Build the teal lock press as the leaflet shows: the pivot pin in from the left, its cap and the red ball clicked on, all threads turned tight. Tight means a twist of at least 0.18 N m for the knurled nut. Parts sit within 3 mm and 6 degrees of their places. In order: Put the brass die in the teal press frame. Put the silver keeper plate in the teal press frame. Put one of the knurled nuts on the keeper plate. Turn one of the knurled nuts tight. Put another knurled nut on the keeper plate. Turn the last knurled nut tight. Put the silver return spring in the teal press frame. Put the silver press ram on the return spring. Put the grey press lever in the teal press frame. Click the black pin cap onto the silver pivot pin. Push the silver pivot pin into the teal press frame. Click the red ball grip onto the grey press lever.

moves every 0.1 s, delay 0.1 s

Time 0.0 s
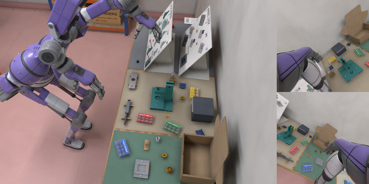C550 R447698415500600500597500477096t515488623i521606624m504606625r487607622e364695416 L509705505500600500403500523096t515512623i521394624m504394625r487393622e468692575

hold
R500498500 L500498500
R499494500e499493501 L499493500e502501496
R499488500e497487501 L499487500e504499494
R499482500e497480502 L499482500e503494494
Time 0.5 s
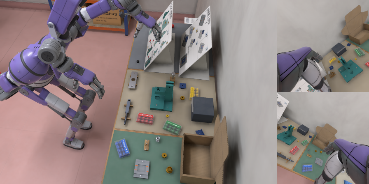C550 R447696415500600500597500477096t515488623i521606624m504606625r487607622e364694417 L508702505500600500403500523096t515512623i521394624m504394625r487393622e468692574

R500478500e497476503 L500478500e500489493
R500474500500500499500e498473504 L500474500500500499500e499486492
R500472500e498473504 L500472500e498483492
R499473500e499473504 L500474500e497482493
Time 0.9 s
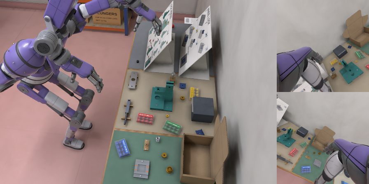C550 R446686415501600500597499477096t515488623i521606624m504606625r487607622e363684418 L508692505501600500403501523096t515512623i521394624m504394625r487393622e468688571

R500479500e499477503 L500479500e498484495
R500480501e498478502 L500480500e498484496
R500479500e498477502 L500479500e498483496
R499477500e498476502 L499477500e497482496
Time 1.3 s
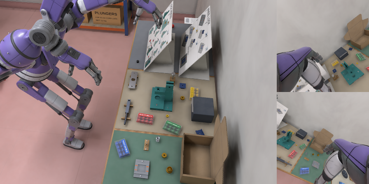C550 R446676416501600500597499477096t515488623i521606624m504606625r487607622e362673419 L508682505501600500403501523096t515512623i521394624m504394625r487393622e467681569

R499478500e498477502 L499478500e497482496
R500478500e498476502 L500477500e497481496
R500479500e498476502 L500478500e497481496
R500477500e498475502 L500477500e496480496
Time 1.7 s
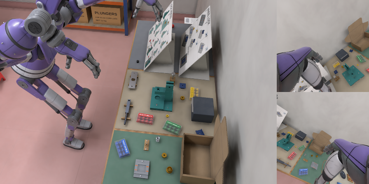C550 R446667416501600500597499477096t515488623i521606624m504606625r487607622e361663420 L508672505501600500403501523096t515512623i521394624m504394625r487393622e466673567

R500477500e498475502 L500478500e496481496
R500477500e497474502 L500478500e496481496
R500478500e496474502 L500478500e495481496
R500479500e496473502 L500478500e495481495
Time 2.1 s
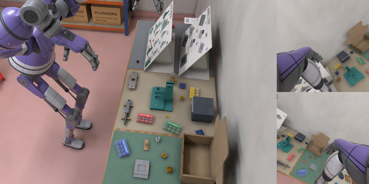C550 R446657416501600500597499477096t515488623i521606624m504606625r487607622e361652421 L508663505501600500403501523096t515512623i521394624m504394625r487393622e464664565

R501483500e496475501 L501483500e495484496
R502489500e496479500 L502490499e496489497
R502495499500500501500e499488500 L502497499500500501500e498496496
R502499499 L502501499e500501494
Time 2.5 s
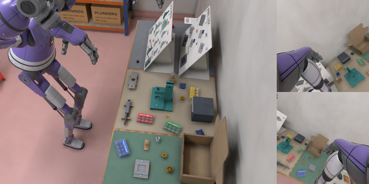C550 R446650416501600500597499477096t515488623i521606624m504606625r487607622e359641422 L508656505501600500403501523096t515512623i521394624m504394625r487393622e462658563

R501501499
hold
hold
hold
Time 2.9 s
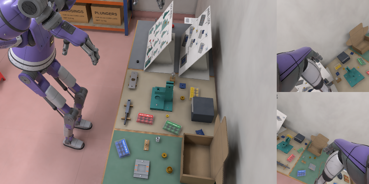C550 R447651415500600500597500477096t515488623i521606624m504606625r487607622e360641422 L509657505500600500403500523096t515512623i521394624m504394625r487393622e462658562

R503509501
R507521501
R511534500
R514541500
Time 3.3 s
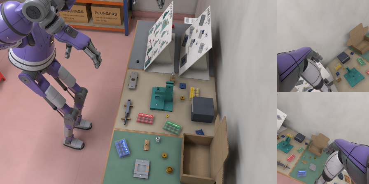C550 R449657416500600500597500477096t515488623i521606624m504606625r487607622e359642421 L509657505500600500403500523096t515512623i521394624m504394625r487393622e462658562

R516547501
R517549501
R517550501
R517549501
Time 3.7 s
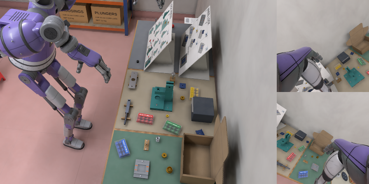C550 R456677416500600500597500477096t515488623i521606624m504606625r487607622e361650416 L509657505500600500403500523096t515512623i521394624m504394625r487393622e462658562

R516549501
R516548501
R517551501
R517549501
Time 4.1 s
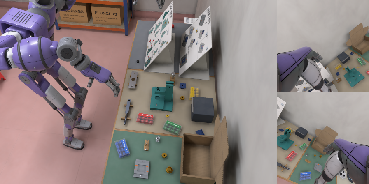C550 R463698416500600500597500477096t515488623i521606624m504606625r487607622e364655414 L509657505500600500403500523096t515512623i521394624m504394625r487393622e462658562

R517550501
R517549501
R517551501
R517550500
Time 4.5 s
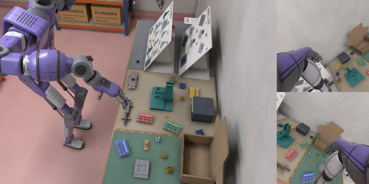C550 R470720417499600500597500478096t515488623i521606624m504606625r487607622e372656413 L509657505500600500403500523096t515512623i521394624m504394625r487393622e462658562

R517549500
R517549501
R517547500
R516542500
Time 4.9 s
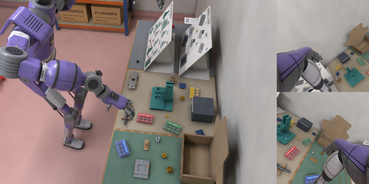C550 R477741417499600500597501478096t515488623i521606624m504606625r487607622e385659414 L509657505500600500403500523096t515512623i521394624m504394625r487393622e462658562

R512532500
R508523500
R505511500
hold
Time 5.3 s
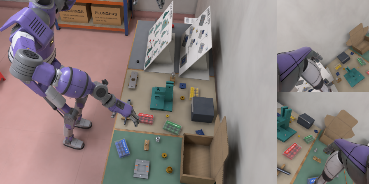C550 R482754418500600500597500478096t515488623i521606624m504606625r487607622e396664416 L509657505500600500403500523096t515512623i521394624m504394625r487393622e462658562

hold
hold
hold
B501498500
B504493501
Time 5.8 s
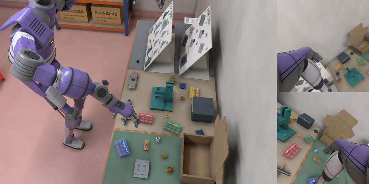C550 R482754418500600500597500478096t515488623i521606624m504606625r487607622e396664416 L509657505500600500403500523096t515512623i521394624m504394625r487393622e462658562

B507488503
B509483504
L501501498 B512479504
B514475505
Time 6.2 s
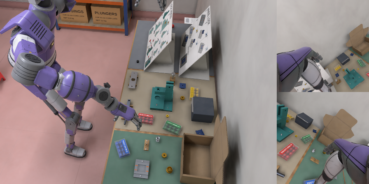C550 R485754412500600500598500478096t515488623i521606624m504606625r487607622e399664411 L511657500500600500402500522096t515512623i521394624m504394625r487393622e463658558

B516472506
B517469506
B519466507
B520464507
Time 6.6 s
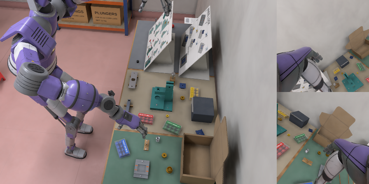C550 R491754401500600500598500480096t515488623i521606624m504606625r487607622e404664399 L515657489500600500402500520096t515512623i521394624m504394625r487393622e467658547

B521463508
B521463508
B521463508
B521463507
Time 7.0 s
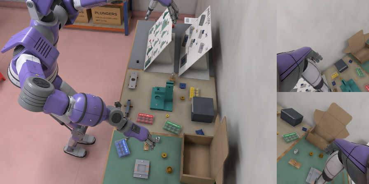C550 R499754386500600500598500482096t515488623i521606624m504606625r487607622e413664382 L522657474500600500402500518096t515512623i521394624m504394625r487393622e472658531

B520464507
B519466507
B517469506
B516472506
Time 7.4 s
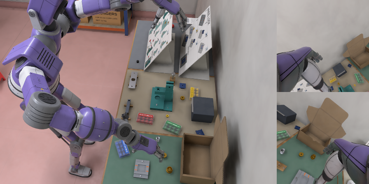C550 R507754372500600500599500484096t515488623i521606624m504606625r487607622e421664367 L528657461500600500401500516096t515512623i521394624m504394625r487393622e477658517

B514476505
B511480504
B509484503
B506488503
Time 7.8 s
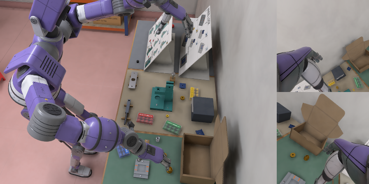C550 R513754363500600500599500486096t515488623i521606624m504606625r487607622e427664356 L532657452500600500401500514096t515512623i521394624m504394625r487393622e480658507

B504493501
hold
hold
hold
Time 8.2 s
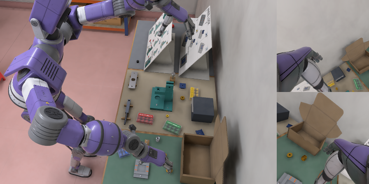C550 R514754361500600500599500486096t515488623i521606624m504606625r487607622e429664352 L533657450500600500401500514096t515512623i521394624m504394625r487393622e482658503

hold
hold
hold
hold
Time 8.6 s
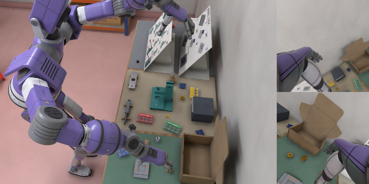C550 R514754361500600500599500486096t515488623i521606624m504606625r487607622e429664352 L533657450500600500401500514096t515512623i521394624m504394625r487393622e482658504

R500500500
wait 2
Re497502498
Re494511494
Re490518490
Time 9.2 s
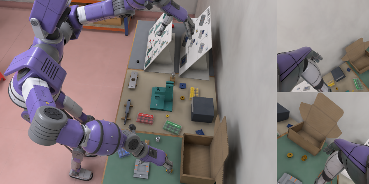C550 R514754361500600500599500486096t515488623i521606624m504606625r487607622e429665352 L533657450500600500401500514096t515512623i521394624m504394625r487393622e482658503

Re489522490 Le501501500
Re489521492 Le500499501
Re490521493
Re492518495
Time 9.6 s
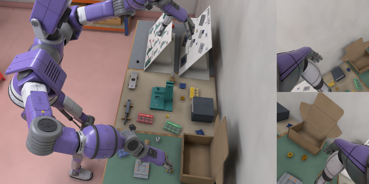C550 R514754361500600500599500486096t515488623i521606624m504606625r487607622e425673348 L533657450500600500401500514096t515512623i521394624m504394625r487393622e482658503

Re494518496
Re492518496
Re494517497
Re495514498
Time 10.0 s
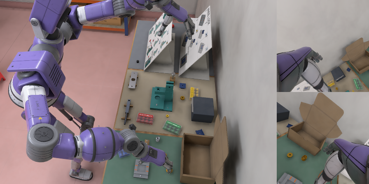C550 R514754361500600500599500486096t515488623i521606624m504606625r487607622e421681346 L533657450500600500401500514096t515512623i521394624m504394625r487393622e482658504

hold
hold
hold
Rm500498500
Ri498500500m500481499r500489501
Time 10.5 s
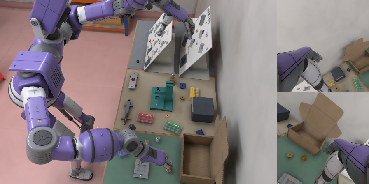C550 R514754361500600500599500486096t515488623i521606624m504606625r487607622e420684346 L533657450500600500401500514096t515512623i521394624m504394625r487393622e482658504

Ri496500500m500456485r500458494
Ri495500500m502445462r502436467
Rm502458456r503449447
Ri498500500m502482468r502477457
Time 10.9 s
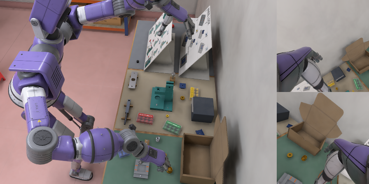C550 R514754361500600500599500486076t515488623i517605624m505553600r488551603e420684346 L533657450500600500401500514096t515512623i521394624m504394625r487393622e482658504

Rr501496479
Rm500499494r500499493
Ri500499500m500500496r500500495
R499507503499500500500t500506501i500494501r500501496 L500504505500501500500
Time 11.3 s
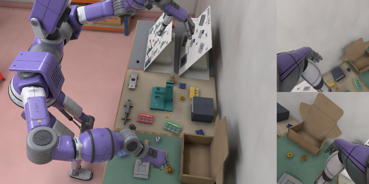C550 R514754361500600500599500486072t515488623i516605624m506544577r490539569e420684346 L533657450500600500401500514096t515512623i521394624m504394625r487393622e482658504

R497517507498500499500t500511501i500489501 L501510514500502501500e505507519
R495531512496500499500t500512501i500485501e508503503 L503518525499504502500e506510536
R493542516494501498500t500513500i500486500e516502506 L503524535499506502500e505512549
R491546518496501497500t500513500i500487500e518504507 L503529541499507503500e502518554
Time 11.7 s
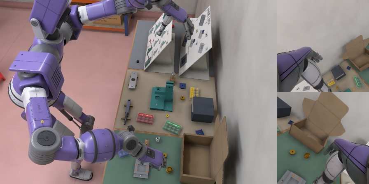C550 R513763364501600495599498486053t515499624i516591625m506544575r490540566e422686346 L534662457499600499402499518096t515512623i521394624m504394625r487393622e484661511

R487547517502502498500t500513500i500487500e516506507 L504534544499507504500e501526550
R488529509509504499500t500513500i500488500e508499503 L503531542499507503500e497528544
R489509500515505501500t500511500i500495500e495495498 L503532542499507503500
R492493494518505501500t500499500 L503532543499506503500
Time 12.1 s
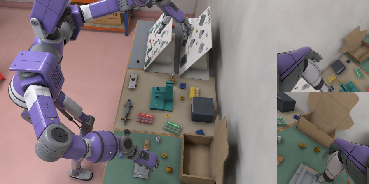C550 R508779370503600501598497482030t515515624i516575625m506544575r490540566e428687349 L535676476495600498404496529096t515512623i521394624m504394625r487393622e484671533

R494486492519505501500t500507499i500490499m500500498r500500499 L503532543499505502500
R501484492516504499500t499500500i499498500m500499500r500499500 L502528536
R510482491510502497500t500504500r500499500 L502521527
R514483491506500497500t501511498i501492498m500500499r500500499 L501517520501499500500
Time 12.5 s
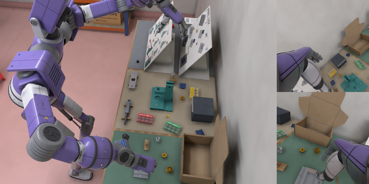C550 R507773368505597526597502475023t515519624i515571625m506543574r490540566e424682347 L536688492493600497406494534096t515512623i521394624m504394625r487393622e480682549

R515483491505500497500t500501500i500501500m500501500r500501500e512481507 L501515518501498500500
R516482490505502496500e501496501 L501517521500497500500
R517486491507506494500m500500501r500500501e496505498 L501524529500495498500
R516492495509510493500e507499502 L501529534501492497500
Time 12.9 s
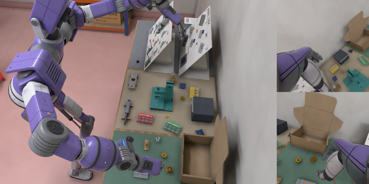C550 R514766364510594533596499474021t515522624i515572625m506544574r490540566e427676349 L536695501494600498405495531096t515512623i521394624m504394625r487393622e476687556

R511499499509511494500e524481514 L501529532501492498500
R507501498507511496500e530476519 L501521525501493498500
R504504495505511497500e522485515 L501519521501494498500
R504506498506513496500e517496511 L500517519501494498500
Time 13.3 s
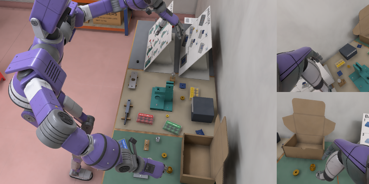C550 R519765363523588541591495458023t515520624i515573625m506544574r490540566e433671353 L537706514498600499402498520096t515512623i521394624m504394625r487393622e468692566

R504508500507515495500e516501510 L499515516501495498500
R505508500508516495500e516501511 L500510511501496499500
R504511500509516495500
R505510501510517495500 L501501501500500500500
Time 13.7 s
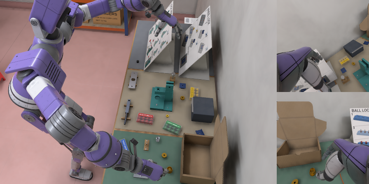C550 R521768363539581544579495439023t515520624i515573625m506543574r490540566e440671357 L537712519500600500401500514096t515512623i521394624m504394625r487393622e463695570

R505510501510517495500 L500500500
R507518503508514495500
R508530506506511497500
R508533506503507498500
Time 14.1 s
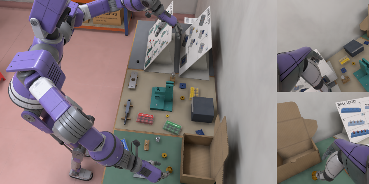C550 R524774364554572544564499423023t515520624i515573625m506543574r490540566e445676360 L537712520500600500401500514096t515512623i521394624m504394625r487393622e463695571

R507527505
R504517504
R501506502500500500500
R500501500
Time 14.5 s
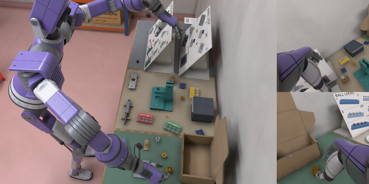C550 R527784366556571543561500420023t515520624i515573625m506543574r490540566e450687364 L537712520500600500401500514096t515512623i521394624m504394625r487393622e463695571

hold
hold
R503503502
R506507505e511505511
R507508505e516504517
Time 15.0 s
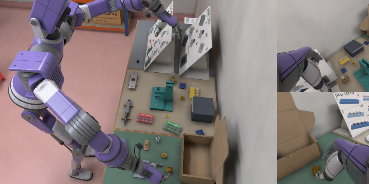C550 R527784366556571543561500420023t515520624i515573625m506543574r490540566e450688365 L537712519500600500401500514096t515512623i521394624m504394625r487393622e463695571

R505505504e513502514
Re505500506
hold
hold
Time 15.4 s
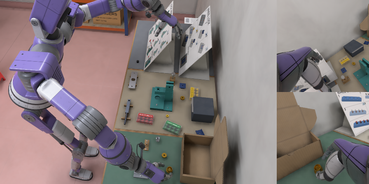C550 R529787368556571543561500420023t515520624i515573625m506543574r490540566e455689370 L537712520500600500401500514096t515512623i521394624m504394625r487393622e463695571

hold
hold
hold
R499498497
R498494493501499501500
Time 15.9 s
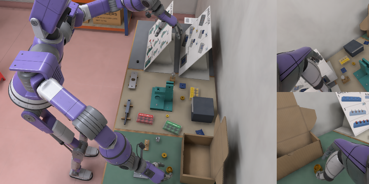C550 R529787368556571543560500420023t515520624i515573625m506543574r490540566e455689370 L537712520500600500401500514096t515512623i521394624m504394625r487393622e463695571

R496490488501499502500
R493487484501499502500
R491484480501499502500e481486481
R488481478501499503500e476485477
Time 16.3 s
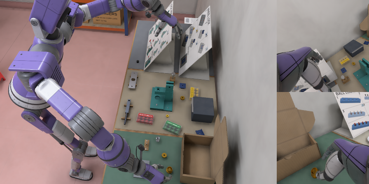C550 R527783364554571544561502421023t515520624i515573625m506543574r490540566e452685366 L537712520500600500401500514096t515512623i521394624m504394625r487393622e463695571

R485479477502498503500
R482477477502498503500
R478476476502498503500
R475477478502497503500
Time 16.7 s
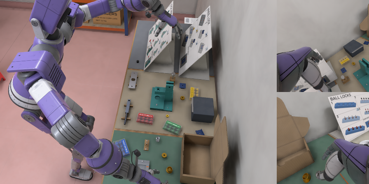C550 R521774354551573547563506422023t515520624i515573625m506543574r490540566e440678356 L537712519500600500401500514096t515512623i521394624m504394625r487393622e463695571

R472478480503497503500
R470479483503497503500
R469481487502496503500
R469484491501496502500
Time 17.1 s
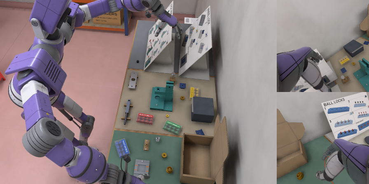C550 R509765345545573551565512425023t515520624i515573625m506543574r490540566e421675347 L537712519500600500401500514096t515512623i521394624m504394625r487393622e463695571

R471487495501496501500e442521490
R472491500501496500500e443532493
R475494502499497500500e449536499
R480496505498497499500e454541505
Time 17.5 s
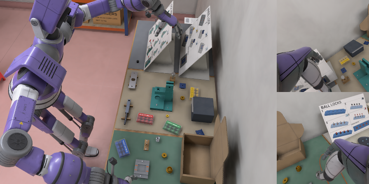C550 R497759343541573554569514429023t515520624i515573625m506543574r490540566e397683342 L537712520500600500401500514096t515512623i521394624m504394625r487393622e463695571

R486497506498498499500e464545509
R490500509498498498500e472550513
R495501509497500498500e479551517
R499501510496501498500e487554521
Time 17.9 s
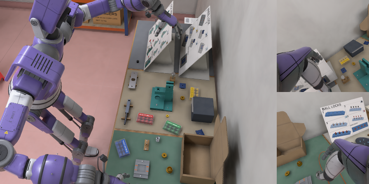C550 R490758345541574553571510431023t515520624i515573625m506543574r490540566e381701345 L537712520500600500401500514096t515512623i521394624m504394625r487393622e463695571

R504497510497502497500e495551523
R506498510497504498500e501548524
R509497509497505498500e507544525
R510496509498505498500e512541526
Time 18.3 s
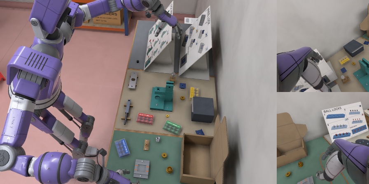C550 R491758349545576547569504428023t515520624i515573625m506543574r490540566e377723354 L537712520500600500401500514096t515512623i521394624m504394625r487393622e463695571

R510494509498505498500e514535525
R510494508499505498500e515529523
R509494507499505498500e516525522
R508494506500504498500e515521520
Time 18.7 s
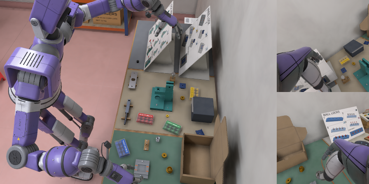C550 R495755352551575542563500422023t515520624i515573625m506543574r490540566e383738365 L537712520500600500401500514096t515512623i521394624m504394625r487393622e463695571

R507495505500504499500e514516516
R505496504500503500500e511511512
R504497503500502500500e508508509
R502498502
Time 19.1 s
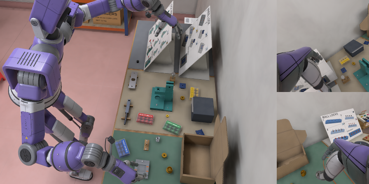C550 R498753354554575539559499419023t515520624i515573625m506543574r490540566e389745372 L537712520500600500401500514096t515512623i521394624m504394625r487393622e463695571

R501500501500501500500
R500500500
hold
hold
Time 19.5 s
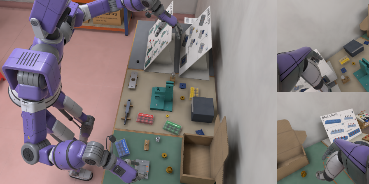C550 R499753355555574538557499418023t515520624i515573625m506543574r490540566e390747373 L537712519500600500401500514096t515512623i521394624m504394625r487393622e463695571

R509507503500499499500
R519514507501499499500
R529523511502499499500
R536528514502499498500
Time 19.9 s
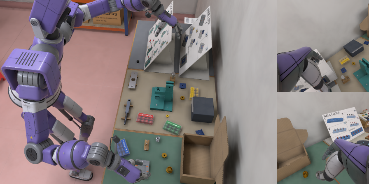C550 R504756356555574539558499419023t515520624i515573625m506543574r490540566e393748374 L537712520500600500401500514096t515512623i521394624m504394625r487393622e463695571

R541532515502498498500
R541534515501498498500
R533537514501499498500
R524540512
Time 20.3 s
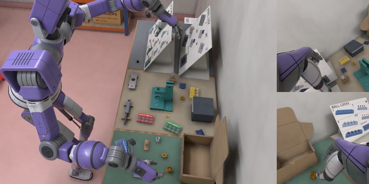C550 R521770363556571543561500421023t515520624i515573625m506543574r490540566e406750380 L537712520500600500401500514096t515512623i521394624m504394625r487393622e463695571

R514536508
R507526505
R503514503
R501504500
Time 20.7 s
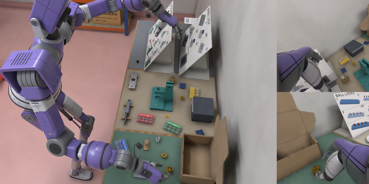C550 R527783366556571543561500421023t515520624i515573625m506543574r490540566e412752386 L537712519500600500401500514096t515512623i521394624m504394625r487393622e463695571

hold
hold
R504504502
R508509505
R511514507
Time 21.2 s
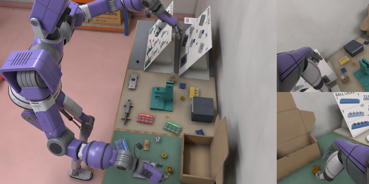C550 R527784366556571543561500421023t515520624i515573625m506543574r490540566e413752386 L537712519500600500401500514096t515512623i521394624m504394625r487393622e463695571

R512516509
R511513508
R508510506
R504505503
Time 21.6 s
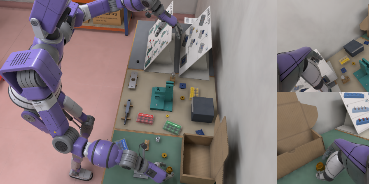C550 R532790370556570543561500421023t515520624i515573625m506543574r490540566e418752389 L537712520500600500401500514096t515512623i521394624m504394625r487393622e463695571

hold
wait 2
Rt500505500i500496500
hold
Rt500505500i500496500
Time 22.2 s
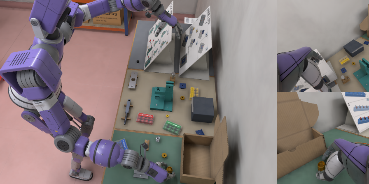C550 R533791370556571543561500420022t515521624i515572625m506543574r490540566e419752390 L537712520500600500401500514096t515512623i521394624m504394625r487393622e463695571

Rt500504500i499496500
Rt500504500i499496500
Rt500504500i500496500
Rt500504500i500495500
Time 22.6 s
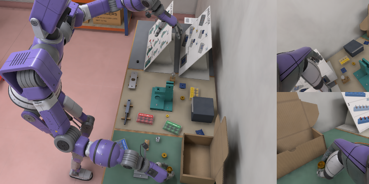C550 R533791370556571543561500420013t515527624i515568625m506543574r490540566e419752390 L537712520500600500401500514096t515512623i521394624m504394625r487393622e463695571

Rt500504500i501495500
Rt500501500i500499500
Rt501506498i501494498m500500499r500500499
Rt501511496i501489496m500500497r500500497
Rt501514496i502486496
Rm500500497r500500497
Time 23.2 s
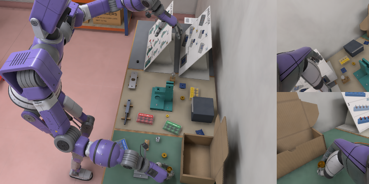C550 R533792370556571543561500420009t515530624i515564625m506544572r490540564e419752390 L537712520500600500401500514096t515512623i521394624m504394625r487393622e463695571

Rm500500497r500500497
Rm500500497
Ri502487496m500500497r500500497
hold
Rm500500497r500501497 Lm500501500
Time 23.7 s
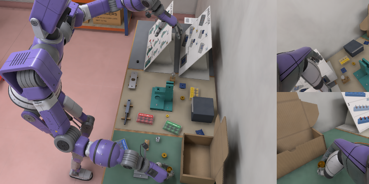C550 R533791370556571543561500420008t515530624i516564625m506544568r490540560e419752390 L537712520500600500401500514096t515512623i521394624m504394625r487393622e463695571

Li498500500m500515500r500508501
Rm500500497r500501498 Li496500500m500547485r500538496
Li495500500m501555465r502563471
Rt502513496m500501498r500501498 Lm502542453r502554450
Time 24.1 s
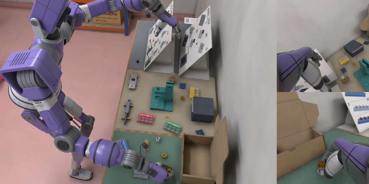C550 R533791370556571543561500420008t515530624i516564625m506544565r490541557e419752390 L537712519500600500401500514086t515512623i518395624m504427619r487419621e463695571

Li498500500m502518464r503528454
Lr501505472
Lr500500491
Lr500499495
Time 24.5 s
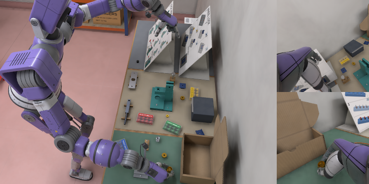C550 R533791370556571543561500420009t515530624i516564625m506545563r490542556e419752390 L537712520500600500401500514072t515512623i516395624m506456575r490460569e463695571

R500494500 L499502499499501500500t500495501i500505501m500500499
R500484500 L498507497496505501500t500489501i500511501
R499473504 L496513495493509502500t500488501i500511501
R498464512 L495518494491512503500t500487500i500512500
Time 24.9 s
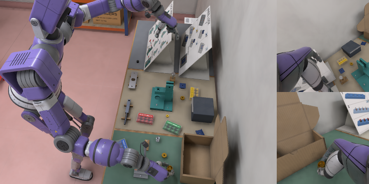C550 R533787371556571543561500420009t515530624i516564625m506545563r490542556e419752390 L536714518499600496402500519060t515505624i516403625m506456574r490460566e462696571

R495468525500499501500 L494521492490513503500t500488500i500513500
R490483540 L493523491489514503500t500498500i500503500
R487495550500499500500 L493523491488515503500t500488500i500512500m500500499r500500499
R487498553e484511522 L493523491487515503500t500497500i500503500m500500501r500501500
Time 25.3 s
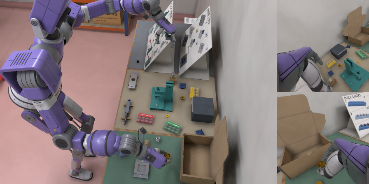C550 R530777383555571543561500421009t515530624i516564625m506545563r490542556e416755395 L533723514492598482408499539044t515494624i516414625m506456574r490460566e458700574

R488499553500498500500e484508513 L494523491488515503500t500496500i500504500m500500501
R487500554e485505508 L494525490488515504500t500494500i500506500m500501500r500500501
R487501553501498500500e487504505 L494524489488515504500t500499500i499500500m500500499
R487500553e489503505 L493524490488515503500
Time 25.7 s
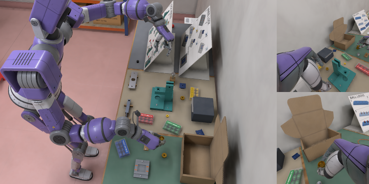C550 R524776406555571544562500422009t515530624i516564625m506545563r490542556e409759402 L530733510481593468419504558032t515486625i515422625m506457574r490460566e456706574

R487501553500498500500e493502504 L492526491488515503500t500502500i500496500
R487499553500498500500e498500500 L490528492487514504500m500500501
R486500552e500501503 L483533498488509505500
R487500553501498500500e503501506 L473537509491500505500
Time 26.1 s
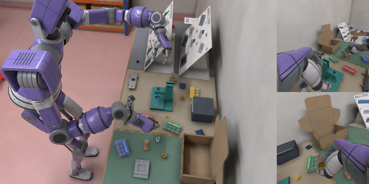C550 R519776429554571545564500423000t516536622i517557623m506545563r490542556e406760404 L526744505469584457432512572035t515487625i515419625m506457574r490460566e457714569

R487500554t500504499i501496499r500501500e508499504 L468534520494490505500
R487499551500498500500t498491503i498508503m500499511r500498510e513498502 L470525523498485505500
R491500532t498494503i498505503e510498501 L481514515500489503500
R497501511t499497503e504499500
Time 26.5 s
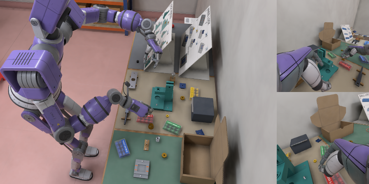C550 R513776451554571546565500424000t516537622i517556624m506543569r490541561e408760406 L514757513470579447422512561035t515487625i515419625m506457575r490460566e443717578

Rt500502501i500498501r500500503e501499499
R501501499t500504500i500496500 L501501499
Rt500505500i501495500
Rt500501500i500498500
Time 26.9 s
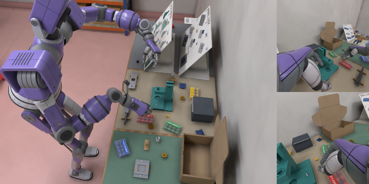C550 R513777451553571546566500425000t515538624i516556626m506544574r490540566e409760406 L513757513471579446421512560035t515487625i515419625m506457575r490460566e441716579

R500500497500497500500t500492500i499509500
R501499492499494500500t500485500i499515500
R502497487499489500500t500483500i499517500
R503496483499485501500
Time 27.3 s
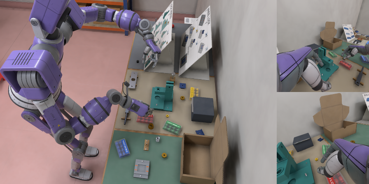C550 R513776449550571549570499429010t515529624i516565625m506544574r490540566e410759403 L513757513471579446421512560035t515487625i515419625m506457575r490460566e441716579

R503496480499482501500
R503495478499481501500i500502500
R504495478499480500500
R504495478498480500500e513467453
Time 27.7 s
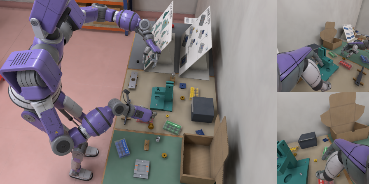C550 R514774441535573559586499450022t515521624i515573626m506544574r490540566e412752386 L513757513471579446421512560035t515487625i515419625m506457575r490460566e441716579

R504495478498481501500
R504495478499481501500
R503496479499481501500
R504496478498481501500
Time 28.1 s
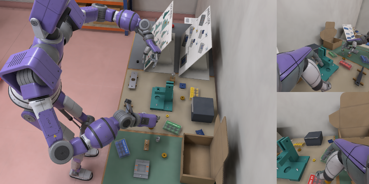C550 R515773433517574565597499476023t515520624i515573626m506544574r490540566e418738368 L513757513471579446421512560035t515487625i515419625m506457575r490460566e441716579

R504495478498481501500
R505496479499481501500
R504506484499484500500
R502521493499487500500
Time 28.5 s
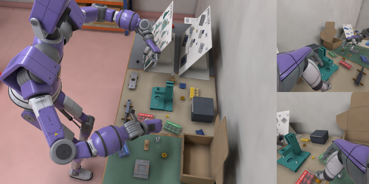C550 R516771424499576565600499503023t515520624i515573626m506544574r490540566e425724360 L513757513471579446421512560035t515487625i515419625m506457575r490460566e441716579

R500529501500492500500
R500526505500497500500
R499517504
hold
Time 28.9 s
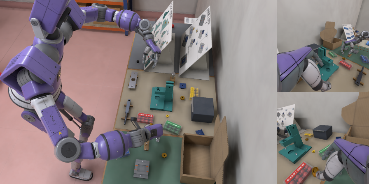C550 R516782424492576564599500513023t515520624i515573626m506544574r490540566e428728364 L513757513471579446421512560035t515487625i515419625m506457575r490460566e441716579

hold
hold
R500505504
R499511508
R498516513
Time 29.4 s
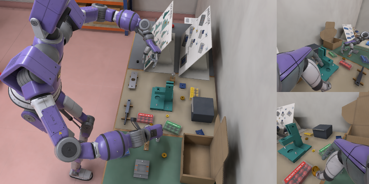C550 R516783425493577564599499512023t515520624i515573626m506544574r490540566e428729365 L513757513471579446421512560035t515487625i515419625m506457575r490460566e441716579

R498517513
R498515513
R499511509
R500506505
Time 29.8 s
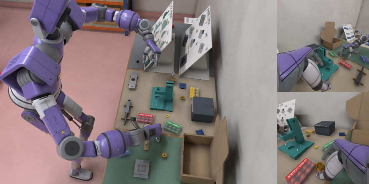C550 R515790430492577564599500512023t515520624i515573626m506544574r490540566e429732369 L513757513471579446421512560035t515487625i515419625m506457575r490460566e441716579

R500502501
hold
hold
Rt500505500i500494500
hold
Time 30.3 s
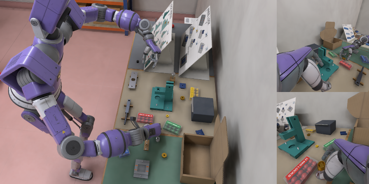C550 R515792431492577564599500512023t515521624i515573626m506544574r490540566e429733370 L513757513471579446421512560035t515487625i515419625m506457575r490460566e441716579

Rt500505500i500494500
Rt500504500i500494500
Rt500504500i500494500
Rt500504500i500494500
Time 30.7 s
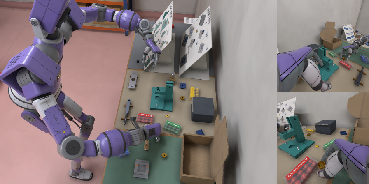C550 R515791431492577564599500512013t515527624i515565626m506544574r490540566e429733370 L513757513471579446421512560035t515487625i515419625m506457575r490460566e441716579

Rt500504500i500499499
Rt500504499i501494498r500500499
Rt501509497i502488496m500500497r500500497
Rt501513496i502484495
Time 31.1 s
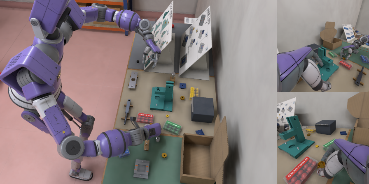C550 R515791431492577564599500512010t515528624i515564625m506544574r490540566e429733370 L513757513471579446421512560035t515487625i515419625m506457575r490460566e441716579

R500500500500499500500t501514496m500500497r500500497
Rm500500497r500500497
Rm500500497
Rm500500497r500500497
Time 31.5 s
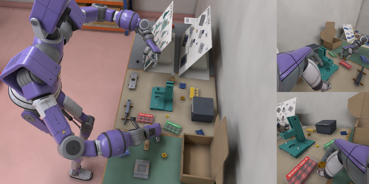C550 R515792431492577564599500513010t515528624i515562625m507544569r490540561e429733370 L513757513471579446421512560035t515487625i515419625m506457575r490460566e441716579

hold
R500494500m500500497r500501497 L497501503500498500500
R500483500 L492504507500494501500
R499472503500502500500 L485509513501490502500
R498463508500505500500m500500497r500501498 L479513518501486503500
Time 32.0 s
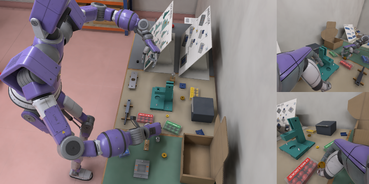C550 R515788431492577564599500513010t515528624i515562625m507544566r490541558e429732368 L512758514472579445419511557035t515487625i515419625m506457575r490460566e438715581

R496468517500509501500 L476515520501484503500
R493484526500513501500 L475516521502483504500
R493495530500515500500 L476516520502484504500
R494499526500515500500 L480513517501487503500
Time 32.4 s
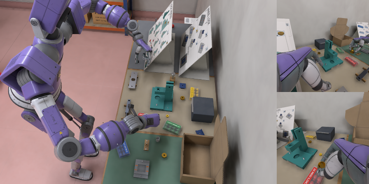C550 R513777438499577564600500501010t515528624i515562625m507544563r490542556e427730365 L503764522482579442407506537035t515487625i515419625m506457575r490460566e427702589

R496500522500513500500 L483511514500489502500
R496501522500513500500 L485514512501489502500
R494501527500515500500 L486527508502490502500
R493501533500517500500e491531540 L488536503501493502500
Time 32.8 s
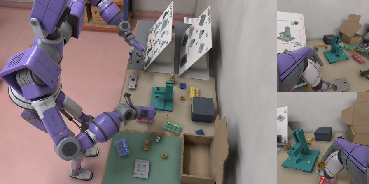C550 R512776448512577563598500480010t515528624i515562625m507544563r490542556e423741374 L495769528490579440402502520035t515487625i515419625m506457575r490460566e425689592

R492500536500519499500e492530547 L493533499500496501500
R493500535499519499500e492526550 L498522497
R492501535499519500500e493523555 L499512497
R492501536499519500500e494518557
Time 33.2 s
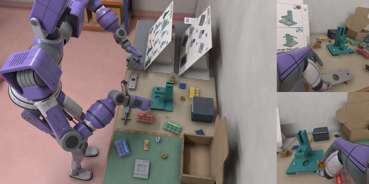C550 R509777462529577557589500455010t515528624i515562625m507544563r490542556e419753393 L492782529492580440401500513035t515487625i515419625m506457575r490460566e423699591

R492501537500519500500e495513558
R496503534500518500500e497507555 L500500501
R507512526499514500500e504501543
R517520516499510500500
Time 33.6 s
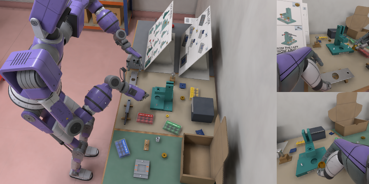C550 R507777476543576548574500432010t515528624i515562625m507544563r490542556e417759416 L492783528492580440401500513035t515487625i515419625m506457575r490460566e423700591

R519521506
R516515500500501500500e513496501
R509508498e510497495
hold
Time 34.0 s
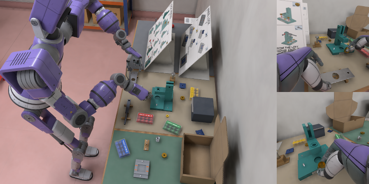C550 R514785480548577543567500426010t515528624i515562625m507544563r490542556e422757424 L492783528492580440401500513035t515487625i515419625m506457575r490460566e423700591

hold
R502500500
R511500499
R521500497501500501500e520492499
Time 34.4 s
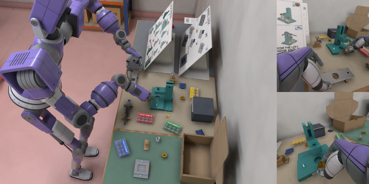C550 R515786480548577543567500426010t515528624i515562625m507544563r490542556e423757424 L492783528492580440401500513035t515487625i515419625m506457575r490460566e423700591

R525500497e526488495
R523501497e522489497
R513500498500500501500
Rt502515496i502487496m500501499r500501500
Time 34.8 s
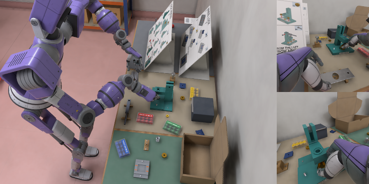C550 R525786479547577543567501426010t515528624i515562625m507544563r490542556e432753423 L492783528492580440401500513035t515487625i515419625m506457575r490460566e423700591

R500499500
hold
hold
R500501500
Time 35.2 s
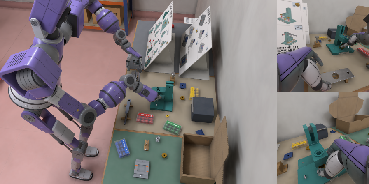C550 R526786478546577543567501426010t515529624i515562625m507545562r490543556e433753423 L492783528492580440401500513035t515487625i515419625m506457575r490460566e423700591

R500503500501500501500e504498496
R500505500e506497495
R500505499e505497495
R500504499e503499497
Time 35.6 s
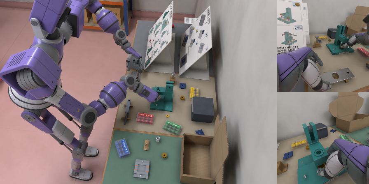C550 R526787479546577544567502426010t515529624i515562625m507545562r490543556e434752422 L492783528492580440401500513035t515487625i515419625m506457575r490460566e423700591

R500504500e501500499
hold
hold
hold
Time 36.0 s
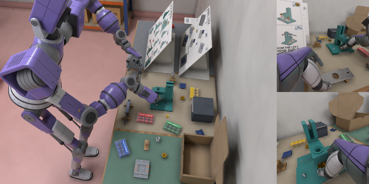C550 R526789478546577544567502426010t515529624i515562625m507545562r490543556e435752421 L492783528492580440401500513035t515487625i515419625m506457575r490460566e423700591

Rt501507498i501493498
Rt500501500i500499500
Rt500499500i500501500
Rt500499500i500502500
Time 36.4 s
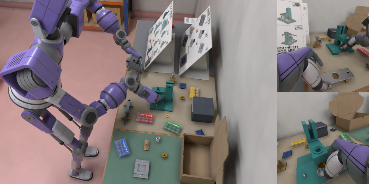C550 R526789479546577544567502426011t515527624i515563626m507545562r490543556e435752421 L492783528492580440401500513035t515487625i515419625m506457575r490460566e423700591

Rt500498500i500502500
Rt500498500i500503500
Rt501495500i500508500m500499504r500499504
Ri500506500m500499506r500498506
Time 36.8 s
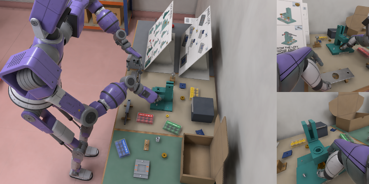C550 R526789479546577544567502426015t515525624i515566626m507545562r490543556e435752421 L492783528492580440401500513035t515487625i515419625m506457575r490460566e423700591

Rt500498500m499500507r500497507
Rm499500506r500499505
Ri500501500m500500506r500500504
Rm500500502
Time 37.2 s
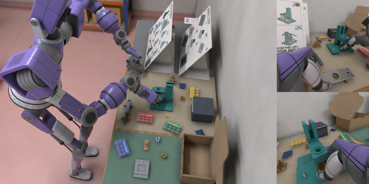C550 R526789479546577544567502426020t515522624i515571626m506544570r490540564e435752421 L492783528492580440401500513035t515487625i515419625m506457575r490460566e423700591

Rm500500502
Rm500500502
Ri499500500m500500502
Rm500500501 L500503498
L500508494500501501500
L499513490
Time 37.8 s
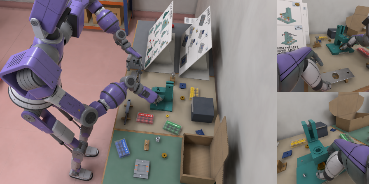C550 R526789479546577544567502426020t515522624i515572625m506544574r490541566e435752421 L492784528492580440401501513035t515487625i515419625m506457575r490460566e423700591

L499517487
L498517488
L498514490
L499508493
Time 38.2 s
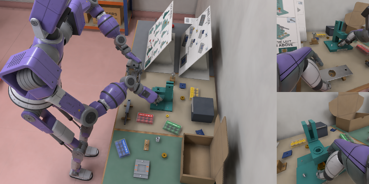C550 R526789478546577544567502426020t515522624i515572625m506544574r490541566e435752421 L492790523491580440401499514035t515487625i515419625m506457575r490460566e425706589

hold
Ri500499500
hold
hold
Lt500495500i500505500
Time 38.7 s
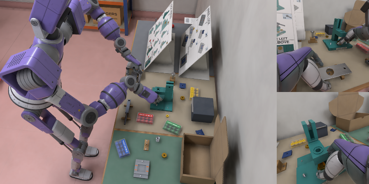C550 R526789478546577544567502426020t515522624i515571626m506544574r490541566e435752421 L491792521491580440401500514035t515487625i515419625m506457575r490460566e426708588

hold
Lt500495500i500505500
Lt500496500i500505500
Lt500496500i500505500
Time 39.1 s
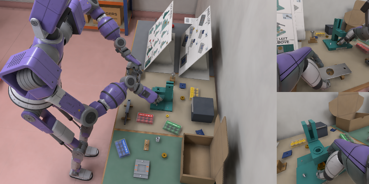C550 R526789478546577544567502426020t515522624i515571626m506544574r490541566e435752421 L491792521491580440401500514027t515483625i515424625m506457575r490460566e426708588

L500501500t500496500i500505500
Ri500499499 Lt500496500i500505500
Lt500499500i500501500
L500500500t500488497i501512497m500500498r500500498
Ri500501500 Lt502476493i503523493m500500497r500500497
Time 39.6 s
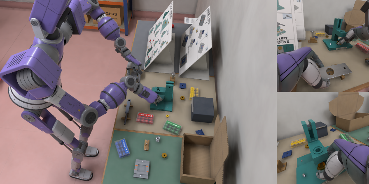C550 R526789478546577544567502426020t515522624i515570625m506544574r490541566e435752421 L491792521491580440401500514023t515480625i515428626m506457575r490460566e426708588

Ri500501501 Lt502469490i504530489m500500497
Lm500500497r500500497
Lt503469490i504530489m500500497r500500497
Lm500500497
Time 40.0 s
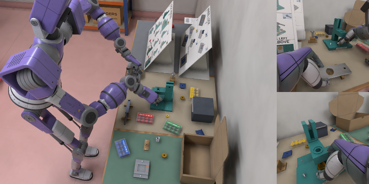C550 R526789479546577544567502426020t515522624i515571625m506544574r490541566e435752421 L491793521491580440401500514020t515478624i515429625m506456571r490460563e426708588

Lm500500497r500500497
hold
Lm500500497r500499497
R495497499
R487492498i499500500 Lm500500497r500499498
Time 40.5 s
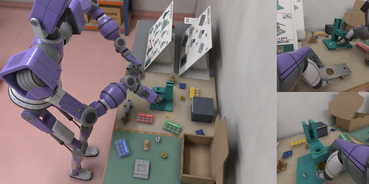C550 R526788478546577544567502426020t515522624i515571626m506544574r490541566e435752421 L491793521491580440401500514020t515478624i515429625m506456566r490459558e426708588

R477487498 L500495500
R467483498 L500485500
R467483497e483507488 L500480500m500499498r500499499
R479489496e490504490 L501484498
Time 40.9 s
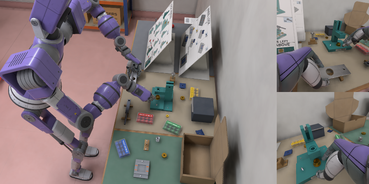C550 R514782477546577544567503426020t515522624i515572626m506544574r490541566e429755418 L491789521491580441401500514020t515478624i515429625m506456564r490458557e426705589

R488495495e494502492 L502488496499500500500
R490496493 L502488496
R490495493 L501488496
R490496493 L501489495
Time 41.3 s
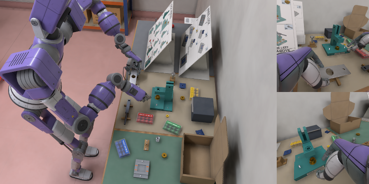C550 R509779475546577544567502426020t515522624i515572626m506544574r490541566e425756414 L492783520491579440401500514020t515478624i515429625m506455562r490458556e428699590

R491496493 L502489495500501500500e508488500
R492495492 L502490494e510489499
R494497487 L505494489499500499500e514492497
R497498482 L505499484
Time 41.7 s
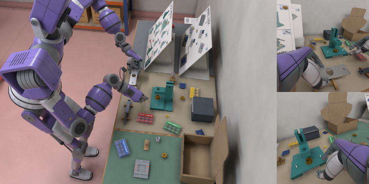C550 R505777471546577544567502426020t515522624i515572626m506544574r490541566e422757410 L493779518491579440401500515020t515478624i515429625m506455562r490458556e431695590

R498498479 L506501480499501499500
R498498479 L507502481
R498498476e494496478 L508503478499501499500
R498497464e492493468 L511505467498502498500
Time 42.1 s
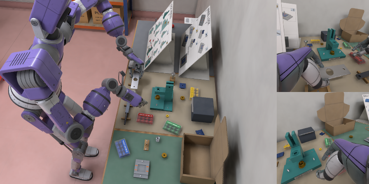C550 R504777463546577544567503426020t515522624i515572626m506544574r490541566e419757403 L495780510492579439401502516020t515478624i515429625m506455562r490458556e439694587

R497496453e487490460 L515507458
R496497448e484487456 L523505455501500501500
R496496449e483484457 L530502462503498502500
R496495449e482481458 L535504474503497502500
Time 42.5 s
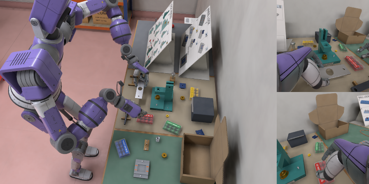C550 R502775443546577544567502426020t515522624i515572626m506544574r490541566e414752388 L503782492491578438401502517020t515478624i515429625m506455562r490458556e455697577

R496495448e482478459 L536506485502498502500
R496496447e481474460 L530506492501499501500
R496496449e481471463 L521505496
R496496452e483470467 L509503499
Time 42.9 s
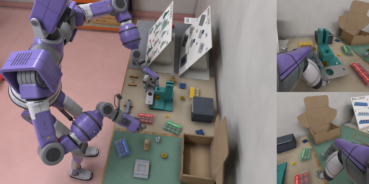C550 R501773421546577544567503426020t515522624i515572626m506544574r490541566e407743370 L517785486491580440401499515020t515478624i515429625m506455562r490458556e468696565

R497496458e485472473
R498497467500501500500e489478480
R499497479
R499500490
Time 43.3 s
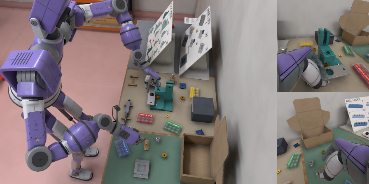C550 R500772405546577544567503426020t515522624i515572626m506544574r490541566e400732358 L518786486491580440401500514020t515478624i515429625m506455562r490458556e469697564

hold
R500500500
R500500500
L503499500499500500500
L511500498497500500500
L518501498495500500500t502469490i505530489r500499499
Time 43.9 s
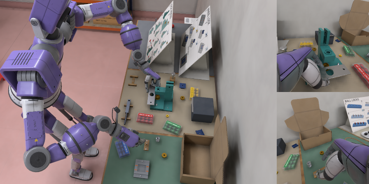C550 R500772403546577544567502426020t515522624i515572626m506544574r490541566e399730357 L518785486491579440401500514020t515478624i515429625m506455562r490458556e468698564

L520501498494500500500
L517501499495500499500
L509500500497500499500
hold
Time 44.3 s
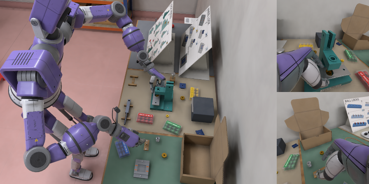C550 R500772404546577544567502426020t515522624i515572626m506544574r490541566e399730357 L526786485491575435401501515020t514478624i515429625m506455562r490457555e466706564

hold
hold
hold
L499500499499499501500
L499501499
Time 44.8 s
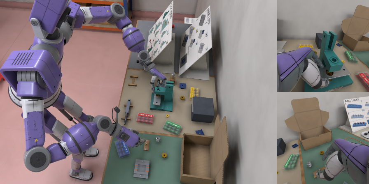C550 R500772404546577544567502426020t515522624i515572626m506544574r490541566e399730357 L527786485491575434401501515020t514478624i515429625m506455562r490457555e465708564

L499501499500499502500
L500501500500498502500
L500501500
L499503500
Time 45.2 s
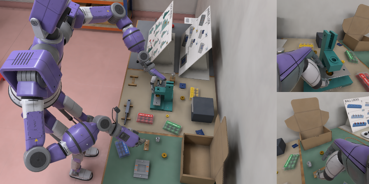C550 R500772404546577544567502426020t515522624i515572626m506544574r490541566e399730357 L527786485491574433401499513020t514478624i515429625m506455562r490457555e466707563

L500504500
L500504500
hold
hold
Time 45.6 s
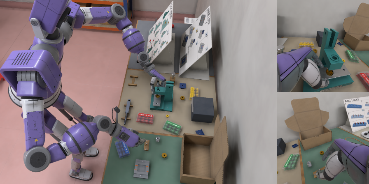C550 R500772404546577544567502426020t515522624i515572626m506544574r490541566e399730357 L526788485491574433401499512020t513478624i515429625m506455562r490457555e466709563

L499500497503500500500t505469490
L499500498507500499500
L500499498510501499500
L500500498511501499500e525465476
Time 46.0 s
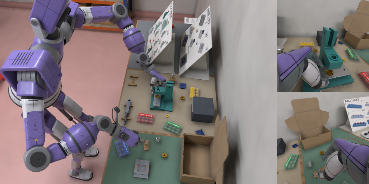C550 R500772404546577544567502426020t515522624i515572626m506544574r490541566e399730357 L526788484492577437401499512020t513478624i514429625m506455562r490457555e469704561

L500500498511500499500
L500500499509500499500
L500500500506500499500
L500500500
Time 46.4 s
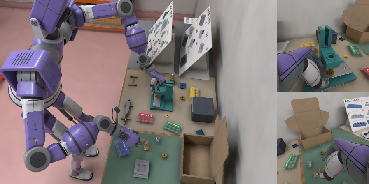C550 R500772404546577544567502426020t515522624i515572626m506544574r490541566e399730357 L526789484493585448401499512020t514478624i515429625m506455562r490457555e477692552

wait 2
L500500500t502484496i502516496
Lt499500500i500501500
Lt500501500i500499500
Lt500501500i500498500
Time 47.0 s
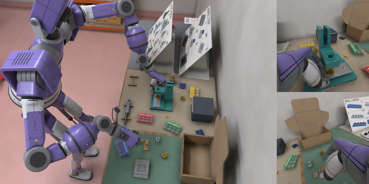C550 R500772404546577544567502426020t515522624i515572626m506544574r490541566e399730357 L526789484493586450401499512022t514479624i514429625m506455562r490457555e478691550

Lt500501500i500498500
Lt500504500i500497500m500500501r500501501
Lt500505500i500496500m500501506r500502505
Lm500501508r500502507
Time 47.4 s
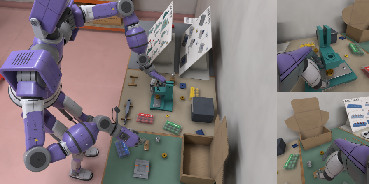C550 R500772404546577544567502426020t515522624i515572626m506544574r490541566e399730357 L526789484493586450401499512025t514481624i514426625m506455563r490457555e478691550

Lt501501500m500501508r500502508
Lm500500506
Lr500501503
Lr500500502
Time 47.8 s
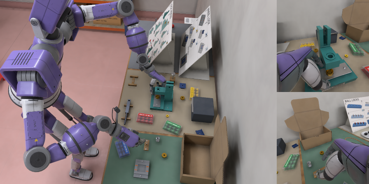C550 R500772404546577544567502426020t515522624i515572626m506544574r490541566e399730357 L526789484493586450401499512029t515484624i514423625m506457572r490460564e478691550

Li501500500m500500501
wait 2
L500491505
L501481511498500500500
L501470519494500501500
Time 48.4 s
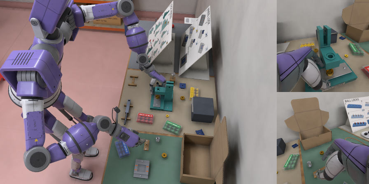C550 R500772404546577544567503426020t515522624i515572626m506544574r490541566e399730357 L526788485493586450401499512029t515484624i515423625m506457574r490460566e478690551

L500465526491500501500
L499463528489500501500
L499464527489500502500
L499472521491500502500
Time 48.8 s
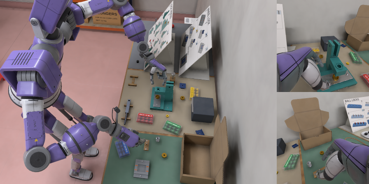C550 R500772404546577544567502426020t515522624i515572626m506544574r490541566e399730357 L526773495492580441401499512029t515484624i515423625m506457574r490460566e468687567

L500479515494501501500
L500490508497501500500
hold
hold
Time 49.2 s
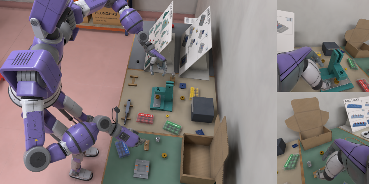C550 R500772404546577544567502426020t515522624i515572626m506544574r490541566e399730357 L526764501491574434401499513029t515484624i515423625m506457574r490460566e458688576

L500500499
hold
Le497504502
hold
Le495509503
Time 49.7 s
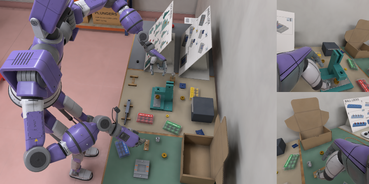C550 R500772404546577544567502426020t515522624i515572626m506544574r490541566e399730357 L526764501491574434401499513029t515484624i515423625m506457574r490460566e458689576

hold
Le493510504
Le492514504
Le491516504
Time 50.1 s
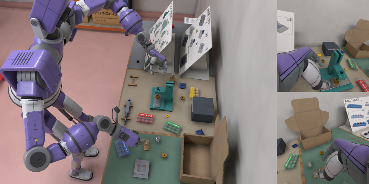C550 R500772404546577544567502426020t515522624i515572626m506544574r490541566e399730357 L526764501491574434401499513029t515484624i515423625m506457574r490460566e456693577

Le492515503
Le492515502
Le491517502
Le491518501
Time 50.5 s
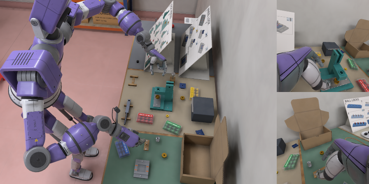C550 R500772404546577544567502426020t515522624i515572626m506544574r490541566e399730357 L526764501491574434401499513029t515484624i515423625m506457574r490460566e453699578

Le491518500
Le491518499
Le491520498
Le491521498
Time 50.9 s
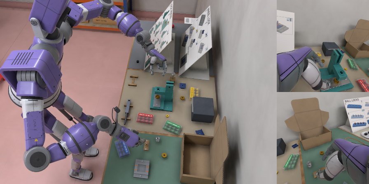C550 R500772404546577544567502426020t515522624i515572626m506544574r490541566e399730357 L526764501491574434401499513029t515484624i515423625m506457574r490460566e449707579

Le491522496
Le490523494
Le490524492
Le490526490
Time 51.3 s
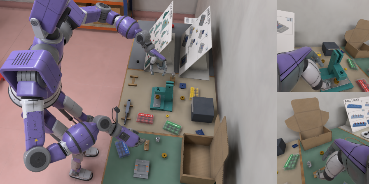C550 R500771403546577544567502426020t515522624i515572626m506544574r490541566e399730357 L526764501491574434401499513029t515484624i515423625m506457574r490460566e445716577

L500500499e490529488
Le490530485
Le490531481
Le491531477
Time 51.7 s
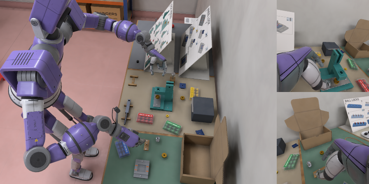C550 R499772404546577544567503426020t515522624i515572626m506544574r490541566e399730357 L526764501491574434401499513029t515484624i515423625m506457574r490460566e440728572

L500500500e494522482
Le498509492
hold
hold
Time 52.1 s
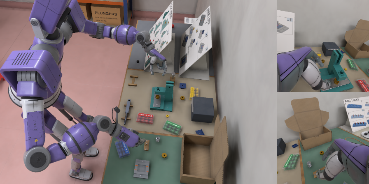C550 R500772403546577544567502426020t515522624i515572626m506544574r490541566e399730357 L526764501491574433401499512029t515484624i515423625m506457574r490460566e438737565

hold
L507501498501497501500t500497500i500502500
L514502495502494501500t500495500i500504500
L522504491504490501500t500495500
L527505489506487502500t500496500i500504500
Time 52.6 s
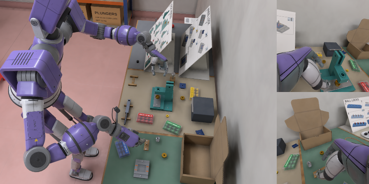C550 R500772404546577544567502426020t515522624i515572626m506544574r490541566e399730357 L529765500493575434400498508026t515482624i515425625m506457574r490460566e440738563

L532505487506485502500t500497500i500503500
L534505486507485502500t501487498i501512498m500500498r500500498
L533505486507485502500t500499500i500501500m500500501r500501500
L534506485507484502500t501490498i501509498m500500499r500500499
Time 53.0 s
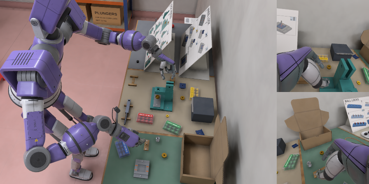C550 R500772404546577544567502426020t515522624i515572626m506544574r490541566e399730357 L542767495503580440401495488017t515475624i516431625m506457574r490460566e449740553

L535509485507484502500t499506501i499495501m500500501r500500501
L533512485507485502500
L523522487505489501500
L513531490503494501500
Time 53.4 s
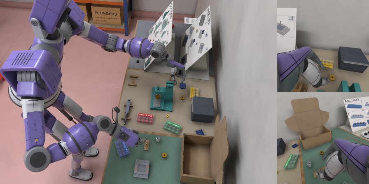C550 R500772404546577544567502425020t515522624i515572626m506544574r490541566e399730357 L557771490512586450406493466015t515474624i516432625m506457574r490460566e460739537

L505530494
L502522496
L500512498
hold
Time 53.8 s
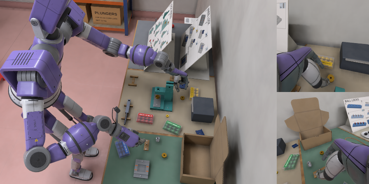C550 R500772404546577544567502426020t515522624i515572626m506544574r490541566e399730357 L561782487513587453408493461019t515477624i515430625m506457574r490460566e462740529

hold
L501506497
L502512494500499499500
L503517491
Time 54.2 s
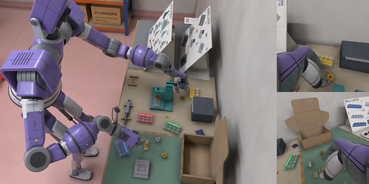C550 R500772404546577544567502426020t515522624i515572626m506544574r490541566e399730357 L561784486514587453408493461019t515477624i515430625m506457574r490460566e462740528

L503519489
L503516491
L502513493
L501506497501500500500
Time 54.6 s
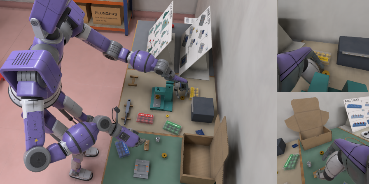C550 R500772404546577544567502426020t515522624i515572626m506544574r490541566e399730357 L562791482515587453408494460019t515477624i515430625m506457574r490460566e462740523

hold
hold
hold
L500501500t500494500i500504500
hold
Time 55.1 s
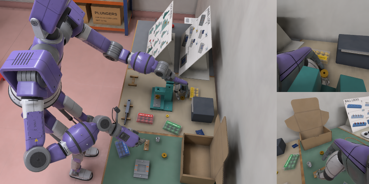C550 R500772404546577544567502426020t515522624i515572626m506544574r490541566e399730357 L562793481515587454408494460019t515477624i515430625m506457574r490460566e463740521

Lt500494500i500504500
Lt500495500i500504500
Lt500498500i500504500
Lt500497499i500503499
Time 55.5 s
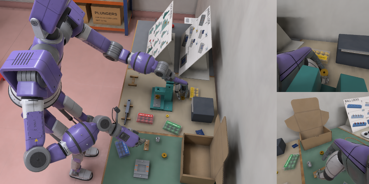C550 R500772404546577544567502426020t515522624i515572626m506544574r490541566e399730357 L562793481515587454408494460011t515471625i515433626m506457574r490460566e463740521

Lt501492498i501508498m500500498r500500498
Lt502486496i502512496m500500497r500500497
Lt501486496i502513496m500500497
Lt501486496i502514496m500500497r500500497
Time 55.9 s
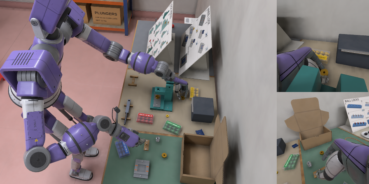C550 R500772404546577544567502426020t515522624i515572626m506544574r490541566e399730357 L562793481515587454408494460009t515470624i516435625m507457572r490460564e463740521

Lt501486496m500500497r500500497
Lm500500497
Lm500500497r500499497
R502500498499498500500t500498500i500502500 L499495502
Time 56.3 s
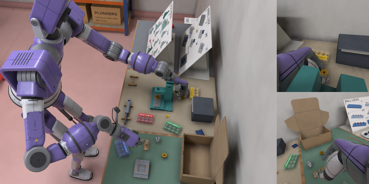C550 R500772404546577544567502426020t515522624i515572626m506544574r490541566e399730357 L562793481515587454408494460009t515470624i516435625m507457568r490460560e463740521

R507499496497495501500 L498486507m500500497r500499497
R513498493494491503500t500498500 L497474512
R519497490491488504500 L496463516e497498525
R523496488490486505500 L490458515m500499498r500499499e495498528
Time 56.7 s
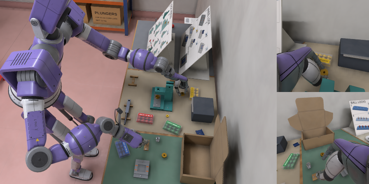C550 R503771401540581543573500432023t515521624i515573626m506544574r490541566e402728356 L561785484515587454408495460009t515470624i515435625m507457565r490459557e462741525

R524496487490485505500 L480461513499501500500
R524495486489484505500 L468473511
R523496487489484505500 L457492509
R524496488490484505500 L450505508500501501500
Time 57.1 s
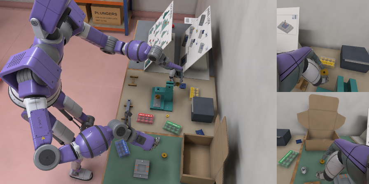C550 R513770396524590536587497451023t515520624i515574626m506544574r490541566e412723354 L551772490515587453408495461009t515470624i515435625m507456563r490458556e457742537

R524496488490485505500 L448509508
R524496487489485504500 L447510508500501501500
R523496488489484504500 L448510508e460506526
R521506490490486504500 L461513506
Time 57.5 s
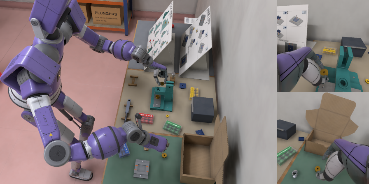C550 R523769390510596526596497472023t515520624i515574626m506544574r490541566e423719355 L529775493515587453408495461009t515470624i515435625m507456563r490458556e440748547

R517522494492489503500 L485519502
R510532497495494502500 L507521499500501501500
R505531499497497501500 L516517497
R501521500 L514509498
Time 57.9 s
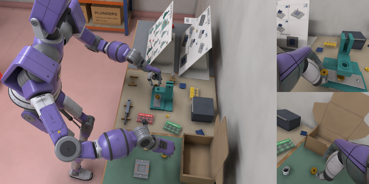C550 R528778387503598518599500486023t515520624i515574626m506544574r490541566e431720360 L524782494514587453408494462009t515470624i515435625m507456563r490458556e432750551

R499509500 L507503499
hold
hold
hold
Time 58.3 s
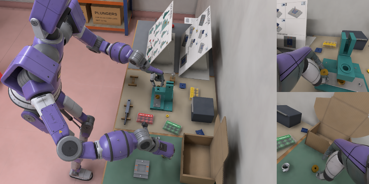C550 R528782387503599517599500486023t515520624i515574626m506544574r490541566e432722362 L527784494513587453408494462009t515470624i515435625m507456563r490458556e435750549

L500501501
L500503501500500499500
L499505501
L499505500
L500505500
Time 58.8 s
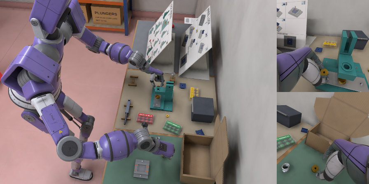C550 R528782387503599517599500486023t515520624i515574626m506544574r490541566e431722362 L527785494514587453407495462009t515470624i515435625m507456563r490458556e434750549

L500505500
L500504500
hold
hold
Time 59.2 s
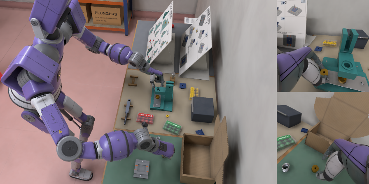C550 R528782387503599517599500486023t515520624i515574626m506544574r490541566e431722362 L527787494514587453407495462009t515470624i515435625m507456563r490458556e434750549

L500501500501504500500
L501501500501508500500
L501501501500512501500
L501501500500515501500
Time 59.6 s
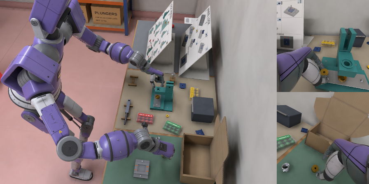C550 R528782387503599517599500486023t515520624i515574626m506544574r490541566e431722362 L527787494511588453405495470009t516470624i515435625m507456563r490458556e435749550

L501501500500514500500t499486496m500499499r500499499
L501501500500510500500
L501501500499506500500
hold
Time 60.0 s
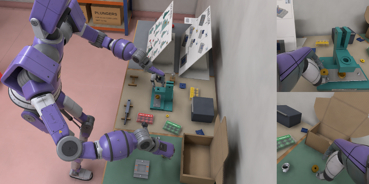C550 R528782387503599517599500486023t515520624i515574626m506544574r490541566e431722362 L527787494502588452401495486010t516470624i515435625m507455562r490457556e438745555

L500501500500500500500
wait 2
Lt499489497i501510497
Lt500496499i501503499
Lt500501500i500499500
Lt500501500i500499500
Lt500502500i500498500
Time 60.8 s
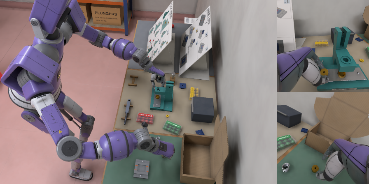C550 R528782387503599517599500486023t515520624i515574626m506544574r490541566e431722362 L527787494502587452401495487011t516471624i516434625m507455562r490457556e438745555

Lt500502500i500498500
Lt500503500i500498500
Lt500503500m500501502r500501502
Lm500501505r500501505
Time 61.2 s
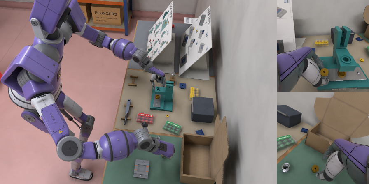C550 R528782387503599517599500486023t515520624i515574626m506544574r490541566e431722362 L527787494502587452401495487016t516474624i515432625m507455562r490457556e438745555

Lm500501506r500501505
Lt500501500m500500506r500501505
Lt499501500m499500506r500501505
Lm500500502r500501504
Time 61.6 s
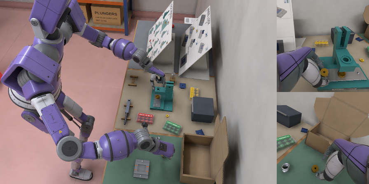C550 R528782387503599517599500486023t515520624i515574626m506544574r490541566e431722362 L527787494502587452401495487017t516475624i515431625m507456569r490458562e438745555

Lm500500502r500501503
L500500500503499500500m500500502r500501502
L500499499506497500500
L500499497510494500500
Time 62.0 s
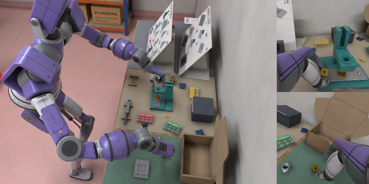C550 R528782387503599517599500486023t515520624i515574626m506544574r490541566e431722362 L527787494502589454401495486017t515476624i515431625m506456573r490460566e439745555

L499499498512492501500m500500501e506504488
L498499503514491500500
L496499508514491500500m500500501
R500501501 L489499506509495500500
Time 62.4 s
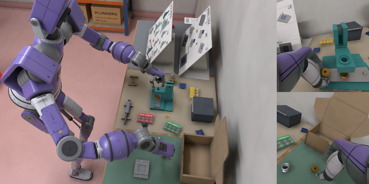C550 R528782387503599517599500486023t515520624i515574626m506544574r490541566e431722362 L527787495507596471403499474017t515476624i515431625m506456574r490460566e440746550

L484499501
L489500496
L498501491
L504501486i500502500
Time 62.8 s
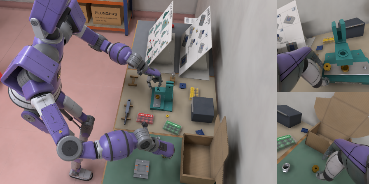C550 R528782388503599517599500486023t515520624i515574626m506544574r490541566e432722362 L523787496508597477404501471019t515476624i515428625m506456574r490460566e438748550

L504500482
R500500499 L502500480i501507500
L503501483i502511499
L516501495i502513499
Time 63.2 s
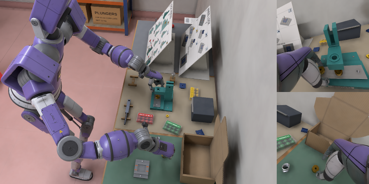C550 R529782388503599517599500486023t515520624i515574626m506544574r490541566e432722362 L525787490508597477404500471021t515476624i514424626m506456574r490460566e441749545

L529500507i501510498
L523500512500500500500i500501500
L507500511i499497500
L497500513t499497500e496496512
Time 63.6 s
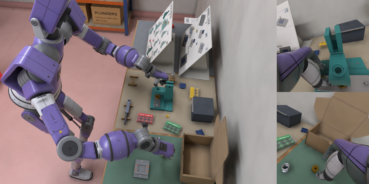C550 R529782387503599517599500486023t515520624i515574626m506544574r490541566e432722362 L533787491507597477404500471019t517479625i515434625m506456574r490460566e446747542

L495500516t496495499
L497501520t493494499i500498500
L496500519t491491498
L484499508t491486498
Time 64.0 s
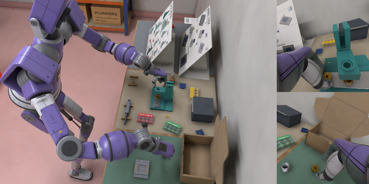C550 R528782387503599517599500486023t515520624i515574626m506544574r490541566e432722362 L531787497507597477404500471026t517485625i515431625m506456574r490460566e444746547

L471500493t497488498
L478501488t501499500
L493500488t503503500
L503500487t503504501i500502500
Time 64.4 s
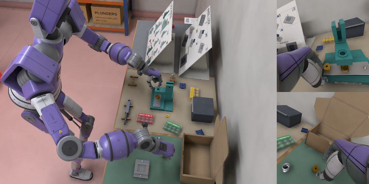C550 R528782388503599517599500486023t515520624i515574626m506544574r490541566e432722362 L523787496508597477404501471015t513472624i514428625m506456574r490460566e438748550

L505500483
L503501480i502507500
L503501483i502510499
L516501494i502512499
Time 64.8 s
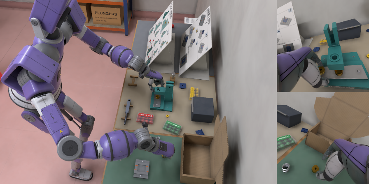C550 R529782387503599517599500486023t515520624i515574626m506544574r490541566e432722362 L525787490507597477404500471021t515476624i514424626m506456574r490460566e441749545

L529500507i501509499e520492496
L522499512i500501500
L506499512i499497500
L497499513
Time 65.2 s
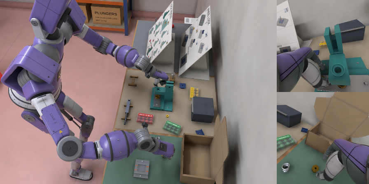C550 R529782387503599517599500486023t515520624i515574626m506544574r490541566e432722362 L533787491507597477404500471018t517479625i516434625m506456574r490460566e446747543

L496500517t496496499
L497500520t493495499
L497500519t491491498
L484500507t492486498
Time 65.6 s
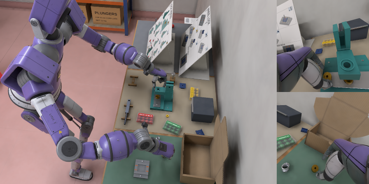C550 R528782387503599517599499486023t515520624i515574626m506544574r490541566e432722362 L530787497507597477404500471026t517485625i515431625m506456574r490460566e444747547

L471500493t497488498
L478500488t501499500
L493500489t503503501
L503501487
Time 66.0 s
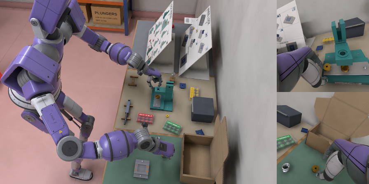C550 R528782388503599517599500486023t515520624i515574626m506544574r490541566e432722362 L523787496508597477404501471015t513472624i514429625m506456574r490460566e438748550

L505501483i501503500
L503500479i501506500
L503501482i502509499
L516501494i502512499
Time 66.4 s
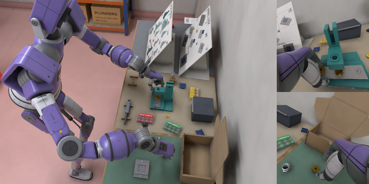C550 R529782387503599517599500486023t515520624i515574626m506544574r490541566e432722362 L525787490507597477404500471020t515475624i514424626m506456574r490460566e441749545

L529500508i501509499e519491496
L523499512i500501500
L506500511i499497500
L497500513
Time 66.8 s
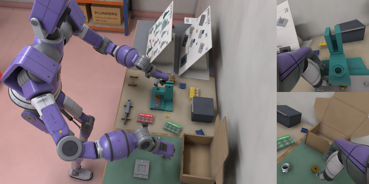C550 R529782387503599517599500486023t515520624i515574626m506544574r490541566e432722362 L533787491507597477404500471018t517479625i516434625m506456574r490460566e446747543

L495500517t496496499
L497500519t493496499i500499500
L496500519t490492498
L484500508t490487498
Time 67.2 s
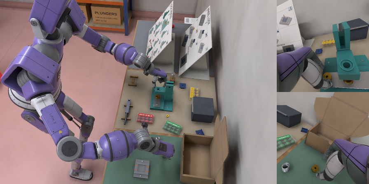C550 R528782387503599517599500486023t515520624i515574626m506544574r490541566e432722362 L531787497507597477404500471027t518485625i515431625m506456574r490460566e444747547

L471500494t495487498
L478500488t501498500
L494500489t503502501
L503501487t504504501
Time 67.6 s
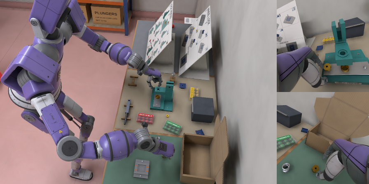C550 R528782388503599517599500486023t515520624i515574626m506544574r490541566e432722362 L523787496508597477404501471015t512472624i514429626m506456574r490460566e438748550

L505500483i501503500
L503500479i502506500
L503501482i502510499
L516501494i502512499e514496492
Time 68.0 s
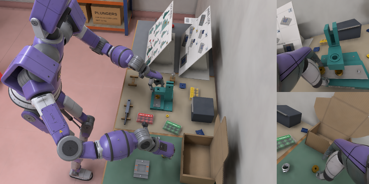C550 R529782387503599517599500486023t515520624i515574626m506544574r490541566e432722362 L525787490507597477404500471020t515475624i515424626m506456574r490460566e440749545

L530500507i501509498e520491496
L523499512i500501500
L506500511i499497500
L497499513
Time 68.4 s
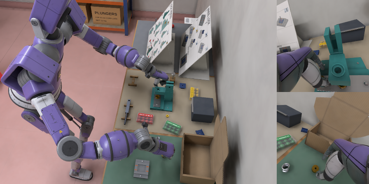C550 R529782387503599517599500486023t515520624i515574626m506544574r490541566e432722362 L533787491507597477404500471018t517478625i516434625m506456574r490460566e446747543

L495500517t496497499
L497500520t493496499
L496500519t490492498
L484500508t491487498
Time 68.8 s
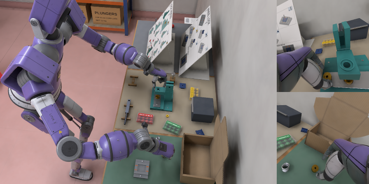C550 R528782387503599517599499486023t515520624i515574626m506544574r490541566e432722362 L531787497507597477404500471026t518485625i515431625m506456574r490460566e444747547

L471500494t496488498
L478500488t501498500
L494500488t503502501
L504500487
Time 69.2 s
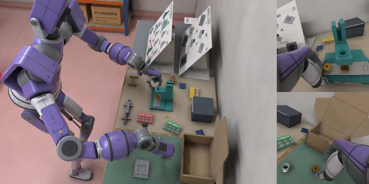C550 R528782388503599517599500486023t515520624i515574626m506544574r490541566e432722362 L523787496508597477404501471015t512472623i514429625m506456574r490460566e438748550

L505500483
L502500479t501501500
L503501482i502509499
L516501494i502512499e514496492
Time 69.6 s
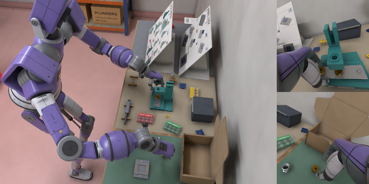C550 R529782387503599517599500486023t515520624i515574626m506544574r490541566e432722362 L525787490507597477404500471020t515475624i514423626m506456574r490460566e440749545

L530500507i501510499
L525500508i500501500
L510500503i500497500
Lt499499500
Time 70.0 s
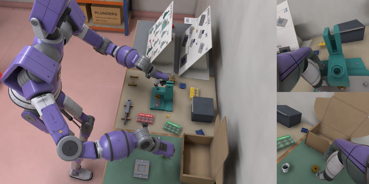C550 R529782388503599517599500486023t515520624i515574626m506544574r490541566e432722362 L533787490507597477404500471017t516477624i516434625m506456574r490460566e446747542

hold
L500500502
L498500505i499500501
L496500509t498497500
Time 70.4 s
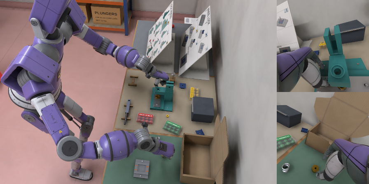C550 R528782387503599517599500486023t515520624i515574626m506544574r490541566e432722362 L533787491507597477404500471019t517477625i516431625m506456574r490460566e446747542

L495500513
L495500517t494497499
L497501520t490496499
L496500519
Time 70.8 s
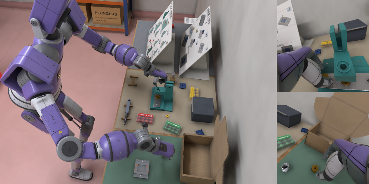C550 R528782387503599517599500486023t515520624i515574626m506544574r490541566e432722362 L531787495507597476404500471025t523483625i515431626m506456574r490460566e444747545

L484500508t489486498
L471500493500500500500t496490498
L478501488t502499500
L494500488t504503500
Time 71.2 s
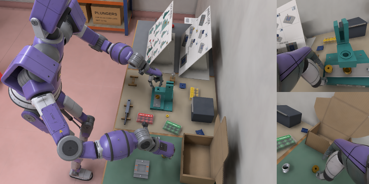C550 R529782388503599517599500486023t515520624i515574626m506544574r490541566e432722362 L523787496508597477404500471013t510472624i515431626m506456574r490460566e439748550

L503501487t504504501
L505500483i501503499e509501489
L503500480e509501489
L503501482i503510498
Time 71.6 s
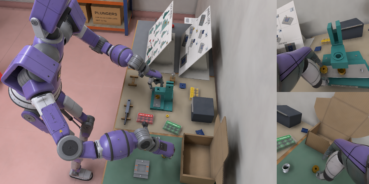C550 R529782388503599517599500486023t515520624i515574626m506544574r490541566e432722362 L524787492508597477405501470021t514476624i513423626m506456574r490460566e440749546

L516501494i502512498
L529500507i501510498
L523499512i500501500
L506500511i499497501
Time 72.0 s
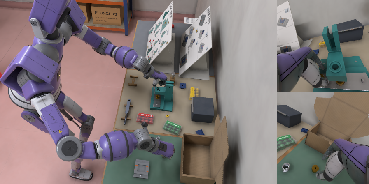C550 R528782387503599517599500486023t515520624i515574626m506544574r490541566e432722362 L532787491507597477404500471016t515477625i516435624m506456574r490460566e445748542

L497500513
L495500517t496495499
L497500519
L497500518t491491498
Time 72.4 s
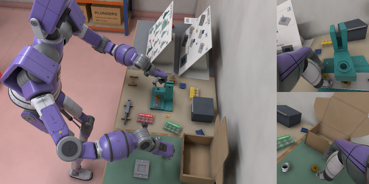C550 R528782387503599517599500486023t515520624i515574626m506544574r490541566e431722362 L531787495507597476404500471025t521484626i515431625m506456574r490460566e444747545

L484500508t492486498
L471500494t496487498
L478500488t501498500
L494500489t503503501
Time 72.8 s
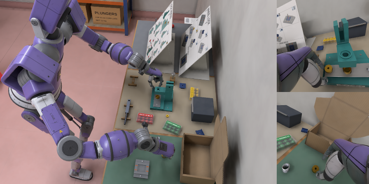C550 R529782388503599517599500486023t515520624i515574626m506544574r490541566e432722362 L523787496508597477404500471013t512471623i515431625m506456574r490460566e439748549

L503500487e507501492
L505500483e509501489
L503500480i502506499e508502487
L503501482i502510499
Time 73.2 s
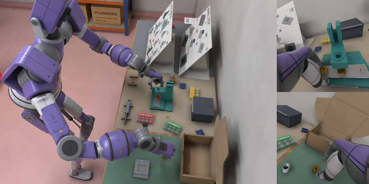C550 R529782388503599517599500486023t515520624i515574626m506544574r490541566e432722362 L524787492508597477405501470020t515475625i513423626m506456574r490460566e440749547

L516501494i502512499
L529500507i501509499
L523499512i500501500
L506500511i499497500
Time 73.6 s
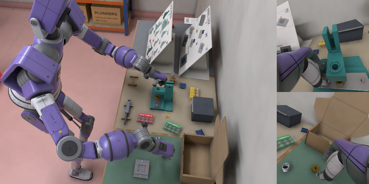C550 R528782387503599517599500486023t515520624i515574626m506544574r490541566e432722362 L532787491507597477404500471016t515476625i516434625m506456574r490460566e445748542

L497500514
L495500517
L497500519t493496498
L497500518t490492498
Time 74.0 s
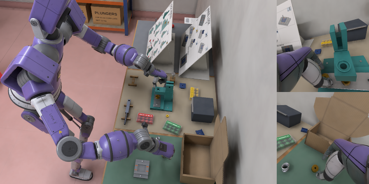C550 R528782387503599517599500486023t515520624i515574626m506544574r490541566e431722362 L531787495507597476404500471025t522484626i515431625m506456574r490460566e444747545

L484500508t490487497
L471500494t495487498
L477500488t501498500e489504503
L494500488t503502501
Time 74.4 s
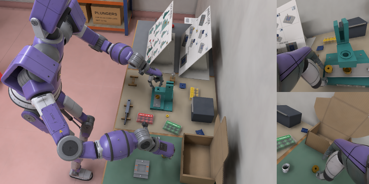C550 R529782388503599517599500486023t515520624i515574626m506544574r490541566e432722362 L523787496507597477404500471014t511472623i515431625m506456574r490460566e439748549

L503500487t504504501
L505500483i501503500
L503500480i502506500
L503501482i502510499
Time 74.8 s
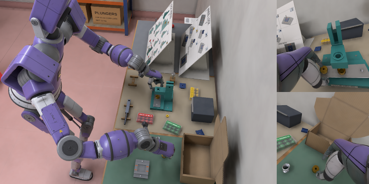C550 R529782388503599517599500486023t515520624i515574626m506544574r490541566e432722362 L525787492508597477405501470021t515475624i514423626m506456574r490460566e440749547

L516501494i502512499
L529500508i501509499
L523499512i500501500
L506500511i499497500
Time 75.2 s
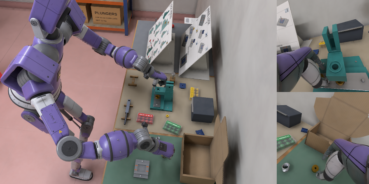C550 R528782387503599517599500486023t515520624i515574626m506544574r490541566e432722362 L532787491507597477404500471016t516476624i516435625m506456574r490460566e445748542

L497500513
L495500516t495496500
L497500519t493495499
L496500519t490492499
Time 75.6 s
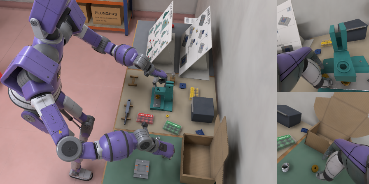C550 R528782387503599517599500486023t515520624i515574626m506544574r490541566e431722362 L531787495507597476404500471025t522484625i515431625m506456574r490460566e444747545

L484500508t490486498e488499514
L471500494t495487498
L477501488t501498500
L494500489t504503500
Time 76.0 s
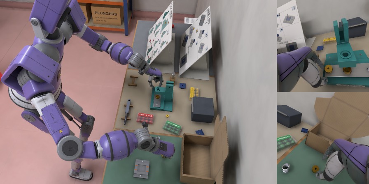C550 R529782388503599517599500486023t515520624i515574626m506544574r490541566e432722362 L523787496508597477404500471013t511472623i515431625m506456574r490460566e439747550

L504500487t504504501
L505500483
L503500479i502505500
L503501481i502509499
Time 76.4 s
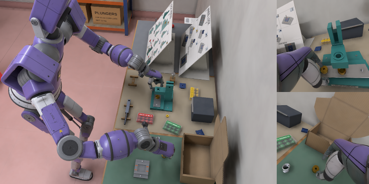C550 R529782388503599517599500486023t515520624i515574626m506544574r490541566e432722362 L524787492508597477405501470021t515475624i513423626m506456574r490460566e440749546

L516501494i502512499
L529500508i501509499
L522499512i500501500
L507500511i499498500
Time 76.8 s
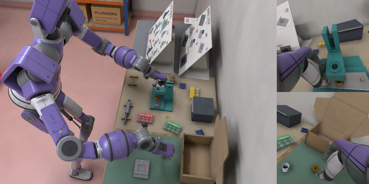C550 R528782387503599517599500486023t515520624i515574626m506544574r490541566e432722362 L532787491507597477404500471016t515476625i516434625m506456574r490460566e445748542

L497500513i499496500
L495500517
L497500519t493494499
L497500519t490492498
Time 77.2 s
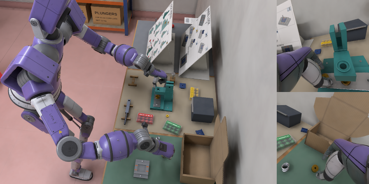C550 R528782387503599517599500486023t515520624i515574626m506544574r490541566e431722362 L531787494507597476404500471024t524482625i515431625m506456574r490460566e444747545

L483501510t490489498e488499515
L471500498t490485497
L477501488t498496499
L494500488t501501500
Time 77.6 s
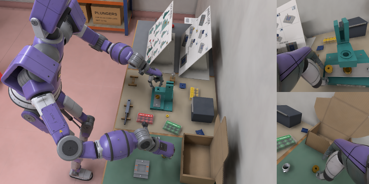C550 R529782388503599517599500486023t515520624i515574626m506544574r490541566e432722362 L523787497508597477404500471014t513472623i515431625m506456574r490460566e439748550

L504500487t503504501
L505500483i501503500
L503499478
L503500481i502509500
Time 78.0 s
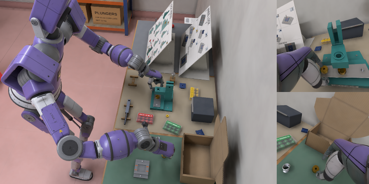C550 R529782388503599517599500486023t515520624i515574626m506544574r490541566e432722362 L524787492508597477405501470021t515475624i514423626m506456574r490460566e440749546

L516501493i502512499
L530500507i501509499
L525500508i500501499
L509500503i499498500
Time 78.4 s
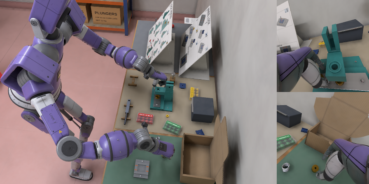C550 R528782387503599517599500486023t515520624i515574626m506544574r490541566e432722362 L532787491507597477404500471016t515476624i516434625m506456574r490460566e445748542

Li499497500
L500499501t499498500
hold
Lt499498500
L499500503
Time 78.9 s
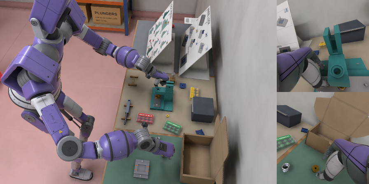C550 R528782387503599517599500486023t515520624i515574626m506544574r490541566e432722362 L533787491507597477404500471018t516477625i515431625m506456574r490460566e446748541

L497500507t499497500
L496500511t498497500
L496501515t495497499
L496501518
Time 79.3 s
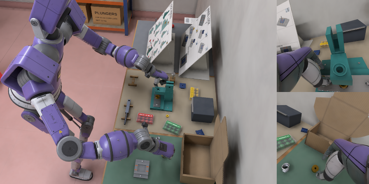C550 R528782387503599517599500486023t515520624i515574626m506544574r490541566e432722362 L532787492508597477404500471018t520477625i515431625m506456574r490460566e445748543

L497500521t489496499e495495516
L494501519t487495499e494495516
L488505512t484493499
L487506502t485492498
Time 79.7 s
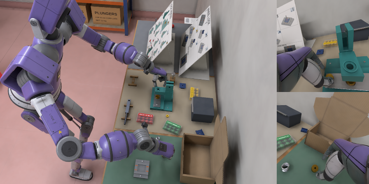C550 R528782387503599517599499486023t515520624i515574626m506544574r490541566e432722362 L531786498508597476405501470021t525479625i515431625m506456574r490460566e443746548

L491506494t484495498
L497500487500497500500t499501500
L500499486499491500500t505503501
L502499489498486499500t507504501
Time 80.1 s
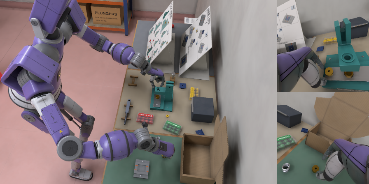C550 R528782388503599517599500486023t515520624i515574626m506544574r490541566e432722362 L527787497508597477405500469013t508472623i515431625m506456574r490460566e441748548

L501500495499485499500
L500501498499486499500
L499500499499487499500
L499500500499489500500
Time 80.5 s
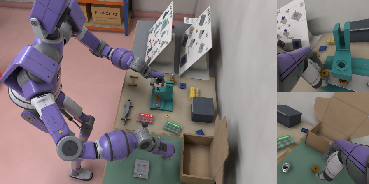C550 R528782387503599517599500486023t515520624i515574626m506544574r490541566e432722362 L528787494514596477413500450017t515475624i515431625m506456574r490460566e440751540

L500500500500492500500
L500501500500496500500
hold
hold
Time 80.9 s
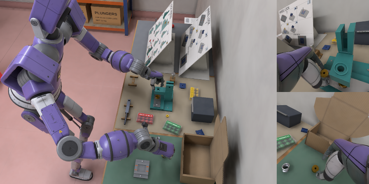C550 R528782387503599517599500486023t515520624i515574626m506544574r490541566e432722362 L528787493517596478420500440017t515476624i515431625m506456574r490460566e440753536

hold
L501500500503505501500t500496500i500503500
L501499500506510503500
L501499499506512504500i500504500
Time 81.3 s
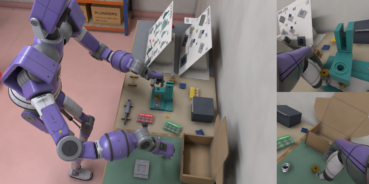C550 R528782387503599517599500486023t515520624i515574626m506544574r490541566e432722362 L528787494515597480417501444015t515474624i515432625m506456574r490460566e440752536

L501499499506512503500t500501500i500504500e509493509
L501500500504507502500
L500500500501503501500t500498500i500501500
Lt501493499i501505499m500500498r500500498
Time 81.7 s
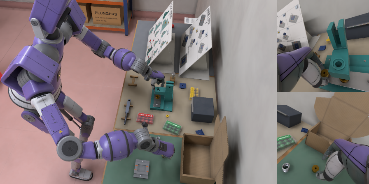C550 R528782388503599517599500486023t515520624i515574626m506544574r490541566e432722362 L528787494508599485411501455013t515474624i515435625m506456574r490460566e444750539

Lt501490498i501508498m500500497r500500497
Lm500500497
Lt500491498i501510497m500500497r500500497
Lt501491498m500500497r500500497
Lm500500497
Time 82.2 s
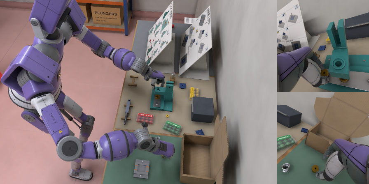C550 R528782387503599517599500486023t515520624i515574626m506544574r490541566e432722362 L528787493508598485410500455010t515471624i515436625m507456571r490460563e444750539

Lt501487497i502512497m500500497r500500497
L500500500500501500500t503476492i504522491m500500497
L500500500500502500500t504467486i506532485m500500497r500499498
L500500500500503500500t504467486m500500497r500499498
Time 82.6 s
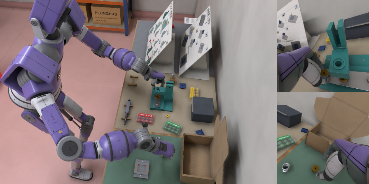C550 R528782387503599517599500486023t515520624i515574626m506544574r490541566e432722362 L528787493508598485410500456009t515471624i515437625m507456567r490460559e444750539

L500500500500504500500t504467486i506532485m500500497
L500500500500507500500m500499498r500499498
L500500500500509500500
L499500500500509500500
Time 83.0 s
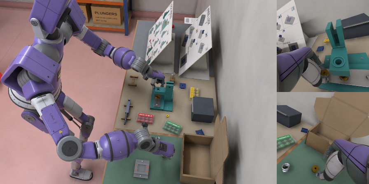C550 R528782387503599517599500486023t515520624i515574626m506544574r490541566e432722362 L527787494507599484407500464009t515470624i515437625m507455563r490458557e444749541

L499500499500509500500r500499499
L499500499500510500500
L499500499499510500500
L499500499499510500500
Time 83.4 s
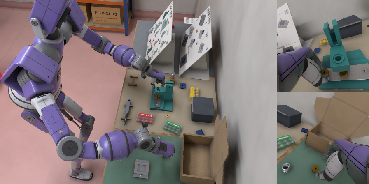C550 R528782388503599517599500486023t515520624i515574626m506544574r490541566e432722362 L527787494505599484403501477008t518469624i515436625m507455563r490457556e444748545

L500500499500509500500
L500500499500507501500
L499499499500505501500t499468486i507533484
L499500499500504500500
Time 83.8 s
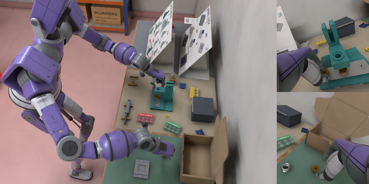C550 R528782388503599517599500486023t515520624i515574626m506544574r490541566e432722362 L527787494502599483401500488008t519469624i515436625m507455563r490457556e444746548

L499500498499504500500
L499500499499503500500t498469486
L500500499500503500500
L499499498500504500500
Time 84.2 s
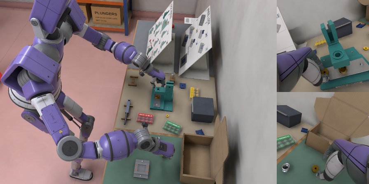C550 R528782388503599517599500486023t515520624i515574626m506544574r490541566e432722362 L527787494502598483400501492008t519469624i515436625m507455563r490457556e444745549

L499499499500504501500
L500500499500504501500t497469486
L500500499500503500500
L499499499499503500500
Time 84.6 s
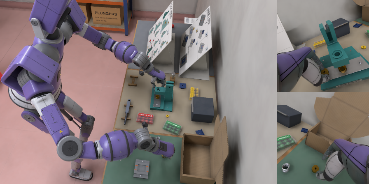C550 R528782388503599517599500486023t515520624i515574626m506544574r490541566e432722362 L527787494501599483400500497008t519469624i515436625m507455563r490457556e444744550

L499500499499504500500
L500500499500504500500t496469486
L499499499500504500500
L499500499500504500500
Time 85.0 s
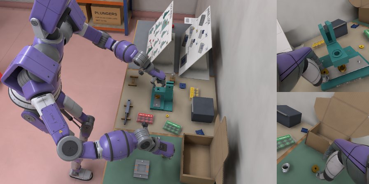C550 R528782388503599517599500486023t515520624i515574626m506544574r490541566e432722362 L527787494501599483400501501008t518469624i515436625m507455563r490457556e444744551

L500500499500504500500
L500500499500504501500
L500500499500503501500
L499500500500503500500
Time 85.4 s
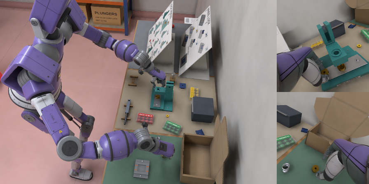C550 R528782388503599517599500486023t515520624i515574626m506544574r490541566e432722362 L527787494499599483400500506008t517469624i515436625m507455563r490457556e445743552

L499500500500504500500
L499500499500504500500
L499500499500504500500t495469486i506534483
L500500499500504501500
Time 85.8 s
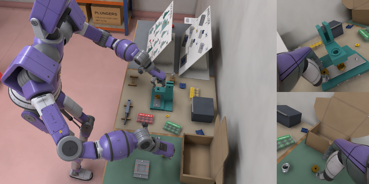C550 R528782388503599517599500486023t515520624i515574626m506544574r490541566e432722362 L527787494499599483401501511008t518469624i515436625m507455563r490457556e445742553

L500500500500500500500
hold
hold
hold
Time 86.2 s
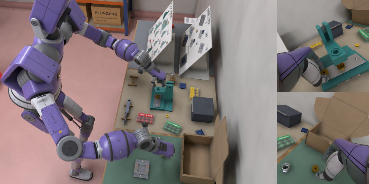C550 R528782387503599517599500486023t515520624i515574626m506544574r490541566e432722362 L527787494499599483401501510008t516469624i516436625m507455563r490457556e445742553

hold
L500500499500495500500t498474490i504529487
L500500499500490501500t498488496i502513496
L500500499500490501500t501500500i500499500
L500500499499492500500t500501500
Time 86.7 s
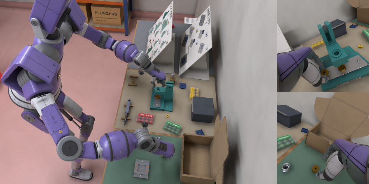C550 R528782388503599517599500486023t515520624i515574626m506544574r490541566e432722362 L528787494500599483400500501010t516470624i517436625m507455563r490457556e445743551

L500500500500495500500t501501500i500498500
L500500500500498500500t501501500i500498500
Lt501504500i500496500r500500501
Lt500508500i499493500m500501505r500502505
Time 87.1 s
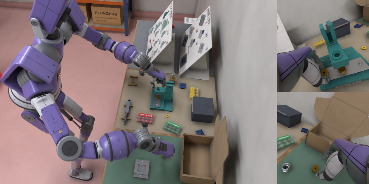C550 R528782387503599517599500486023t515520624i515574626m506544574r490541566e432722362 L527787493501598482400500495013t516472624i516433626m507455563r490457556e444745549

Lt499507500i499496500m500502507r500501505
Lt499504500i499498500m500502508r500501505
Lm500500506r500501505
Lt499500500r500501505
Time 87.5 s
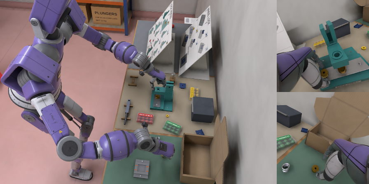C550 R528782387503599517599500486023t515520624i515574626m506544574r490541566e432722362 L527787493501598482400500495022t516479624i515428626m507457571r490459561e444745549

R500501500 Lm499499502
R501506501
R501513503 Lm500500501r500500501
R501519504
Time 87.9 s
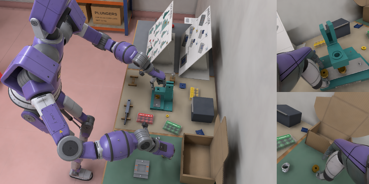C550 R529784388503599517599500486023t515520624i515574626m506544574r490541566e432722362 L527787493501598482400500495022t515479624i515428626m506456573r490460565e444745549

R501522503
R501519503
R500514502
R500507502
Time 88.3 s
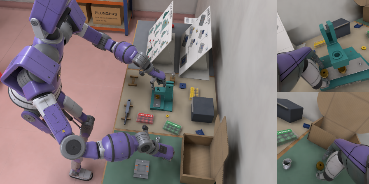C550 R529792389503599517599500486023t515520624i515574626m506544574r490541566e433726366 L528787493501598482400500495022t515479624i515428626m507456574r490460566e444745549

R500503501
hold
hold
Rt500503500i500496500
Rt500505500i500494500
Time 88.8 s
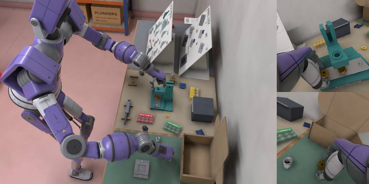C550 R529793390503599517599500486023t515520624i515574626m506544574r490541566e433727367 L528787493501598482400500495022t515479624i515428626m507456574r490460566e444745549

Rt500505500i500494500
Rt500504500i500494500
Rt500504500i500494500
Rt500504500i500493500
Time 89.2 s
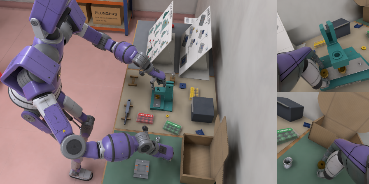C550 R529793390503599517599500486014t515526624i515567626m506544574r490541566e433727367 L528787493501598482400500495022t515479624i515428626m507456574r490460566e444745549

Rt500504500i501493500
Rt500502499i501495498
Rt501508498i502491497m500500498r500500499
Rt501514496i502487495m500500497r500500497
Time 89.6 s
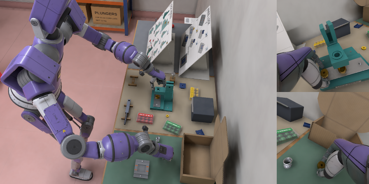C550 R529793390503599517599500486012t515526625i515563626m506544574r490541566e433727367 L528787493501598482400500495022t515479624i515428626m507456574r490460566e444745549

Rt502516496i502487496
Ri502486496m500500497r500500497
Rm500500497r500500497
Rm500500497
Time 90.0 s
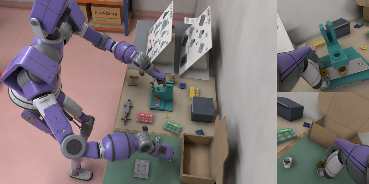C550 R529793389503599517599500486010t515528624i516562626m506544570r490541562e433727367 L528787493501598482400500495022t515479624i515428626m507456574r490460566e444745549

Rm500500497r500500497
R500498500 L500498500
R500489500m500500497r500501497 L500489501
R500478501 L499479503
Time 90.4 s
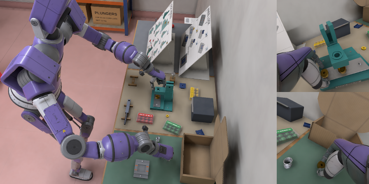C550 R529792390503599517599500486010t515528624i516562626m506544567r490541559e433727366 L527787493501598482400500495022t515479624i515428626m507456574r490460566e444745549

R498467508m500500497r500501498 L494470513
R496464518501500501500 L487466525
R493474533m500501498r500501499 L480466533
R490489547e505504506 L477469536
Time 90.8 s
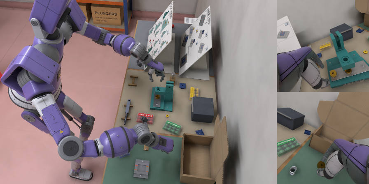C550 R528779395503598517599500486010t515528624i516562626m507544564r490542557e432723363 L524774500502598482400501495022t515479624i515428626m507456574r490460566e443741556

R488498554 L475473536
R489499553 L476476532
R488500554 L481481525e484475529
R489500554 L487487518
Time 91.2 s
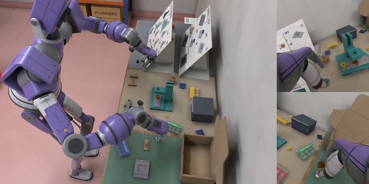C550 R523778417503598518599500486011t515528624i516562626m507545563r490543556e434727368 L514762515502598482400501495022t515479624i515428626m507456574r490460566e435732572

R489500554 L493493510
R489500555e514512527
R488500554
R489499553
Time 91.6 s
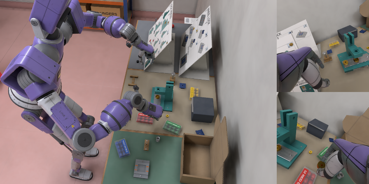C550 R518778440503598518599500486011t515528624i516562626m507545563r490543556e439733378 L511759518501598482400500495022t515479624i515428626m507456574r490460566e432726577

R489500553
R492501552499500500500e514508537
R506508539
R523514522
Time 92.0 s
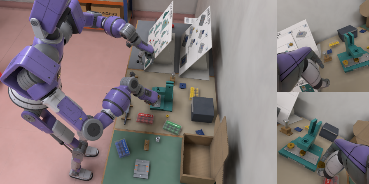C550 R515778462503599517599500486011t516528624i516562626m507545563r490543556e445738393 L511760518501598482400500495022t515479624i515428626m507456574r490460566e432726577

R526515508
R522511500
R513506497
hold
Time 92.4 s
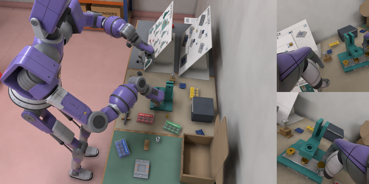C550 R524783466502599517599500486011t516528624i516562626m507545563r490543556e450737402 L511760518501598482400500495022t515479624i515428626m507456574r490460566e432726577

hold
hold
hold
R499502499
R499504499501500499500
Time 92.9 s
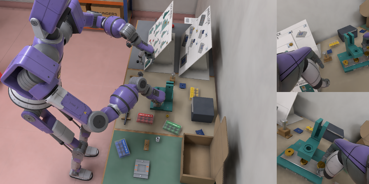C550 R525784465502599517599500486011t516528624i516562626m507545563r490543556e450737402 L511760518501598482400500495022t515479624i515428626m507456574r490460566e432726577

R499506499
R500505500
R500505500
R500505500
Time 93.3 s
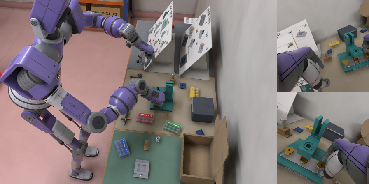C550 R525786465503598518599499486011t516528624i516562626m507545563r490543556e449738402 L511760518501598482400500495022t515479624i515428626m507456574r490460566e432726577

hold
hold
R500500500
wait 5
R500500499500504500500
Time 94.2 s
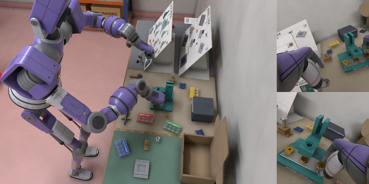C550 R524786465503598518599499486011t516528624i516562626m507545563r490543556e449738402 L511760518501598482400500495022t515479624i515428626m507456574r490460566e432726577

R500500499500508500500
R500500499499512500500
R499500499499515500500
R499500500500513500500
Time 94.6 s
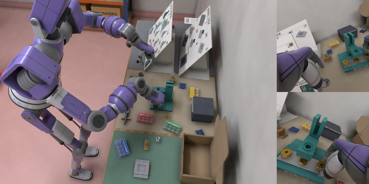C550 R524786465506598517596499473011t516528624i516562626m507545563r490543556e448739405 L511760518501598482400500495022t515479624i515428626m507456574r490460566e432726577

R500501500500510500500
R500500500500506500500
R500500499
hold
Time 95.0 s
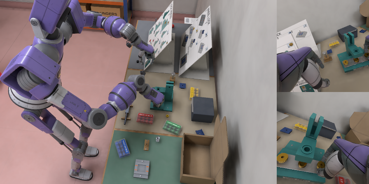C550 R524786465508598516592499461011t516528624i516562626m507545563r490543556e448741409 L511760518501598482400500495022t515479624i515428626m507456574r490460566e432726577

hold
Rt501508498i501493498
Rt499500500i500499500
Rt500499500i500501500
Rt500499500i500502500
Rt500498500i500502500
Rt500498500i500503500
Rt499496500i499506500m500498503r500499504
Rt499498500i499505500m500498507r500499505
Rt499501500m500498508r500499505
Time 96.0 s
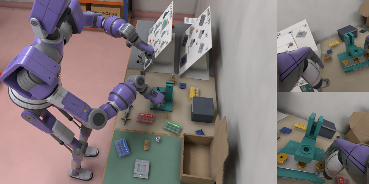C550 R524786465508598516592499461017t516523625i516567626m507545564r490542557e448741409 L511760518501598482400500495022t515479624i515428626m507456574r490460566e432726577

Rm500500506r500499505
Rm500501504r500499505
Rm500500502r500499504
Rm500500502
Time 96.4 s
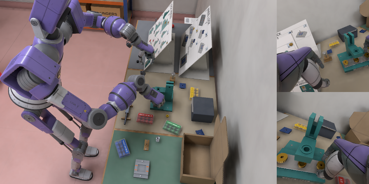C550 R524786465508598516592499461017t515524625i515570626m507543572r490541564e448741409 L511760518501598482400500495022t515479624i515428626m507456574r490460566e432726577

hold
hold
R500500501500496500500
R500501501501492500500
R500501500501487500500
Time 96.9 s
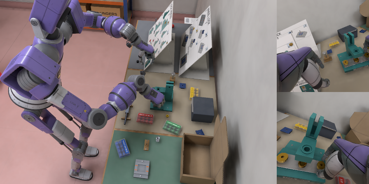C550 R524786465507598516593499463017t515524625i515570626m507543574r490540566e448741409 L511760518501598482400500495022t515479624i515428626m507456574r490460566e432726577

R499500501501483500500
R500500507502481500500e503493486
R499501511502483500500
R492500510501489500500
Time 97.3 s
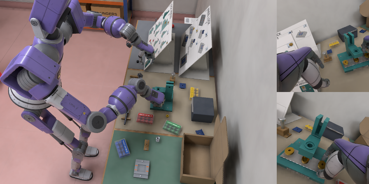C550 R524787467503598519599500485017t515524625i515570626m507543574r490540566e448739403 L511760518501598482400500495022t515479624i515428626m507456574r490460566e432726577

R485500507
R487501500
R496500493i500499499
R500501486
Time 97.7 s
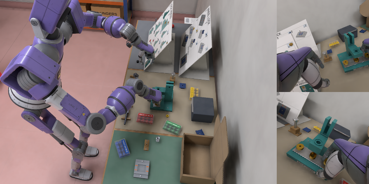C550 R520787470502598520600499495018t515524625i515571626m507543574r490540566e447740401 L511760518501598482400500495022t515479624i515428626m507456574r490460566e432726577

R500501481i499496499
R498501478
R498501481i499488498
R514501490i500486498
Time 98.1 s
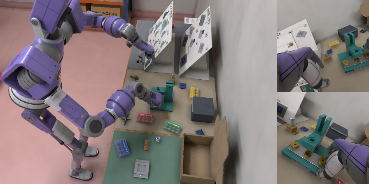C550 R520787464502598520600499495021t515524625i515578626m507543574r490540566e445739397 L511760518501598482400500495022t515479624i515428626m507456574r490460566e432726577

R531500497i500490498
R526499504i500499500e516490513
R510500509i500503501
R501499513i500504501
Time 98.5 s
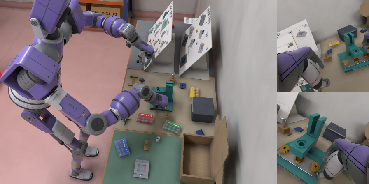C550 R528787462501598520600500495017t513522625i515565624m507543574r490540566e449736399 L511760518501598482400500495022t515479624i515428626m507456574r490460566e432726577

R500500516t505505500
R502500519t509505500
R501500519t513508500i500501500
R486499513t514514499
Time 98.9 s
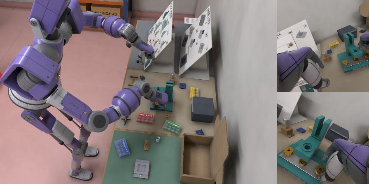C550 R528787466500598520600501495026t506515625i515569625m507543574r490540566e451736403 L511760518501598483400500495022t515479624i515428626m507456574r490460566e432726577

R470500504t507513498
R474501496t499502499
R490500491t496497500
R499501487
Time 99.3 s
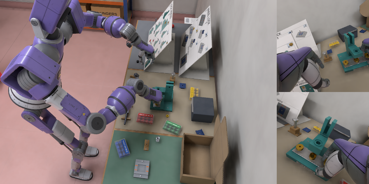C550 R520787470502598520600499495013t520529624i516571625m507543574r490540566e447740402 L511760518501598482400500495022t515479624i515428626m507456574r490460566e432726577

R500502482i499496500e498496485
R498501478e496496483
R498501480i499488499
R514501489i499486498
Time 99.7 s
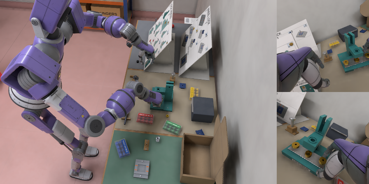C550 R520787464502598520600499495021t516525624i515579627m507543574r490540566e446739396 L511760519501598482400500495022t515479624i515428626m507456574r490460566e432726577

R531501498i500490498
R526500504i500499499
R510500508i500503500
R502499513t501503500i500504501
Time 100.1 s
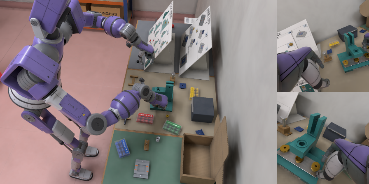C550 R528787462501598520600500495017t514522624i515565625m507543574r490540566e449736399 L511760518501598482400500495022t515479624i515428626m507456574r490460566e432726577

R501499517
R503500519t508506500
R501500519t512509501
R486499512t513514500e496504499
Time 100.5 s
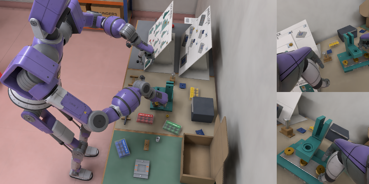C550 R528787467500598520600501495027t507514624i515569626m507543574r490540566e451737404 L511760518501598483400500495022t515479624i515428626m507456574r490460566e432726577

R470500503t506513499
R474501495t499501500
R490500491t496497500
R499500487
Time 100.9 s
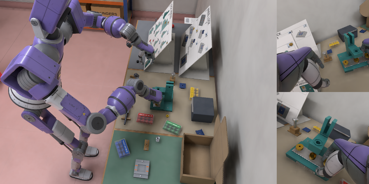C550 R520787469502598520600499495013t519529624i515571626m507543574r490540566e447739401 L511760518501598482400500495022t515479624i515428626m507456574r490460566e432726577

R500501482i499496499
R498501478
R498501480i499489498
R514501490i500486498
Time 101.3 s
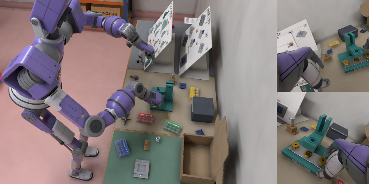C550 R520787464502598520600499495021t515525625i515578626m507543574r490540566e446739397 L511760519501598482400500495022t515479624i515428626m507456574r490460566e432726577

R531500498i500490498
R526500504i500499500
R510500508i500503501
R501499512i500504501e505498508
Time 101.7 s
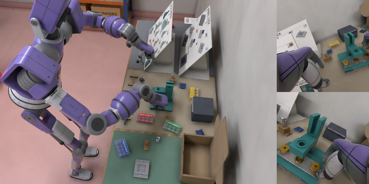C550 R528787462501598520600500495017t513522625i515565624m507543574r490540566e449737399 L511760518501598482400500495022t515479624i515428626m507456574r490460566e432726577

R501500516
R503500519t508505500
R501500520t512509500
R486499513t513514499
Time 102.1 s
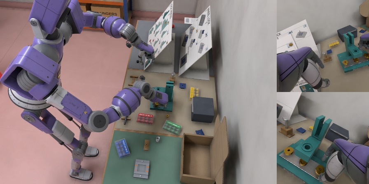C550 R528787466500598520600501495027t507514625i515569625m507543574r490540566e451736403 L511760518501598483400500495022t515479624i515428626m507456574r490460566e432726577

R469500504t507513498
R473501495t500502500
R490500491t497497500
R500501487t496496501
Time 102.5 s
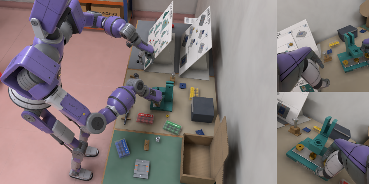C550 R520787470502598520600499495013t520528624i515570626m507543574r490540566e447740401 L511760518501598482400500495022t515479624i515428626m507456574r490460566e432726577

R500501482
R498501478t498499500i498496499e496496483
R498502479i499490499
R514501489i499486498
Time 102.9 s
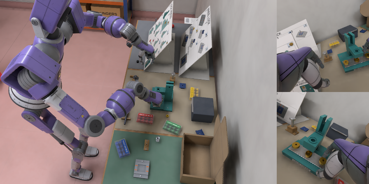C550 R520787464502598520600499495022t516524625i515579626m507543574r490540566e446739397 L511760519501598482400500495022t515479624i515428626m507456574r490460566e432726577

R531500497i500490498
R527499504i500498499
R509500508i500503500
R501499513t502502500i500504501
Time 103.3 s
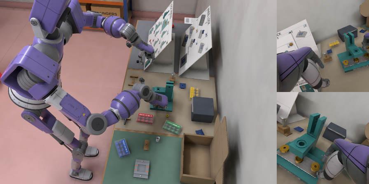C550 R528787462501598520600500495017t513522624i515565624m507543574r490540566e449736399 L511760518501598482400500495022t515479624i515428626m507456574r490460566e432726577

R500500517t505504500
R503500519t509505501
R501500519t512508500
R486499513t513514499
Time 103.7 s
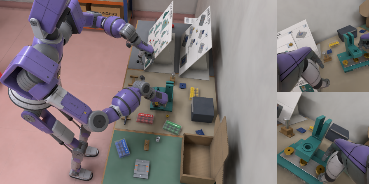C550 R528787467500598520600501495027t508514625i515569625m507543574r490540566e451736404 L511760518501598483400500495022t515479624i515428626m507456574r490460566e432726577

R470500504t506512498e487509486
R474501495t499501500
R490500491t496497500
R499500487
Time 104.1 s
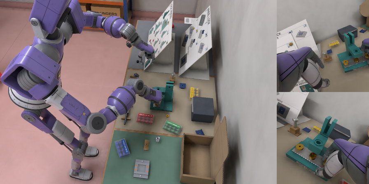C550 R520787470502598520600499495014t519528624i515571626m507543574r490540566e447739401 L511760518501598482400500495022t515479624i515428626m507456574r490460566e432726577

R500501482i499496499
R498501478t499499500
R499501479i499489499
R514501489i499485498
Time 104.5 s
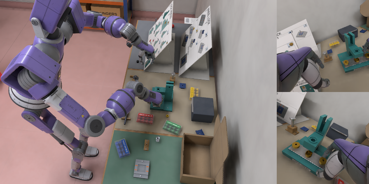C550 R520787464502598520600499495021t516525624i515579626m507543574r490540566e446739397 L511760519501598482400500495022t515479624i515428626m507456574r490460566e432726577

R531500497i500489499
R526500500i500499500
R510500499i500503500
Rt501502500i500504500
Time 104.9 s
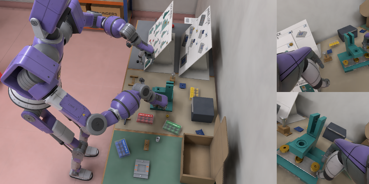C550 R528787461501598520600500495016t514522624i515565625m507543574r490540566e449736399 L511760518501598482400500495022t515479624i515428626m507456574r490460566e432726577

Rt501503500
R501500501t501503500
R501500505
R500500509501500500500t502503500
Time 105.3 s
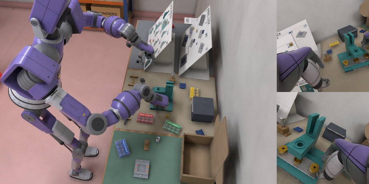C550 R528787461501598520600500495018t514523624i515569625m507543574r490540566e449736399 L511760518501598482400500495022t515479624i515428626m507456574r490460566e432726577

R500500514t503504500
R501500517t506504500e505498511
R502500520t510505500
R500499521t515507500
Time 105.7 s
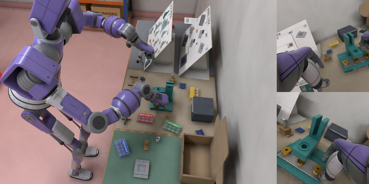C550 R528787464501598520600500495020t505521624i515569625m507543574r490540566e450736402 L511759518501598483400500495022t515479624i515428626m507456574r490460566e432726577

R485499517t519513500
R471500506t513516498
R475502496t500502500
R490500490t495497500
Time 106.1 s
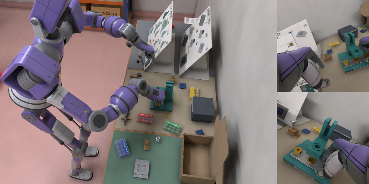C550 R522787470501598521600500495013t521528624i515569625m507543574r490540566e448739403 L511760519501598482400500495022t515479624i515428626m507456574r490460566e432726577

R499500487t494495501
R500501482t496497500
R498501478
R498502479i499490499e497497485
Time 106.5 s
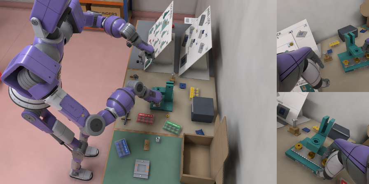C550 R520787467502598522600499496020t516525624i516578626m507543574r490540566e446739398 L511760519501598482400500495022t515479624i515428626m507456574r490460566e432726577

R514501489i499487499e507493498
R531500498i500490499e516489512
R527499504i500499500
R510500508i500502500
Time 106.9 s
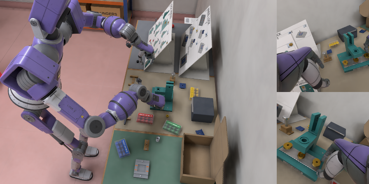C550 R526787461501598521600500495015t515525624i515567625m507543574r490540566e448737397 L511759518501598482400500495022t515479624i515428626m507456574r490460566e432726577

R501500513500500499500t502503500
R500500517t504505500i500502500
R502501519t508506500
R501500519t512509500
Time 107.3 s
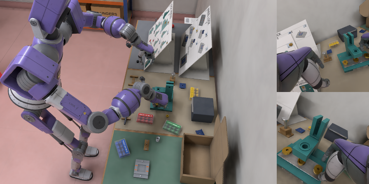C550 R528787465501598520600500495023t506518624i515568625m507543574r490540566e450736401 L511759518501598483400500495022t515479624i515428626m507456574r490460566e432726577

R486499512t513515499
R470500504t507513499
R474501496t499502500
R491500491t496497500
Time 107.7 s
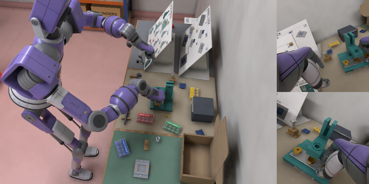C550 R522787470501598521600500495013t519528624i515569625m507543574r490540566e448739403 L511760518501598482400500495022t515479624i515428626m507456574r490460566e432726577

R499501487e499497488
R500502482t498497500
R498501478i499496499
R499501479i498490499
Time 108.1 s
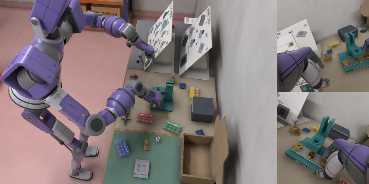C550 R520787467502598521600499496020t516525624i517577626m507543574r490540566e446739398 L511760519501598482400500495022t515479624i515428626m507456574r490460566e432726577

R514501489i499486498
R531500497i500490499
R526499504i500499500
R509500508i500503500
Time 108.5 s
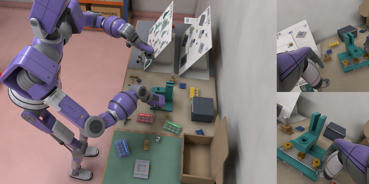C550 R526787461501598521600500495015t516525624i515566625m507543574r490540566e448737397 L511760518501598482400500495022t515479624i515428626m507456574r490460566e432726577

R501500513i500503500
R501500517i500502500
R502500519t508506500
R501500520t512509500
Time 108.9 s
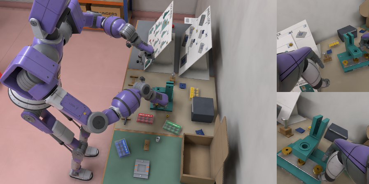C550 R528787464501598520600500495023t506518624i515568625m507543574r490540566e450736402 L511759518501598483400500495022t515479624i515428626m507456574r490460566e432726577

R486500513t514515500e496504500
R470500504t508514499e488508487
R473501495t500502500
R490500491t496497500
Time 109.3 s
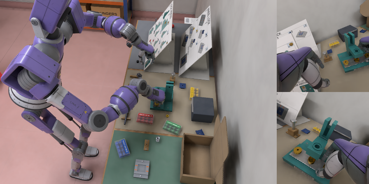C550 R522787470502598521600500495013t520528624i515569625m507543574r490540566e449738402 L511760519501598482400500495022t515479624i515428626m507456574r490460566e432726577

R499501487i500499500
R500501482t497497500
R498501478i499496500
R498502479i498490499
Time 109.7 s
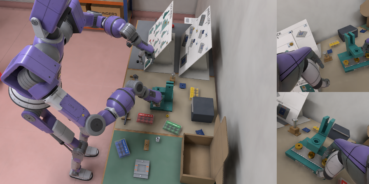C550 R520787467502598521600499496020t516525624i517577626m507543574r490540566e446739398 L511760519501598482400500495022t515479624i515428626m507456574r490460566e432726577

R514501489i499487498
R531500497i500490498
R526499504i500499500
R510500508i500502501
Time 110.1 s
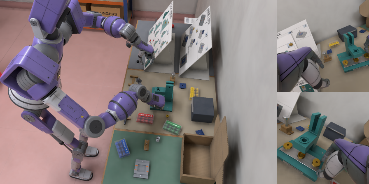C550 R526787461501598521600500495015t515524624i515567625m507543574r490540566e448737397 L511760518501598482400500495022t515479624i515428626m507456574r490460566e432726577

R501499513i500503501
R500500517t504505500
R502500520t508506500e506498513
R501500519t513509500
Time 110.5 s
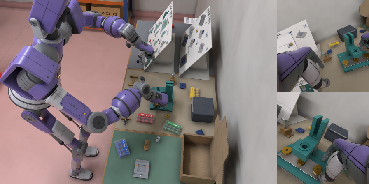C550 R528787465501598520600500495023t505518624i515569626m507543574r490540566e450736402 L511759518501598483400500495022t515479624i515428626m507456574r490460566e432726577

R486500513t514515500
R470500504t508513499
R473501496t500502500
R489500491t496497500
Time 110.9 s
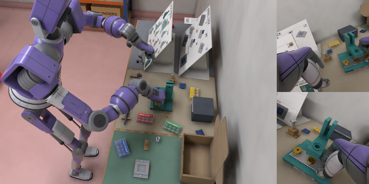C550 R522787470501598521600500495013t519528624i515569626m507543574r490540566e449738402 L511760519501598482400500495022t515479624i515428626m507456574r490460566e432726577

R499501487t495496500
R500501482t497497500i499497499
R498501478i499496499
R499502477i499491498
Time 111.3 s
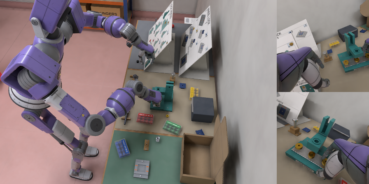C550 R520787468502598522600499496020t515525624i517576627m507543574r490540566e446739398 L511760519501598482400500495022t515479624i515428626m507456574r490460566e432726577

R514502487i499486498
R530500497i500489498e517489511
R526499505i500499500
R511500508i500502501
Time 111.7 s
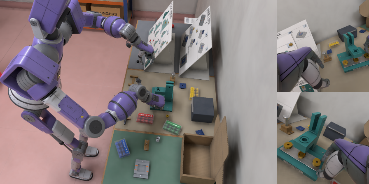C550 R526787461501598521600500495015t515524624i515566625m507543574r490540566e448737397 L511760518501598482400500495022t515479624i515428626m507456574r490460566e432726577

R501499513i500504501
R500500517t505505500
R502500519t509506500
R500500520t514507500
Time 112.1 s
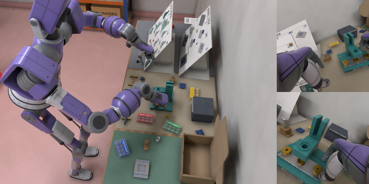C550 R528787464501598520600500495021t505520624i515569625m507543574r490540566e451736401 L511759518501598483400500495022t515479624i515428626m507456574r490460566e432726577

R484500517t518510500
R468500514t521512501
R475501500t512509499
R491500491t500500501e495500488
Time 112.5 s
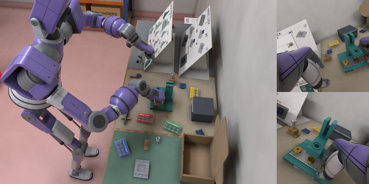C550 R522787470501598521600500496015t517526624i515569625m507543574r490540566e448739402 L511760519501598482400500495022t515479624i515428626m507456574r490460566e432726577

R500500486t496497501
R500501482t495496501
R498501479t497498500i499496499
R500502476i498494499
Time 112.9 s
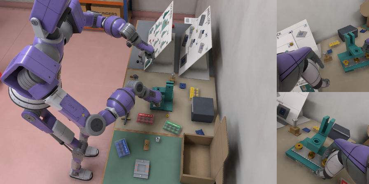C550 R520787468502598522600499497018t516526625i518574626m507543574r490540566e447739398 L511760519501598482400500495022t515479624i515428626m507456574r490460566e432726577

R517502477i496490498
R530502488i497485498
R525499499i499496499
Ri500501500
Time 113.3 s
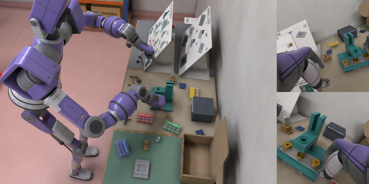C550 R526787461501598521600500495015t515525625i515567625m507543574r490540566e448737397 L511759518501598483400500495022t515479624i515428626m507456574r490460566e432726577

R501499500i500503501
hold
R501500501
R500501505t502502500
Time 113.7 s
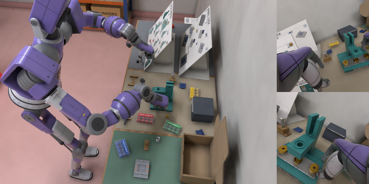C550 R528787461501598521600500495018t514523625i515569626m507543574r490540566e449736398 L511760518501598482400500495022t515479624i515428626m507456574r490460566e432726577

R500500509
R500500514
R500500518t507503500
R501500521t511503500
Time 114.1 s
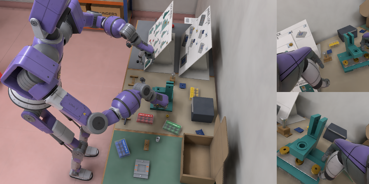C550 R529787463501598520600500495018t507523624i515569626m507543574r490540566e450736400 L511760518501598483400500495022t515479624i515428626m507456574r490460566e432726577

R501500522t516504500e506498514
R495500519t520509500
R489500516t523513500
R489500504t519515498
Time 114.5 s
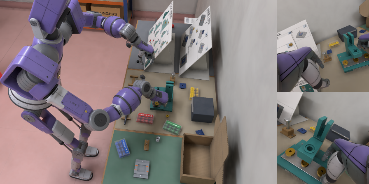C550 R528787469501598521600500496025t508516624i515569626m507543574r490540566e451736404 L511759518501598483400500495022t515479624i515428626m507456574r490460566e432726577

R491500493500500500500t500501500
R496500486502494501500t494497501
R499501486505487501500t491495501
R501500491506483501500
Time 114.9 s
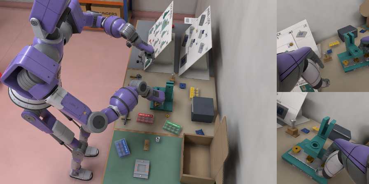C550 R524787468500598521600500499014t520527624i515569626m507543574r490540566e449737401 L511760518501598482400500495022t515479624i515428626m507456574r490460566e432726577

R501500496506483501500
R501500498506484501500
R501500499506484502500
R502500499505485502500
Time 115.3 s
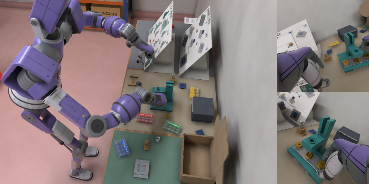C550 R524787466493595529597501523017t515524624i515569626m507543574r490540566e450734394 L511760518501598482400500495022t515479624i515428626m507456574r490460566e432726577

R502500499504486501500
R501500499504489500500
R501499500503492500500e504495499
hold
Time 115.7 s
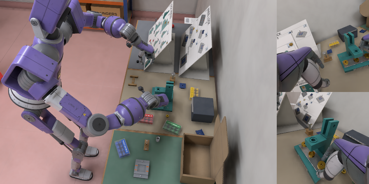C550 R524787465485593533591500542017t515524624i515569626m507543574r490540566e452730393 L511760518501598482400500495022t515479624i515428626m507456574r490460566e432726577

hold
hold
R499501500498503499500t500502501i500496500
R498501500495506498500t500504501i500493500
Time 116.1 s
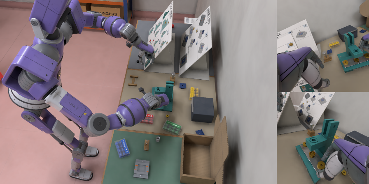C550 R524787465484593533589500545017t515524624i515569626m507543574r490540566e453730393 L511760518501598482400500495022t515479624i515428626m507456574r490460566e432726577

R498500501494507498500t500505500
R498500501494507498500t500506500i501493500
Rt500506499i500498499
R499500500498502499500t500503499i501493498
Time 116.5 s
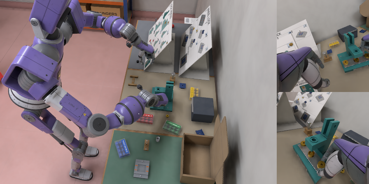C550 R524787465489596527593500537011t515528625i515565626m507543574r490540566e452730393 L511760518501598482400500495022t515479624i515428626m507456574r490460566e432726577

Rt501506498i502489497m500500498r500500498
R500500500500500500500t501509497i502485496m500500497r500500497
Rm500500497
Ri501487496m500500497r500500497
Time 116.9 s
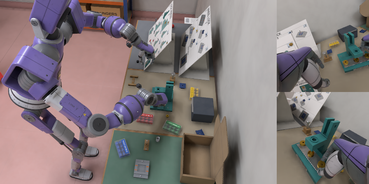C550 R524787465491596526594500535009t515529624i516564626m507543572r490540564e452730393 L511760518501598482400500495022t515479624i515428626m507456574r490460566e432726577

Rm500500497r500500497
Rm500500497
Rt502513497i503484495m500500497r500500497
R499500500499501500500t503523492i505474490m500500497
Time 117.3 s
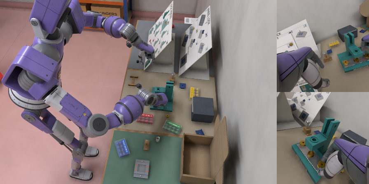C550 R524787465491596526594500535009t515529624i515564626m507543569r490540561e452730393 L511760518501598482400500495022t515479624i515428626m507456574r490460566e432726577

R499500500498502499500t504533486i507465483m500500497r500501498
R498500501496503499500i504464482m500500497r500501498
R499499502495504499500t504533486i500464481m500501498
R500500498495507499500t508532486i504464482m500501498r500501498
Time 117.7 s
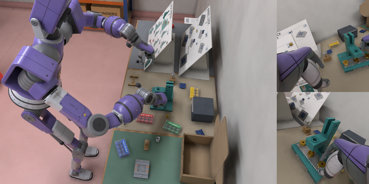C550 R524787466492597524594500533007t512531623i518563626m507543565r490541558e452731393 L511760518501598482400500495022t515479624i515428626m507456574r490460566e432726577

R500500497495509499500t510533485
R499500498496510499500
R499500498497510499500
R500501498499510500500t511533486m500501500r500501499
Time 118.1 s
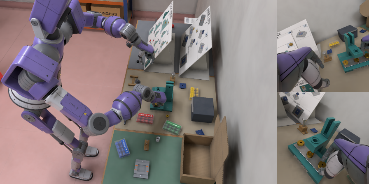C550 R524787466496598518598500522008t512531624i516563626m507544563r490542556e451733396 L511760518501598482400500495022t515479624i515428626m507456574r490460566e432726577

R500501497499509500500
R500501497499507500500
R500501498500506501500
R500501498500505501500t513533485i506465482
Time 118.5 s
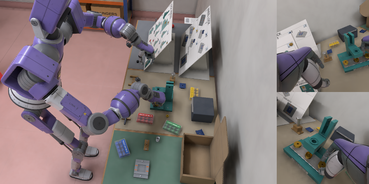C550 R524787466499598517599499510008t511531624i517563626m507545563r490543555e451734397 L511760518501598482400500495022t515479624i515428626m507456574r490460566e432726577

R500501497499504500500
R499501497499504500500
R499501498500504500500
R499501498500506500500e500500502
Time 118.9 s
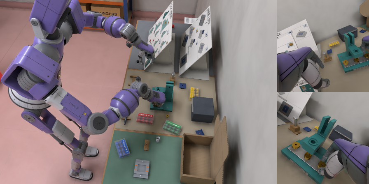C550 R524787466500598518600500505008t513531624i516563626m507545563r490543555e450735398 L511760518501598482400500495022t515479624i515428626m507456574r490460566e432726577

R499500498500509500500
R499500498499510501500
R499500498499510501500
R499501498500508500500
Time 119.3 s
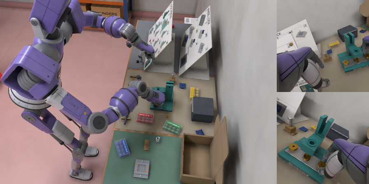C550 R524787466501598518600500495008t513531624i516563626m507545563r490543555e450736400 L511760518501598482400500495022t515479624i515428626m507456574r490460566e432726577

R499501498500506500500
R499500498500505501500t513534485i507465483
R500500500500500500500
hold
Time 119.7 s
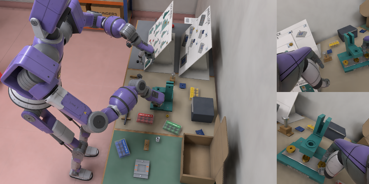C550 R524787466503598518599500486009t513531624i516563626m507545563r490543555e450737402 L511760518501598482400500495022t515479624i515428626m507456574r490460566e432726577

hold
hold
hold
R500500499500496500500t513530488i506469486
R500500498499491501500t506515496i502485495
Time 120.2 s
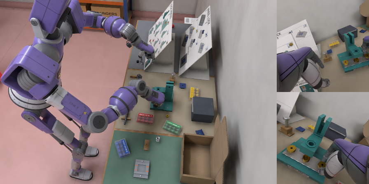C550 R524787466503598518599499489009t513530624i515563626m507545563r490543555e449737401 L511760518501598482400500495022t515479624i515428626m507456574r490460566e432726577

R500500498499490501500t499500500i500501500
R499500499500492501500t499499500
R499500499500495500500t499499500i500501500
Rt499498500i500501500
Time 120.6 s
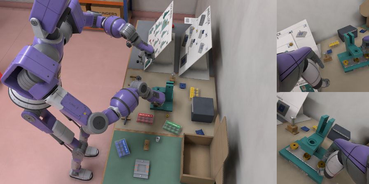C550 R524787466500598517600500502012t514529624i515566626m507545563r490543555e450735399 L511760518501598482400500495022t515479624i515428626m507456574r490460566e432726577

Rt499496499i500502499
Rt501492500i500508499m500498503r500498505
Rm499500506r500497506
Rt502496501i500504500m499500506r500497507
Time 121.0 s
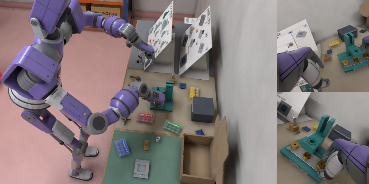C550 R524787465500599517600500504017t513525624i515569626m507545564r490543556e450735398 L511760518501598482400500495022t515479624i515428626m507456574r490460566e432726577

Rt501499500m500500506r500499506
Rm500499505
R500498500i500499500m500500502 L500500498t500498500i500502500
R500490500m500500502r500500501 L502501490499501500500t500496499i500505499
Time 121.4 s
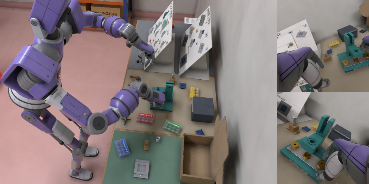C550 R524787465500599517600500504022t515521624i515573625m506544572r490540565e450735398 L511760518501598482400500495022t515479624i515428626m507456574r490460566e432726577

R499480498m500500502r500500501 L503502479498503500500t500498500i500502500
R492471489m500500502 L505503465496505501500t500496499i500505499
R483469478m500500501e495489470 L507504456495506501500t501491498i501509498m500500497r500500497
R480476466 L508504450495506501500t500501500i500499500m499500500r500501500
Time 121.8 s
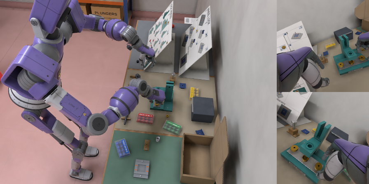C550 R522780464500599517600499504022t515521624i515573625m506544574r490540566e450733395 L512760510500598479400500499017t515476624i515431625m507456574r490460566e436731572

R480486457500499501500 L508504448495507501500t500503501m500500501r500500501
R481494452 L508504447495507501500m500500502
R483497450 L508504448495507500500
R483499449e471486460 L508505449494507500500
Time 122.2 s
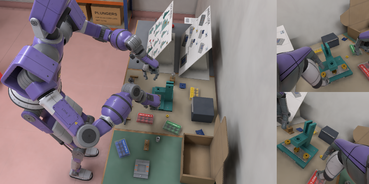C550 R514772447500599517600499504022t515521624i515573625m506544574r490540566e442729378 L516762488495596472400498509017t515476624i516431625m506456574r490460566e445739557

R483499448e469482461 L508505447494507501500
R483500449e468481465 L508505447494507501500
R484500450e468480468 L508504448494506500500
R485500453e469479473 L508505449495506500500
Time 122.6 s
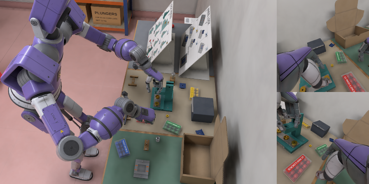C550 R507772425500599517600500504022t515521624i515573625m506544574r490540566e429723361 L519764465491593465402498520018t515477624i515430625m506456574r490460566e453743541

R486499457e472479478 L509504448495507501500
R489499466 L509504447494507501500
R492501476 L508506448494506501500
R497500488 L508506449494506500500
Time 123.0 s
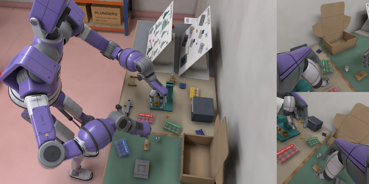C550 R501772407499599517600500504022t515521624i515573625m506544574r490540566e417714352 L522766442485590460405498530018t515477624i515430625m506456574r490460566e459743525

L508509450494506500500
R500500500 L505520462496504500500
L501531474498503500500
L499532486
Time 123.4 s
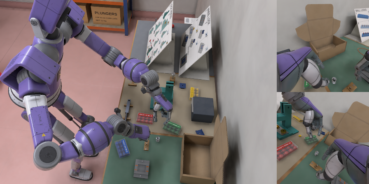C550 R500772404499599517600500504022t515521624i515573625m506544574r490540566e415713350 L525770422481587455408500538018t515477624i515430625m506456574r490460566e462740509

L499525494
L500514499
hold
L500501501
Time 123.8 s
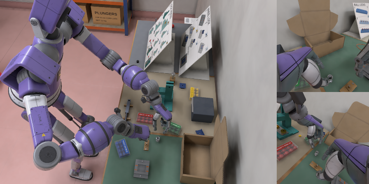C550 R500772404499599517600500504022t515521624i515573625m506544574r490540566e415713350 L525781417480587454408500540018t515477624i515430625m506456574r490460566e461741505

hold
hold
hold
L499506497499500500500
L498512494
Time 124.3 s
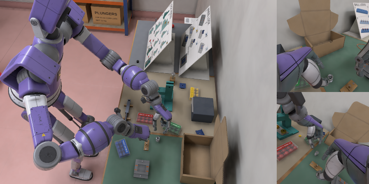C550 R500772404499599517600500504022t515521624i515573625m506544574r490540566e415713350 L525781418481587454408500539018t515477624i515430625m506456574r490460566e461741505

L496517491500499500500
L495519490
L496517491e500500494
L498512494e503498497
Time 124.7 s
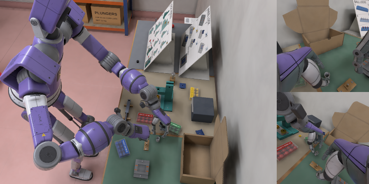C550 R500772404499599517600500504022t515521624i515573625m506544574r490540566e415713350 L523788414481587454408500539018t515477624i515430625m506456574r490460566e459742501

L499506497e502498499
hold
hold
hold
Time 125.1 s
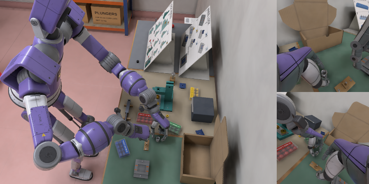C550 R500771404499599517600500504022t515521624i515573625m506544574r490540566e415713350 L523791412481587454408500539018t515477624i515430625m506456574r490460566e460741500

Lt500497500i500502500
Lt500495500i500504500
hold
Lt500496500i500504500
Lt500496500i500504500
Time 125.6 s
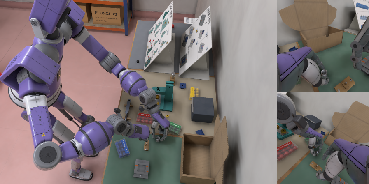C550 R500772404499599517600500504022t515521624i515573625m506544574r490540566e415713350 L523791413481587454408500539012t515472624i516434625m506456574r490460566e460741500

Li500504500
Lt500497500i500504500
Lt500496500i500505500
Lt500498499i500502499r500500499
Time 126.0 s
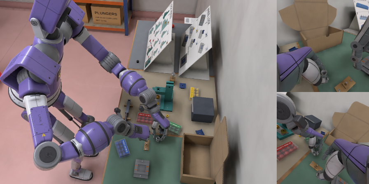C550 R500772404499599517600500504022t515521624i515573625m506544574r490540566e415713350 L523791413481587454408500538007t515469624i516437626m506456574r490460566e460741500

Lt500494498i501506498m500500498r500500498
Lt501490496i502510496m500500497r500500497
Lt501489497r500500497
Li501510497m500500497r500500497
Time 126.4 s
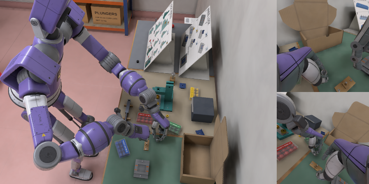C550 R500772404499599517600500504022t515521624i515573625m506544574r490540566e415713350 L523791413481587454408500539006t515468624i516439625m506456572r490460564e460741500

Lm500500497r500500497
Lm500500497r500500497
Lm500500497r500500497
hold
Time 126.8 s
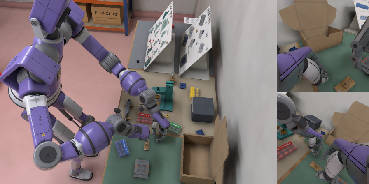C550 R500772404499599517600500504022t515521624i515573625m506544574r490540566e415713350 L523791413481587454408500538005t515468624i515439625m507456569r490459560e460741500

L500498500m500500497r500499497
L500489500
L500479501m500500497
L500467506500498500500m500500497r500499499
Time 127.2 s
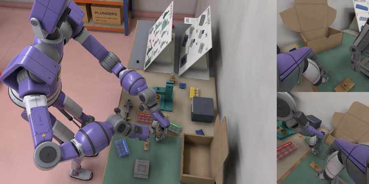C550 R500772404499599517600500504022t515521624i515573625m506544574r490540566e415713350 L523788412481587454408500538006t515468624i515439625m507456566r490459557e460741501

L500460515500495500500
L500466528500489500500
L499478540500484501500
R500500500 L499485546500482501500e489511535
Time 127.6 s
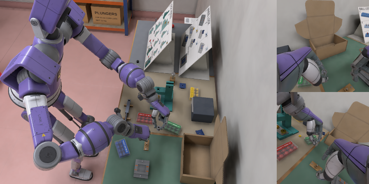C550 R500772404499599517600500504022t515521624i515573625m506544574r490540566e415713350 L523773421487587452404501527005t515468624i515439625m507456563r490458556e459743508

L499486546500482500500e493505537
L499486546500482500500e487508529
L499487546500481501500
L498488546500481501500
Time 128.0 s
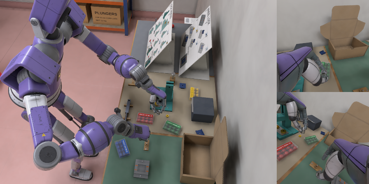C550 R500772404499599517600500504022t515521624i515573625m506544574r490540566e415713350 L523767440500586449400501501005t515468624i515439625m507456563r490458556e454747522

L499487547500481500500
L499487546501482500500
L499487545501482501500
L499487546500481501500e491501516
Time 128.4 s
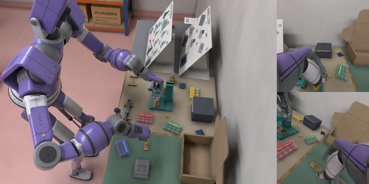C550 R500772404499599517600500504022t515521624i515573625m506544574r490540566e415713350 L523761460514586451404501474005t515468624i515439625m507456563r490458556e448750530

L500489544500481501500e492500515
L502500538501484500500e491501512
L505512528501488500500
L506520517501492501500
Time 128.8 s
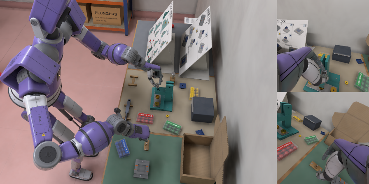C550 R500772404499599517600500504022t515521624i515573625m506544574r490540566e415713350 L524758477525586456413501451005t515468624i515439625m507456563r490458556e444751536

L506519506
L503513500500500500500
hold
hold
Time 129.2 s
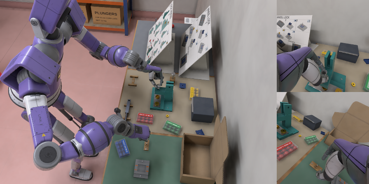C550 R500772404499599517600500504022t515521624i515573625m506544574r490540566e415713350 L525765480527586457415500447005t515468624i515439625m507456563r490458556e441752537

hold
L500501500
L500503499
L500505499
L499506500
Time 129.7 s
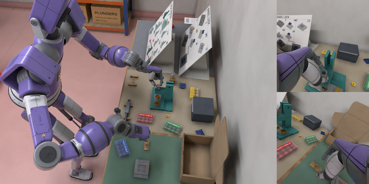C550 R500772404499599517600500504022t515521624i515573625m506544574r490540566e415713350 L525766480527586457415500447005t515468624i515439625m507456563r490458556e440752537

L499505500
L500503500
hold
hold
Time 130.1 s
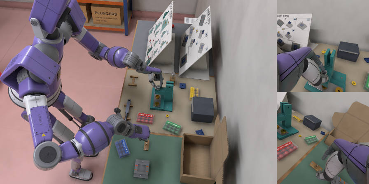C550 R500772404499599517600500504022t515521624i515573625m506544574r490540566e415713350 L525767480527586457415500447005t515468624i515439625m507456563r490458556e439753537

Lt500494498i501506498m500499500
Lt500499500i500501500m500499500
Lt500501500i500499500m500501500
Lt500501500i500498500m500501500
Lt500502500i500498500
Lt500503500i500498500
Lt500505500i500496500m500500502r500501503
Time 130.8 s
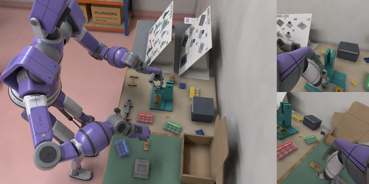C550 R500772404499599517600500504022t515521624i515573625m506544574r490540566e415713350 L525767480527586457415500447009t515470624i515436625m507456563r490458556e439753537

Li500496500m500500506r500501505
Lt500503500i500496500m500501507r500501505
Lm499501507r500501506
Lm499500506
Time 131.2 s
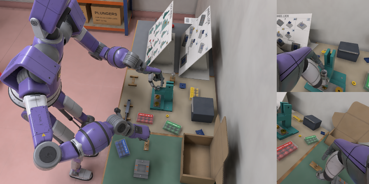C550 R500772404499599517600500504022t515521624i515573625m506544574r490540566e415713350 L525767480527586457415500447015t515475624i515432625m507457568r490459561e439753537

Lr500501503
Lr500500502
hold
hold
L497490505
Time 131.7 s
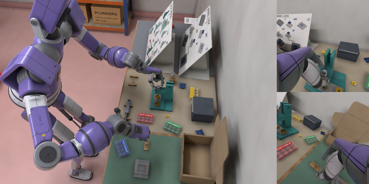C550 R500772404499599517600500504022t515521624i515573625m506544574r490540566e415713350 L525767480527586457415500447016t515475624i515430625m506457574r490460566e439753537

L492482510
L480481512500500497500
L467488513499500494500e474502524
L456503509498501491500
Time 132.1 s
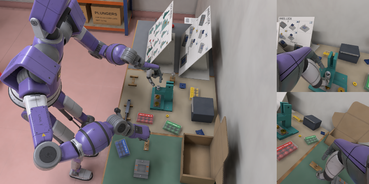C550 R500772404499599517600500504022t515521624i515573625m506544574r490540566e415713350 L521762483528586457415501447016t515475624i515430625m506457574r490460566e438752540

L452518504498501489500
L451524501498501488500
L454523501497501489500e438495519
L464518500498501491500e453492514
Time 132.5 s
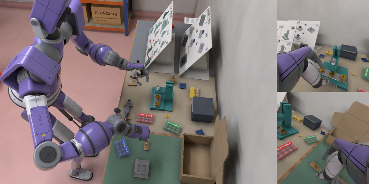C550 R500772404499599517600500504022t515521624i515573625m506544574r490540566e415713350 L502766486540580455416513448016t515475624i515430625m506457574r490460566e415754550

L475513500499501494500e467494508
L487508500
L496503500
hold
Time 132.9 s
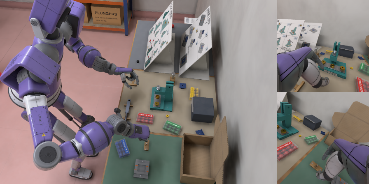C550 R500772404499599517600500504022t515521624i515573625m506544574r490540566e415713350 L491772486547575453417519448016t515475624i515430625m506457574r490460566e400751554

hold
hold
B500502499
B499505497
B498510494
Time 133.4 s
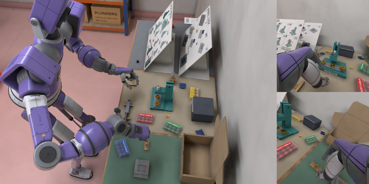C550 R500772404499599517600500504022t515521624i515573625m506544574r490540566e415713351 L491772486547575453417519448016t515475624i515430625m506457574r490460566e400751554

B497514491
B497517489
B497521487
B496525485
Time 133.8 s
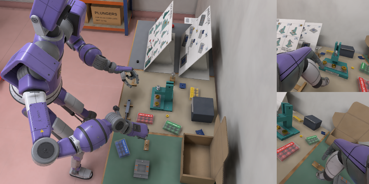C550 R498772407500599517600500502022t515521624i515573625m506544574r490540566e412713355 L491772489546575452415519450016t515475624i515430625m506457574r490460566e402752559

B495527483
B495530482
B495533480
B494535479
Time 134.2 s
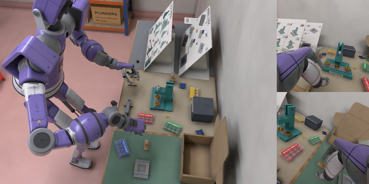C550 R495772413500599517600500497022t515521624i515573625m506544574r490540566e407713366 L492772496543575449413519455016t515475624i515430625m506457574r490460566e406752570

B494537477
B494538477
B494539476
B494538476
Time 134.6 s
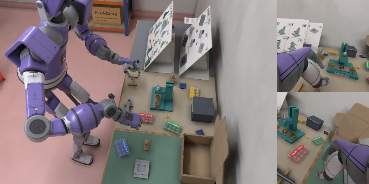C550 R491772422502599517600500490022t515521624i515573625m506544574r490540566e400713381 L493772505540575447410519460016t515475624i515430625m506457574r490460566e413752585

B494539475
B493539476
B493539476
B494537477
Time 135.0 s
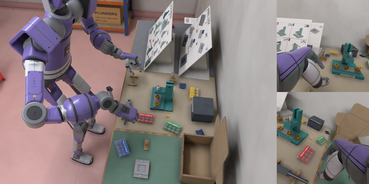C550 R487772431503599517599500483022t515521624i515573625m506544574r490540566e393713397 L496772514536575444408519467016t515475624i515430625m506457574r490460566e421752599

B495536478
B495534479
B495531481
B495528483
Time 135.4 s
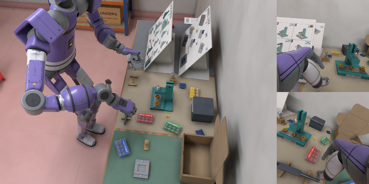C550 R484772441504599517597500477022t515521624i515573625m506544574r490540566e388713412 L498772522532575442406519473016t515475624i515430625m506457574r490460566e429751612

B495525485
B496522486
B497519488
B498515491
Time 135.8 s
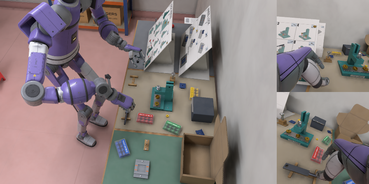C550 R482772448505599516596500472022t515521624i515573625m506544574r490540566e385713424 L500772528529575440404519478016t515475624i515430625m506457574r490460566e436751622

B498511493
B498507496
hold
hold
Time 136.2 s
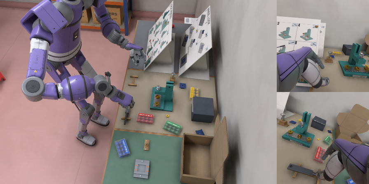C550 R482772451505599516595500470022t515521624i515573625m506544574r490540566e384713429 L502772531528575440404519480016t515475624i515430625m506457574r490460566e439751626

hold
hold
hold
R507497508t500499500i500501500
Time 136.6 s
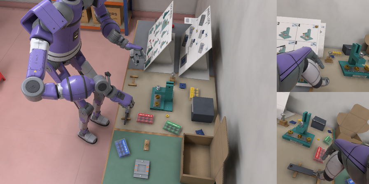C550 R482772451505599516595500470022t515521624i515573625m506544574r490540566e384713429 L501772531528575440404519480016t515475624i515430625m506457574r490460566e439751626

R514494516501500500500
R523491525502499501500
R529489531502499501500
R534487535503500500500
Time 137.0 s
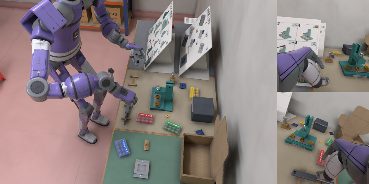C550 R487769457504598518596501471023t515520624i515574626m506544574r490540566e390716430 L501772531528575440404519480016t515475624i515430625m506457574r490460566e439751626

R535487536503501500500
R536488536504502499500e543510515
R537488536504504498500e542508517
R538489534505506497500
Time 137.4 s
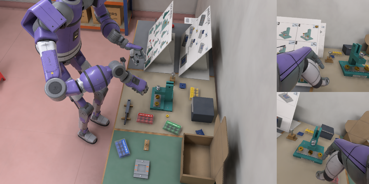C550 R502764472505597523595503470023t515520624i515574626m506544574r490540566e408722436 L501772531528575440404519480016t515475624i515430625m506457574r490460566e439752626

R539490533506507497500
R539492532506509496500
R540492532507510495500
R540493531507511494500
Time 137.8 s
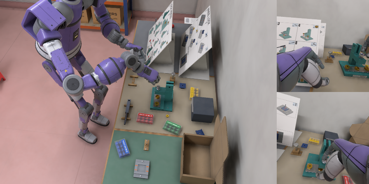C550 R519760487511595530592502460023t515520624i515574626m506544574r490540566e425726446 L502772531528575440404519480016t515475624i515430625m506457574r490460566e439752626

R541493531507512494500e532504532
R540494531507512494500e531501533
R538497530506511494500
R530512525505508496500
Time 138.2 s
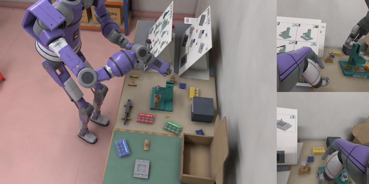C550 R537756500524590537584500446023t515520624i515574626m506544574r490540566e438727460 L502772531528575440404519480016t515475624i515430625m506457574r490460566e439752626

R520526518503505497500
R511531510
R505525504
R501513501
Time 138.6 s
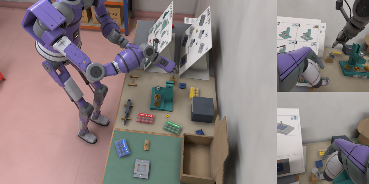C550 R546764509530587539579500439023t515520624i515574626m506544574r490540566e444731472 L502772531528575440404519480016t515475624i515430625m506457574r490460566e439752626

hold
hold
hold
hold
hold
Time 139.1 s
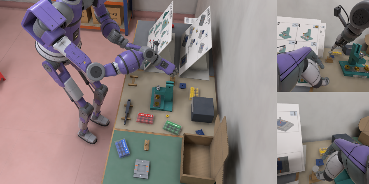C550 R547768509531587539579499439023t515520624i515574626m506544574r490540566e444732473 L502772531528575440404519480016t515475624i515430625m506457574r490460566e439752626

R502506502
R504512504
R506518507
R507519508500501500500
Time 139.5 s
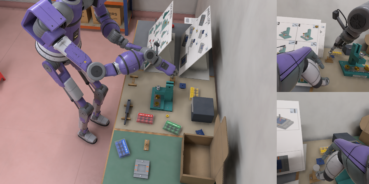C550 R548771510531587539579499439023t515520624i515574626m506544574r490540566e444732474 L501772531528575440404519480016t515475624i515430625m506457574r490460566e439752626

R506517508
R504512506
R502507503
hold
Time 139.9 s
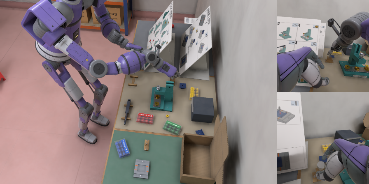C550 R550777513531587539579500438023t515520624i515574626m506544574r490540566e446733480 L502772531528575440404519480016t515475624i515430625m506457574r490460566e439752626

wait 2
Rt501505500i500495500
hold
Rt500505500i500495500
Rt500504500i500494500
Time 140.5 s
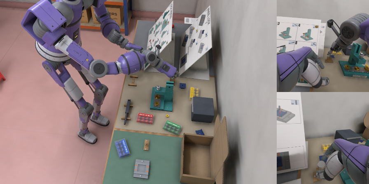C550 R550778513531587539579500438018t515524624i515570626m506544574r490540566e446733480 L502772531528575440404519480016t515475624i515430625m506457574r490460566e439752626

Rt500503500
Rt500503500i500494500
Rt500504500i500494500
Ri500496500
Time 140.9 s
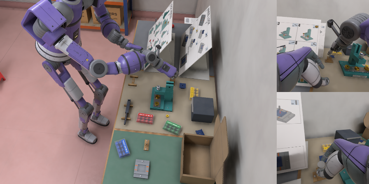C550 R550778513531587539579500438012t515527624i515565626m506544574r490540566e446733480 L502772531528575440404519480016t515475624i515430625m506457574r490460566e439752626

Rt500503499i500495498
Rt501509497i502490496m500500498r500501498
Rt501515495i503485494m500500497r500500497
Rt501516495
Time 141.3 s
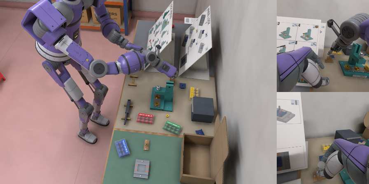C550 R550778513531587539579500438010t515527624i515562625m506544574r490540566e446733480 L501772531528575440404519480016t515475624i515430625m506457574r490460566e439752626

Rm500500497r500500497
Rm500500497r500500497
Rm500500497
Rt502514496m500500497r500500497
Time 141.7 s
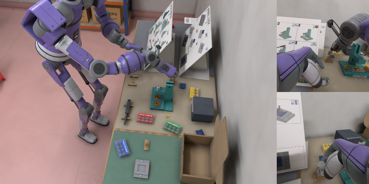C550 R550778513531587539579500438009t515529624i516562625m507544570r490540561e446733480 L502772531528575440404519480016t515475624i515430625m506457574r490460566e439752626

hold
R500493500m500500497r500501497e501496495
R500483500e502493492
R498470497501500500500m500500497r500501498
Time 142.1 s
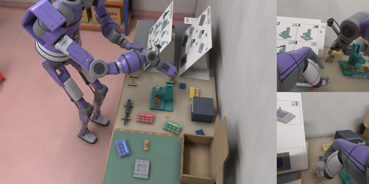C550 R550776513531587539579499438009t515529624i516562625m507544566r490541558e446733480 L502772531528575440404519480016t515475624i515430625m506457574r490460566e439752626

R495458495501501500500
R488458485500504500500
R478466473500507501500t503515496m500501498r500501499
R471472464500510501500e481500468
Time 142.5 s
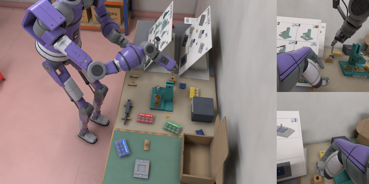C550 R547760509533586538576500435009t515529624i516562625m507544564r490542556e445730473 L502772531528575440404519480016t515475624i515430625m506457574r490460566e439751626

R468474461500512500500e479499468
R467474460500512500500
R467475460500511501500
R470479462500511501500
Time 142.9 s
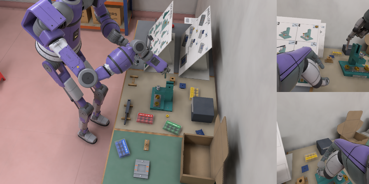C550 R533748492539586532564500423010t516529624i516562625m507545562r490543556e437730461 L502772531528575439404519480016t515475624i515430625m506457574r490460566e439751626

R473484464500511501500e482496479
R482496472500508501500
R495510485500504501500
R503516496
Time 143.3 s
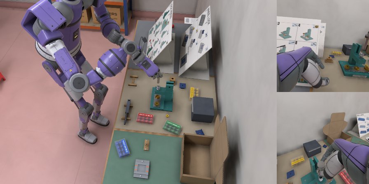C550 R524744479543586527554500416010t516529624i516562625m507545562r490543556e429729452 L501772531528575440404519480016t515475624i515430625m506457574r490460566e439751626

hold
R501502500
hold
hold
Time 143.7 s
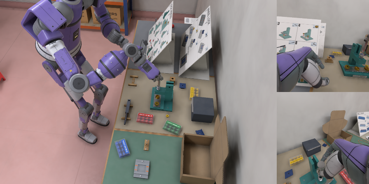C550 R525747478542587527553500415010t516529624i516562625m507545562r490543556e428731453 L502772531528575440404519480016t515475624i515430625m506457574r490460566e439752626

R500501500
R500503500499500501500
R500505500
R500505501
R500506501
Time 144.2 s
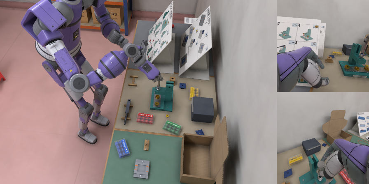C550 R525748478541587526553500415010t516529624i516562625m507545562r490543556e428731453 L502772531528575440404519480016t515475624i515430625m506457574r490460566e439752626

R500506500
R500506499
R499506499
R499505500
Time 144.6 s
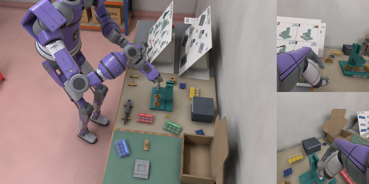C550 R525751479541587526553500415010t516529624i516562625m507545562r490543556e427732453 L502772531528575440404519480016t515475624i515430625m506457574r490460566e439752626

R500505500
R500505500
R500506501
R500506500
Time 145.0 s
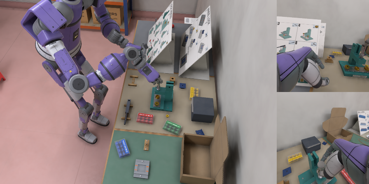C550 R525753478541587526553500415010t516529624i516562625m507545562r490543556e427733454 L502772531528575440404519480016t515475624i515430625m506457574r490460566e439752626

R500506500
R500505500
R500505500
R500505500
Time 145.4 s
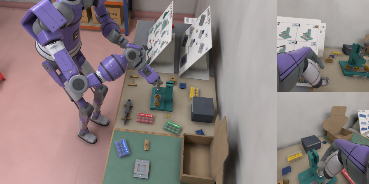C550 R525756479541587526553500415010t516529624i516562625m507545562r490543556e426734454 L502772531528575440404519480016t515475624i515430625m506457574r490460566e439752626

R500506500
R500505500
R500505500e499499499
R500505500e499499499
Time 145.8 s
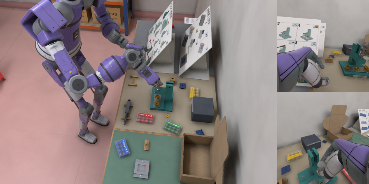C550 R525758479541587526553500415010t516529624i516562625m507545562r490543556e425735455 L502772531528575440404519480016t515475624i515430625m506457574r490460566e439752626

R500506500e499501500
R499507500
R499506500
R500505500
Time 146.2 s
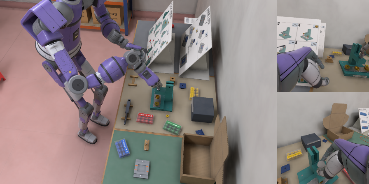C550 R525761479541587526553500415010t516529624i516562625m507545562r490543556e425735455 L501772531528575440404519480016t515475624i515430625m506457574r490460566e439752626

R500505500
R500505500
R500505500
R500505500
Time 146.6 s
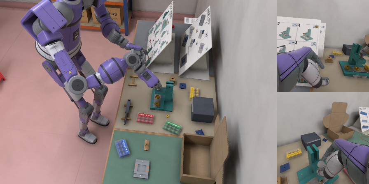C550 R525763479541587526553500415010t516529624i516562625m507545562r490543556e424736455 L502772531528575440404519480016t515475624i515430625m506457574r490460566e439751626

hold
hold
hold
Rt501508498i500492498
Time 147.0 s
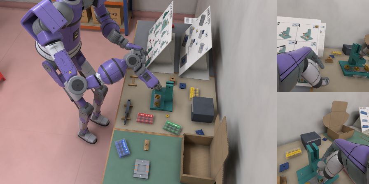C550 R525765479541587526553500415010t516529624i516562625m507545562r490543556e424736455 L502772531528575440404519480016t515475624i515430625m506457574r490460566e439751626

Rt500501500i500499500
Rt500499500i500501500
Rt500498500i501501500
Rt500498500i500502500
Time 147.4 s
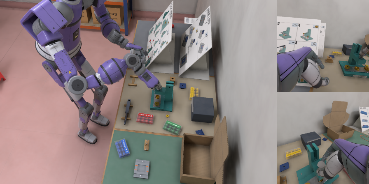C550 R525765479541587526553500415012t516528624i516564625m507545562r490543556e424736455 L502772531528575440404519480016t515475624i515430625m506457574r490460566e439751626

Rt500498500i500502500
Rt500495500i500506500m500499504r500499503
Ri500506500m500499506r500498506
Ri499505500m500500507r500497507
Rm500500506r500499506
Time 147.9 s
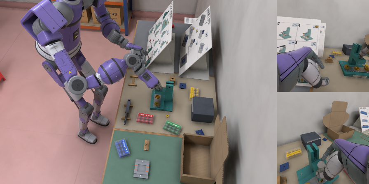C550 R525764479541587526553500415019t516523624i516569625m507544566r490541558e424736455 L501772531528575440404519480016t515475624i515430625m506457574r490460566e439751626

Rt499499500m500500505r500500504
Ri500501500m500499504r500501503
Rm500500502r500500502
Rm499500502
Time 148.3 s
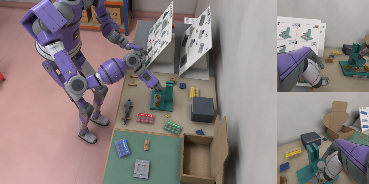C550 R525764479541587526553500415021t515521624i515572625m507544573r490540565e424736455 L501772531528575440404519480016t515475624i515430625m506457574r490460566e439751626

hold
Rm500500501e500503503
Re498511512
Re496518520
Re496520524
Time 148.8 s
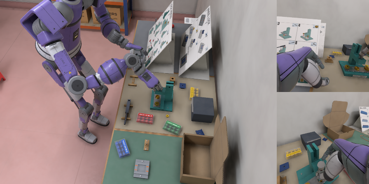C550 R525764479541587526553500415022t515521624i515573625m506544574r490540566e423738457 L502772531528575440404519480016t515475624i515430625m506457574r490460566e439752626

Re497519526
Re498513520
hold
hold
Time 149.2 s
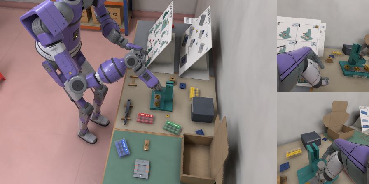C550 R525764479541587526553500415022t515521624i515573625m506544574r490540566e422745467 L502772531528575440404519480016t515475624i515430625m506457574r490460566e439751626

hold
R496490498t500503500i499496500
R490480494t500502500i500497500
R480477486501496500500t501508499i501492499m500500498r500500498
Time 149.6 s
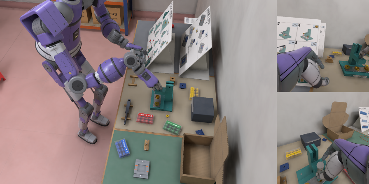C550 R524762478542587526553500415020t515522624i515571625m507544574r490540566e422746467 L502772531528575440404519480016t515475624i515430625m506457574r490460566e439751626

R473483479501490500500t500502500i500498500m499500500r499500500
R470494476501485500500t500504500i500495499r500500499
R470506475501482500500t499499501i499502501m500500501r500500501
R470512476501480499500i500501500
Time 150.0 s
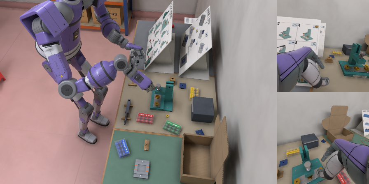C550 R513757470537587533566501425013t515527624i515566625m506543574r490540565e412744457 L501772531528575440404519480016t515475624i515430625m506457574r490460566e439751626

R469512475501480499500e456483469
R470511475501481499500t500499500e460479472
R470512475502481499500
R471512475502481499500
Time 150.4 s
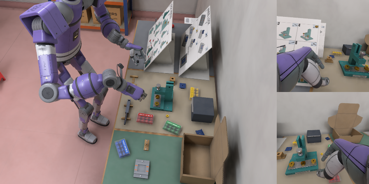C550 R499762460527586543585500447015t515525625i515568625m506544574r490540566e394737445 L501772531528575439404519480016t515475624i515430625m506457574r490460566e439751626

R471513476501481500500
R471512475501481499500
R472514477501481499500
R478524485501485499500
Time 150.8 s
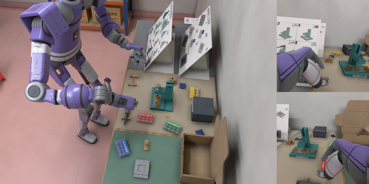C550 R486767450514585550596500473016t515525624i515568625m506544574r490540566e382728438 L501772531528575440404519480016t515475624i515430625m506457574r490460566e439751626

R486534494501490500500
R493535501
R498527503500498500500
R500514503
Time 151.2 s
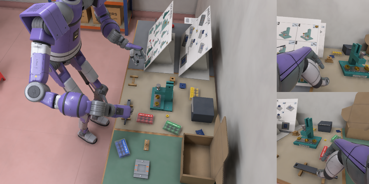C550 R481780447508585553599500485016t515525624i515568625m506544574r490540566e381730439 L502772531528575440404519480016t515475624i515430625m506457574r490460566e439751626

hold
hold
hold
R501505504
R502511507
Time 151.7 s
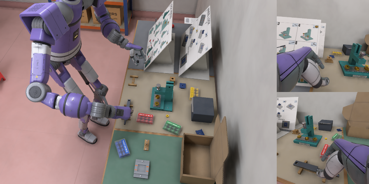C550 R481782448508585553599500486016t515525624i515568625m506544574r490540566e381732440 L502772531528575440404519480016t515475624i515430625m506457574r490460566e439751626

R502516510499499501500
R502519511
R502517510
R501512507
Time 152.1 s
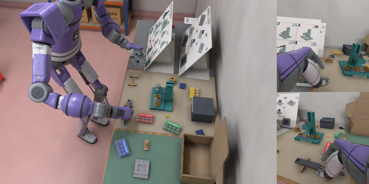C550 R482789452507585552599500487016t515525624i515568625m506544574r490540566e383735443 L501772531528575440404519480016t515475624i515430625m506457574r490460566e439751626

R500506504
hold
hold
Rt500506500i499496500
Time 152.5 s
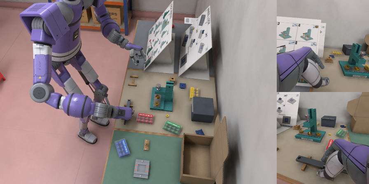C550 R482792454507585552599500486016t515525624i515568625m506544574r490540566e383736444 L501772531528575440404519480016t515475624i515430625m506457574r490460566e439751626

hold
Ri500496500
Rt500505500i500495500
Rt500504500
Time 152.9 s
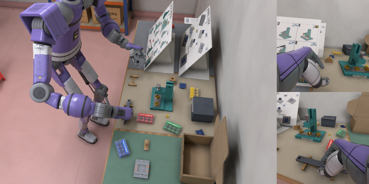C550 R482792454507585552599500486008t515530624i515564625m506544574r490540566e383736444 L501772531528575440404519480016t515475624i515430625m506457574r490460566e439751626

Rt501500500i500495500
Rt501505499i501495499
Rt502516495i503485495m500500498r500500498
Rt502527490i504477490m500500497r500500497
Rt503529488i505474488m500500497
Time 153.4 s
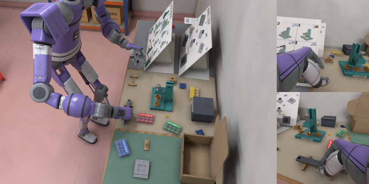C550 R482792454507585552599500486004t515533625i516560625m506544573r490540565e383736444 L502772531528575440404519480016t515475624i515430625m506457574r490460566e439751626

Rt503529488i505473488m500500497r500500497
R500500500m500500497r500500497
Rm500500497
Rm500500497r500500497
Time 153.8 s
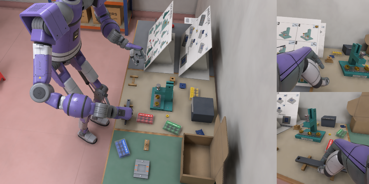C550 R482792454507585552599500486003t515534624i517560625m507544569r490540561e383736444 L502772531528575440404519480016t515475624i515430625m506457574r490460566e439751626

hold
Rm500500497r500501497e500504504
Re500513512
Rt504528488m500500497r500501498e501519519
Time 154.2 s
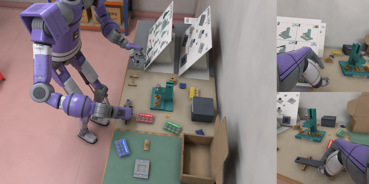C550 R482792454507585552599500486003t515534624i517560626m507544566r490541558e383737444 L502772531528575440404519480016t515475624i515430625m506457574r490460566e439751626

R500500501e503521522
Re505521525
Ri504473487m500501499r500502499e507520525
Re510518526
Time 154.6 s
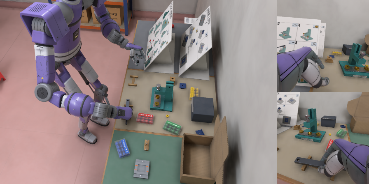C550 R482792454507585552599500486003t514534624i517561626m507544564r490541556e384745454 L502772531528575440404519480016t515475624i515430625m506457574r490460566e439752626

Re512518527
R500496500500500500500e511513522 L500499498501501500500t500501500
R500486500e505505509 L501497493503504501500t500496499i500504499r500500499
R500473500499500498500 L501493487505507501500t500500501i499500500r500501500
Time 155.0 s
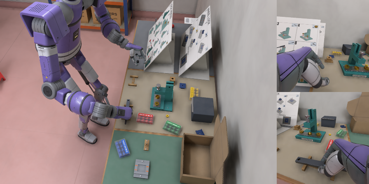C550 R482791454507585552599500486004t514534624i516560625m507545563r490543556e389753464 L501771531527575440404519481017t515475624i515430625m506457574r490460566e439752626

R500462502498502496500 L501490481508510502500t500499500i500501500r500501500
R500462505496505493500 L501487477510513502500t500496499i500504499m500500499r500500499
R500475509494507490500 L502486475510514502500t500499500i500502500m500499501r500499500
R501487511492509487500t506528488 L502486474511515502500t500497500i500502500m500499500
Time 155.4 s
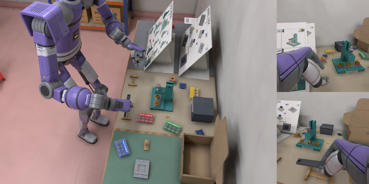C550 R482776455516587547598492481004t514534624i516560625m507545563r490543556e385753464 L502767522516583446402518499012t515472624i516433625m506457573r490460565e449753620

R501493512492509486500 L501486473511515503500t501494499i501505499m500500498r500500498
R501493512492510486500 L501486473511514503500t500501500i500499500m500500501r500500501
R501494512491510486500 L501486473511514502500i499498501m500500501r500500501e536493467
R501494512491510486500 L502486473511515502500t499505501i499497501
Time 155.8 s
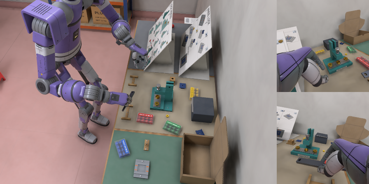C550 R483773459539586532591470470004t515534624i516560625m507545563r490543556e377757476 L502762511503591458403513522009t515470623i516435624m506457573r490460565e464753608

R501494512491509486500 L502486473511515502500
R501494511491509486500 L501486473511515503500
R501495512491510486500 L501486472511515503500
R501495512492510486500 L501486473511514502500
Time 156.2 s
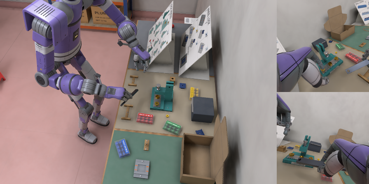C550 R485770463560579514577448464004t515534624i516560625m507545563r490543556e371759492 L502756500492596475411505544014t515474624i515433625m506457574r490460566e478748592

R501495513491510486500 L501486472511514502500
R501495512491510486500 L501486473510514502500
R502496512491509486500 L500487473510515502500e518475465
R502496512491509486500 L500487472511515502500e521469466
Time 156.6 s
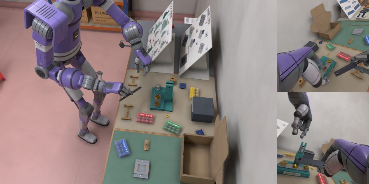C550 R486768468576565494559428462004t515534624i516560625m507545563r490543556e367759507 L502750489486599493422493562014t515474624i515433625m506457574r490460566e487740575

R502495511492510486500 L501487473511514502500e520465467
R503495511492510486500 L501486473510514502500e516462468
R503495511491510486500 L501486472510514503500e512460468
R503496511491509486500 L499493475509513502500e507465471
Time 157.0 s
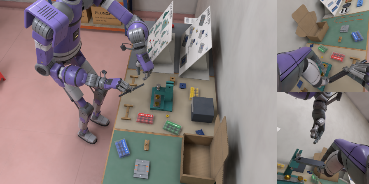C550 R487765472585547475537414466004t516534624i516560625m507545563r490543556e366758512 L502745478483598513438479575014t515474624i515433625m506457574r490460566e495725561

R504496510491509486500 L497506483508511502500e502478481
R506495507493507489500 L496517493505508501500e498494491
R512495501496504494500e516505494 L496521501
R515495496498502497500e515505492 L497518503
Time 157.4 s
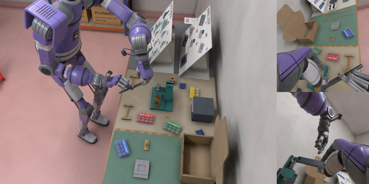C550 R489763475588528461518405473004t516534624i516560625m507545563r490543556e370759513 L501748472484595526450469581014t515474624i515433625m506457574r490460566e496715552

L499510502
R503498499 L499503501500500500500
L499500501
hold
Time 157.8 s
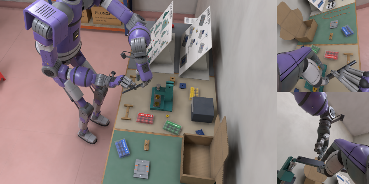C550 R493761474588526459516405474004t516534624i516560625m507545563r490543556e375760511 L500752473484595526450469581014t515474624i515433625m506457574r490460566e496718553

hold
L500508501502502503500
L500515502503503505500
L498520504502503504500
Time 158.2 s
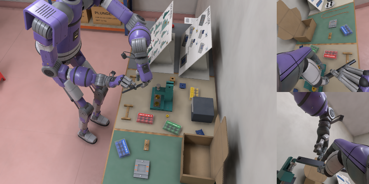C550 R493761474588526459516405474004t516534624i516560625m507545563r490543556e375760511 L500754474482594528452467581014t515474624i515433625m506457574r490460566e496718553

L497519505501501502500
Rt503528488 L497513504
L499504501500500500500
hold
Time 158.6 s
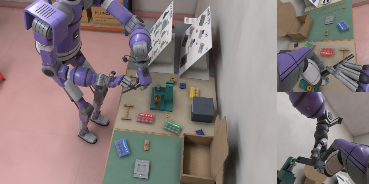C550 R493761474588526460516405474004t515534624i516560625m507545563r490543556e375760511 L499760475479593530454464581014t515474624i515433625m506457574r490460566e494722554

hold
Lt500497500i500502500
L500500501t500495500i500504500
Lt500495500i500504500
Lt500496500i500505500
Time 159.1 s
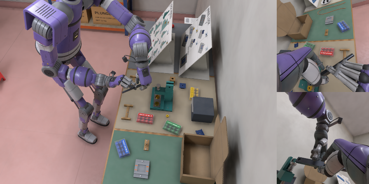C550 R493761474588526460516405474004t515534624i516560625m507545563r490543556e375760511 L499760475480593530454464582010t515470624i515435625m506457574r490460566e494722554

Lt500496500i500505500
Lt500496500i500505500
Lt500496500i500505500
Lt500496500i501505500
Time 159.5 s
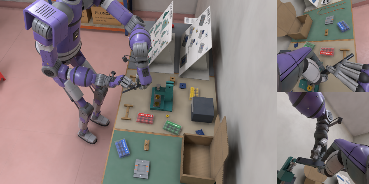C550 R493761474588526460516405474004t515534624i516560625m507545563r490543556e375760511 L499760475480593530454464581002t515466624i516441626m506456574r490460566e494722555

Lt500496500i501505500
Lt500494498i501506498r500500499
Lt502484494i503516493m500500497r500500497
Lt503475488i505525487
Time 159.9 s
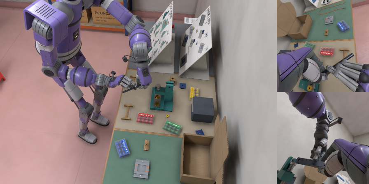C550 R493761474588526460516405474004t514534624i516560625m507545563r490543556e375760511 L499760475480593530454464581000t515464625i516443626m506456574r490459566e494722555

Lt503473488i505526487m500500497r500500497
Lt503473488i505526487m500500497r500500497
Lm500500497
Lm500500497r500500497
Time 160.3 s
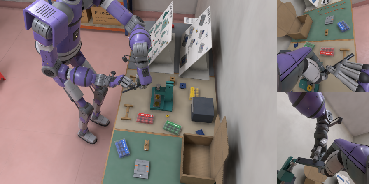C550 R493761474588526460516405474004t514534624i516560625m507545563r490543556e375760511 L499760475480593530454464582000t515463624i516444625m506456570r490459562e494722555

Rt505528489 Lm500500497r500500497
R500501500t504521492i504479491
Rt501507498i501493498 Lm500500497r500499497
R500500500t499500500i500501500
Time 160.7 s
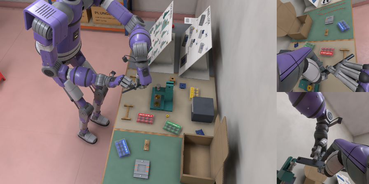C550 R493762474588526459516405474004t515534624i516560625m507545563r490543556e375760511 L499760476480593530454464581000t515463624i516444625m506456567r490459558e494722555

Rt499499500i499501500 Lm500500497
Rt500498500i500501500 Lr500499499
Rt500498500i500501500
Rt500494500i499505500m500500502r500499502 Lm500499499r500499499
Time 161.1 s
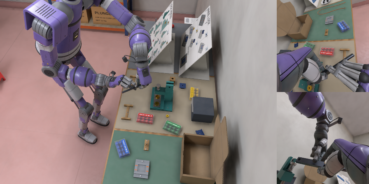C550 R493762474588526460516405474008t514531625i516563626m507545563r490543556e374760511 L499760475480593530454464581000t515463624i516444625m506456564r490458556e494722555

Rt500491500i499509500m500501504r500499505
Rm500500505r500499505
Rt501496500i500504500m500499506r500499505
Rm500500504r500499505
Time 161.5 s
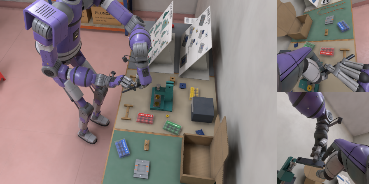C550 R493762474588526460516405474020t514523625i515571626m507545567r490542560e375760511 L499760475480593530454464581000t515463624i516444625m506455563r490457556e494722555

Rm500500502r500499504
Rm499500502r500499503
Rr500499502
Rm500500502
Rm500500502
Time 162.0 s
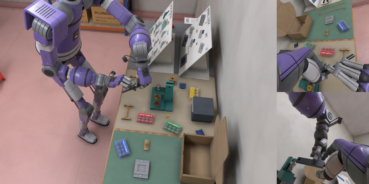C550 R493762474588526460516405474021t515522625i515571626m506544572r490540566e375760511 L499760475480593530454464581000t515463624i516444625m506455563r490457556e494722555

hold
R498500501t500501500i500499500 L501499498
R490497504m500499501 L505499492
R481494509 L509498486499501499500
R476494517497498502500 L512495490495504497500
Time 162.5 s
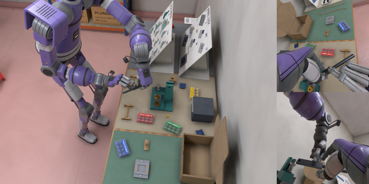C550 R490761475588526460516405473019t515523625i515571626m506544574r490540566e373760512 L501760473480593530455464582000t515463624i516444625m506455563r490457556e494721553

R476495524493495504500 L513492499491506495500
R484498528490492505500 L514491506488508494500
R495502528488490507500 L514490509487509494500
R501504526487489507500 L514489510487509494500
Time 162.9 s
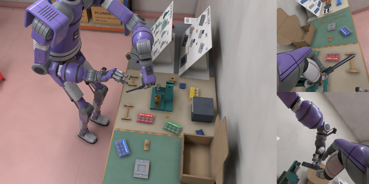C550 R482759486589528464524404485019t515523625i515571626m506543574r490540566e361756512 L507757473489598518461479590000t515463624i516444625m506455563r490457556e496721557

R501505525487489507500 L513491510488509494500
R501505526487489508500 L515497508490509495500
R501504526486489508500 L517505506492509496500
R501504527486488508500 L516510502495507498500
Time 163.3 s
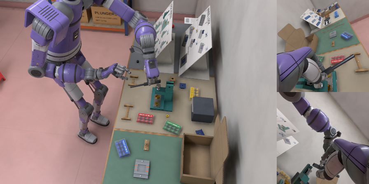C550 R483762497590532472536407509019t515523625i515571626m506543574r490540566e358756506 L513755476499600503473497596000t515463624i516444625m506455563r490457556e499724569

R502504526487488508500 L513512499498505499500
R501505526487489508500 L506508498
R501504527487489508500 L502503499500501500500t505473488
R501504527487489508500
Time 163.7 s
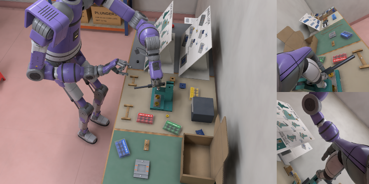C550 R483764509590538480543416534019t515523625i515571626m506543574r490540566e356755500 L518759475500600500479500598000t515463624i516444625m506455563r490457556e499725571

R501504526487489507500
R501505527487488508500
R502504527487488508500
R502504526487489508500
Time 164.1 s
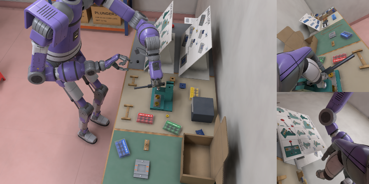C550 R484766520588545486545430556019t515523625i515571626m506543574r490540566e358756494 L518759475500600500479500598000t515463624i516444625m506455563r490457556e498725571

R501504526487489508500
R501504527487489508500
R501503527487489507500
R502503527488489508500
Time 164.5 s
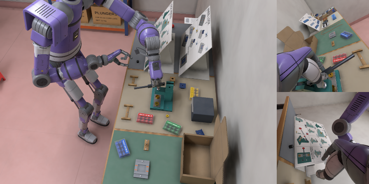C550 R484768532584553490542448575019t515523625i515571626m506543574r490540566e365757490 L518759475500600500479500598000t515463624i516444625m506455563r490457556e498725571

R502504527487489508500e525506497
R502504527487489508500e527505501
R501504528487488508500e530505502
R501504527487489508500
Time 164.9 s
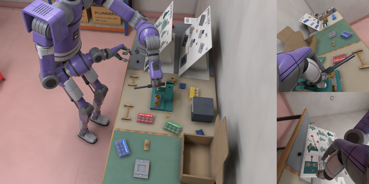C550 R485770544579560491533469589019t515523625i515571626m506543574r490540566e375760489 L518759475500600500479500598000t515463624i516444625m506455563r490457556e498725571

R501504528487489509500
R502504528487489509500
R503507526488489508500
R506518520490491506500
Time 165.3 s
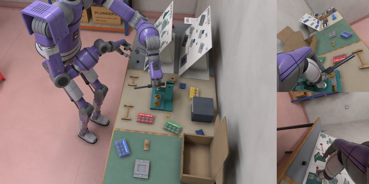C550 R485772555573568491521490597019t515523625i515571626m506543574r490540566e389762492 L518759475500600500479500598000t515463624i516444625m506455563r490457556e498725571

R508529514493494504500
R508530506497497502500
R506522501
R503513499
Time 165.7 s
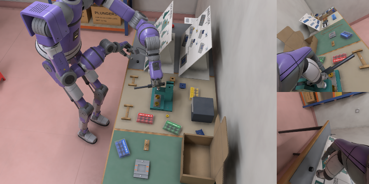C550 R488783560570570490514500599019t515523625i515571626m506543574r490540566e397761495 L518759475500600500479500598000t515463624i516444625m506455563r490457556e498725571

R501505500
hold
hold
L501500500
L502500500501500500500
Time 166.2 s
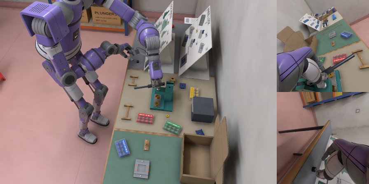C550 R489785560570570491514500599019t515523625i515571626m506543574r490540566e398761494 L518759475500600500479500598000t515463624i516444625m506455563r490457556e498725571

L503499500502499500500
L504499500502499500500
L504499499
L503500499501500500500
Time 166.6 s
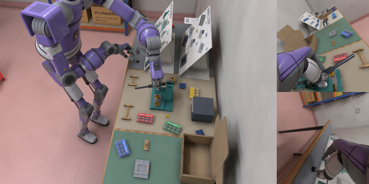C550 R489785560570570491514500599019t515523625i515571626m506543574r490540566e398761494 L519759476500600502478498598000t515463624i516444625m506455563r490457556e499724570

L502500499501500500500
L501499499501501500500
L500499499501502500500
L500500499500502500500
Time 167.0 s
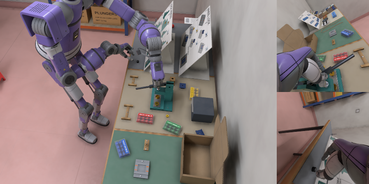C550 R489785560570570491514500599019t515523625i515571626m506543574r490540566e398761494 L520759475500600503478497598000t515463624i516444625m506455563r490457556e499723568

L499500500500503500500
L499499502500504500500
L500499503500506500500
L500499504500507500500
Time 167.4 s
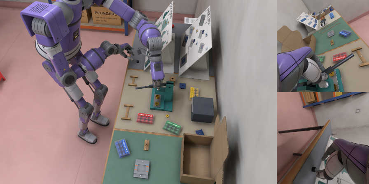C550 R489785560570570491514500599019t515523625i515571626m506543574r490540566e398761494 L520759475500600504483496598000t516463624i516444625m506455563r490457556e499723568

L500499504500507500500
L500499504500508500500
L501500504500508500500
L501500504500508501500
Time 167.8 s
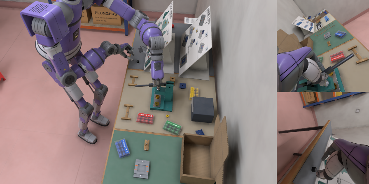C550 R489785560570570491514500599019t515523625i515571626m506543574r490540566e398761494 L520759477501600504494497600000t516463624i516444625m506455563r490457556e500722569

L500499504500508501500e503495503
L500499504500507500500
L501499504500507500500
L501500504500507500500
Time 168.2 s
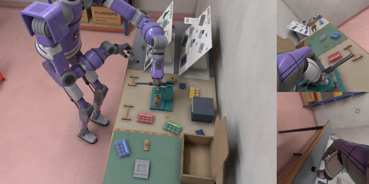C550 R489785560570570491514500599019t515523625i515571626m506543574r490540566e398761494 L520759479501600503505497600000t516463624i516444625m506455563r490457556e501721570

L502500502500505500500
L504500501
L505499500
L505500500
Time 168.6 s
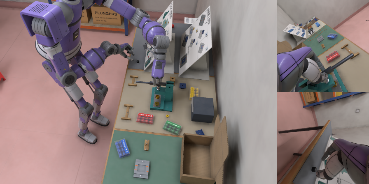C550 R489785560570570491514500599019t515523625i515571626m506543574r490540566e398761494 L521759480501600503512497599000t516463624i516444625m506455563r490457556e501720570

L505500500
L506500500
L506500499
L505500499
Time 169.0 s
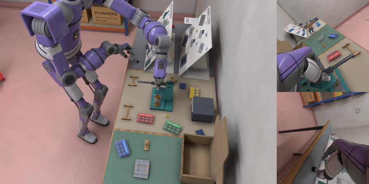C550 R489785560570570491514500599019t515523625i515571626m506543574r490540566e398761494 L523759480501600503512497599000t516463624i516444625m506455563r490457556e501720569

L505499500
L506499500
L505501500
L504502500
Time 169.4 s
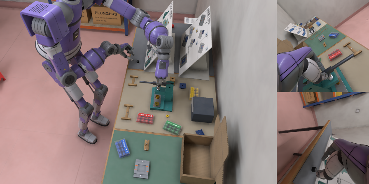C550 R489785560570570491514500599019t515523625i515571626m506543574r490540566e398761494 L526759479501600503512497599000t516463624i516444625m506455563r490457556e501719568

L502502500
hold
hold
L500500500
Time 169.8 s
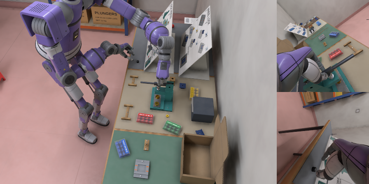C550 R489785560570570491514500599019t515523625i515571626m506543574r490540566e398761494 L527760479501600503512497599000t515463624i516444625m506455563r490457556e501719568

hold
L500500500t502486495i502513495
Lt500501500i500501500
Li500499500
Lt500501500i500499500
Lt500501500i500498500
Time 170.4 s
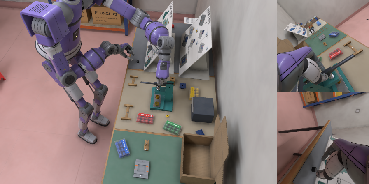C550 R489785560570570491514500599019t515523625i515571626m506543574r490540566e398761494 L527760479501600503512497599001t515465624i516442626m506455563r490457556e501719568

Lt500502500i499498500
Lt500507500i499492500m500502503r500501504
Li499494500m500501503r500502506
Lm500501507r500502508
hold
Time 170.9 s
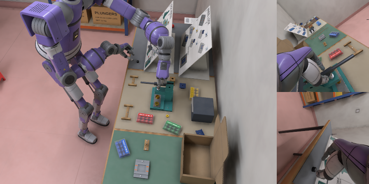C550 R489785560570570491514500599019t515523625i515571626m506543574r490540566e398761494 L527760479501600503512497599010t515471624i515435626m506456566r490459560e501719568

Li500499500r500500504
Lm500500502r500500502
Lm500500502
Lm500500502r500500501
Lm500500502
Lm500500502
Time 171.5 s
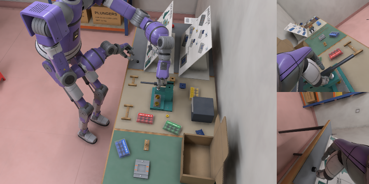C550 R489785560570570491514500599019t515523625i515571626m506543574r490540566e398761494 L527760479501600503512497599012t515472624i515434626m507457573r490459566e501719568

hold
R502502499
R507507499500500501500
R512511498
R516514497499500500500
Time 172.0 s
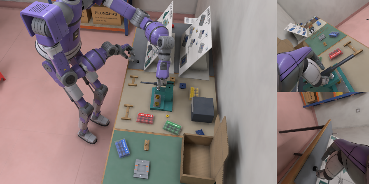C550 R491787560570571491514500599019t515523625i515571626m506543574r490540566e399761494 L527760479501600503512497599012t515472624i515434626m507457574r490459566e501719568

R515515497
R512512498
R507507499
R503503499
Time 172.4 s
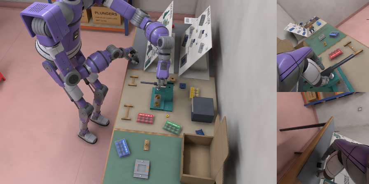C550 R496793559570571490514501599019t515523625i515571626m506543574r490540566e403760494 L527760479501600503512497599012t515472624i515434626m507457574r490459566e501719568

R501501500
hold
hold
Rt500505500i500494500
hold
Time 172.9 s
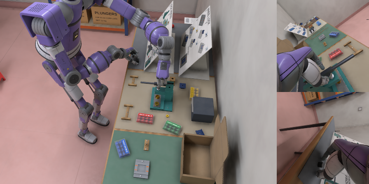C550 R497793559570571490514501599019t515523625i515571626m506543574r490540566e404760494 L527760479501600503512497599012t515472624i515434626m507457574r490459566e501719568

Rt500505500i500493500
Rt500505500i501493500
Rt500505500i501493500
Rt500504500i501493500
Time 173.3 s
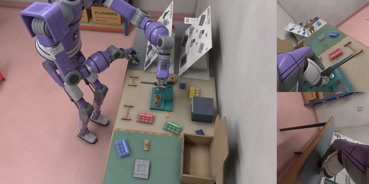C550 R497793559570571490514501599008t515530625i516562626m506543574r490540566e404760494 L527760479501600503512497599012t515472624i515434626m507457574r490459566e501719568

Rt499505500i500493500
Rt500504499i500495498
Rt501509497i501490496m500500498r500500498
Rt502515495i503486494m500500497r500500497
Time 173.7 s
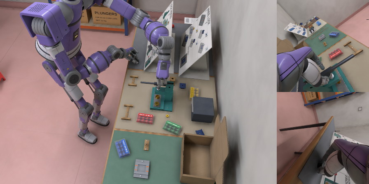C550 R497793559570571490514501599004t515531625i516558626m506543574r490540566e404760494 L527760479501600503512497599012t515472624i515434626m507457574r490459566e501719568

Rm500500497
Rt502516495i503485495m500500497r500500497
Rm500500497r500500497
Rm500500497
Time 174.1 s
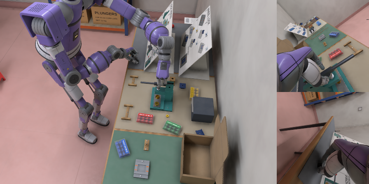C550 R497793559570571490514501599003t515532624i517558626m506543570r490540562e404760494 L527760479501600503512497599012t515472624i515434626m507457574r490459566e501719568

Ri501485494m500500497r500500497
R500494500 L500494500t500504500i500496500
R500483500m500500497r500501497 L500483500
R499471495 L496470501499500502500
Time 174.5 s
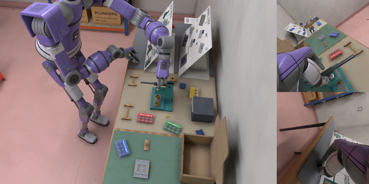C550 R497792559570571490514501599003t515532624i516558626m506544567r490540559e404760494 L527759479501600503512497599015t515474624i515432626m507457574r490459566e501719568

R496463487501501500500 L489460503496500505500
R492467474m500501498r500501499 L481460508493500509500t500501500
R487480460500500500500e486497467 L474468515490499513500
R483493450e478494459 L477481527489495513500
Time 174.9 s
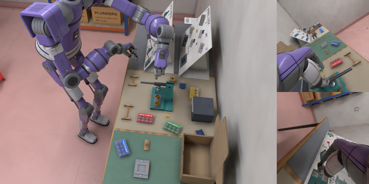C550 R494778551570571490514500599003t515532624i516558626m506544564r490542557e404759489 L520743481492600496512505599018t515476624i515430626m507457574r490459566e503716571

R482497447m500501499r500501499 L485492540489491511500
R483497447 L493501550489487509500e488520567
R483497446 L499507557490485508500
R483497447 L501510558491484506500
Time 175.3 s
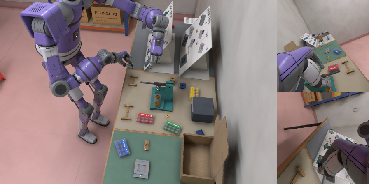C550 R486776528570571490514500599004t515532624i516558626m506545563r490543556e394755470 L514740498480595477495522597018t515477624i515430626m507457574r490459566e501724594

R482497446 L502511559491484506500
R482497446 L502511559491484506500
R482497447 L502511559491484506500
R483497449 L502511556491485505500
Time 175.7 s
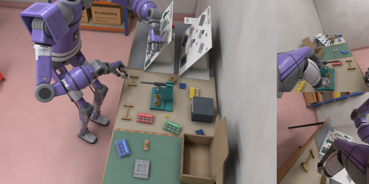C550 R479775505570571490514500599004t515532624i516558626m506545563r490543556e382743450 L515744523481589460470534589018t515477624i515430626m507457574r490459566e488726624

R485497454 L502510550492486504500
R487498459 L502509545493487504500e471465542
R488499461 L502508541494488504500e472472532
R488499462 L502508539494489504500e464496521
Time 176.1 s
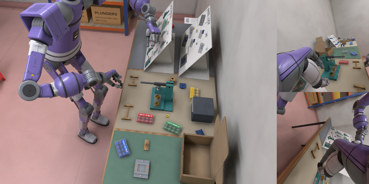C550 R472774486570571490514500599004t515532624i516558626m506545563r490543556e373725437 L516747543485583446451541577018t515477624i515430626m507457574r490459566e473715647

R488499464 L501508539494489504500e453521511
R486498460 L501510546493487504500e442530506
R485497457 L502511554492485505500
R487497462 L501512559492484505500
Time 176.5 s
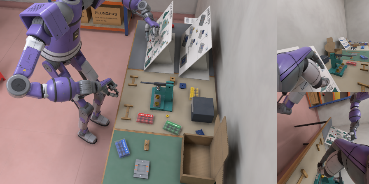C550 R467773470570571490514500599004t515532624i516558626m506545563r490543556e367712432 L517750561491576435436545562018t515477624i515430626m507457574r490459566e453719654

R491498474 L501512558492484505500
R496499486 L501512558491484505500
R499500495500501500500 L501512558491484506500
L500513558491484506500e468510489
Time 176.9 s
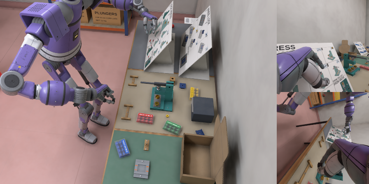C550 R463772460570571490514500599004t515532624i516558626m506545563r490543556e362706431 L518754585503567426420547539018t515477624i515430626m507457574r490459566e430729651

L500513557491483505500e475508490
L501512557490483505500e479507490
L501512556491484506500
L501513556491483506500
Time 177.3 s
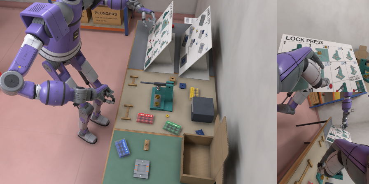C550 R463772460570571490514500599004t515532624i516558626m506545563r490543556e362706431 L519758610517557419411544511018t515477624i515430626m507457574r490459566e418732647

L501513554492483507500
L502513554493484508500
L503513554493484508500e501497503
L503513551493484509500e503495505
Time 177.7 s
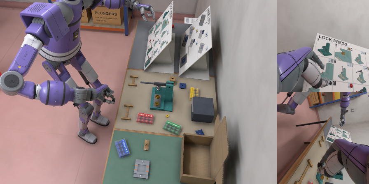C550 R463772460570571490514500599004t515532624i516558626m506545563r490543556e362706431 L520763633531550419407534485018t515477624i515430626m507457574r490459566e416733645

L503515551494483510500e505493507
L504514549495484510500
R500501500 L504514549495484511500
L504514548495484511500
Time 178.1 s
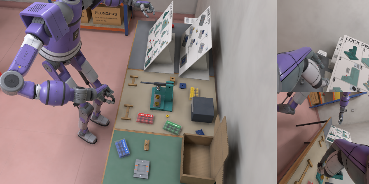C550 R463772460570571490514500599004t515532624i516558626m506545563r490543556e362705431 L522769655543548423410518461018t515477624i515430626m507457574r490459566e418731647

L504515546495485510500
L506523537496487509500
L509532523497490507500
L508532508499494504500
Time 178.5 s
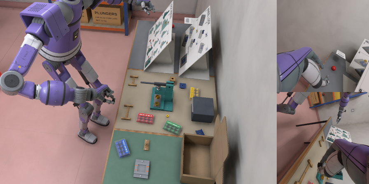C550 R463772460570571490514500599004t515532624i516558626m506545563r490543556e362706431 L524777673551549429418502442018t515477624i515430626m507457574r490459566e425729650

L506525498
L503515496
hold
hold
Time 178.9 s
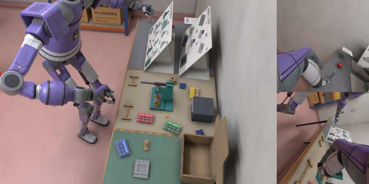C550 R463772460570571490514500599004t515532624i516558626m506545563r490543556e362706431 L526786673553549431420500440018t515477624i515430626m507457574r490459566e432733647

hold
L504503495e500499501
L508506490
L511509486
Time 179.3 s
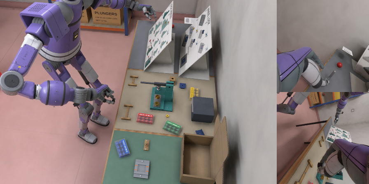C550 R463772460570571490514500599004t515532624i516558626m506545563r490543556e362706431 L527787671552550431420500440018t515477624i515430626m507457574r490459566e432733647

L511510485
L510509487
L507507490500500501500
L504504495
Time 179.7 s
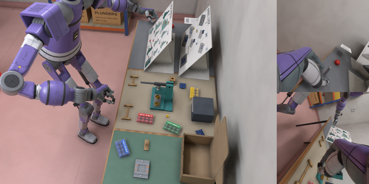C550 R463772460570571490514500599004t515532624i516558626m506545563r490543556e362706431 L532791666552550431420500440018t515477624i515430626m507457574r490459566e434736645

hold
hold
Lt500497500i500504500
Lt500495500i500506500
Li500506500
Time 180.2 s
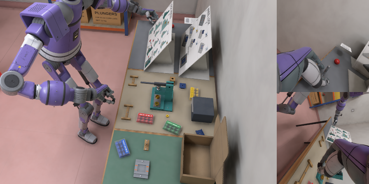C550 R463772460570571490514500599004t515532624i516558626m506545563r490543556e362706431 L532791665552550431420500440016t515475624i515432626m507457574r490459566e435736645

Lt500496500i500506500
Lt500496500i500506500
Lt500496500i501506500
Lt500496500i501507500
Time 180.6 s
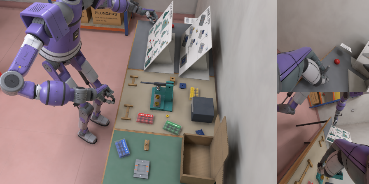C550 R463772460570571490514500599004t515532624i516558626m506545563r490543556e362706431 L532791665552550431420500440007t515470624i515439626m507457574r490459566e435736645

Rt503515496 Lt500496500i501506500
Lt500496500i501507500
Lt500496500
Lt500499500i500503499
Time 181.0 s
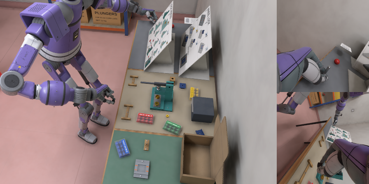C550 R463772460570571490514500599004t516532625i516557626m506545563r490543556e362706431 L532791665552550431420500440000t515466625i517446626m507457574r490459566e435736645

Lt500495498i500506497r500500499
Lt501490497i502510496m500500497r500500497
Lt501488496i502512496
Li502511496m500500497r500500497
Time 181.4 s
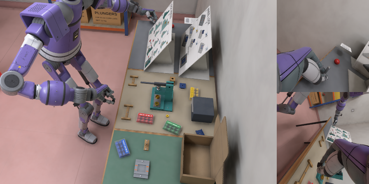C550 R463772460570571490514500599004t516532625i516557626m506545563r490543556e362706431 L532791665552550431420500440000t515465624i517447625m507457572r490459564e435736645

Lm500500497r500500497
Lm500500497
Lm500500497r500500497
hold
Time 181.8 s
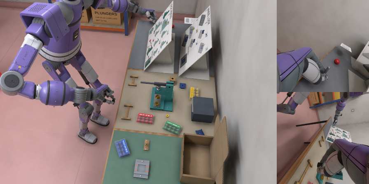C550 R463772460570571490514500599004t516532625i516557626m506545563r490543556e362706431 L532791665552550431420500440000t515465624i517448625m507457568r490459561e435736645

L499499501m500500497r500499497
L494494508
L489487514500500499500
Rt501516495 L484474516500501498500t502489497m500499498r500499498
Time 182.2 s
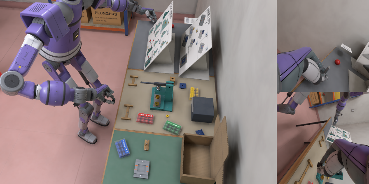C550 R463772460570571490514500599004t516532625i516557626m506545563r490543556e362706431 L531790667552550431420500440000t515465624i517447625m507457565r490458558e434736645

L481464511501504497500
L484460494503508495500
L489463476504511492500e473489504
L493472461505514490500
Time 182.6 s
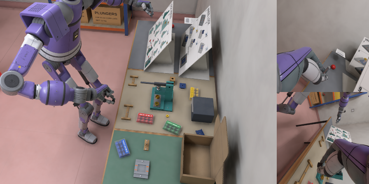C550 R463772460570571490514500599004t516532625i516557626m506545563r490543556e362706431 L524775668550550429416506446000t515465624i517448625m507456564r490458556e425730649

L495481454505516490500
L497486451505516490500
L497486450505516490500
L497487449505516490500e494506494
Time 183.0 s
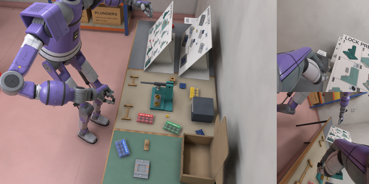C550 R463772460570571490514500599004t516532625i516557626m506545563r490543556e362706431 L521767648540549423408522467000t515465624i517448625m507456564r490458556e417731647

L497487449506516491500e497504496
L497487448506517491500e500503497
L498488448506517492500e503501499
L499489447507517493500e505500502
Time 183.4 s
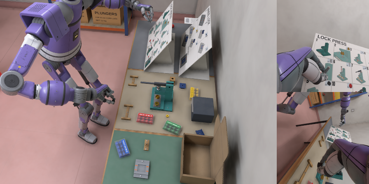C550 R463772460570571490514500599004t516532625i516557626m506545563r490543556e362706431 L520761626528552419407537492000t515465624i517448625m507456564r490458556e415733645

L499489445508517494500e508498504
L499489445508516495500e512497506
L499489446508516495500e516494508
L499490445508516495500e522493510
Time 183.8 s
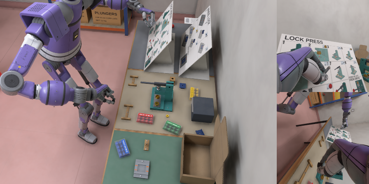C550 R463772460570571490514500599004t516532625i516557626m506545563r490543556e362706431 L519757603513560421412544518000t515465624i517448625m507456564r490458556e419732647

L499489443509517495500e528490512
Rt500516495 L499490444509516495500e534489512
L499490446508516495500t503488496m500499499r500499500e540486511
L500490445508516495500
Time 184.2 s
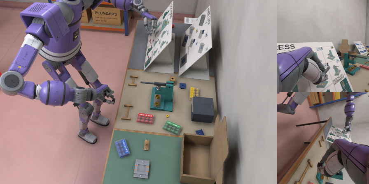C550 R463772460570571490514500599004t515532625i516557626m506545563r490543556e362706431 L518753579500569428423546545000t515465624i517448625m507455564r490458556e430728652

L500489443509516495500
L499490444509515496500
L499489444508515495500
L500490450508514495500
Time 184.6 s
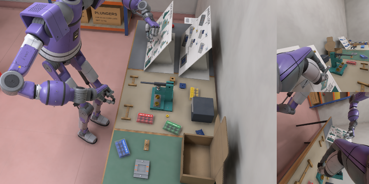C550 R463772460570571490515500599004t514532625i516558626m506545563r490543556e362706431 L517749555488578439440543567000t516464624i517447626m507455563r490457556e453719654

L501492458507511496500e545495479
L502493459508509496500e536512472
L504495455511504496500e534521463
L508497457513498495500e531523459
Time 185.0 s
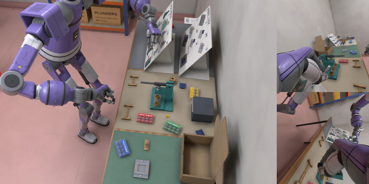C550 R463772460570571490514500599004t514532625i516558626m506545563r490543556e362706431 L517747537485586452455537581000t516464624i517447626m507455563r490457556e474716646

L510500468512491494500
L511504479511486494500
Rt503516495i503486495 L512504484511484494500
L512504484511484495500
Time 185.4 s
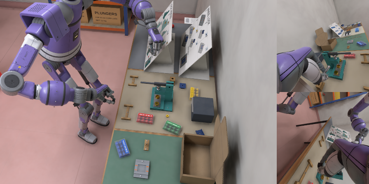C550 R463772460570571490514500599004t514532625i516558626m506545563r490543556e362706431 L521748525497594467446526580000t516464624i517447626m507455563r490457556e484725631

L512504484511484495500
L512505484511484494500
L512506485511485494500
L512506484511485495500
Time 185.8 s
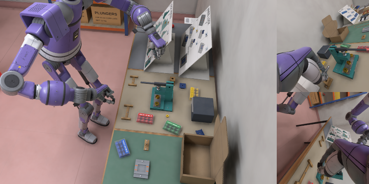C550 R463772460570571490514500599004t515533624i517558626m506545563r490543556e362706431 L527750519510598483430519569000t516464624i517447626m507455563r490457556e488732616

L511506484511484495500
L511506484511484495500
L512506484511485495500
L512506484511485495500
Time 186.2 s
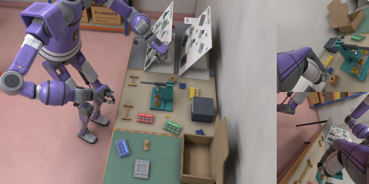C550 R463772460570571490514500599004t515533624i517558626m506545563r490543556e362706431 L532752513519598502417515554000t516464624i517447626m507455563r490457556e492735598

L512507483512485495500
Rt504516495i501486495 L512507484512485495500
L512506484511485495500
L512507484511485495500
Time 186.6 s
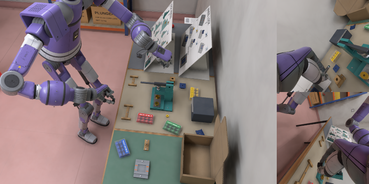C550 R463772460570571490514500599004t516533625i517558626m506545563r490543556e362706431 L538755507523595523408513536000t516464624i517447626m507455563r490457556e493734579

L512507484511486495500
L512508481511486495500
L510509476509487495500
L506510474507491496500e488480454
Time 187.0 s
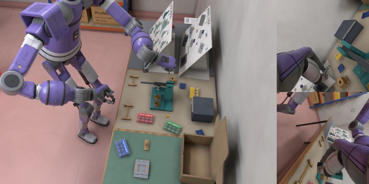C550 R463772460570571490514500599004t517533625i517558626m506545563r490543556e362706431 L543758500522588542403516518000t516464624i517447626m507455563r490457556e492729560

L501510475504496498500e491481465
L498507482e495486479
L498505491499500500500e497494491
L500501497499500500500e499499498
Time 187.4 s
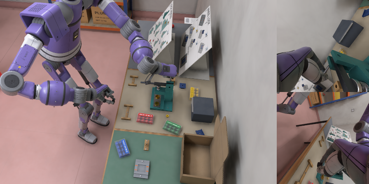C550 R463772460570571490514500599004t517533625i517558626m506545563r490543556e362706431 L543761491522585548402518513000t516464624i517447626m507455563r490457556e488721545

hold
hold
L499499499t501489496
L498500497500501500500
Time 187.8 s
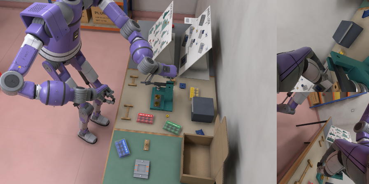C550 R463772460570571490514500599004t517533625i517558626m506545563r490543556e362706431 L543761491522585548402518513000t516464624i517447626m507455563r490457556e488721544

L497500495501502500500e501495497
L498500494e501493496
L499500494e500493494
L499501495e499494494
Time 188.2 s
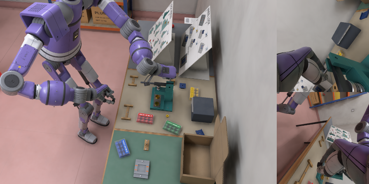C550 R463772460570571490514500599004t517533625i517558626m506545563r490543556e362706431 L543761489523585548403518515000t516464624i517447626m507455563r490457556e488719543

L499499494e499493494
L500499500e500502502
Rt501515495
hold
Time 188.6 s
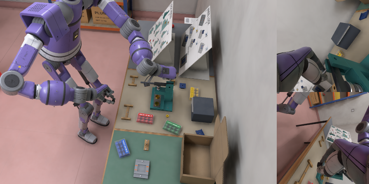C550 R463772460570571490514500599004t517533625i517558626m506545563r490543556e362706431 L542761489522585548403518515000t514464624i517447625m507455563r490457556e488718542

hold
hold
hold
L500500501
L500500502
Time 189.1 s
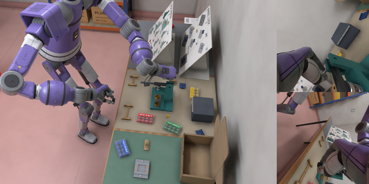C550 R463772460570571490514500599004t516533624i517558626m506545563r490543556e362706431 L542761489523585548403518515000t515464624i517447625m507455563r490457556e488719542

L500500503e505498504
L500500502499499500500e505496503
Le504495501
L501500500499498501500
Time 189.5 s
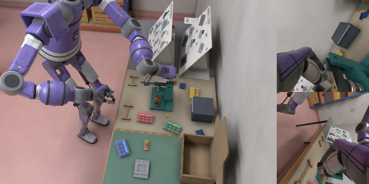C550 R463772460570571490514500599004t516533624i517558626m506545563r490543556e362706431 L542761489523585548403518514000t515464624i517447625m507455563r490457556e489718543

L501500500499498501500
L500499500498499500500e503496501
L500500501498499500500t504489497e505496503
Le504496501
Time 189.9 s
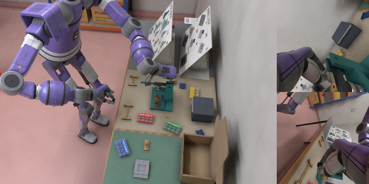C550 R463772460570571490514500599004t516533624i517558626m506545563r490543556e362706431 L543761489521586547402517512000t515464624i517447625m507455563r490457556e490717543

L500501500499499501500
L500499499498498500500t502491497i501508497e502496500
Lt501494498i500505498e503495500
L500500501499499500500t500496499i500504499m500501501r500501501
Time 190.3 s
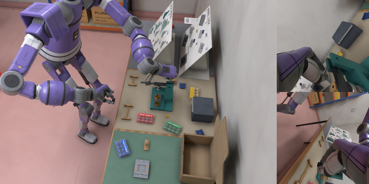C550 R463772460570571490514500599004t516533624i517558626m506545563r490543556e362706431 L543761489520587545402517509000t516464624i517448625m507455563r490457556e491715543

L500500500499499501500m500501502r500501502
L500501498499499501500m500501503r500501503e500495498
L499500496e500492496
L499499495e499493494
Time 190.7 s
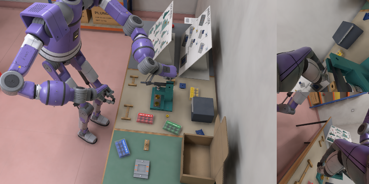C550 R463772460570571490514500599004t516533624i517558626m506545563r490543556e362706431 L543762489519588544402517508000t516465624i516447626m507456565r490458558e492714543

L499500494e498495493
L499500494e497495493
L499499495t500496499m500500501e498495494
L500499497t499498500i500504499
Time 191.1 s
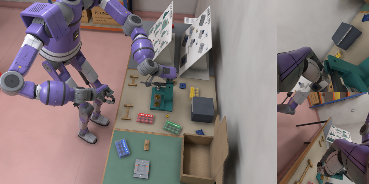C550 R463772460570571490514500599004t516533624i517558626m506545563r490543556e362706431 L542762487518588544402517507000t516462623i517450625m507456566r490458559e491711540

Lt500497499i501505498
Lt500495499i501507498m500500499
Lt500493498i501508497m500500498r500500499
Lt500492498i501509497m500500497r500499498
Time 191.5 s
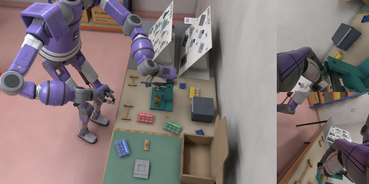C550 R463772460570571490514500599004t516533624i517558626m506545563r490543556e362706431 L542761486519588544402517508000t516462624i517451625m507456567r490458559e490710540

Lt501491497i502510496m500499498
L500500500t501490497i502510496m500499498r500499498
Lt500497499i501502499
Lm500501501r500501501
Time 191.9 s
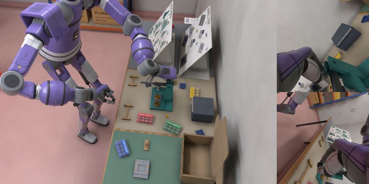C550 R463772460570571490514500599004t516533624i517558626m506545563r490543556e362706431 L542761486519588544402517508000t515462624i517452625m507455564r490457557e490710540

Li500502499m500501503r500501502
Lm500501504r500501503
Lr500501502
Lr500501502
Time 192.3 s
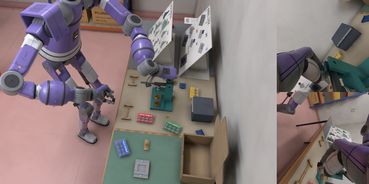C550 R463772460570571490514500599004t516533624i517558626m506545563r490543556e362706431 L542761486519588544402517508000t515462624i517450625m507456566r490458558e490710540

Lm500500501
hold
hold
hold
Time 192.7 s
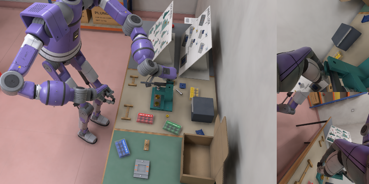C550 R463772460570571490514500599004t516533624i517558626m506545563r490543556e362706431 L542761486519588544402517508000t515462624i517450625m507456568r490459560e490710540

hold
hold
hold
hold
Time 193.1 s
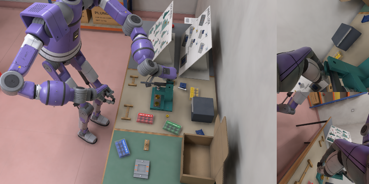C550 R463772460570571490514500599004t516533624i517558626m506545563r490543556e362706431 L542761486519588544402517508000t515462624i517450625m507456568r490459560e490710540

hold
Rt500515495i502485494 Lt500498499
hold
hold
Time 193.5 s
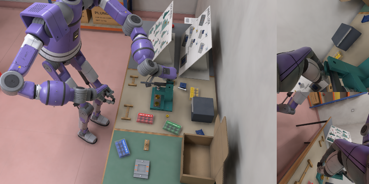C550 R463772460570571490514500599004t516533624i517558626m506545563r490543556e362706431 L542761486519588544402517508000t515462624i517450625m507456568r490459560e490710540

L501496509t500499500i500501500m500500501r500500501
L502491517t500506501i499491502m500500503r500501503e519494521
L503479517t499514501i498481501m500500505r500501505e520487521
L502468511t500516500m500500505r500501505e515483514
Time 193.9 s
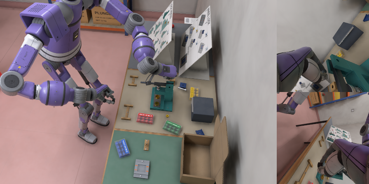C550 R463772460570571490514500599004t515533624i517558626m506545563r490543556e362706431 L543760489519588544402517508000t515463624i517448626m507456569r490459561e494710544

L500469504i499484499
L500477501
L500488500t500502500
Rt503515495
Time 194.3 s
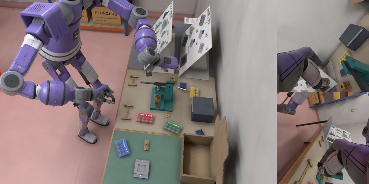C550 R463772460570571490514500599004t515533624i517558626m506545563r490543556e362706431 L543748492519588544402517508021t515478624i515428626m507456574r490460566e499704548

Li500500499
hold
Lt500499500i500501499
Li500501500 B500498501
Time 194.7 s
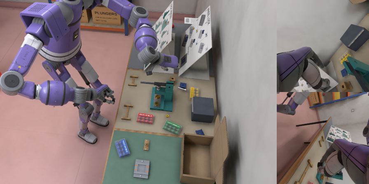C550 R463772460570571490514500599004t516533624i517558626m506545563r490543556e362706431 L543747492519588544402517508022t515479624i515428625m507456574r490460566e499704548

B501495503
B503491505
B504488506
B505484508
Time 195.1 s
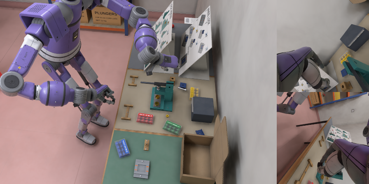C550 R464772459570571490514500599004t516533624i517558626m506545563r490543556e363706429 L543747492518588544402517507021t515478624i515428625m507456574r490460566e498704547

B505481510
B506478512
B507475513
B508472515
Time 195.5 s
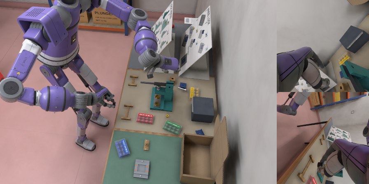C550 R465772453570571492511500599004t516533624i517558626m506545563r490543556e365706420 L543747488517588545402517504021t515478624i515428625m507456574r490460566e497704542

B509470516
L500500499 B510468517
B510466518
B511463519
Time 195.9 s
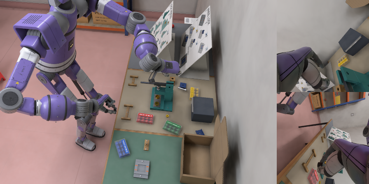C550 R467772443571571496506500600004t516533624i517558626m506545563r490543556e368706406 L543747482515588545401517499021t515478624i515428625m507456574r490460566e495704533

B511463519
B512461520
B512461521
B511461521
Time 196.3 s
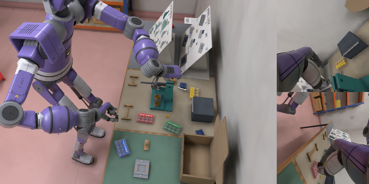C550 R470772430571571500500500600004t516533624i517558626m506545563r490543556e374706388 L544747474512588546402517494021t515478624i515428625m507456574r490460566e492704522

B511461521
B512461521
B512462520
B511462520
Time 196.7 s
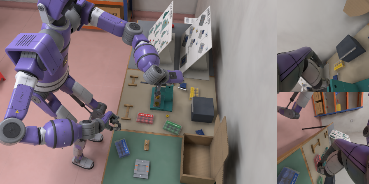C550 R474772418571571504494500600004t516533624i517558626m506545563r490543556e381706369 L545747466509588547402517488021t515478624i515428625m507456574r490460566e491704511

B510464519
B510465519
B510467518
B509469516
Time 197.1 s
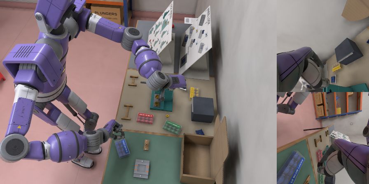C550 R478772406570571508488500599004t516533624i517558626m506545563r490543556e388706352 L547747458507588547403517482021t515478624i515428625m507456574r490460566e490704500

B508472514
B508475513
B507477512
B506480511
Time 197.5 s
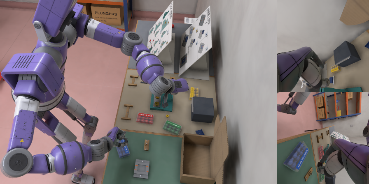C550 R482772397570571511484500599004t516533624i517558626m506545563r490543556e395706339 L548747452504588548404517478021t515478624i515428625m507456574r490460566e490704492

B505483509
B504487507
B502491505
B501494503
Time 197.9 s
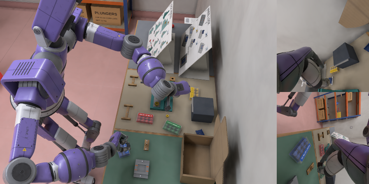C550 R485772392569571513481500598004t516533624i517558626m506545563r490543556e399706332 L550747449503588548405517475021t515478624i515428625m507456574r490460566e490704487

hold
hold
hold
L503504509497503500500t500498500i500502500
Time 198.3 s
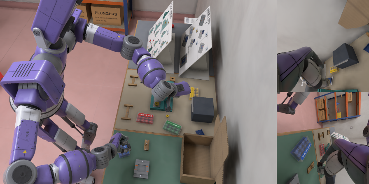C550 R485772391569571514481500598004t516533624i517558626m506545563r490543556e400706330 L550747448503588548405517474021t515478624i515428625m507456574r490460566e489704486

L506509517494505501500t500496500i500504500
L510514529491508501500i500504500
L513517535488511501500t500496500i500504500
L514519540487512501500t500497500i500504500
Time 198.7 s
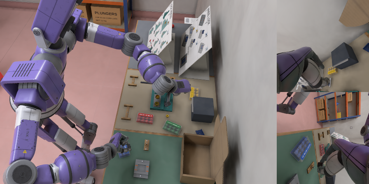C550 R485772391569571514481500598004t516533624i517558626m506545563r490543556e399706330 L552750454505591541403515480016t515475624i515431625m507456574r490460566e490706497

L514519541486512501500t500497500i500504500e489507560
L515521542486513501500t499500500i500501500e485505558
L515521542485513501500t500495499i500505499m500500499r500500499
L515521541485513502500t500501500i499500500m500500501r500499500
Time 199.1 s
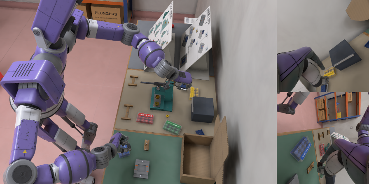C550 R485772391569571514481500598004t516533624i517558626m506545563r490543556e400706330 L558759471510597521401511496011t515472624i516435625m507456574r490460566e486710522

L516521541486513502500t500497499i500504499m499500500r500500499
L516522542486513501500t500501501i500499501m500500501r500500501
L515523540486512501500t500498500i500502500r500501500
L512529531488509500500t501495499i501506498m500500498r500500498
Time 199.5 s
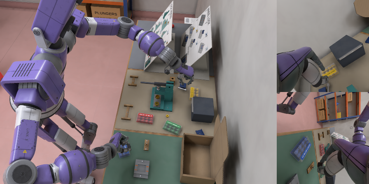C550 R485772391569571514481500598004t516533624i517558626m506545563r490543556e399706330 L565768487508600499401509513008t515470624i515438625m506456574r490460566e478712538

L509536518492506499500t500500501i500499500m499500500r500499500e498509496
L504534506496503500500t500501501m500500501r500500501
Rt503515495 L502524500499501500500m500500501
L499514498t500501500
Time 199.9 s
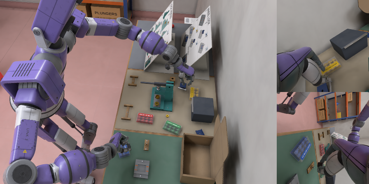C550 R485772391569571514481500598004t516533624i517558626m506545563r490543556e399706330 L568781495507599486403510522007t515469624i516438625m506456574r490459566e477715538

hold
hold
hold
L500501500
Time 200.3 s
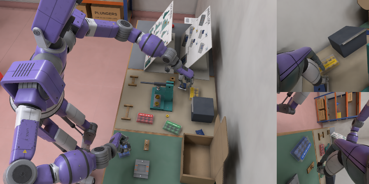C550 R485772391569571514481500598004t517533624i517558626m506545563r490543556e400706330 L568785495507599486403510522009t515470625i516437625m506456574r490460566e477716537

L500503499
L500505499
L501505499
L501505499
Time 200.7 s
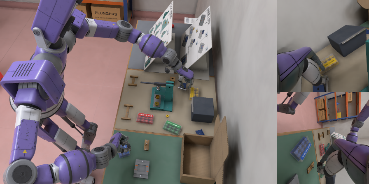C550 R485772391569571514481500598004t517533624i517558626m506545563r490543556e400706330 L568786495507599486403510522009t515470625i516437625m506456574r490460566e477717536

L500506499
L500506499
L500506499
L500506499
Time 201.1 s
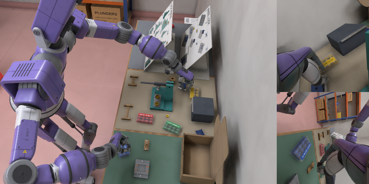C550 R485772391569571514481500598004t517533624i517558626m506545563r490543556e400706330 L568789494507599486403510522009t515470625i516437625m506456574r490460566e477718534

L499506500
L500506501500500499500
L500506501
L500505500
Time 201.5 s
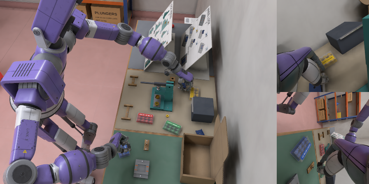C550 R485772391569571514481500598004t517533624i517558626m506545563r490543556e400706330 L568791494508599486403511522009t515470625i516437625m506456574r490460566e477719533

L500505500
L500504500
Rt501515495
hold
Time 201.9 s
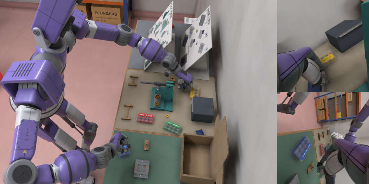C550 R485772391569571514481500598004t517533624i517558626m506545563r490543556e400706330 L568793494508599486403511522009t515470625i516437625m506456574r490460566e477720532

hold
Lt500495500i500504500
Lt500494500i500505500
Li500505500
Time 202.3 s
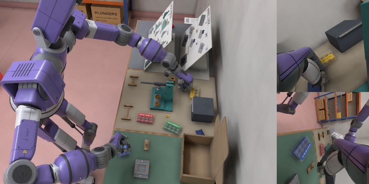C550 R485772391569571514481500598004t517533624i517558626m506545563r490543556e400706330 L568793494508599486403511522006t515468625i516438626m506456574r490460566e477720532

Lt500495500i501505500
Lt500495500i501505500
Lt500495500i501506500
Lt500497499i500504499r500500499
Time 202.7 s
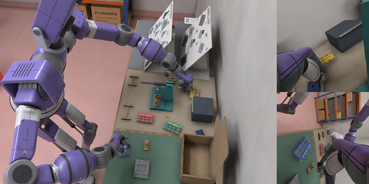C550 R485772391569571514481500598004t516533624i517558626m506545563r490543556e400706330 L568793494508599486403511522000t515463625i516444626m506456574r490460566e477720532

Lt500492497i501509497m500500498r500500497
Lt501487495i502512495m500500497
Lt501487496i502512496m500500497r500500497
Li502512496m500500497r500500497
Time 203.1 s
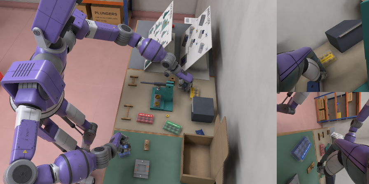C550 R485772391569571514481500598004t516533624i517558626m506545563r490543556e400706330 L568793494508599486403511522000t515459624i517448625m506456572r490460564e477720532

Lm500500497r500500497
Lt501489496i502511495m500500497r500500497
L500497500t501494497i502506497
Rt500515495 L500488500501501500500t500506500i500494501m500500501r500500501
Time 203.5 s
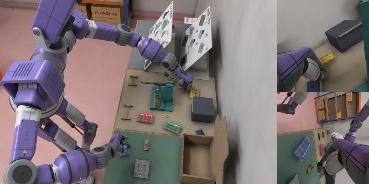C550 R485772391569571514481500598004t516533624i517558626m506545563r490543556e400706330 L568793494508599486403511522000t515459624i517449625m506456568r490460560e477720532

L499482501504502501500t500524501i499476502m500500504r500500505
L496487504509505501500t500533501i498468501m500500506r500500506
L494494506512509501500m500500502
L494497508514510501500i499486498m500500502
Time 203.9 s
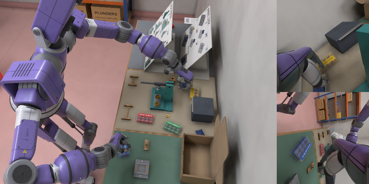C550 R485772391569571514481500598004t515533624i517558626m506545563r490543556e400706330 L567788496507600494404508528029t515483625i516423627m506456573r490460565e477717535

L495497508514509501500
L495498505510507501500m500500502
L497498503506505501500t500499500
L499500502t500499500
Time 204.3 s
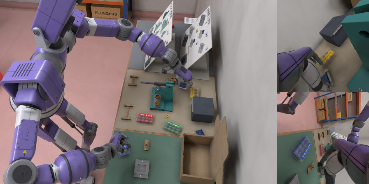C550 R485772391569571514481500598004t515533624i517558626m506545563r490543556e400706330 L565787499506599510409501540042t515492624i515415625m506456574r490460566e478715537

Li500501500
L500500500501500500500
hold
hold
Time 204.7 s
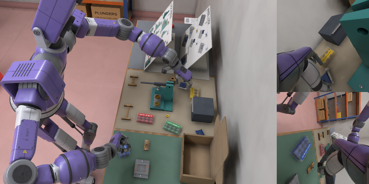C550 R485772391569571514481500598004t515533624i517558626m506545563r490543556e400706330 L565787500506599513409500542041t515491624i515415625m506456574r490460566e478714537

L500501500
L499503500499499498500
L498505500498499497500
L498506501498500497500
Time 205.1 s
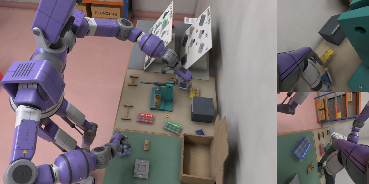C550 R485772391569571514481500598004t515533624i517558626m506545563r490543556e400706330 L565787499507599512409502541041t515491624i515415625m506456574r490460566e477715537

Rt503515495 L499506501498500497500
L499506500
L499506500500500499500
L499506500500500499500e500500500
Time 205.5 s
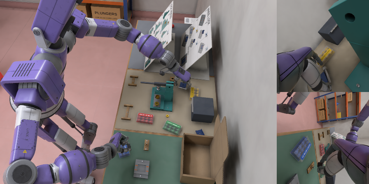C550 R485772391569571514481500598004t516533624i517558626m506545563r490543556e400706330 L564790499511599510409506541041t515491624i515415625m506456574r490460566e476717538

L499506500
L500505500
L501505500
L501504500
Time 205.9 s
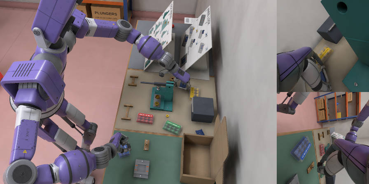C550 R485772391569571514481500598004t516533624i517558626m506545563r490543556e400706330 L564792499511599510409506541041t515491624i515415625m506456574r490460566e476717537

L500503500
L499503500
L500500500
hold
hold
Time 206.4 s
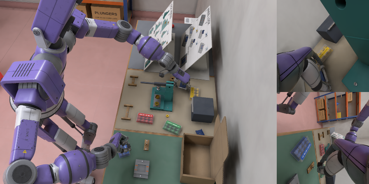C550 R485772391569571514481500598004t516533624i517558626m506545563r490543556e400706330 L564793499511599510409506541040t515491624i515415625m506456574r490460566e476718537

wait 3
Lt500496500i500505500
hold
Lt500496500i500505500
Lt500496500i500505500
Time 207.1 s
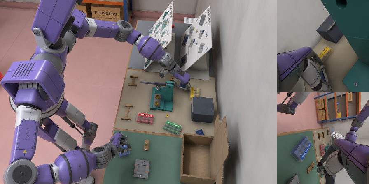C550 R485772391569571514481500598004t516533624i517558626m506545563r490543556e400706330 L564793499511599510409506541036t515489624i515419625m506456574r490460566e476718537

Li500505500
Lt500501500i500500501
Lt500497500i500503500m500500499
Lt501492499i501508499m500500497r500500497
hold
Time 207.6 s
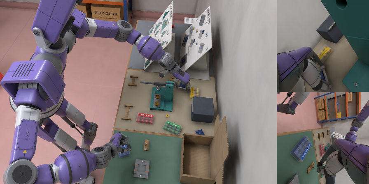C550 R485772391569571514481500598004t516533624i517558626m506545563r490543556e400706330 L564793499511599510409506541033t515487625i515422626m506456574r490460566e476718537

Lt501490499i501510499m500500497r500500497
Lm500500497r500500497
Lm500500497r500500497
Lm500500497r500500497
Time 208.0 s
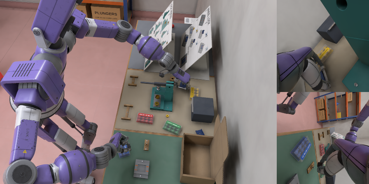C550 R485772391569571514481500598004t516533624i517558626m506545563r490543556e400706330 L564793499511599510409506541031t515486624i515424625m506456570r490460562e476717537

Lm500500497r500499497
L499500500
L499499500m500500497r500499498
L500498500
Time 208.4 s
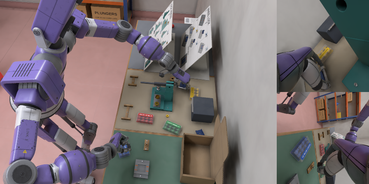C550 R485772391569571514481500598004t516533624i517558626m506545563r490543556e400706330 L564792499511599510409506541028t515483624i515425625m506456567r490459558e476717537

L500497499t500492499i500509498m500500497r500499499
L500495498
L500495498
Lt501491499i501507499m500499499r500499499
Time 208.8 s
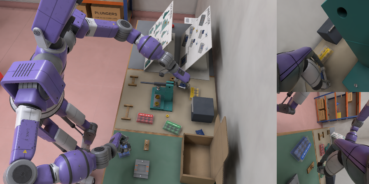C550 R485772391569571514481500598004t516533624i517558626m506545563r490543556e400706330 L564791499511599510409506541027t515483624i515428625m506456563r490458557e476717537

L500499500
hold
hold
L495500501497497500500
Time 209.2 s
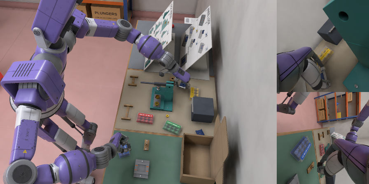C550 R485772391569571514481500598004t516533624i517558626m506545563r490543556e400706330 L564791499511599510409506541027t515483624i515427625m506455563r490457556e476717538

Rt501515495 L490500502495495501500
L487500503494494502500
L487500502494494502500
L485500502494494502500
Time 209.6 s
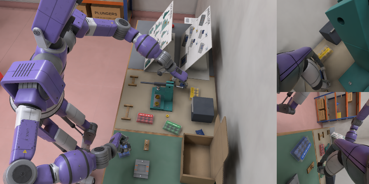C550 R485772391569571514481500598004t516533624i517558626m506545563r490543556e400706330 L560791499509600504406507534027t515483624i515427625m506455563r490457556e473717541

L483500503493493502500
L479500504494493502500
L476500504495493501500
L473501504496493501500
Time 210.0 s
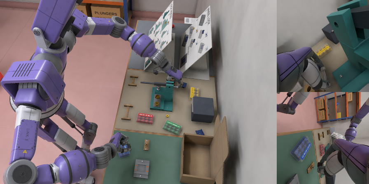C550 R485772391569571514481500598004t516533624i517558626m506545563r490543556e400706330 L552790500507600496403508523027t515483624i515427625m506455563r490457556e468718547

L472501504497494501500
L473500504498496501500
L473500504498496501500
L473500504499497500500e485495514
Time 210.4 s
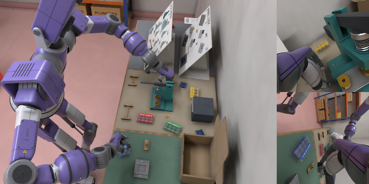C550 R485772391569571514481500598004t516533624i517558626m506545563r490543556e400706330 L540790502507599492401508515027t515483624i515427625m506455563r490457556e459719555

L473500503499497500500
L472501503498497501500
L472501504498498501500
L473500504498497500500
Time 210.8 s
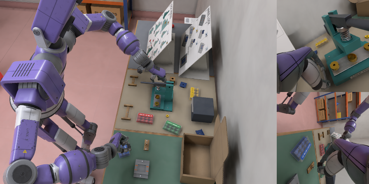C550 R485772391569571514481500598004t516533624i517558626m506545563r490543556e400706330 L528791503507599490401508510027t515483624i515427625m506455563r490457556e452717561

L473501503498495500500
L475501502498493500500
L477500502497492501500
L481500501497491501500
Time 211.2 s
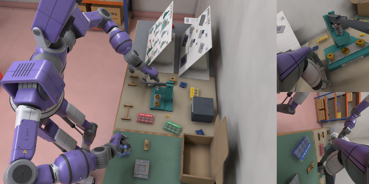C550 R485772391569571514481500598004t516533624i517558626m506545563r490543556e400706330 L517791504508599487400508502027t515483624i515427625m506455563r490457556e446716565

L484501500498491500500
L487501499498491500500
L488500498498491500500
L490500498498490500500
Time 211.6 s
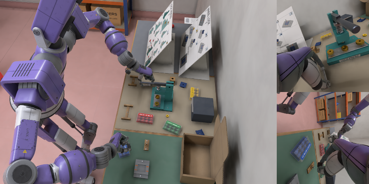C550 R485772391569571514481500598004t516533624i517558626m506545563r490543556e400706330 L511791505510598485401508488027t515483624i515427625m506455563r490457556e442717567

L491501497498490500500e500505498
L493501497498491500500
L494500496499491500500
L495500496499491500500
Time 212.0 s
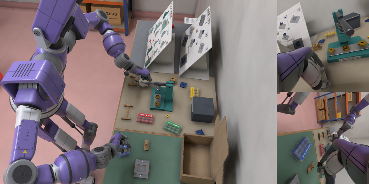C550 R485772391569571514481500598004t516533624i517558626m506545563r490543556e400706330 L507791503512598483404507474027t515483624i515427625m506455563r490457556e441719566

L495500495499491500500
L496500495500490499500
L496500495500490499500
L496500495499492500500
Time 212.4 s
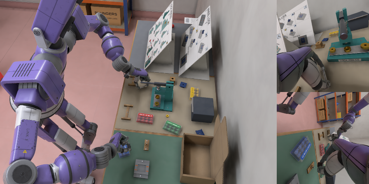C550 R485772391569571514481500598004t516533624i517558626m506545563r490543556e400706330 L506791501515598484409508460027t515483624i515427625m506455563r490457556e441723563

L497500496499493500500
L498500498
hold
L500500500
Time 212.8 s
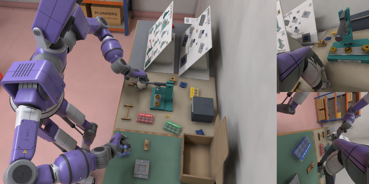C550 R485772391569571514481500598004t516533624i517558626m506545563r490543556e400706330 L504791500517597485412508453027t515483624i515427625m506455563r490457556e441727561

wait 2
L500501500
L500502500
L500503500
L500503500
L500503500
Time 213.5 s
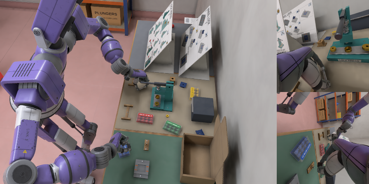C550 R485772391569571514481500598004t516533624i517558626m506545563r490543556e400706330 L504792500517597485412508453027t515483624i515427625m506455563r490457556e441727561

L500500500
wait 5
Lt501492499i500506499
Lt500497500i500502500
Lt500501500i500499500
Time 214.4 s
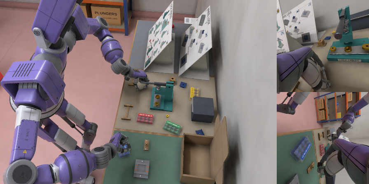C550 R485772391569571514481500598004t516533624i517558626m506545563r490543556e400706330 L504792500516597485412507453027t515483624i515427625m506455563r490457556e441727561

Li500499500
Lt500502500i500498500
Lt500503500i500498500
Lt500506500i500494500m500500501r500500501
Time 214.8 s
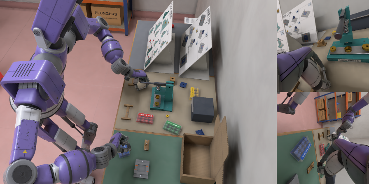C550 R485772391569571514481500598004t516533624i517558626m506545563r490543556e400706330 L505792500516597485412507453029t515484624i515426625m506455563r490457556e441727561

Lt500509500i500492500m500501505r500502505
Lt500506500m500501506r500501505
Lt500501500i500496500m500500506r500501505
Lm500500506r500501505
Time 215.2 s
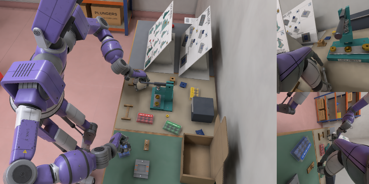C550 R485772391569571514481500598004t516533624i517558626m506545563r490543556e400706330 L505792500517597485412508453040t515492624i515418625m506456567r490459560e441727561

Lm500500505
Lm500501504r500501503
hold
hold
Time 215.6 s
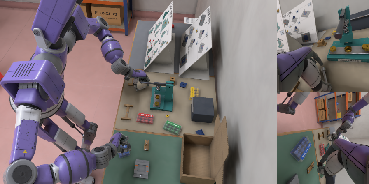C550 R485772391569571514481500598004t516533624i517558626m506545563r490543556e400706330 L504792500517597485412508453039t515490624i515417625m506456574r490460565e441727561

L500497500500503500500t500495500i500505500
L500494500501508500500t500490500i500511500
L501491501501512500500t500489500i500512500
L502491501501516501500t500490500i500511500
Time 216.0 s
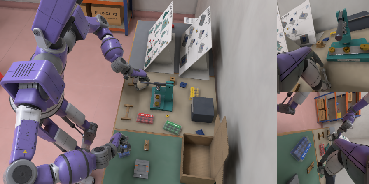C550 R485772391569571514481500598004t516533624i517558626m506545563r490543556e400706330 L504790500515598484409508460029t515484624i515424625m506457574r490460566e441726562

L502493501502518501500t500492500i500505500
L502496501502519500500t500498500i500504500
L502498501502519500500t500497500
L502499501502518500500t500498499i500504499
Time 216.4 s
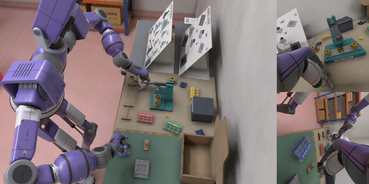C550 R485772391569571514481500598004t516533624i517558626m506545563r490543556e400706330 L505788500510598484401508486017t515476624i515431625m506457574r490460566e440718567

L502499501501519500500t500499500i500501500
L503499501501519500500t500497500i500503500
L502500501502519501500t500494499i501506499m500500498r500499498
L502500501502519501500t499500500i500499500m500499500r500500501
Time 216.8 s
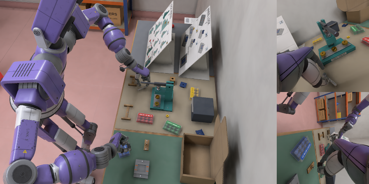C550 R485772391569571514481500598004t516533624i517558626m506545563r490543556e400706330 L506787501506599484401508514013t515474624i515434625m506457574r490460566e440712569

L502499501502518500500t500502500m500500501r500500501
L502499501501519500500
L502500501502519501500
L502500501502519501500
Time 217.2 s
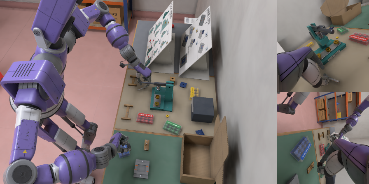C550 R485772391569571514481500598004t516533624i517558626m506545563r490543556e400706330 L506787501501599486409506541014t515474624i515433625m506457575r490460566e442708570

L502500500502519500500
L502500500502519500500
L502500500502519501500
L502499501502519501500
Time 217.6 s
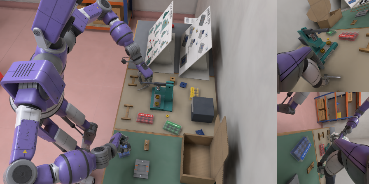C550 R485772391569571514481500598004t516533624i517558626m506545563r490543556e400706330 L507787501497599490424504564015t515474624i515432625m506457575r490460566e446704570

L502499501502519500500
L502500500502520500500e511498495
L502500499501518500500
L501499499501517501500
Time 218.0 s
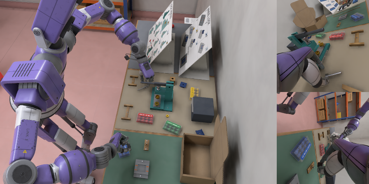C550 R485772391569571514481500598004t516533624i517558626m506545563r490543556e400706330 L508787502494600494444502583015t515474624i515432625m506457575r490460566e451703568

L500500500501514501500
L501500500501510500500
hold
hold
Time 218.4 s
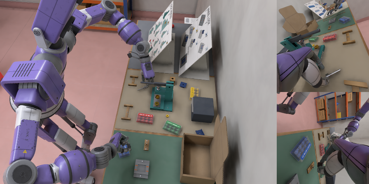C550 R485772391569571514481500598004t516533624i517558626m506545563r490543556e400706330 L508787502493600496460500592015t515474624i515432625m506457575r490460566e453704566

hold
L500506500
L500513500500501500500
L499516500
L500513500
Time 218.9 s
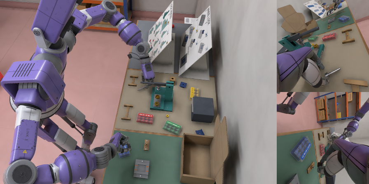C550 R485772391569571514481500598004t516533624i517558626m506545563r490543556e400706330 L508790502493600496460500592015t515474624i515432625m506457575r490460566e454706565

L500508500
L500503500
hold
hold
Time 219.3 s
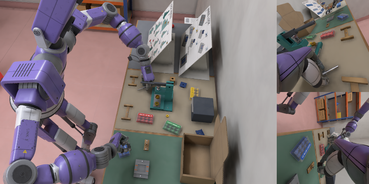C550 R485772391569571514481500598004t516533624i517558626m506545563r490543556e400706330 L508793502493600497461500592015t515474624i515432625m506457575r490460566e454708564

Lt500495500i500504500
hold
Li500504500
Lt500496500i500504500
Li500504500
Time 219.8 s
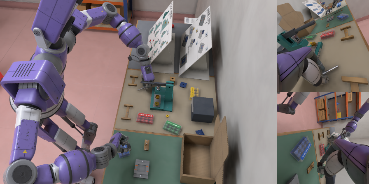C550 R485772391569571514481500598004t516533624i517558626m506545563r490543556e400706330 L508793502493600497461500592008t515470624i515436625m506457575r490460566e454707564

Lt499497500i500505500
Lt500496500i501505500
Lt500498499i500503499
Lt501492497i501508497m500500498r500500498
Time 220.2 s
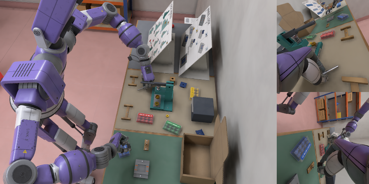C550 R485772391569571514481500598004t516533624i517558626m506545563r490543556e400706330 L508793502493600497461500592004t515468625i516440626m506457575r490460566e454707564

Lt501487495i502513495m500500497r500500497
Lt502485495i503514495m500500497
Lm500500497r500500497
Li502514495m500500497r500500497
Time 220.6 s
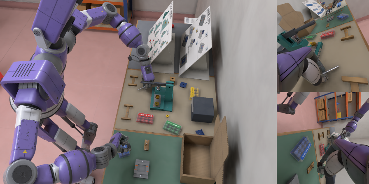C550 R485772391569571514481500598004t516533624i517558626m506545563r490543556e400706330 L508793502493600497461500592002t515466623i516441625m506457572r490460563e454707564

Lm500500497
Lm500500497r500500497
hold
Lm500500497r500499497e496506500
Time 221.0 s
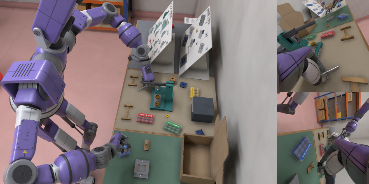C550 R485772391569571514481500598004t516533624i517558626m506545563r490543556e400706330 L508793502493600497461500592003t515466624i516441625m507456568r490460560e454707564

Rt503514495 Le492513500
Lm500500497r500499498e490515500
Le490515499
Le490515498
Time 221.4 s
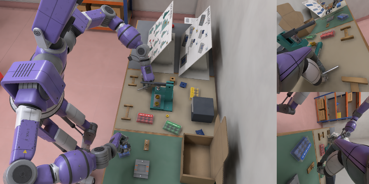C550 R485772391569571514481500598004t517533624i517558626m506545563r490543556e400706330 L508793502493600496461500592003t515466624i516441625m507456565r490459557e452712564

L500500500m500499498r499499499e490517497
Le489518496
Le489519495
Rt501515496 Le489520493
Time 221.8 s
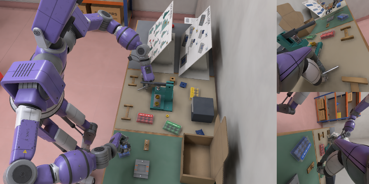C550 R485772391569571514481500598004t517533624i517558626m506545563r490543556e400706330 L508793502493600496461501592003t515466624i516441625m507455563r489458556e447719563

Le489521492
Le489522490
Le488524488
Le488525485
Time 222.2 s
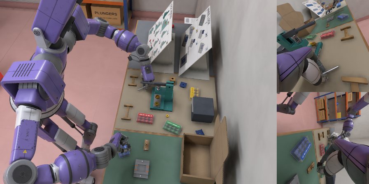C550 R485772391569571514481500598004t517533625i517558626m506545563r490543556e400706330 L508793502493600496461501592003t515466624i516441625m507455563r489458556e442727560

L500500500501500500500e490522485
Le495511491
Rt500515495
hold
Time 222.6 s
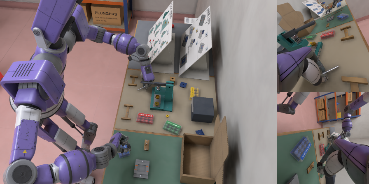C550 R485772391569571514481500598004t517533625i517558626m506545563r490543556e400706330 L508793502493600497461500592003t515466624i516441625m507455563r489458556e438736555

hold
hold
L500495500
L500490500
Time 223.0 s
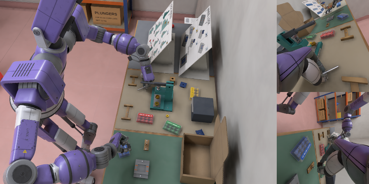C550 R485772391569571514481500598004t516533624i517558626m506545563r490543556e400706330 L508793502493600497461500592003t515466624i516441625m507455563r489458556e438736555

L500481499
L501472499
L507466501499495500500
L514465501498489500500
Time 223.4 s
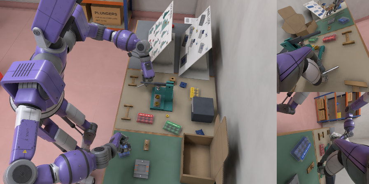C550 R485772391569571514481500598004t516533624i517558626m506545563r490543556e400706330 L509784502493600497460500592003t515466624i516441625m507455563r489458556e439733557

L518474502498484501500
L521482502498482502500
L522487501498481502500
L522488501498481501500
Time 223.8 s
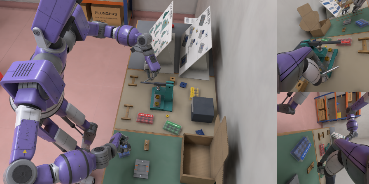C550 R485772391569571514481500598004t516533624i517558626m506545563r490543556e400706330 L517773502492599493440501580003t515466624i516441625m507455563r489458556e441730558

L523487502498480501500
L522487502499481501500
L522487502499480501500
L522487502498481501500
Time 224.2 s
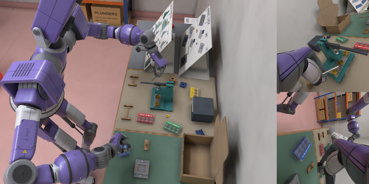C550 R485772391569571514481500598004t516533624i517558626m506545563r490543556e400706330 L526768503493599488419502559003t515466624i516441625m507455563r489458556e444731556

L522487502498481501500
L522487502499481501500
L522487501499480501500
L521488500499481501500
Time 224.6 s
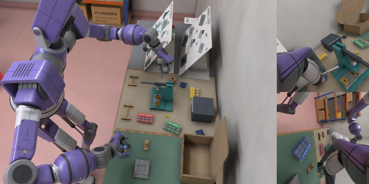C550 R485772391569571514481500598004t516533624i517558626m506545563r490543556e400706330 L536762504495599484406501533003t515466624i516441625m507455563r489458556e449732552

L518491495499483500500
L515495488499485500500
L507501482499491500500
L501505480
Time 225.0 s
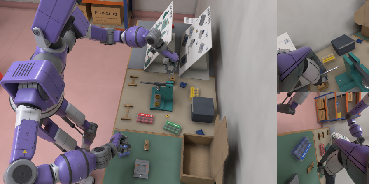C550 R485772391569571514481500598004t516533624i517558626m506545563r490543556e400706330 L543759500499598481400500510003t515466624i516441625m507455563r489458556e455734546

L498505487
hold
L500500500
hold
L500500499
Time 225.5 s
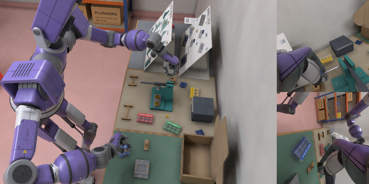C550 R485772391569571514481500598004t516533624i517558626m506545563r490543556e400706330 L543761496499598481400501509003t515466624i516441625m507455563r489458556e456736542

L499500498500501500500
L499501496
L499501495500501501500
L500500495
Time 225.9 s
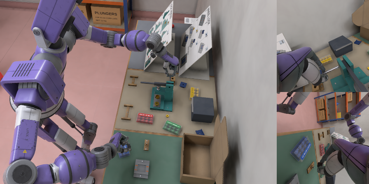C550 R485772391569571514481500598004t516533624i517558626m506545563r490543556e400706330 L543761495499598481400501510003t515466624i516441625m507455563r489458556e456736542

L500500494
L499500494
L499500494
L499500495
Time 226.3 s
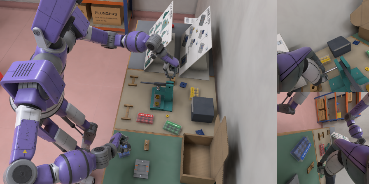C550 R485772391569571514481500598004t516533624i517558626m506545563r490543556e400706330 L543761492498598481401500510003t515466624i516441625m507455563r489458556e457736541

L499500494
L499500494
L499500495
L499500495
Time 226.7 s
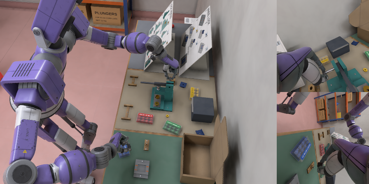C550 R485772391569571514481500598004t516533624i517558626m506545563r490543556e400706330 L542761490498598481401500510003t515466624i516441625m507455563r489458556e458737540

L499499495
L499499494
L499500494
L499500494t503486496r500499500
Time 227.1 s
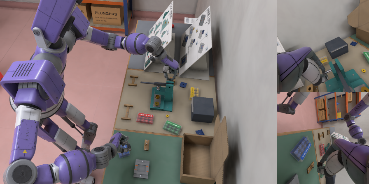C550 R485772391569571514481500598004t516533624i517558626m506545563r490543556e400706330 L542761488498598481401500510003t515466624i516441625m507455563r489458556e458737538

L500500497
hold
hold
hold
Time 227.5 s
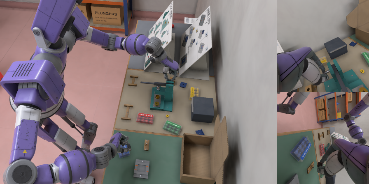C550 R485772391569571514481500598004t516533624i517558626m506545563r490543556e400706330 L542761486498598481401500510003t516466624i516441625m507455563r489457556e459737538

L500500500t501493498i501507498
Lt500500499i500501500
Lt500501500i500499500
Lt500501500i500498500
Lt500502500
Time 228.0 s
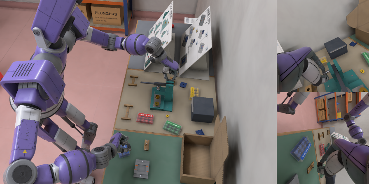C550 R485772391569571514481500598004t516533624i517558626m506545563r490543556e400706330 L542761486498598481401500510006t516468624i516439625m507455563r489457556e459737538

Lt500502500i499497500
Lt500506500i499494500m500501504r500502504
Li500494500r501503506
Li500495500m500501508r501503507
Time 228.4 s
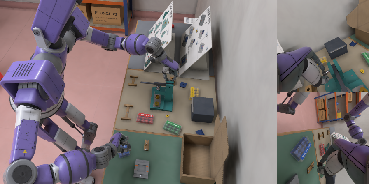C550 R485772391569571514481500598004t516533624i517558626m506545563r490543556e400706330 L542761486498598481401500510012t516472624i515435625m507456565r489458558e459737538

Lr500501505
Lr500500504
Lm499500502
Lm499500502
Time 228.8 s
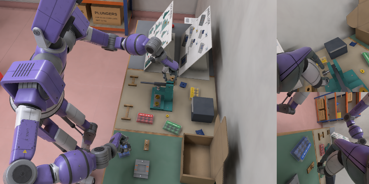C550 R485772391569571514481500598004t516533624i517558626m506545563r490543556e400706330 L542761486498598481401500510016t515474624i515431625m507457571r490460565e459737538

Lm500500502r500500501
Lm500500502
R503499504502501501500 L501499504500501499500
R508497510505503502500 L501498512498501498500m500499501
R515494518508505504500t503515495 L501498514494501497500
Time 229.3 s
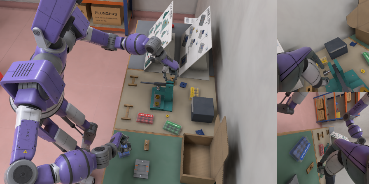C550 R486772392569571514482498598004t516533624i517558626m506545563r490543556e400706331 L542761488499598481401501511016t515475624i515431625m506457574r490460566e458737538

R521491526511507506500 L500500511490502495500
R525490530513509507500 L500502506487503493500
R527489531514510507500 L499503505485504492500
R528489532515509507500 L499503506484504491500
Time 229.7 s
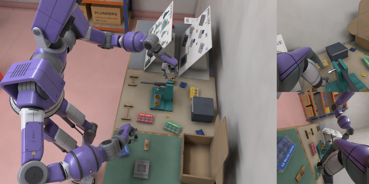C550 R495768403564574519494480598004t517533624i517558626m506545563r490543556e406714334 L542761491506594465402511514016t515475624i515431625m506456574r490460566e452738543

R527489533515509507500 L499502506484503491500
R527489533515510507500e527515513 L499503505485503492500
R526489532515510507500e527512513 L500503505486503492500
R526490531515510507500t500515495e525512515 L500503504488503493500
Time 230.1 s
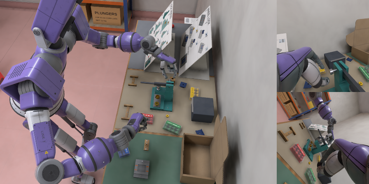C550 R507764417559576527511460591004t517533624i517558626m506545563r490543556e417723340 L542761493514582445405526515016t515475624i515431625m506456574r490460566e443741546

R525490530515510507500e524512516 L500501503491502495500
R522492528516509507500e521510516 L500501502494501497500
R519494526516509508500e519509515
R518494523515510507500e514512517
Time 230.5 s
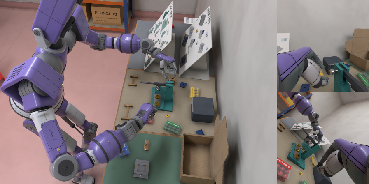C550 R517760430555575537528442577004t516533624i517558626m506545563r490543556e428728346 L542761494518574435407534513016t515475624i515431625m506456574r490460566e440743546

R516495522514510507500
R514496520515509507500
R513497519515509507500
R513497518515510507500
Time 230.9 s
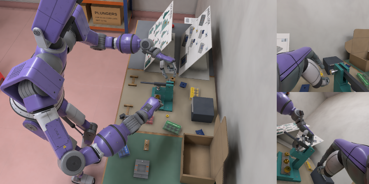C550 R523758440553572545544431558004t516533624i517558626m506545563r490543556e432735355 L542761494518574436407534513016t515475624i515431625m506456574r490460566e440743546

R512498517515510508500
R512498517515510508500
R513497518515510507500
R513498518515510507500
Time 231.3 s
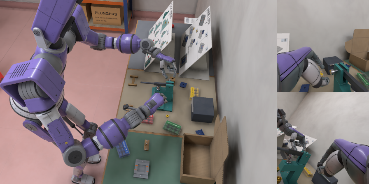C550 R529756448551567554559427535004t516533624i517558626m506545563r490543556e429749372 L542761493518574436407534513016t515475624i515431625m506456574r490460566e440743546

R512498518515510508500
R512498518514510508500
R512497519514510507500
R512501519514510506500
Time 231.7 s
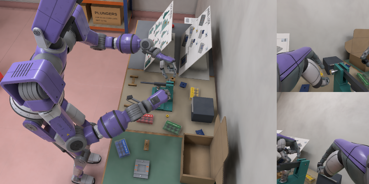C550 R534755456552560560571430510004t516533624i517558626m506545563r490543556e426757393 L542761493518574436407534513016t515475624i515431625m506456574r490460566e440743546

R511507520512509506500e497502542
R508513518509507505500e500500527
R504517513e502499508
R501516508501501500500e503499499
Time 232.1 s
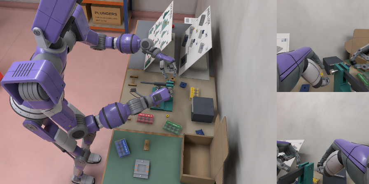C550 R538758464554555564576436490004t516533624i517558626m506545563r490543556e425758409 L542761494518574436407534513016t515475624i515431625m506456574r490460566e440743546

Re502500498
hold
R500500500
hold
Lt500497501i500505500
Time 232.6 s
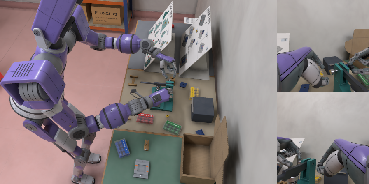C550 R538761465555554564576435490004t516533624i517558626m506545563r490543556e425758409 L542761493518574435407534513016t515475624i515431625m506456574r490460566e440743546

hold
Lt499496500i500505500
Lt499495500i500506500
Lt499495500i500505500
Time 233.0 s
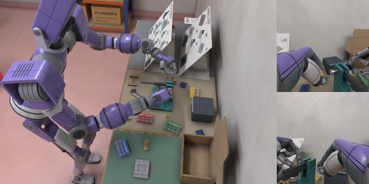C550 R538761465555554564576435490004t516533624i517558626m506545563r490543556e426758409 L542761493518574435407534513010t515471625i515436626m506456574r490460566e440743546

Lt500496500i500506500
Lt501495500i501506500
Lt501495500i501506500
Lt500495500i501506500
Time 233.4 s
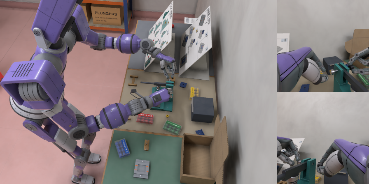C550 R538761465555554564576435490004t516533624i517558626m506545563r490543556e426758409 L542761493518574435407534513001t515466625i516443626m506456574r490460566e440743546

Lt500495500i501506500
Lt499495499
Lt500496500
Lt500495498i500506498m500500499r500500499
Lm500500497r500500497
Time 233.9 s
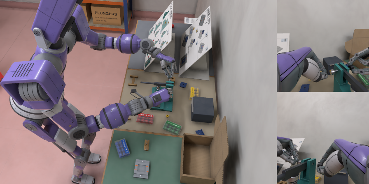C550 R538761465555554564576435490004t516533624i517558626m506545563r490543556e426758409 L542761493518574435407534513000t515460625i517448626m506456574r490460566e440743546

Li501506498
Lm500500497r500500497
L500500499m500500497r500499498
L499500497r500499498
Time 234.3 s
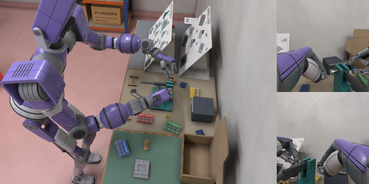C550 R538761465555554564576435490004t516533624i517558626m506545563r490543556e426758409 L542761493518574436407534513000t515461624i517450625m506456571r490460563e440743546

L499500495m500500498
L499500494i501504499r500500499
L499500494
L499500495
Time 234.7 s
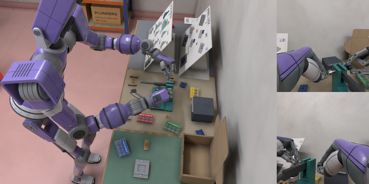C550 R538761465555554564576435490004t516533624i517558626m506545563r490543556e426758409 L542761491518574436407534513000t515461624i517449625m506456568r490459561e440743545

L499500495
L500500495
L500500494
L499500494t500496499i500503499
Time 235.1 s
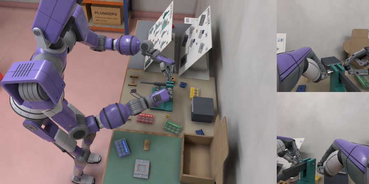C550 R538761465555554564576435490004t516533624i517558626m506545563r490543556e426758409 L542761489518574436407534513000t515461624i517450625m506456568r490459561e440744544

L499500494
L499500495
L499500495
L499500495
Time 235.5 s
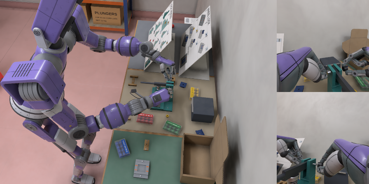C550 R538761465555554564576435490004t516533624i517558626m506545563r490543556e426758409 L541761487518574436407534513000t515461624i517450625m506456568r490459561e440745543

L499500494
L499500492t501492497i501507497
L499501492t502488496i502511496m500500498r500499498
Lm500500497r500499497
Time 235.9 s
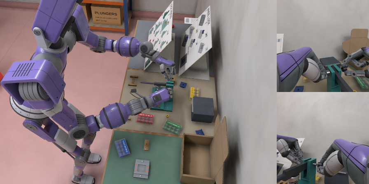C550 R538761466555555564576435490004t516533624i517558626m506545563r490543556e426758409 L541761486519574436407534513000t514461624i517451625m506456568r490459561e440745543

Li502510496
Rt503515495i502486495 L497500493499501500500m500500497r500499497
Lt502488496i502511496m500499498
Lm500499498
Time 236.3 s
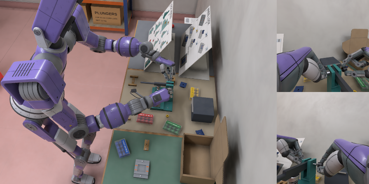C550 R539761466555555564576435490004t516533624i517558626m506545563r490543556e426758409 L541761486519574436407535513000t514460624i517450625m506456564r490457557e440745543

R500500500
R500500501501501500500
R500500502501502500500
R500500503e500500505 L498501492
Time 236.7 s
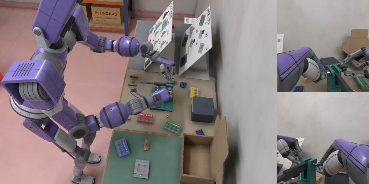C550 R539761466555554563576436489004t517533624i517558626m506545563r490543556e425758410 L542761486519574436407535513000t514460624i517450625m506455563r490457556e440745543

R501500504e502499501
R501500504e502499501
R500500504e501499503
R500500504e501499503
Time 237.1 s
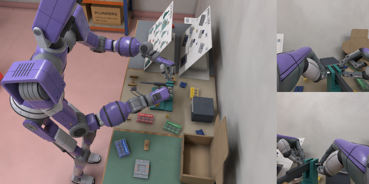C550 R539762468556554563576436488004t517533624i517558626m506545563r490543556e426758411 L542761486519574436407535513000t514460624i517451625m506455563r490457556e440745543

R500500503e502499502
Re501500501
Rt500515495
hold
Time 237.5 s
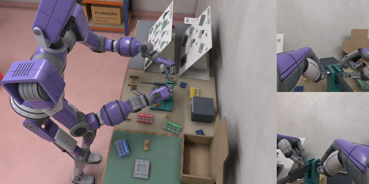C550 R539762469556554563576436488004t517533624i517558626m506545563r490543556e426758412 L542761486519574436407535513000t514460624i517451625m506455563r490457556e440745543

hold
hold
hold
R500500498
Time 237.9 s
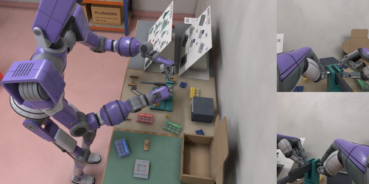C550 R539762469556554563576436488004t515533624i517558626m506545563r490543556e426758412 L542761486519574436407535513000t514460624i517451625m506455563r490457556e440745543

hold
hold
Rt503518494i502482493
R500499500t504528488i504472487m500499501
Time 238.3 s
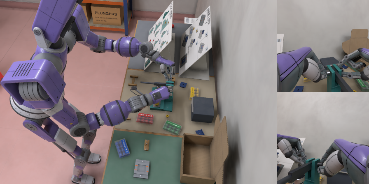C550 R539762469556554563576436488003t515533624i517558626m506545563r490543556e426758412 L542761486519574436407535513000t514460624i517451625m506455563r490457556e440745543

R500499501t505533485i506468484m500499500
R500500502i506468483e502499500
R501500503t505533484m500500499e503499499
R501500504e503499500
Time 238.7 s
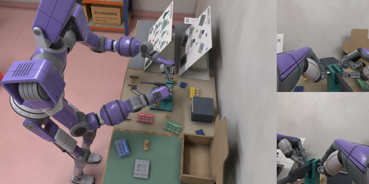C550 R539762470556554563576436488002t515534624i516558626m506544563r490543556e426758412 L542761486519574436407535513000t514460624i517451625m506455563r490457556e440745543

R501499505e502499502
R501499505e502499503
R501499506e502499503
R501500507e503499503
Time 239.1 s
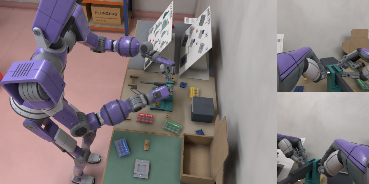C550 R539762470556554563576436488002t514534624i516558626m506545563r490543556e427758412 L542761486519574436407535513000t514460624i517451625m506455563r490457556e440745543

R501500508e503498503
R500500499500500500500 L500500500500500500500
hold
hold
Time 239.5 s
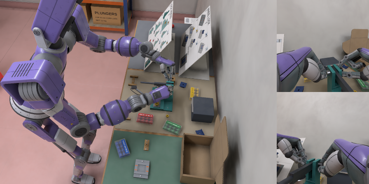C550 R539762470556554562576436488002t516534624i516558626m506545563r490543556e427757412 L542761487519574436407535512000t514460624i517451625m506455563r490457556e440745543

L500500498t502487496i501512495
hold
R500500501
Rt504526489i505473488 Li502512495
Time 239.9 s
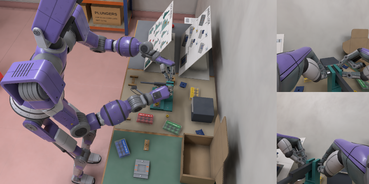C550 R539762470556554562576436488002t516534624i516558626m506545563r490543556e427757411 L542761486519574436407535512000t514460624i517451625m506455563r490457556e440745543

R500500501501499500500t501511497i501489497 Lt502494498i501505498m500500499r500499499
Rt500499500i500501500 Lt501496499i501504499m500500501r500500501
Lm500501503r500501503
Rt500498500i500501500 Lt502492497i502507497m500501504
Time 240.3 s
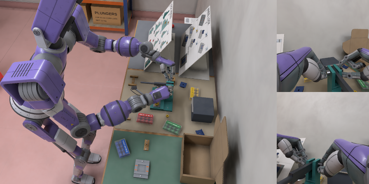C550 R539762470556554563576436488005t515532624i516560626m507545563r490543556e427757411 L542761486519574436407535512000t514460624i517449625m506455563r490457556e440745543

Rt500498500i500502500 Lt502487496i502511496m500500502r500501501
Rt501496500i500505500m500500501r500500501 Li502512495m500499499r500500499
Rt500491500i499511499m500499505r500499505 Lt502488496i501513495m500499498r500499498
Rt500491500i499511499m500497506r500497506 Lm500500497
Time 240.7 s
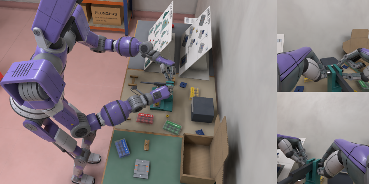C550 R539762470556554563576436488009t515529624i516563626m507545563r490543556e427757411 L542761487519574436407535512000t514459624i518450625m506455565r490458558e440745543

Rt500492500i499507499m500499507r500498507 Li502512496m500500498r500499499
Rt500495500i500501500m500500506r500499505 Lr500500499
Ri500498500m500501505 Lt502491497i501508497
Rt501499500m500500502r500500502 Lt503490497i502510496
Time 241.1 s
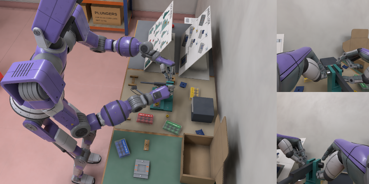C550 R539762470556554563576436488021t515521624i515571625m507543571r490540564e427757411 L542761487519574436407535512000t513460624i517451625m506455563r490457556e440745543

Rt501500500i500498500m500501502 Lt502498500i500498501m500501502r500501502
Rt501503500 Lt502495498i501504498m500501505r500502504
Rt501504500
Lt501498499i500497501m500500505r500501505
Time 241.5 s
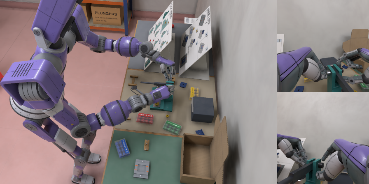C550 R539762470556554563576436488020t515521624i515569625m507544574r490540566e427757411 L542761487519574436407535512000t514461625i517451625m506456566r490459559e440745543

Rt501503500 Lt501494498i501503499m500500503r500500503
Rt500502501 Lt501496499i500498500
Rt500502501 Lt501494498i500502499
R499499499 L500500499i501504498m500500499r500500499
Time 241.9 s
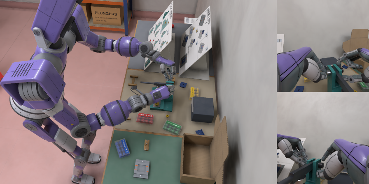C550 R539762470556554563576436488017t515524625i515569625m507544574r490540566e427757411 L542761487519574436407535512000t514461624i518449625m506456570r490459562e440745543

R494494494t501501500 L501498508t501500499i500499500m500500501r500501500
R488488487 L502496519t501511501i499487502m500500503r500501502
R484480476 L499495533t501519500i498478501m500500504r500501504
R482474468 L492494542t500518500i498480500m500500503
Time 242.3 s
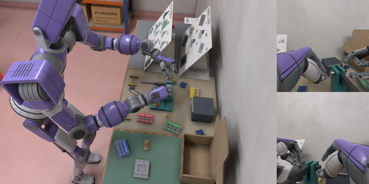C550 R536758466556554563576436488016t515525625i515569625m507544574r490540566e425758409 L542760492519574436407535513001t514465624i517443626m506456572r490460563e440744545

R486470464e492501466 L477495539t500511500m500500502r500500502
R491471465e498498465 L462498531t500504500i499496499
R495475471 L454500526
R497482479 L451500524i500501500
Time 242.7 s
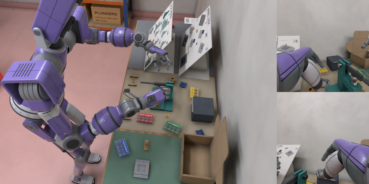C550 R531746451556554563576436488016t515525625i515569625m507544574r490540566e421759396 L531759507519574436407535512023t514480624i515427625m506456574r490460566e429739554

R499490489 L451500523
L452501522t501499500
L454501521
L457501520
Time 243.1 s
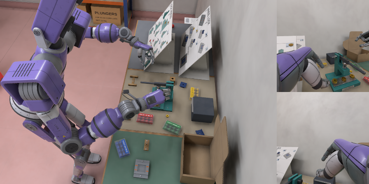C550 R530742447556554563576436488016t515525625i515569625m507544574r490540566e421758391 L510759517520574436407535512022t515479624i516428626m506456574r490460566e407736559

L465500516t500499500
L476500511
L487501506
hold
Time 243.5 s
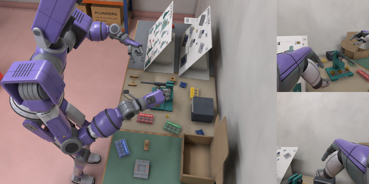C550 R530742447556554563576436488016t515525625i515569625m507544574r490540566e421758391 L497759523520574436407535512021t515478624i516428626m506456574r490460566e393734556

hold
hold
hold
B499502499
B499505498
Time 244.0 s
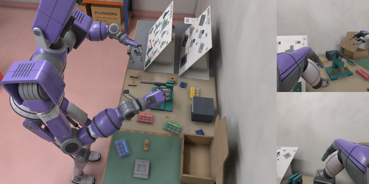C550 R530742447556554563576436488016t515525625i515569625m507544574r490540566e421758391 L496759523519574436407535513021t515478624i516428626m506456574r490460566e392734556

B498509496
B497512495
B496515494
B496517493
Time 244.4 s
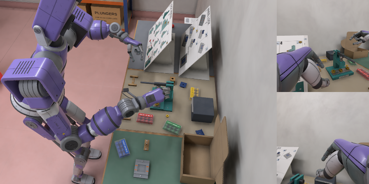C550 R530742450556554563576436487016t515525625i515569625m507544574r490540566e420758394 L497759526518574436407535514021t515478624i516428626m506456574r490460566e392734560

B495520492
B494522490
B494525489
B493528488
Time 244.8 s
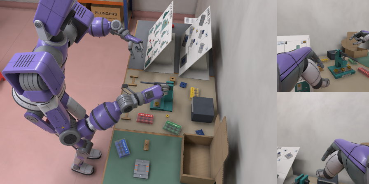C550 R529742455558554561575436485016t515525625i515569625m507544574r490540566e418758402 L498759532517574435408535516021t515478624i516428626m506456574r490460566e394734568

B493529488
B492531487
B492533486
B491535486
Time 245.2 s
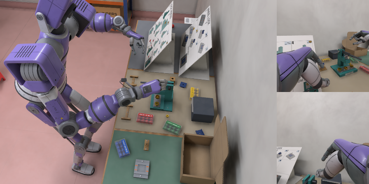C550 R527742464560554559575436482016t515525625i515569625m507544574r490540566e415758414 L499759542514574435408535520021t515478624i516428626m506456574r490460566e397734581

B491537485
B491538484
R500500500 B491539484
B490540483
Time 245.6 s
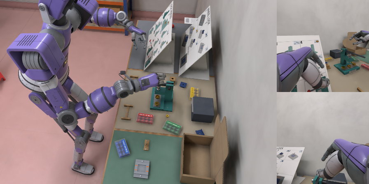C550 R526742474563554556574436479016t515525625i515569625m507544574r490540566e412758429 L502759553511574434409535524021t515478624i516428626m506456574r490460566e401734596

B490540483
B490541483
B490541483
B490541483
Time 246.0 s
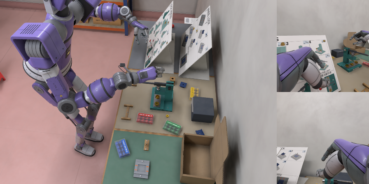C550 R526742485566554553573436475016t515525625i515569625m507544574r490540566e409758445 L505759565508574434411535528021t515478624i516428626m506456574r490460566e407734613

B490540483
B490539484
B491539484
B491538484
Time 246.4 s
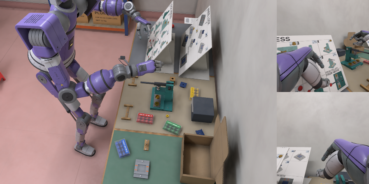C550 R525742496568554550571436472016t515525625i515569625m507544574r490540566e407758463 L509759577505574433412535533021t515478624i516428626m506456574r490460566e414734631

B491536485
B491534486
B492534486
B492532486
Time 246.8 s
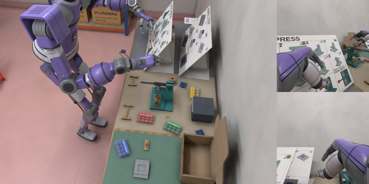C550 R526742506570554547570436469016t515525625i515569625m507544574r490540566e406758478 L513759588502574433414535537021t515478624i516428626m506456574r490460566e420734646

B493530487
B493528489
B494526490
B494523490
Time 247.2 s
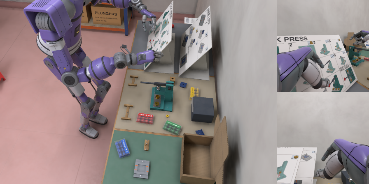C550 R527742514572554544569436466016t515525625i515569625m507544574r490540566e406758491 L517759596499574433415535540021t515478624i516428626m506456574r490460566e426734658

B495520491
B496517493
B497514494
B497511495
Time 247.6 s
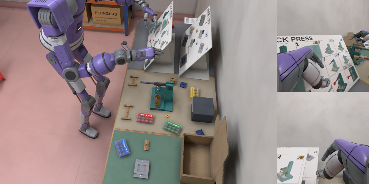C550 R527742519573554542568436464016t515525625i515569625m507544574r490540566e406758500 L520759602498574433416535542021t515478624i516428626m506456574r490460566e431734666

B497508497
B498505498
hold
hold
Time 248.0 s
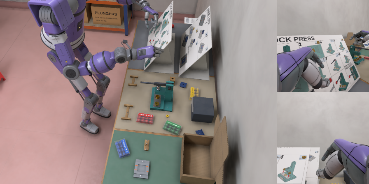C550 R527742522573554541567436464016t515525625i515569625m507544574r490540566e406758504 L520759604497574433416535542021t515478624i516428626m506456574r490460566e432734669

hold
hold
hold
L503498510501498501500t500504500i500496500
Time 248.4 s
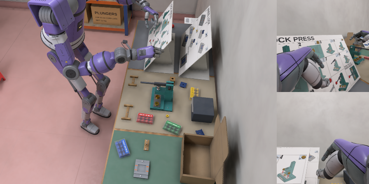C550 R527742521573554541567436464016t515525625i515569625m507544574r490540566e406758504 L520759604497574433416535542021t515478624i516428626m506456574r490460566e433734669

L505495521502495503500
L508492534504492504500t500504500
L511490543505489505500
L512488548505488506500
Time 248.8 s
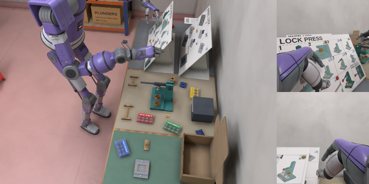C550 R527742521573554541568436464016t515525625i515569625m507544574r490540566e406758504 L523756615499577436412530536027t515482624i516424626m506456574r490460566e431731672

L513488551505488507500
L513488550506488506500
L514489551506487506500
L516491550506487506500e507480511
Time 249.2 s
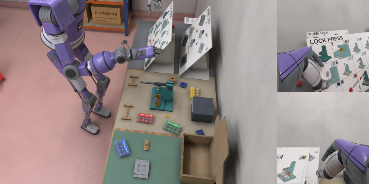C550 R527742521573554542567436464016t515525625i515569625m507544574r490540566e406758504 L529751637503582442404519521027t515483624i516424626m506456574r490460566e431724677

L519495547506487507500e512480511
L527504542506487507500e522482509
L535514533506488506500
L540523521506490505500
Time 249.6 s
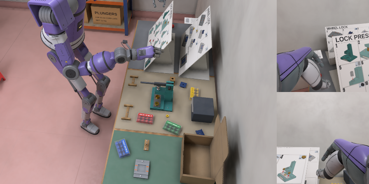C550 R527742521573554541567436464016t515525625i515569625m507544574r490540566e406758504 L539751656505586450400508503028t515483624i516424626m506456574r490460566e437716681

L542530511505491504500
L541534505504492503500
L539537502504493503500
L528540499503494502500
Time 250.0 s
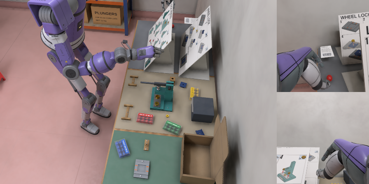C550 R527742521573554541567436464016t515525625i515569625m507544574r490540566e406758504 L556764661505589455400501492028t515483624i516424626m506456574r490460566e454712680

L518541497
L508536496
L503526495e506511492
L500516496e502505497
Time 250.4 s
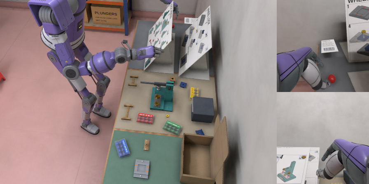C550 R527742521573554541568436464016t515525625i515569625m507544574r490540566e406758504 L563779660505590457401500488028t515483624i516424626m506456574r490460566e465716675

Le500502499
L500501500501500500500
L500500500
hold
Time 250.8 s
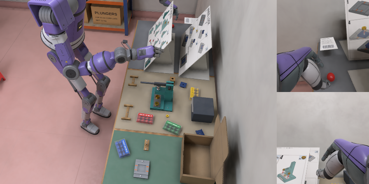C550 R527742521573554541567436464016t515525625i515569625m507544574r490540566e406758504 L563782659505591458401500488028t515483624i516424626m506456574r490460566e465717674

hold
L501505497
L502511494
L502517491
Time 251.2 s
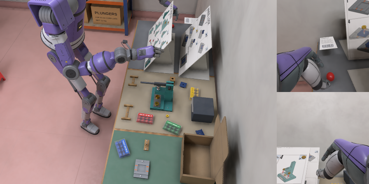C550 R527742521573554541567436464016t515525625i515569625m507544574r490540566e406758504 L563784659505591458401500488028t515483624i516424626m506456574r490460566e466717674

L502520490
L502518492
L501513493
L500507496
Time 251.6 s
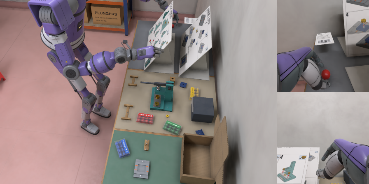C550 R527742521573554541568436464016t515525625i515569625m507544574r490540566e406758504 L564791655505591458401500488028t515483624i516424626m506456574r490460566e467723670

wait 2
Lt500497500i499503500
Lt500494500i499505500
Li500505500
Lt500496500i500506500
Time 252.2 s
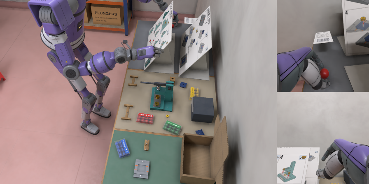C550 R527742521573554541568436464016t515525625i515569625m507544574r490540566e406758504 L564792654505591458401500488024t515480624i515426626m506456574r490460566e468724669

Lt500497500i500506500
Lt500497500i500506500
Lt500497500i500506500
Lt500496500i500504500
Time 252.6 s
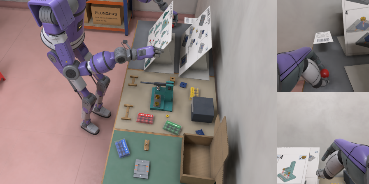C550 R527742521573554541568436464016t515525625i515569625m507544574r490540566e406758504 L564792654505591458401500488016t515476624i515433626m506456574r490460566e467724669

Lt500495499i501507498m500500499
Lt501489497i502512496m500500497r500500497
Lt502483495i503517494
Lm500500497r500500497
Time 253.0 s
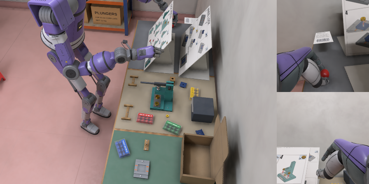C550 R527742521573554541568436464016t515525625i515569625m507544574r490540566e406758504 L564792654505591458401500488014t515475624i515435625m507456573r490460565e467724670

Lt501482495i502516495m500500497r500500497
Lm500500497
Lm500500497r500500497
R499500499 L500498500
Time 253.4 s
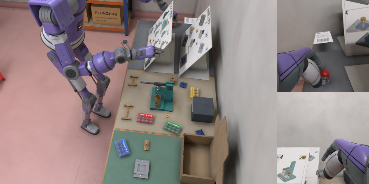C550 R527742521573554541567436464016t515525625i515569625m507544574r490540566e406758504 L564792654505591458401500488013t515474624i515436625m507456569r490460561e467724669

R496501491500502502500 L500489501t502483496m500500497r500499497
R492503482499503505500 L501477500
R486504471498505507500 L503463496500501500500m500500497r500499498
R483505462498507509500 L504455489501504500500
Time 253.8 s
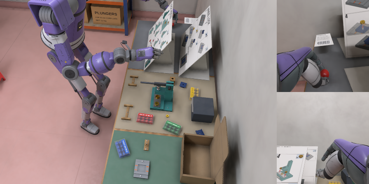C550 R526743517572556539569438463016t515525625i515569625m507544574r490540566e404758502 L564787655505591458401500487013t515474624i515436625m507456566r490459558e467720672

R480506457498508510500 L509453477502510500500m500499498r500499499
R480506456498508511500 L513458468503515501500e520474500
R480507454497508512500 L516459463504517501500e526479494
R480506455497508511500 L516460463504517501500m500500499r500499499
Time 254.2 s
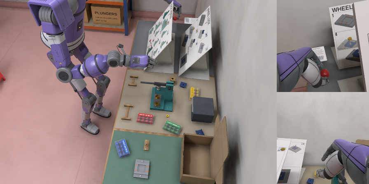C550 R517746500567568530573447456016t515525625i515569625m507544574r490540566e398757496 L567768646500592460400500501014t515474624i515436625m507455564r490458557e471708675

R479506454497509511500 L516459462504517501500
R480506455498509511500 L516460462504517501500
R480506454498508512500 L516461461504517500500
R480507455497508512500 L515461460504517500500
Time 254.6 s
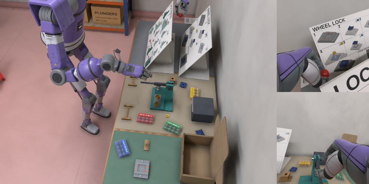C550 R508749480559579519574457449016t515525625i515569625m507544574r490540566e393753488 L573752630489594468403498525014t515474624i515436625m507455563r490457556e483706668

R480507455497508511500 L511462456505516499500
R481506455498508511500 L506465454505514498500
R481505457498508511500 L501469451505513497500
R483505462497507510500 L496475450504511496500
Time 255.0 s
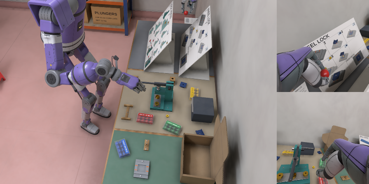C550 R499752460546588510574468441016t515525625i515569625m507544574r490540566e390748479 L578736612484596478412496547014t515474624i515436625m507455563r490457556e496707655

R486505469498506507500 L489480447504509494500
R491503479499504505500 L484485447504507493500
R495501489499502503500 L481489446504506493500
L480491446504506493500
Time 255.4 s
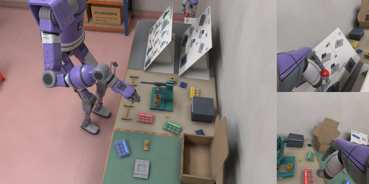C550 R493754447537593505572475436016t515525625i515569625m507544574r490540566e389744474 L574728591489599487419499558014t515474624i515436625m507455563r490457556e501707647

L479492447504505493500
L479492447503505494500
L479491446503505494500
L479492447504505493500
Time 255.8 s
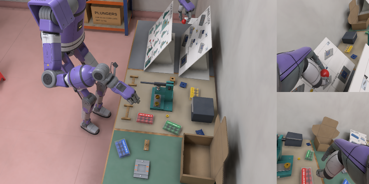C550 R493754446536593504572475436016t515525625i515569625m507544574r490540566e389744474 L566724568498600493424503565014t515474624i515436625m507455563r490457556e505709638

L478492447504505492500
L479492447504505493500e510496464
L479492447504505493500
L479491448504505493500
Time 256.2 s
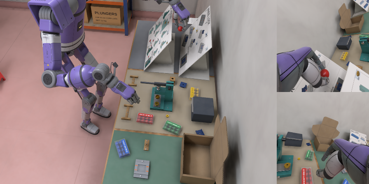C550 R493754446536593504572475436016t515525625i515569625m507544574r490540566e389744474 L557720546508600499429506570014t515474624i515436625m507455563r490457556e509709624

L479492448504505493500
L479492447504506493500t503482495
L479493448504505493500
L478493447503505492500
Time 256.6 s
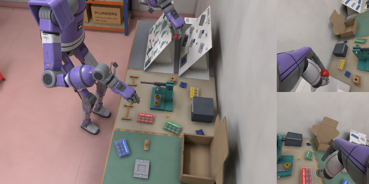C550 R493754446536593504572475435016t515525625i515569625m507544574r490540566e389744474 L549717524519598504436509576014t515474624i515436625m507455563r490457556e511707605

L476496450503506491500
L472500451503507490500e492492462
L468508457501507487500
L463515463499508484500
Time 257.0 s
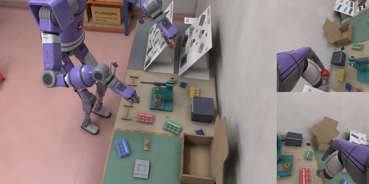C550 R493754446536593504572475435016t515525625i515569625m507544574r490540566e389744474 L539715502531595508444512582014t516474624i515436625m507455563r490457556e509703587

R500501500 L460524474498509483500
L460529484497509483500
L461534492496509484500
L461535496495509483500e492526507
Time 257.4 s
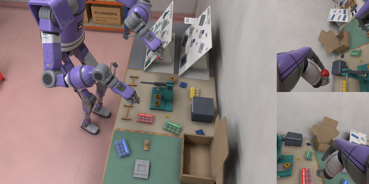C550 R493754445536593504572475436016t515525625i515569625m507544574r490540566e389744474 L524724490554584501458526587014t516474624i515436625m507455563r490457556e505710581

L462535497495509483500
L463535497496509484500
L461536497496509483500
L463535497496508483500e484523500
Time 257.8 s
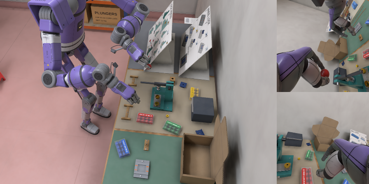C550 R493754446536593504572475436016t515525625i515569625m507544574r490540566e389744474 L508738487572568487479540589014t516474624i515436625m507455563r490457556e500722584

L463537497495508483500e483521498
L465536497495508484500e483520497
L476534496496508485500e486517498
L489531495497507487500e489512499
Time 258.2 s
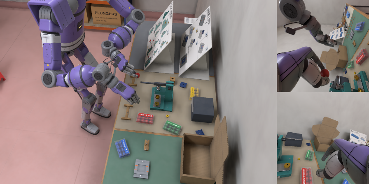C550 R493754446536593504572475436016t515525625i515569625m507544574r490540566e389744474 L493752486584547474500549587014t516474624i515436625m507455563r490457556e493731583

L505521496498504493500e496504501
L516511497
L514504499
hold
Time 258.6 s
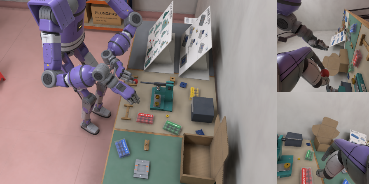C550 R493754445536593504572475436016t515525625i515569625m507544574r490540566e389744474 L493761484587536467512551585014t516474624i515436625m507455563r490457556e491734583

hold
Lt501482495
hold
hold
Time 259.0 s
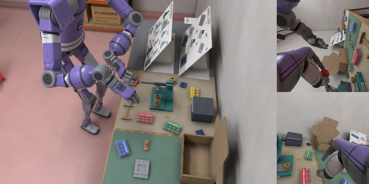C550 R493754446536593504572475436016t515525625i515569625m507544574r490540566e389744474 L494761484587536467512551585014t516474624i515436625m507455563r490457556e491733584

hold
R501500501
hold
hold
hold
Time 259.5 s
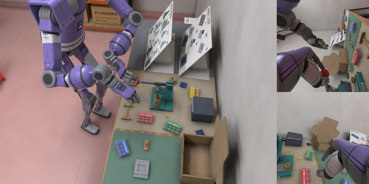C550 R493754446536593504572475436016t515525625i515569625m507544574r490540566e389744474 L494761484587536467511551585014t515474624i515436625m507455563r490457556e491733584

L501501500
L503502500501500500500
L505502500
L506501500
L506500500
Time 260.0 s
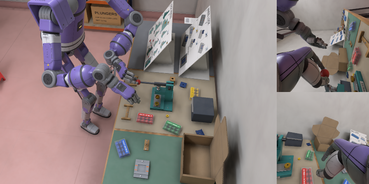C550 R493754446536593504572475436016t515525625i515569625m507544574r490540566e389744474 L496762484587537467511550586014t515474624i515436625m507455563r490457556e492733584

L506499499
L506500499
L506500499
L505500500
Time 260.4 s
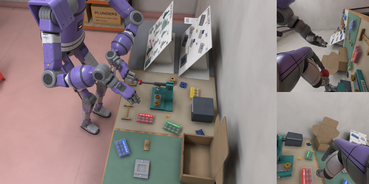C550 R493754446536593504572475436016t515525625i515569625m507544574r490540566e389744474 L498762483587537467511550586014t515474624i515436625m507455563r490457556e492733584

L502500500
hold
hold
L501500500t502474491i504523491
L502500500t503466486i506531486
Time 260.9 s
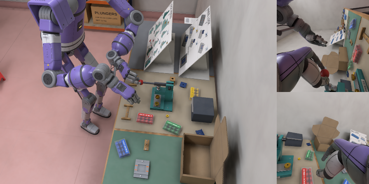C550 R493754446536593504572475436016t515525625i515569625m507544574r490540566e389744474 L499762483587537467511550586014t515474624i515436625m507455563r490457556e493732585

L503500500t503465486i506532486
L504500499i506533485
L505500499t503466486
L506500499
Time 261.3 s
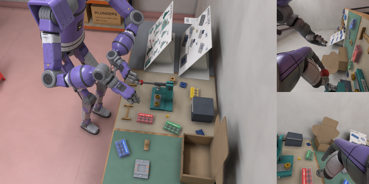C550 R493754446536593504572475436016t515525625i515569625m507544574r490540566e389744474 L499762483587537467512550586012t515473624i516436625m507455563r490457556e493732585

L507500500
L508500500
L509500500
L510500499
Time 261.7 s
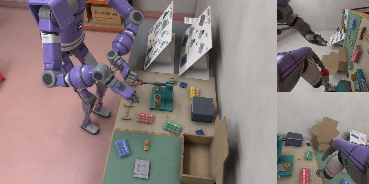C550 R493754446536593504572475436016t515525625i515569625m507544574r490540566e389744474 L500762483587537467512550586012t516473624i516436625m507455563r490457556e493732585

L511500499
L513500499
L514500500
L514500500
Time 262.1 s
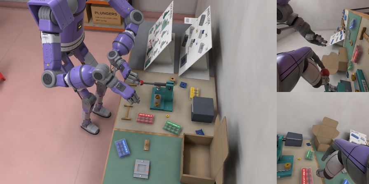C550 R492754446536593504572475436016t515525625i515569625m507544574r490540566e389744474 L500762482586537466512550586012t516473624i516435625m507455563r490457556e493732585

L501501500500500500500i505534484
L501501501500499499500
hold
hold
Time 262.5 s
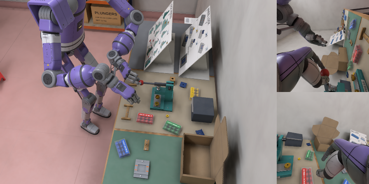C550 R493754446536593504572475436016t515525625i515569625m507544574r490540566e389744474 L500762483586537466512550586012t516472624i516435625m507455563r490457556e493732585

L504500500500500500500
hold
L503500500
L501500501500499499500
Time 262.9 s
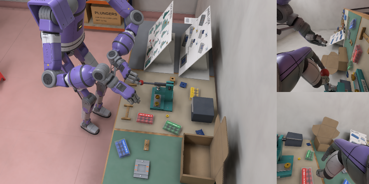C550 R493754446536593504572475436016t515525625i515569625m507544574r490540566e389744474 L500762483587537467512550586012t516472624i516435625m507455563r490457556e493733585

L500500501
hold
L500500500
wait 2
Lt502477493i504523492
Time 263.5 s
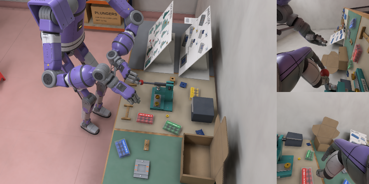C550 R493754446536593504572475436016t515525625i515569625m507544574r490540566e389744474 L500762483587537468511550586012t516472624i516436625m507455563r490457556e492733585

Lt501495499i501506499
Lt500501500i499500500
Lt500501500i499499500
Lt500501500i500498500
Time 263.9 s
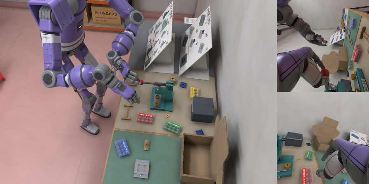C550 R493754446536593504572475436016t515525625i515569625m507544574r490540566e389744474 L500762483587537467511550586014t516474624i516434626m507455563r490457556e492733585

Lt500502500i500498500
Lt500506499i500494499m500501503r500501502
Lt499509500i499492500m500501507r500501505
Lt499506500m500502507r500501505
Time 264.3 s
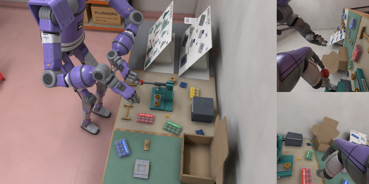C550 R493754446536593504572475436016t515525625i515569625m507544574r490540566e389744474 L500762483587537467511550586021t516478624i516430625m507456564r490458557e492733585

Lm499500506r500501506
Lm499500505r500501505
Lt500499500r500501504
hold
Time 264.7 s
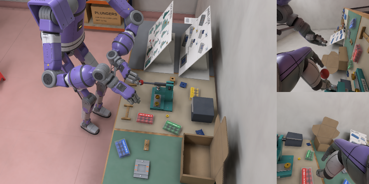C550 R493754446536593504572475436016t515525625i515569625m507544574r490540566e389744474 L500762483587537467511550586028t515483624i515424626m506457572r490459564e492733585

Lm500500501
Lr500500501
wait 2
L490496504
L479492508
L466488512e495506499
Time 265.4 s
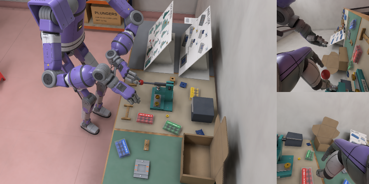C550 R493754446536593504572475436016t515525625i515569625m507544574r490540566e389744474 L497761484587537467511550586026t515482624i515424626m506457574r490459566e492733585

L457487513e491508495
L452489512e485511492
L454491510e482512490
L463494508e483510491
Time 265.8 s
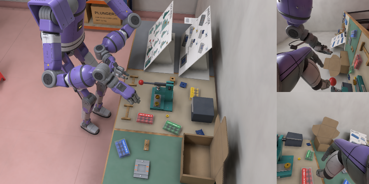C550 R493754446536593504572475436016t515525625i515569625m507544574r490540566e389744474 L479756489587537467511550586026t515482624i515424626m506457574r490459566e489737584

L475496505e487508493
L487498503e493504496
L495499501
hold
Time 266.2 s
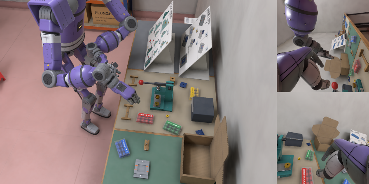C550 R493754446536593504572475436016t515525625i515569625m507544574r490540566e389744474 L469754491587537467511550586026t515482624i515424626m506457574r490459566e483740582

hold
hold
hold
hold
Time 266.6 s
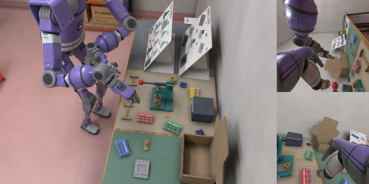C550 R493754446536593504572475436016t515525625i515569625m507544574r490540566e389744474 L469754491587537467511550586026t515482624i515424626m506457574r490459566e483740581

hold
hold
hold
hold
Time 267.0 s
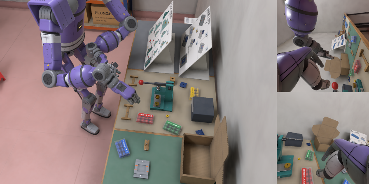C550 R493754446536593504572475436016t515525625i515569625m507544574r490540566e389744474 L469754491587537467511550586026t515482624i515424626m506457574r490459566e483740581

done
